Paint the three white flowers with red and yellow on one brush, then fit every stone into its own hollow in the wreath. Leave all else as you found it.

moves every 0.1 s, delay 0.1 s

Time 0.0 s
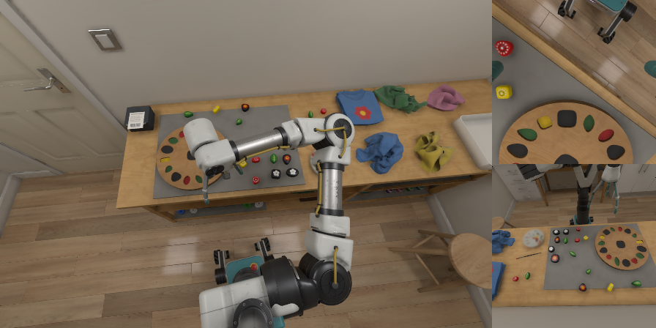C566 R470687320500600500402500479175t500404700i583548700m417548700e560629331

R499499499
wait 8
R500499499
R504499501500503500500t500506500i495497500m505497500
R510499505500506500500t500512500i490494500m510494500
R522499512500513500500t500512500i490494500m510494500
R532499518500518500500t500511500i491495500m509495500
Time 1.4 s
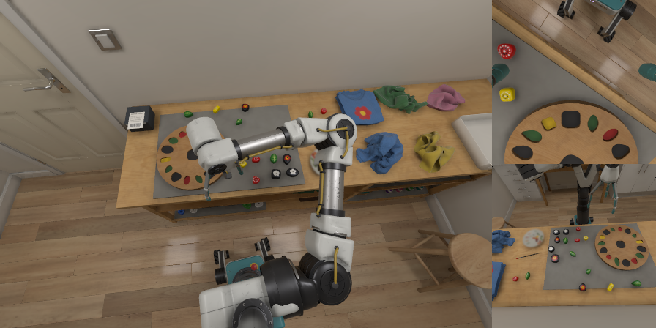C566 R474687322500600500401500486157t500415700i574542700m426542700e564629330

R541499523500523500500t500511500i490495500m510495500
R545499525500526499500t500511500i490495500m510495500
R547499527500527499500t500511500i491495500m509495500
R547499527501527499500t500511500i491494500m509494500e546503484
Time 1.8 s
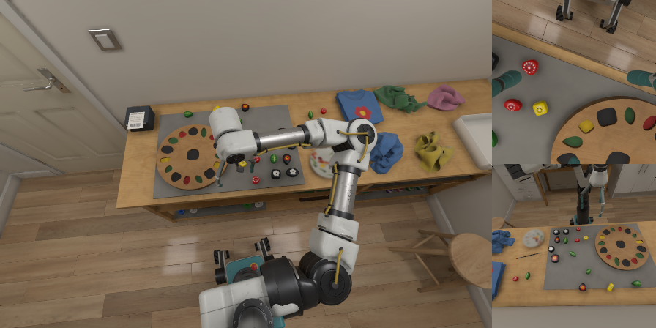C566 R487687330500600499401500512133t500427700i563537700m437537700e575630327

R547499527501527500500t500511500i491494500m509494500e543503482
R547498527501528500500t500511500i490494500m509494500e542504481
R547498527500528500500t500511500i490494500m510494500e539507481
R547499527500527499500t500511500i490494500m510495500e535508482
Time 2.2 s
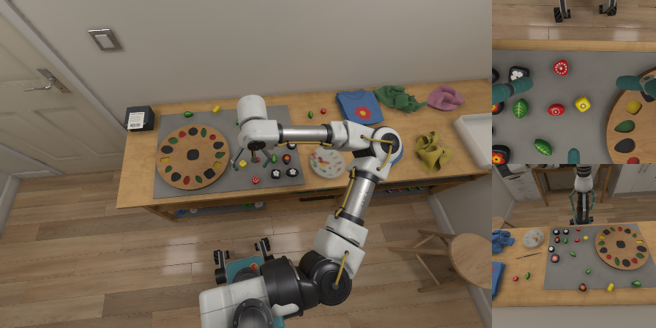C566 R507686341499600500413499549102t500444700i550529700m450529700e594632319

R547499527500527499500t500511500i490494500m510495500e532508482
R547499527500527499500t500512496i490494499m510494500e529508482
R547498528500528499500t500512486i490494489m510494491e528507482
R547498527501528499500t500512476i489494479m510494481e526506482
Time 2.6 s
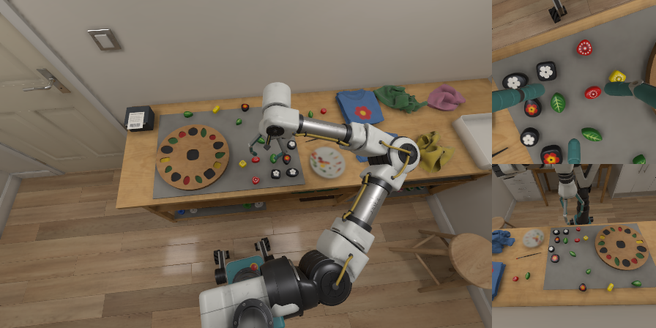C566 R522687350499600499431500572075t500458697i539522699m461523700e602634314

R547499527501527499500t500512473i490494470m510494470e523507483
R547498528501527500500t500511482i491495479m509495477e520506484
R547498527500527500500t500510492i492495489m509495487
R547499527500527499500t500502498i497499497m502499497
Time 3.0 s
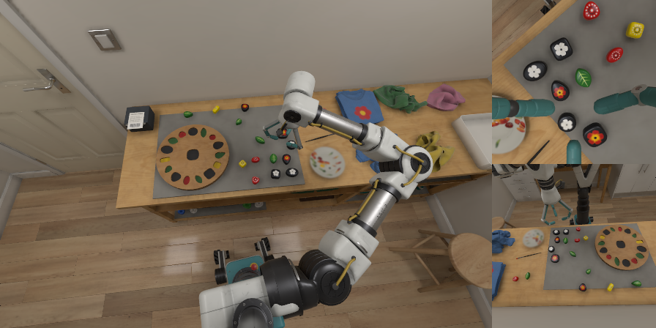C566 R539686360499600500460500591042t500474668i524514668m475514669e610636308

R547499527501527499500t500508496i490494495m510494495
R547500527501527499500t500502500i497499500m503498500
R548504527501528499500t500507498i493496498m508496497
R548510527500528499500t500498502i502501502m498501502e509506492
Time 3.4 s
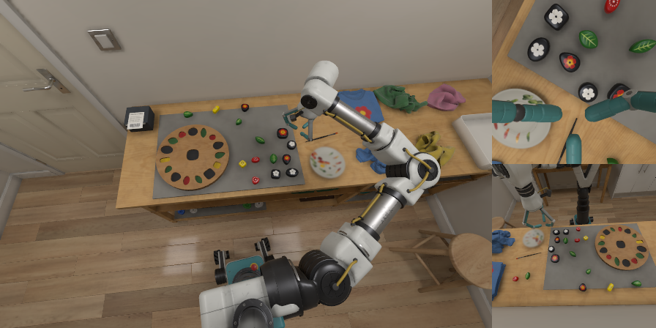C566 R556686370500600500492500600027t500480666i517510666m483510666e615638304

R547521527500527499500i502501502e508508493
R547530527501527500500t500497502
R547541527501527500500
R547548527501527499500
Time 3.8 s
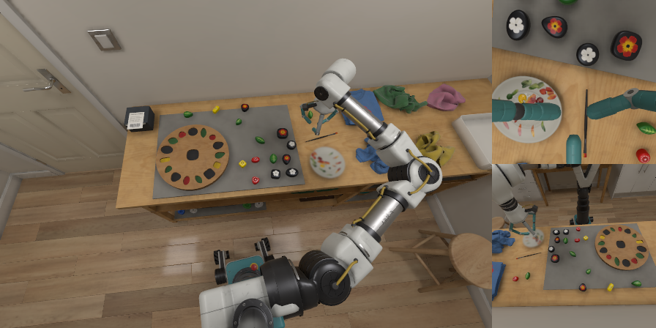C566 R576697381499600499531501595030t500479667i518511668m481511667e618642301

R547553527501527499500
R546554526501527499500
R540554522501523499500e497516504
R532552517501518499500e495514506
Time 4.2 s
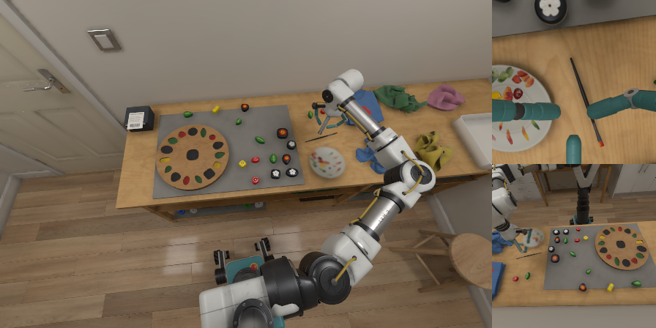C566 R591714390500600499557501582030t500479667i518511668m481511667e618647301

R520546511501512499500
R510540505
R502530501501502500500
R500520499
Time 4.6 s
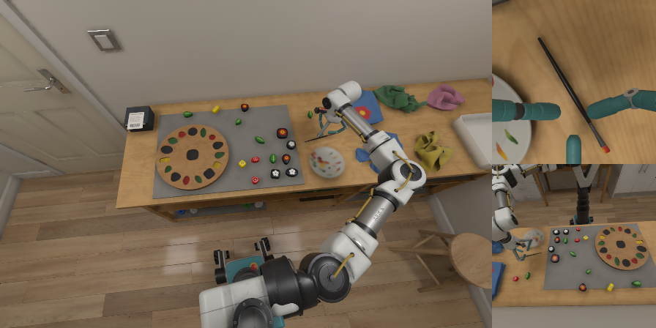C566 R598733394500600499568501573030t500479667i518511668m481511667e616653303

R499510499
hold
hold
hold
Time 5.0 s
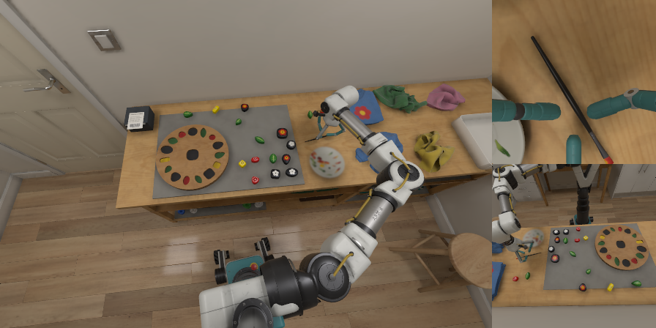C566 R598736394500600500568500573030t500479667i518511668m481511667e616654304

hold
hold
hold
R499496498
R499496497
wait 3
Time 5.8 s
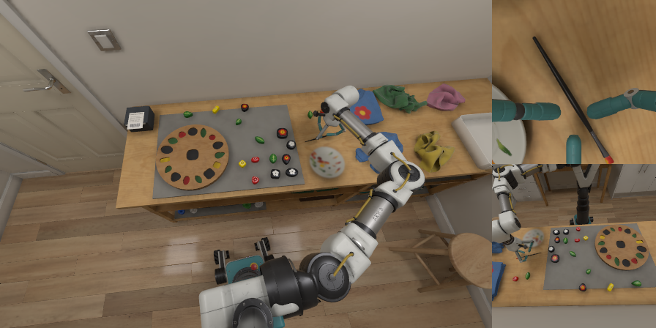C566 R598735394500600500568500573030t500479667i518511668m481511667e617654303

hold
R499500499
R500502499
R501504499
R501505499
R501505499
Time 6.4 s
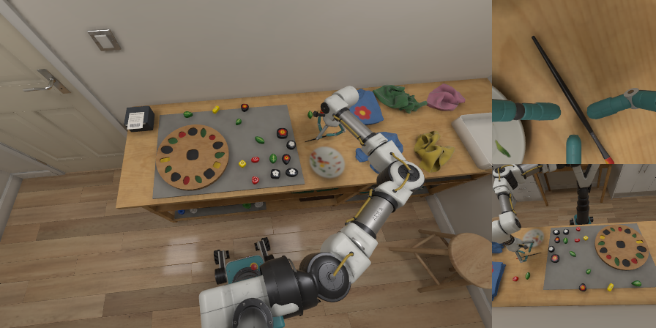C566 R598736394500600500568500573030t500479667i518511668m481511667e617654303

R501505499
R501505499
R501505499
R500505499
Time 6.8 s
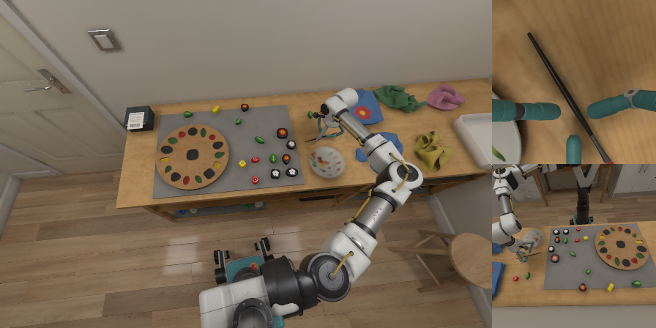C566 R599739394500600500568500573030t500479667i518511668m481511667e616655303

R499505498
R499505498
R499505498
R500505499
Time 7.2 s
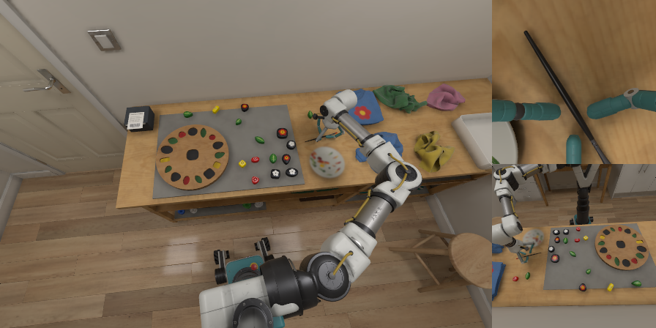C566 R599741394500600500568500573030t500479667i518511668m481511667e616656303

R499505499
R499506499
R499506498
R500506498
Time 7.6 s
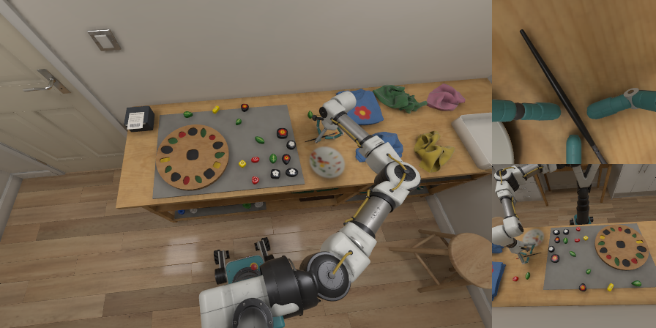C566 R599744394500600500568500573030t500479667i518511668m481511667e616657304

R499498499
hold
Rt500499501
Rt500499501
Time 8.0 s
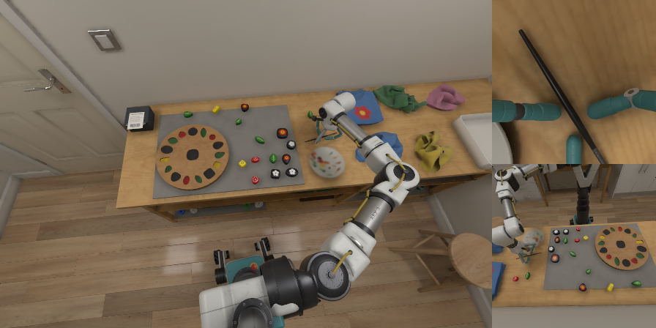C566 R599744394500600500568500573030t500479667i518511668m481511667e616657304

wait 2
Rt500501501i498499500m501500501
Rt500505500i495497499m504498500
Ri495497500m504498500
R500499499t500505500i496497500m504497500
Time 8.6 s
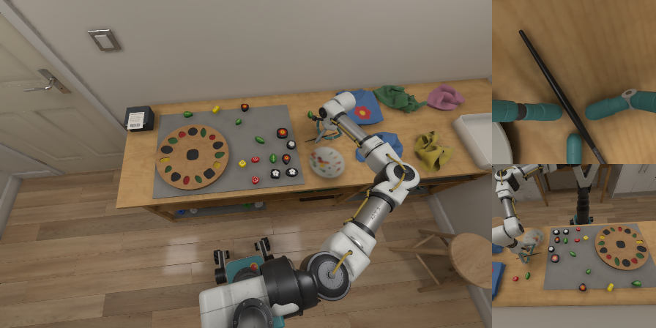C566 R599744394500600500568500573022t500483667i514508667m484509667e616657304

Rt500505500i496498500m504498500
Rt500505500i496498500m504498500
Rt500505500i496498500m504498500
Rt500505500i496497500m504497500
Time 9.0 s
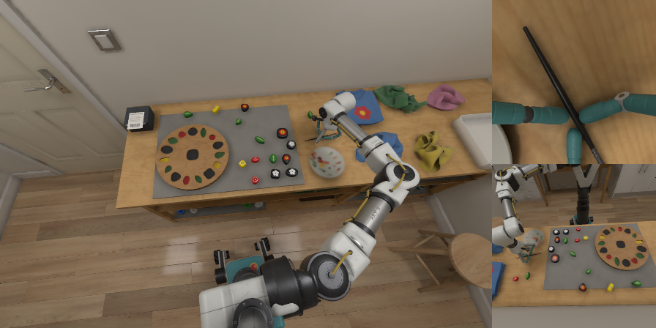C566 R599744394500600500568500573012t500488667i511506668m488507667e616657304

Rt500499500i500500499m504498500
Rt500499500m504498500
R499500498i500500499m505498500
Rm505498500
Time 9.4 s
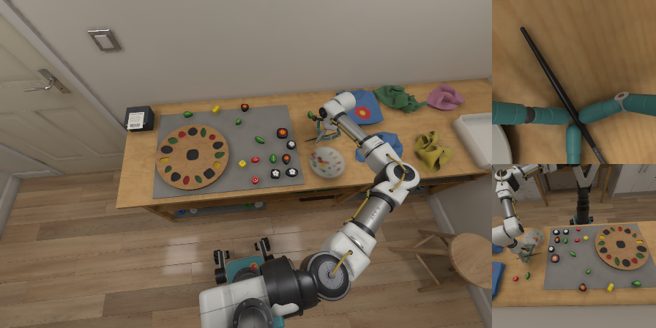C566 R599744394500600500568500573009t500489667i511506667m492504668e616657304

Ri500500501m501500500
Rt500502499i497498499m502499498
Rt500504497i494497496m505498496
Rt500506496i492495495m507497495
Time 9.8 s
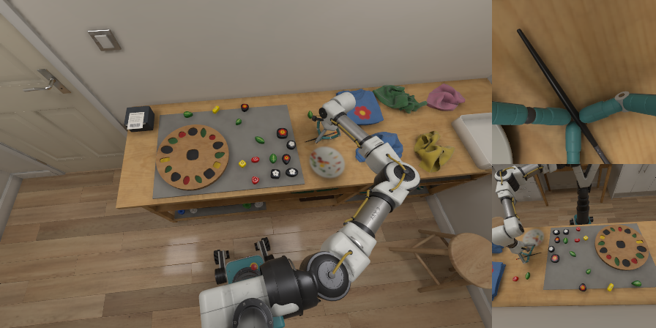C566 R599744394500600500568500573007t500490667i511506667m494503667e616657304

hold
Rt500503499
R499499499
hold
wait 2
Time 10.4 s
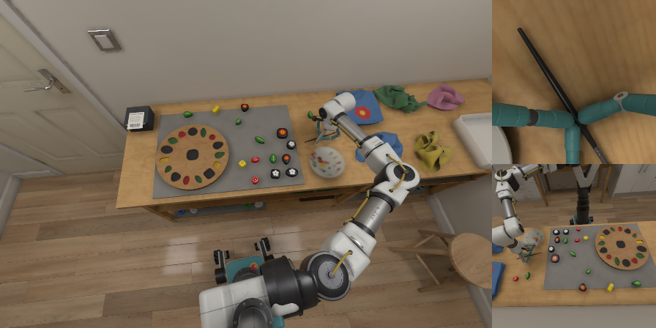C566 R599745394500600500568500573004t500493665i510505666m494502666e616657304

hold
R499500499
hold
hold
R500499499
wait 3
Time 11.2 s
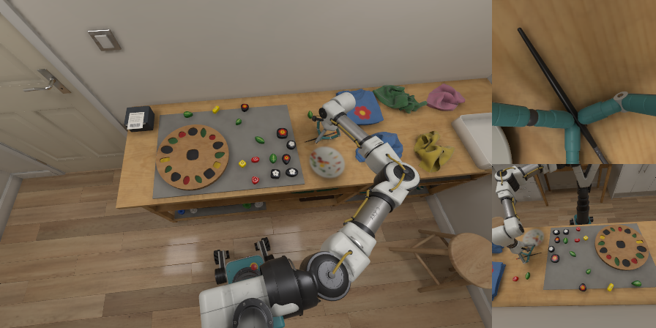C566 R599745394500600500568500573004t500493665i510505666m494502666e616657304

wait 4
R499500499
hold
hold
R499497499
R499493499
R499488499
R499483498
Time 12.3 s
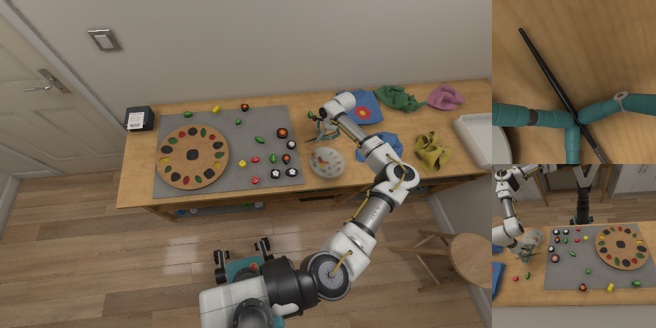C566 R599743394500600500568500573004t500493665i510505666m494502666e616657304

R499477498
R498473497
R495471492499500503500
R492472484497499506500
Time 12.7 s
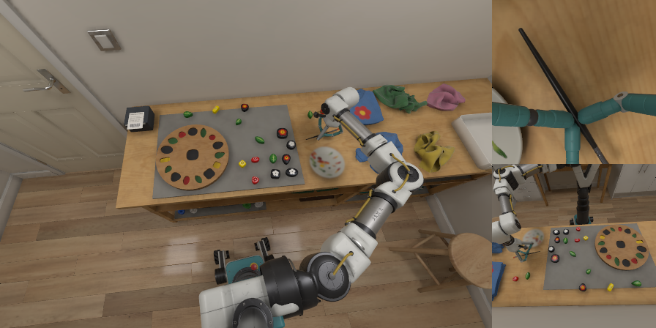C566 R599736394500600500568500573004t500493665i510505666m494502666e617655303

R487474473495497511500
R483476464493496515500
R481479458492495518500
R481481456492495519500
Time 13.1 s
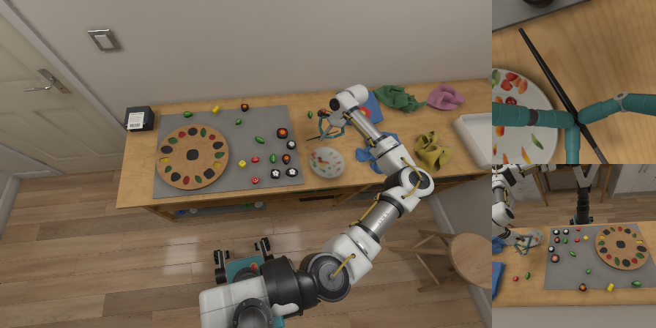C566 R593728384486599494565514575004t500493665i510505666m494502666e621653298

R481482457492494520500
R481483457492495520500
R482483457492495520500
R483484457493495520500
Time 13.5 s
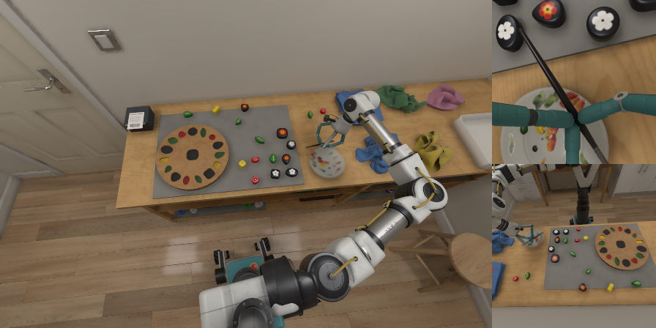C566 R583720366461590482552537577004t500493665i510505666m494502666e628653288

R485488458493495520500
R486492460493496520500
R488499465494496518500
R491505472496497515500
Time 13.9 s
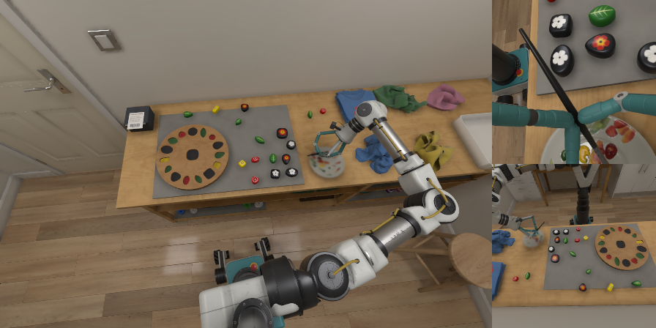C566 R578717353444579474539552576004t500493665i510505666m494502666e632654281

R494507482497498509500
R497508490498499505500
hold
R498502497
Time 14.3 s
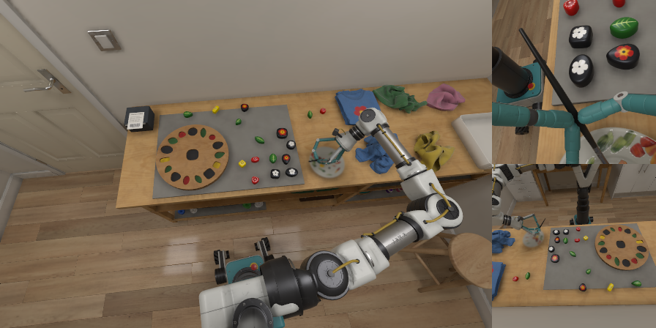C566 R575719347436571471530559575004t500493665i510505666m494502666e633655278

hold
hold
hold
R495500508
R490501516e490499520
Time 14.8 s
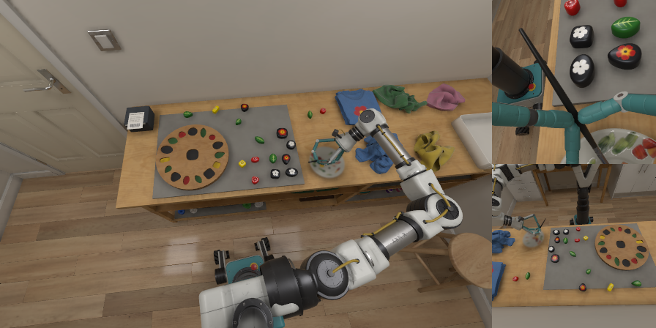C566 R575720347436571470530559575004t500493665i510505666m494502666e633655278

R488506519
R490509516
R494511509
R497510503
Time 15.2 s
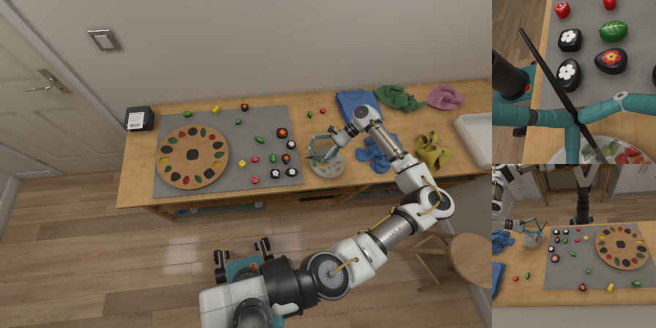C566 R572722354436570470530559575004t500493665i510505666m494502666e630655285

R499509500
R499508498
R499505499
hold
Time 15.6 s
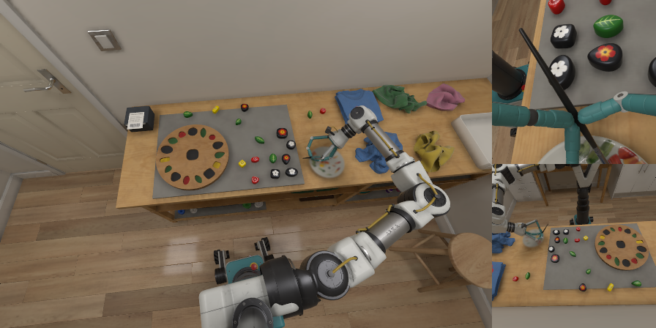C566 R571726354436571470530559575004t500493665i510505666m494502666e629656286

R499499499
hold
R498498498
hold
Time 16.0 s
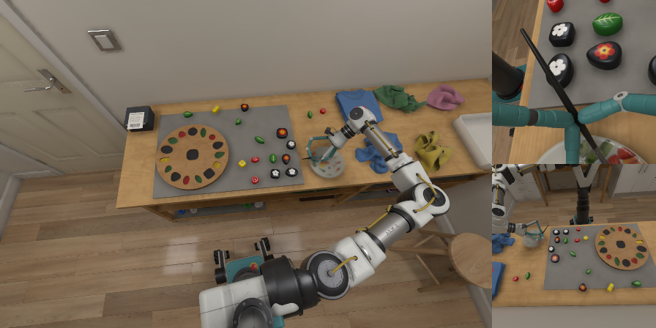C566 R571727354436571470530559575004t500493665i510505666m494502666e629656286

hold
hold
R499499498
R499498498
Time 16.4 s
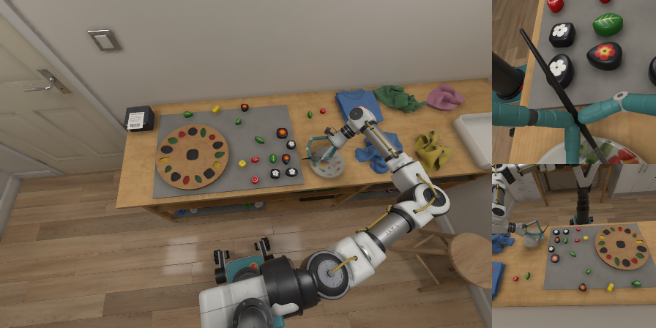C566 R571727354436571470530559575004t500493665i510505666m494502666e629656286

R499492498
R499486496
R502483486
R506486473
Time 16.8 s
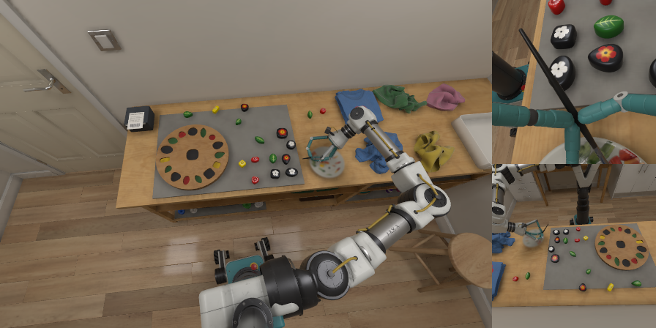C566 R571724353436571470530559575004t500493665i510505666m494502666e630656284

R509493463
R508498462
R505500474
R502500487
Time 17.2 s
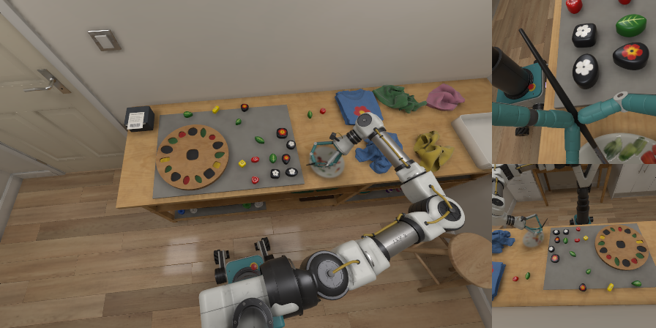C566 R573722343436571471530559575004t500493665i510505666m494502666e635655275

hold
hold
hold
R499504498
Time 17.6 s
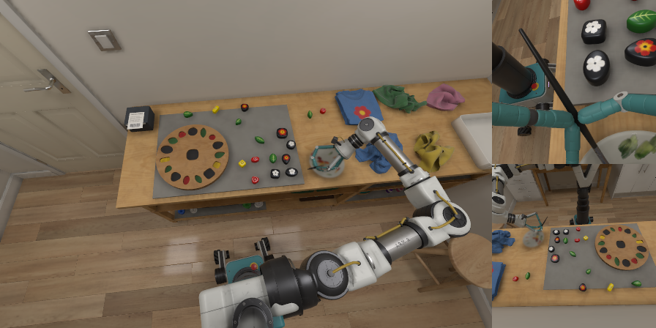C566 R574722340436571471530559575004t500493665i510505666m494502666e636654272

R500509498
R500511498
R500509499
R499505499
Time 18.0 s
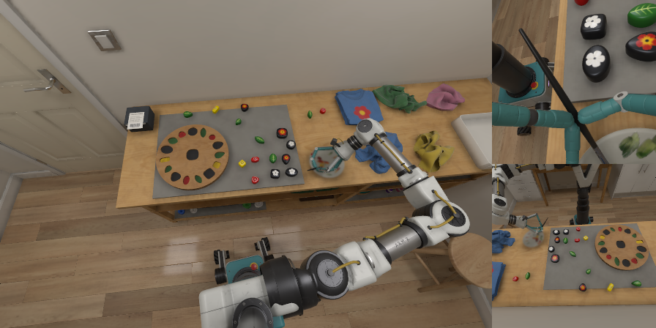C566 R574726340436571470530559575004t500493665i510505666m494502666e635655272

hold
R498500498
hold
hold
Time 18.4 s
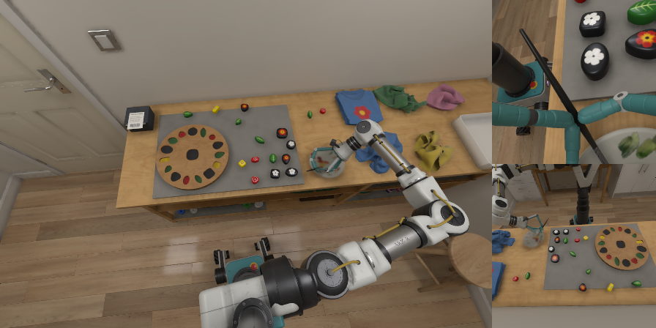C566 R574727340436571470530559575004t500493665i510505666m494502666e635655272

hold
R499498498
hold
hold
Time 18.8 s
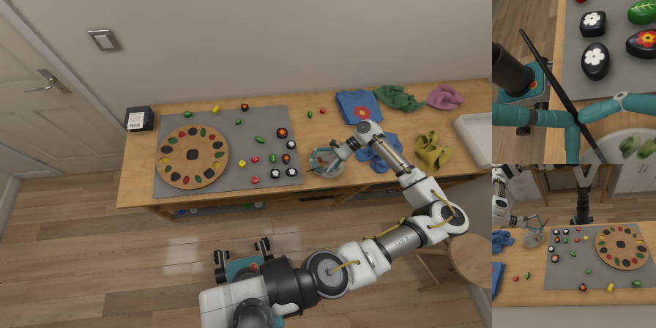C566 R574727340436571470530559575004t500493665i510505666m494502666e635655272

R498497499
R498492499
R498485499
R498477498
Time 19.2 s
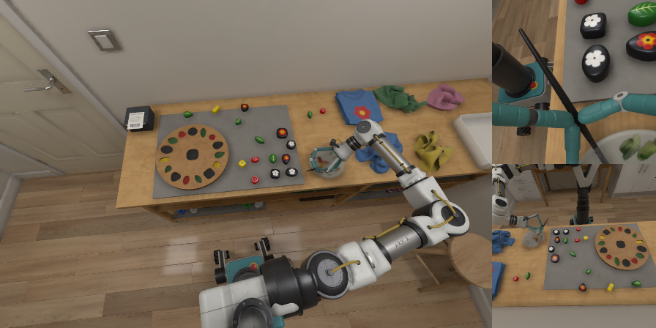C566 R574725340436571470530559575004t500493665i510505666m494502666e636655272

R495471498
R485472495
R472476493
R457483490
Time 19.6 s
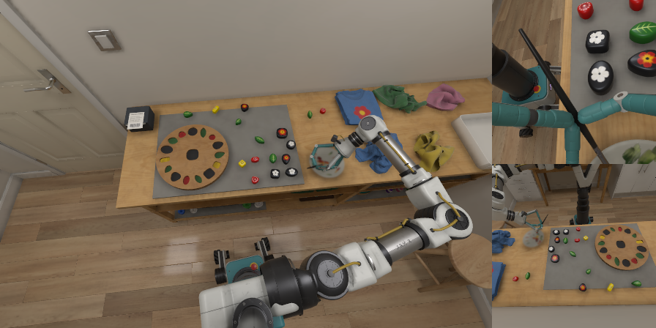C566 R569716339436571471530559575004t500493665i510505666m494502666e636654271

R446489488
R440494486
R438497485
R437499485
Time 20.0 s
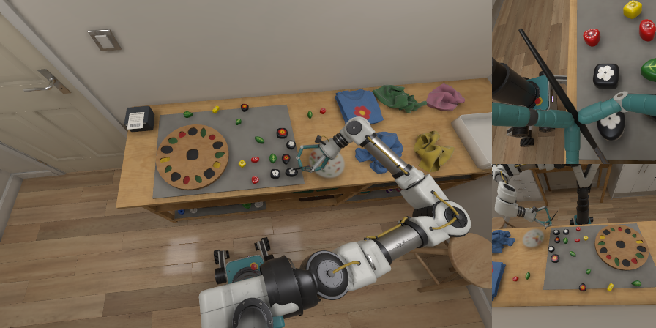C566 R549713335436571470530559575004t500493665i510505666m494502666e635654274

R437499485e492500519
R437499485e490498522
R439499486
R447501487
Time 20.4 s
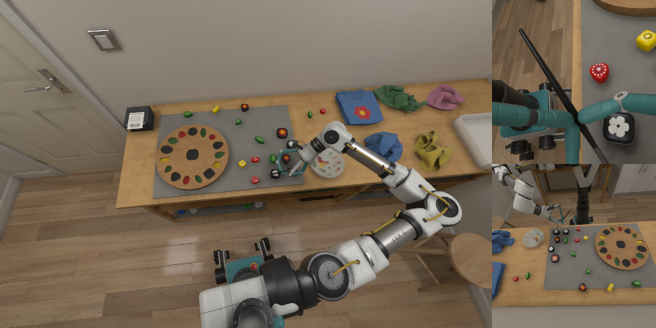C566 R527713330436571470530559575004t500493665i510505666m494502666e632653282

R458502489
R473501493
R486500496
R494500498
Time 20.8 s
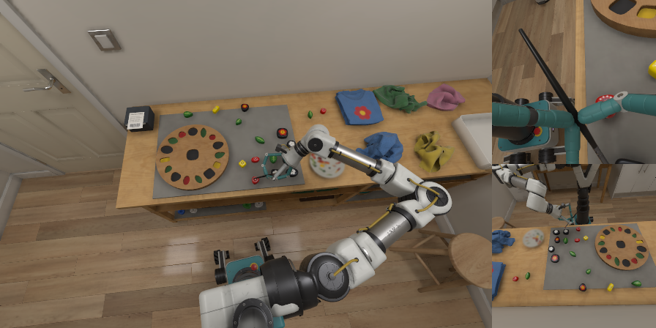C566 R516714328436571470530559575004t500493665i510505666m494502666e629654287

hold
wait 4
R500499499
hold
R500500499
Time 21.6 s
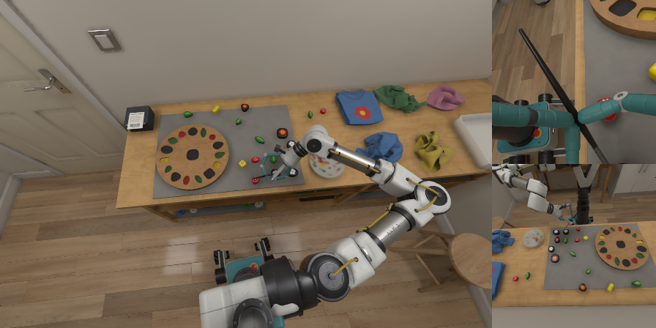C566 R516714328436571470530559575004t500493665i510505666m494502666e629654287

hold
hold
hold
R502505501
R505512503
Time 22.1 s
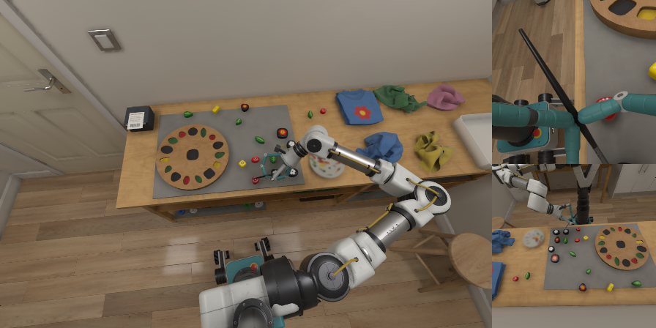C566 R516714328436571470530559575004t500493665i510505666m494502666e629654287

R506515503
R505513503
R502508501
R500504500
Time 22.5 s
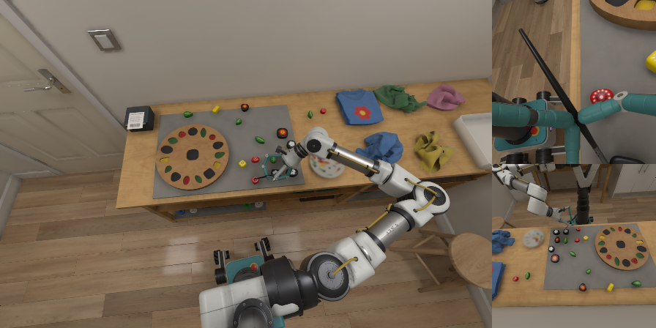C566 R518720329436571470530559575004t500493665i510505666m494502666e629655287

R497501498
R494499496
R493499495
R492499494
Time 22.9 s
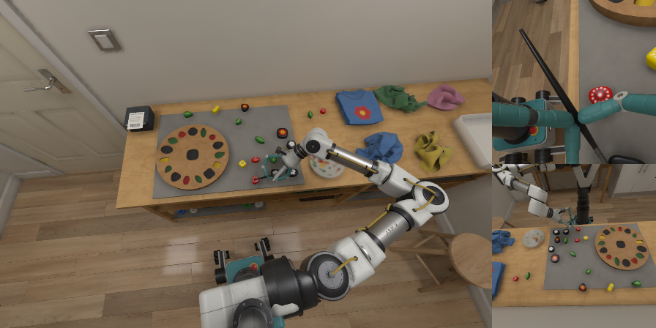C566 R517720329436571470530559575004t500493665i510505666m494502666e629656287

R492499494
R492499495
R491498498
R491499501
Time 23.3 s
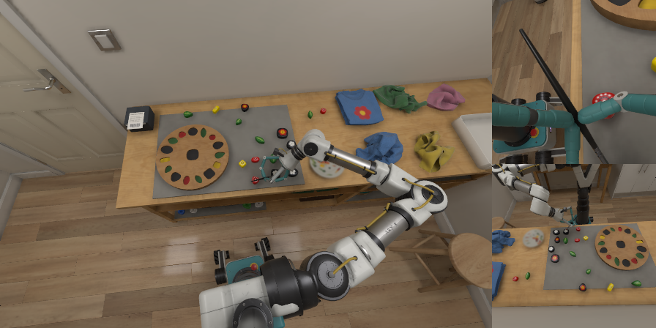C566 R515721328436571470530559575004t500493665i510505666m494502666e628656288

R495499503
R501499503
R506498504
R508498504
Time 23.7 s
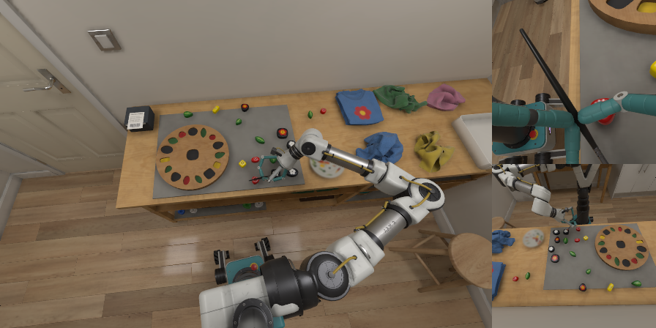C566 R513720329436571470530559575004t500493665i510505666m494502666e628656289

R508499504
R507499503
R507499503
R507499504
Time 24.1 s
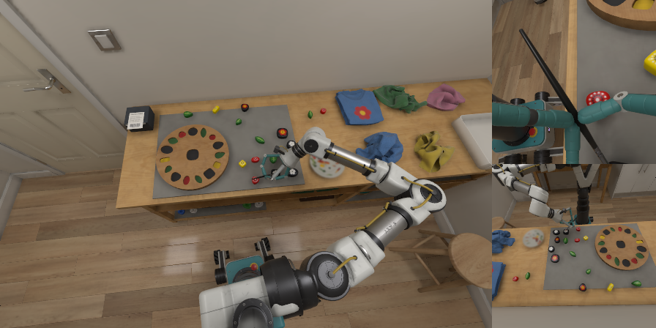C566 R516720330436571470530559575004t500493665i510505666m494502666e628656288

R503499505
R498499505
R494499502
R492499498
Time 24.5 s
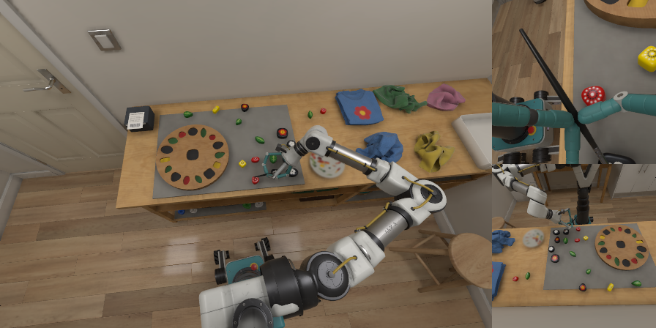C566 R518720332436571470530559575004t500493665i510505666m494502666e628656289

R491499495
R491499494
R491499494
R491499494
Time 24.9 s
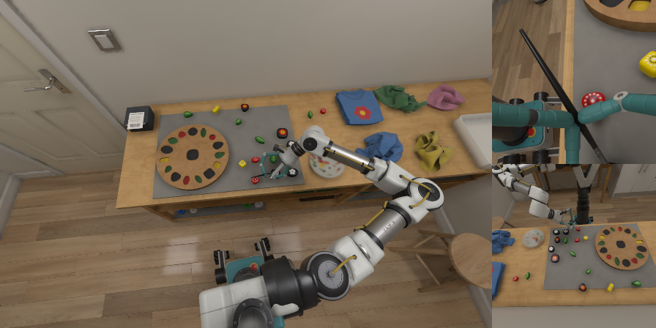C566 R515720332436571470530559575004t500493665i510505666m494502666e627656290

R491499494
R492499495
R494499499e498497503
R498498504
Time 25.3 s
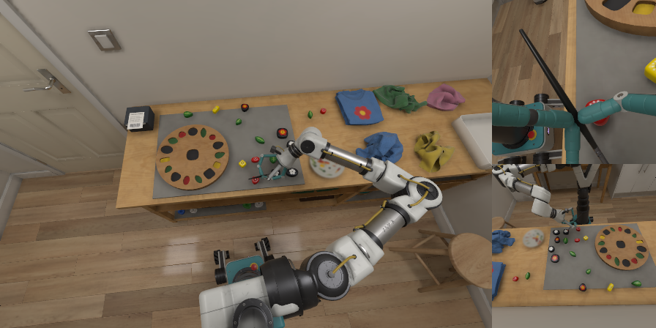C566 R512721330436571470530559575004t500493665i510505666m494502666e626656291

R501498507
R505499506
R506499504
R507499503
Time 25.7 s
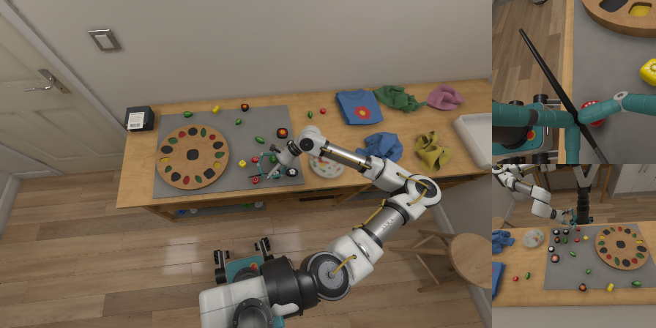C566 R513721332436571470530559575004t500493665i510505666m494502666e626656292

R506499503
R506498503
R504493502
R502487500
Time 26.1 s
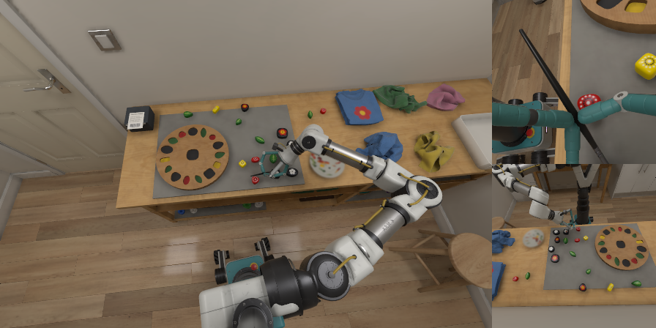C566 R515721334436571470530559575004t500493665i510505666m494502666e626656291

R500484499
R501484499
R508486501
R517489503
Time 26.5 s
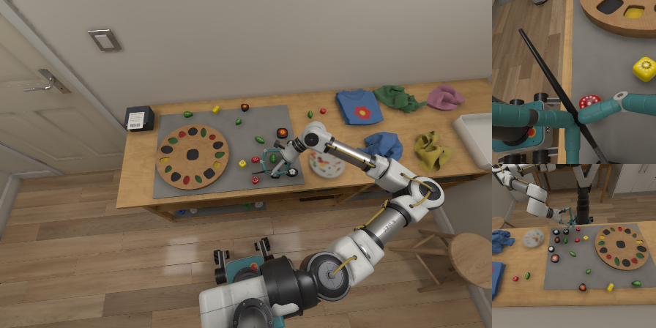C566 R516716334436571470530559575004t500493665i510505666m494502666e627655291

R531492506
R542494509
R550497511
R553498512
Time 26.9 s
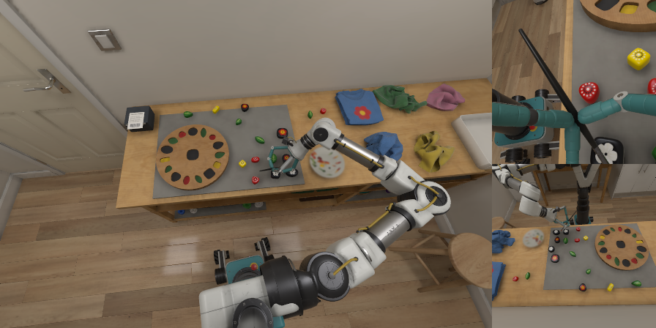C566 R528713337436571471530559575004t500493665i510505666m494502666e631654284

R554499512
R555499512
R555499512
R555499512
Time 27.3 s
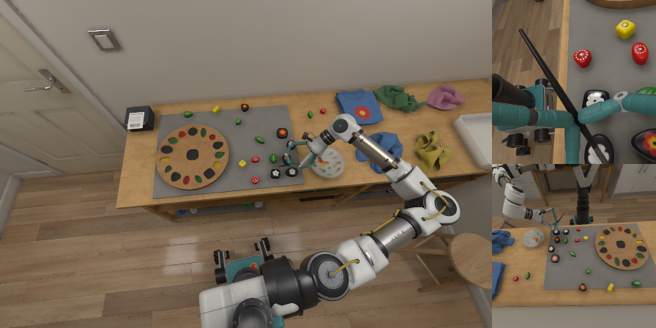C566 R545713341435570471530559575004t500493665i510505666m494502666e633654280

R554501512
R552505511
R545510509
R536513507
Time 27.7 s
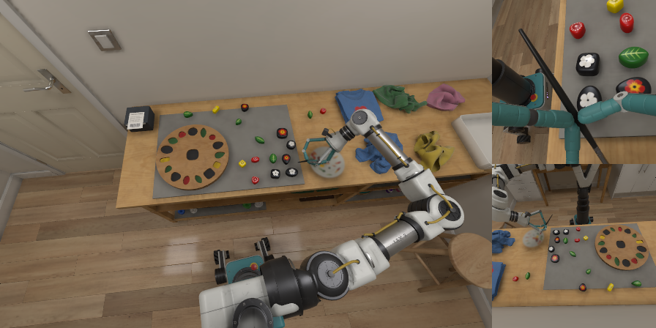C566 R565714345435570471530559575004t500493665i510505666m494502666e634654277

R523513504e498499505
R512510502
R504505501
R500502499
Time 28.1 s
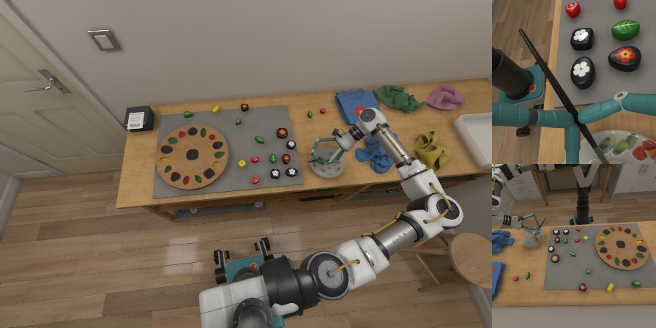C566 R575719347435570470530559575004t500493665i510505666m494502666e633654278

hold
hold
hold
R493499507
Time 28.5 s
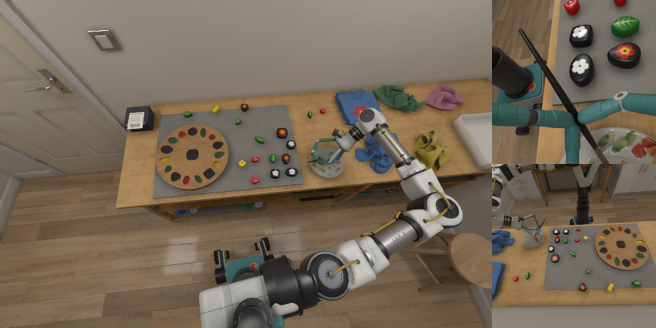C566 R575720348436571470530559575004t500493665i510505666m494502666e633654278

R488501515
R486506518
R489510515
R494511508
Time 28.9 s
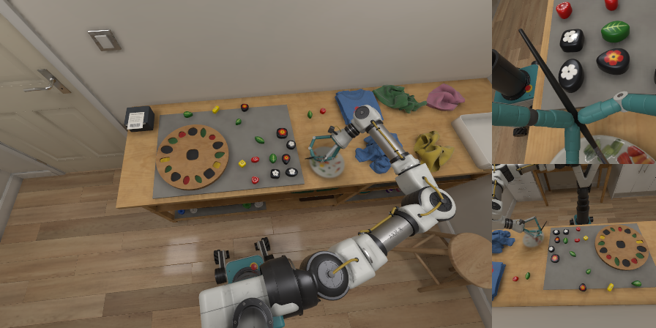C566 R572722353436571470530559575004t500493665i510505666m494502666e630655284

R497510502501500500500
R499509499
R499508498
hold
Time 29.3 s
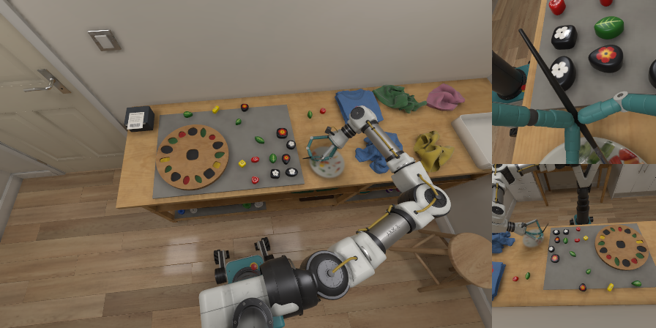C566 R571725354436571471530559575004t500493665i510505666m494502666e629656285

R498502499
R498499498
hold
hold
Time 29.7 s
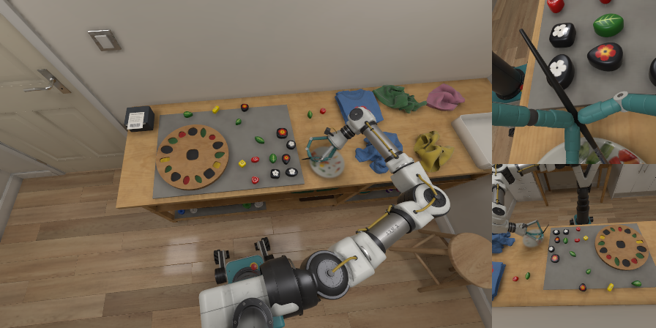C566 R571727354436571471530559575004t500493665i510505666m494502666e630656285

R499497498
R498492498
R499486497
R502484487
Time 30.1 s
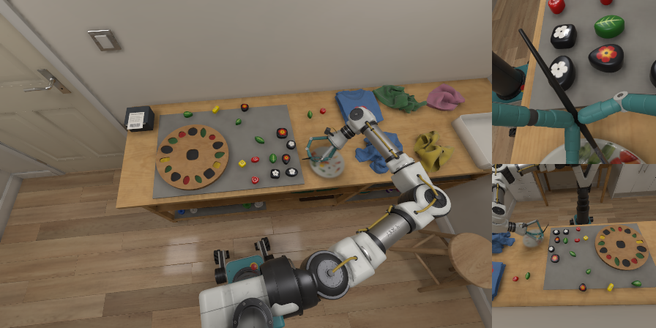C566 R571725354436571471530559575004t500493665i510505666m494502666e630656285

R506486476
R507491470
R507495470
R505501476
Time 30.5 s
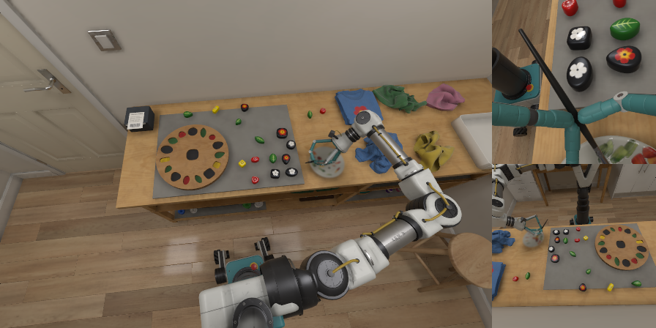C566 R573721346436571471530558575004t500493665i510505666m494502666e633655278

R504504481
R502507488
R501509494
R500510498
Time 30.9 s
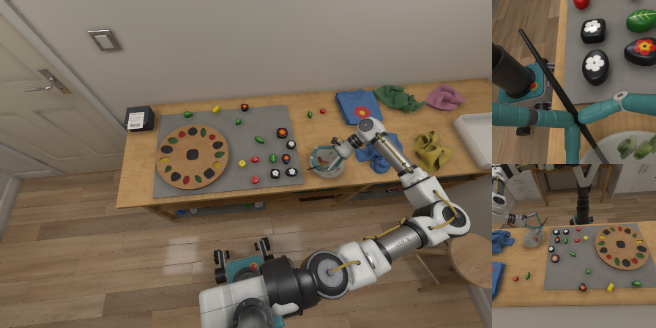C566 R574724340436571471530558575004t500493665i510505666m494502666e636655272

R499509499
hold
hold
hold
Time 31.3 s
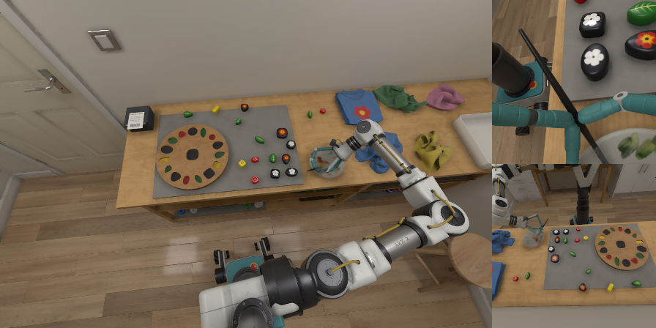C566 R574727340436571471530559575004t500493665i510505666m494502666e635655272

R498499498
hold
R498497498
R499491499
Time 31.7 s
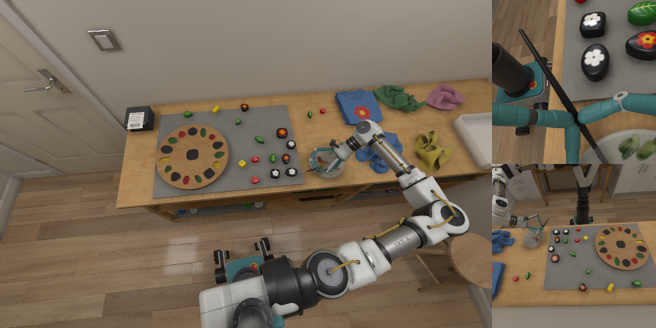C566 R574727340436571471530559575004t500493665i510505666m494502666e635655272

R499484499
R498477498
R494472497
R483472494
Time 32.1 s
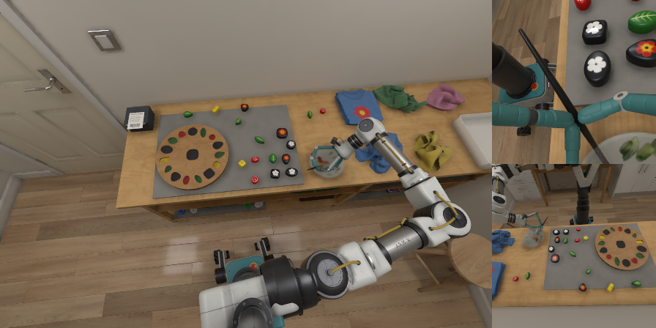C566 R573721340436571471530558575004t500493665i510505666m494502666e636655271

R470475491
R455483486
R443489483
R437495481
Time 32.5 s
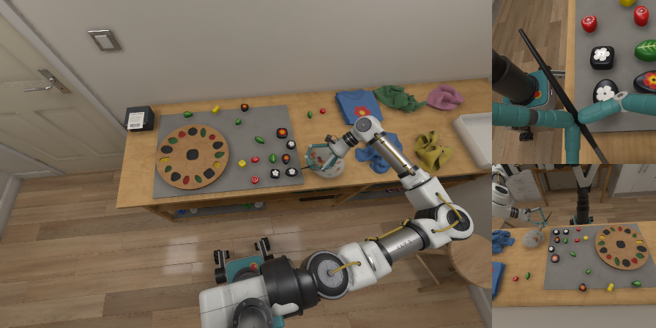C566 R562714337436571471530558575004t500493665i510505666m494502666e636654271

R436498481
R444501483
R455501486
R471501491
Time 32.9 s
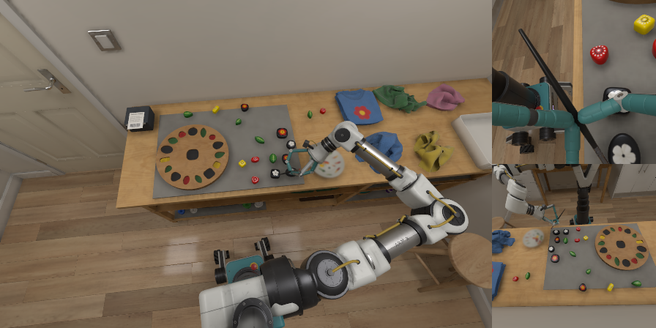C566 R541714331436571470530558575004t500493665i510505666m494502666e635654274

R484500494
hold
hold
hold
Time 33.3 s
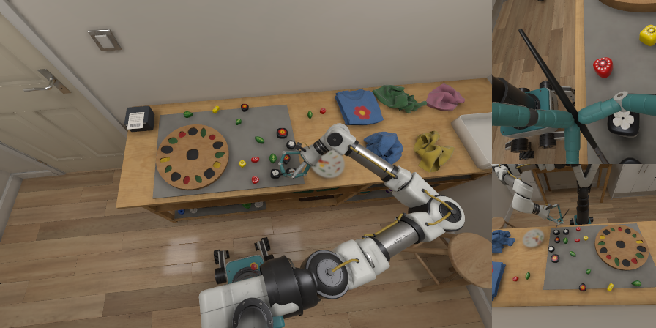C566 R535714330436571471530558575004t500493665i510505666m494502666e634655276

R503508501
R506516503
R506519503
R504515503
R502509501
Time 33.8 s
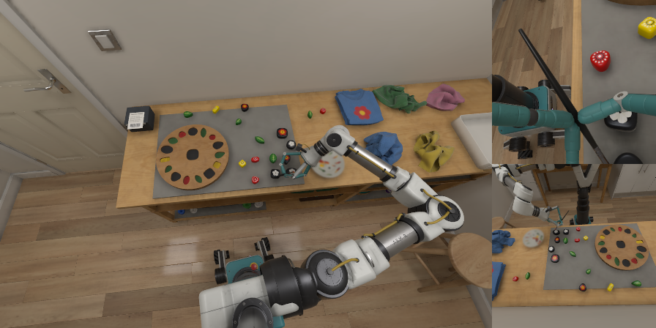C566 R537719331436571471530559575004t500493665i510505666m494502666e634655276

hold
R497500498
R495499496
R493499495
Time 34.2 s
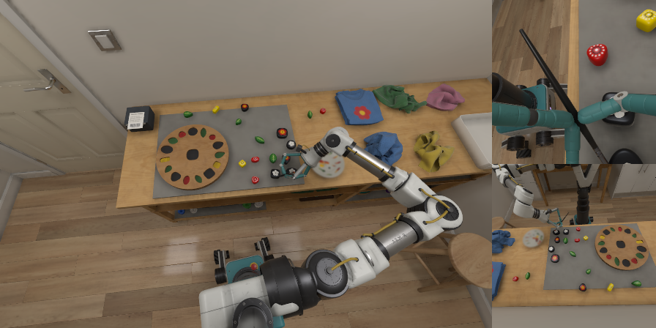C566 R537721331436571471530559575004t500493665i510505666m494502666e634656277

R492498494
R492498495
R492499495
R491499498
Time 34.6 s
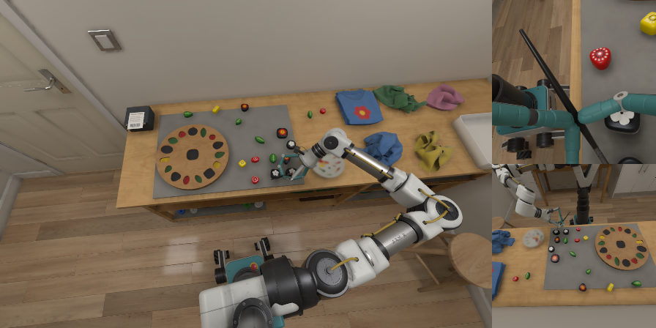C566 R535721330436571471530558575004t500493665i510505666m494502666e634656277

R490499500
R495499503
R501499503
R506499504
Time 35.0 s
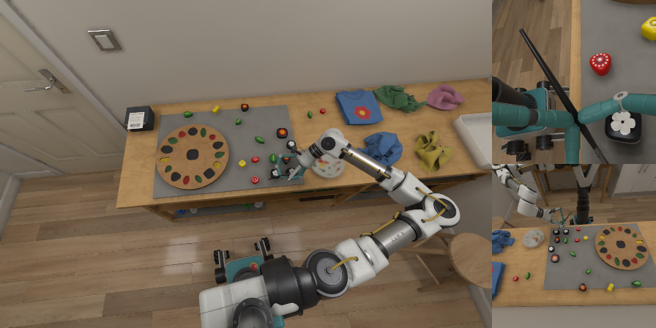C566 R533721330436571471530558575004t500493665i510505666m494501666e633656279

R508498503
R508499504
R508499504
R507499504
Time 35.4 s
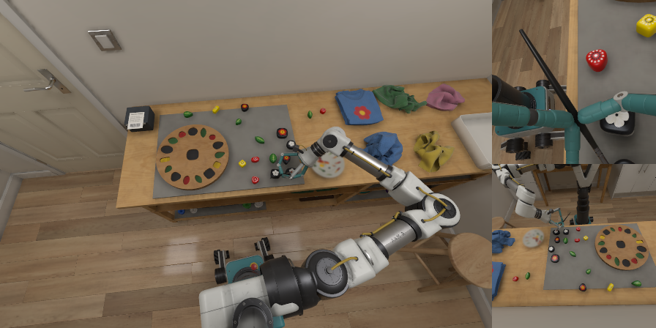C566 R535721332436571471530559575004t500493665i510505666m494502666e633656278

R506499504
R503499505
R498499505
R494498502
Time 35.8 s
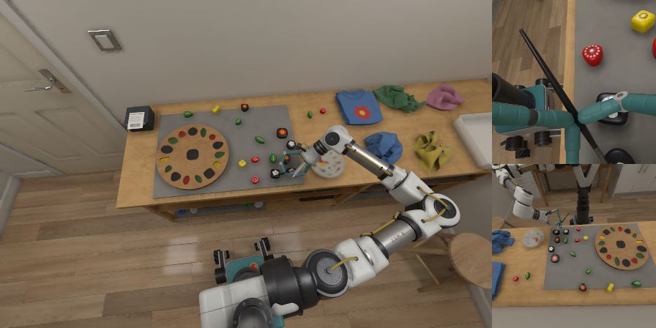C566 R538721334436571471530559575004t500493665i510505666m494501666e633656278

R492498498
R492498495
R491499494
R491499494
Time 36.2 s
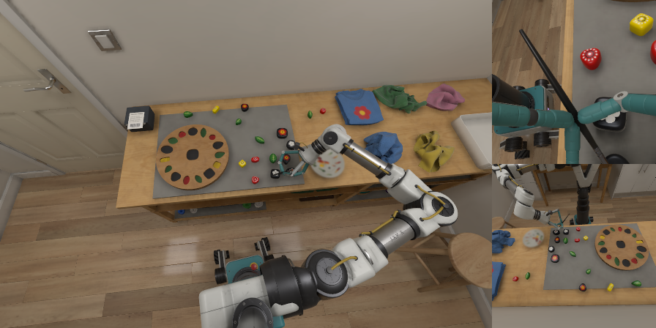C566 R535721334436571471530558575004t500493665i511505666m494502666e633657280

R491499494
R491499494
R491499494
R494499500
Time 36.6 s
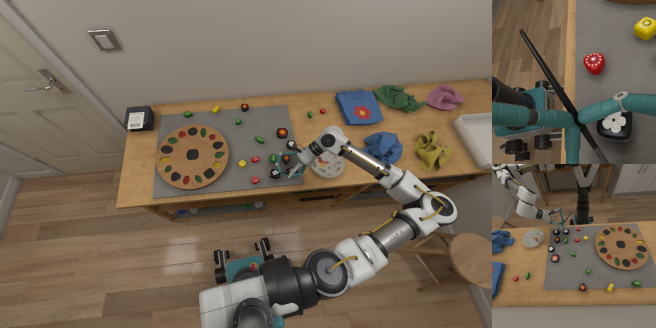C566 R532721332436571471530559575004t500493665i511505666m494502666e632657280

R498498505
R502498507
R504499505
R506499504
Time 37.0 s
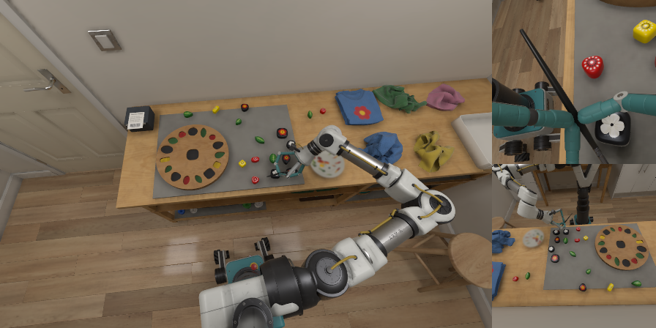C566 R532721333436571471530559575004t500493665i510505666m494501666e632657281

R507499503
R507498503
R506498503
R503493502
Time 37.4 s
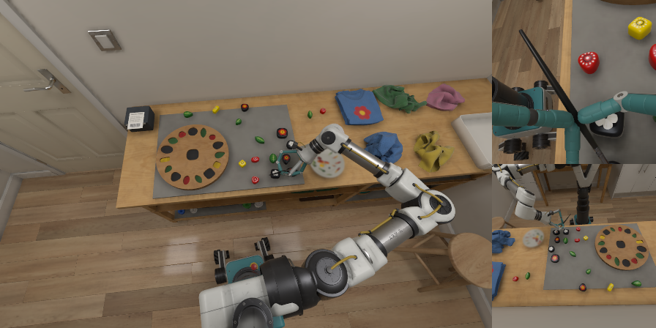C566 R534721335436571471530559575004t500493665i511505666m494502666e632657281

R501488501
R500484499
R502483499
R508485501
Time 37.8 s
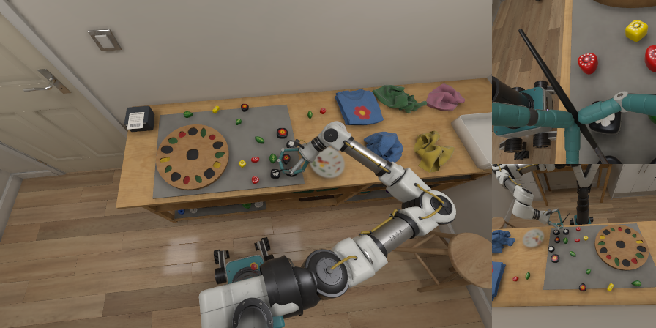C566 R535717336436571471530558575004t500493665i511505666m494502666e632656280

R517487505
R530491509
R542494512
R550497514
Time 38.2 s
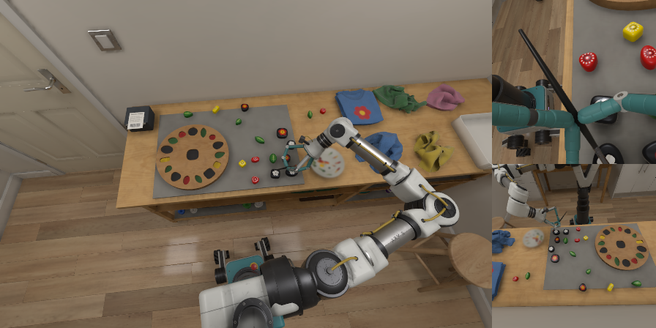C566 R541714338436571471530558575004t500493665i511505666m494502666e633656279

R553499515
R554502516
R553506516
R546510513
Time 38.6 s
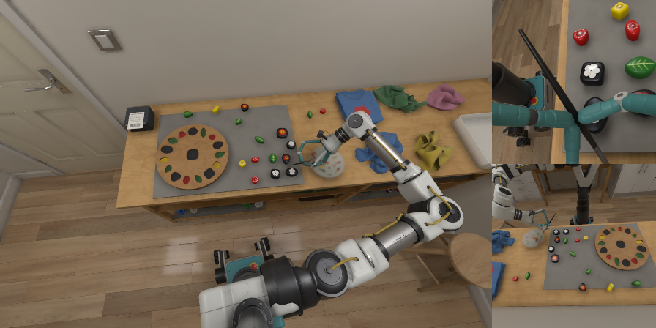C566 R560713343435570471530559575004t500493665i511505666m494502666e634655277

R537513510e497500508
R523513506
R512509503
R503505500
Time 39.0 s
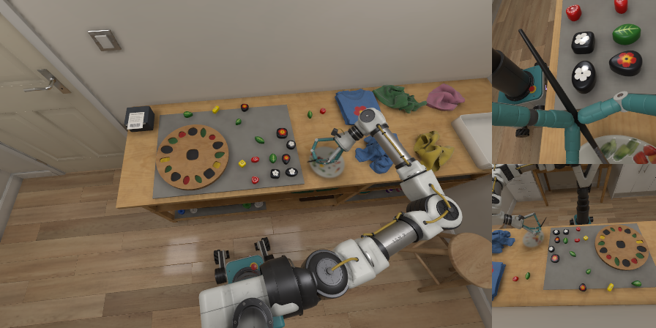C566 R574718347435570471530559575004t500493665i511505666m494502666e633655277

hold
hold
R499499499
hold
R498500501
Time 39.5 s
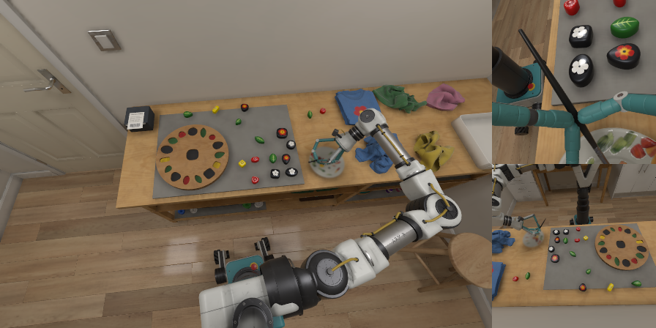C566 R575720348436571471530559575004t500493665i511505666m494502666e633656278

R491505511
R484511520
R485513518
R492512510
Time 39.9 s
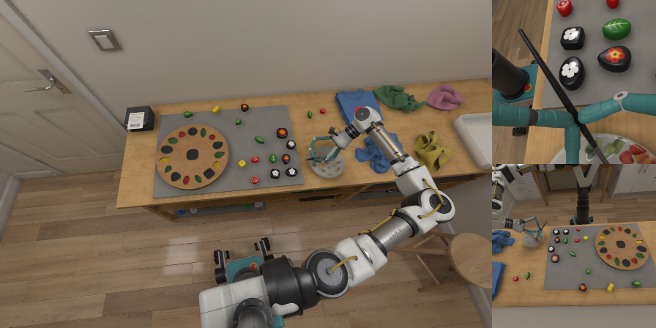C566 R572722352436571470530559575004t500493665i511505666m494502666e631657282

R498509501
R500508499
hold
R499502499
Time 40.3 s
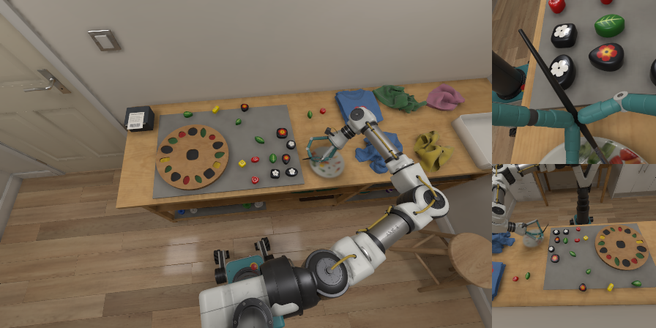C566 R571726354436571471530559575004t500493665i511505666m494502666e630658285

hold
R498499498
hold
R498497498
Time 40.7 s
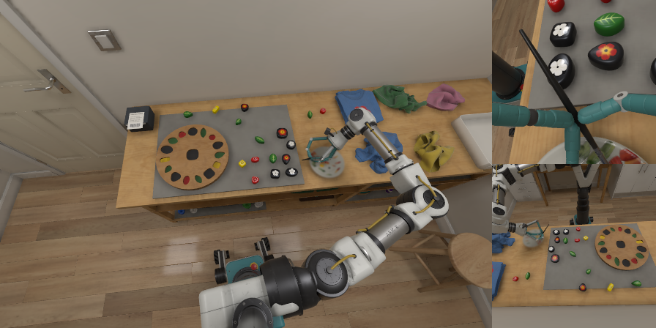C566 R571727354436571471530559575004t500493665i511505666m494501666e630658285

R499491498
R499486496
R502484486
R506487475
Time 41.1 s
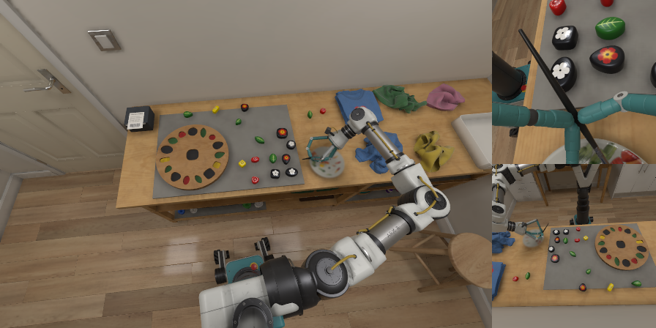C566 R571724352436571471530558575004t500493665i511505666m494502666e631657283

R508491470
R507496471
R505501476
R504504481499499500500
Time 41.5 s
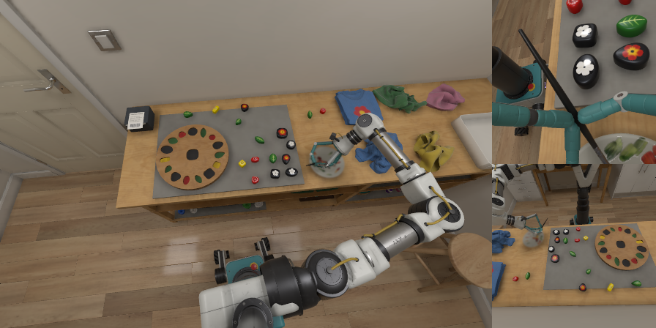C566 R573722344436571471530558575004t500493665i511505666m494502666e634656276

R502506488
R500508494
R499509498
R499509499
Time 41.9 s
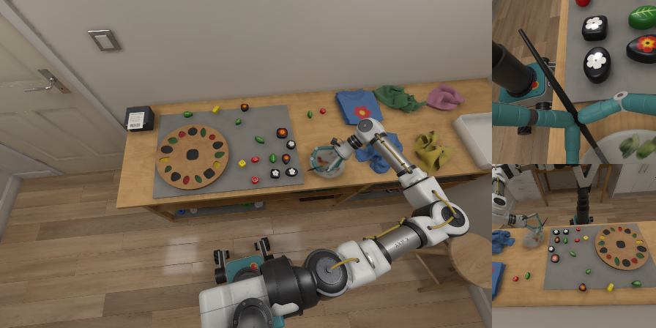C566 R574725340436571470530559575004t500493665i511505666m494502666e636655272

hold
R498502499
hold
R498499498
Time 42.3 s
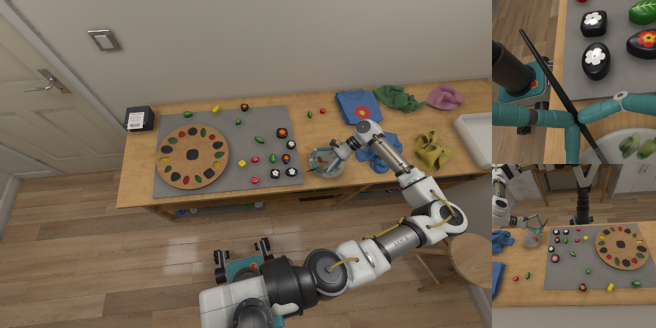C566 R574727340436571470530559575004t500493665i511505666m494502666e635656273

hold
R499497498
R499491498
R499484499
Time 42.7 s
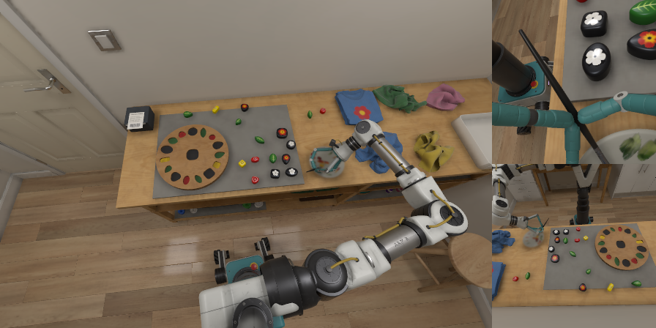C566 R574726340436571470530559575004t500493665i511505666m494502666e635656272

R498476500
R495472501
R488472507
R479475514
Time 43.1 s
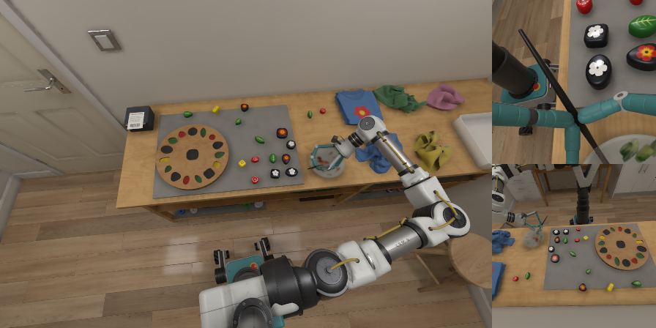C566 R572718341436571470530559575004t500493665i511505666m494502666e635655273

R467482523
R459489529
R454495533e479503540
R452497534
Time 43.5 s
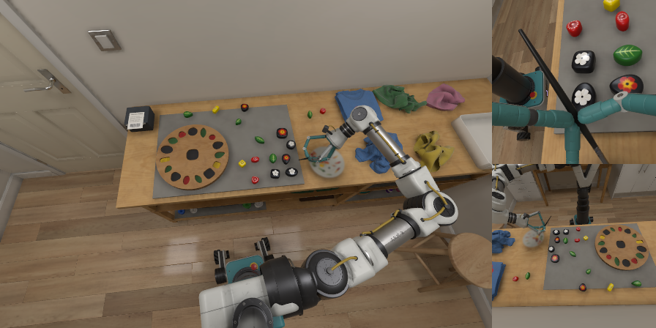C566 R562713349436571470530559575004t500493665i511505666m494502666e632656280

R452498534
R453499532501501500500
R460501528
R468501522
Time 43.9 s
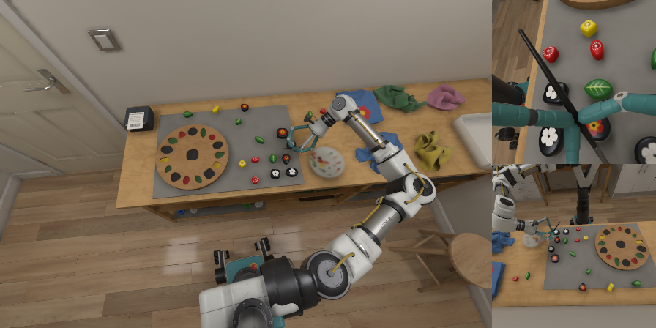C566 R545713361436571470530559575004t500493665i511505666m494502666e623657295

R479501513
R489500506
R496500501
hold
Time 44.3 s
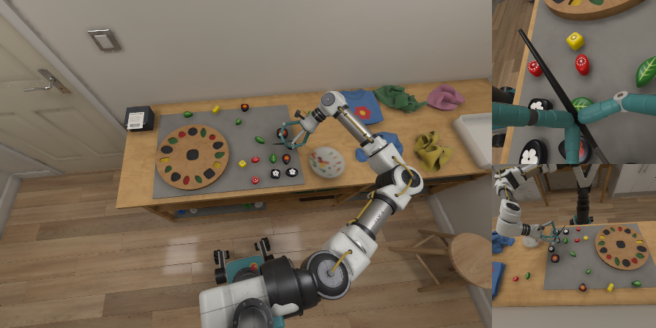C566 R539714367436571470530559575004t500493665i511505666m494502666e618658302

R499499499
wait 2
R503507501
R506514503
R506517504
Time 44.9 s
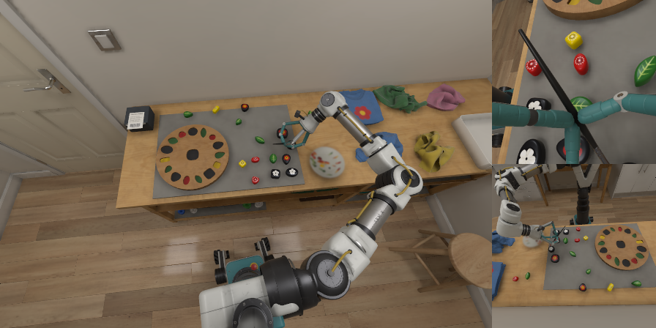C566 R539715367436571470530559575004t500493665i511505666m494502666e618658302

R504514503
R502508501
R500503500
R497500498
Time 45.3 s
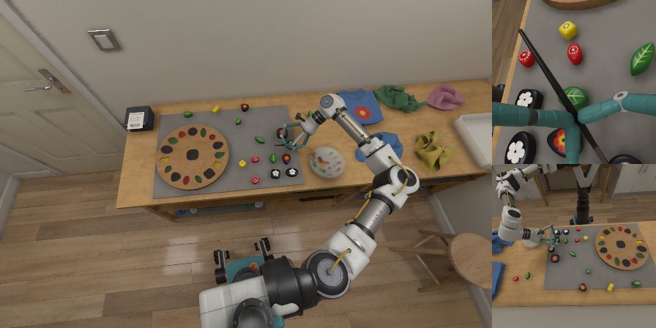C566 R541720369436571470530559575004t500493665i511505666m494502666e617660303

R494499496
R493499494
R493499494
R493499494
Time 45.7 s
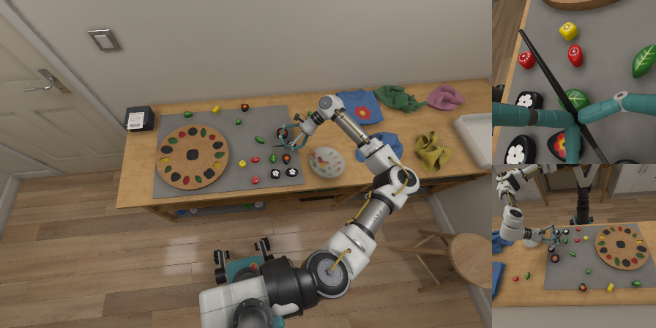C566 R539721368436571471530559575004t500493665i511505666m494502666e617660302

R492499495
R491498498
R490498501
R495498503
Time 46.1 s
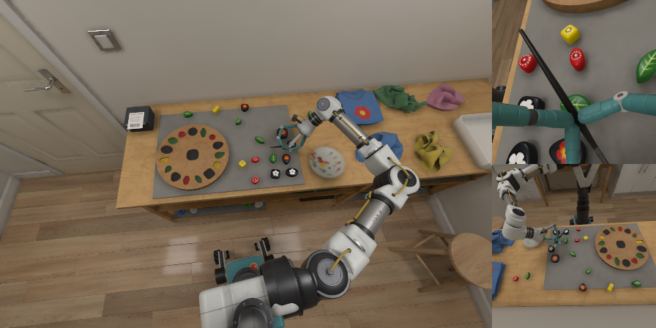C566 R537721367436571470530559575004t500493665i511505666m494502666e617660302

R501499503
R506499503
R508499503
R508499504
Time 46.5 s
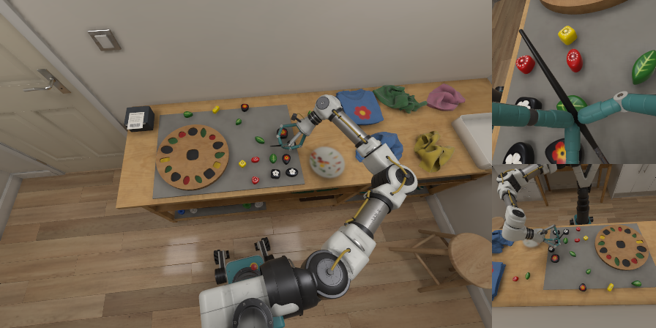C566 R537721368436571470530559575004t500493665i511505666m494502666e616661303

R508498504
R507498504e496498504
R506498504
R502498505
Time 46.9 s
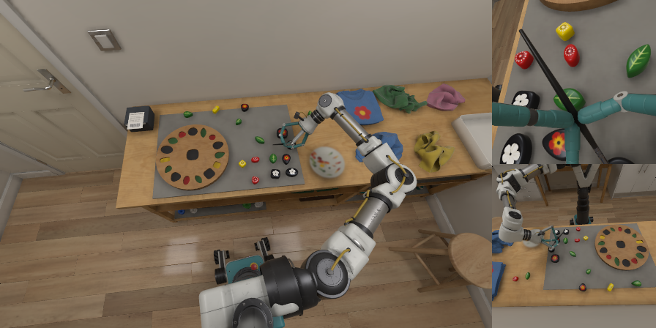C566 R541721371436571470530559575004t500493665i511505666m494502666e615660304

R498499505
R494499502
R492498497
R492498494
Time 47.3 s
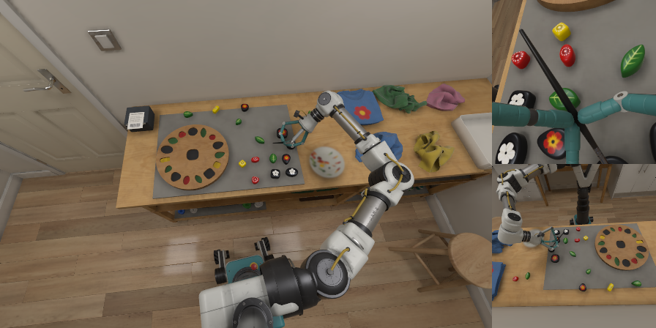C566 R540721372436571470530559575004t500493665i511505666m494502666e614660306

R492498494
R491499494
R490499494
R491499493
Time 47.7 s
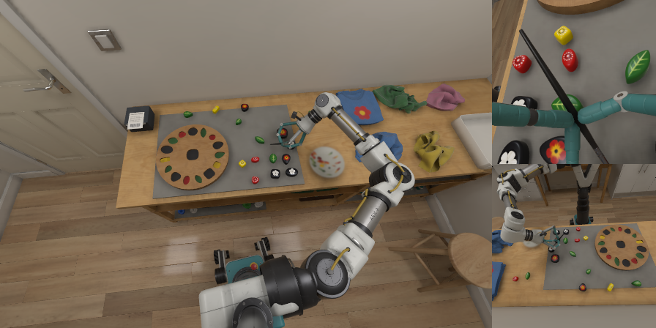C566 R537721371436571470530559575004t500493665i511505666m494502666e615660305

R492498494
R495498500
R498499505
R501499507
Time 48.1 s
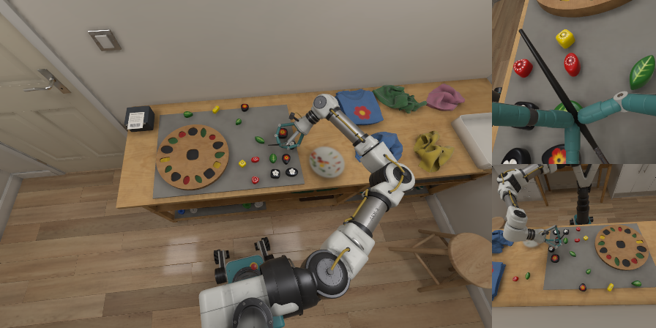C566 R535721370436571470530559575004t500493665i511505666m494501666e614661306

R504499505
R506498504
R507498503
R506499503
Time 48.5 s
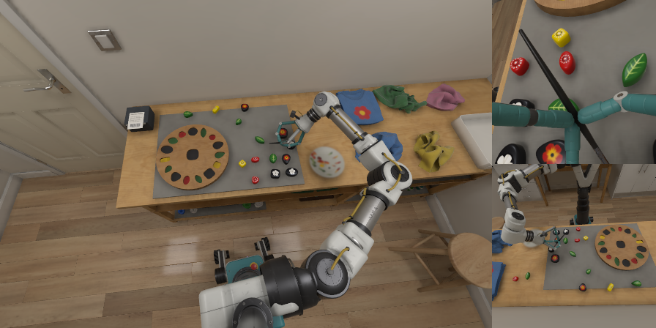C566 R537721372436571470530559575004t500493665i511505666m494502666e613661307

R506498503
R504493501
R502487500
R501484499
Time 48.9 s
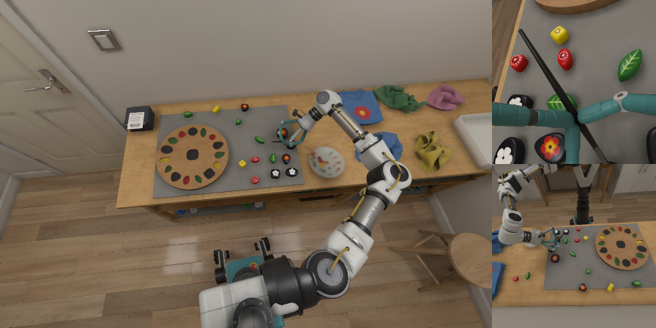C566 R539720373436571470530559575004t500493665i511505666m494502666e613661307

R502484500500500499500
R508488502501501496500
R516492505502501492500e500491500
R525498507504502488500e501490500
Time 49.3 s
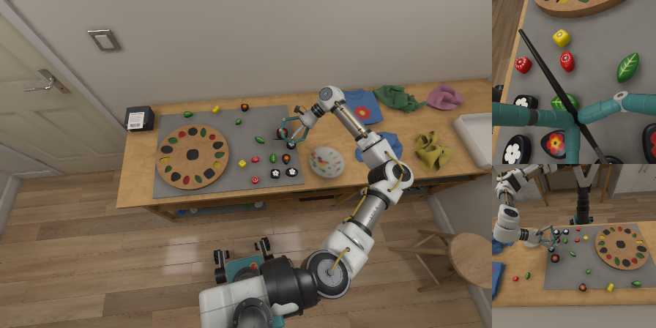C566 R541716374438573471532557575004t500493665i511505666m494502666e613659307

R532502510505503486500
R537507512505504484500
R540510512505504483500
R540511513505504483500
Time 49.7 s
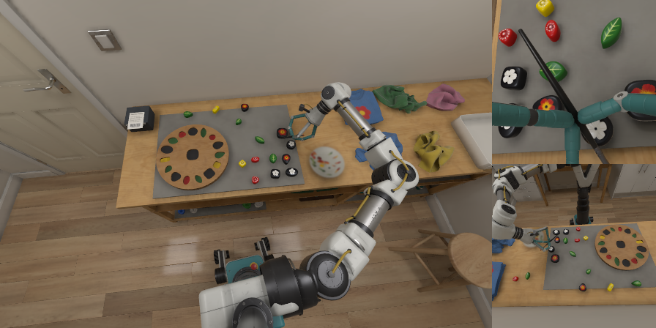C566 R556719379452585478546545577004t500493665i511505666m494502666e615656306

R540510513506504483500
R541510514506504483500
R542511514507504483500
R543512515507504483500e501498499
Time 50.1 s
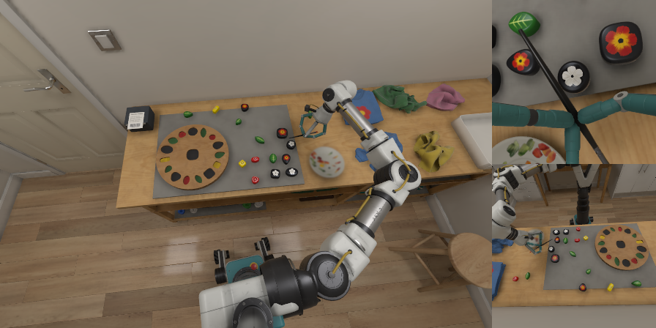C566 R570723384468593485556532577004t500493665i511505666m494502666e615655305

R543512514507504483500e501498499
R544512515507504483500e500499500
R543512515507504484500
R538515513506504486500
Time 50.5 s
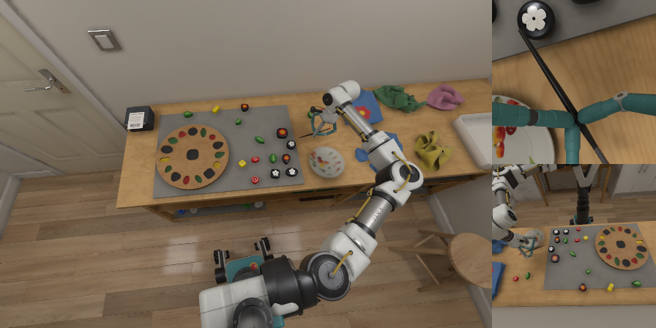C566 R589729391489599495565511575004t500493665i511505666m494502666e616655304

R531517510505503489500
R520519505504502493500
R510520503
R503517500501500498500
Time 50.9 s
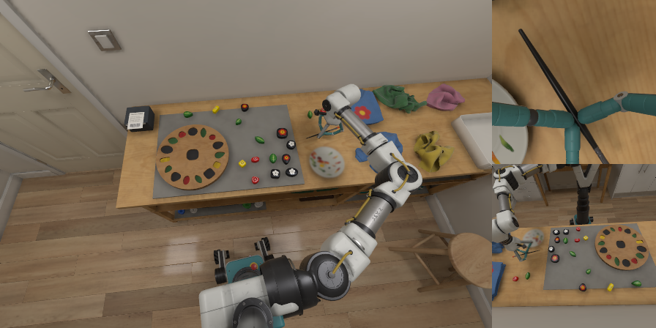C566 R598735394499600499568501573004t500493665i511505666m494502666e616656303

R500513500
R498507499
hold
R499499498501500500500
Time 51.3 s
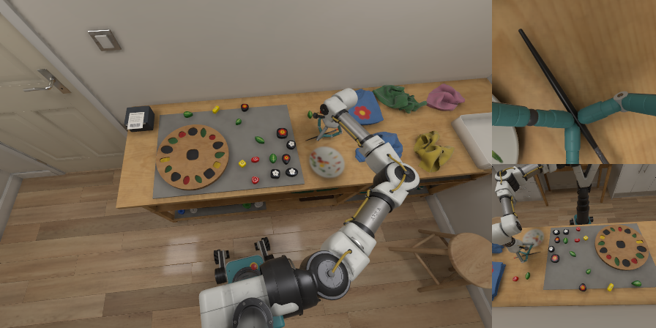C566 R599740395500600499568500573004t500493665i511505666m494502666e616658304

hold
hold
R499505499
R499511499
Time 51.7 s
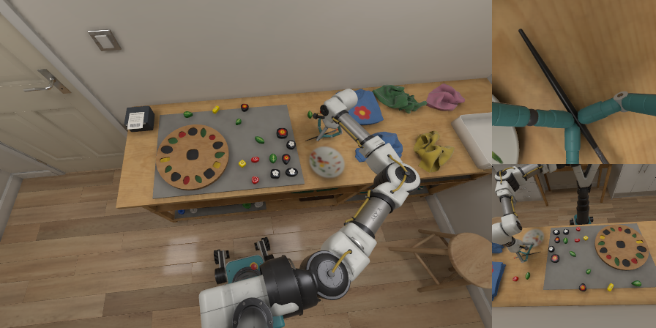C566 R599741395500600500568500573004t500493665i511505666m494502666e616658303

R499512499
R499508498i493497497
R499503498t500498500i496499498m502501498
Rt500491501i503503500m493506500
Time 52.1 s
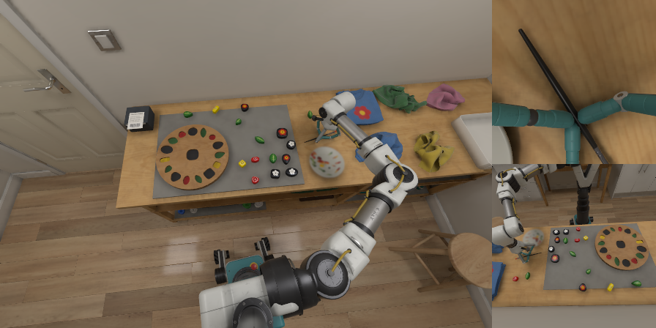C566 R599745394500600500568500573004t500493665i510505666m494502666e616660304

Rt500487502i508505501m488509501
Rt500488503i509505502m488509502
Ri506503501m493504501
hold
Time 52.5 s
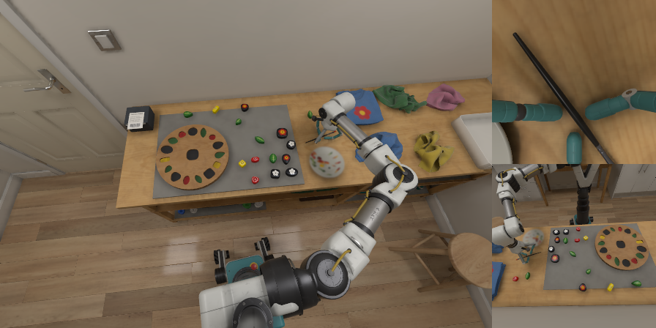C566 R599745394500600500568500573028t500480667i518510667m483510667e616660304

Rt500499500
R499498499
R499492499
R499483499
R499467499
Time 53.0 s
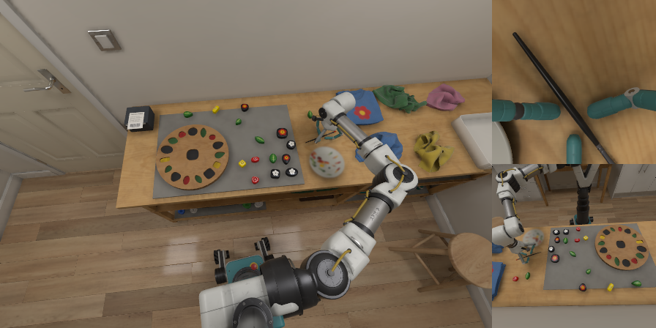C566 R599743394500600500568500573030t500478667i519511667m482511667e616659303

R499453498e500484501
R499442498
R499439498
R499446499
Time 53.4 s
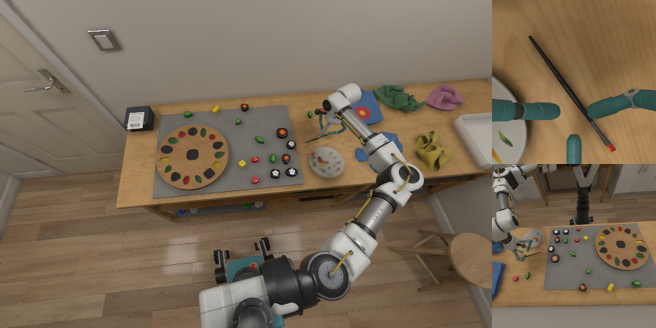C566 R599730394500600501568500573030t500478667i519511667m482511667e617655303

R499457499
R499474499
R499487498
hold
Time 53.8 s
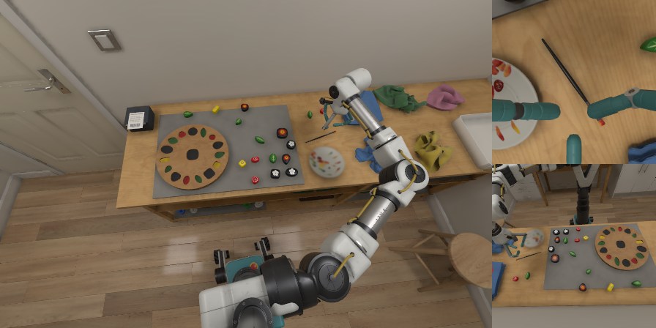C566 R599714395500600500568500573030t500478667i519511667m482511667e617650303

hold
hold
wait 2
B507505500
B519513500
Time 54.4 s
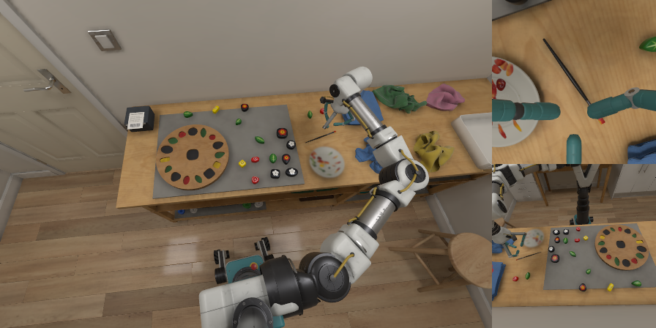C566 R598713395500600500568500573030t500478667i519511667m482511667e615650304

B532521500
B541527500
B545531500
B545531500
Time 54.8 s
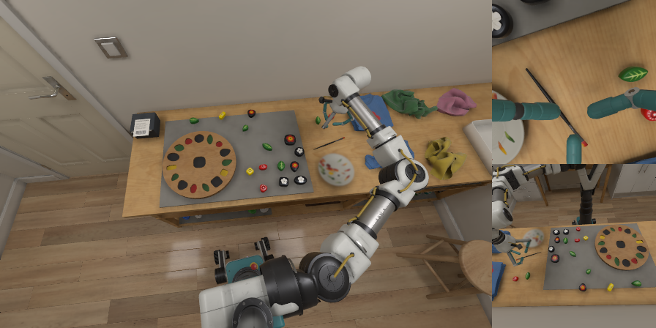C566 R597714394500600500568500574030t500478667i519511667m482511667e614650303

B540527500
B532520500
B520511500
R505500498500501501500
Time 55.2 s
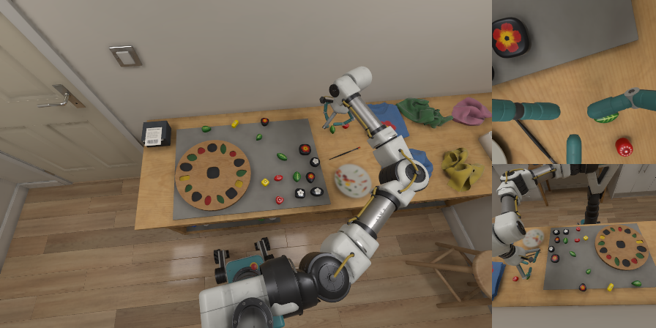C566 R600713394501600500568499573030t500478667i519511667m482511667e620650302

hold
hold
hold
hold
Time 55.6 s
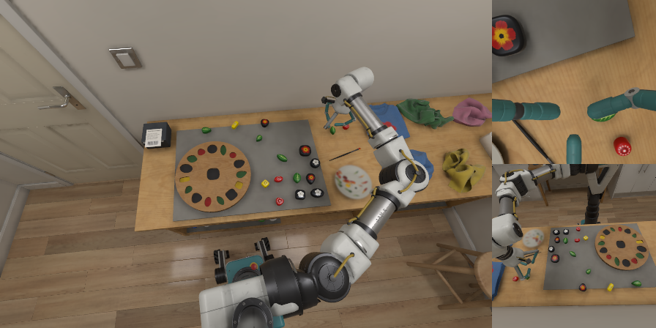C566 R600714394499600500569501573030t500478667i519511667m482511667e616650303

hold
hold
hold
hold
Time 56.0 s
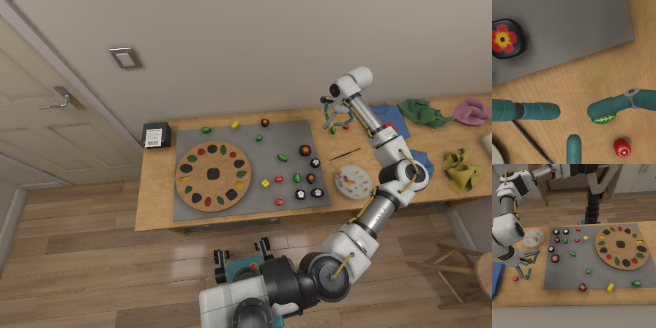C566 R599713394500600500568500573030t500478667i519511667m482511667e616650304

hold
Rt500499502i500501502m499501502
Rt500488513i510506513m490506513
Rt500462528i531518528m468518528
Rt500446529i548527529m452527529
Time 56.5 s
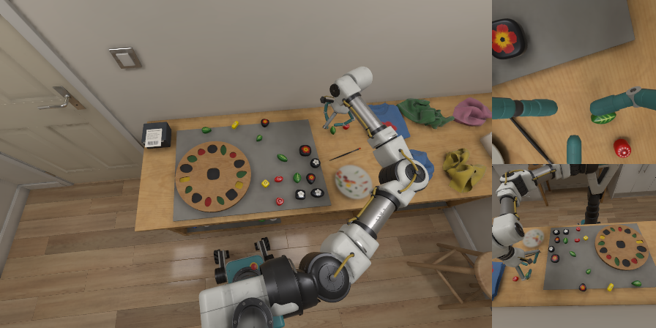C566 R599713394500600500568500573046t500470677i525515676m475515676e616650304

Rt500448517i551529517m449529517
hold
Rt500482499i515509499m485509499
Ri503502499
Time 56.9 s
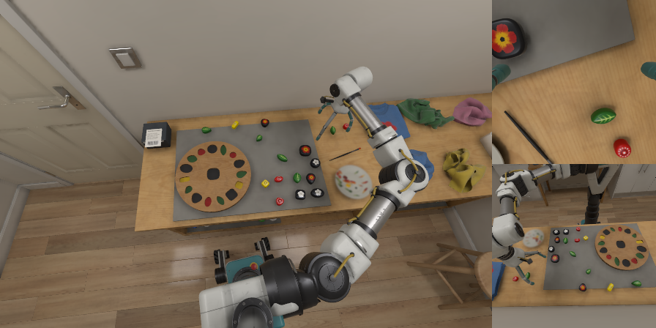C566 R599714394500600500568500573175t500408700i583547700m417547700e616650304

hold
Rt500504500i497498500m503498500
Rt500511500i492496500m508495500
Rt500512500i489494500m510494500
Rt500511500i490494500m510495500
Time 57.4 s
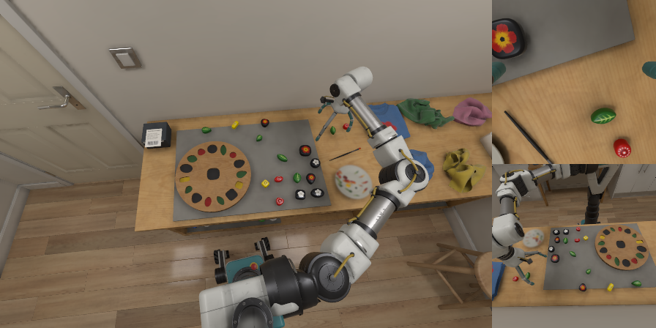C566 R599714394500600500568500573170t500409700i579546700m421546700e616650304

Rt500511500i490494500m510495500
Rt500511500i490494500m510495500
Rt500511500i490494500m509494500
Rt500511500i490494500m509494500
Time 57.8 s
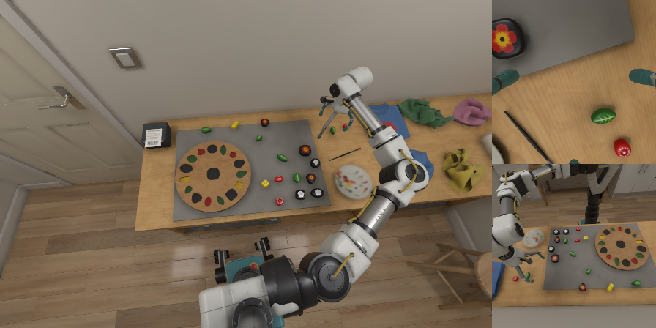C566 R599714394500600500568500573139t500425700i565538700m434538700e616650304

Rt500511500i490494500m510494500
Rt500511500i490494500m510495500
Rt500511500i490494500m510495500
Rt500511500i490494500m510494500
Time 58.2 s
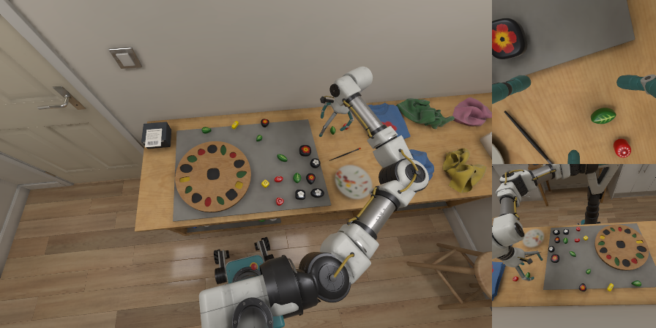C566 R599714394500600500568500573106t500441700i551529700m448530700e616650304

Rt500511500i490494500m510494500
Rt500512500i490494500m510494500
Rt500512500i489494500m510494500
Rt500512500i489494500m510494500
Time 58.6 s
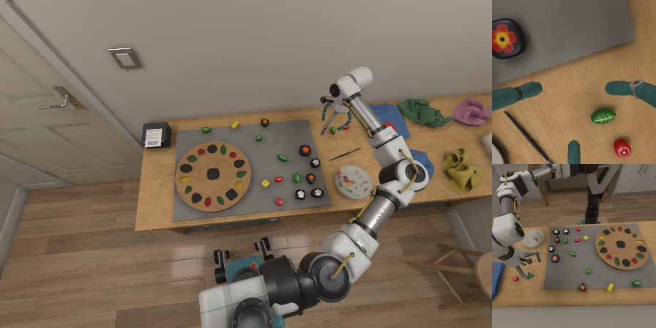C566 R599714394500600500568500573077t500456700i539522700m460523700e616650304

Rt500512500i489494500m511494500
Rt500506500i491495500m511494500
Rt500506500i495497500m505497500
Rt500504500i497498500m504497500
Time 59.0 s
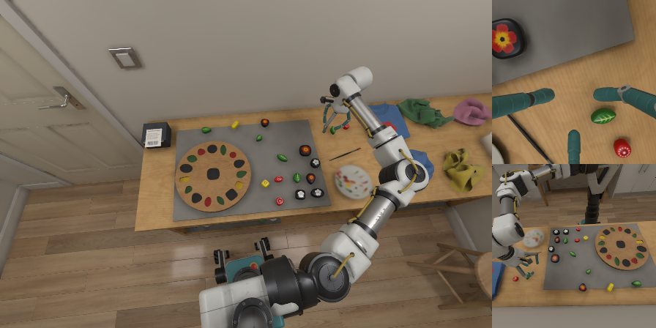C566 R599714394500600500568500573049t500468700i526515700m473516700e616650304

Rt500506499i495497499m505497499
Rt500501500i499500500m502499500
R498498498
R494498498500498500500t500499500
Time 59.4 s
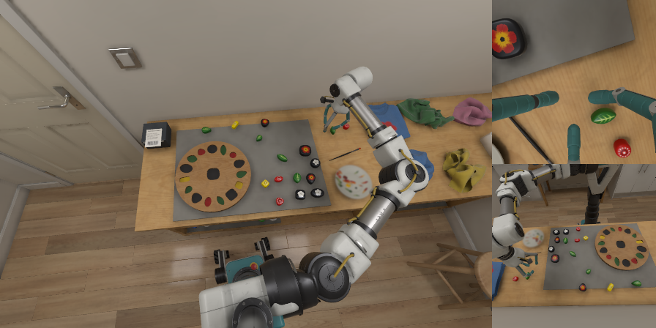C566 R599714394500600500568500573040t500473700i523513699m477513699e616650304

R487498498500496500500
R476498498500492500500
R467499498500489500500
R460499497500486500500
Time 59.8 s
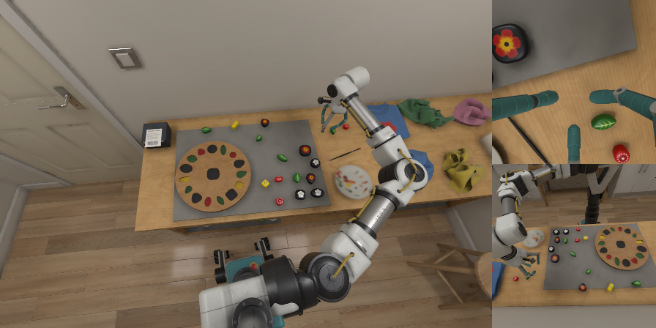C566 R595713394500600500565500576042t500472699i524514700m476514700e616650304

R456498497500485500500
R454498497500484500500
R454499497500484500500e486499513
R455499497500484500500e486498512
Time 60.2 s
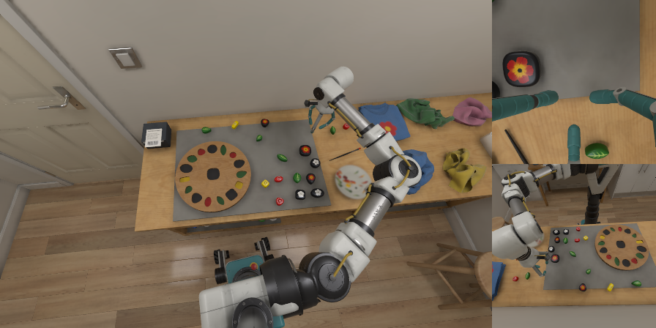C566 R578713394500600500548500588042t500472699i524514700m476514700e611651309

R455498497500484500500
R455498497500484500500
R455498497500484500500
R455499497500484500500
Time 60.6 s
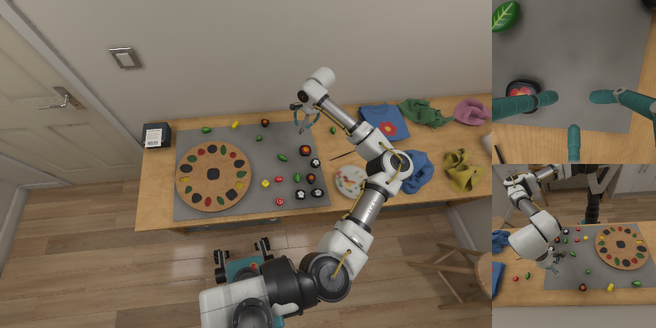C566 R562713394500600500529500596042t500472699i524514700m476514700e606650314

R455498497500484500500
R454499497500484500500e479499514
R454499497500484501500e478498514
R454498497500485501500
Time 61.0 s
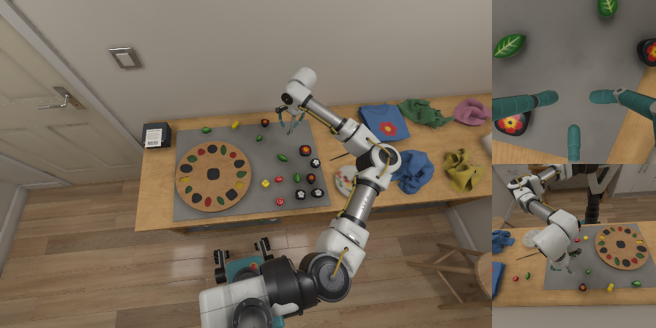C566 R549713393501600500512500599042t500472699i524514700m476514700e600650318

R455498497500485500500
R455499497500484500500
R456501498500484500500
R458505498501485500500
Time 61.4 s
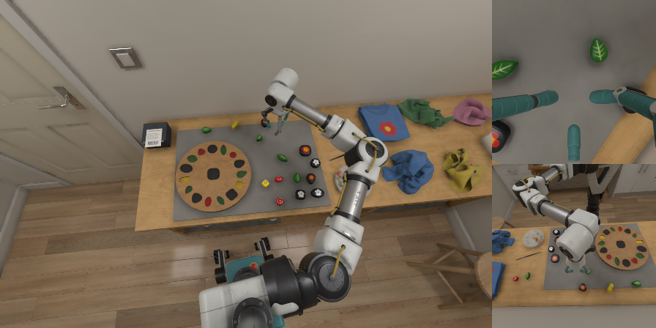C566 R531714393500600500490500600042t500472699i524514700m476514700e589650324

R463512497501487500500
R472520497500490500500e485508506
R482524498500494501500
R491523499
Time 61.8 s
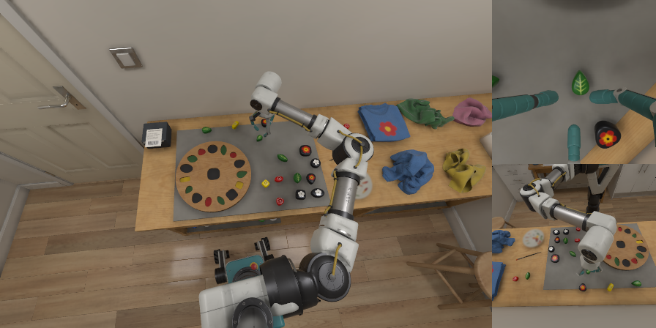C566 R519719393501600500475500597042t500472699i524514700m476514700e583652327

R496518499
hold
hold
hold
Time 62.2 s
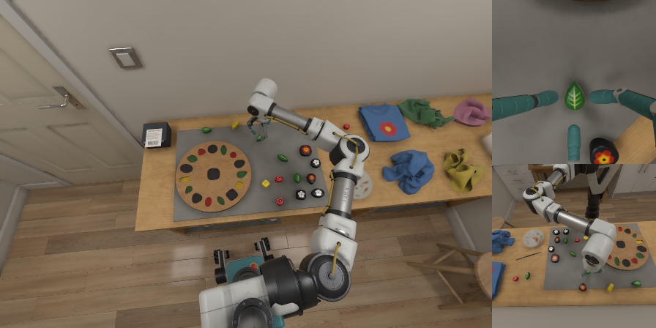C566 R517725393500600500474500597042t500472699i524514700m476514700e583654327

R499507499500498500500
R499516499500497499500t500502500i498499500m502499500
R499520499t500504499i495497498m505497498
R499516499t500502500i498499500m502499500
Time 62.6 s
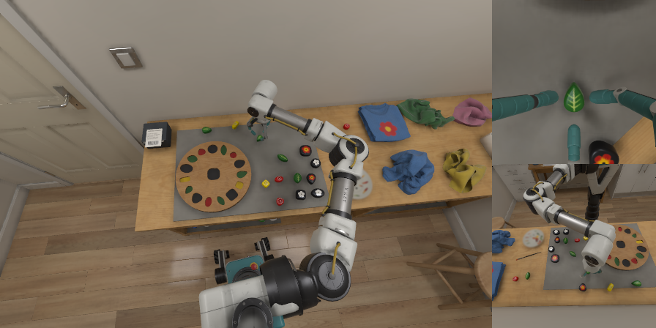C566 R517727393500600500472500596042t500473699i523514700m476514700e582656328

R500509499t500506500i495497500m505497500
R500505498t500510501i493495501m508495501
Rt500503499i495497499m505497499
Rt500499500i500500501m501500500
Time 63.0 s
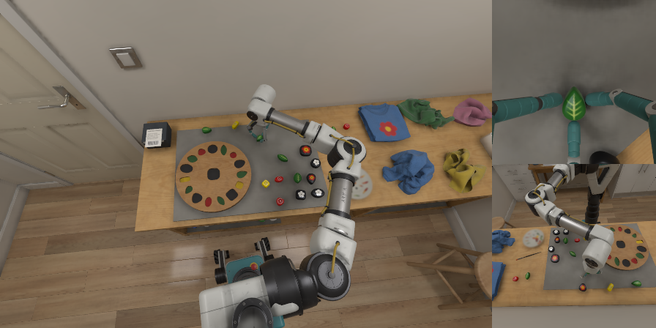C566 R517732393500600500472500596026t500481700i517510700m483510700e582658327

R499500499t500505498i494496497m507496497
Rt500511497i487493495m513492495
Rt500515496i482490493m518490493
R499496499
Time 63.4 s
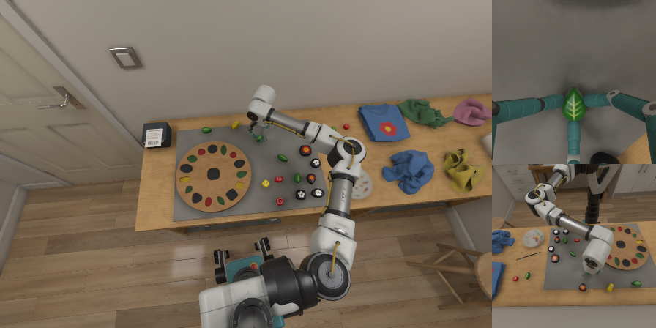C566 R517733393501600500472500596024t500482699i516509699m484509699e582658328

R499483499t500513496
R498469498i484489494
R493463493e499483500
R485467486500499500500
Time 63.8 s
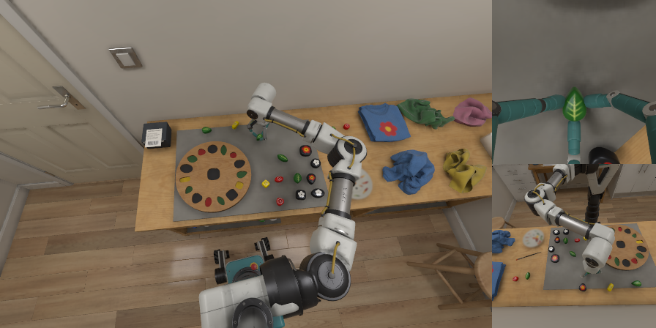C566 R517726393500600500472500596023t500483699i516510699m484509699e582655327

R470477474500498500500
R457486463500497500500
R445493453500496500500e483498506
R438496447500496500500e476498508
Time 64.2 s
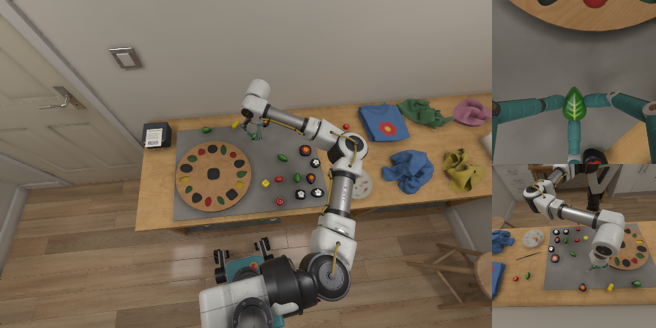C566 R508720386500600500470500595023t500483699i516509699m485509699e580652329

R436498445500496500500e470499509
R435499444499496500500e465501509
R436499444499496500500e462501508
R436499444499496500500e456501508
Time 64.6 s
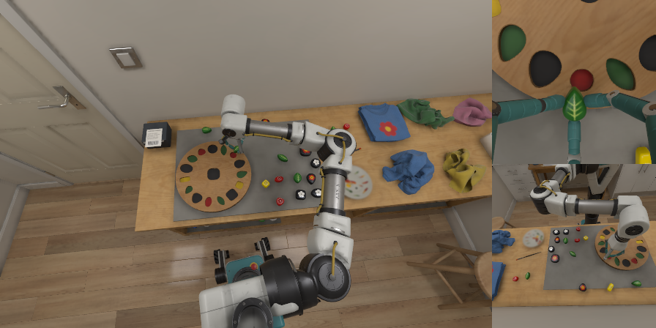C566 R486719367501600500465500594023t500483699i516509699m485509699e570651332

R436499445500496501500e453500506
R435499445500496501500
R435498445500496501500
R436500444500496500500
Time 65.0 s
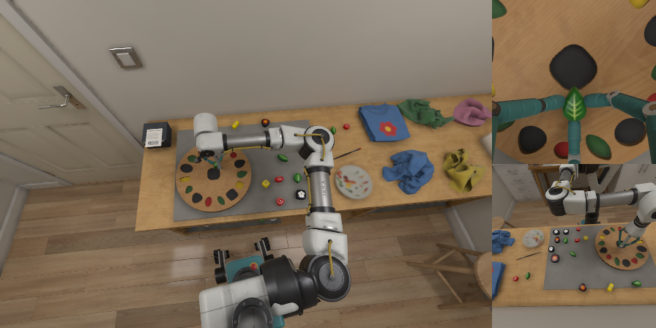C566 R460719346500600500460500592023t500483699i516509699m485509699e547651335

R440503448500497500500
R445506452500497500500e447502493
R458510463
R471512475500498501500
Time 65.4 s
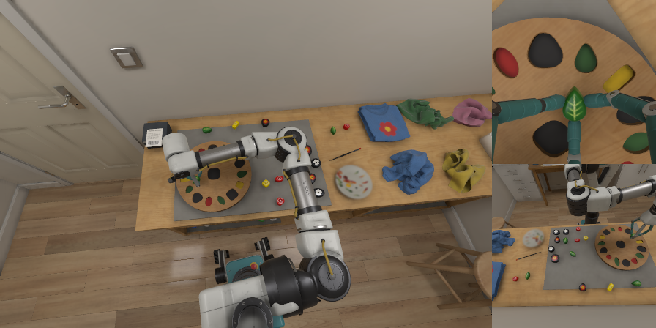C566 R439721328501600500456500590023t500483699i516509699m485509699e528652333

R486512487
R494510495
R499506498
hold
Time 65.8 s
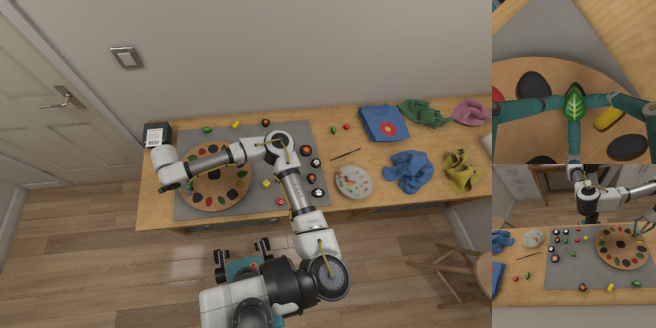C566 R434725324500600500455500589023t500483699i516509699m485509699e525654333

hold
hold
R499500499500499500500i483490494m517491494
R499502500500497500500
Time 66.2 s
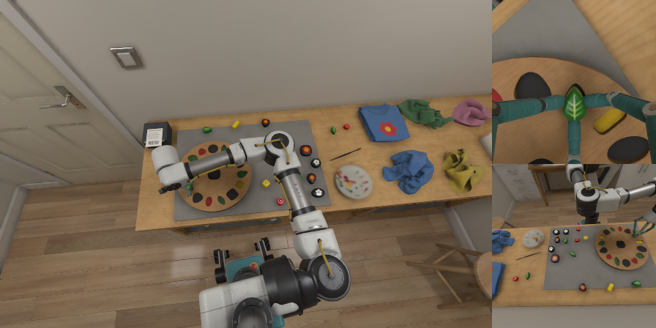C566 R434725324500600500455500589023t500483699i516509699m485509699e525654333

R499504500500497500500
R499505499
R500506499500499500500
R500506499
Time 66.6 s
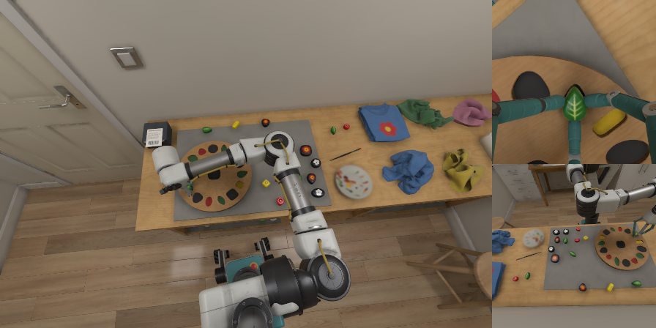C566 R434727324500600500452500588023t500483698i516510699m485510699e525655333

hold
hold
hold
R499499498t500509497i487493496m512493496
R499500498t500503499i495498499m504498499
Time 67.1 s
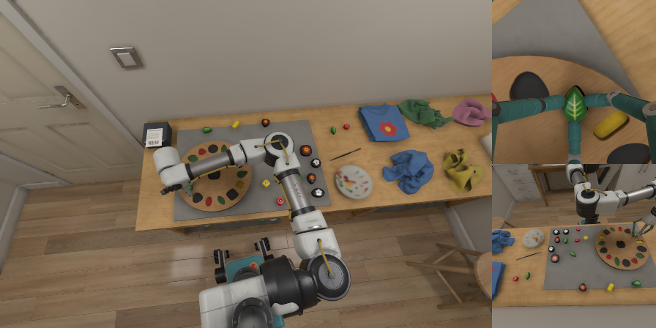C566 R434729324500600500452500588023t500483698i516510699m485510699e525656333

Rt500499500i501500500m499500500
R499500499t500499500i501500500m499501500
Rt500498500i502500500m499501500
Rt500498500i502501500m499501500
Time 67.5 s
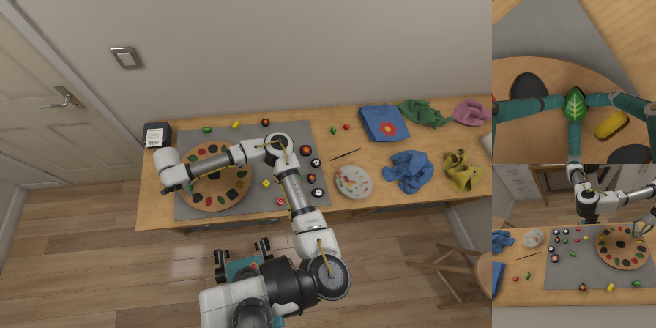C566 R434729324500600500452500588027t500481699i518511700m483511699e525656333

Rt500497500i502501500m498501500
Ri502501500m498501500
Rt500497501m497501500
Ri501501500
hold
Rt500499500i501500500
R500496499
R500488499
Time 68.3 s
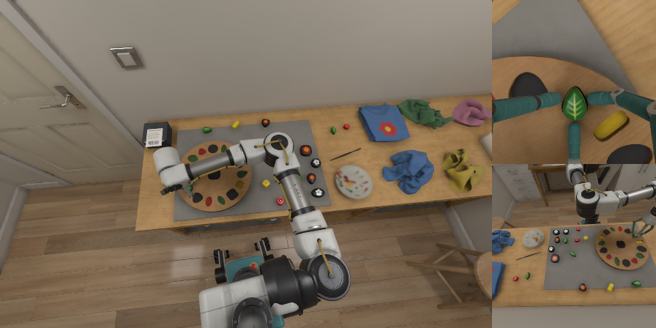C566 R434729324500600500452500588036t500476700i521512700m479512699e525656333

R500479500
R500475507
R502477518501499500500t500497500i502502500m497501500
R505484538t500494500i506503500m494503500
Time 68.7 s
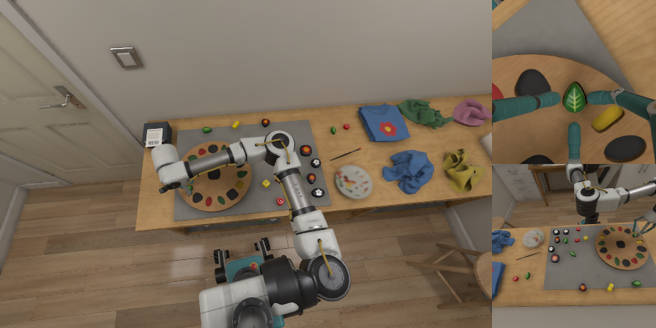C566 R434723325500600500452500588036t500475699i521512700m479512699e526654333

R508490557502498501500t500494500i505503500e511494503
R511496572502497501500e511496503
R512498580503497501500e508498501
R512498583503497501500e501500500
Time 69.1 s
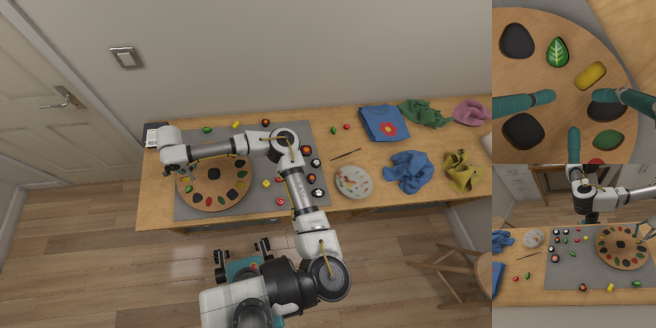C566 R437719346499600501449498586049t500469700i527515700m473515699e529650333

R512499584503497501500e494501498
R512500584503497501500e487501496
R512499583504497501500e477501494
R511500575504497501500e469502491
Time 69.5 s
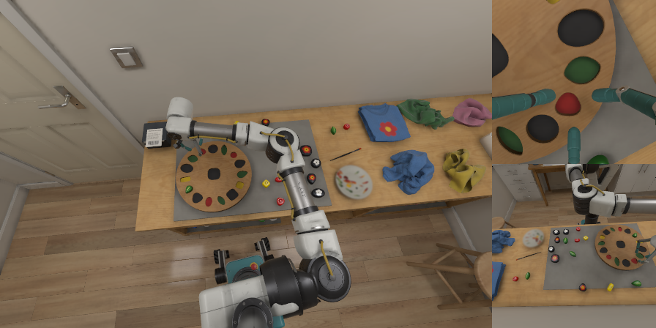C566 R442719377497600504446496584049t500469700i527515700m473515699e525651332

R509503566504497501500e459503487
R507507552e454504484
R505511538e451506479
R503512522e460507482
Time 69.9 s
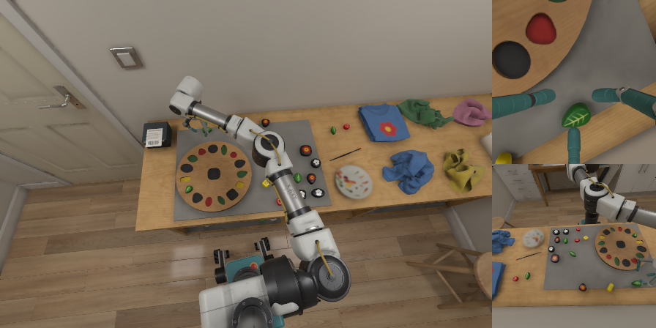C566 R446721399496600506444493583049t500469700i527515700m473515699e514651329

R501510510502499500500e476507488
R500506502e490505494
Re495504496
hold
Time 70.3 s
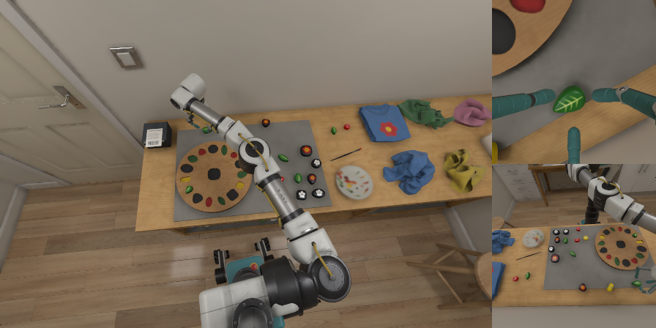C566 R447724405496600507443491582049t500469700i527515700m473515699e505653325

hold
R501499496
hold
hold
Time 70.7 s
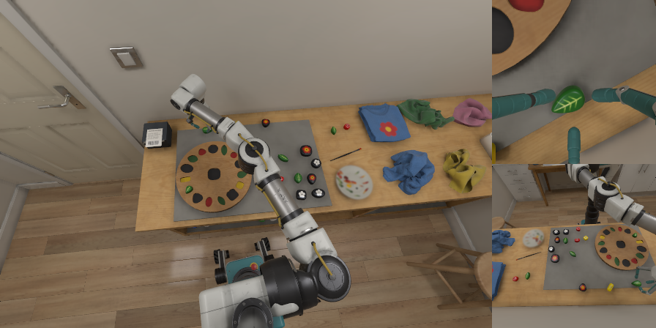C566 R447725405496600508443491582049t500469700i527515700m473515699e505653325

hold
hold
R501507497500502500500
R501514497500503500500t500503500i498499500m502499500
R501518497t500504499i494497499m505497499
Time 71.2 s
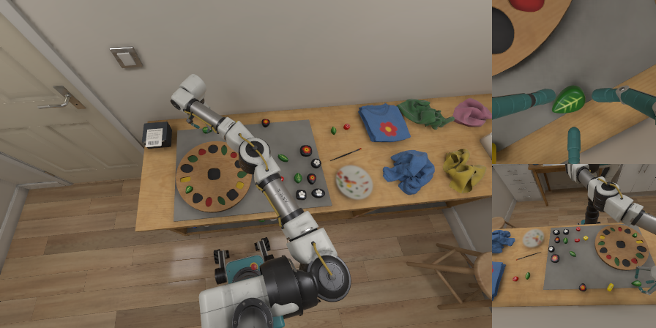C566 R447726405496600507444491583049t500469700i527515700m473515699e504654324

R501515498t500502500i498499500m501499500
R501510498t500506500i495497500m505497500
R500506497t500510501m508495501
Rt500505500i496497500
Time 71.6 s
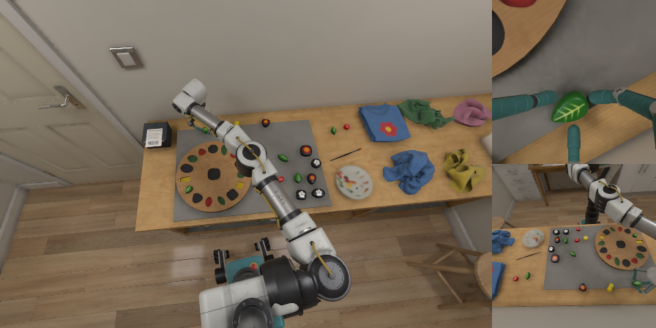C566 R447731406496600507445492583041t500473699i523513700m476514699e502656323

Ri496497500m500500501
Rt500504499i497498499m504498499
Rt500510497i491495497m510494496
Rt500513497i488494496m515491495
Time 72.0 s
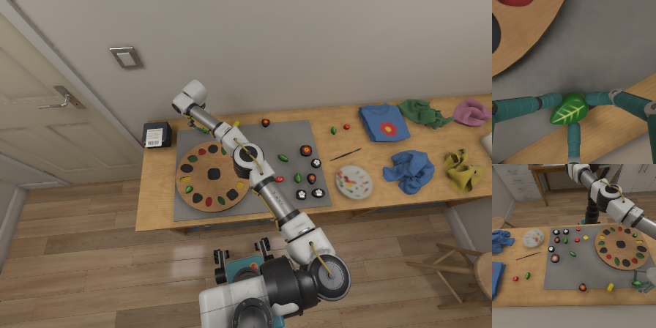C566 R447732406496600507445491583031t500479699i519510699m481512700e500657322

Rm514491495
Rt500511497
R501497496m513490495
R501485496t500510497
R502472496
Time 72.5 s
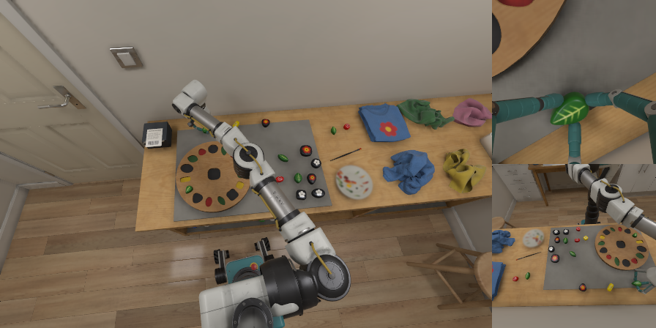C566 R447732406496600507445491583030t500480699i518511699m481512700e501657322

R505467492
R508472487500499500500t500511497i488493496m514489495
R512479483500498500500t500512497i486492495m516488494e548491519
R517486475500497500500t500513496i485491494m518487493e556494518
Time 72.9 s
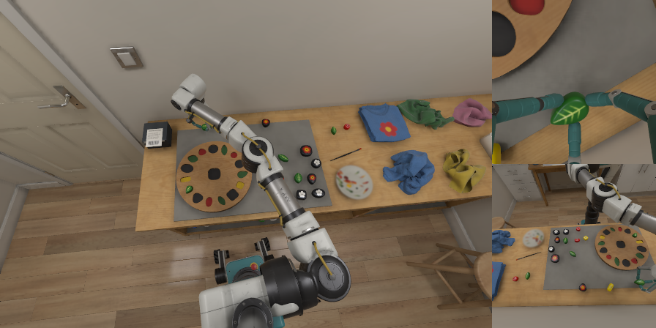C566 R448722404496600508445491583029t500480699i518511699m481512700e515652329

R522491467500496500500t500514496i484490494m519487493e562497517
R528494460499494500500e564500514
R535496450499493500500i485491495e571502510
R542497440499491500500e576503505
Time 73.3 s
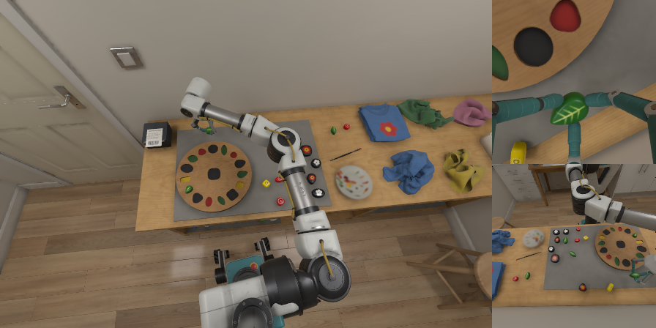C566 R455719395496600508441491581029t500480699i518510699m481511700e533651333

R547498432499491500500e577504500
R549498430498490500500e574503494
R549499429498490500500e569503490
R549500431498490500500e565503486
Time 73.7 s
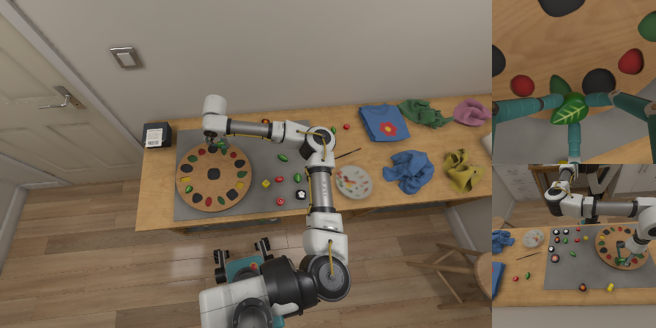C566 R473719370494600508432490573029t500480699i518510699m481511700e566652333

R546502434499491499500m518486493e559504484
R542505440499491499500e549505484
R531510453499493499500e538507486
R521513468
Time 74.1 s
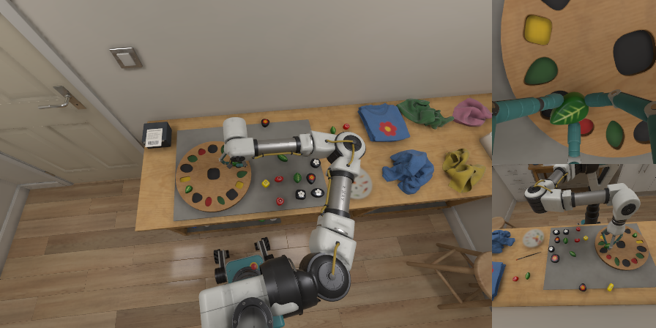C566 R488720347493600507424490565029t500480699i517510699m481511700e585653327

R510512483499498499500
R503509492
R500505498499499500500
hold
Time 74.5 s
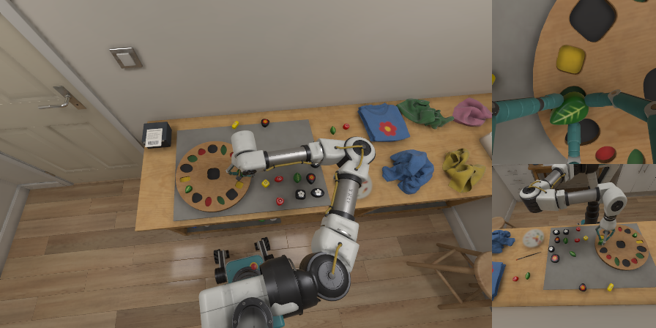C566 R492724341494600506423491563029t500480699i517510699m481511700e587655326

R499499499
hold
hold
hold
R499499499
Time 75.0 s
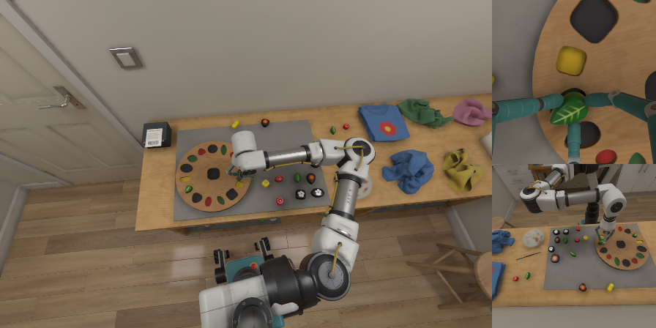C566 R492725341493600506422491563029t500480699i517510699m481511700e588656326

R499500499
R498502499m519486492
R498504499
R499505499
R500506499
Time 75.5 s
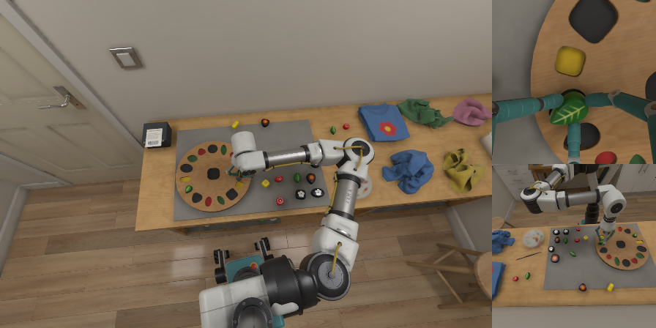C566 R492726341493600506422491563029t500480699i517510699m481511700e587656326

R500505499
hold
hold
hold
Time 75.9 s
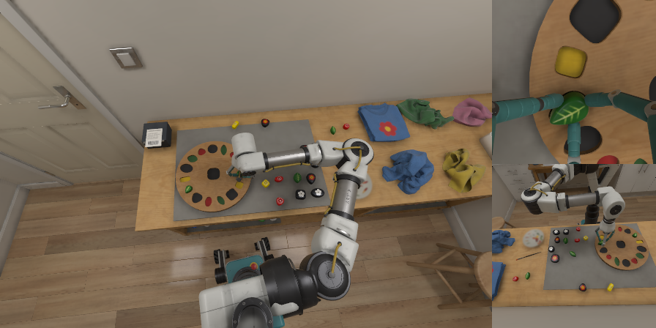C566 R492728341493600506423491563029t500480699i517510699m481511700e587657326

Rt500510497i489493496m514489494
Rt500504499i496498499m505496498
R499499499t500499500i501500500m499500500
Rt500499500i501501500m499501500
Rt500498500i502501500m499501500
Rt500498500i502501500m498501500
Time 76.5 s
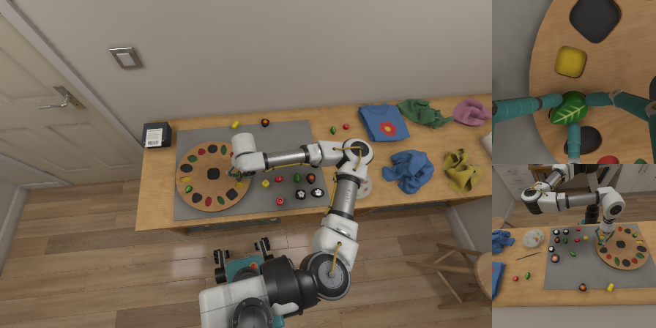C566 R492728341493600506422491563033t500477699i519511699m479512700e587657326

Rt500495500i504502500m496502500
Ri504502500
hold
hold
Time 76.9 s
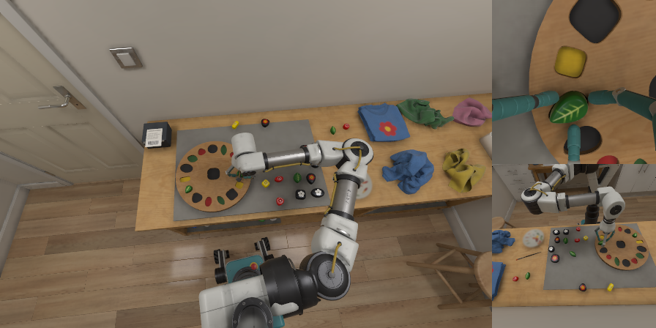C566 R492728341493600506423491563042t500473699i523513699m476514700e587657326

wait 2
R499497499
R499489499
R500480500
R503476506
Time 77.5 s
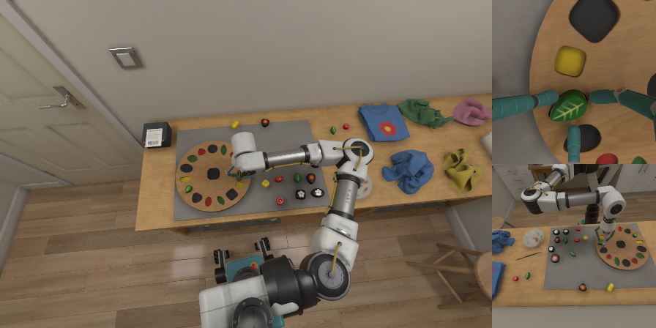C566 R492726341493600506423491563043t500472699i524514699m475514700e587657326

R507478517500500499500t500497500i503502501m498501500
R515485535t500494500i506503501m495503500
R522491553500500498500i505503500
R528495567e506496497
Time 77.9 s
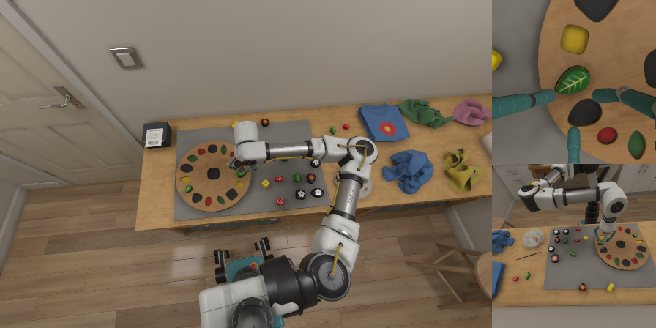C566 R496720350494600505422492563051t500468699i527516700m472516700e588653326

R531497575500501498500e500496500
R533498578e496497502
R533498579500501498500
R533499579501501498500
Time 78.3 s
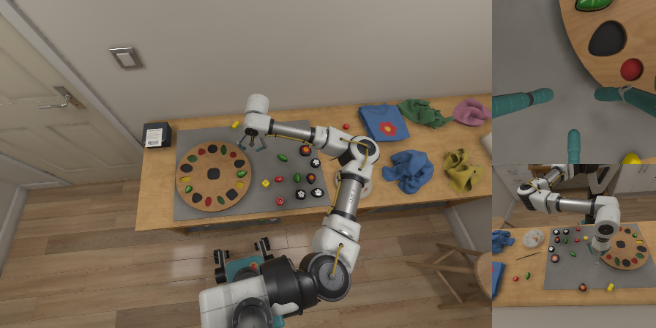C566 R509719380496600504423494563055t500467699i529517699m471517700e588652326

R533499578501501498500
R531502573501501497500
R529505567
R521509551501501498500e466502510
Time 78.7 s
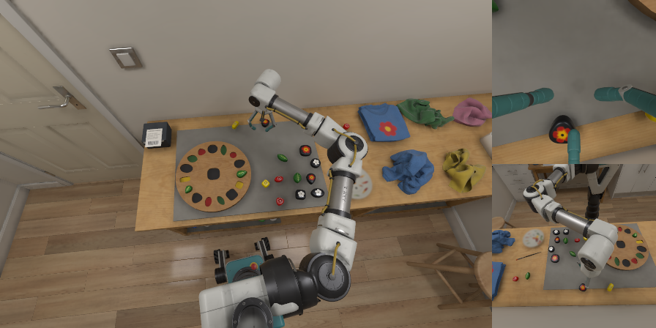C566 R520719404498600503423496564055t500467699i529517699m471517700e580652328

R514511534
R507510517
R502508506
R500505500
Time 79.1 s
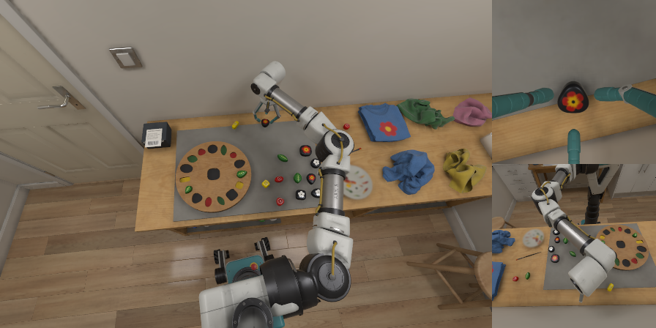C566 R525723416499600503424497565055t500467699i529517699m471517700e571653331

R499502499
hold
hold
hold
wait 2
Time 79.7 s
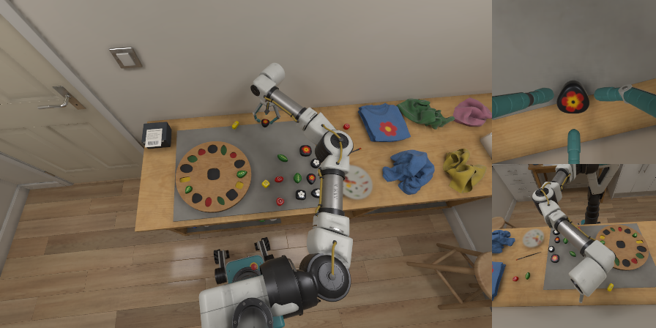C566 R525724416499600504424497565055t500467699i529517699m471517700e571653331

R499498498
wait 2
R500506498501501500500
R501515499501502500500t500502500i498499500m502499500
R501519499t500504499i495497499m506497498
R500516500500501500500t500502500i499499500m502499500
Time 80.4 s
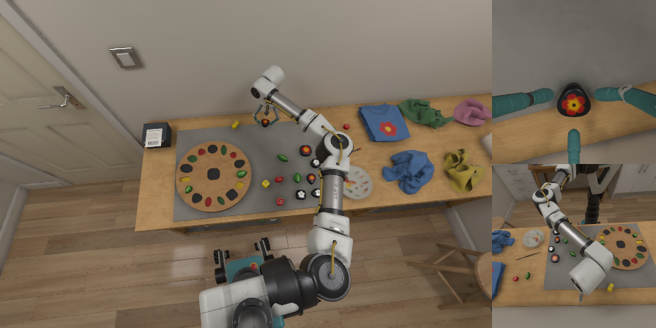C566 R526728416499600505425496566053t500468699i528516699m471517700e571655331

R499510499t500506500i495497500m505497500
R499505498t500510501i492495501m508495501
Rt500503499i495497499m505497499
Rt500501500i499500500m501500500
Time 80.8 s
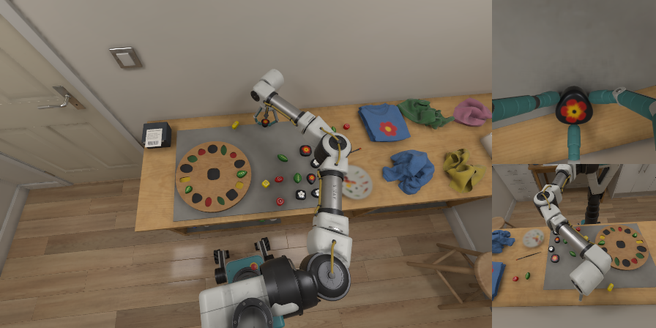C566 R526732416499600505425496566038t500475699i522512699m478513700e571657331

Rt500505498i495497498m506496498
Rt500511498i488493497m513493497
Rt500515496i481489494m519489494
R499499499
hold
R499497499
R499485499i483491494
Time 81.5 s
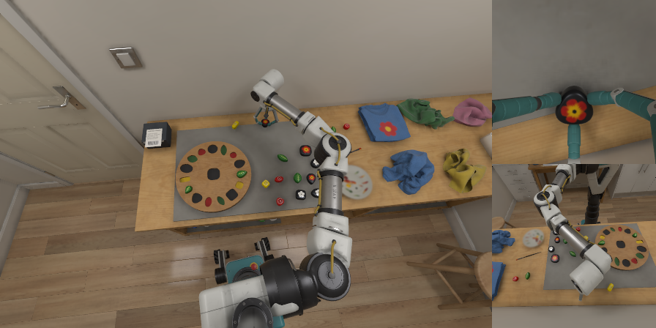C566 R526732416499600505425497566034t500477699i521511699m479512699e571657331

R499471498
R494463492e500483500
R488466483500501500500e504484499
R477477469500503500500e510490498
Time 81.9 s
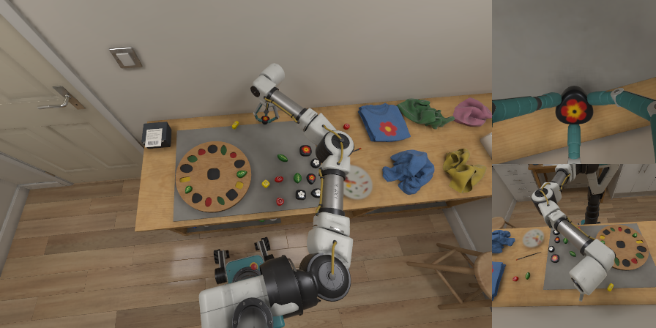C566 R524723415499600505425496566034t500477699i520512699m479512699e571654331

R466486457500504500500e512496497
R458493446500505500500e511500497
R453495439500506500500e507501498
R451498436499506500500e501502500
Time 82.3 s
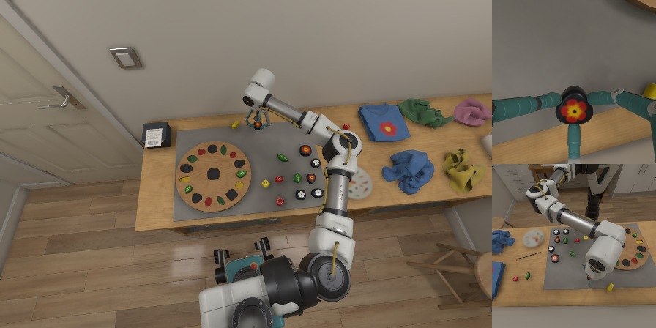C566 R510718397500600505429496571034t500477699i520512699m479512699e577651330

R450499436499506500500e495502502
R450499436499506500500e490501503
R450498435499506500500e486500504
R450499435499506500500e481500505
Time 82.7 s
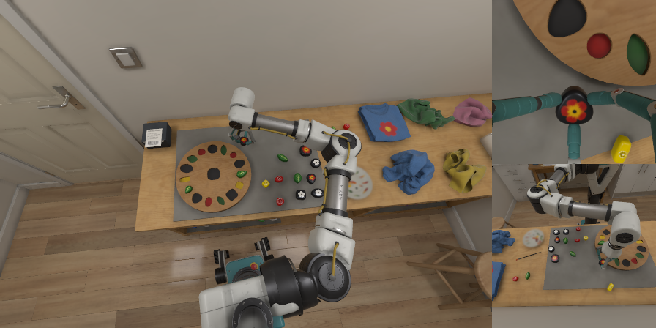C566 R492718375501600505435497576034t500477699i520512699m479512699e574651331

R450499436499506500500e476501506
R450499437499506501500e471501506
R451499436500506501500e467500506
R451499436500506500500
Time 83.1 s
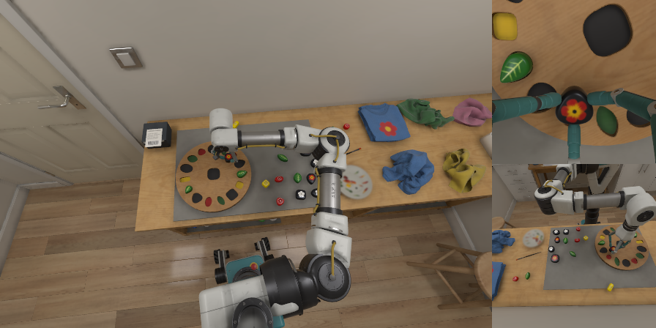C566 R476719356501600505440497580034t500477699i520512699m479512699e567651333

R451499436500506500500
R450499437499506500500
R450499436499506501500
R453502439499506501500
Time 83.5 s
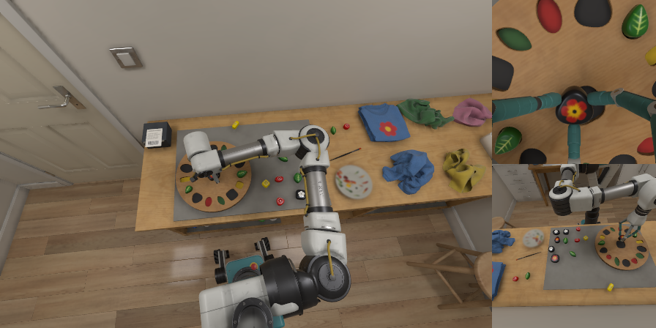C566 R459719333501600505446497584034t500477699i520512699m479512699e551650335

R458505445500505500500e452501496
R468509458500504500500i482491495m519490494e463503496
R478512471e474505496
R489512485
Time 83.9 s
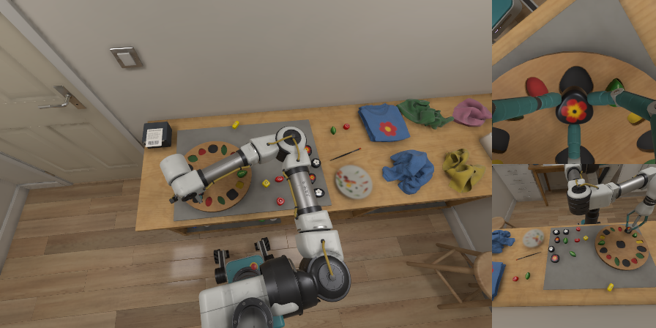C566 R444722315502600505452497587034t500477699i520512699m480512699e532651334

R496509494
R499505498
hold
hold
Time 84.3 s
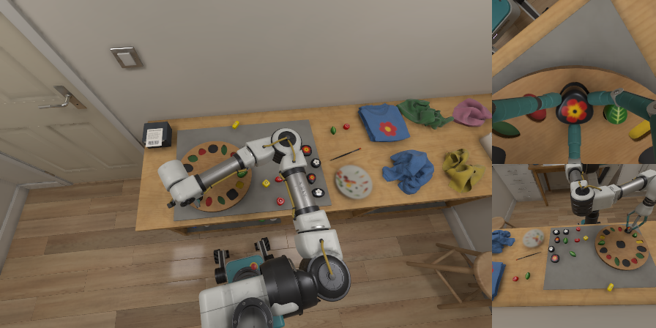C566 R443725314501600505452497588034t500477699i520512699m480513699e531653334

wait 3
R499499499
hold
hold
R499500499500501500500
R500502500500502500500
R500504500500503500500
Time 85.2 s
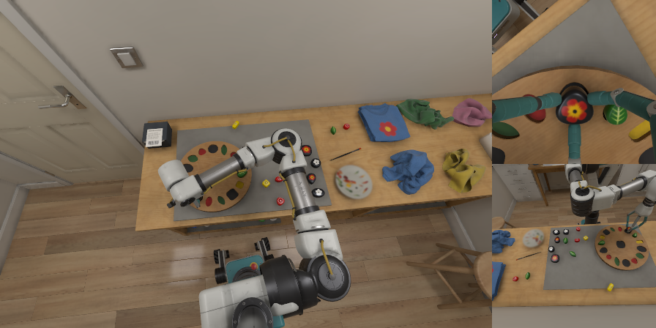C566 R443725314501600504452497588034t500477699i520512699m480513699e531653334

R500505500t500512497i481491494
R500506499
R499505499
R499504499
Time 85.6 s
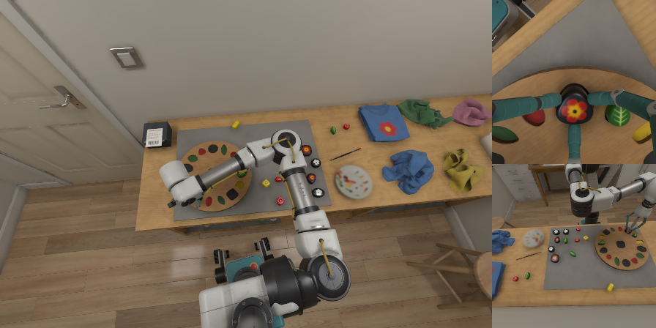C566 R443727314501600504454497589034t500477699i520512699m480512699e531654334

R499501499
hold
hold
R500500499t500509498i486493496m514492496
Rt500503500i495498499m505497499
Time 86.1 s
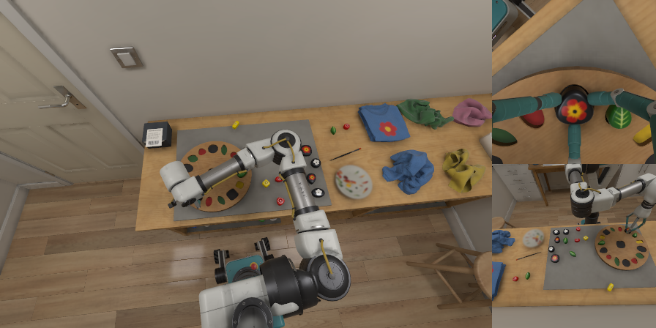C566 R443728314501600504454497589034t500477699i520512699m479513699e531655334

Rt500499500i501500500m499500500
R499497498t500499500i501501500m499501500
R499489498t500498500i502501500m499501500
R500480499t500498500i502501500m499501500
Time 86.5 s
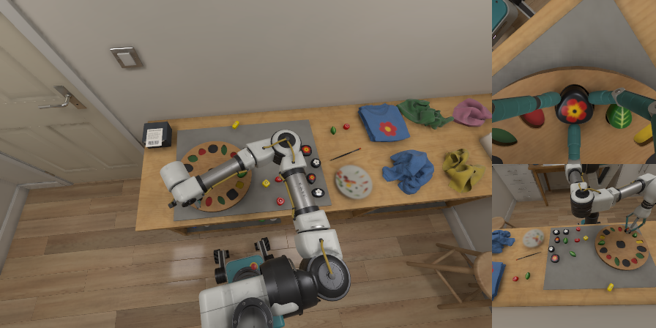C566 R443727314501600504454497589038t500476699i522513700m478513700e531655334

R507476503t500496500i504502500m496502500
R517478508t500496500
R535485517t500496500i503501500
R552491525
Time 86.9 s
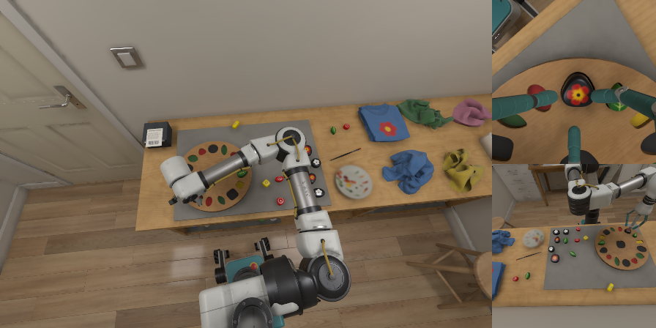C566 R447720316501600504454497589046t500471699i526515700m474515700e534651334

R565495533499501500500
R573497536e581500496
R576499538499501500500e582500490
R576499537
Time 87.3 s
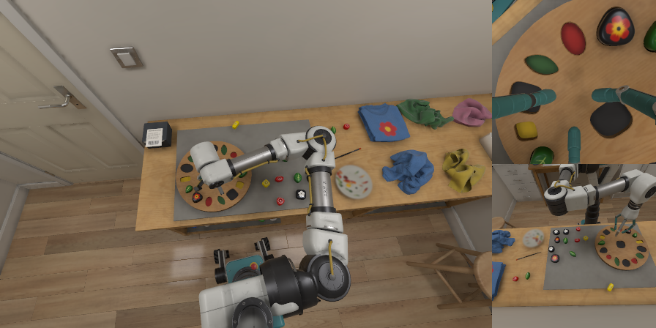C566 R474719329500600503455497589048t500469699i527515700m474515700e565651333

R576499537499501499500
R576498538499501499500
R576498538
R576499537499500500500e564501466
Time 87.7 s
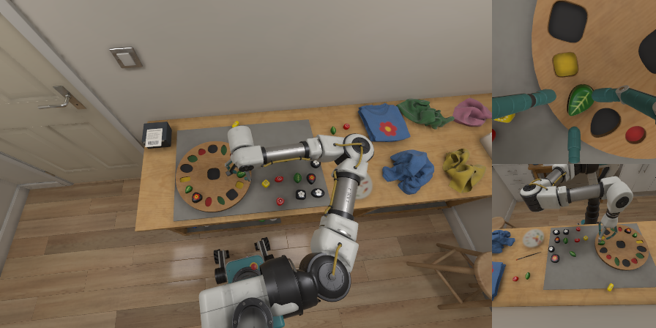C566 R501719342500600502456498590048t500469699i527515700m474515700e591652324

R576499537e557500465
R575499537499501499500e549500466
R572502536e540503469
R565505533e533504472
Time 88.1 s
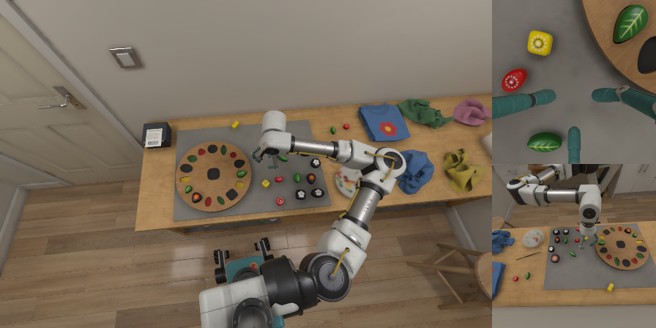C566 R525719354500600501456499590048t500469699i527515700m474515700e606652314

R550510525
R533513516500500500500
R516513508
R507510503
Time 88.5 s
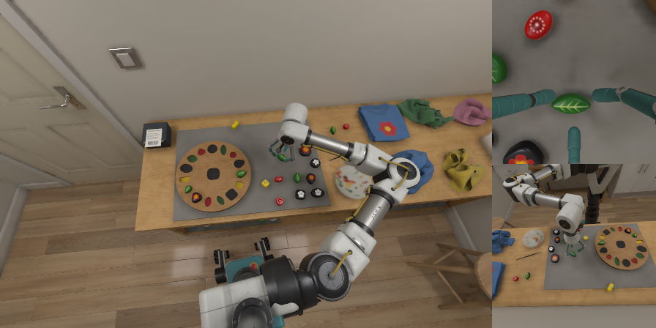C566 R543723363499600500456500590048t500469699i527515700m474515700e615654306

hold
hold
R498499498
hold
hold
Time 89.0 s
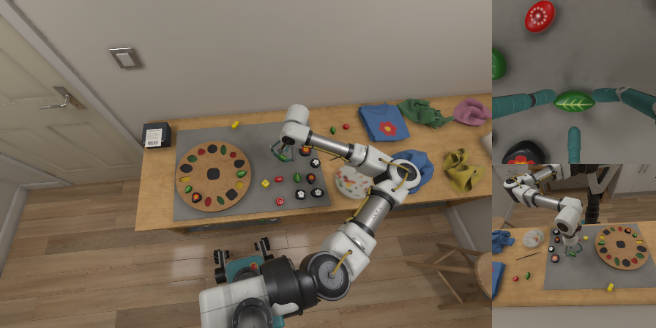C566 R543725363500600500456500590048t500469699i527515700m474515700e615655305

R499507499
R498515499t500502500i498499500m502499500
R499519499t500503500i495497499m505497499
R499516499t500501500i498499500m502498500
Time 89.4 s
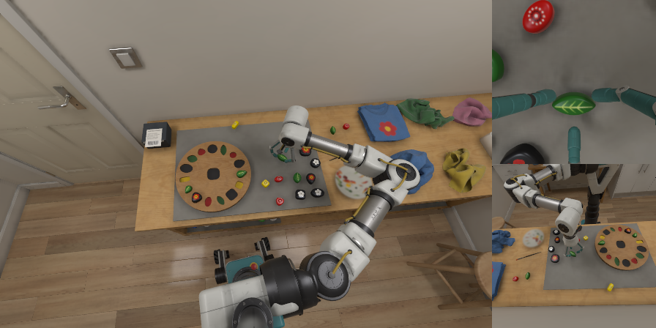C566 R543729363500600500456500590046t500470699i526515700m475515700e615657306

R499510499t500505500i495497500m505497500
R499505499t500510500
Ri496498500m504497500
Rt500504500i496498500m505497500
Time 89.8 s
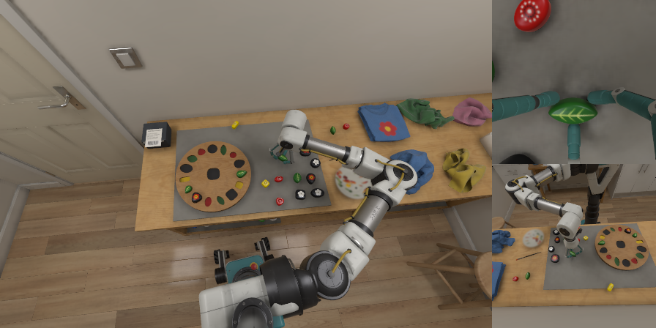C566 R543732363500600500456500590035t500476699i521512699m479512700e615658306

Rt500498500i496498500m500499500
Rt500505499i495497499m506496498
Rt500511497i489494496m513492495
R500497499t500516495i484491494m519489493
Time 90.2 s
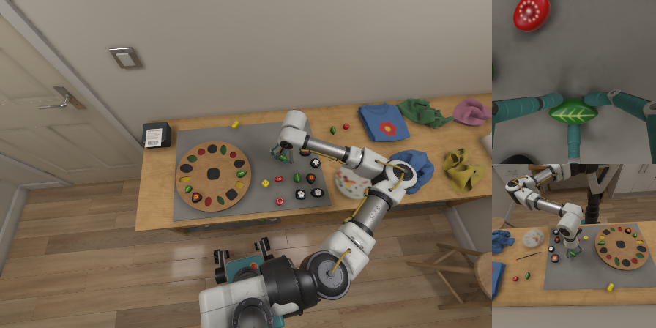C566 R543733363500600500456500590030t500479699i518510700m480512700e615658306

R499484499
R498470499500501500500t500512496i485493495m518488493
R491463500500503499500i486497496m517486494
R481466501500507499500i485498495e488487512
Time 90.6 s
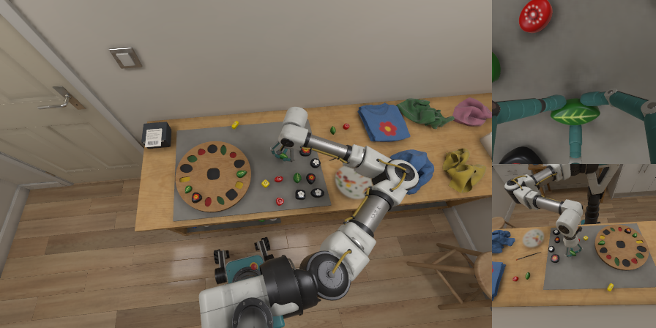C566 R543727363500600500457500590026t500483698i516506698m481513700e615656306

R463476504500513500500e477489521
R447485507500519500500
R433493508500523500500i487498496m518486492
R425497509500526500500
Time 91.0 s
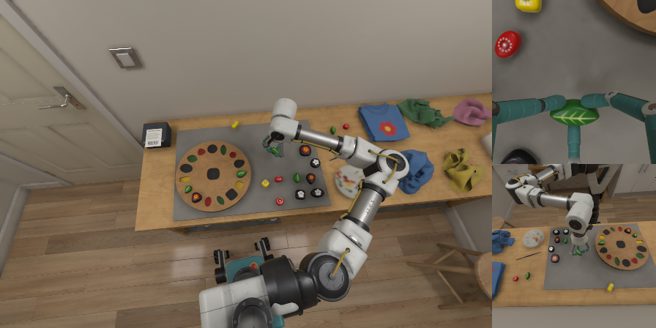C566 R529719365500600500473500596026t500483698i515507698m479512700e607652313

R422499509500528500500e439499535
R421498510501528500500e437498531
R421498510501528500500e434498527
R422499510501528500500e432500522
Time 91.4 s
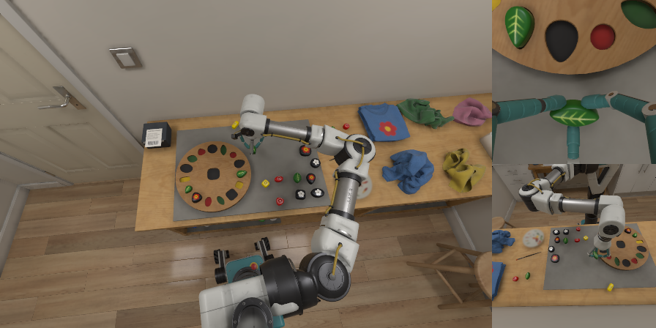C566 R502719369501600500507500600026t500483698i514508698m478512700e586652326

R426502509501527501500i488498497m520487493e434501517
R433505508501524501500
R449510505501519501500
R465513504501513500500
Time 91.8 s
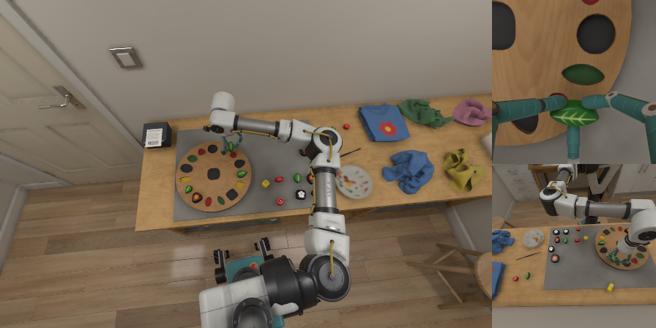C566 R475721373500600499541500591026t500483698i514509698m478512700e558652334

R483512501
R493509500m520487492
R499505499t499509498i489498497
R500502499501500501500
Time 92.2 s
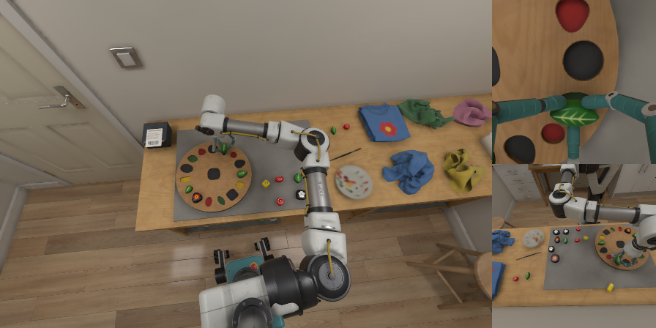C566 R471725374501600500546500589026t500483698i514509698m478512700e553654334

hold
hold
R499498499
R499498499500499500500
R498500498500495500500
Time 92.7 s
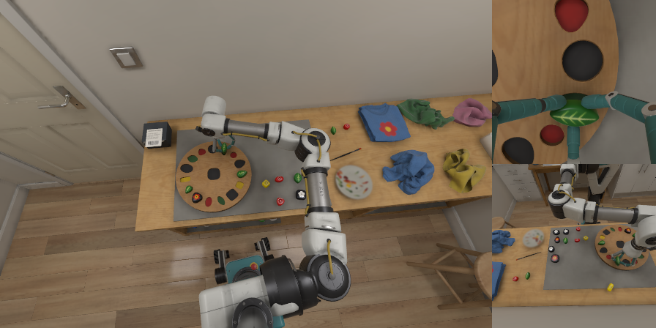C566 R471725374500600500546500589026t500483698i514509698m478512700e554655334

R497503498500492500500t499509497i490499497m521487492
R497505498500493500500
R498506498
R499505498
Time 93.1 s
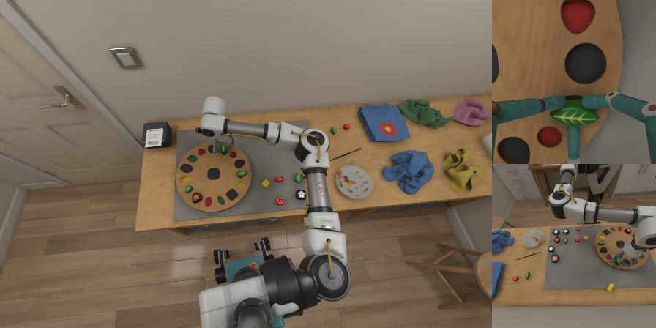C566 R470726374500600500539500592026t500483698i514509698m479512700e553655334

R500504499
R500502499
hold
hold
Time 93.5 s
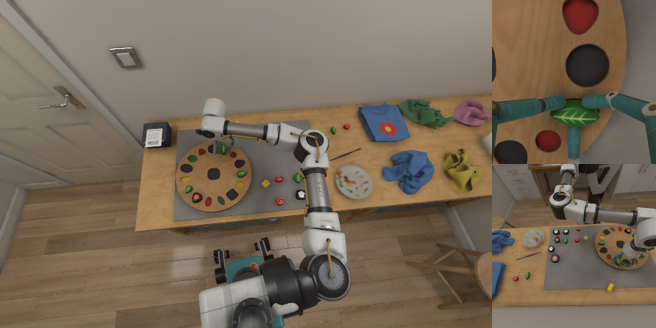C566 R470728374500600500539500592026t500483698i514509698m479512700e553656334

Rt499509498i489500497
hold
Rt500504499i495500499m511493497
Rt500500499i500499500m501500500
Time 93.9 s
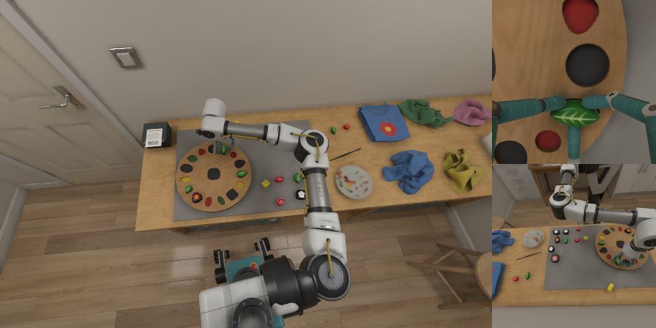C566 R470728374500600500539500592026t500483698i514509698m478512700e553657334

Rt500499500i501500500m499500500
Rt500498500i501501500m499500500
Rt500498500i502502500m499500500
Rt500497500i502502500m498501500
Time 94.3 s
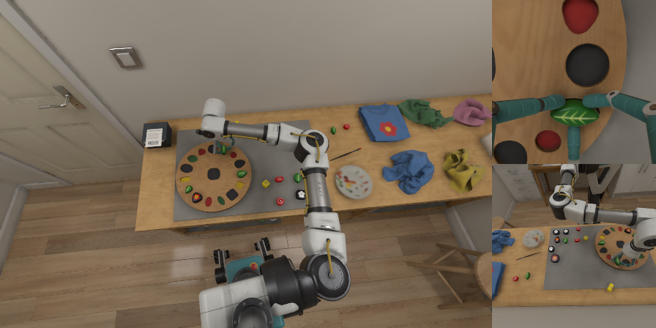C566 R470728374500600500539500592031t500481698i516510699m476514700e553657334

Rt500493500i506503500m496502499
Rt500493501i506503501m498502500
Ri505503501m500500499
Rt500498501i503501501m502499500
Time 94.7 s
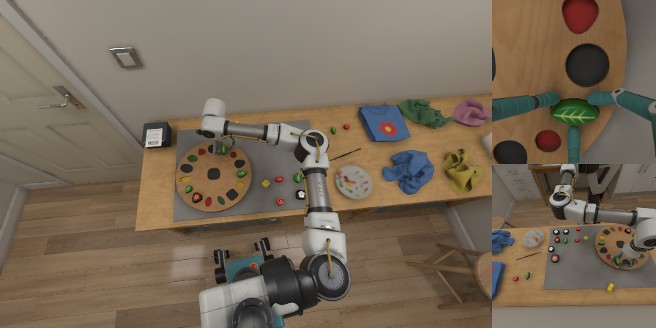C566 R470728374500600500539500592042t500474699i522513699m473515700e553656334

hold
Ri501500500
R499493499
R499483499
R503475499
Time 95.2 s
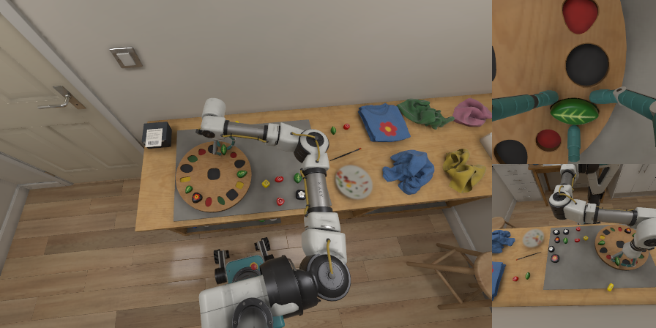C566 R470726374500600500539500592043t500472700i524514700m475514700e553656334

R511475498e508486500
R527481499t500494500i505503500m496502500
R545487499500501499500t500489500i510506500m491505500
R562493499499502500500t500485500i514508500m487508500
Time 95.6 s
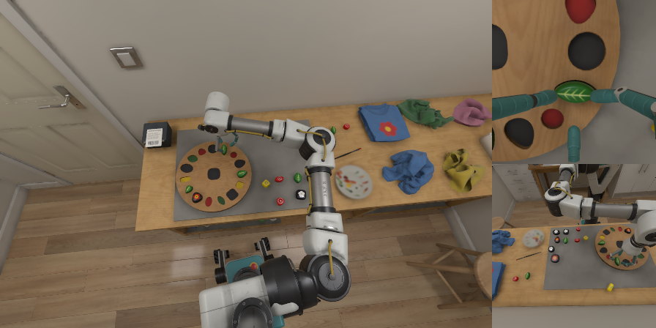C566 R476720374500600501539500592049t500469700i526515700m473515700e557652334

R573496499499503500500t500489500i510506500m490506500e563500486
R578498499500503500500e566500481
R579498499500503499500e564500477
R579499499e562502473
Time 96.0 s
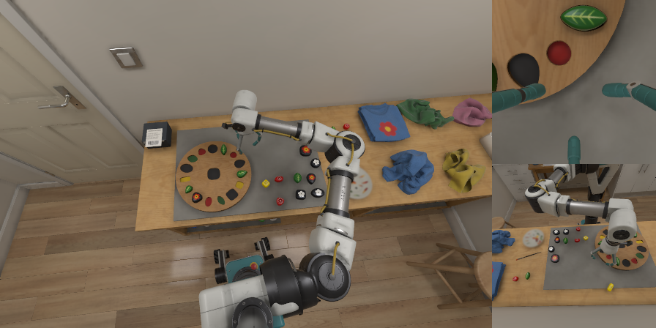C566 R505719374500600501542500591075t500456700i538522700m462522700e584652327

R578499499499502499500e557502471
R578498499500503500500e556502467
R578498499500503500500e552502465
R579498499500503499500e547502464
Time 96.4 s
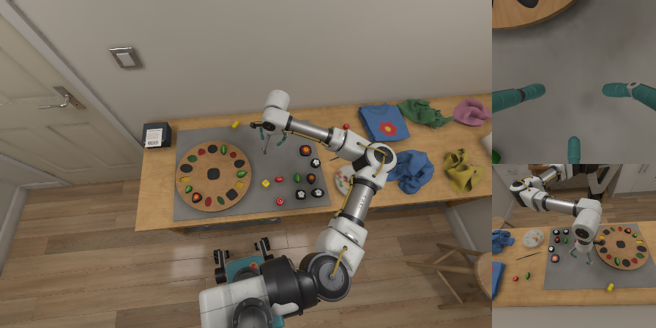C566 R533719374499600500545500589075t500456700i538522700m462522700e605652315

R579498499e543501463
R576500499500502499500e537501465
R572503499500503499500
R560507499
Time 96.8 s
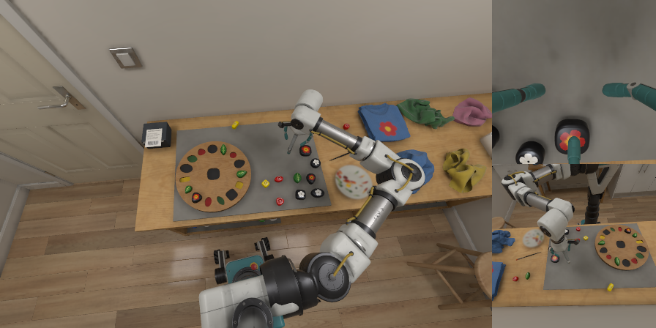C566 R558719373500600500547500588075t500456700i538522700m462522700e616652305

R544511499
R526512499500501500500
R511510500
R502506499
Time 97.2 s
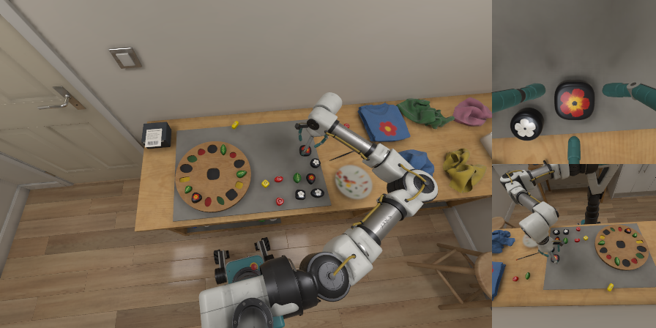C566 R573723373500600500549500587075t500456700i538522700m462522700e623654296

R499503499
hold
hold
hold
R499507499
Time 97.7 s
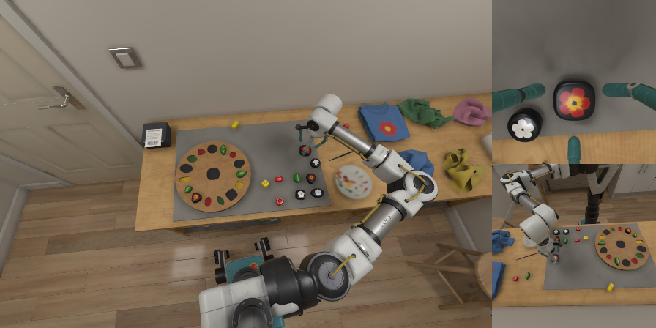C566 R573724373500600500549500587075t500456700i538522700m462522700e623654296

R499515499t500502500i498499500m502499500
R499519499t500505499i494497499m506496499
R499516499t500502500i498499500m502499500
R499510498t500506500i495497500m505497500
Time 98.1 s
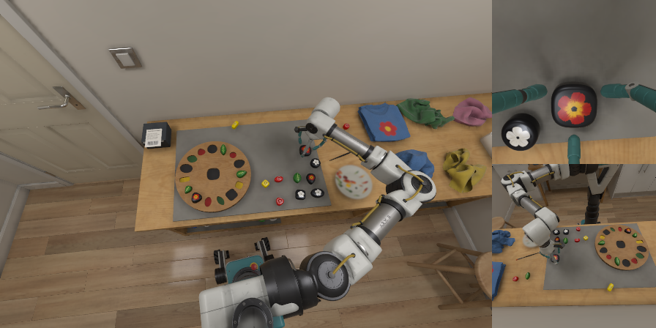C566 R573730373500600500549500587068t500459699i535520699m466520699e623655296

R499505498m504498500
Rt500505500i496497500
R499500499t500505500i496497500m501500500
Rt500505500i496498500m499500500
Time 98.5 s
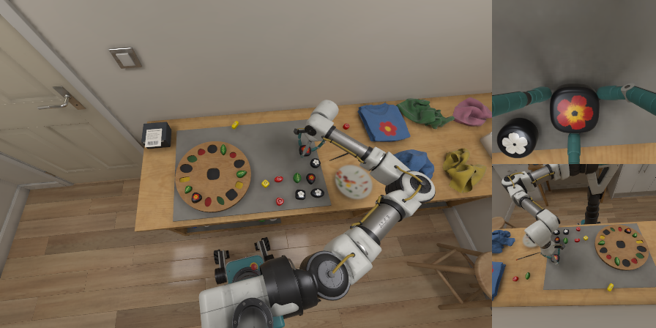C566 R573732373500600500549500587060t500464699i532518700m468518699e623656296

Rt500503499i495498499m505497499
Rt500507498i489494497m513492497
R500496499t500512497i483489495m520489495
R499484499t500513497
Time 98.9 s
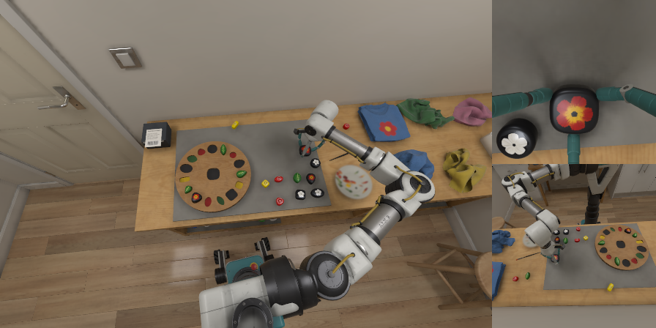C566 R573732373500600500549500587057t500466699i530517699m469518699e623656296

R498470499
R491463497i483491496
R481466493e496489505
R464476489
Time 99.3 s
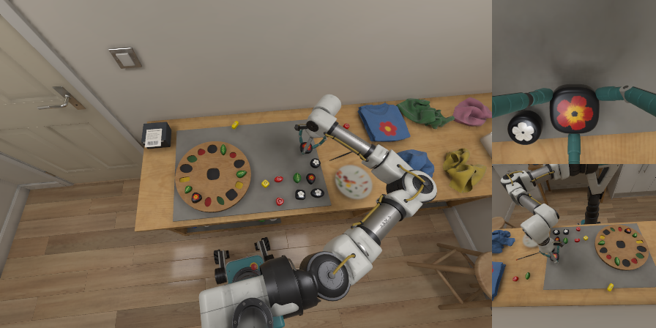C566 R570722373500600500549500587056t500467699i530517699m470518699e622654296

R448485484500499499500
R434492480
R426496478499498500500e474499528
R423498477e469498531
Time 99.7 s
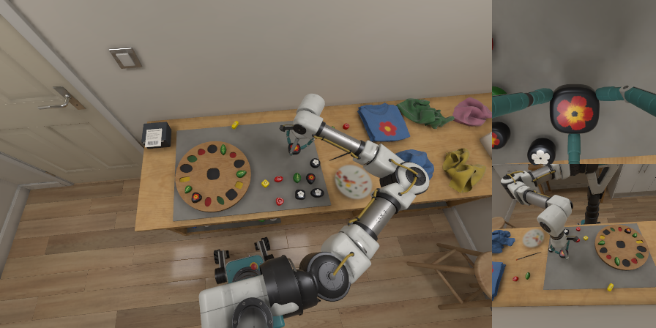C566 R549719367501600500548499588056t500467699i530517699m470518699e616653305

R423498477500498500500e465498532
R423499477e460500533
R423498476500498501500e457500532
R423498476e453500531
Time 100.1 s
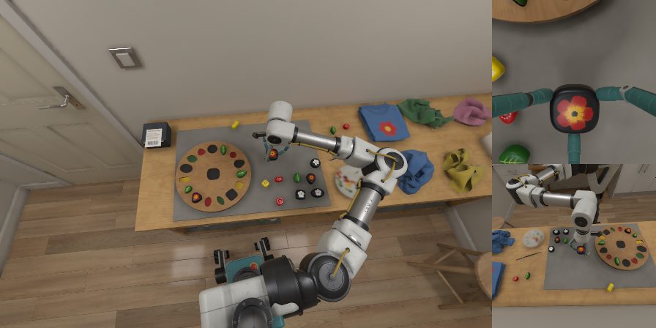C566 R522719359501600500546500589056t500467699i530517699m470518699e602652317

R423498476500498501500e448500530
R423498477e444500528
R423499477500498500500e440500526
R423499477e438500522
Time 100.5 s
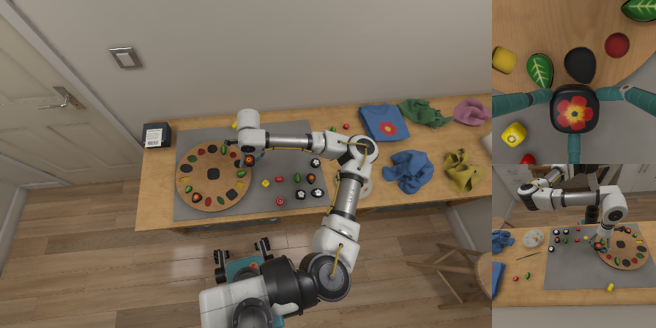C566 R494719352501600500544500590056t500467699i530517699m470518699e582651328

R423499477500498501500e436500518
R427501478e436501514
R434505479e443504509
R450510484
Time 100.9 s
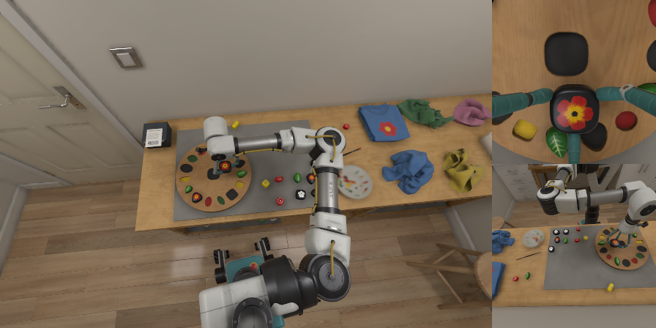C566 R471719346501600500543500590056t500467699i530517699m470518699e564651333

R466512489500499500500
R483511494
R493509497
R498504499501500501500
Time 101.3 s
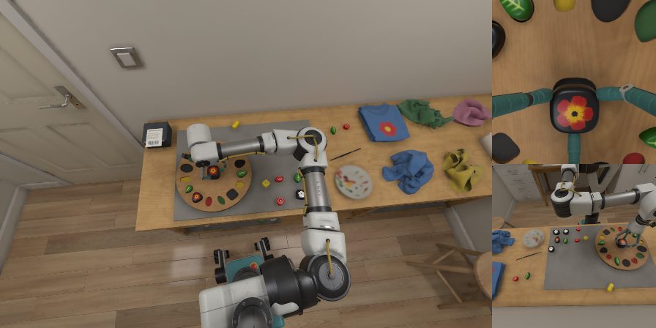C566 R460724343501600499542500591056t500467699i530517699m470518699e551653335

R500501498
hold
hold
hold
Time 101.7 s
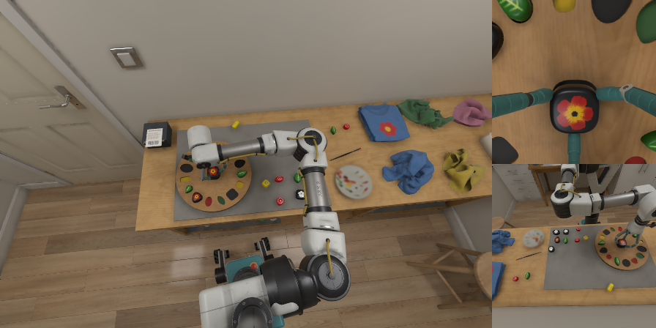C566 R460725343500600500542500591056t500467699i530517699m470518699e551654335

R499499499
R499501499500499500500
R499503499
R499505499500499500500
R500505499
R500505499
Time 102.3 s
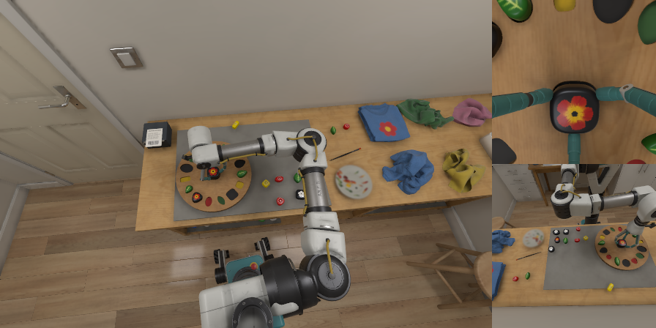C566 R460727343500600500541500591056t500467699i530517699m470518699e551656335

R500504499
hold
hold
hold
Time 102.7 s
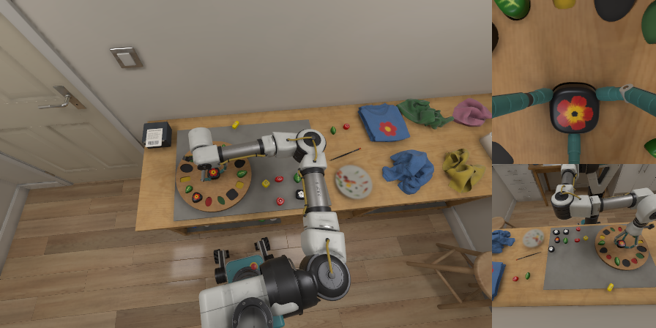C566 R460729343500600500541500591056t500467699i530517699m470518699e551656335

R499499499t500509499i486493497m514493497
R499500499t500503499i495498499m505497499
Rt500499500i501500500m499500500
R499497499t500499500i501501500m499501500
R499487499t500498500i502501500m499501500
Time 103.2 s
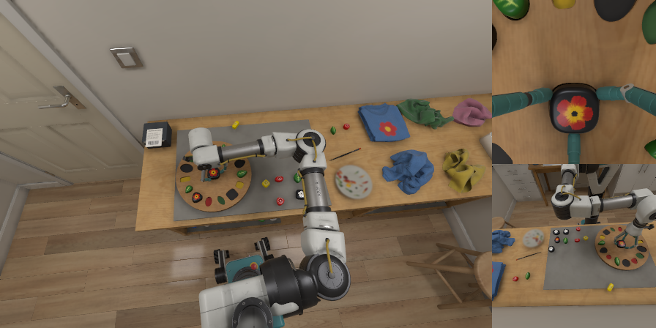C566 R460729343500600500541500591059t500465699i531518699m468518699e551657335

R501478499t500498500i502501500m498501500
R507475501t500495500i504502500m497502500
R517478506t500502500i498499500m502498500
R534484514t500506500i494496500m508495500e532491498
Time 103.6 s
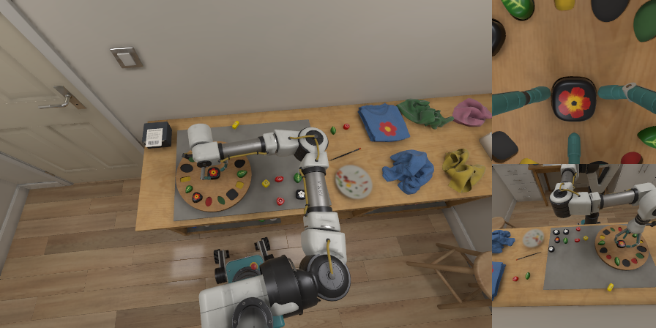C566 R462721344500600500541500591065t500462699i534519699m466520699e554653335

R551490521t500500501i498499500m501499500e547494495
R565495526t500505500i493496499m507496499e560498490
R572497528t500501500i498499500m502499500e562501486
R575498529t500505500i496498500m504498500e563502482
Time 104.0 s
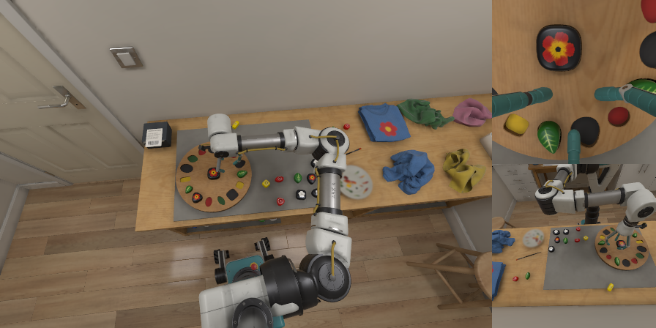C566 R480719351500600500541500591052t500467699i528516699m472516699e567651333

R576499530t500500501i500500501m500500501e560502479
R576499531t500506499i493496499m507496499e557502476
R575498531500501499500t500502500i499499500m501499500e551502475
R575498530t500504499i496498499m504498499e546502474
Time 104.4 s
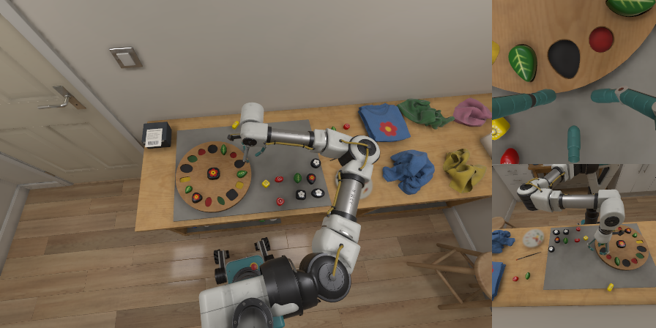C566 R507719361499600500541500591042t500471699i523513699m477513699e589651325

R575499530t500500501i502501501m498501501e543502473
R575499530e538501474
R575499530
R575498531
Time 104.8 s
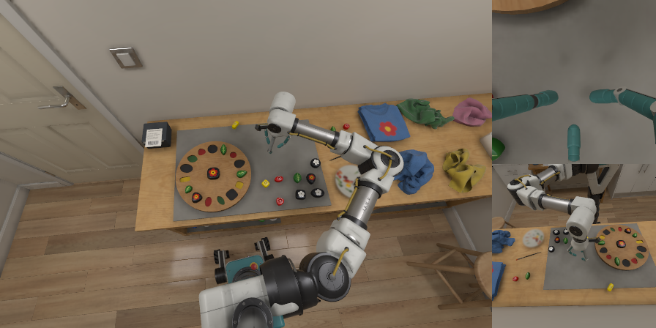C566 R538719374500600500542501591043t500472700i524514700m476514700e607652313

R576498530
R576498530501501499500
R576499530e514499487
R576499530e510498490
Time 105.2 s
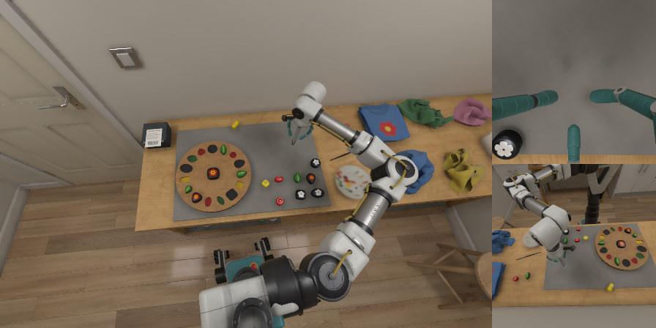C566 R562719383500600500542501591043t500472700i524514700m476514700e613653308

R575498530e505498495
R575498530e499500501
R574499530e493500508
R571502529
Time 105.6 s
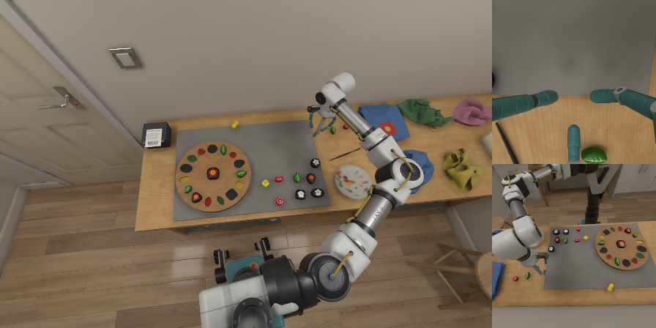C566 R593719396499600500543501590043t500472700i524514700m476514700e614652306

R564507526
R550513519501501499500
R533517512
R516517505
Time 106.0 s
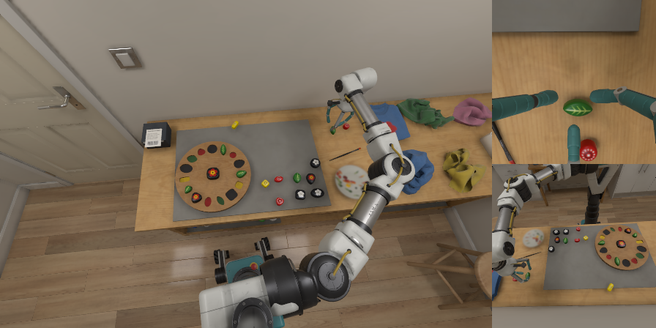C566 R612723403499600500543501590043t500472700i524514700m476514700e610653310

R505513501
R500507499
hold
hold
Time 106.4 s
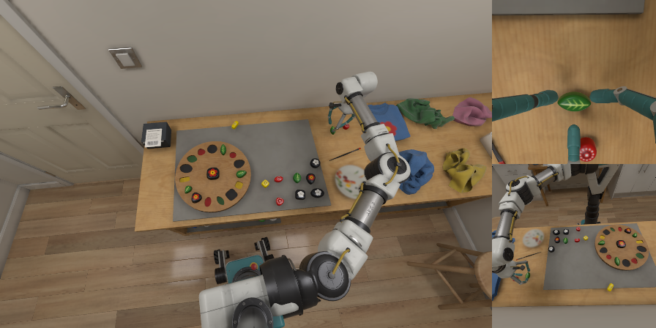C566 R614727404500600500544500590043t500472700i524514700m476514700e609655311

hold
hold
hold
R499497498
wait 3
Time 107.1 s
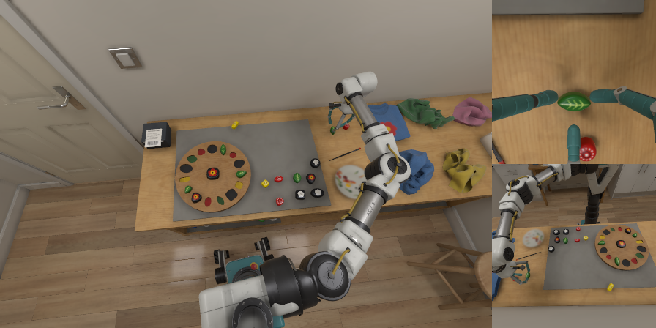C566 R614727404500600500544500590043t500472700i524514700m476514700e609655310

R499507498
R499516498500501500500t500502500i498499500m502499500
R499519498t500505499i494497499m506497499
R499516499t500503500i498499500m502499500
R499509498t500506500i495497500m505497500
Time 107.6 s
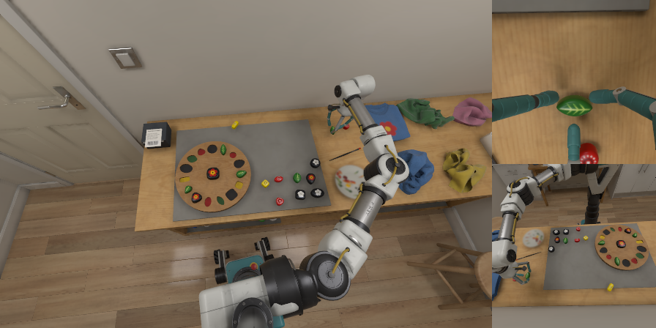C566 R614732404500600500544500590039t500474700i522513700m478513699e609657311

R499505498i496498500
Rt500505500m504498500
Rt500505500i496498500m504497500
Rt500505500i496498500m501500500
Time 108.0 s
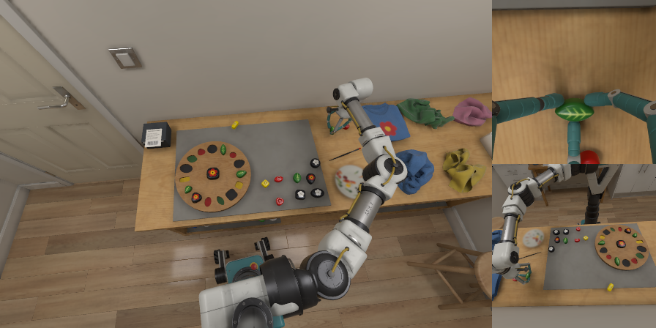C566 R614735404500600500544500590028t500480700i518510699m482510700e609658311

Rt500503499i496498499m504498499
Rt500507497i490494496m511493496
R499496498t500511495i485492494m517490493
R499481498t500511496i486493495e496492505
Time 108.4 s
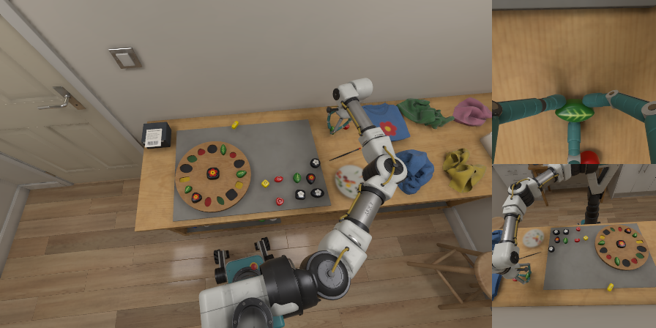C566 R614735404500600500544500590023t500483699i516508699m483510699e609658311

R498464498e497486503
R493456494500499500500i485494495m516490494e500484500
R484461488500498500500m517489494
R469472478500496500500
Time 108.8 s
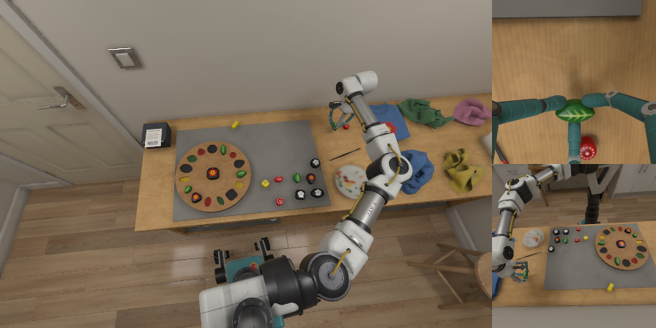C566 R612723403500600500543500590023t500484698i515508699m483510699e611653309

R455483469500495500500t500510497i484494494
R444492460499493500500m518489493
R437496456499492500500t500511497i483494494e517500481
R434498455499492501500
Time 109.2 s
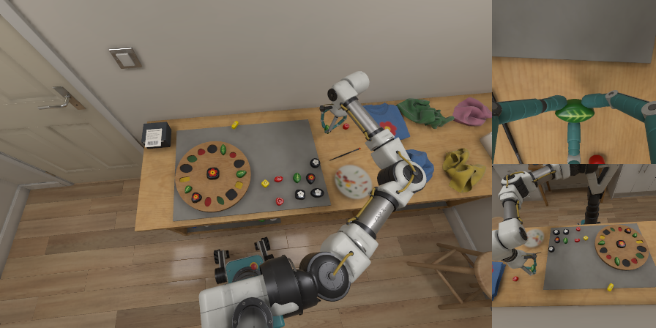C566 R594719391501600500536499593023t500484698i515508699m483510699e618653302

R433498454499492501500
R433499454499492501500
R434499454499492501500
R434499455499492501500e497499504
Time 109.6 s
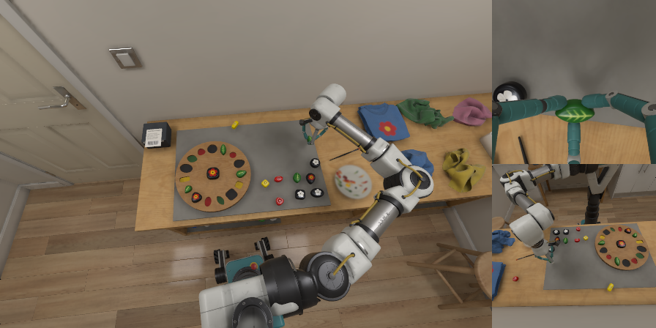C566 R570719376501600500527500596023t500484698i515509699m483510699e620653299

R434498455500492501500e494498507
R433498455500492500500e491498511
R434499455499492500500e487500515
R434499455499492500500e481500520
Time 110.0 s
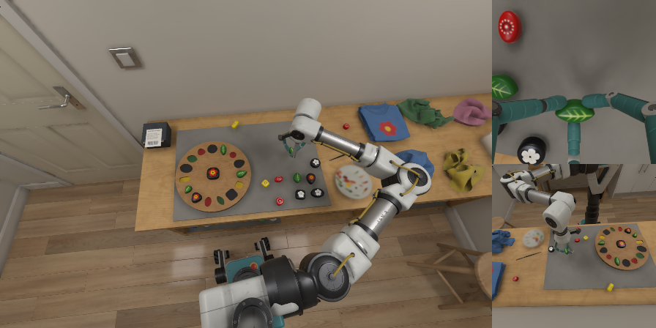C566 R549718362501600501518499598023t500484698i515509699m483510699e619652301

R434499455499492501500t500510497i483495494e478500522
R434498455500492501500e472499525
R434499455500492501500e468499527
R434499455499492501500
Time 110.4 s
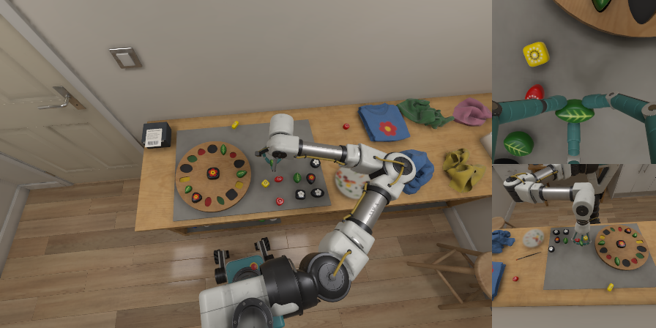C566 R525719347501600501508499600023t500484698i514509698m483510699e611652310

R434499454499492501500
R434499454499492500500
R434499455500492500500e444498530
R434499455500492500500e440497528
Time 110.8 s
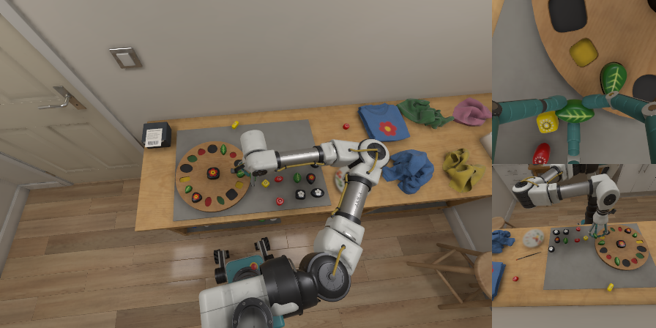C566 R502719331501600500498500600023t500484698i514509698m483510699e595651322

R434499455500492501500e437497524
R438502457500492501500
R443505461500493501500m520490493
R457510470499495501500
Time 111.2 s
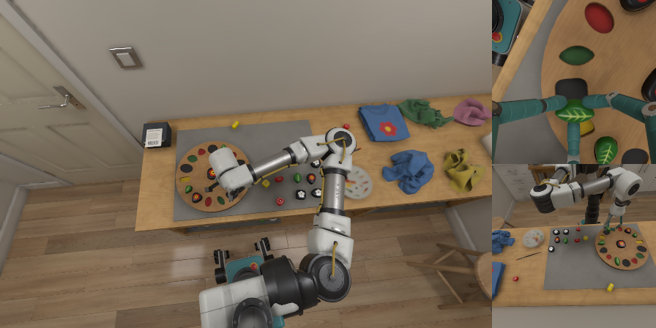C566 R477720315501600501487499599023t500484698i514509698m483510699e565650333

R471513479499496500500
R486513489
R494510495
R498506498500500501500
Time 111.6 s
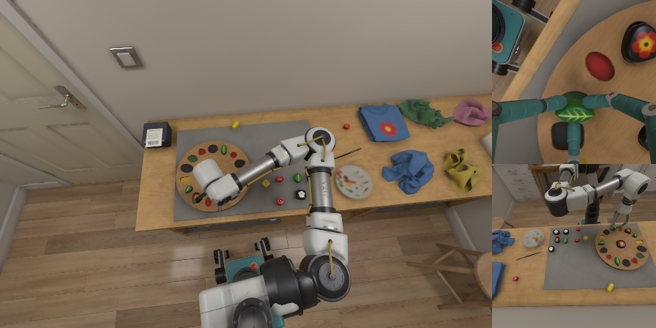C566 R470724310501600500484500599023t500484698i514509698m483510699e557653334

hold
Rt499509498i484495495m520490492
hold
hold
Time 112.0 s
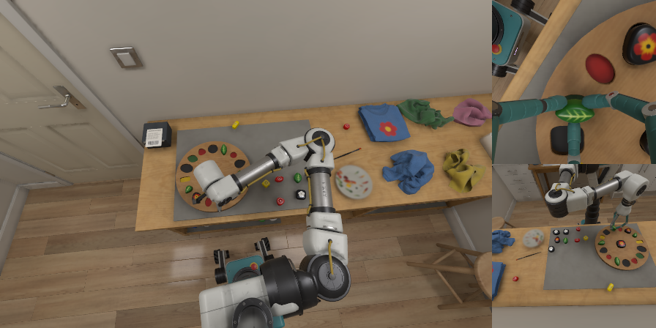C566 R469725310500600500484500599023t500484699i515509699m483510699e557654334

hold
hold
R500499500
hold
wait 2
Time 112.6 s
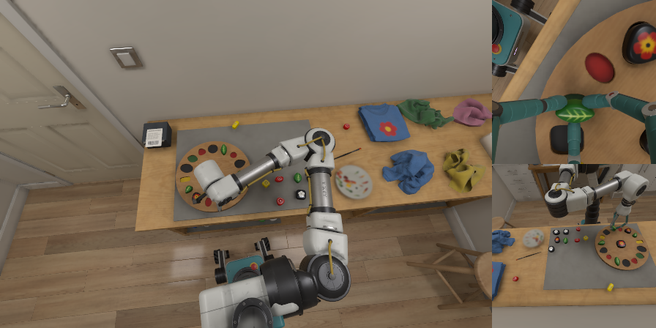C566 R470725310500600500484500599023t500484699i515509699m483510699e557654334

R499500499
R499502498
R500504497500499500500
R500505497
R500506498
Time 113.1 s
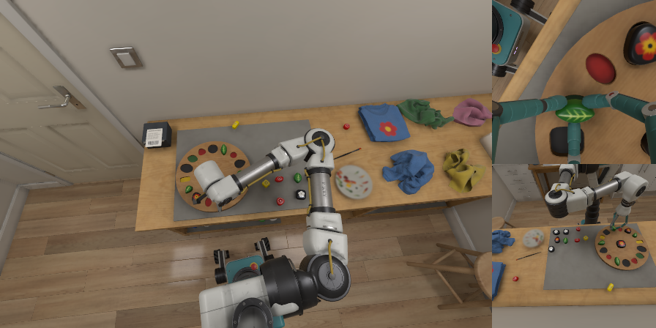C566 R470726309500600500483500599023t500484699i515509699m483510699e557655334

R499506499
R499505499t499508497i484496495
hold
hold
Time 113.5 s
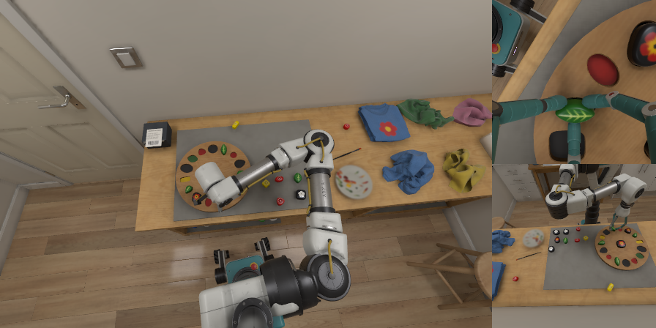C566 R470728309500600500483500599023t500484699i515509699m483510699e558656334

hold
Rt499506498i487497496m517492494
Rt500502500i495499499m506497498
Rt500499500i501500500m499500500
Rt500499500i501501500m499501500
Rt500498500i501501500m499501500
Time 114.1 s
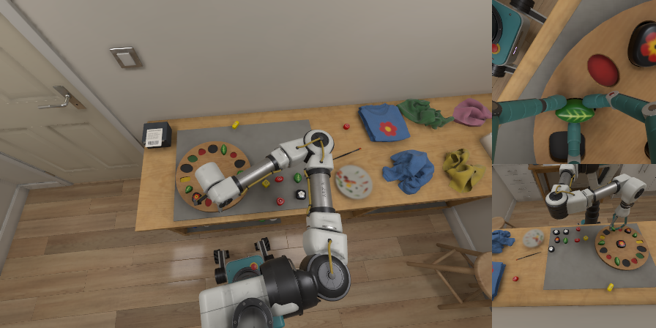C566 R470729309500600500483500599025t500483699i515510699m482511700e558656334

Rt500498500i502501500m499501500
Rt500495500i503502500m497502500
Rt500495500i504502500
Rt500496501m499500500
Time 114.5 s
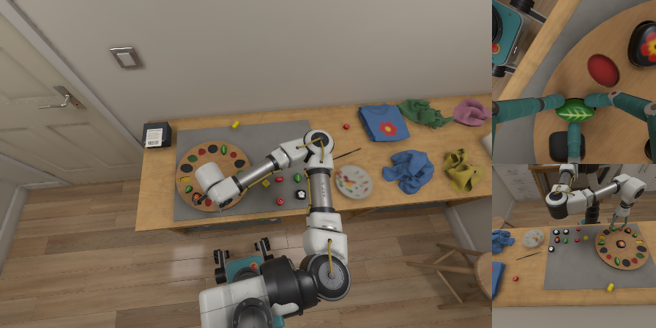C566 R470729309500600500483500599031t500480699i518511699m480512700e558656334

Rt500498501
Ri501500501
Rt500499500i501500500
R499497499i501500500
R499489499
R499480500501499500500
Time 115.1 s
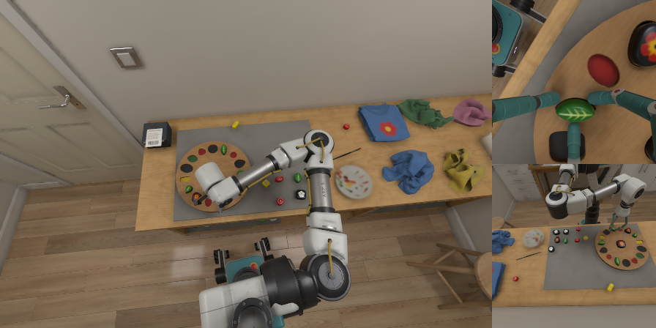C566 R470728309500600500483500599037t500475700i522512699m478512700e557656334

R500475506501496500500
R502477515501491500500t500498500i502501500m498501500
R505483533500483500500t500496500i504502500m496502500
R508490550500474500500
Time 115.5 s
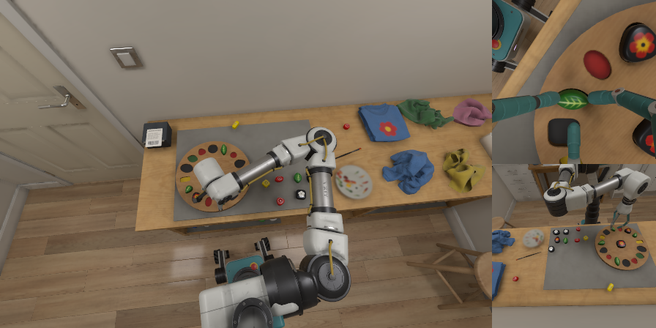C566 R470721312500600501478499598038t500474700i522513699m478512700e558652334

R510495565501466500500e522499496
R511498573502462500500e518500497
R511498577502460499500e513501498
R512499578502459499500e508502499
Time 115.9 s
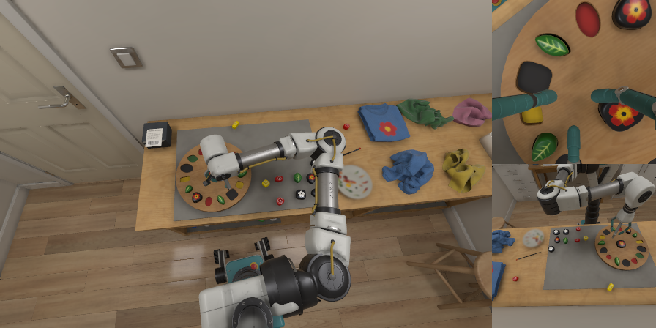C566 R473719333499600501444499583046t500471700i526514699m475514700e565651333

R511499579502458499500e503502499
R511499578503458500500e498501500
R511499577503459500500
R512499577503459499500
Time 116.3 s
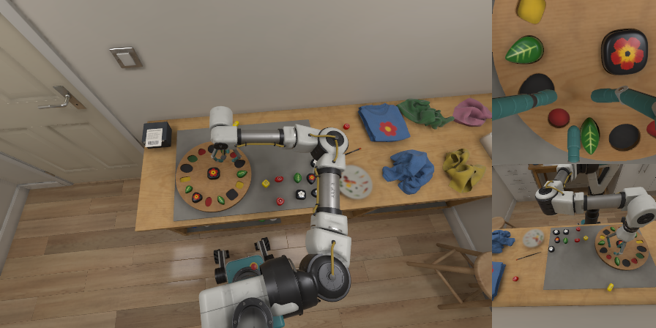C566 R478719365499600502408498540046t500471700i526514699m475514700e565652333

R512499577503459499500
R511499577503459499500
R510501574503460499500e462499504
R509504568503463498500e456499502
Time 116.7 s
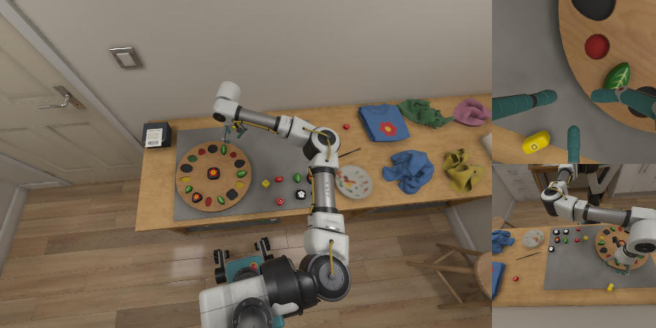C566 R483719393498600503400498491046t500471700i526514699m475514700e555652334

R507508552503471499500e461502501
R505511535503480499500
R502511518
R500509507502495500500
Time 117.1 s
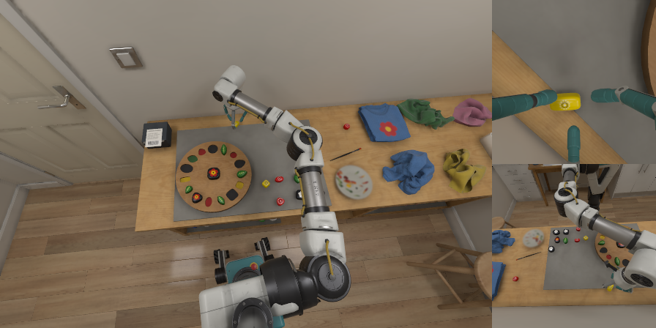C566 R487722411498600504409500459046t500471700i526514699m475514700e544653334

R499505500
hold
hold
hold
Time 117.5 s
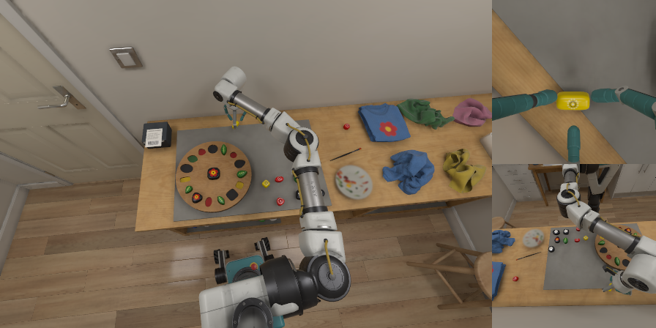C566 R487725412498600505410500456046t500471700i526514699m475514700e544654334

hold
hold
hold
R500498498
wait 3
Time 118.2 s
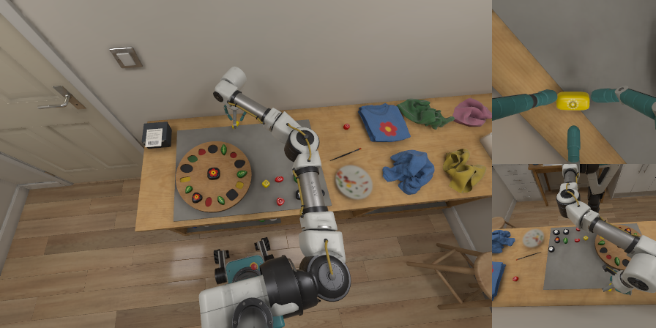C566 R487724412498600505410500456046t500471700i526514699m475514700e545654335

R500508499
R500517500t500502500i498499500m502499500
R500521500t500504499i495497499m506497499
R500517500t500502500i498499500m502499500
R500510499t500506500i495497500m505497500
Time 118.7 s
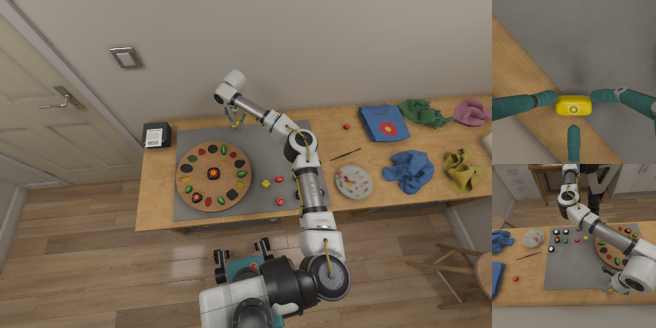C566 R487729413498600505410500456042t500473699i524513699m477513700e544656334

R500505499t500510500i492496500m504498500
Rt500505500i496498500
Rt500505500i496498500m504498500
Rt500502499i497499499m504497499
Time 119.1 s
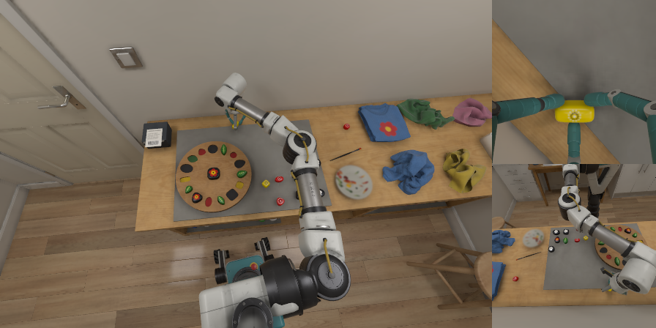C566 R487732413498600505410500456028t500481700i518510699m481511700e544658334

Rt500508498i490495497m510494497
Rt500511496i485492495m516491494
R499497498t500509497i489495496m513492495
R499484498t500507498i493499498m514491495
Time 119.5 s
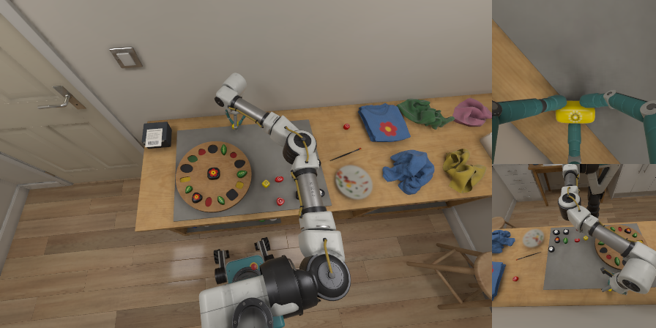C566 R487732413498600505410500456021t500484698i513505697m482512700e544658334

R498470497i494502499m514489495
R495463493501502500500i494503499
R490466484500504499500i492502498m514487494e500483500
R479477471500508499500t500508497i490501497m516486493e503487500
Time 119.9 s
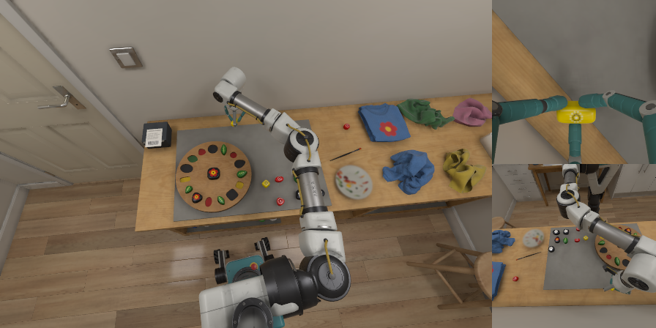C566 R486722411498600505409501458021t500484698i513506698m482512700e545653335

R469485458499512500500t500509497i489500497m518485492
R460493446499515500500t500510497i488500497m517486493
R457496441500516500500t500505498i494504499m512489495
R455498438500517500500m512489495e493501500
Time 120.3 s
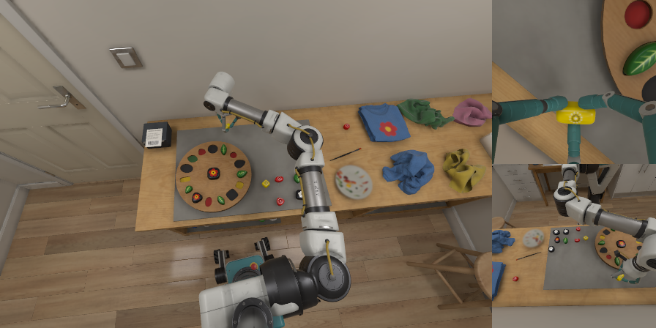C566 R475719397499600505404501471021t500485698i512506697m481511700e547651335

R454499438500517500500t500506498i493503499m515488494e489500499
R454499438499517500500t499508498i492500498m520486492e482500499
R454499438499517500500i490499497m521485491e478501498
R454499438499518500500t499504499i496503499m514490494e474501497
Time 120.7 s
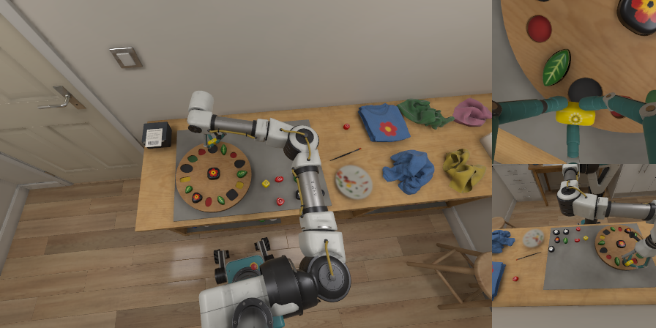C566 R457719373501600506400501495021t500485698i511507697m480510700e541651334

R454499437499518500500t499504499i497503500m514490495e469501496
R454499438500518500500t499504499e466501495
R454500439500517500500t499504499m518488494e464501493
R457502442500516501500e463502492
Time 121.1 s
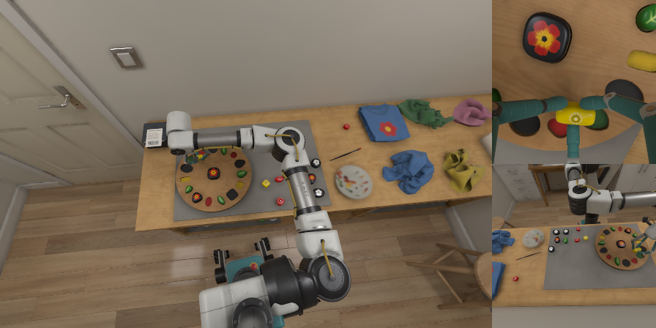C566 R440719352502600505401501517022t500485698i512508698m480511699e529651333

R461505446500515501500
R470510458500512500500t499505499m516489494
R479513472499508500500
R489513486
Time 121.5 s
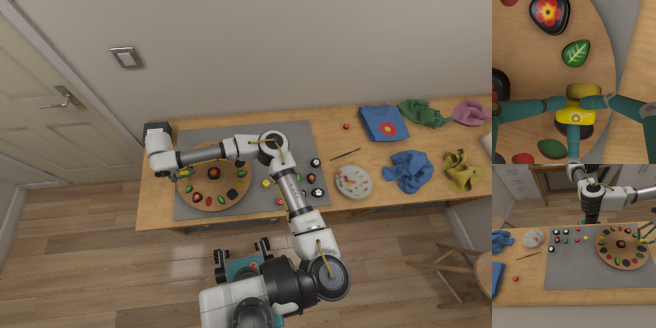C566 R429723337503600505405501532022t500485698i512507698m480511699e519653331

R496510494
hold
R500501499
hold
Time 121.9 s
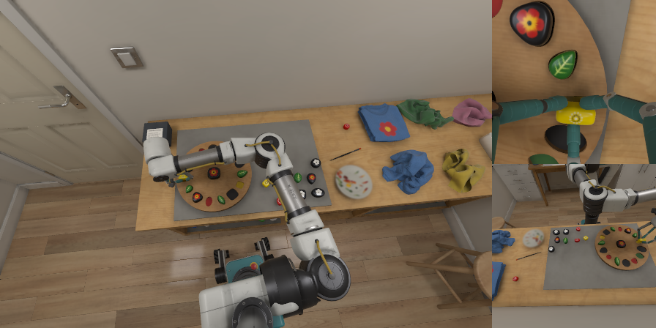C566 R428725335503600504406501533022t500485698i512507698m480511699e518654330

R500499499501500500500
hold
hold
hold
R501501499500498500500
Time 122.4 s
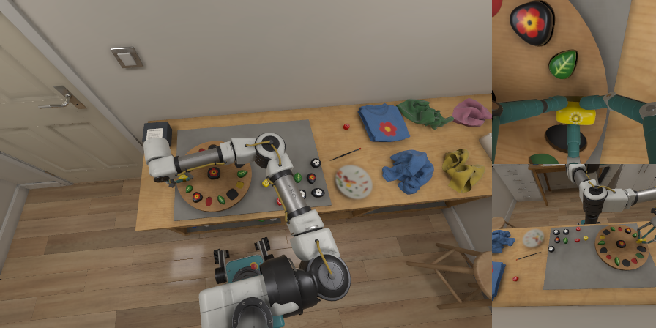C566 R428725335503600505406501533022t500485698i512507698m480511699e518654331

R502503499500496500500
R502505499500495500500
R501506499
R500506499
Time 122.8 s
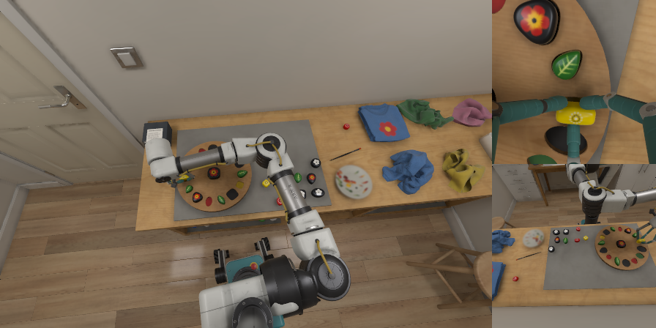C566 R428727335502600505404501528022t500485698i512507698m480511699e519655331

R500506498
R499505498
hold
R499500499
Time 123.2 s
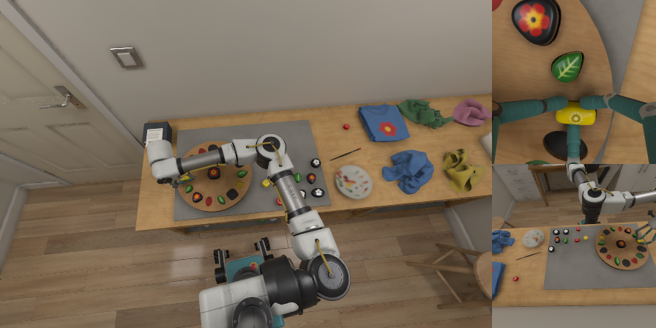C566 R428729335502600505404501528022t500485698i512507698m480511699e519656331

hold
hold
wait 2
R499499500
hold
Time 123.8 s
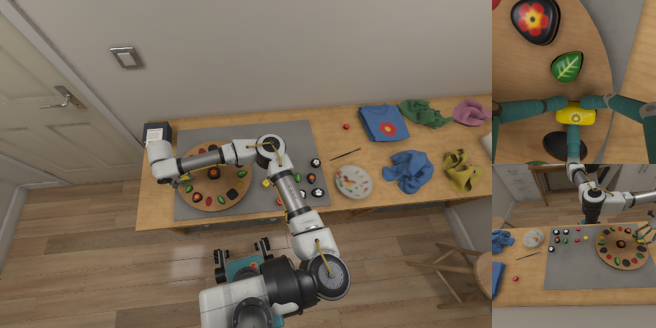C566 R428729335502600505404501528022t500485698i512507698m480511699e519657331

hold
Ri495504499m517488493
hold
hold
Rt500503499i497502500m509493497
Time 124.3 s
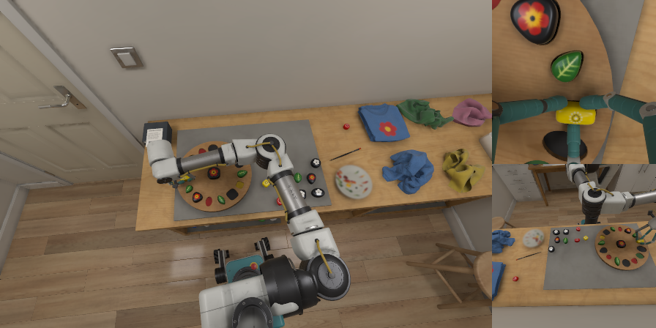C566 R428729336502600505404501528022t500484698i512507698m481511699e519657331

Rt500501500i499500500m501499500
Rt500499500i501501500m499500500
Rt500498500i501501500m499501500
Rt500498500i502502500m499501500
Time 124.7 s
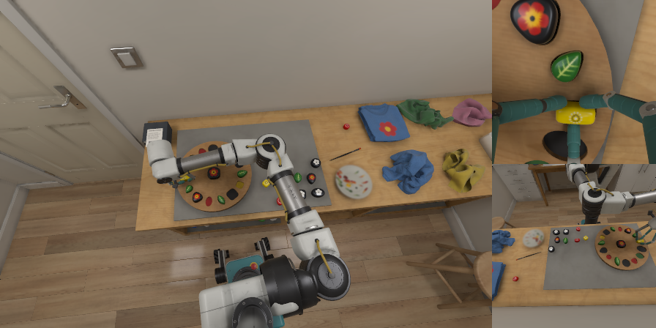C566 R428729336502600505404501528025t500483699i513507698m479512700e519657331

R500500499t500497500i502502500m498501500
Rt500492500i508506500m496502499
Rt500492501i507505501m497502500
Ri507504501m499501500
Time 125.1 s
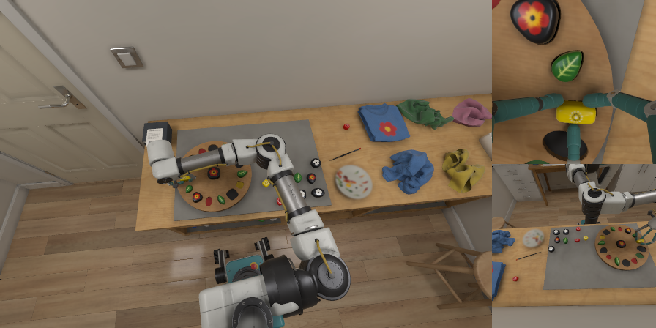C566 R428729336502600505404501528037t500475699i519511698m476514699e519657331

Ri505503502m502499501
Ri505503502m502499500
R499499499i505503502
R499494499i505503502
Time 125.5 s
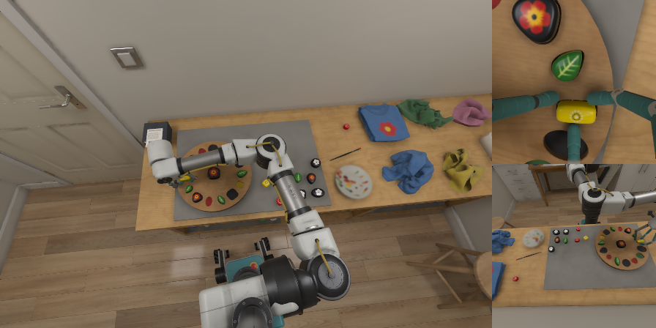C566 R428729336502600505404501528039t500474700i521512699m477513700e519657331

R499484499i505503502
R503477499i502501500
R510475500500501500500i498499499
R524480502500502500500t500495500i502501499m496503500e523488507
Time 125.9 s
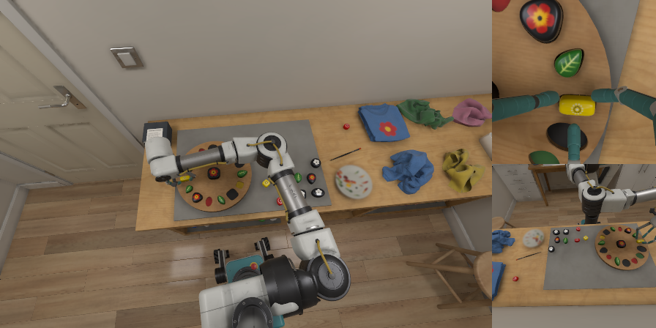C566 R430723336502600505404501528042t500474700i525514700m477513700e520654331

R541486505500503500500t500490500i507504499m491505500e542491511
R558492508500503500500t500490500m491505500e557496512
R570496509499504500500i505503500e569501510
R575497510499505500500e574502505
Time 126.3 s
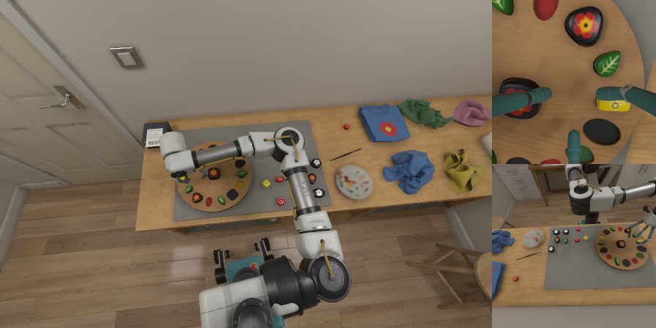C566 R445719337502600505405500531060t500464700i531518699m469518700e533651334

R577499510499505500500e576503500
R577499510499505500500e576503495
R576500510499505500500e574503490
R576499510499505499500e575503484
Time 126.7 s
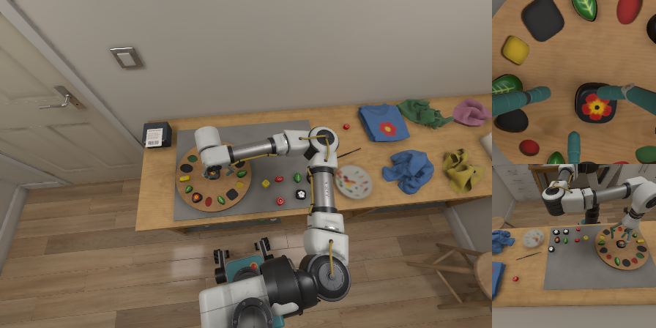C566 R476719341501600504407499538062t500463700i532519700m468519700e566652333

R576498510499505499500e572502479
R576498510499505499500e572502473
R576499510499505500500e569502468
R576499511499505500500e565502464
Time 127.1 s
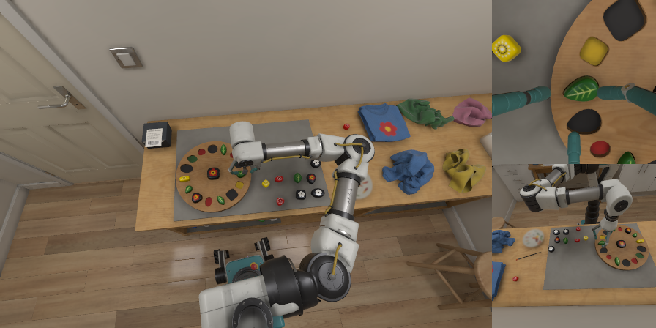C566 R499719345501600503410499543062t500463700i532519700m468519700e586652327

R576499510499505499500e563502460
R576499510499505499500e557501458
R576499510499505499500e552501456
R576499510499505500500e550501452
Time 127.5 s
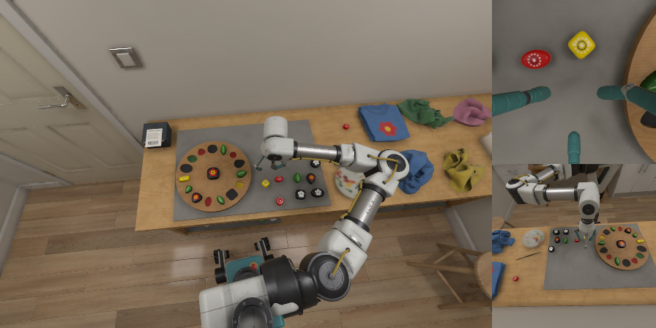C566 R530719349500600502413500549062t500463700i532519700m468519700e613653308

R576498511500505500500
R577498510500505500500
R577498511500505499500
R574500510499505499500
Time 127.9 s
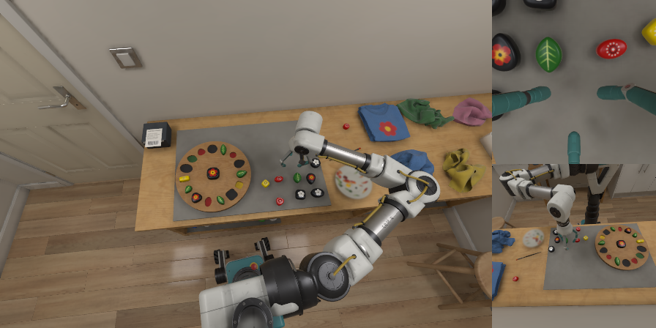C566 R558719353500600501416499554062t500463700i532519700m468519700e627653291

R570503510499504499500
R560507507499504499500
R544510505
R526512503
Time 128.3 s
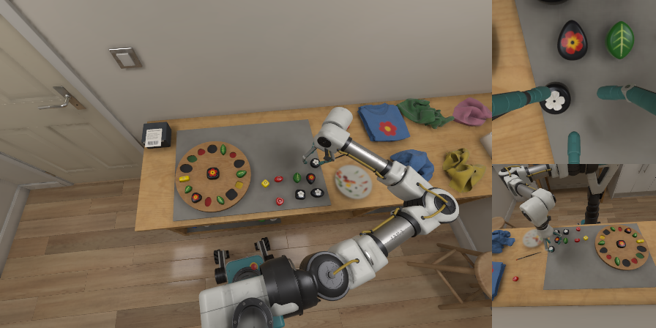C566 R578721355500600500419500558062t500463700i532519700m468519700e632654282

R511511501
R504507500
R500503499
hold
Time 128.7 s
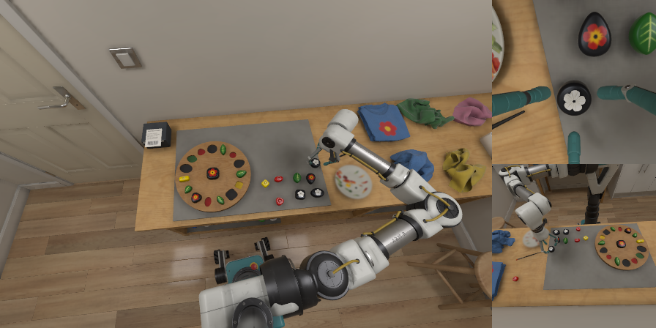C566 R583725356500600500419500559062t500463700i532519700m468519700e633654279

hold
hold
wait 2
R499507499500501500500
R499515499t500502500i498499500m502499500
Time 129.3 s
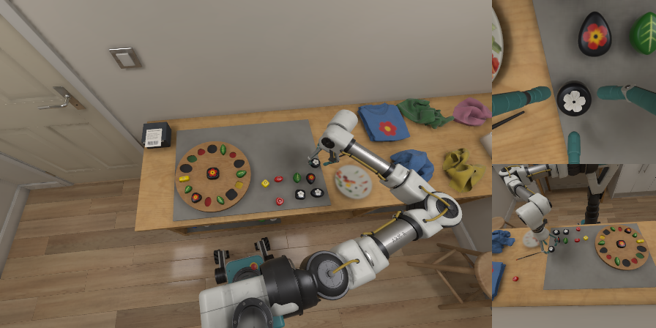C566 R583725356500600500419500559062t500463700i532519700m468519700e633655279

R499519499t500505499i494497499m506497499
R499515499t500502500i498499500m502499500
R499510499t500506500i495497500m505497500
R499505499t500509500
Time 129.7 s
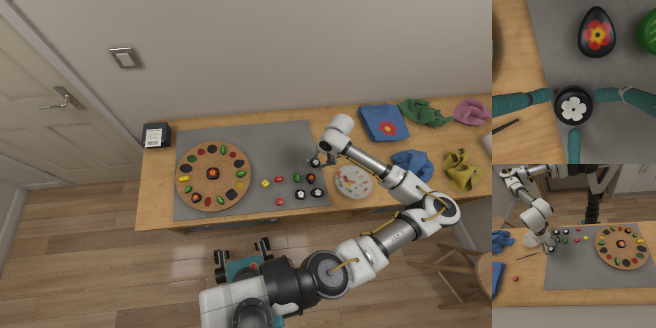C566 R583732356500600500419501559053t500467699i528517699m472517699e633656279

Rt500505500i496497500m504497500
Rt500499500i496497500m504497500
Rt500501500i499499500m501499500
Rt500507499i493496498m507496498
Rt500513497i486493496m514493496
R500497499t500515496i482490494m518490494
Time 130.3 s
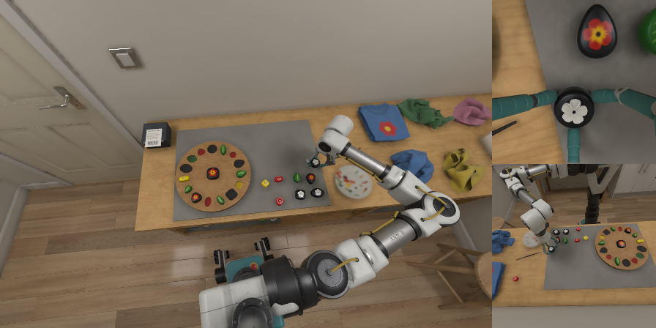C566 R583732356500600500419501559043t500473699i524514699m475514699e633656279

R500484499
R498470499t500513497
R491464500
R481467501e495492511
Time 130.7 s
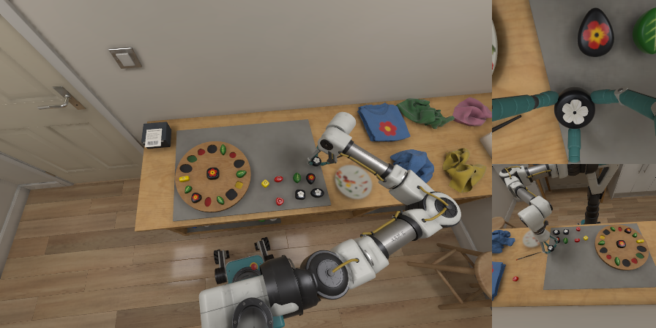C566 R583727356500600500419500559042t500474699i524514699m476514699e633655279

R464476504
R448485507500500500500
R433493508
R426497510
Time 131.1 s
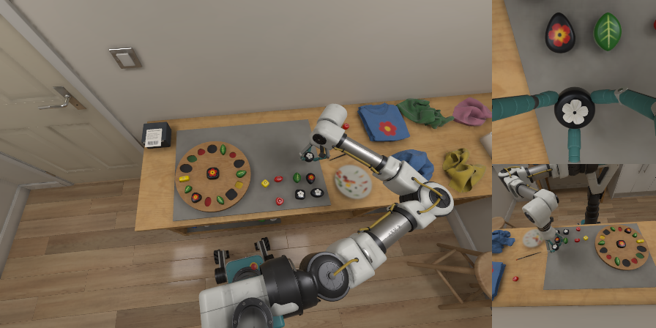C566 R570719358500600500419500559042t500474699i524514699m476514699e629653286

R423497510
R422498510e459499547
R422498510e454498546
R423498510e451498543
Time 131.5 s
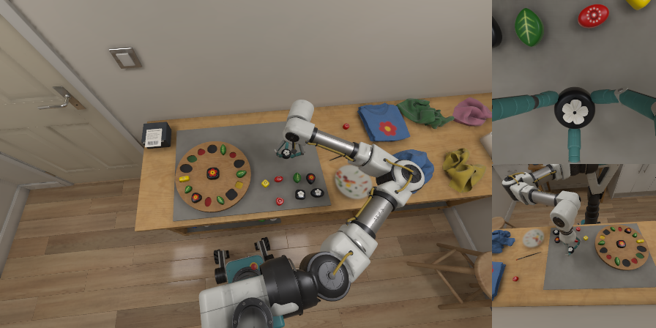C566 R539719363501600500419501559042t500474699i524514699m476514699e612653309

R423498510e447500541
R423499509e445501537
R423499509e441501534
R423498510e438500530
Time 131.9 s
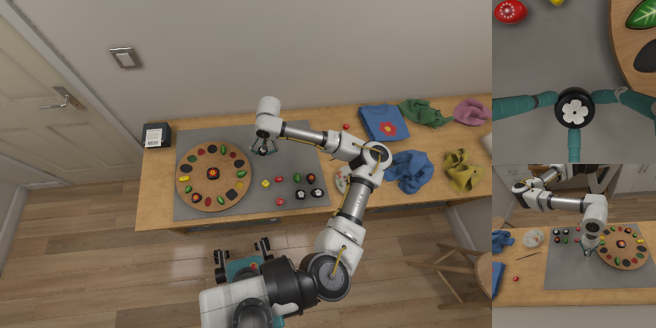C566 R512719367501600499419501559042t500474699i524514699m476514699e592653323

R423498510e436500526
R422498510e433500522
R423498510e430500518
R423499510e430500512
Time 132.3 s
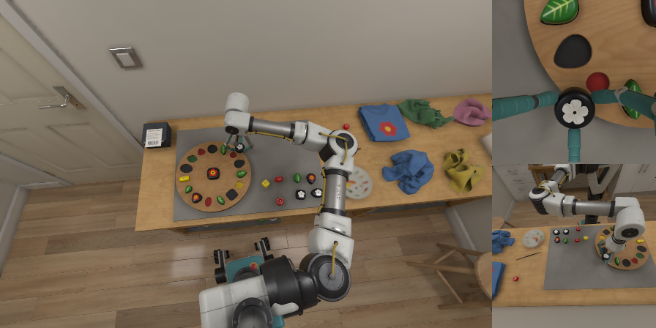C566 R488719371501600499419501559042t500474699i524514699m476514699e573652331

R427501509i482491495m518490495e431501507
R434505508e435503503
R450509506
R466512504
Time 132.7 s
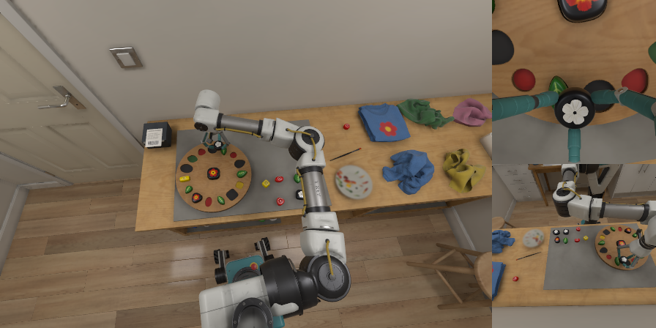C566 R462721376501600499419501559042t500474699i524515699m476515699e544652335

R483511501
R493509500
hold
R499501499501499501500
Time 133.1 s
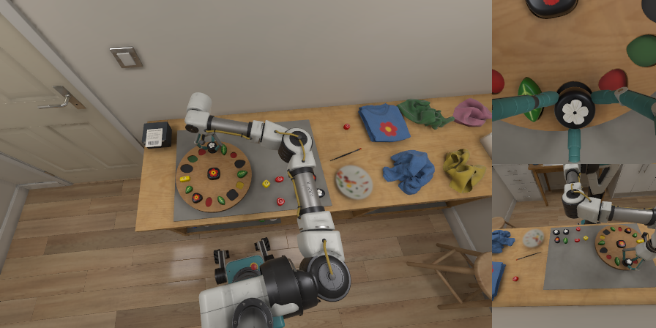C566 R458725376500600500419501559042t500474699i524515699m476515699e540654334

hold
hold
Rt500512497m519491495
hold
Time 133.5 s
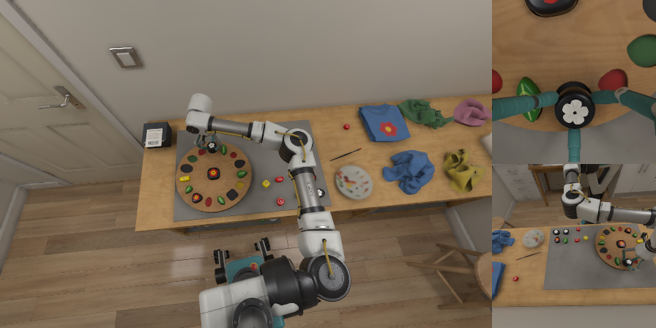C566 R458725377500600500419500559042t500474699i524515699m476515699e540655334

R500501498
R500503497500501500500
R500505497
R500505498
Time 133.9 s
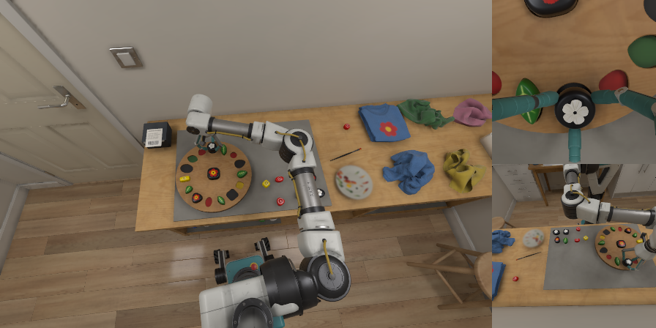C566 R458726376500600500419500559042t500474699i524515699m476515699e540655334

R500505498
R500505498
hold
hold
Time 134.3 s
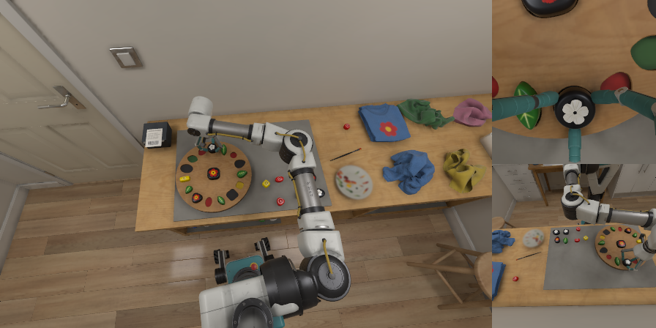C566 R458728376500600500419500559042t500474699i524515699m476515699e540657334

hold
Rt500510497i484492495m516492495
R499499499t500504499i493497498m507497498
Rt500499500i501500500m499500500
R499497499t500499500i501500500m499501500
R500488499t500498500i501501500m499501500
R501478499t500498500i501501500m499501500
R508474500t500495500i504502500m496502500
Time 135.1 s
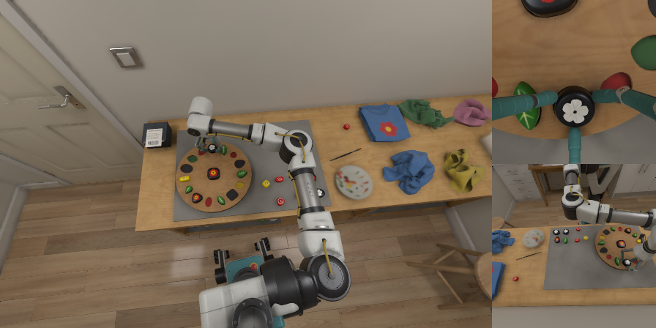C566 R458727376500600500419500559046t500472699i526516699m474516699e540656334

R517478502500500499500t500500501i499498500m501498500
R536484506t500504500i494496499m506495499e531491500
R553490510t500501500i499499500m501498500e544494500
R569494513501499500500t500502500i498498500m503498500e557497498
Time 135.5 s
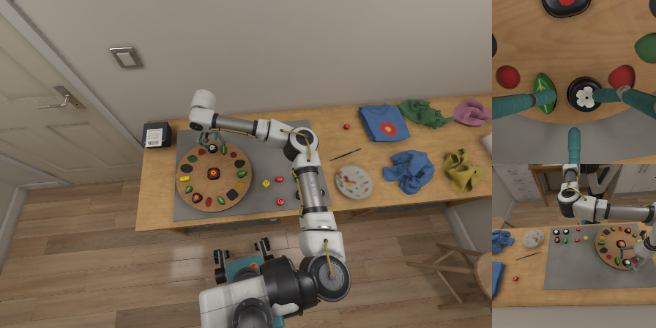C566 R464720377500600500419500559046t500471699i525515699m475515699e546652335

R576498514t500499501i502501501m498501501e562501494
R579499515501499499500e562502490
R579499514t500499500m499501500e559502487
R579499514e556502484
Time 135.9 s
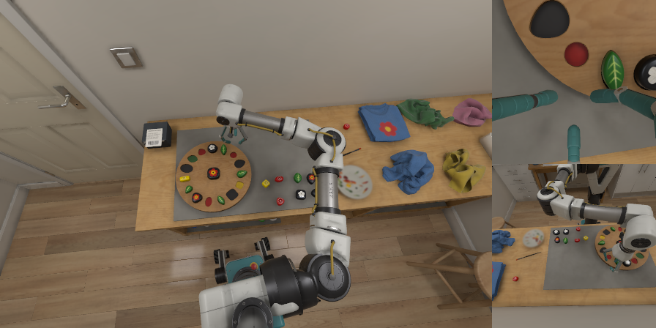C566 R489719383500600502419499558044t500471700i525514700m475514700e568652333

R579498515e552501482
R579498515501500499500e549501480
R579498515e546501479
R579499515501499499500e542502478
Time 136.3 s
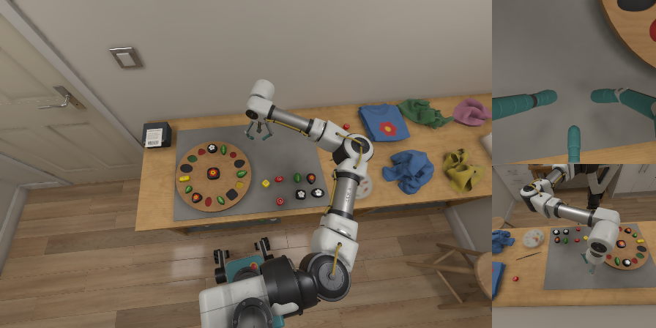C566 R521719389501600502419499558045t500471700i525514700m475515699e591652324

R580498515501499499500e538502478
R580498515e535501477
R580498514501500499500e530501480
R579499514e526501481
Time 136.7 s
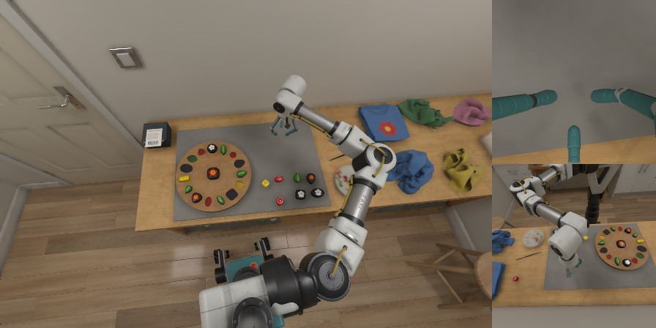C566 R547719393501600503418499558045t500471700i525514700m475515699e601652317

R579498515501500498500e521501483
R579498515e517501485
R579498515501499499500e513501488
R579499515501499499500e508501493
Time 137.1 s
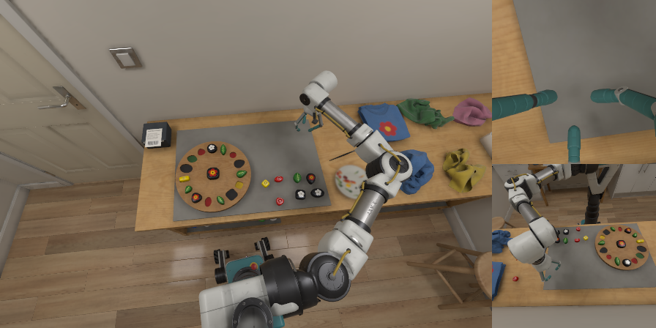C566 R579719399502600504418499557045t500471700i525514700m475515699e611652309

R579498515e503500496
R579497514502500498500
R579498514
R575502513
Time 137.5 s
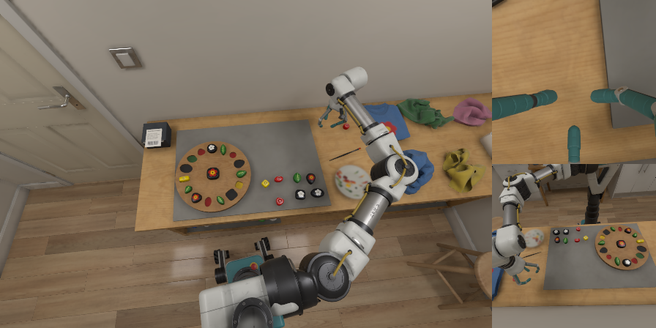C566 R608719405502600505418499557045t500471700i525514700m475515699e612652309

R568507512
R551513509
R534516505501499498500
R516516502
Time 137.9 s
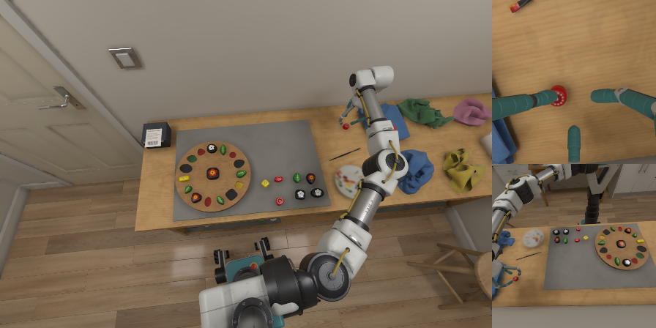C566 R631722409502600505418499557045t500471700i525514700m475515699e603653316

R505512499
hold
hold
R498499496
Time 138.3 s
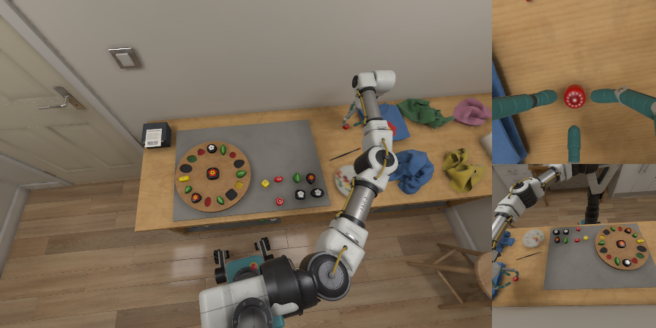C566 R634727410503600506417500556045t500471700i525514700m475515699e601655316

hold
hold
hold
hold
R497507496
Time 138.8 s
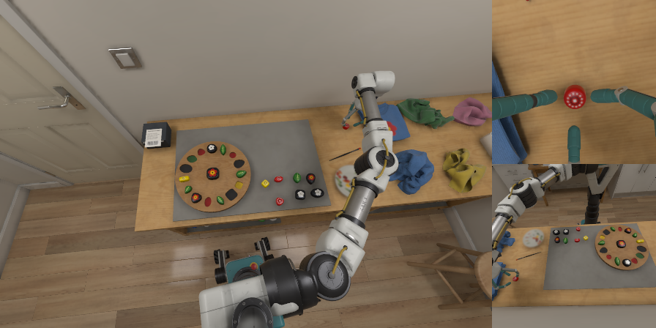C566 R634727410504600506417500556045t500471700i525514700m475515699e602655316

R497515496500501501500t500503500i498499500m502499500
R497519497t500504499i495497499m505497499
R498516498t500502500i498499500m502499500
R497509497t500506500i495497500m505497500
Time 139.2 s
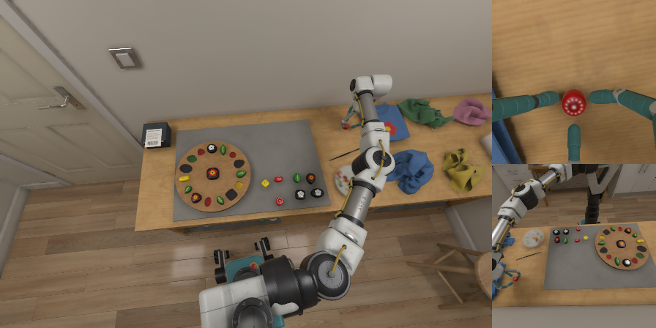C566 R634733410503600506418499557038t500474699i522512699m478513699e600658318

R498504496t500510500m508495500
Rt500505500i496498500m504498500
Rt500504500i496498500m504498500
Rt500503499i495497499m504497499
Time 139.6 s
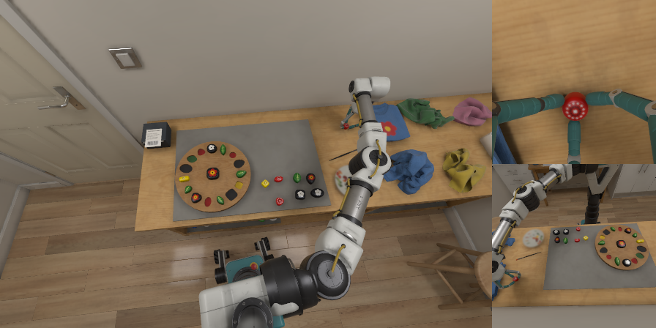C566 R634734410503600506418499557028t500480700i519511700m483510700e599658318

Rt500508498i490494497m510494497
Rt500510497i488493496m512493496
hold
Ri488493496
R497496495
R497482495
R496466495e501484499
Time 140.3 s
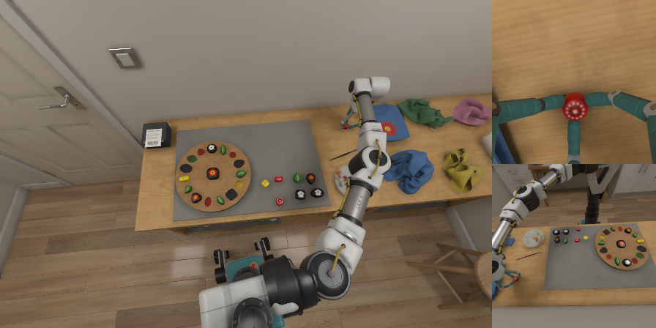C566 R634734410503600506418499557026t500482699i518510700m483510699e599658318

R490458493
R480461490
R463473485
R448483482
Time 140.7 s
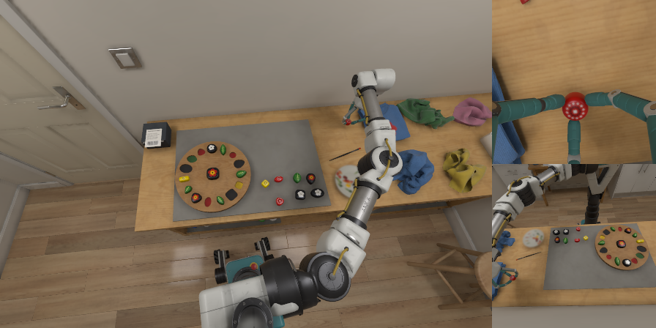C566 R631723409503600506418499557026t500482699i518510700m483510699e605652314

R434491478
R424496476t500510497i486492495m513492495e516502484
R418498474t500511496i484491494m515491494e509501491
R416499474t500513496i483490494m517490494e503500496
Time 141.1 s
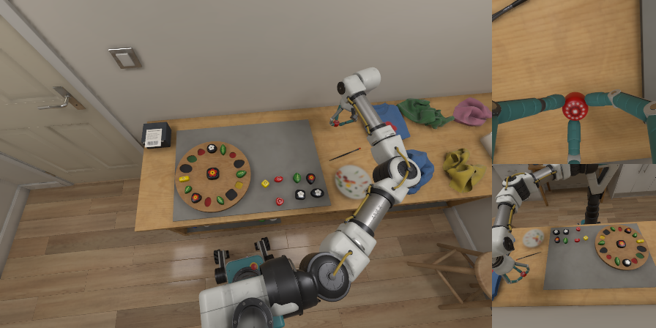C566 R610719403504600506418499557026t500482699i518510699m483510699e614652306

R416498474t500512496
R417499474
R417499474
R417499474e483501516
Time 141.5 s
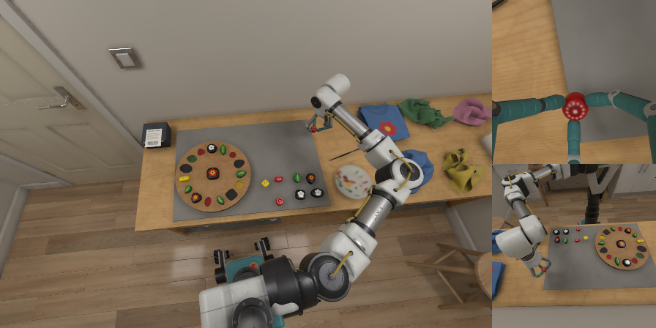C566 R580719395504600506418499557025t500482699i518510699m484509699e614653306

R417498474t500508498i488492496m512493496e479499519
R417498475t500507498m511494496e474499522
R417499474e471500523
R417499474t500508498i488493496e464501526
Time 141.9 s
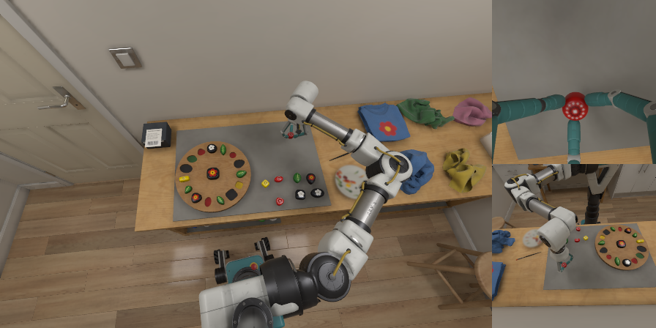C566 R547719386504600506418499557026t500482699i518510699m484509699e605652314

R418499474e461501526
R418499475e456501526
R418499475e453501525
R418499474e448500524
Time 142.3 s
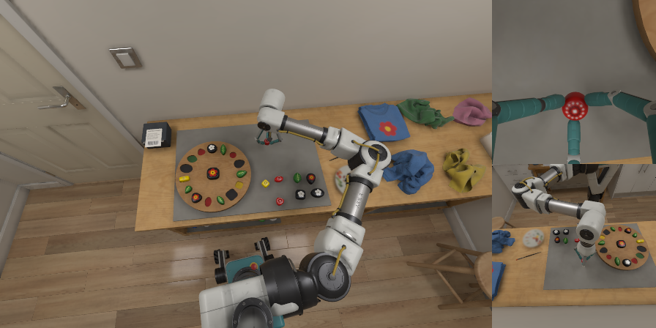C566 R518719377503600506418499557026t500482699i518510699m484509699e589652324

R421501475e448501521
R427504477
R442508482
R459511487
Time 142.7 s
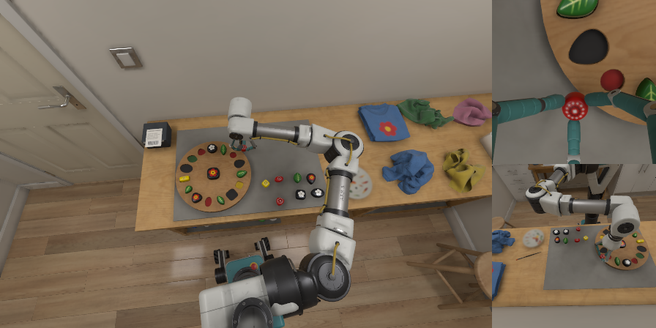C566 R490720370504600506418500557026t500482699i518510699m484509699e571653332

R478511492
R491509496
R498505499
R500502499
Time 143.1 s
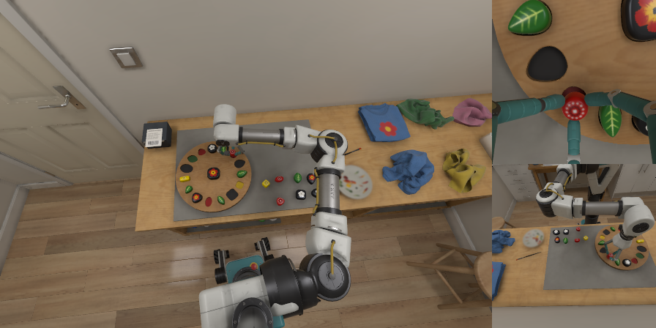C566 R483724367503600506418499557026t500482699i518510699m484509699e567655333

hold
hold
hold
R500499499
R501501499500499500500
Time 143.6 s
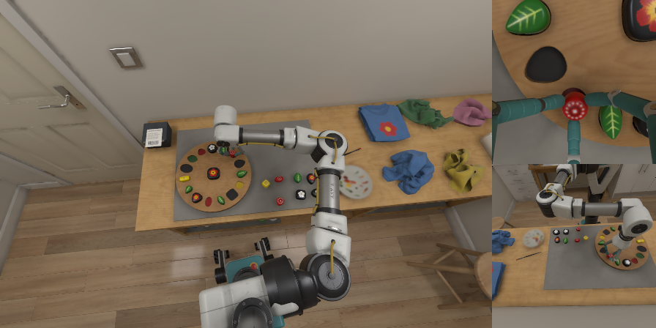C566 R483725367503600506418499557026t500482699i518510699m484509699e567655333

R502503499
R502505499
R501506499
R499506499
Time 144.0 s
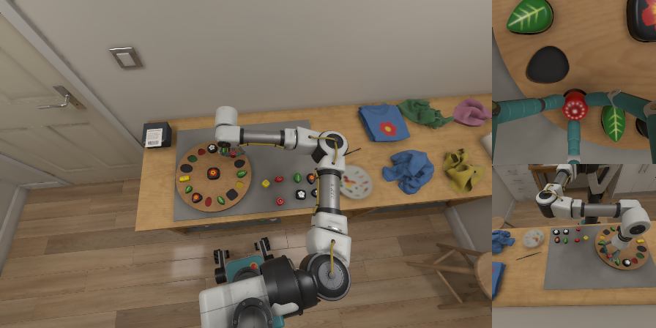C566 R484727367503600506417499556026t500482699i518510699m484509699e568656332

R499504499
hold
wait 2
R499500499t500504499i494497498m506497498
Rt500501500i500500501m500500501
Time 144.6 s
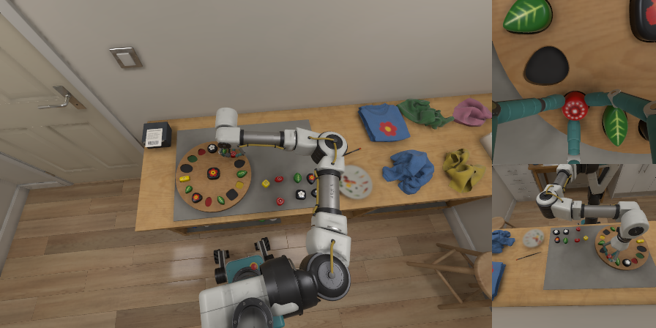C566 R484728368503600506417499556026t500482699i518510699m484509699e568657332

Rt500499500i501500500m499500500
R499494498t500498500i501501500m499501500
R499470498t500497500i501501499m498501499
R499445499t500497500i502501500m498501500e499471500
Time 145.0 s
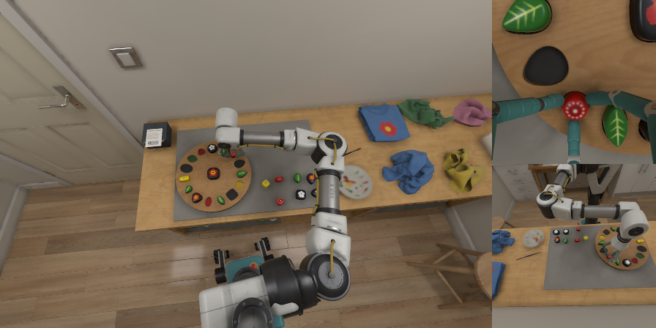C566 R483727367503600506417499556029t500480699i520511700m482510699e568656332

R500434499t500496500i503501500m496502500
R500441498t500496500i502501500
R499461498
R499478499m499501500
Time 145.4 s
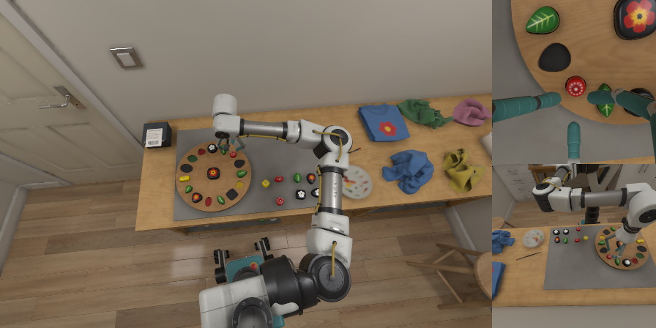C566 R484707368503600506417499556038t500475699i522512700m478512699e567645333

R499490499
hold
hold
hold
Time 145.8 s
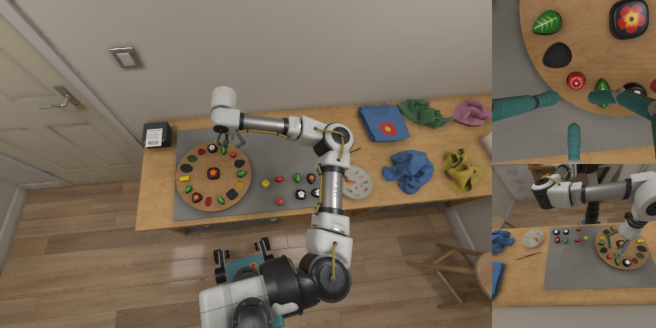C566 R484703368503600506417499556039t500474699i522513700m478513699e567644332

B499501500
B495507500
R499499498 B487518500
B478529500
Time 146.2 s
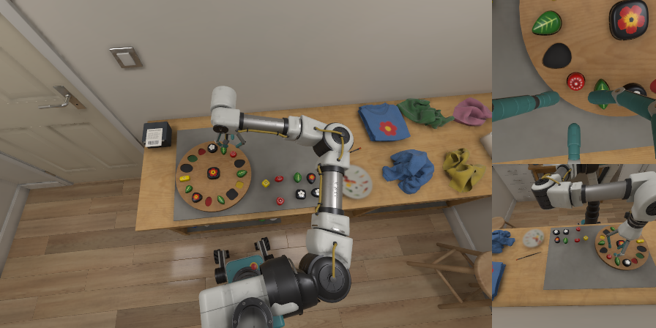C566 R483703367502600506417499556039t500474699i522513700m478513699e565644332

R494497495501500499500 B471539500
B466545500
B465546500
B467542500
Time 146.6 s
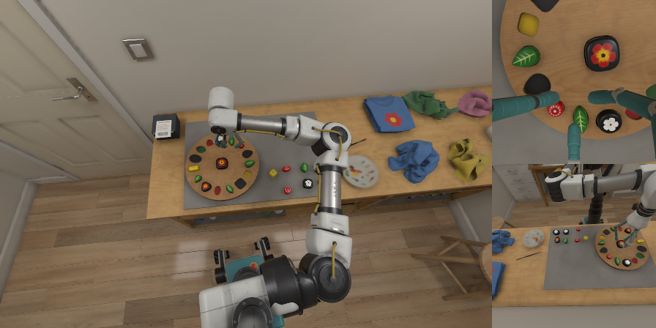C566 R481703367503600506417499556039t500474699i522513700m478513699e562644332

R503500501 B472535499
B479525499
B488513500
hold
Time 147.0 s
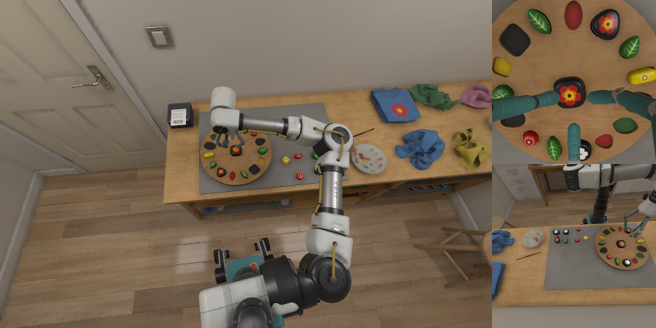C566 R485703368504600506417499556039t500474699i522513700m478513699e570645333

hold
hold
hold
hold
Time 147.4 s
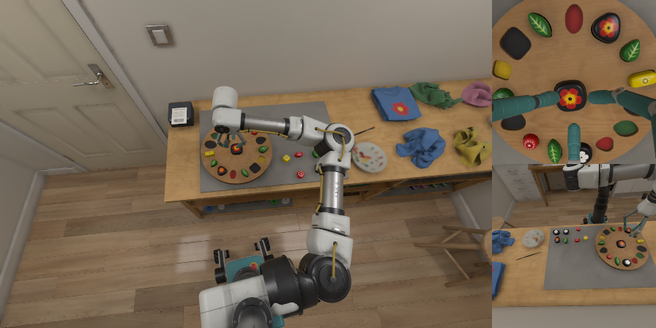C566 R485703368503600506417499556039t500474699i522513700m478513699e568644332

hold
hold
hold
hold
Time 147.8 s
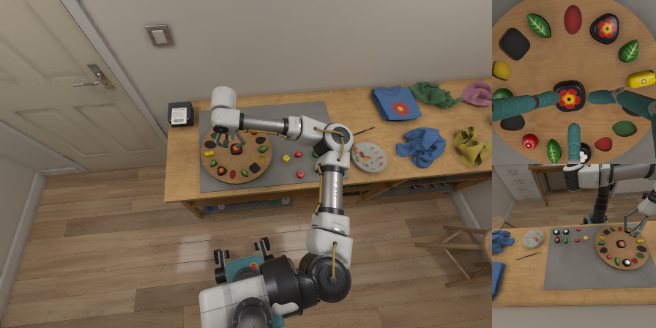C566 R484703368503600506417499556039t500474699i522513700m478513699e567644332

hold
Rt500495500i504503500m496502500
hold
hold
hold
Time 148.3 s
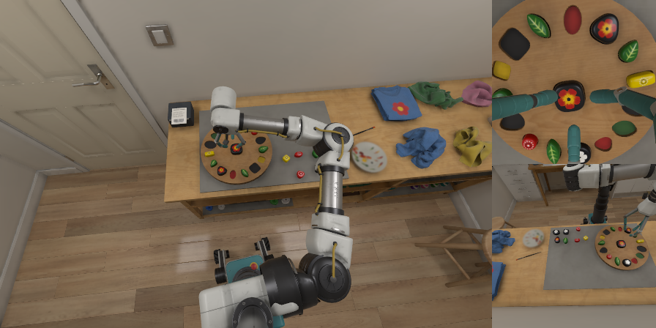C566 R484703368503600506417499556046t500470699i525515700m475514699e567644332

R503499498
R511499498500498500500
R527499498499496500500
R547499497499494500500
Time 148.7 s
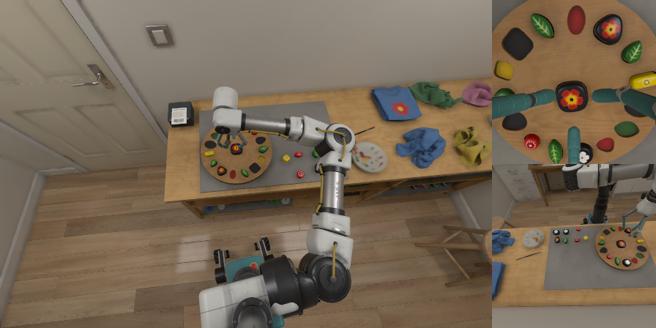C566 R486703367503600506416499555048t500469699i526515700m474515699e568644332

R565499496498492500500
R577498495498490501500e567505474
R583498494497489501500e570505467
R585499494497488500500e566505463
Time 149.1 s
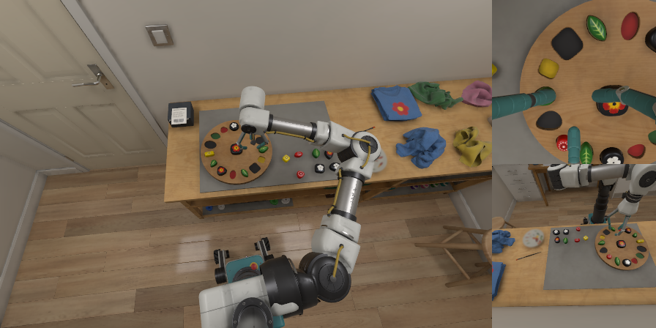C566 R509703366501600504411499546048t500469699i526515700m474515699e587646326

R583505495497489500500e561508460
R578517495497489500500e556512458
R567531495498491500500
R549543496499494500500
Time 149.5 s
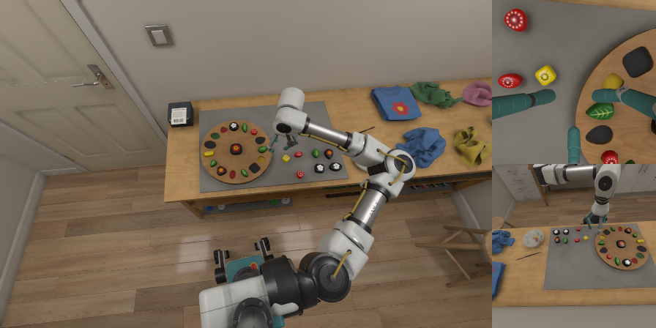C566 R541709364499600501405499532048t500469699i526515700m474515699e613650308

R529547497499496499500
R513541499
R503529499
hold
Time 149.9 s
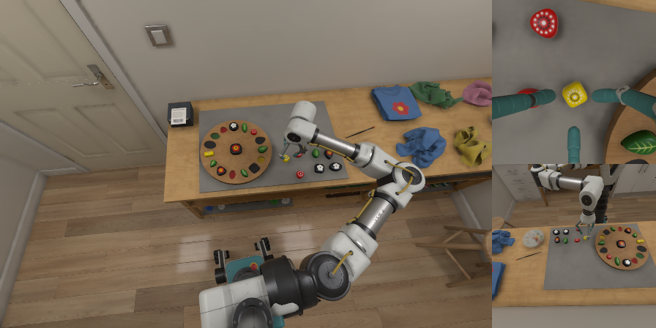C566 R548724363500600500404500528048t500469699i526515700m474515699e617656303

hold
R499499499
hold
hold
R499507499
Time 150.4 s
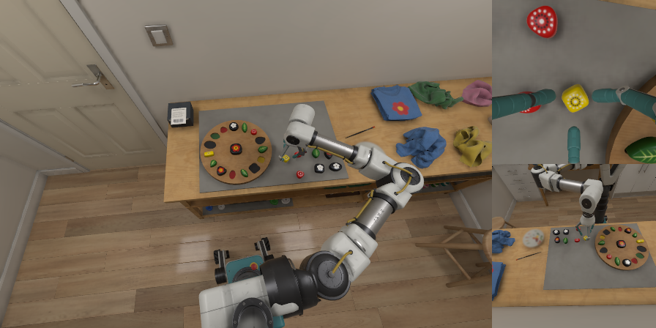C566 R548725363500600500404500529048t500469699i526515700m474515699e618656303

R499514499t500502500i498499500m502499500
R499518499t500503499i496497499m504498499
R499515499t500507498i490494497m510494497
R499510499t500503500i497498500m503498500
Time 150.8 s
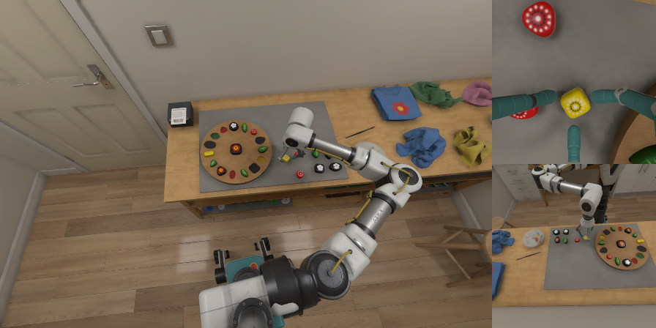C566 R548731363500600500404500529039t500473698i522513698m478512698e617658303

R499506499t500507501i498499501m505497501
Rt500508502i499499502m501500502
Rt500503501i497498501m503498501
Rt500498500i500499500m499500500
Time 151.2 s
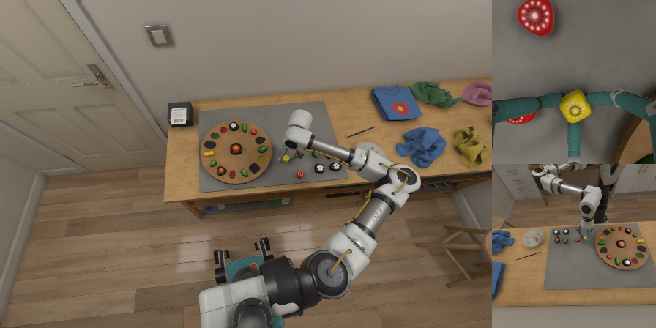C566 R548732363500600500404500529032t500478700i520511700m481511700e617659303

Rt500506498i493496498m507495498
Rt500512496i487493495m514492495
R499496499t500514496i485491495m516491495
R499484499
R498470499i485491495e502488499
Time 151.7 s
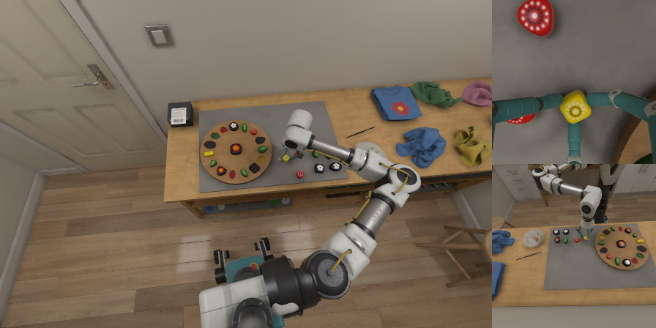C566 R548732363500600500404500529029t500479699i518511699m482511699e617659303

R492464498500497500500m515490494
R482467497500494500500i484491494m516490494
R464477496500487500500t500513496i483490494m517489493
R448486495500482500500
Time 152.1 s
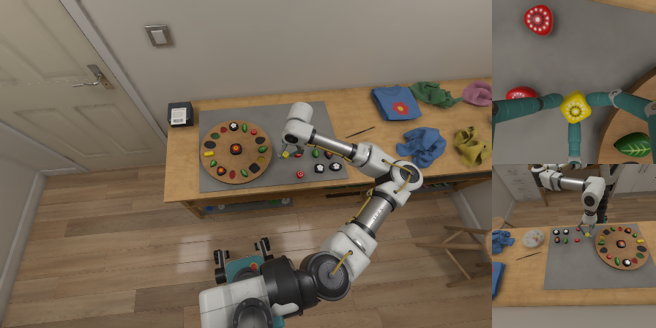C566 R542720363500600500402500522029t500479699i518511699m483511699e614654306

R439496494500478500500
R438503494500478500500e462502530
R450509494500482500500
R465511496500488500500
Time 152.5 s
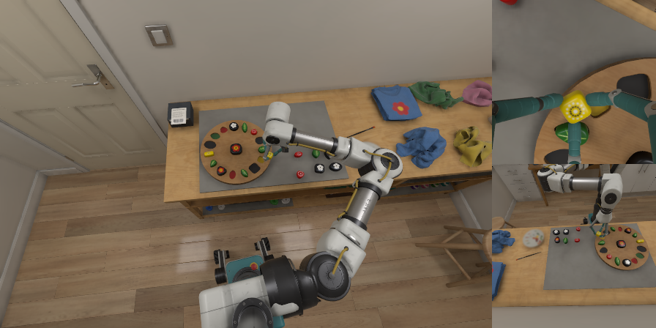C566 R524720361500600500400500498029t500479699i518511699m483511699e605655315

R482512497
R493509498501498501500
R498505498501499501500
hold
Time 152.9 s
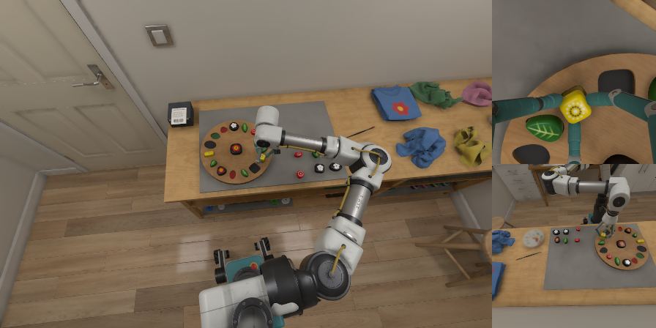C566 R518725361500600500400500491029t500479699i518511699m483511699e599657319

hold
hold
R500499499
R499501499500502500500
R499503499500504500500
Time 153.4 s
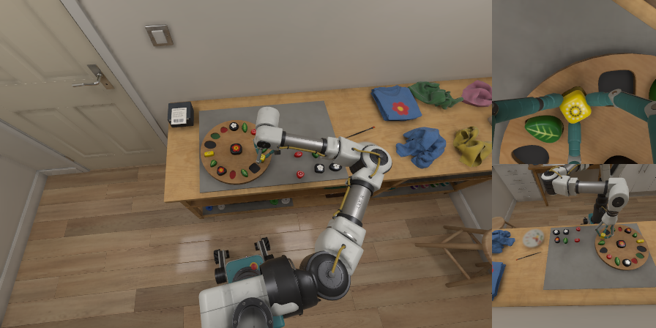C566 R518725361500600500400500491029t500479699i518511699m483511699e599657319

R499505499
R499506499
R499506499
R499505499
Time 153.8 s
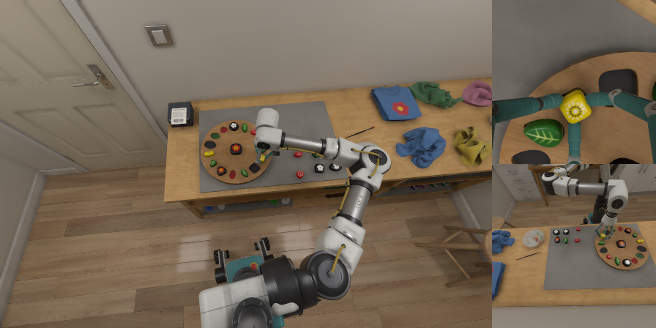C566 R518728361500600500400500494029t500479699i518511699m483511699e599658319

hold
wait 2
Rt500512496i484491494m515490494
Rt500505499i493496498m507495498
R499499499t500499500i501500500m499500500
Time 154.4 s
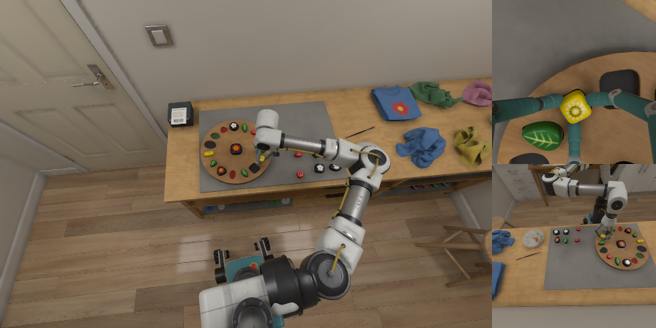C566 R517729361500600500400500494029t500479699i518511699m482511699e599659319

Rt500499500m499501500
Rt500499500i502501500m499501500
Rt500498500m499501500
Rt500496500i503502500m497502500
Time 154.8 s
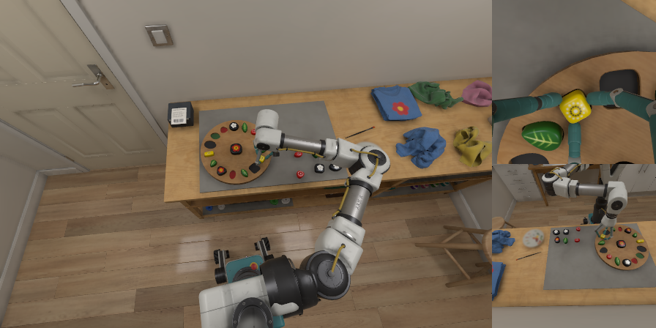C566 R517729361500600500400500494034t500477699i521512699m480512700e599659319

hold
Rm497501500
hold
Rt500499500i501500500
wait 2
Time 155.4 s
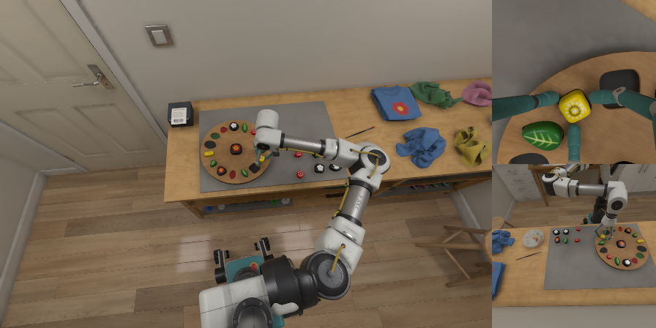C566 R517729361500600500400500494041t500473699i524513700m477514700e599659319

R500491498
R500481498
R505475496500504499500
R513475493500508499500t500499500i501501500m498501500
R529481487500518500500t500498500i502501500
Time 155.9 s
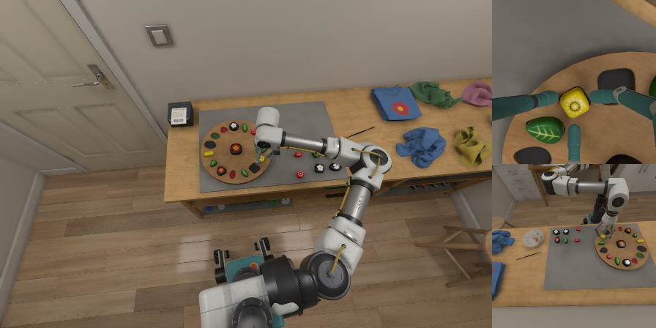C566 R519723361500600500400500496042t500473699i524513700m477514700e601656318

R548488479500527500500e542493468
R564494472500536500500e555495453
R573496468499542500500e558496443
R573500467499543500500e556498437
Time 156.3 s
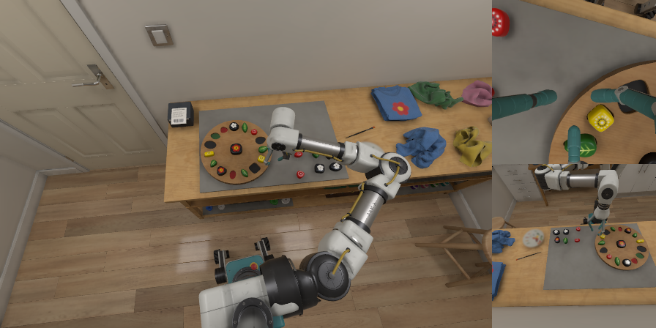C566 R536719353500600501405500531046t500471699i526514700m475515700e618654303

R570504469499541500500
R555509475500533499500
R539512482499524499500
R521512489499513499500
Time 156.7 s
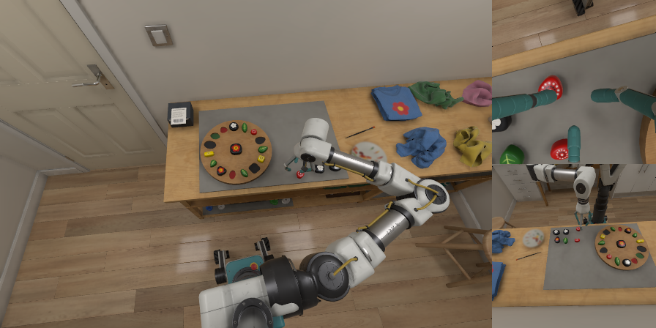C566 R559721343500600501429499571046t500471699i526514700m475515700e631654284

R509510495
R502506498
R499503499
R498500499501500500500
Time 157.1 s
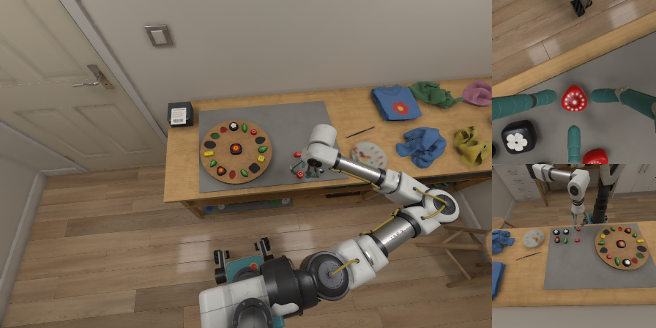C566 R563725341500600499435500576046t500471699i526514700m475515700e632654281

R499499499
hold
R499499499500500500500
R499504499500501500500
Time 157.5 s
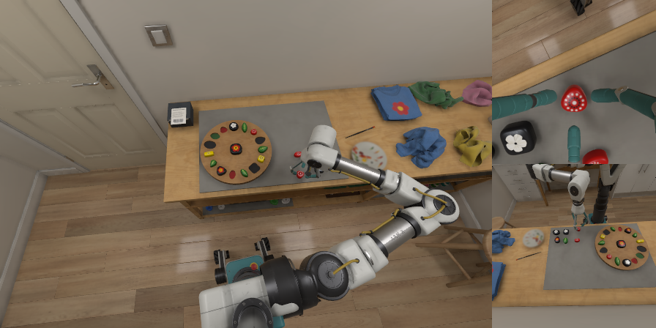C566 R563725341500600500435500576046t500471699i526514700m475515700e632654281

R499512500500502500500i499500500m501499500
R499516500500502500500t500502500i497499499m503498499
R499516499t500506499i491495498m509495498
R499512499t500502500i497499500m503498500
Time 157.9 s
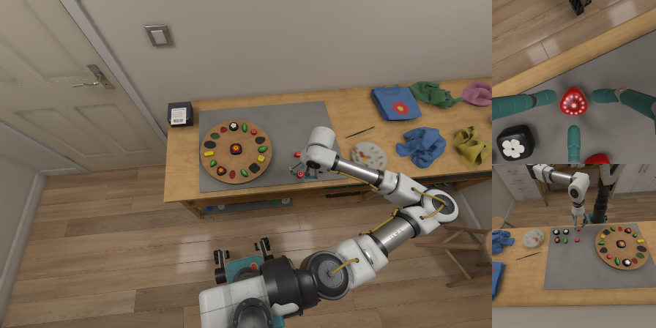C566 R563729341500600500436500577044t500471699i525514699m476514700e632655281

R499507499t500506501i495497501m505497501
R500503499t500509501
Rt500504500m504498500
Rt500502499m502499499
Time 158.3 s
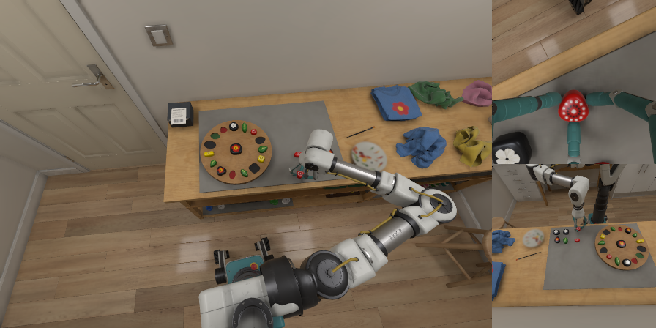C566 R563732341500600500437500577030t500479700i519511700m482511700e632656281

Rt500506498i492495497m508495497
Rt500512497i485491495m514491495
R499498499t500515495i481489493m518489493
R499488499
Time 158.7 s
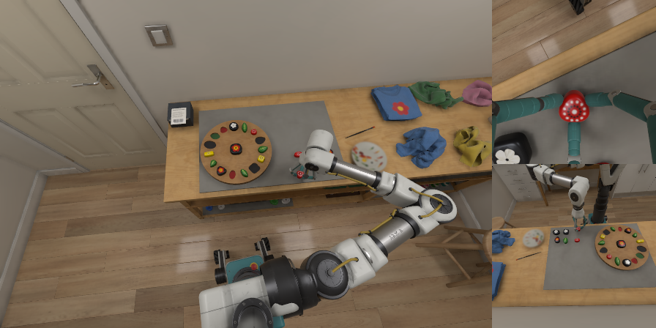C566 R563732341500600500437500577027t500480699i517511699m483510699e632656281

R498474499
R494465502t500513496m518489493
R487466507500501500500
R471474518500502500500
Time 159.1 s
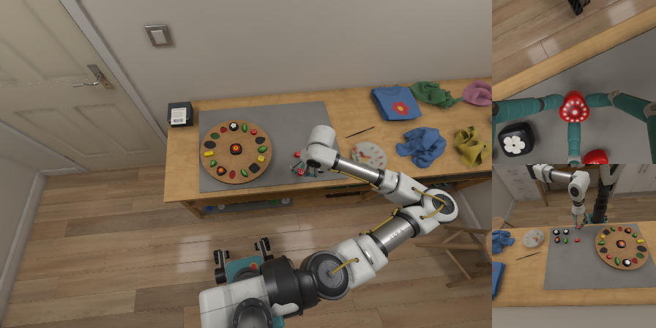C566 R561723343500600500437500578027t500481699i517511699m483510699e631654283

R455484528500503500500e471496546
R440491537500503499500
R433496543500504499500
R428498545500504500500
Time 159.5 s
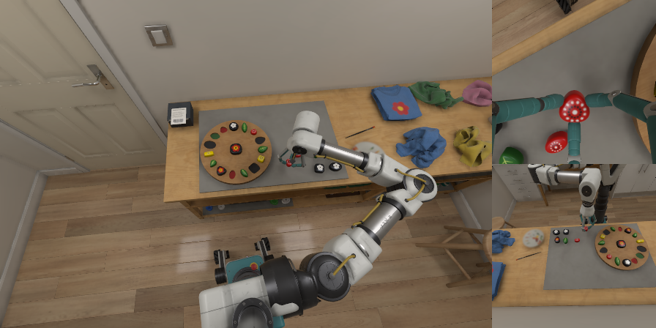C566 R543719355500600500440501580027t500481699i517511699m483510699e617653303

R427499546500504500500
R427498546501504500500
R427498546501504500500e430499543
R427498546501505501500e427498537
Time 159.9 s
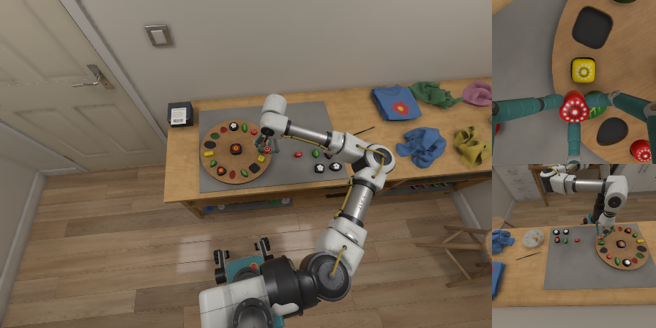C566 R521719370501600499444501583027t500481699i517511699m483510699e600654318

R427498546501505501500e423497531
R427498546502504501500
R428499546502504500500
R431501544502504500500
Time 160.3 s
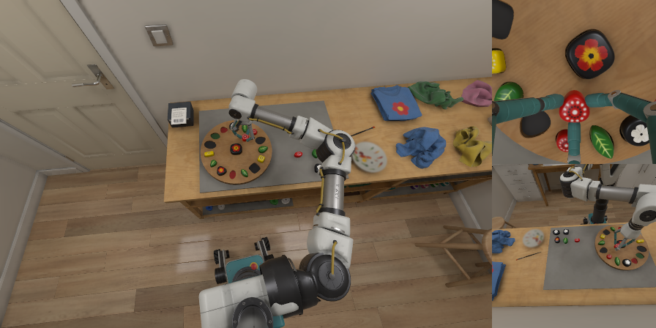C566 R495719388500600499448501586027t500481699i517511699m483510699e572653331

R435504542502504500500
R448507533502503500500
R463511523
R481511513t500512497i482488493m519490493
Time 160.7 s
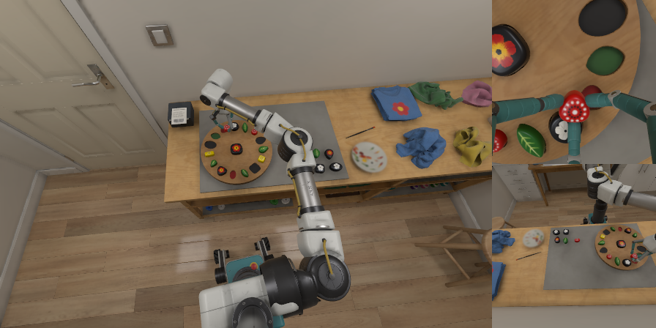C566 R473722403501600499453502588027t500481699i517511699m483510699e534654334

R493510506
R499506501
hold
hold
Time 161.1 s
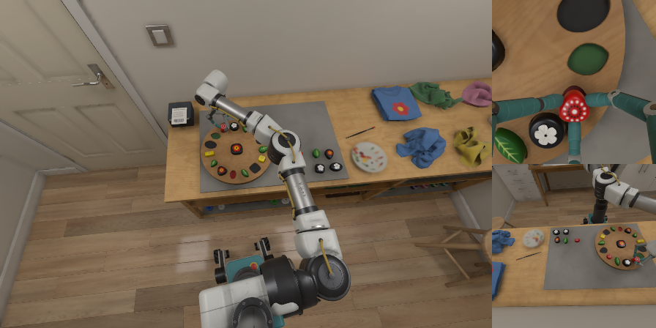C566 R471725405500600500453500588027t500480699i517510699m484510699e530655333

hold
hold
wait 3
R499499498500502500500
R499501498500505500500
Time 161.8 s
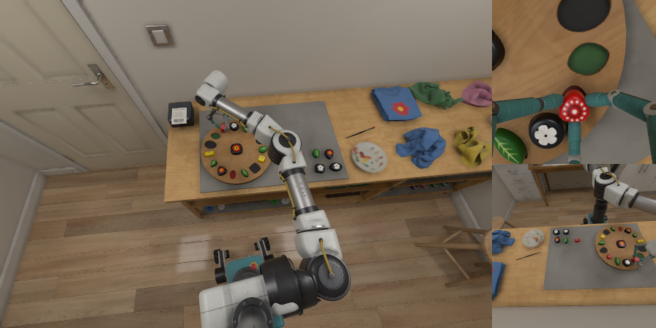C566 R471725405500600500453500588027t500480699i517510699m484510699e530655333

R499503498500507500500i481490493m517490494
R500505498500506500500
R500505498
R500505498
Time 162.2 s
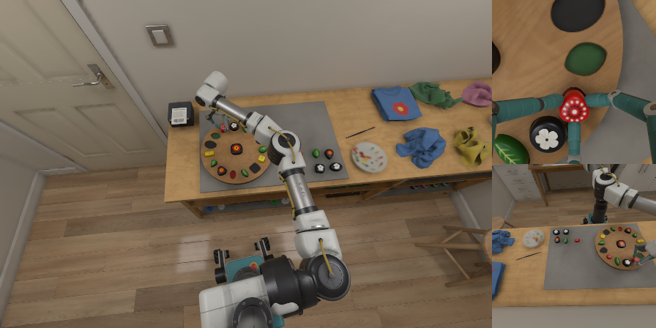C566 R471727405500600500459500591027t500480699i517511699m483510699e530656333

R499504498
hold
hold
hold
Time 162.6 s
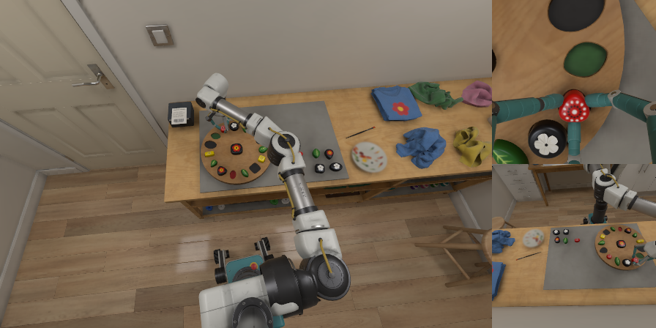C566 R471729405500600500459500591027t500480699i517511699m483510699e530657333

Rt500511497i483490494m516491495
Rt500505499i492495498m507496498
R500499498t500499500i501500500m499500500
Rt500499500i501501500
Rt500498500i501501500m499501500
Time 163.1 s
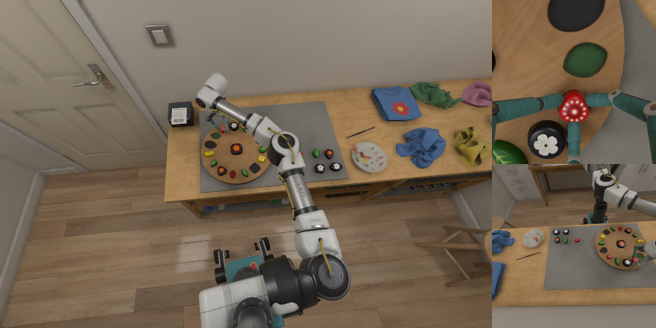C566 R471729405500600500459500591030t500479699i518511700m482511700e530657333

Rt500498500i501501500m499501500
Rt500497500i503502500m497502500
hold
Rt500498500i503501500m497502500
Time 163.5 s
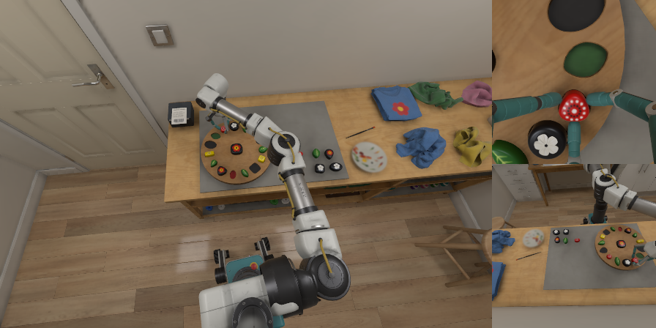C566 R471729405500600500459500591035t500476699i521513700m480512700e530657333

Rm498501500
Rt500499500
Rt500499500
R500498498
R500491498e498493499
R500481498
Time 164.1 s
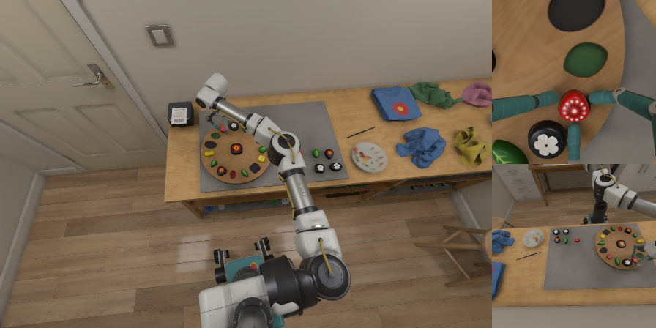C566 R471729405500600500459500591040t500474699i523513700m477513700e530657333

R505474497
R512476493500501500500t500499500i501500500m499500500
R528482488500502500500t500497500i503501500m497501500
R545488482500503500500
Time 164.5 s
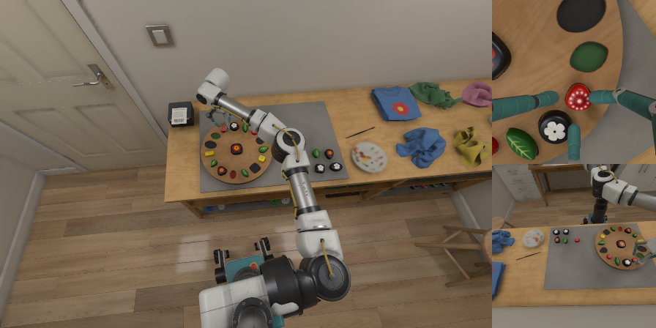C566 R475720403500600500460500592042t500472700i524514700m476514700e538653334

R559493477500504500500e577502501
R568497474500505500500e581502495
R571498472499506500500e579502489
R572499471499506500500e576503483
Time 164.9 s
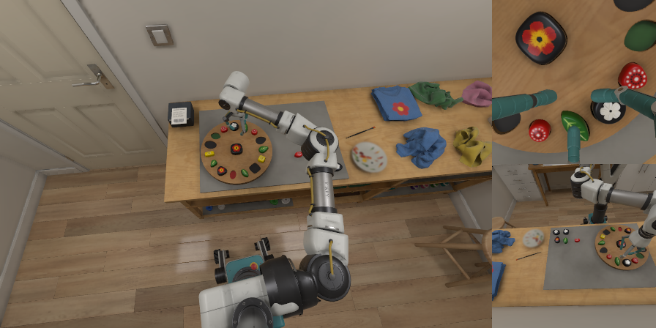C566 R495719396500600501465499594046t500471700i526514700m474515700e560653334

R571499471499506500500
R571499472499506500500
R571499472499506500500
R571499472499505500500
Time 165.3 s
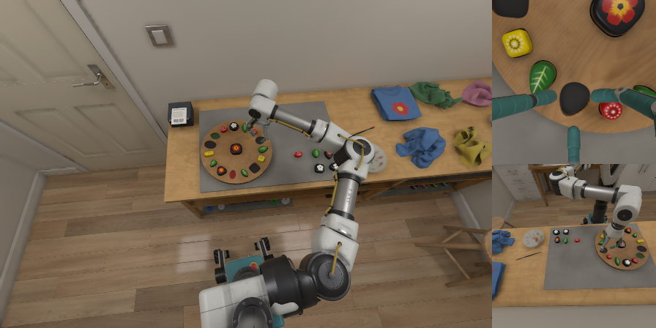C566 R523719385499600501473499596046t500471700i526514700m474515700e592654323

R572499472499505499500e559499462
R572498472499505499500
R568500473499506500500
R564504474499505500500
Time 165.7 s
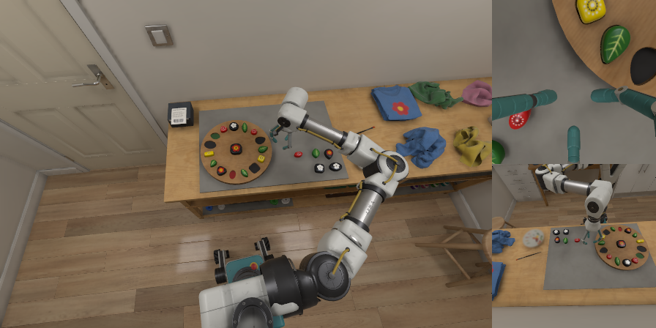C566 R548719374500600500479499598046t500471700i526514700m474515700e613654308

R551509479500504500500
R536512485500503499500
R519513492
R507511496
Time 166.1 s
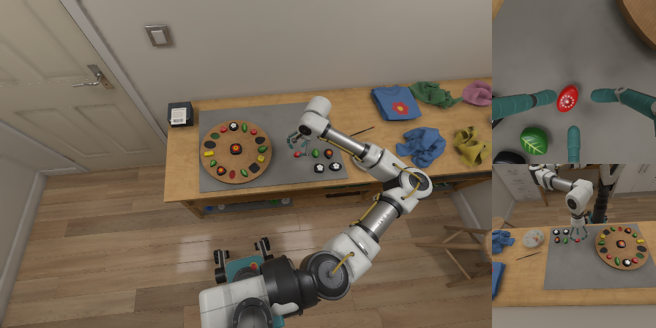C566 R563723369500600500483500599046t500471700i526514700m474515700e622656298

R501507498
hold
R500500499
hold
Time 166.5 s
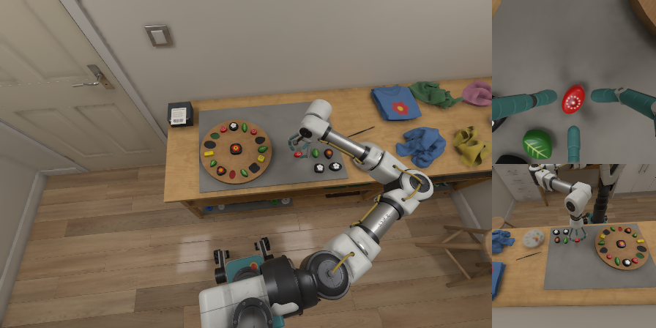C566 R564726368500600500483500599046t500471700i526514700m474515700e622656297

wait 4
R498498500
hold
hold
hold
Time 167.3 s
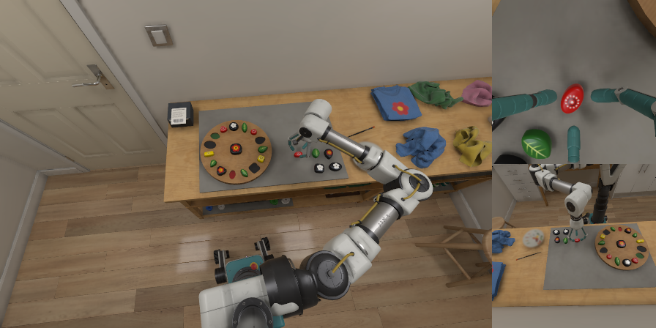C566 R564725369500600500483500599046t500471700i526514700m474515700e622656297

R500507499
R500515499t500502500i498499500m502499500
R500518499t500504499i494497498m506497498
R499515499t500502500i497499500m502499500
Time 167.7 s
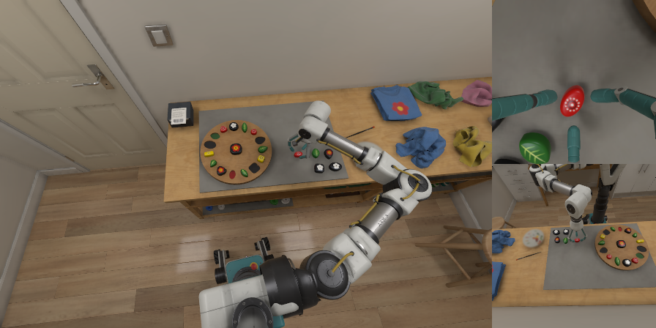C566 R564730369500600500483500599042t500473699i523513699m476513699e622657297

R499510499t500506500i494497500m505497500
R499505499t500510501i497498501m507496501
R499501499t500505500i496497500m504498500
Rt500500499i496497500
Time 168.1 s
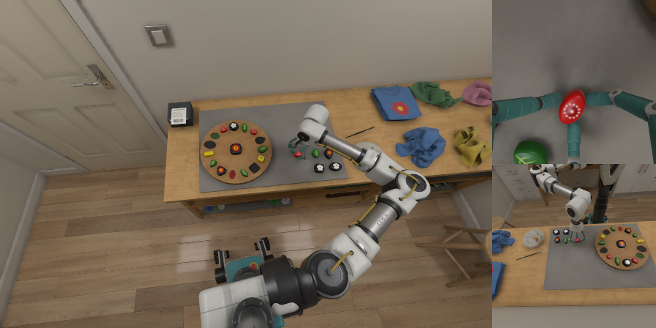C566 R564733369500600500483500599030t500479700i519511700m481511700e622658297

Rt500505498i495497498m505497498
Rt500511497i490494496m512492496
Rt500512497i488493495m514491495
R500496499i489493496
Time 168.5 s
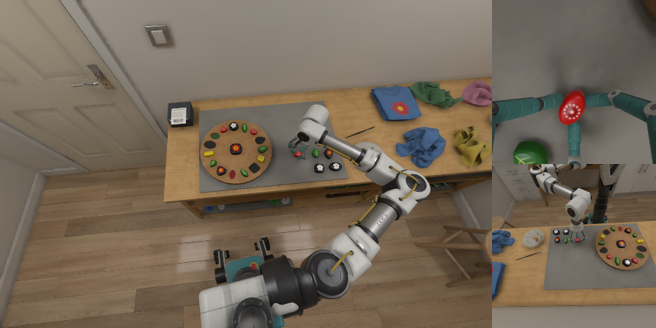C566 R564733369500600500483500599027t500480699i517511699m483511699e622658297

R500484499m512491496
R498470498e501489499
R491463496500497500500
R482466493500493500500
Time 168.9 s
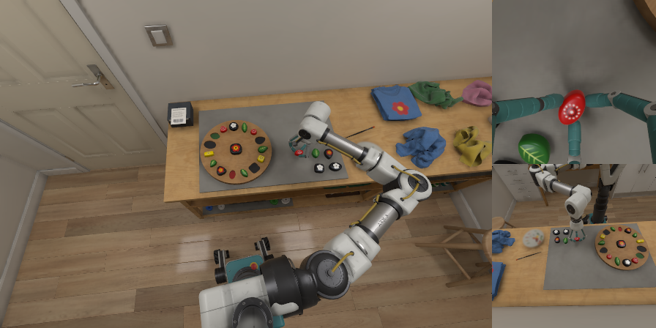C566 R563725369500600500483500598027t500480699i517510699m483511699e622656298

R465477488500485500500
R450486482500478500500
R437493477500472500500
R430496475500470500500e473499528
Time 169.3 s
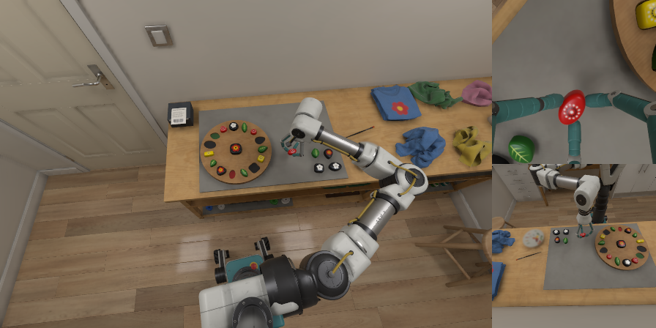C566 R547720364500600500460500592027t500480699i517510699m483511699e617655304

R427498474499468500500e468499531
R426498473500468500500i490492497m511490496e462499533
R426498473500467500500e459501532
R427499473500468500500e456502531
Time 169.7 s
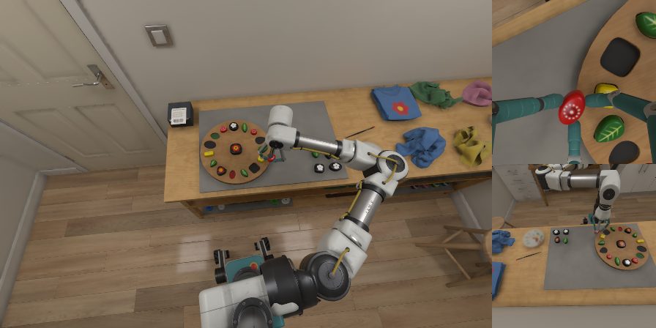C566 R521719355500600500427500569027t500480699i517510699m483510699e604654316

R427499473500467500500e449502531
R427500473499468500500e447502529
R430502475500469501500e447503525
R437505477500472501500e450504520
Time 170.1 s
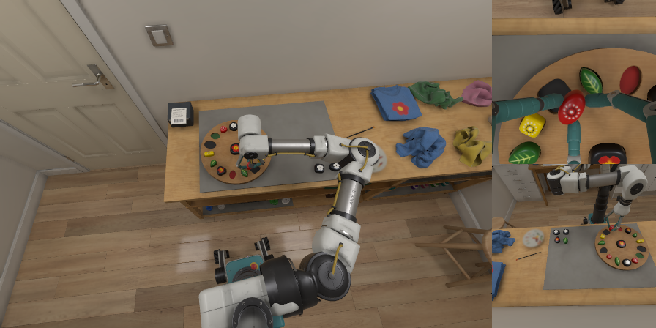C566 R499719347501600500408501539027t500480699i517510699m483510699e589654325

R452509482500479501500
R467512488500486501500
R483513493500493501500
R493510496i491491496
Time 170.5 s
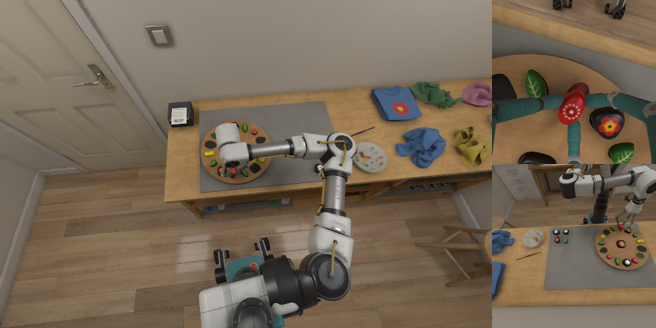C566 R483724342500600500401500514027t500480699i517510699m483510699e573657331

R499505498500499500500
hold
hold
R499499499
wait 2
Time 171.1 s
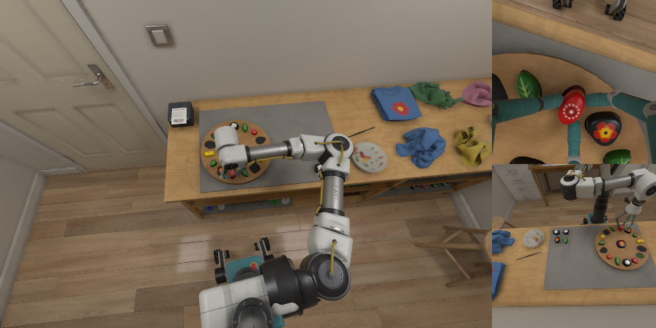C566 R482725341500600500401500513027t500480699i517510699m483510699e573657331

R499501499
R498503498500501500500i491492497m511489496
R498505498
R499506499
R499506499
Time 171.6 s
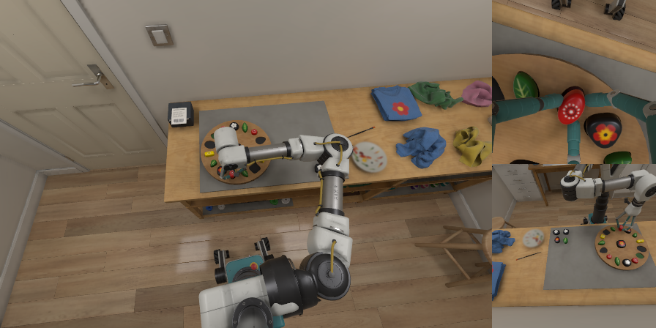C566 R482727341500600500401500514027t500480699i517510699m483510699e573658331

R500505499
hold
hold
hold
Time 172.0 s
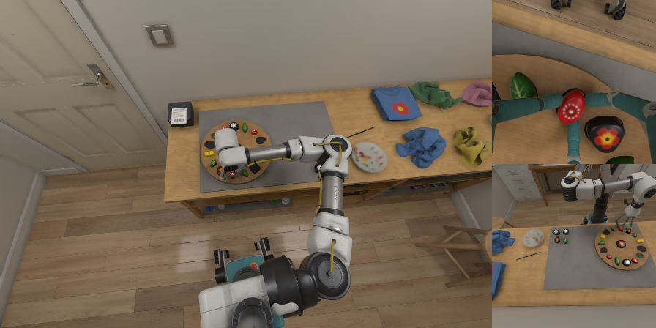C566 R482729341500600500401500514027t500480699i517510699m483510699e573659331

Rt500509498i493494498m509492497
R499499499t500504499i497498499m503497499
Rt500499500i501500500m499500500
Rt500499500i501501500m499501500
Rt500498500i502501500m499501500
Rt500498500i502501500m498501500
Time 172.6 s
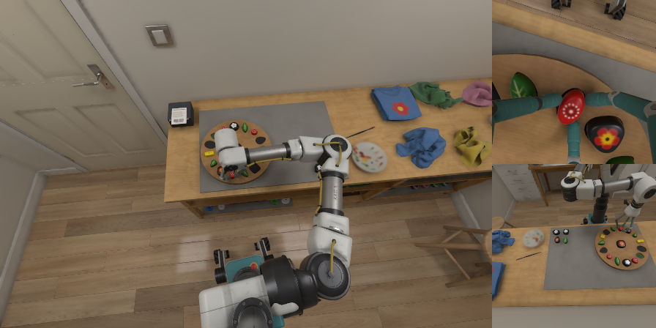C566 R482729341500600500401500514031t500477699i518511700m481511700e573660331

Rt500496500i503502500m497501500
Rt500497500i504502500m496502500
hold
hold
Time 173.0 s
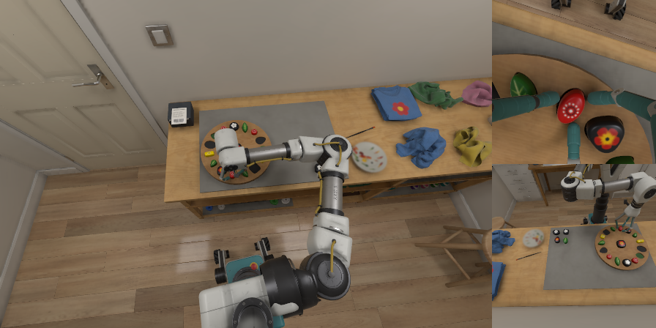C566 R482729341500600500401500514039t500474699i522513700m478513700e573660331

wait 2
R499497499
R499489499
R500479499
R507475500501498500500
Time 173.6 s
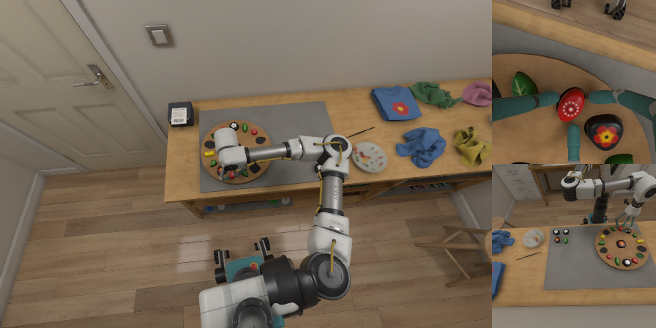C566 R482727341500600500401500514040t500474699i523513700m477513700e573659331

R516477503500495500500t500498500i502501500m499501500
R535484508500489500500t500493500i506503500m494504500
R552489514500484500500t500493500i506503500
R567494518500479500500e559497475
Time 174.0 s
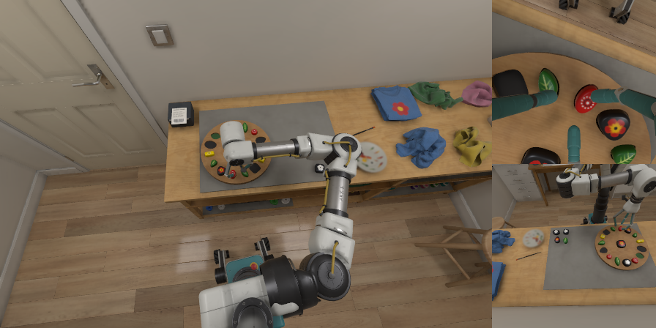C566 R490720343500600500400500506049t500469699i527515700m473515700e578655330

R575497520500476500500e562497469
R579499521500475499500e562498464
R580499521500475499500e558500461
R580499521500474499500e554501459
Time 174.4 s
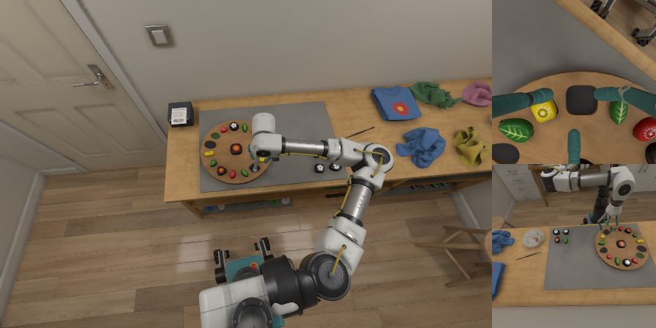C566 R516719351499600500403499477055t500466699i529517700m471517700e599655319

R580499522501474499500e546501460
R579499522501474499500e543500459
R579498521501474499500
R579498521500474499500
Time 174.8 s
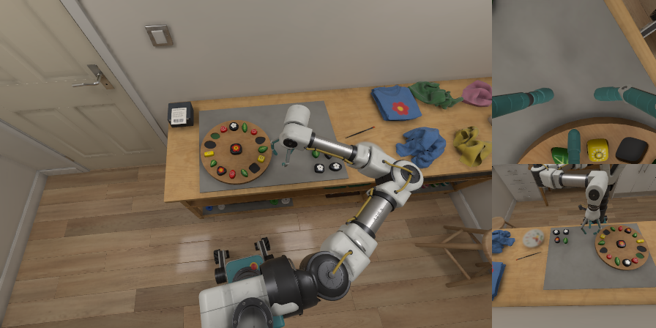C566 R549719359499600500417499444055t500466699i529517700m471517700e620654301

R579498521500475499500
R576501520500476499500
R570505518501478499500
R554509514501482499500
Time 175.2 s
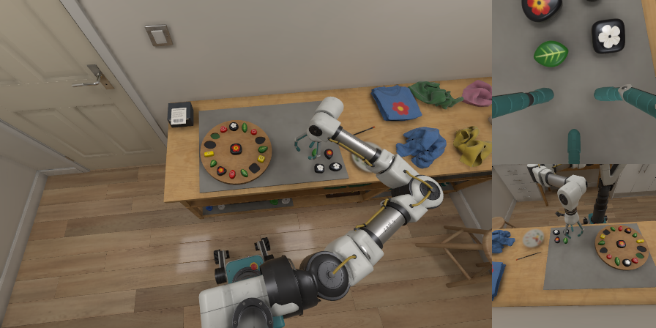C566 R573719366499600499434499425055t500466699i529517700m471517700e626654292

R537512510501487499500
R519512505
R507510501
R501505499
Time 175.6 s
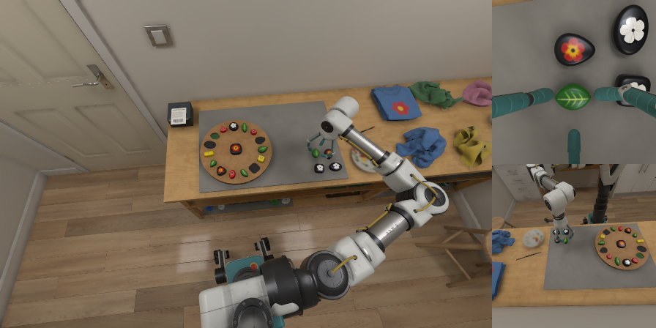C566 R586724369500600500446500416055t500466699i529517700m471517700e628655287

hold
hold
hold
R499507500e499500501
R499514500500499500500t500503500i498499500m502498500e499501501
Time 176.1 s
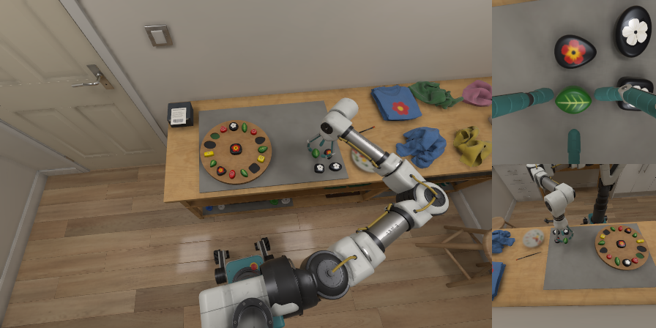C566 R586726369500600500446500416055t500466699i529517700m471517700e629656287

R499518500t500504499i495497499m506497499e499503501
R499515499t500502500i498499500m502499500e500503500
R499510499t500505500i495497500m505497500
R499505499t500510500m504498500
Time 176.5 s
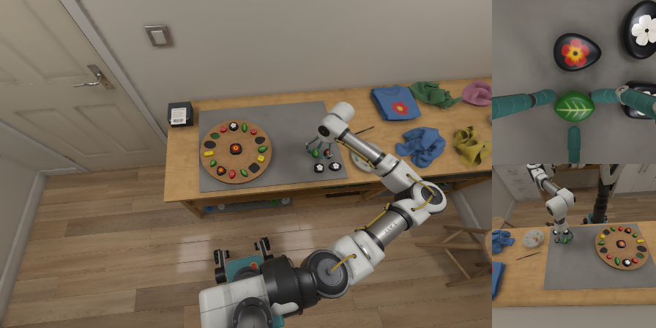C566 R586732370500600500447500415047t500469699i526515699m474515700e628657288

R499501499t500505500i496498500m505497500
Rt500504500i496498500m505497500
Rt500501500i499499500m501499500
Rt500506499i493496498m507496498
Rt500511496i486492495m514492495
R499497499t500514496i482490494m518490494
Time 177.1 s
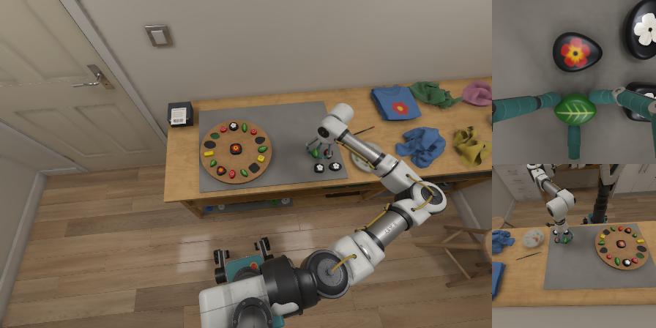C566 R586733370500600500447500415036t500477699i522512699m478513700e628657288

R499484499
R498470499500501500500m517489494
R492463500500503500500
R482467501500507500500
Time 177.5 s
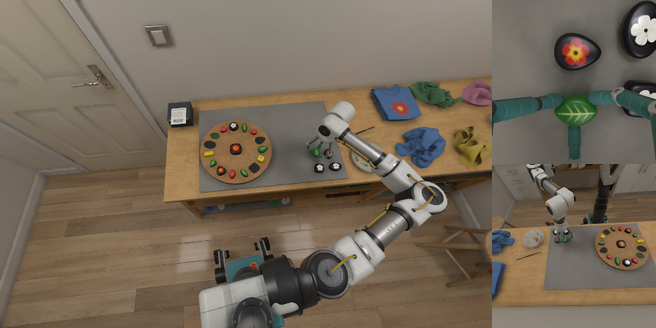C566 R586727370500600500446500416034t500479698i521512699m479513699e628655288

R464477506500514500500
R447486509500521500500
R433493511500526500500e472499537
R426496512500529500500e465499542
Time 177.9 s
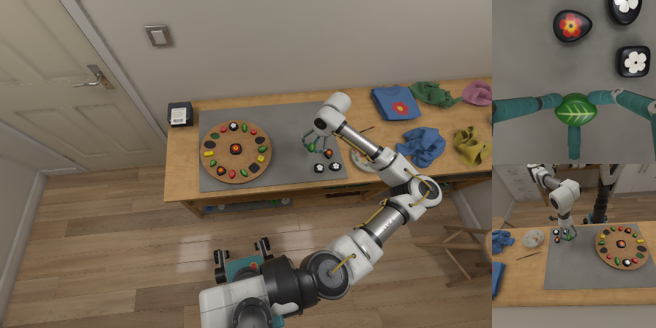C566 R572720373500600500431500427034t500478699i521512699m479513699e621655298

R423497512500531500500e460499543
R422498512500532500500e455502543
R422498513500532501500i483492495e452502541
R422498513500531501500e448502539
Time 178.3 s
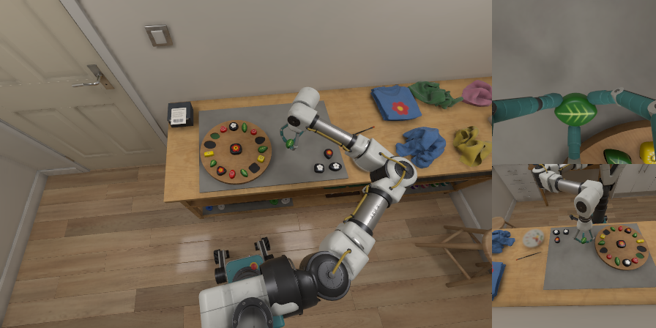C566 R546719378500600500409500458034t500478699i521512699m479513699e606655313

R422498513500531501500e445501536
R422498512501531500500e442501533
R423498512501532500500e439500530
R423499512501532500500e436500526
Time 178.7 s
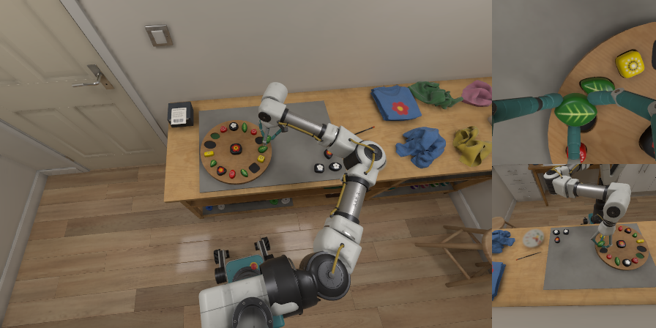C566 R518719383500600500400500495034t500479698i521512699m479512699e586655326

R423499513501532500500e433500522
R423498513501531501500e430500518
R423498513501531501500e425500514
R423498512501531501500e422499509
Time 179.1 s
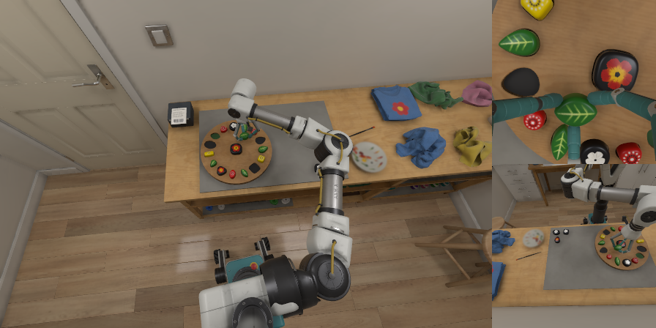C566 R491719389500600500406500534034t500479698i521512699m479512699e561654334

R427501511501529500500e421500503
R433505510501527500500e424501497
R449509508501521500500e439503494
R466511505501514501500
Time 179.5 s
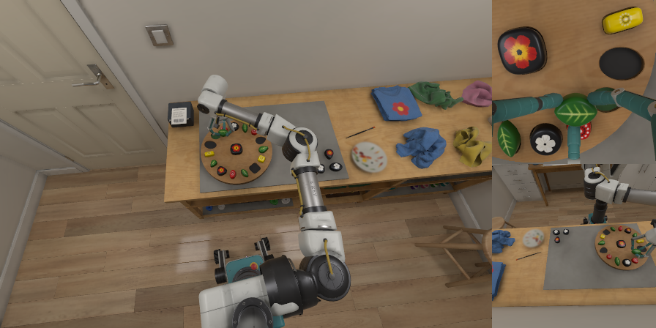C566 R466720393500600499424501565034t500479698i521512699m479512699e534654334

R484511502501507501500
R494509500t500511497m519490493
R499505499
hold
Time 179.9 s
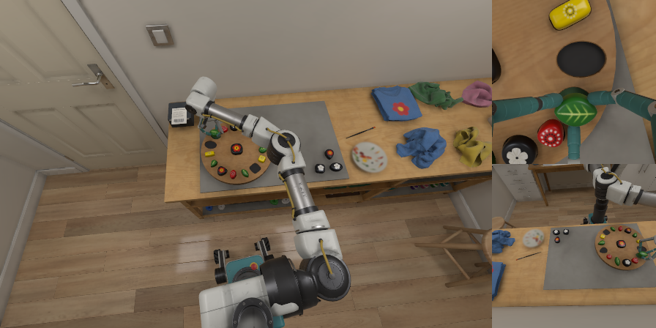C566 R460724395500600500430500571034t500479698i521512699m479512699e530655333

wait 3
R499499498
hold
R499499497
hold
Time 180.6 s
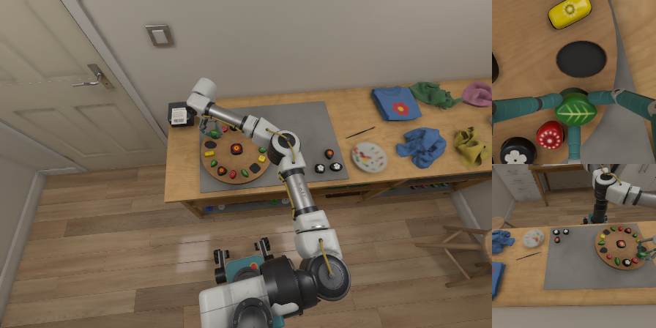C566 R460725395499600500430500571034t500478698i521512699m479513699e530656333

Ri483493495m517489494
hold
hold
R500500498
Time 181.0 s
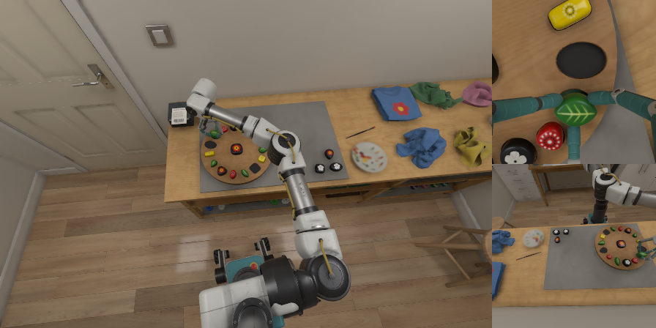C566 R460725395499600500430500571034t500478698i521512699m479512699e530656333

R501502498500500499500
R502504498
R501505498
R500505498
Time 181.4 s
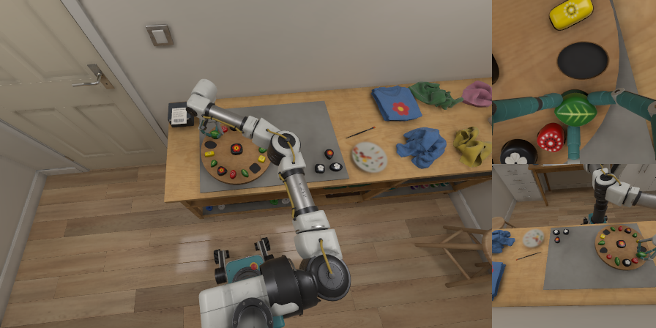C566 R461726394500600500430500571034t500478698i521512699m478512699e530656333

R500505499
Ri483492495m519490494
hold
R499499498
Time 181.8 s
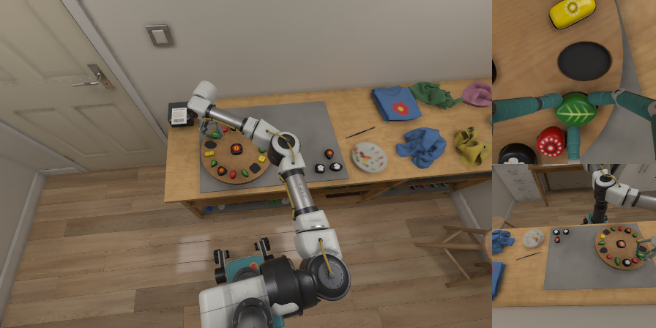C566 R461728394500600500430500571034t500478698i521512699m479512699e530657333

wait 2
Rt500509498i486493496m515492495
R500500498t500503499i495497498m506497498
Rt500499500i501500500m499500500
R500497499t500499500i501501500m499501500
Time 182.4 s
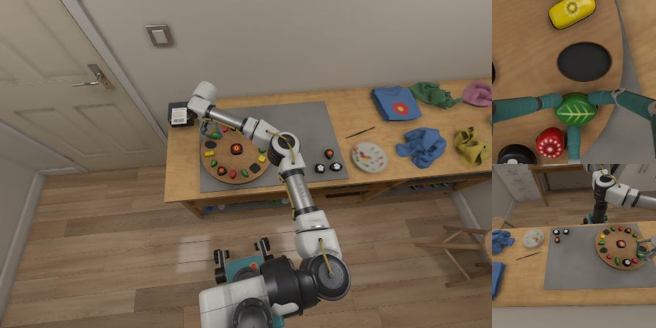C566 R461729394500600500430500571036t500478699i522512699m478513699e530658333

R500487499t500498500i501501500m499501500
R501478498t500498500i502501500m499501500
R507475497t500495500i503502500m497502500
R517477496i502501500m498501500
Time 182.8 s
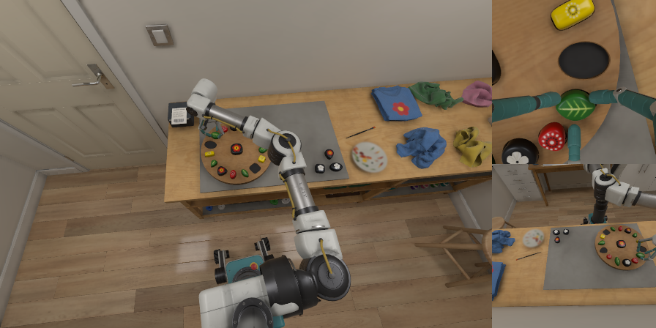C566 R461724394500600500430500571040t500475699i524514699m476514700e531656333

R535484493500499500500t500492501i506503500m494503500e541494505
R552490490500498500500t500493501i505503500e560497504
R567495488500497500500e573501501
R574497487499497500500e576504495
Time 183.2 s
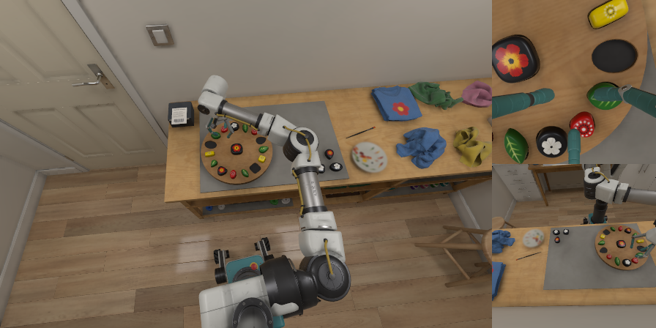C566 R475719392500600501429500570055t500466700i529517699m471517700e544654335

R577499486499496500500e574504491
R577499486499496500500e573504485
R576499485499496500500e569503481
R576499485499497499500e565503477
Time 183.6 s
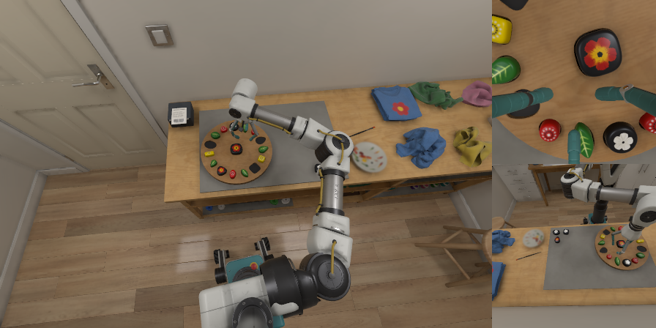C566 R505719387499600501425499566056t500466700i530517699m470517700e578655330

R576499486499497499500e562502473
R577498486500497499500e559501470
R577498486500497500500e557500467
R577498486500497500500e554500464
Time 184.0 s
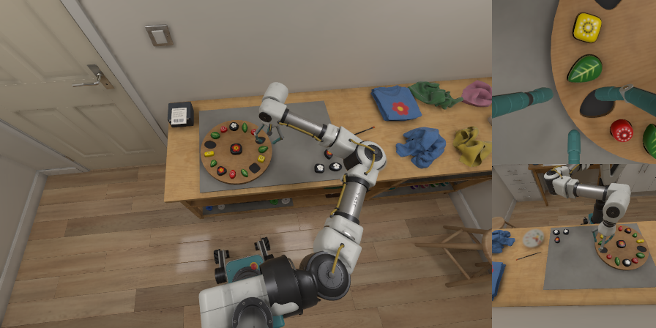C566 R529719382500600501423499564056t500466700i530517699m470517700e595655322

R576499486499496499500e549500462
R576498486499496499500
R576498486499496499500
R577499486500497500500
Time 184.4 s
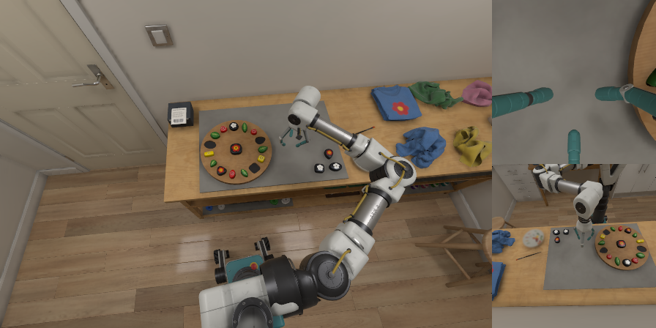C566 R557719377500600500420500560056t500466700i530517699m470517700e613655308

R577499486500497500500
R576499486500497499500
R572501487500497499500
R565505488500497499500
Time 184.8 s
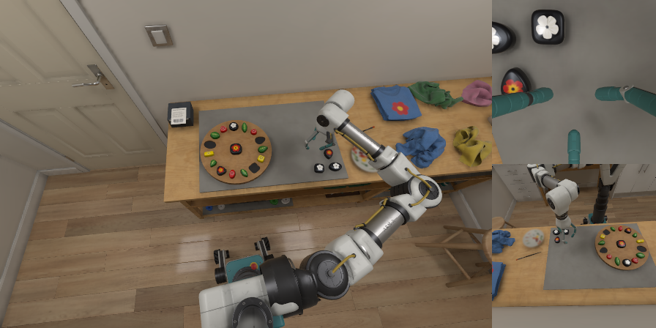C566 R584719373499600500418499557056t500466700i530517699m470517700e625655292

R550509490
R534511493
R517512496500499499500
R506509498
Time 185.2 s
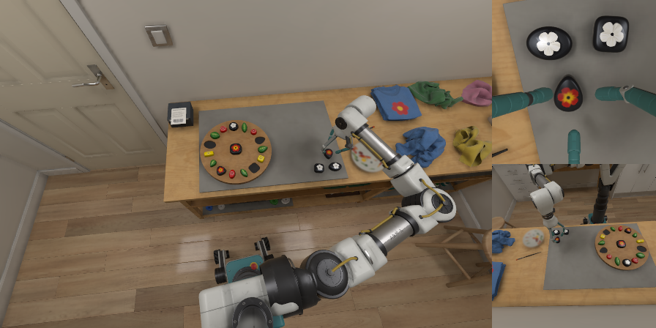C566 R601723369500600500416500555056t500466700i530517699m470517700e631655282

R501505499
hold
hold
hold
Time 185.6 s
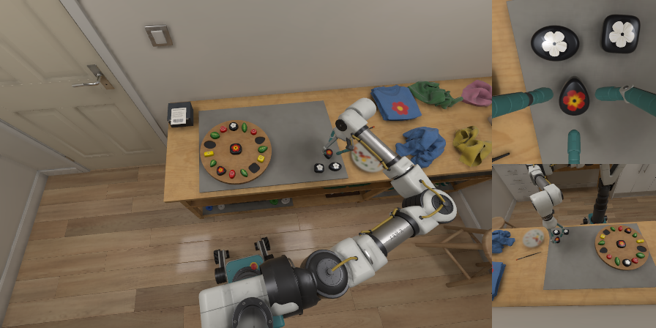C566 R602725369500600500416500554056t500466700i530517699m470517700e632656282

hold
hold
R499498499
R498497500
hold
R499498499
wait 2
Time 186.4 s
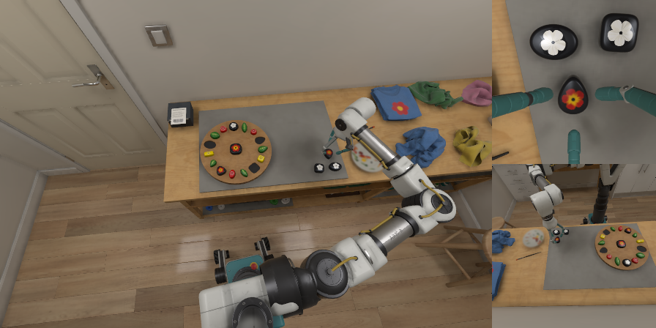C566 R602725370500600500416500554056t500466700i530517699m470517700e631656282

R500507499
R500515499t500502500i498499500m502499500
R500518499t500504499i495497499m505497499
R499515498t500502500i499499500m502499500
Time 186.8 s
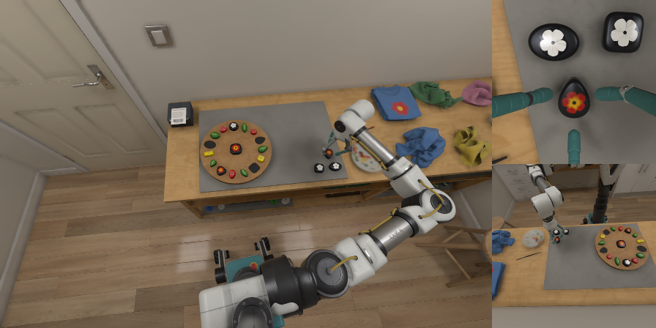C566 R602729370500600500416500554055t500467700i529517699m471517700e631656282

R499510498t500506500i495497500m505497500
R499505499t500510501i492495501
Rt500505500
R499499499i496498500m504498500
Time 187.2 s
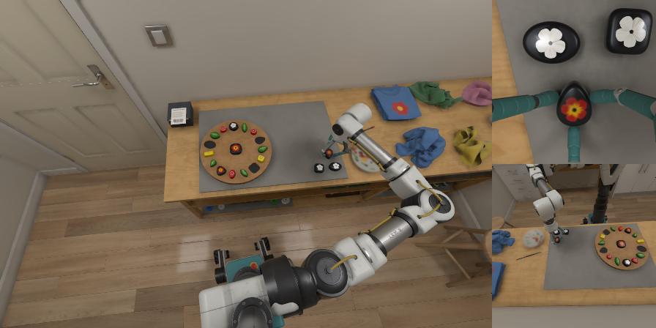C566 R602733370500600500416500554041t500474700i523513700m476514700e632657282

Rt500505498i496498498m505497499
Rt500511497i490494496m511494497
Rt500515496i485491495m515491495
R499496499t500511497i487492496m512493496
R499484499
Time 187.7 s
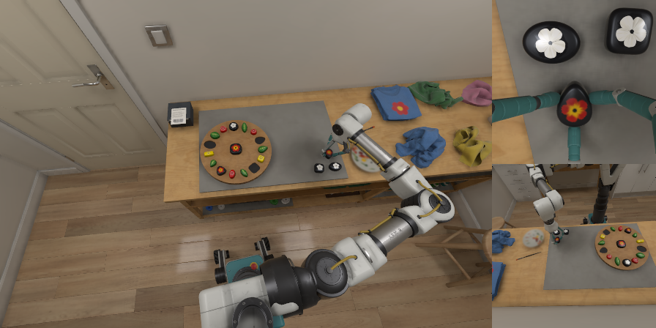C566 R602733370500600500416500554038t500476699i522513699m477513699e632657282

R498470499t500510498e499493503
R493464500500496500500e498492504
R484467501500490500500i487491496m513492496
R469477505500480500500t500512497i485490495m514491496
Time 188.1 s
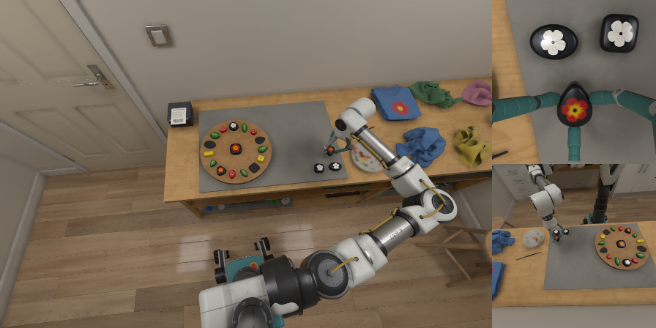C566 R601724370500600500415500552038t500476699i522513699m477514699e631655282

R454485508500470500500t500514496i483489494m516490495
R442492510500462500500i482489494m517490495
R436496511500458500500
R433498512500456500500e474501536
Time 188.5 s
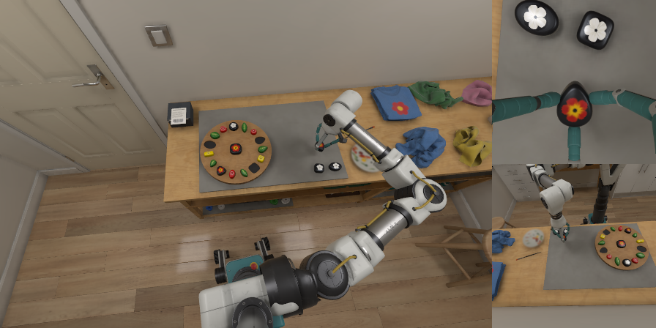C566 R585719373500600500401500517038t500476699i522513699m477513699e627655289

R432499512500455500500e470500538
R433498512500455500500e468500537
R433498512500455500500e465501537
R433498511500456500500
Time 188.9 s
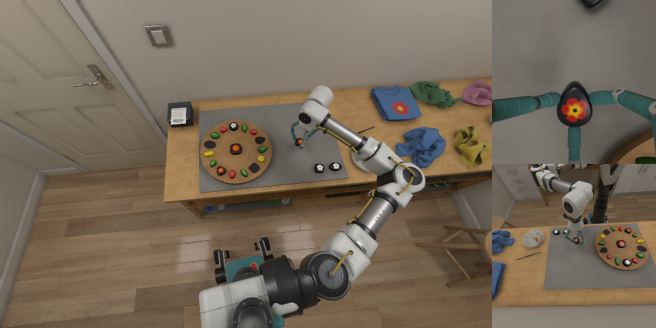C566 R561719378500600500407500462038t500476699i522513699m477513699e617655303

R433498511501455500500
R433497512501455501500
R434498512501456501500
R437501511500458500500e454501528
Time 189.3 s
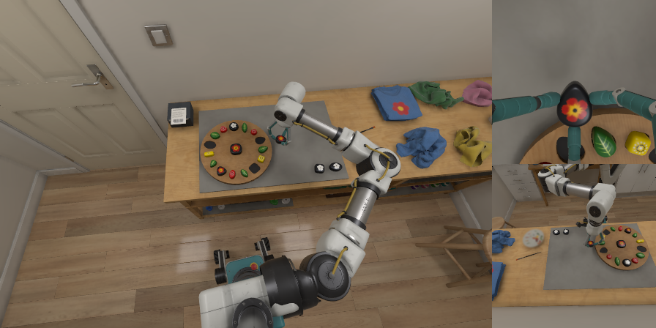C566 R535718384500600500447500415038t500476699i522513699m477513699e599655318

R442505510500462500500e456501524
R455509507501470500500i483488494m517490494
R470512504501480500500
R485512501501489500500
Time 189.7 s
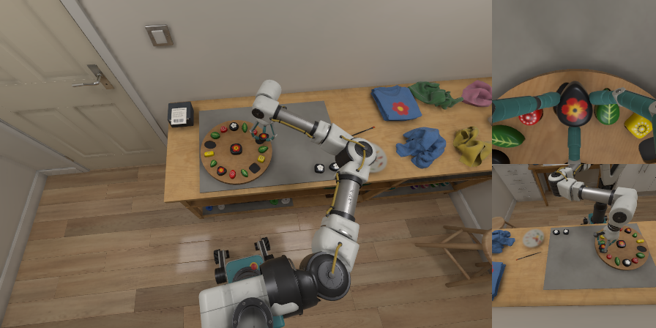C566 R518722387500600500484500401038t500476699i522513699m478513699e587656326

R494509500
hold
hold
hold
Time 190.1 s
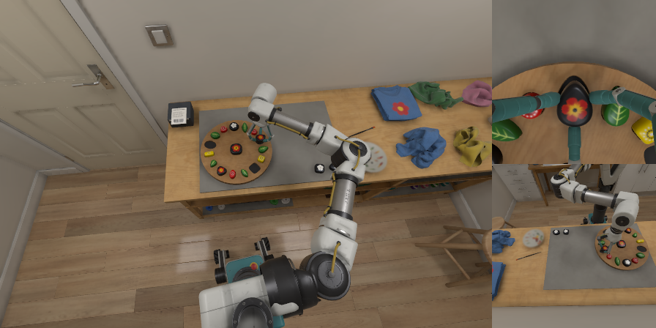C566 R517725388500600500488500401038t500476699i522513699m478513699e585658326

hold
R500500499500499500500
R500502500500497500500
R500504500500497500500
R499505500
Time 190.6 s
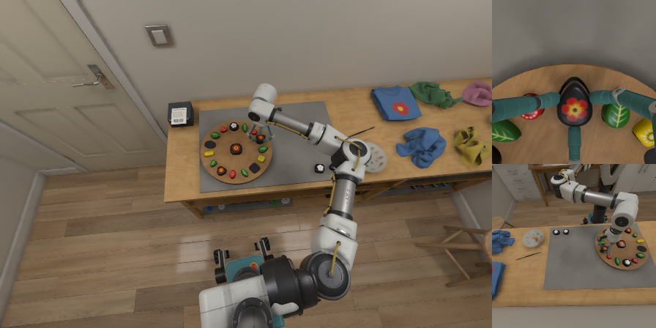C566 R517726388500600500490500400038t500476699i522513699m478513699e586658326

R499505499500499500500
R499505499
hold
hold
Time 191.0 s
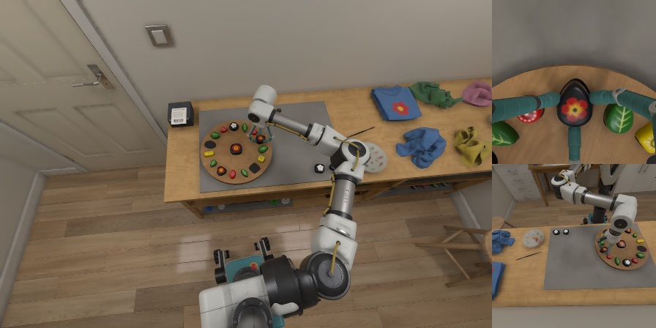C566 R517728388500600500492500400038t500476699i522513699m478513699e585659326

R500499498
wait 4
R499499499t500507498i490493497m509494497
Rt500501500i499499500m501499500
Rt500499500i501500500m499500500
R499496499t500499500i501501500m499501500
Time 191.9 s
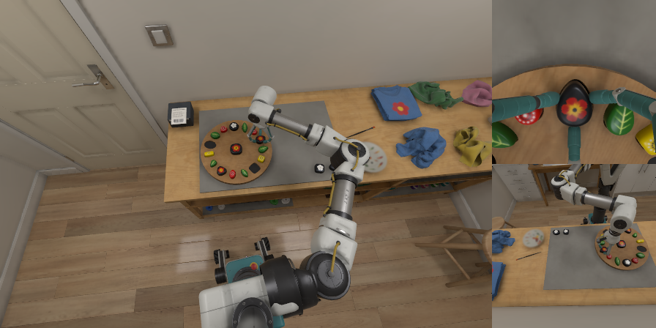C566 R517729388500600500492500400040t500475699i523513700m477514699e585659326

R499488498t500498500i502501500m499501500
R500478498t500498500i502501500m498501500
R506475496500503500500t500495500i503502500m497502500
R516477493500508500500t500497500i501501500m498501500
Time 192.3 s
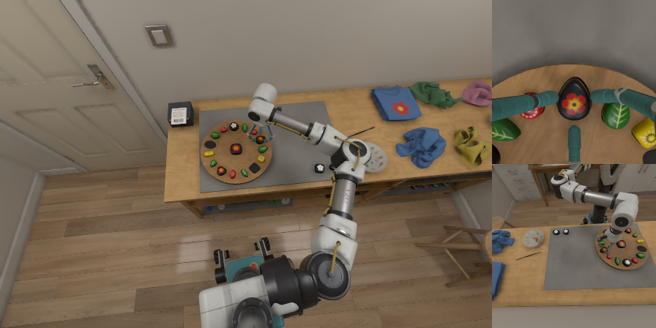C566 R517723388500600500491500400046t500472699i526515699m475515699e586657326

R533484486500516500500t500492500i506503500m494503500
R548490480500523500500t500492500i506504500m494503500e543495477
R560495475500528500500
R567497472500532500500i503502500
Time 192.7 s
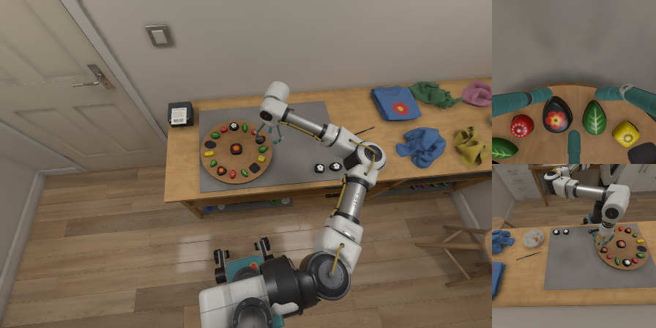C566 R530719383500600500471500404060t500463699i531518699m469518699e595656322

R569499471500533500500
R570499471499534500500m499500500
R570499471499534500500
R570498471499534500500
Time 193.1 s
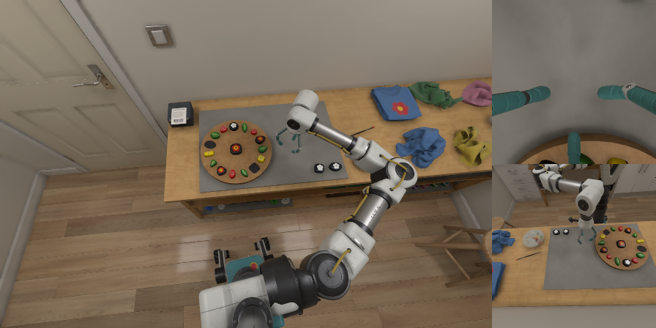C566 R554719373499600501435500424063t500462699i533519699m468519699e614656307

R570498470499534499500
R570498470499534499500
R570498471500533499500
R570499472500533500500
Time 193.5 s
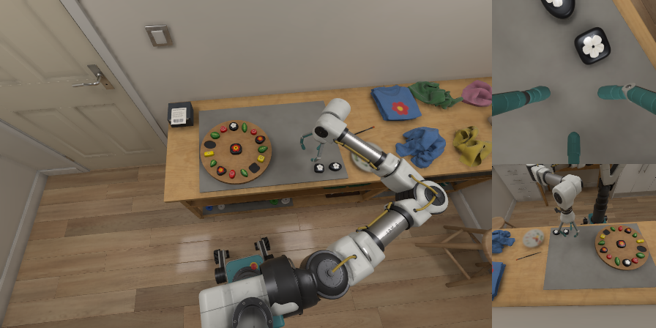C566 R582719361500600500407500463063t500462699i533519699m467519699e631655283

R566502473500532500500
R560505475499529500500
R546509480499522499500
R531512486500515499500
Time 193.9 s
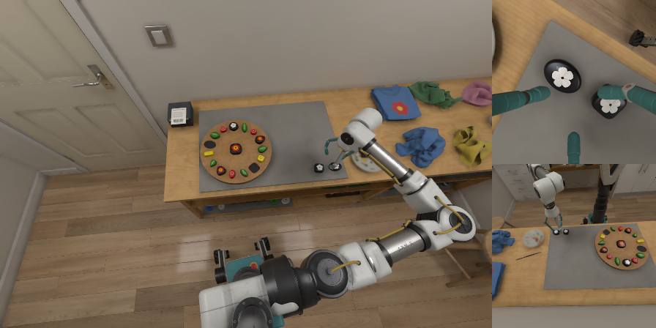C566 R604721353499600500400499498063t500462699i533519699m467519699e637653267

R515512493500508499500
R505509497
hold
R499501499
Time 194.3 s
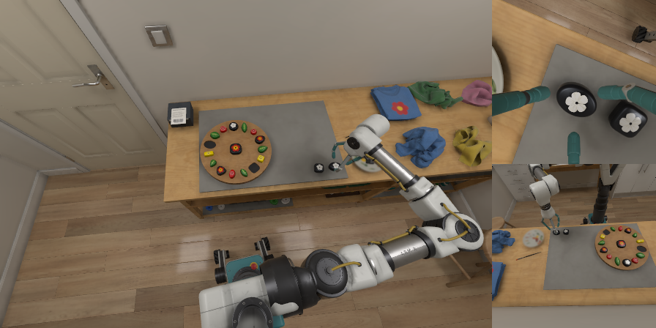C566 R608725351500600500400500505063t500462699i533519699m467519699e638653264

hold
hold
R499507499
R499515499t500502500i498499500m502499500
R499518499t500504499i495497499m505498499
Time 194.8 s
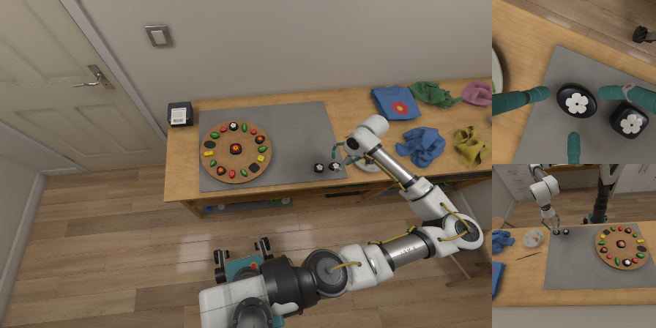C566 R608727351500600500400500505063t500462699i533519699m467519699e638653264

R500516499t500502500i498499500m501499500
R500510499t500506500i495497500m505497500
R499505499t500510501i492495501m508495501
R499501499t500503499i495497499m505497499
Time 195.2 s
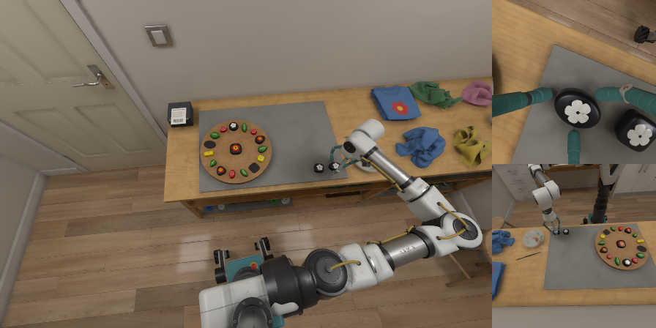C566 R608733351500600500400500505052t500468699i528516699m472516699e638653264

Rt500499500i499500500m500500501
Rt500505499i494497498m506497499
R499499499t500511498i487493497m513493497
Rt500515497i481489495m519490495
R499496499
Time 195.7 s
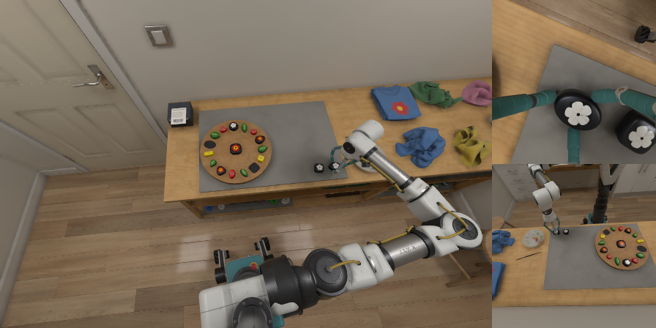C566 R608733351500600500400500505045t500471699i525515699m475514700e638653264

R499484499m518490495
R498470499
R491464500
R480466502
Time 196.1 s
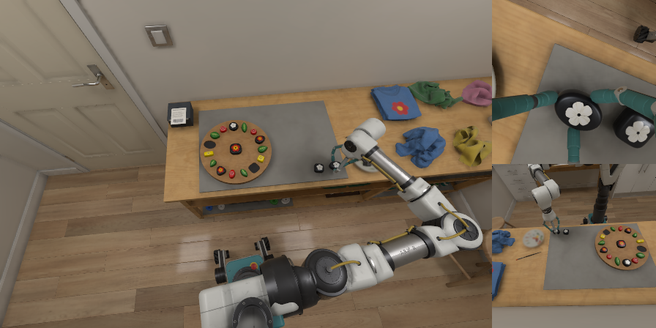C566 R608727351500600500400500505043t500473699i524514699m475514699e638653264

R460476506500501500500
R443485511
R428492513500502500500e484503544
R420496514500502500500
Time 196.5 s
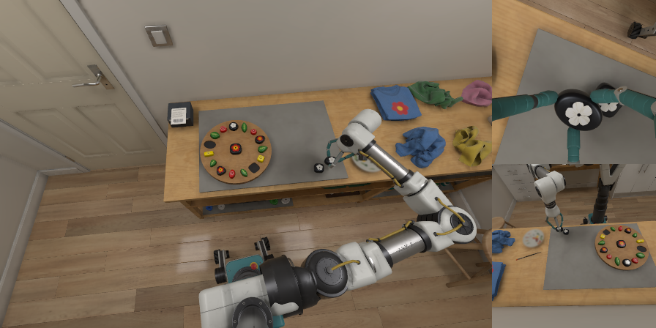C566 R593720354500600500400500506043t500473699i524514699m475514699e634654275

R416497515500503500500i481491494m518491494
R415498514
R415499515500503501500
R415499514e456503555
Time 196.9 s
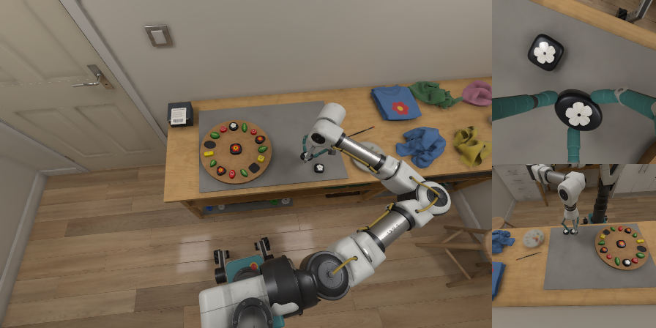C566 R564719360501600500400501509043t500473699i524514699m475514699e623655295

R415498515500503501500e452501553
R415498514e447501551
R416498514501502501500e442502548
R416498514501502500500e438502544
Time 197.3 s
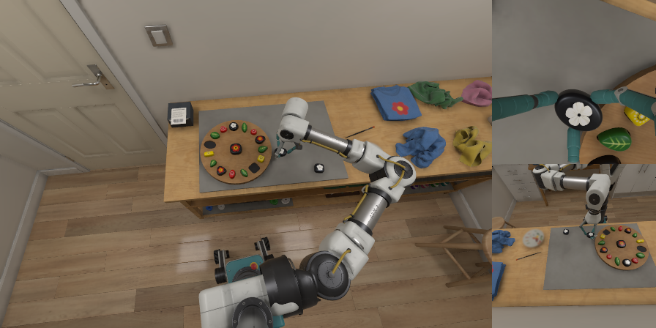C566 R534719366500600499401500512043t500473699i524515699m475514699e605655315

R416497515501503501500m519492494e434501540
R415498515e431500535
R415499515501502501500e428500530
R416498514501502500500e424500525
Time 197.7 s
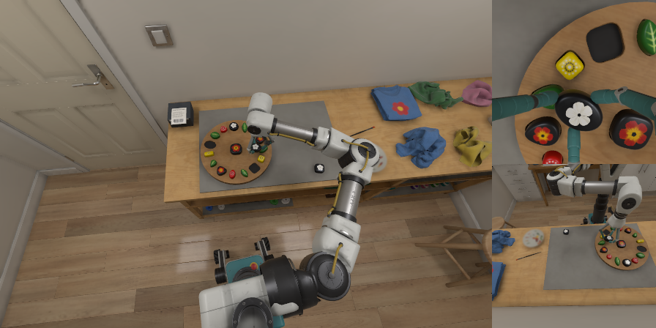C566 R504719372500600499401500515043t500473699i524515699m475514699e580655329

R416498514501503500500e422500519
R417499514e420499513
R420502513501502501500e420499507
R427505512501502501500
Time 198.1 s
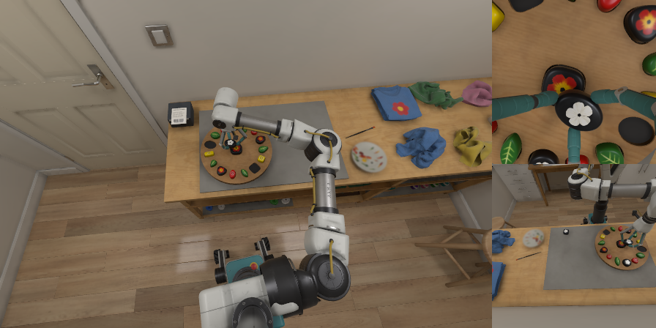C566 R475719378501600499402501518043t500473699i524515699m475514699e551654335

R444508509501502501500
R463512506
R482511503
R493509500
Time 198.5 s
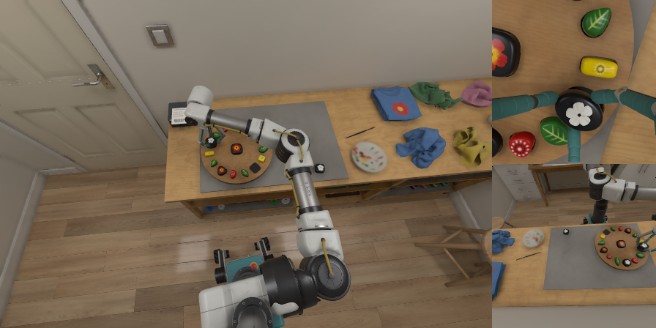C566 R457723382500600499402500520043t500473699i524515699m475515699e535656334

R499504499
Ri480492494m519492495
hold
hold
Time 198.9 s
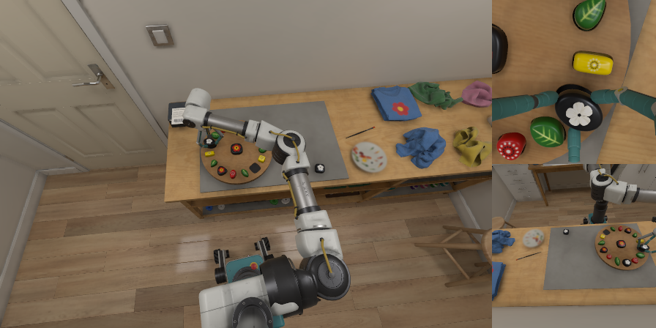C566 R456725383500600500402500520043t500473699i524515699m475515699e535657334

hold
hold
R500499498
hold
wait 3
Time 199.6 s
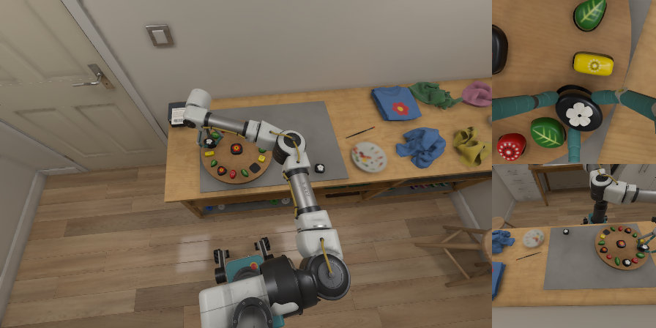C566 R456725382500600500402500520043t500474699i524515699m475515699e535657334

R500501499500499500500t500511497i481491494m520493494
R501503499500498500500
R502505499500497500500
R501505499
R500505499
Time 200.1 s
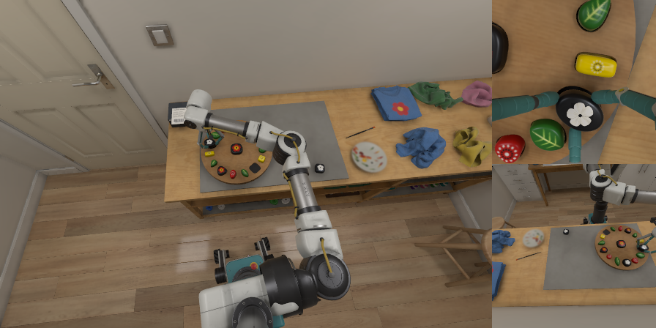C566 R456727382500600500401500517043t500474698i524516699m475516699e535658334

R499505499
hold
hold
hold
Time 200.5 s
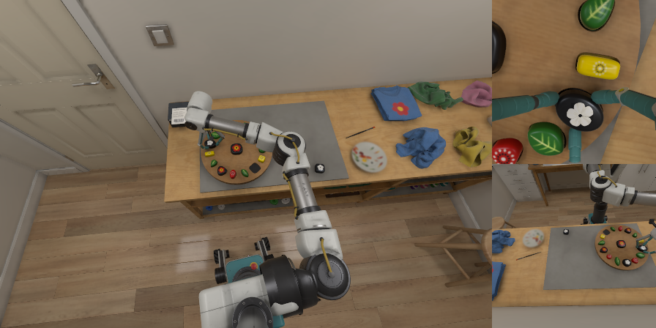C566 R456729383500600500401500517044t500474698i525516699m475516700e535659334

Rt500507498i485494496m515494496
R500499499t500502500i495498499m505498499
Rt500499500i501500500m499500500
Rt500499500i501500500m499501500
R499499498t500498500i501501500m499501500
Rt500498500i501501500m498501500
Rt500495500i503502500m497502500
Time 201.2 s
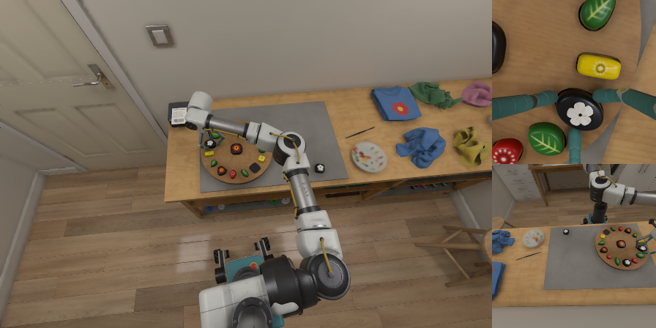C566 R456729383500600500401500517049t500471699i527517699m473517700e535659334

Rt500495501m497501500
Rt500496501i503501500
hold
Rt500499500i501499500
R500498499
R500496499
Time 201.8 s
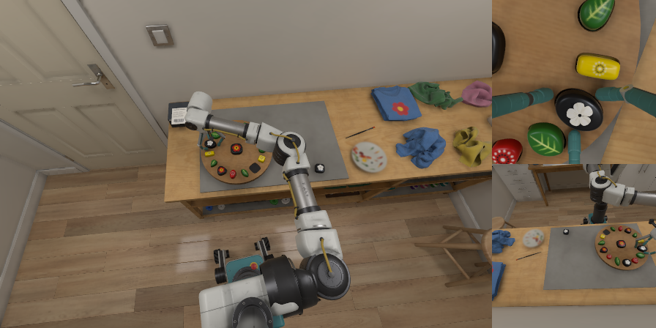C566 R456729383500600500401500517057t500466700i530518699m470518700e535659334

R500487499
R501479498
R507475497
R518478494500501499500t500497500i502501500m498501500e517488503
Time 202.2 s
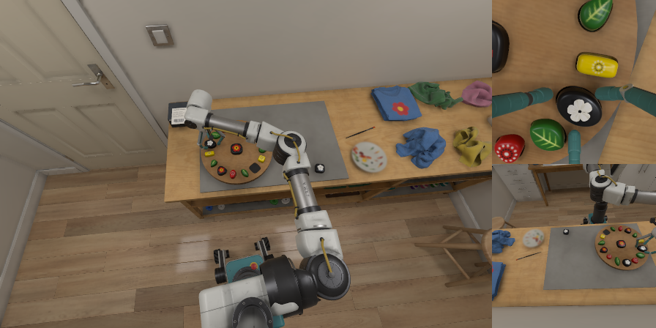C566 R456726383499600500401499517057t500465699i530517699m470518700e536657334

R536484490500502499500t500496500i503502500m497501500e539492503
R553489486500503500500t500497500e558497502
R568495482500503500500e573502498
R575497480499503500500e578504492
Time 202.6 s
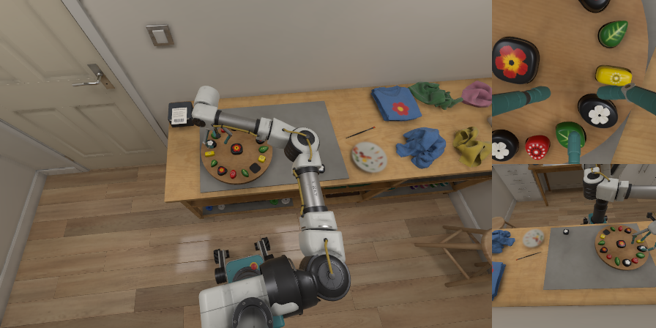C566 R471719379500600501402500519063t500462699i533519699m468519700e556654335

R578499479499503500500e579504486
R579499479499503500500e575503481
R579499479499504499500e573502475
R578499479499504499500e570502470
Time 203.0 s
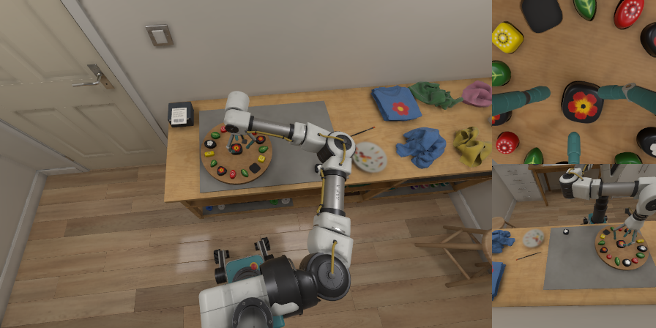C566 R495719372499600501403499523063t500462699i533519699m467519700e577655330

R578498480e568501465
R578499479500503499500e566501460
R579498480500503499500e563500455
R578499479499504499500e559499451
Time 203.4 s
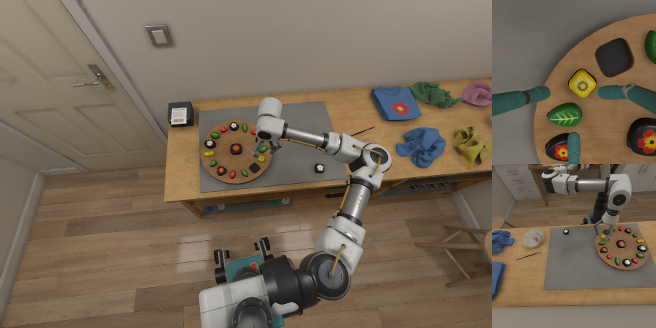C566 R526719364500600501404499527063t500462699i533519699m467519700e607655313

R578498479499504499500
R578499479499504499500
R579499480
R578499480500503500500
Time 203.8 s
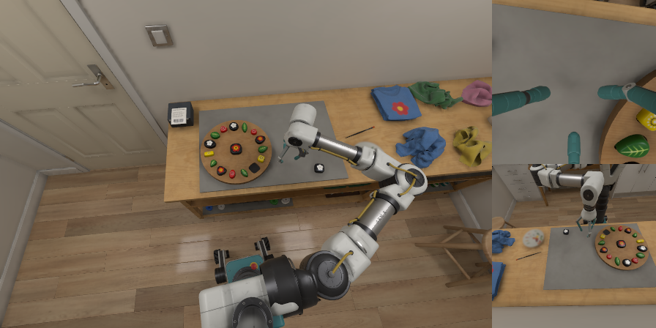C566 R551719358500600500405500531063t500462699i533519699m467519700e621655299

R574501481500503500500
R567505482500503499500
R551509486500502499500
R534512490500502499500
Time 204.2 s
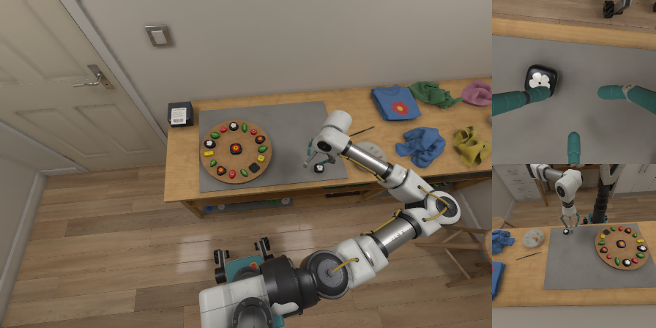C566 R580721351500600500406499535063t500462699i533519699m467519700e635654275

R517512494
R507509498
R501505499
hold
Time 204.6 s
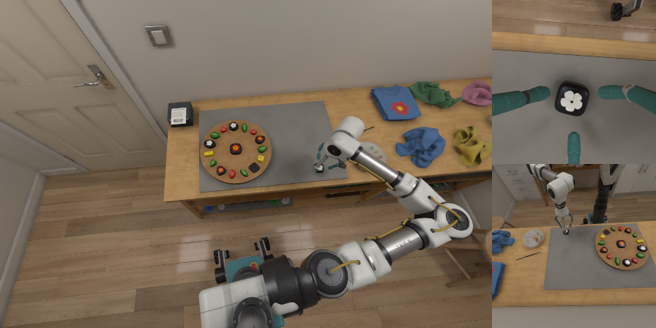C566 R587725349500600500407500536063t500462699i533519699m467519700e636654271

hold
hold
hold
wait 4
R498507500
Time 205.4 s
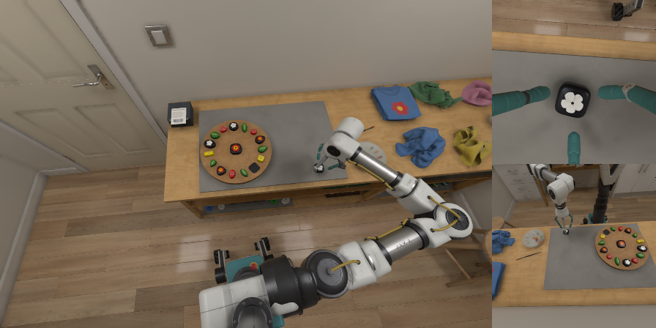C566 R587725349500600500407500536063t500462699i533519699m467519700e636654271

R498515501t500502500i498499500m502499500
R499518500t500504499i495497499m505497499
R500515500500500500500t500502500i498499500m502499500
R500510499t500506500i495497500m505497500
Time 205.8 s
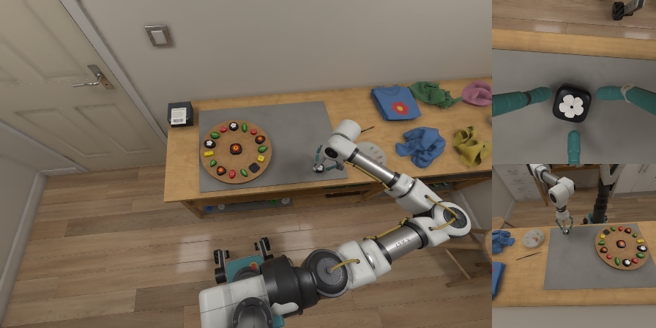C566 R586730349500600500407500536057t500465699i530517699m470517699e636655272

R499505499t500510501i492496501
R499502499t500505500i496498500m504498500
Rt500499500i499500500m504498500
Ri501500499m504498500
Rt500507499i493495499m505497499
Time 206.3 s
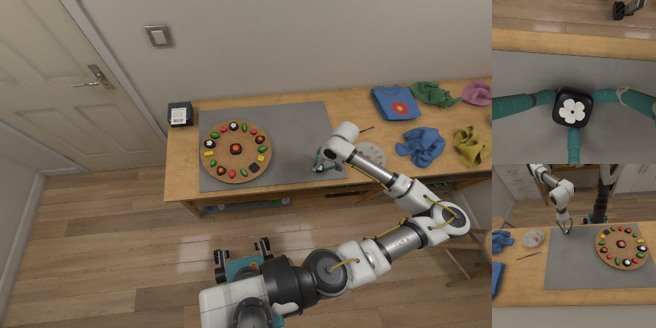C566 R587733349500600500407500536048t500469700i527516699m475514700e636655272

Rt500513497i486491496m511493496
R499496498t500517496i480489494m517490494
R499484498
R498470499i482488494
R491464499500497500500m517491495
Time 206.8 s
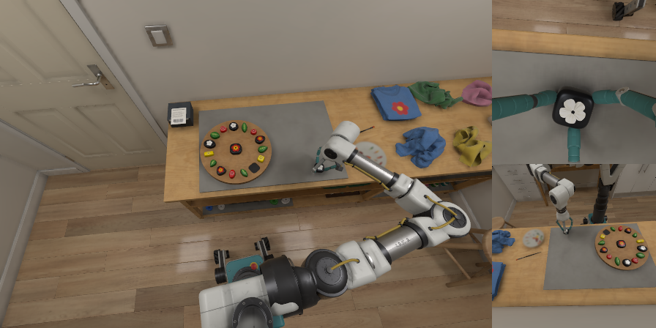C566 R586729349500600500407500536044t500472699i524516699m476514699e636655271

R480466499500494500500
R461476499500488500500
R443485499500484500500e485500534
R428493498500479500500e478500544
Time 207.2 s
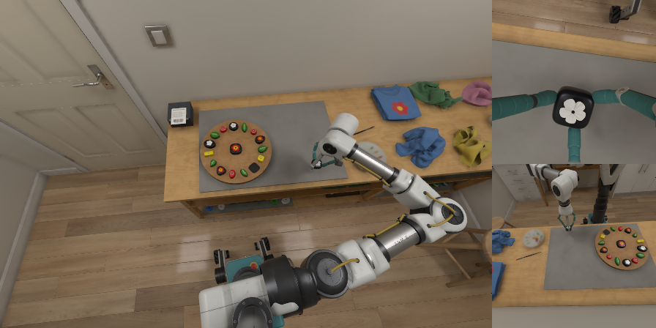C566 R575720349500600500403500524044t500472699i525515699m476514699e633654279

R420496498500477500500
R417498498500475500500
R416498498500475500500
R415499498500475500500
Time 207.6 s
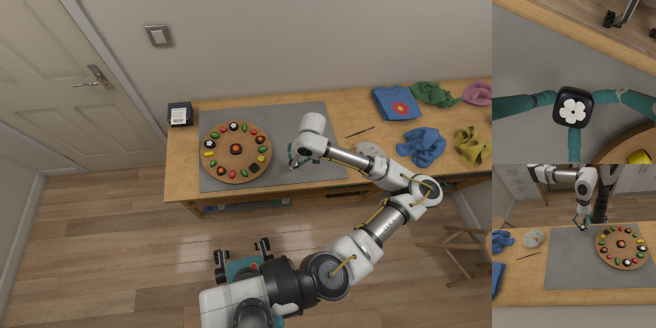C566 R550719349500600500400500499044t500472699i525515699m477514699e625654293

R416499498500476501500e448503552
R421502498500477501500e447502546
R428504497500479501500
R445509497500483501500
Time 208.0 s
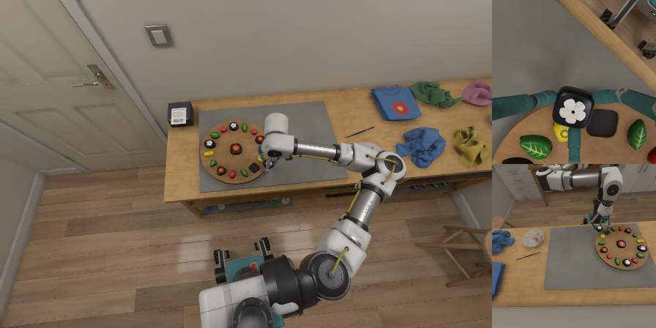C566 R518720350501600500406500466044t500472699i525515699m477514699e603656317

R462512498500488501500
R481511499
R492509499
hold
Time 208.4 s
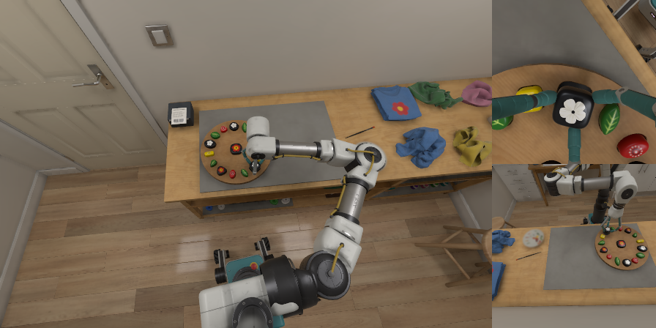C566 R509724349500600499410500457044t500472699i525515699m477514699e596658321

hold
R500499499501500500500
hold
hold
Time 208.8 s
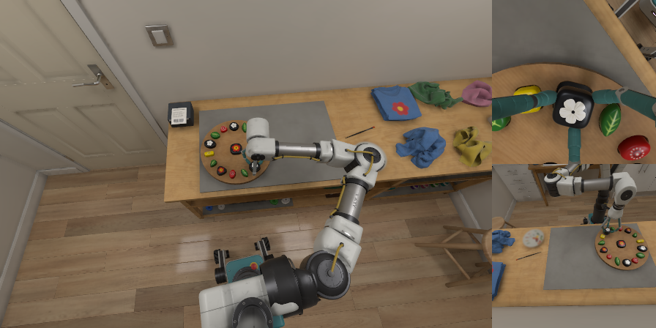C566 R509725350500600500410500456044t500472699i525515699m477514699e596659321

R500499498
R500501499
R500503499
R500505500
R500505499
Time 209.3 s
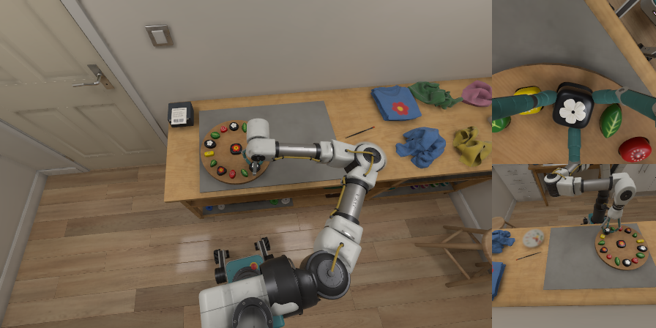C566 R509726350500600500410500456044t500472699i525515699m477514699e596660321

R500505499
R499504499
R499502499
hold
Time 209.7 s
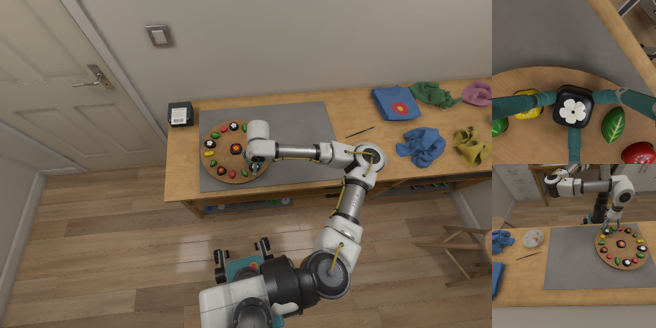C566 R509728350500600500410500457044t500472699i525515699m477514699e596661321

Ri481488494m517492495
hold
hold
R499500499t500508498i489493497m510495498
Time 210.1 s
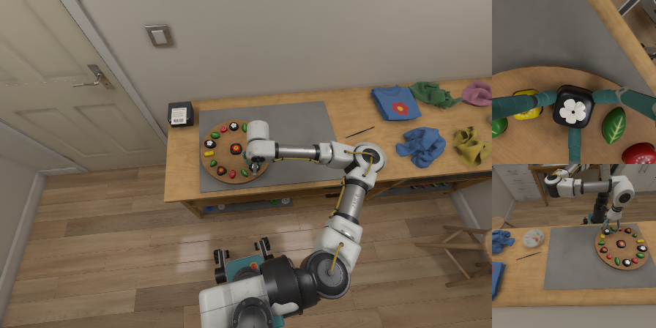C566 R509729350500600500410500457044t500472699i525516699m477515699e596661321

Rt500501500i498499500m502499500
Rt500499500i501500500m499500500
R499492499t500498500i501500500m499500500
R499460499t500498500i501501500m498501500
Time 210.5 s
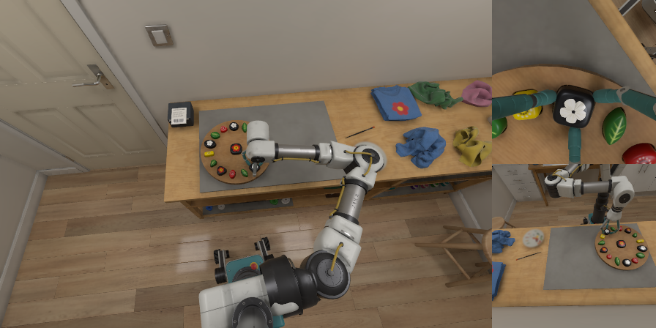C566 R509729350500600500410500457048t500470699i527517700m475515699e596661321

R500427498t500498500i502501500m498501500e499465502
R506414492t500496500i503502500m495502500e504458498
R514423484t500497500i502500500m497501500e509463493
R526448472499500499500t500493500i506502500m493504500e523477484
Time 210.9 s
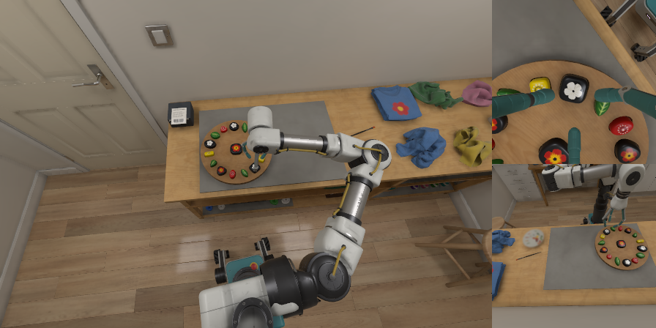C566 R510706348500600501410500457053t500467699i529518700m472516699e596651321

R535470463t500489500i510505500m490506500e534488476
R534487465t500490500
R525495473m494503500
R513499485
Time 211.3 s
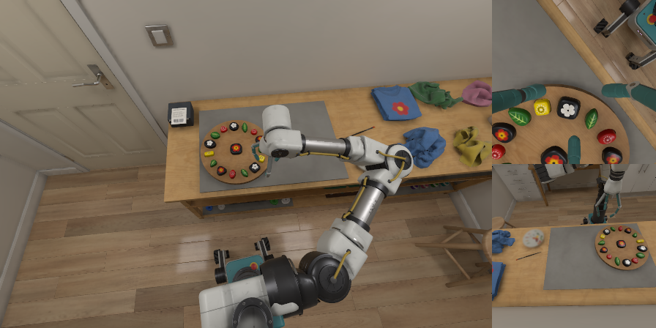C566 R522695336500600501410500457076t500456699i538522700m462522699e607645313

hold
hold
hold
hold
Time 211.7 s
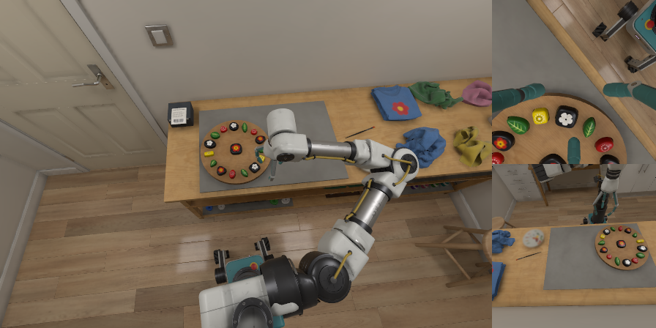C566 R523695335500600500410500457077t500455699i539523700m461522699e608645312

hold
hold
hold
hold
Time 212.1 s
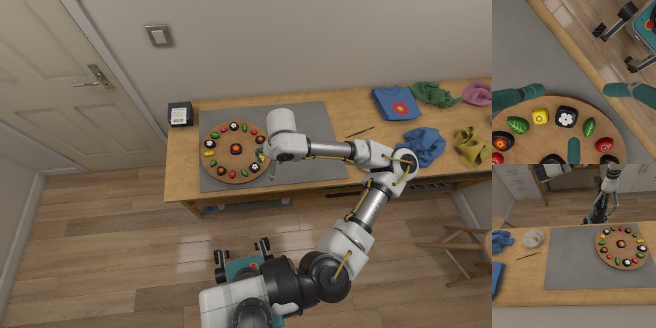C566 R523695335500600500410500457077t500455699i539523700m461522699e608645312

hold
hold
hold
hold
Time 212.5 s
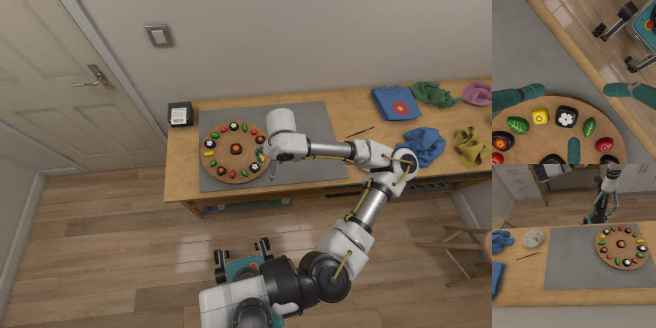C566 R523695335500600500410500457077t500455699i539523700m461522699e608645312

done
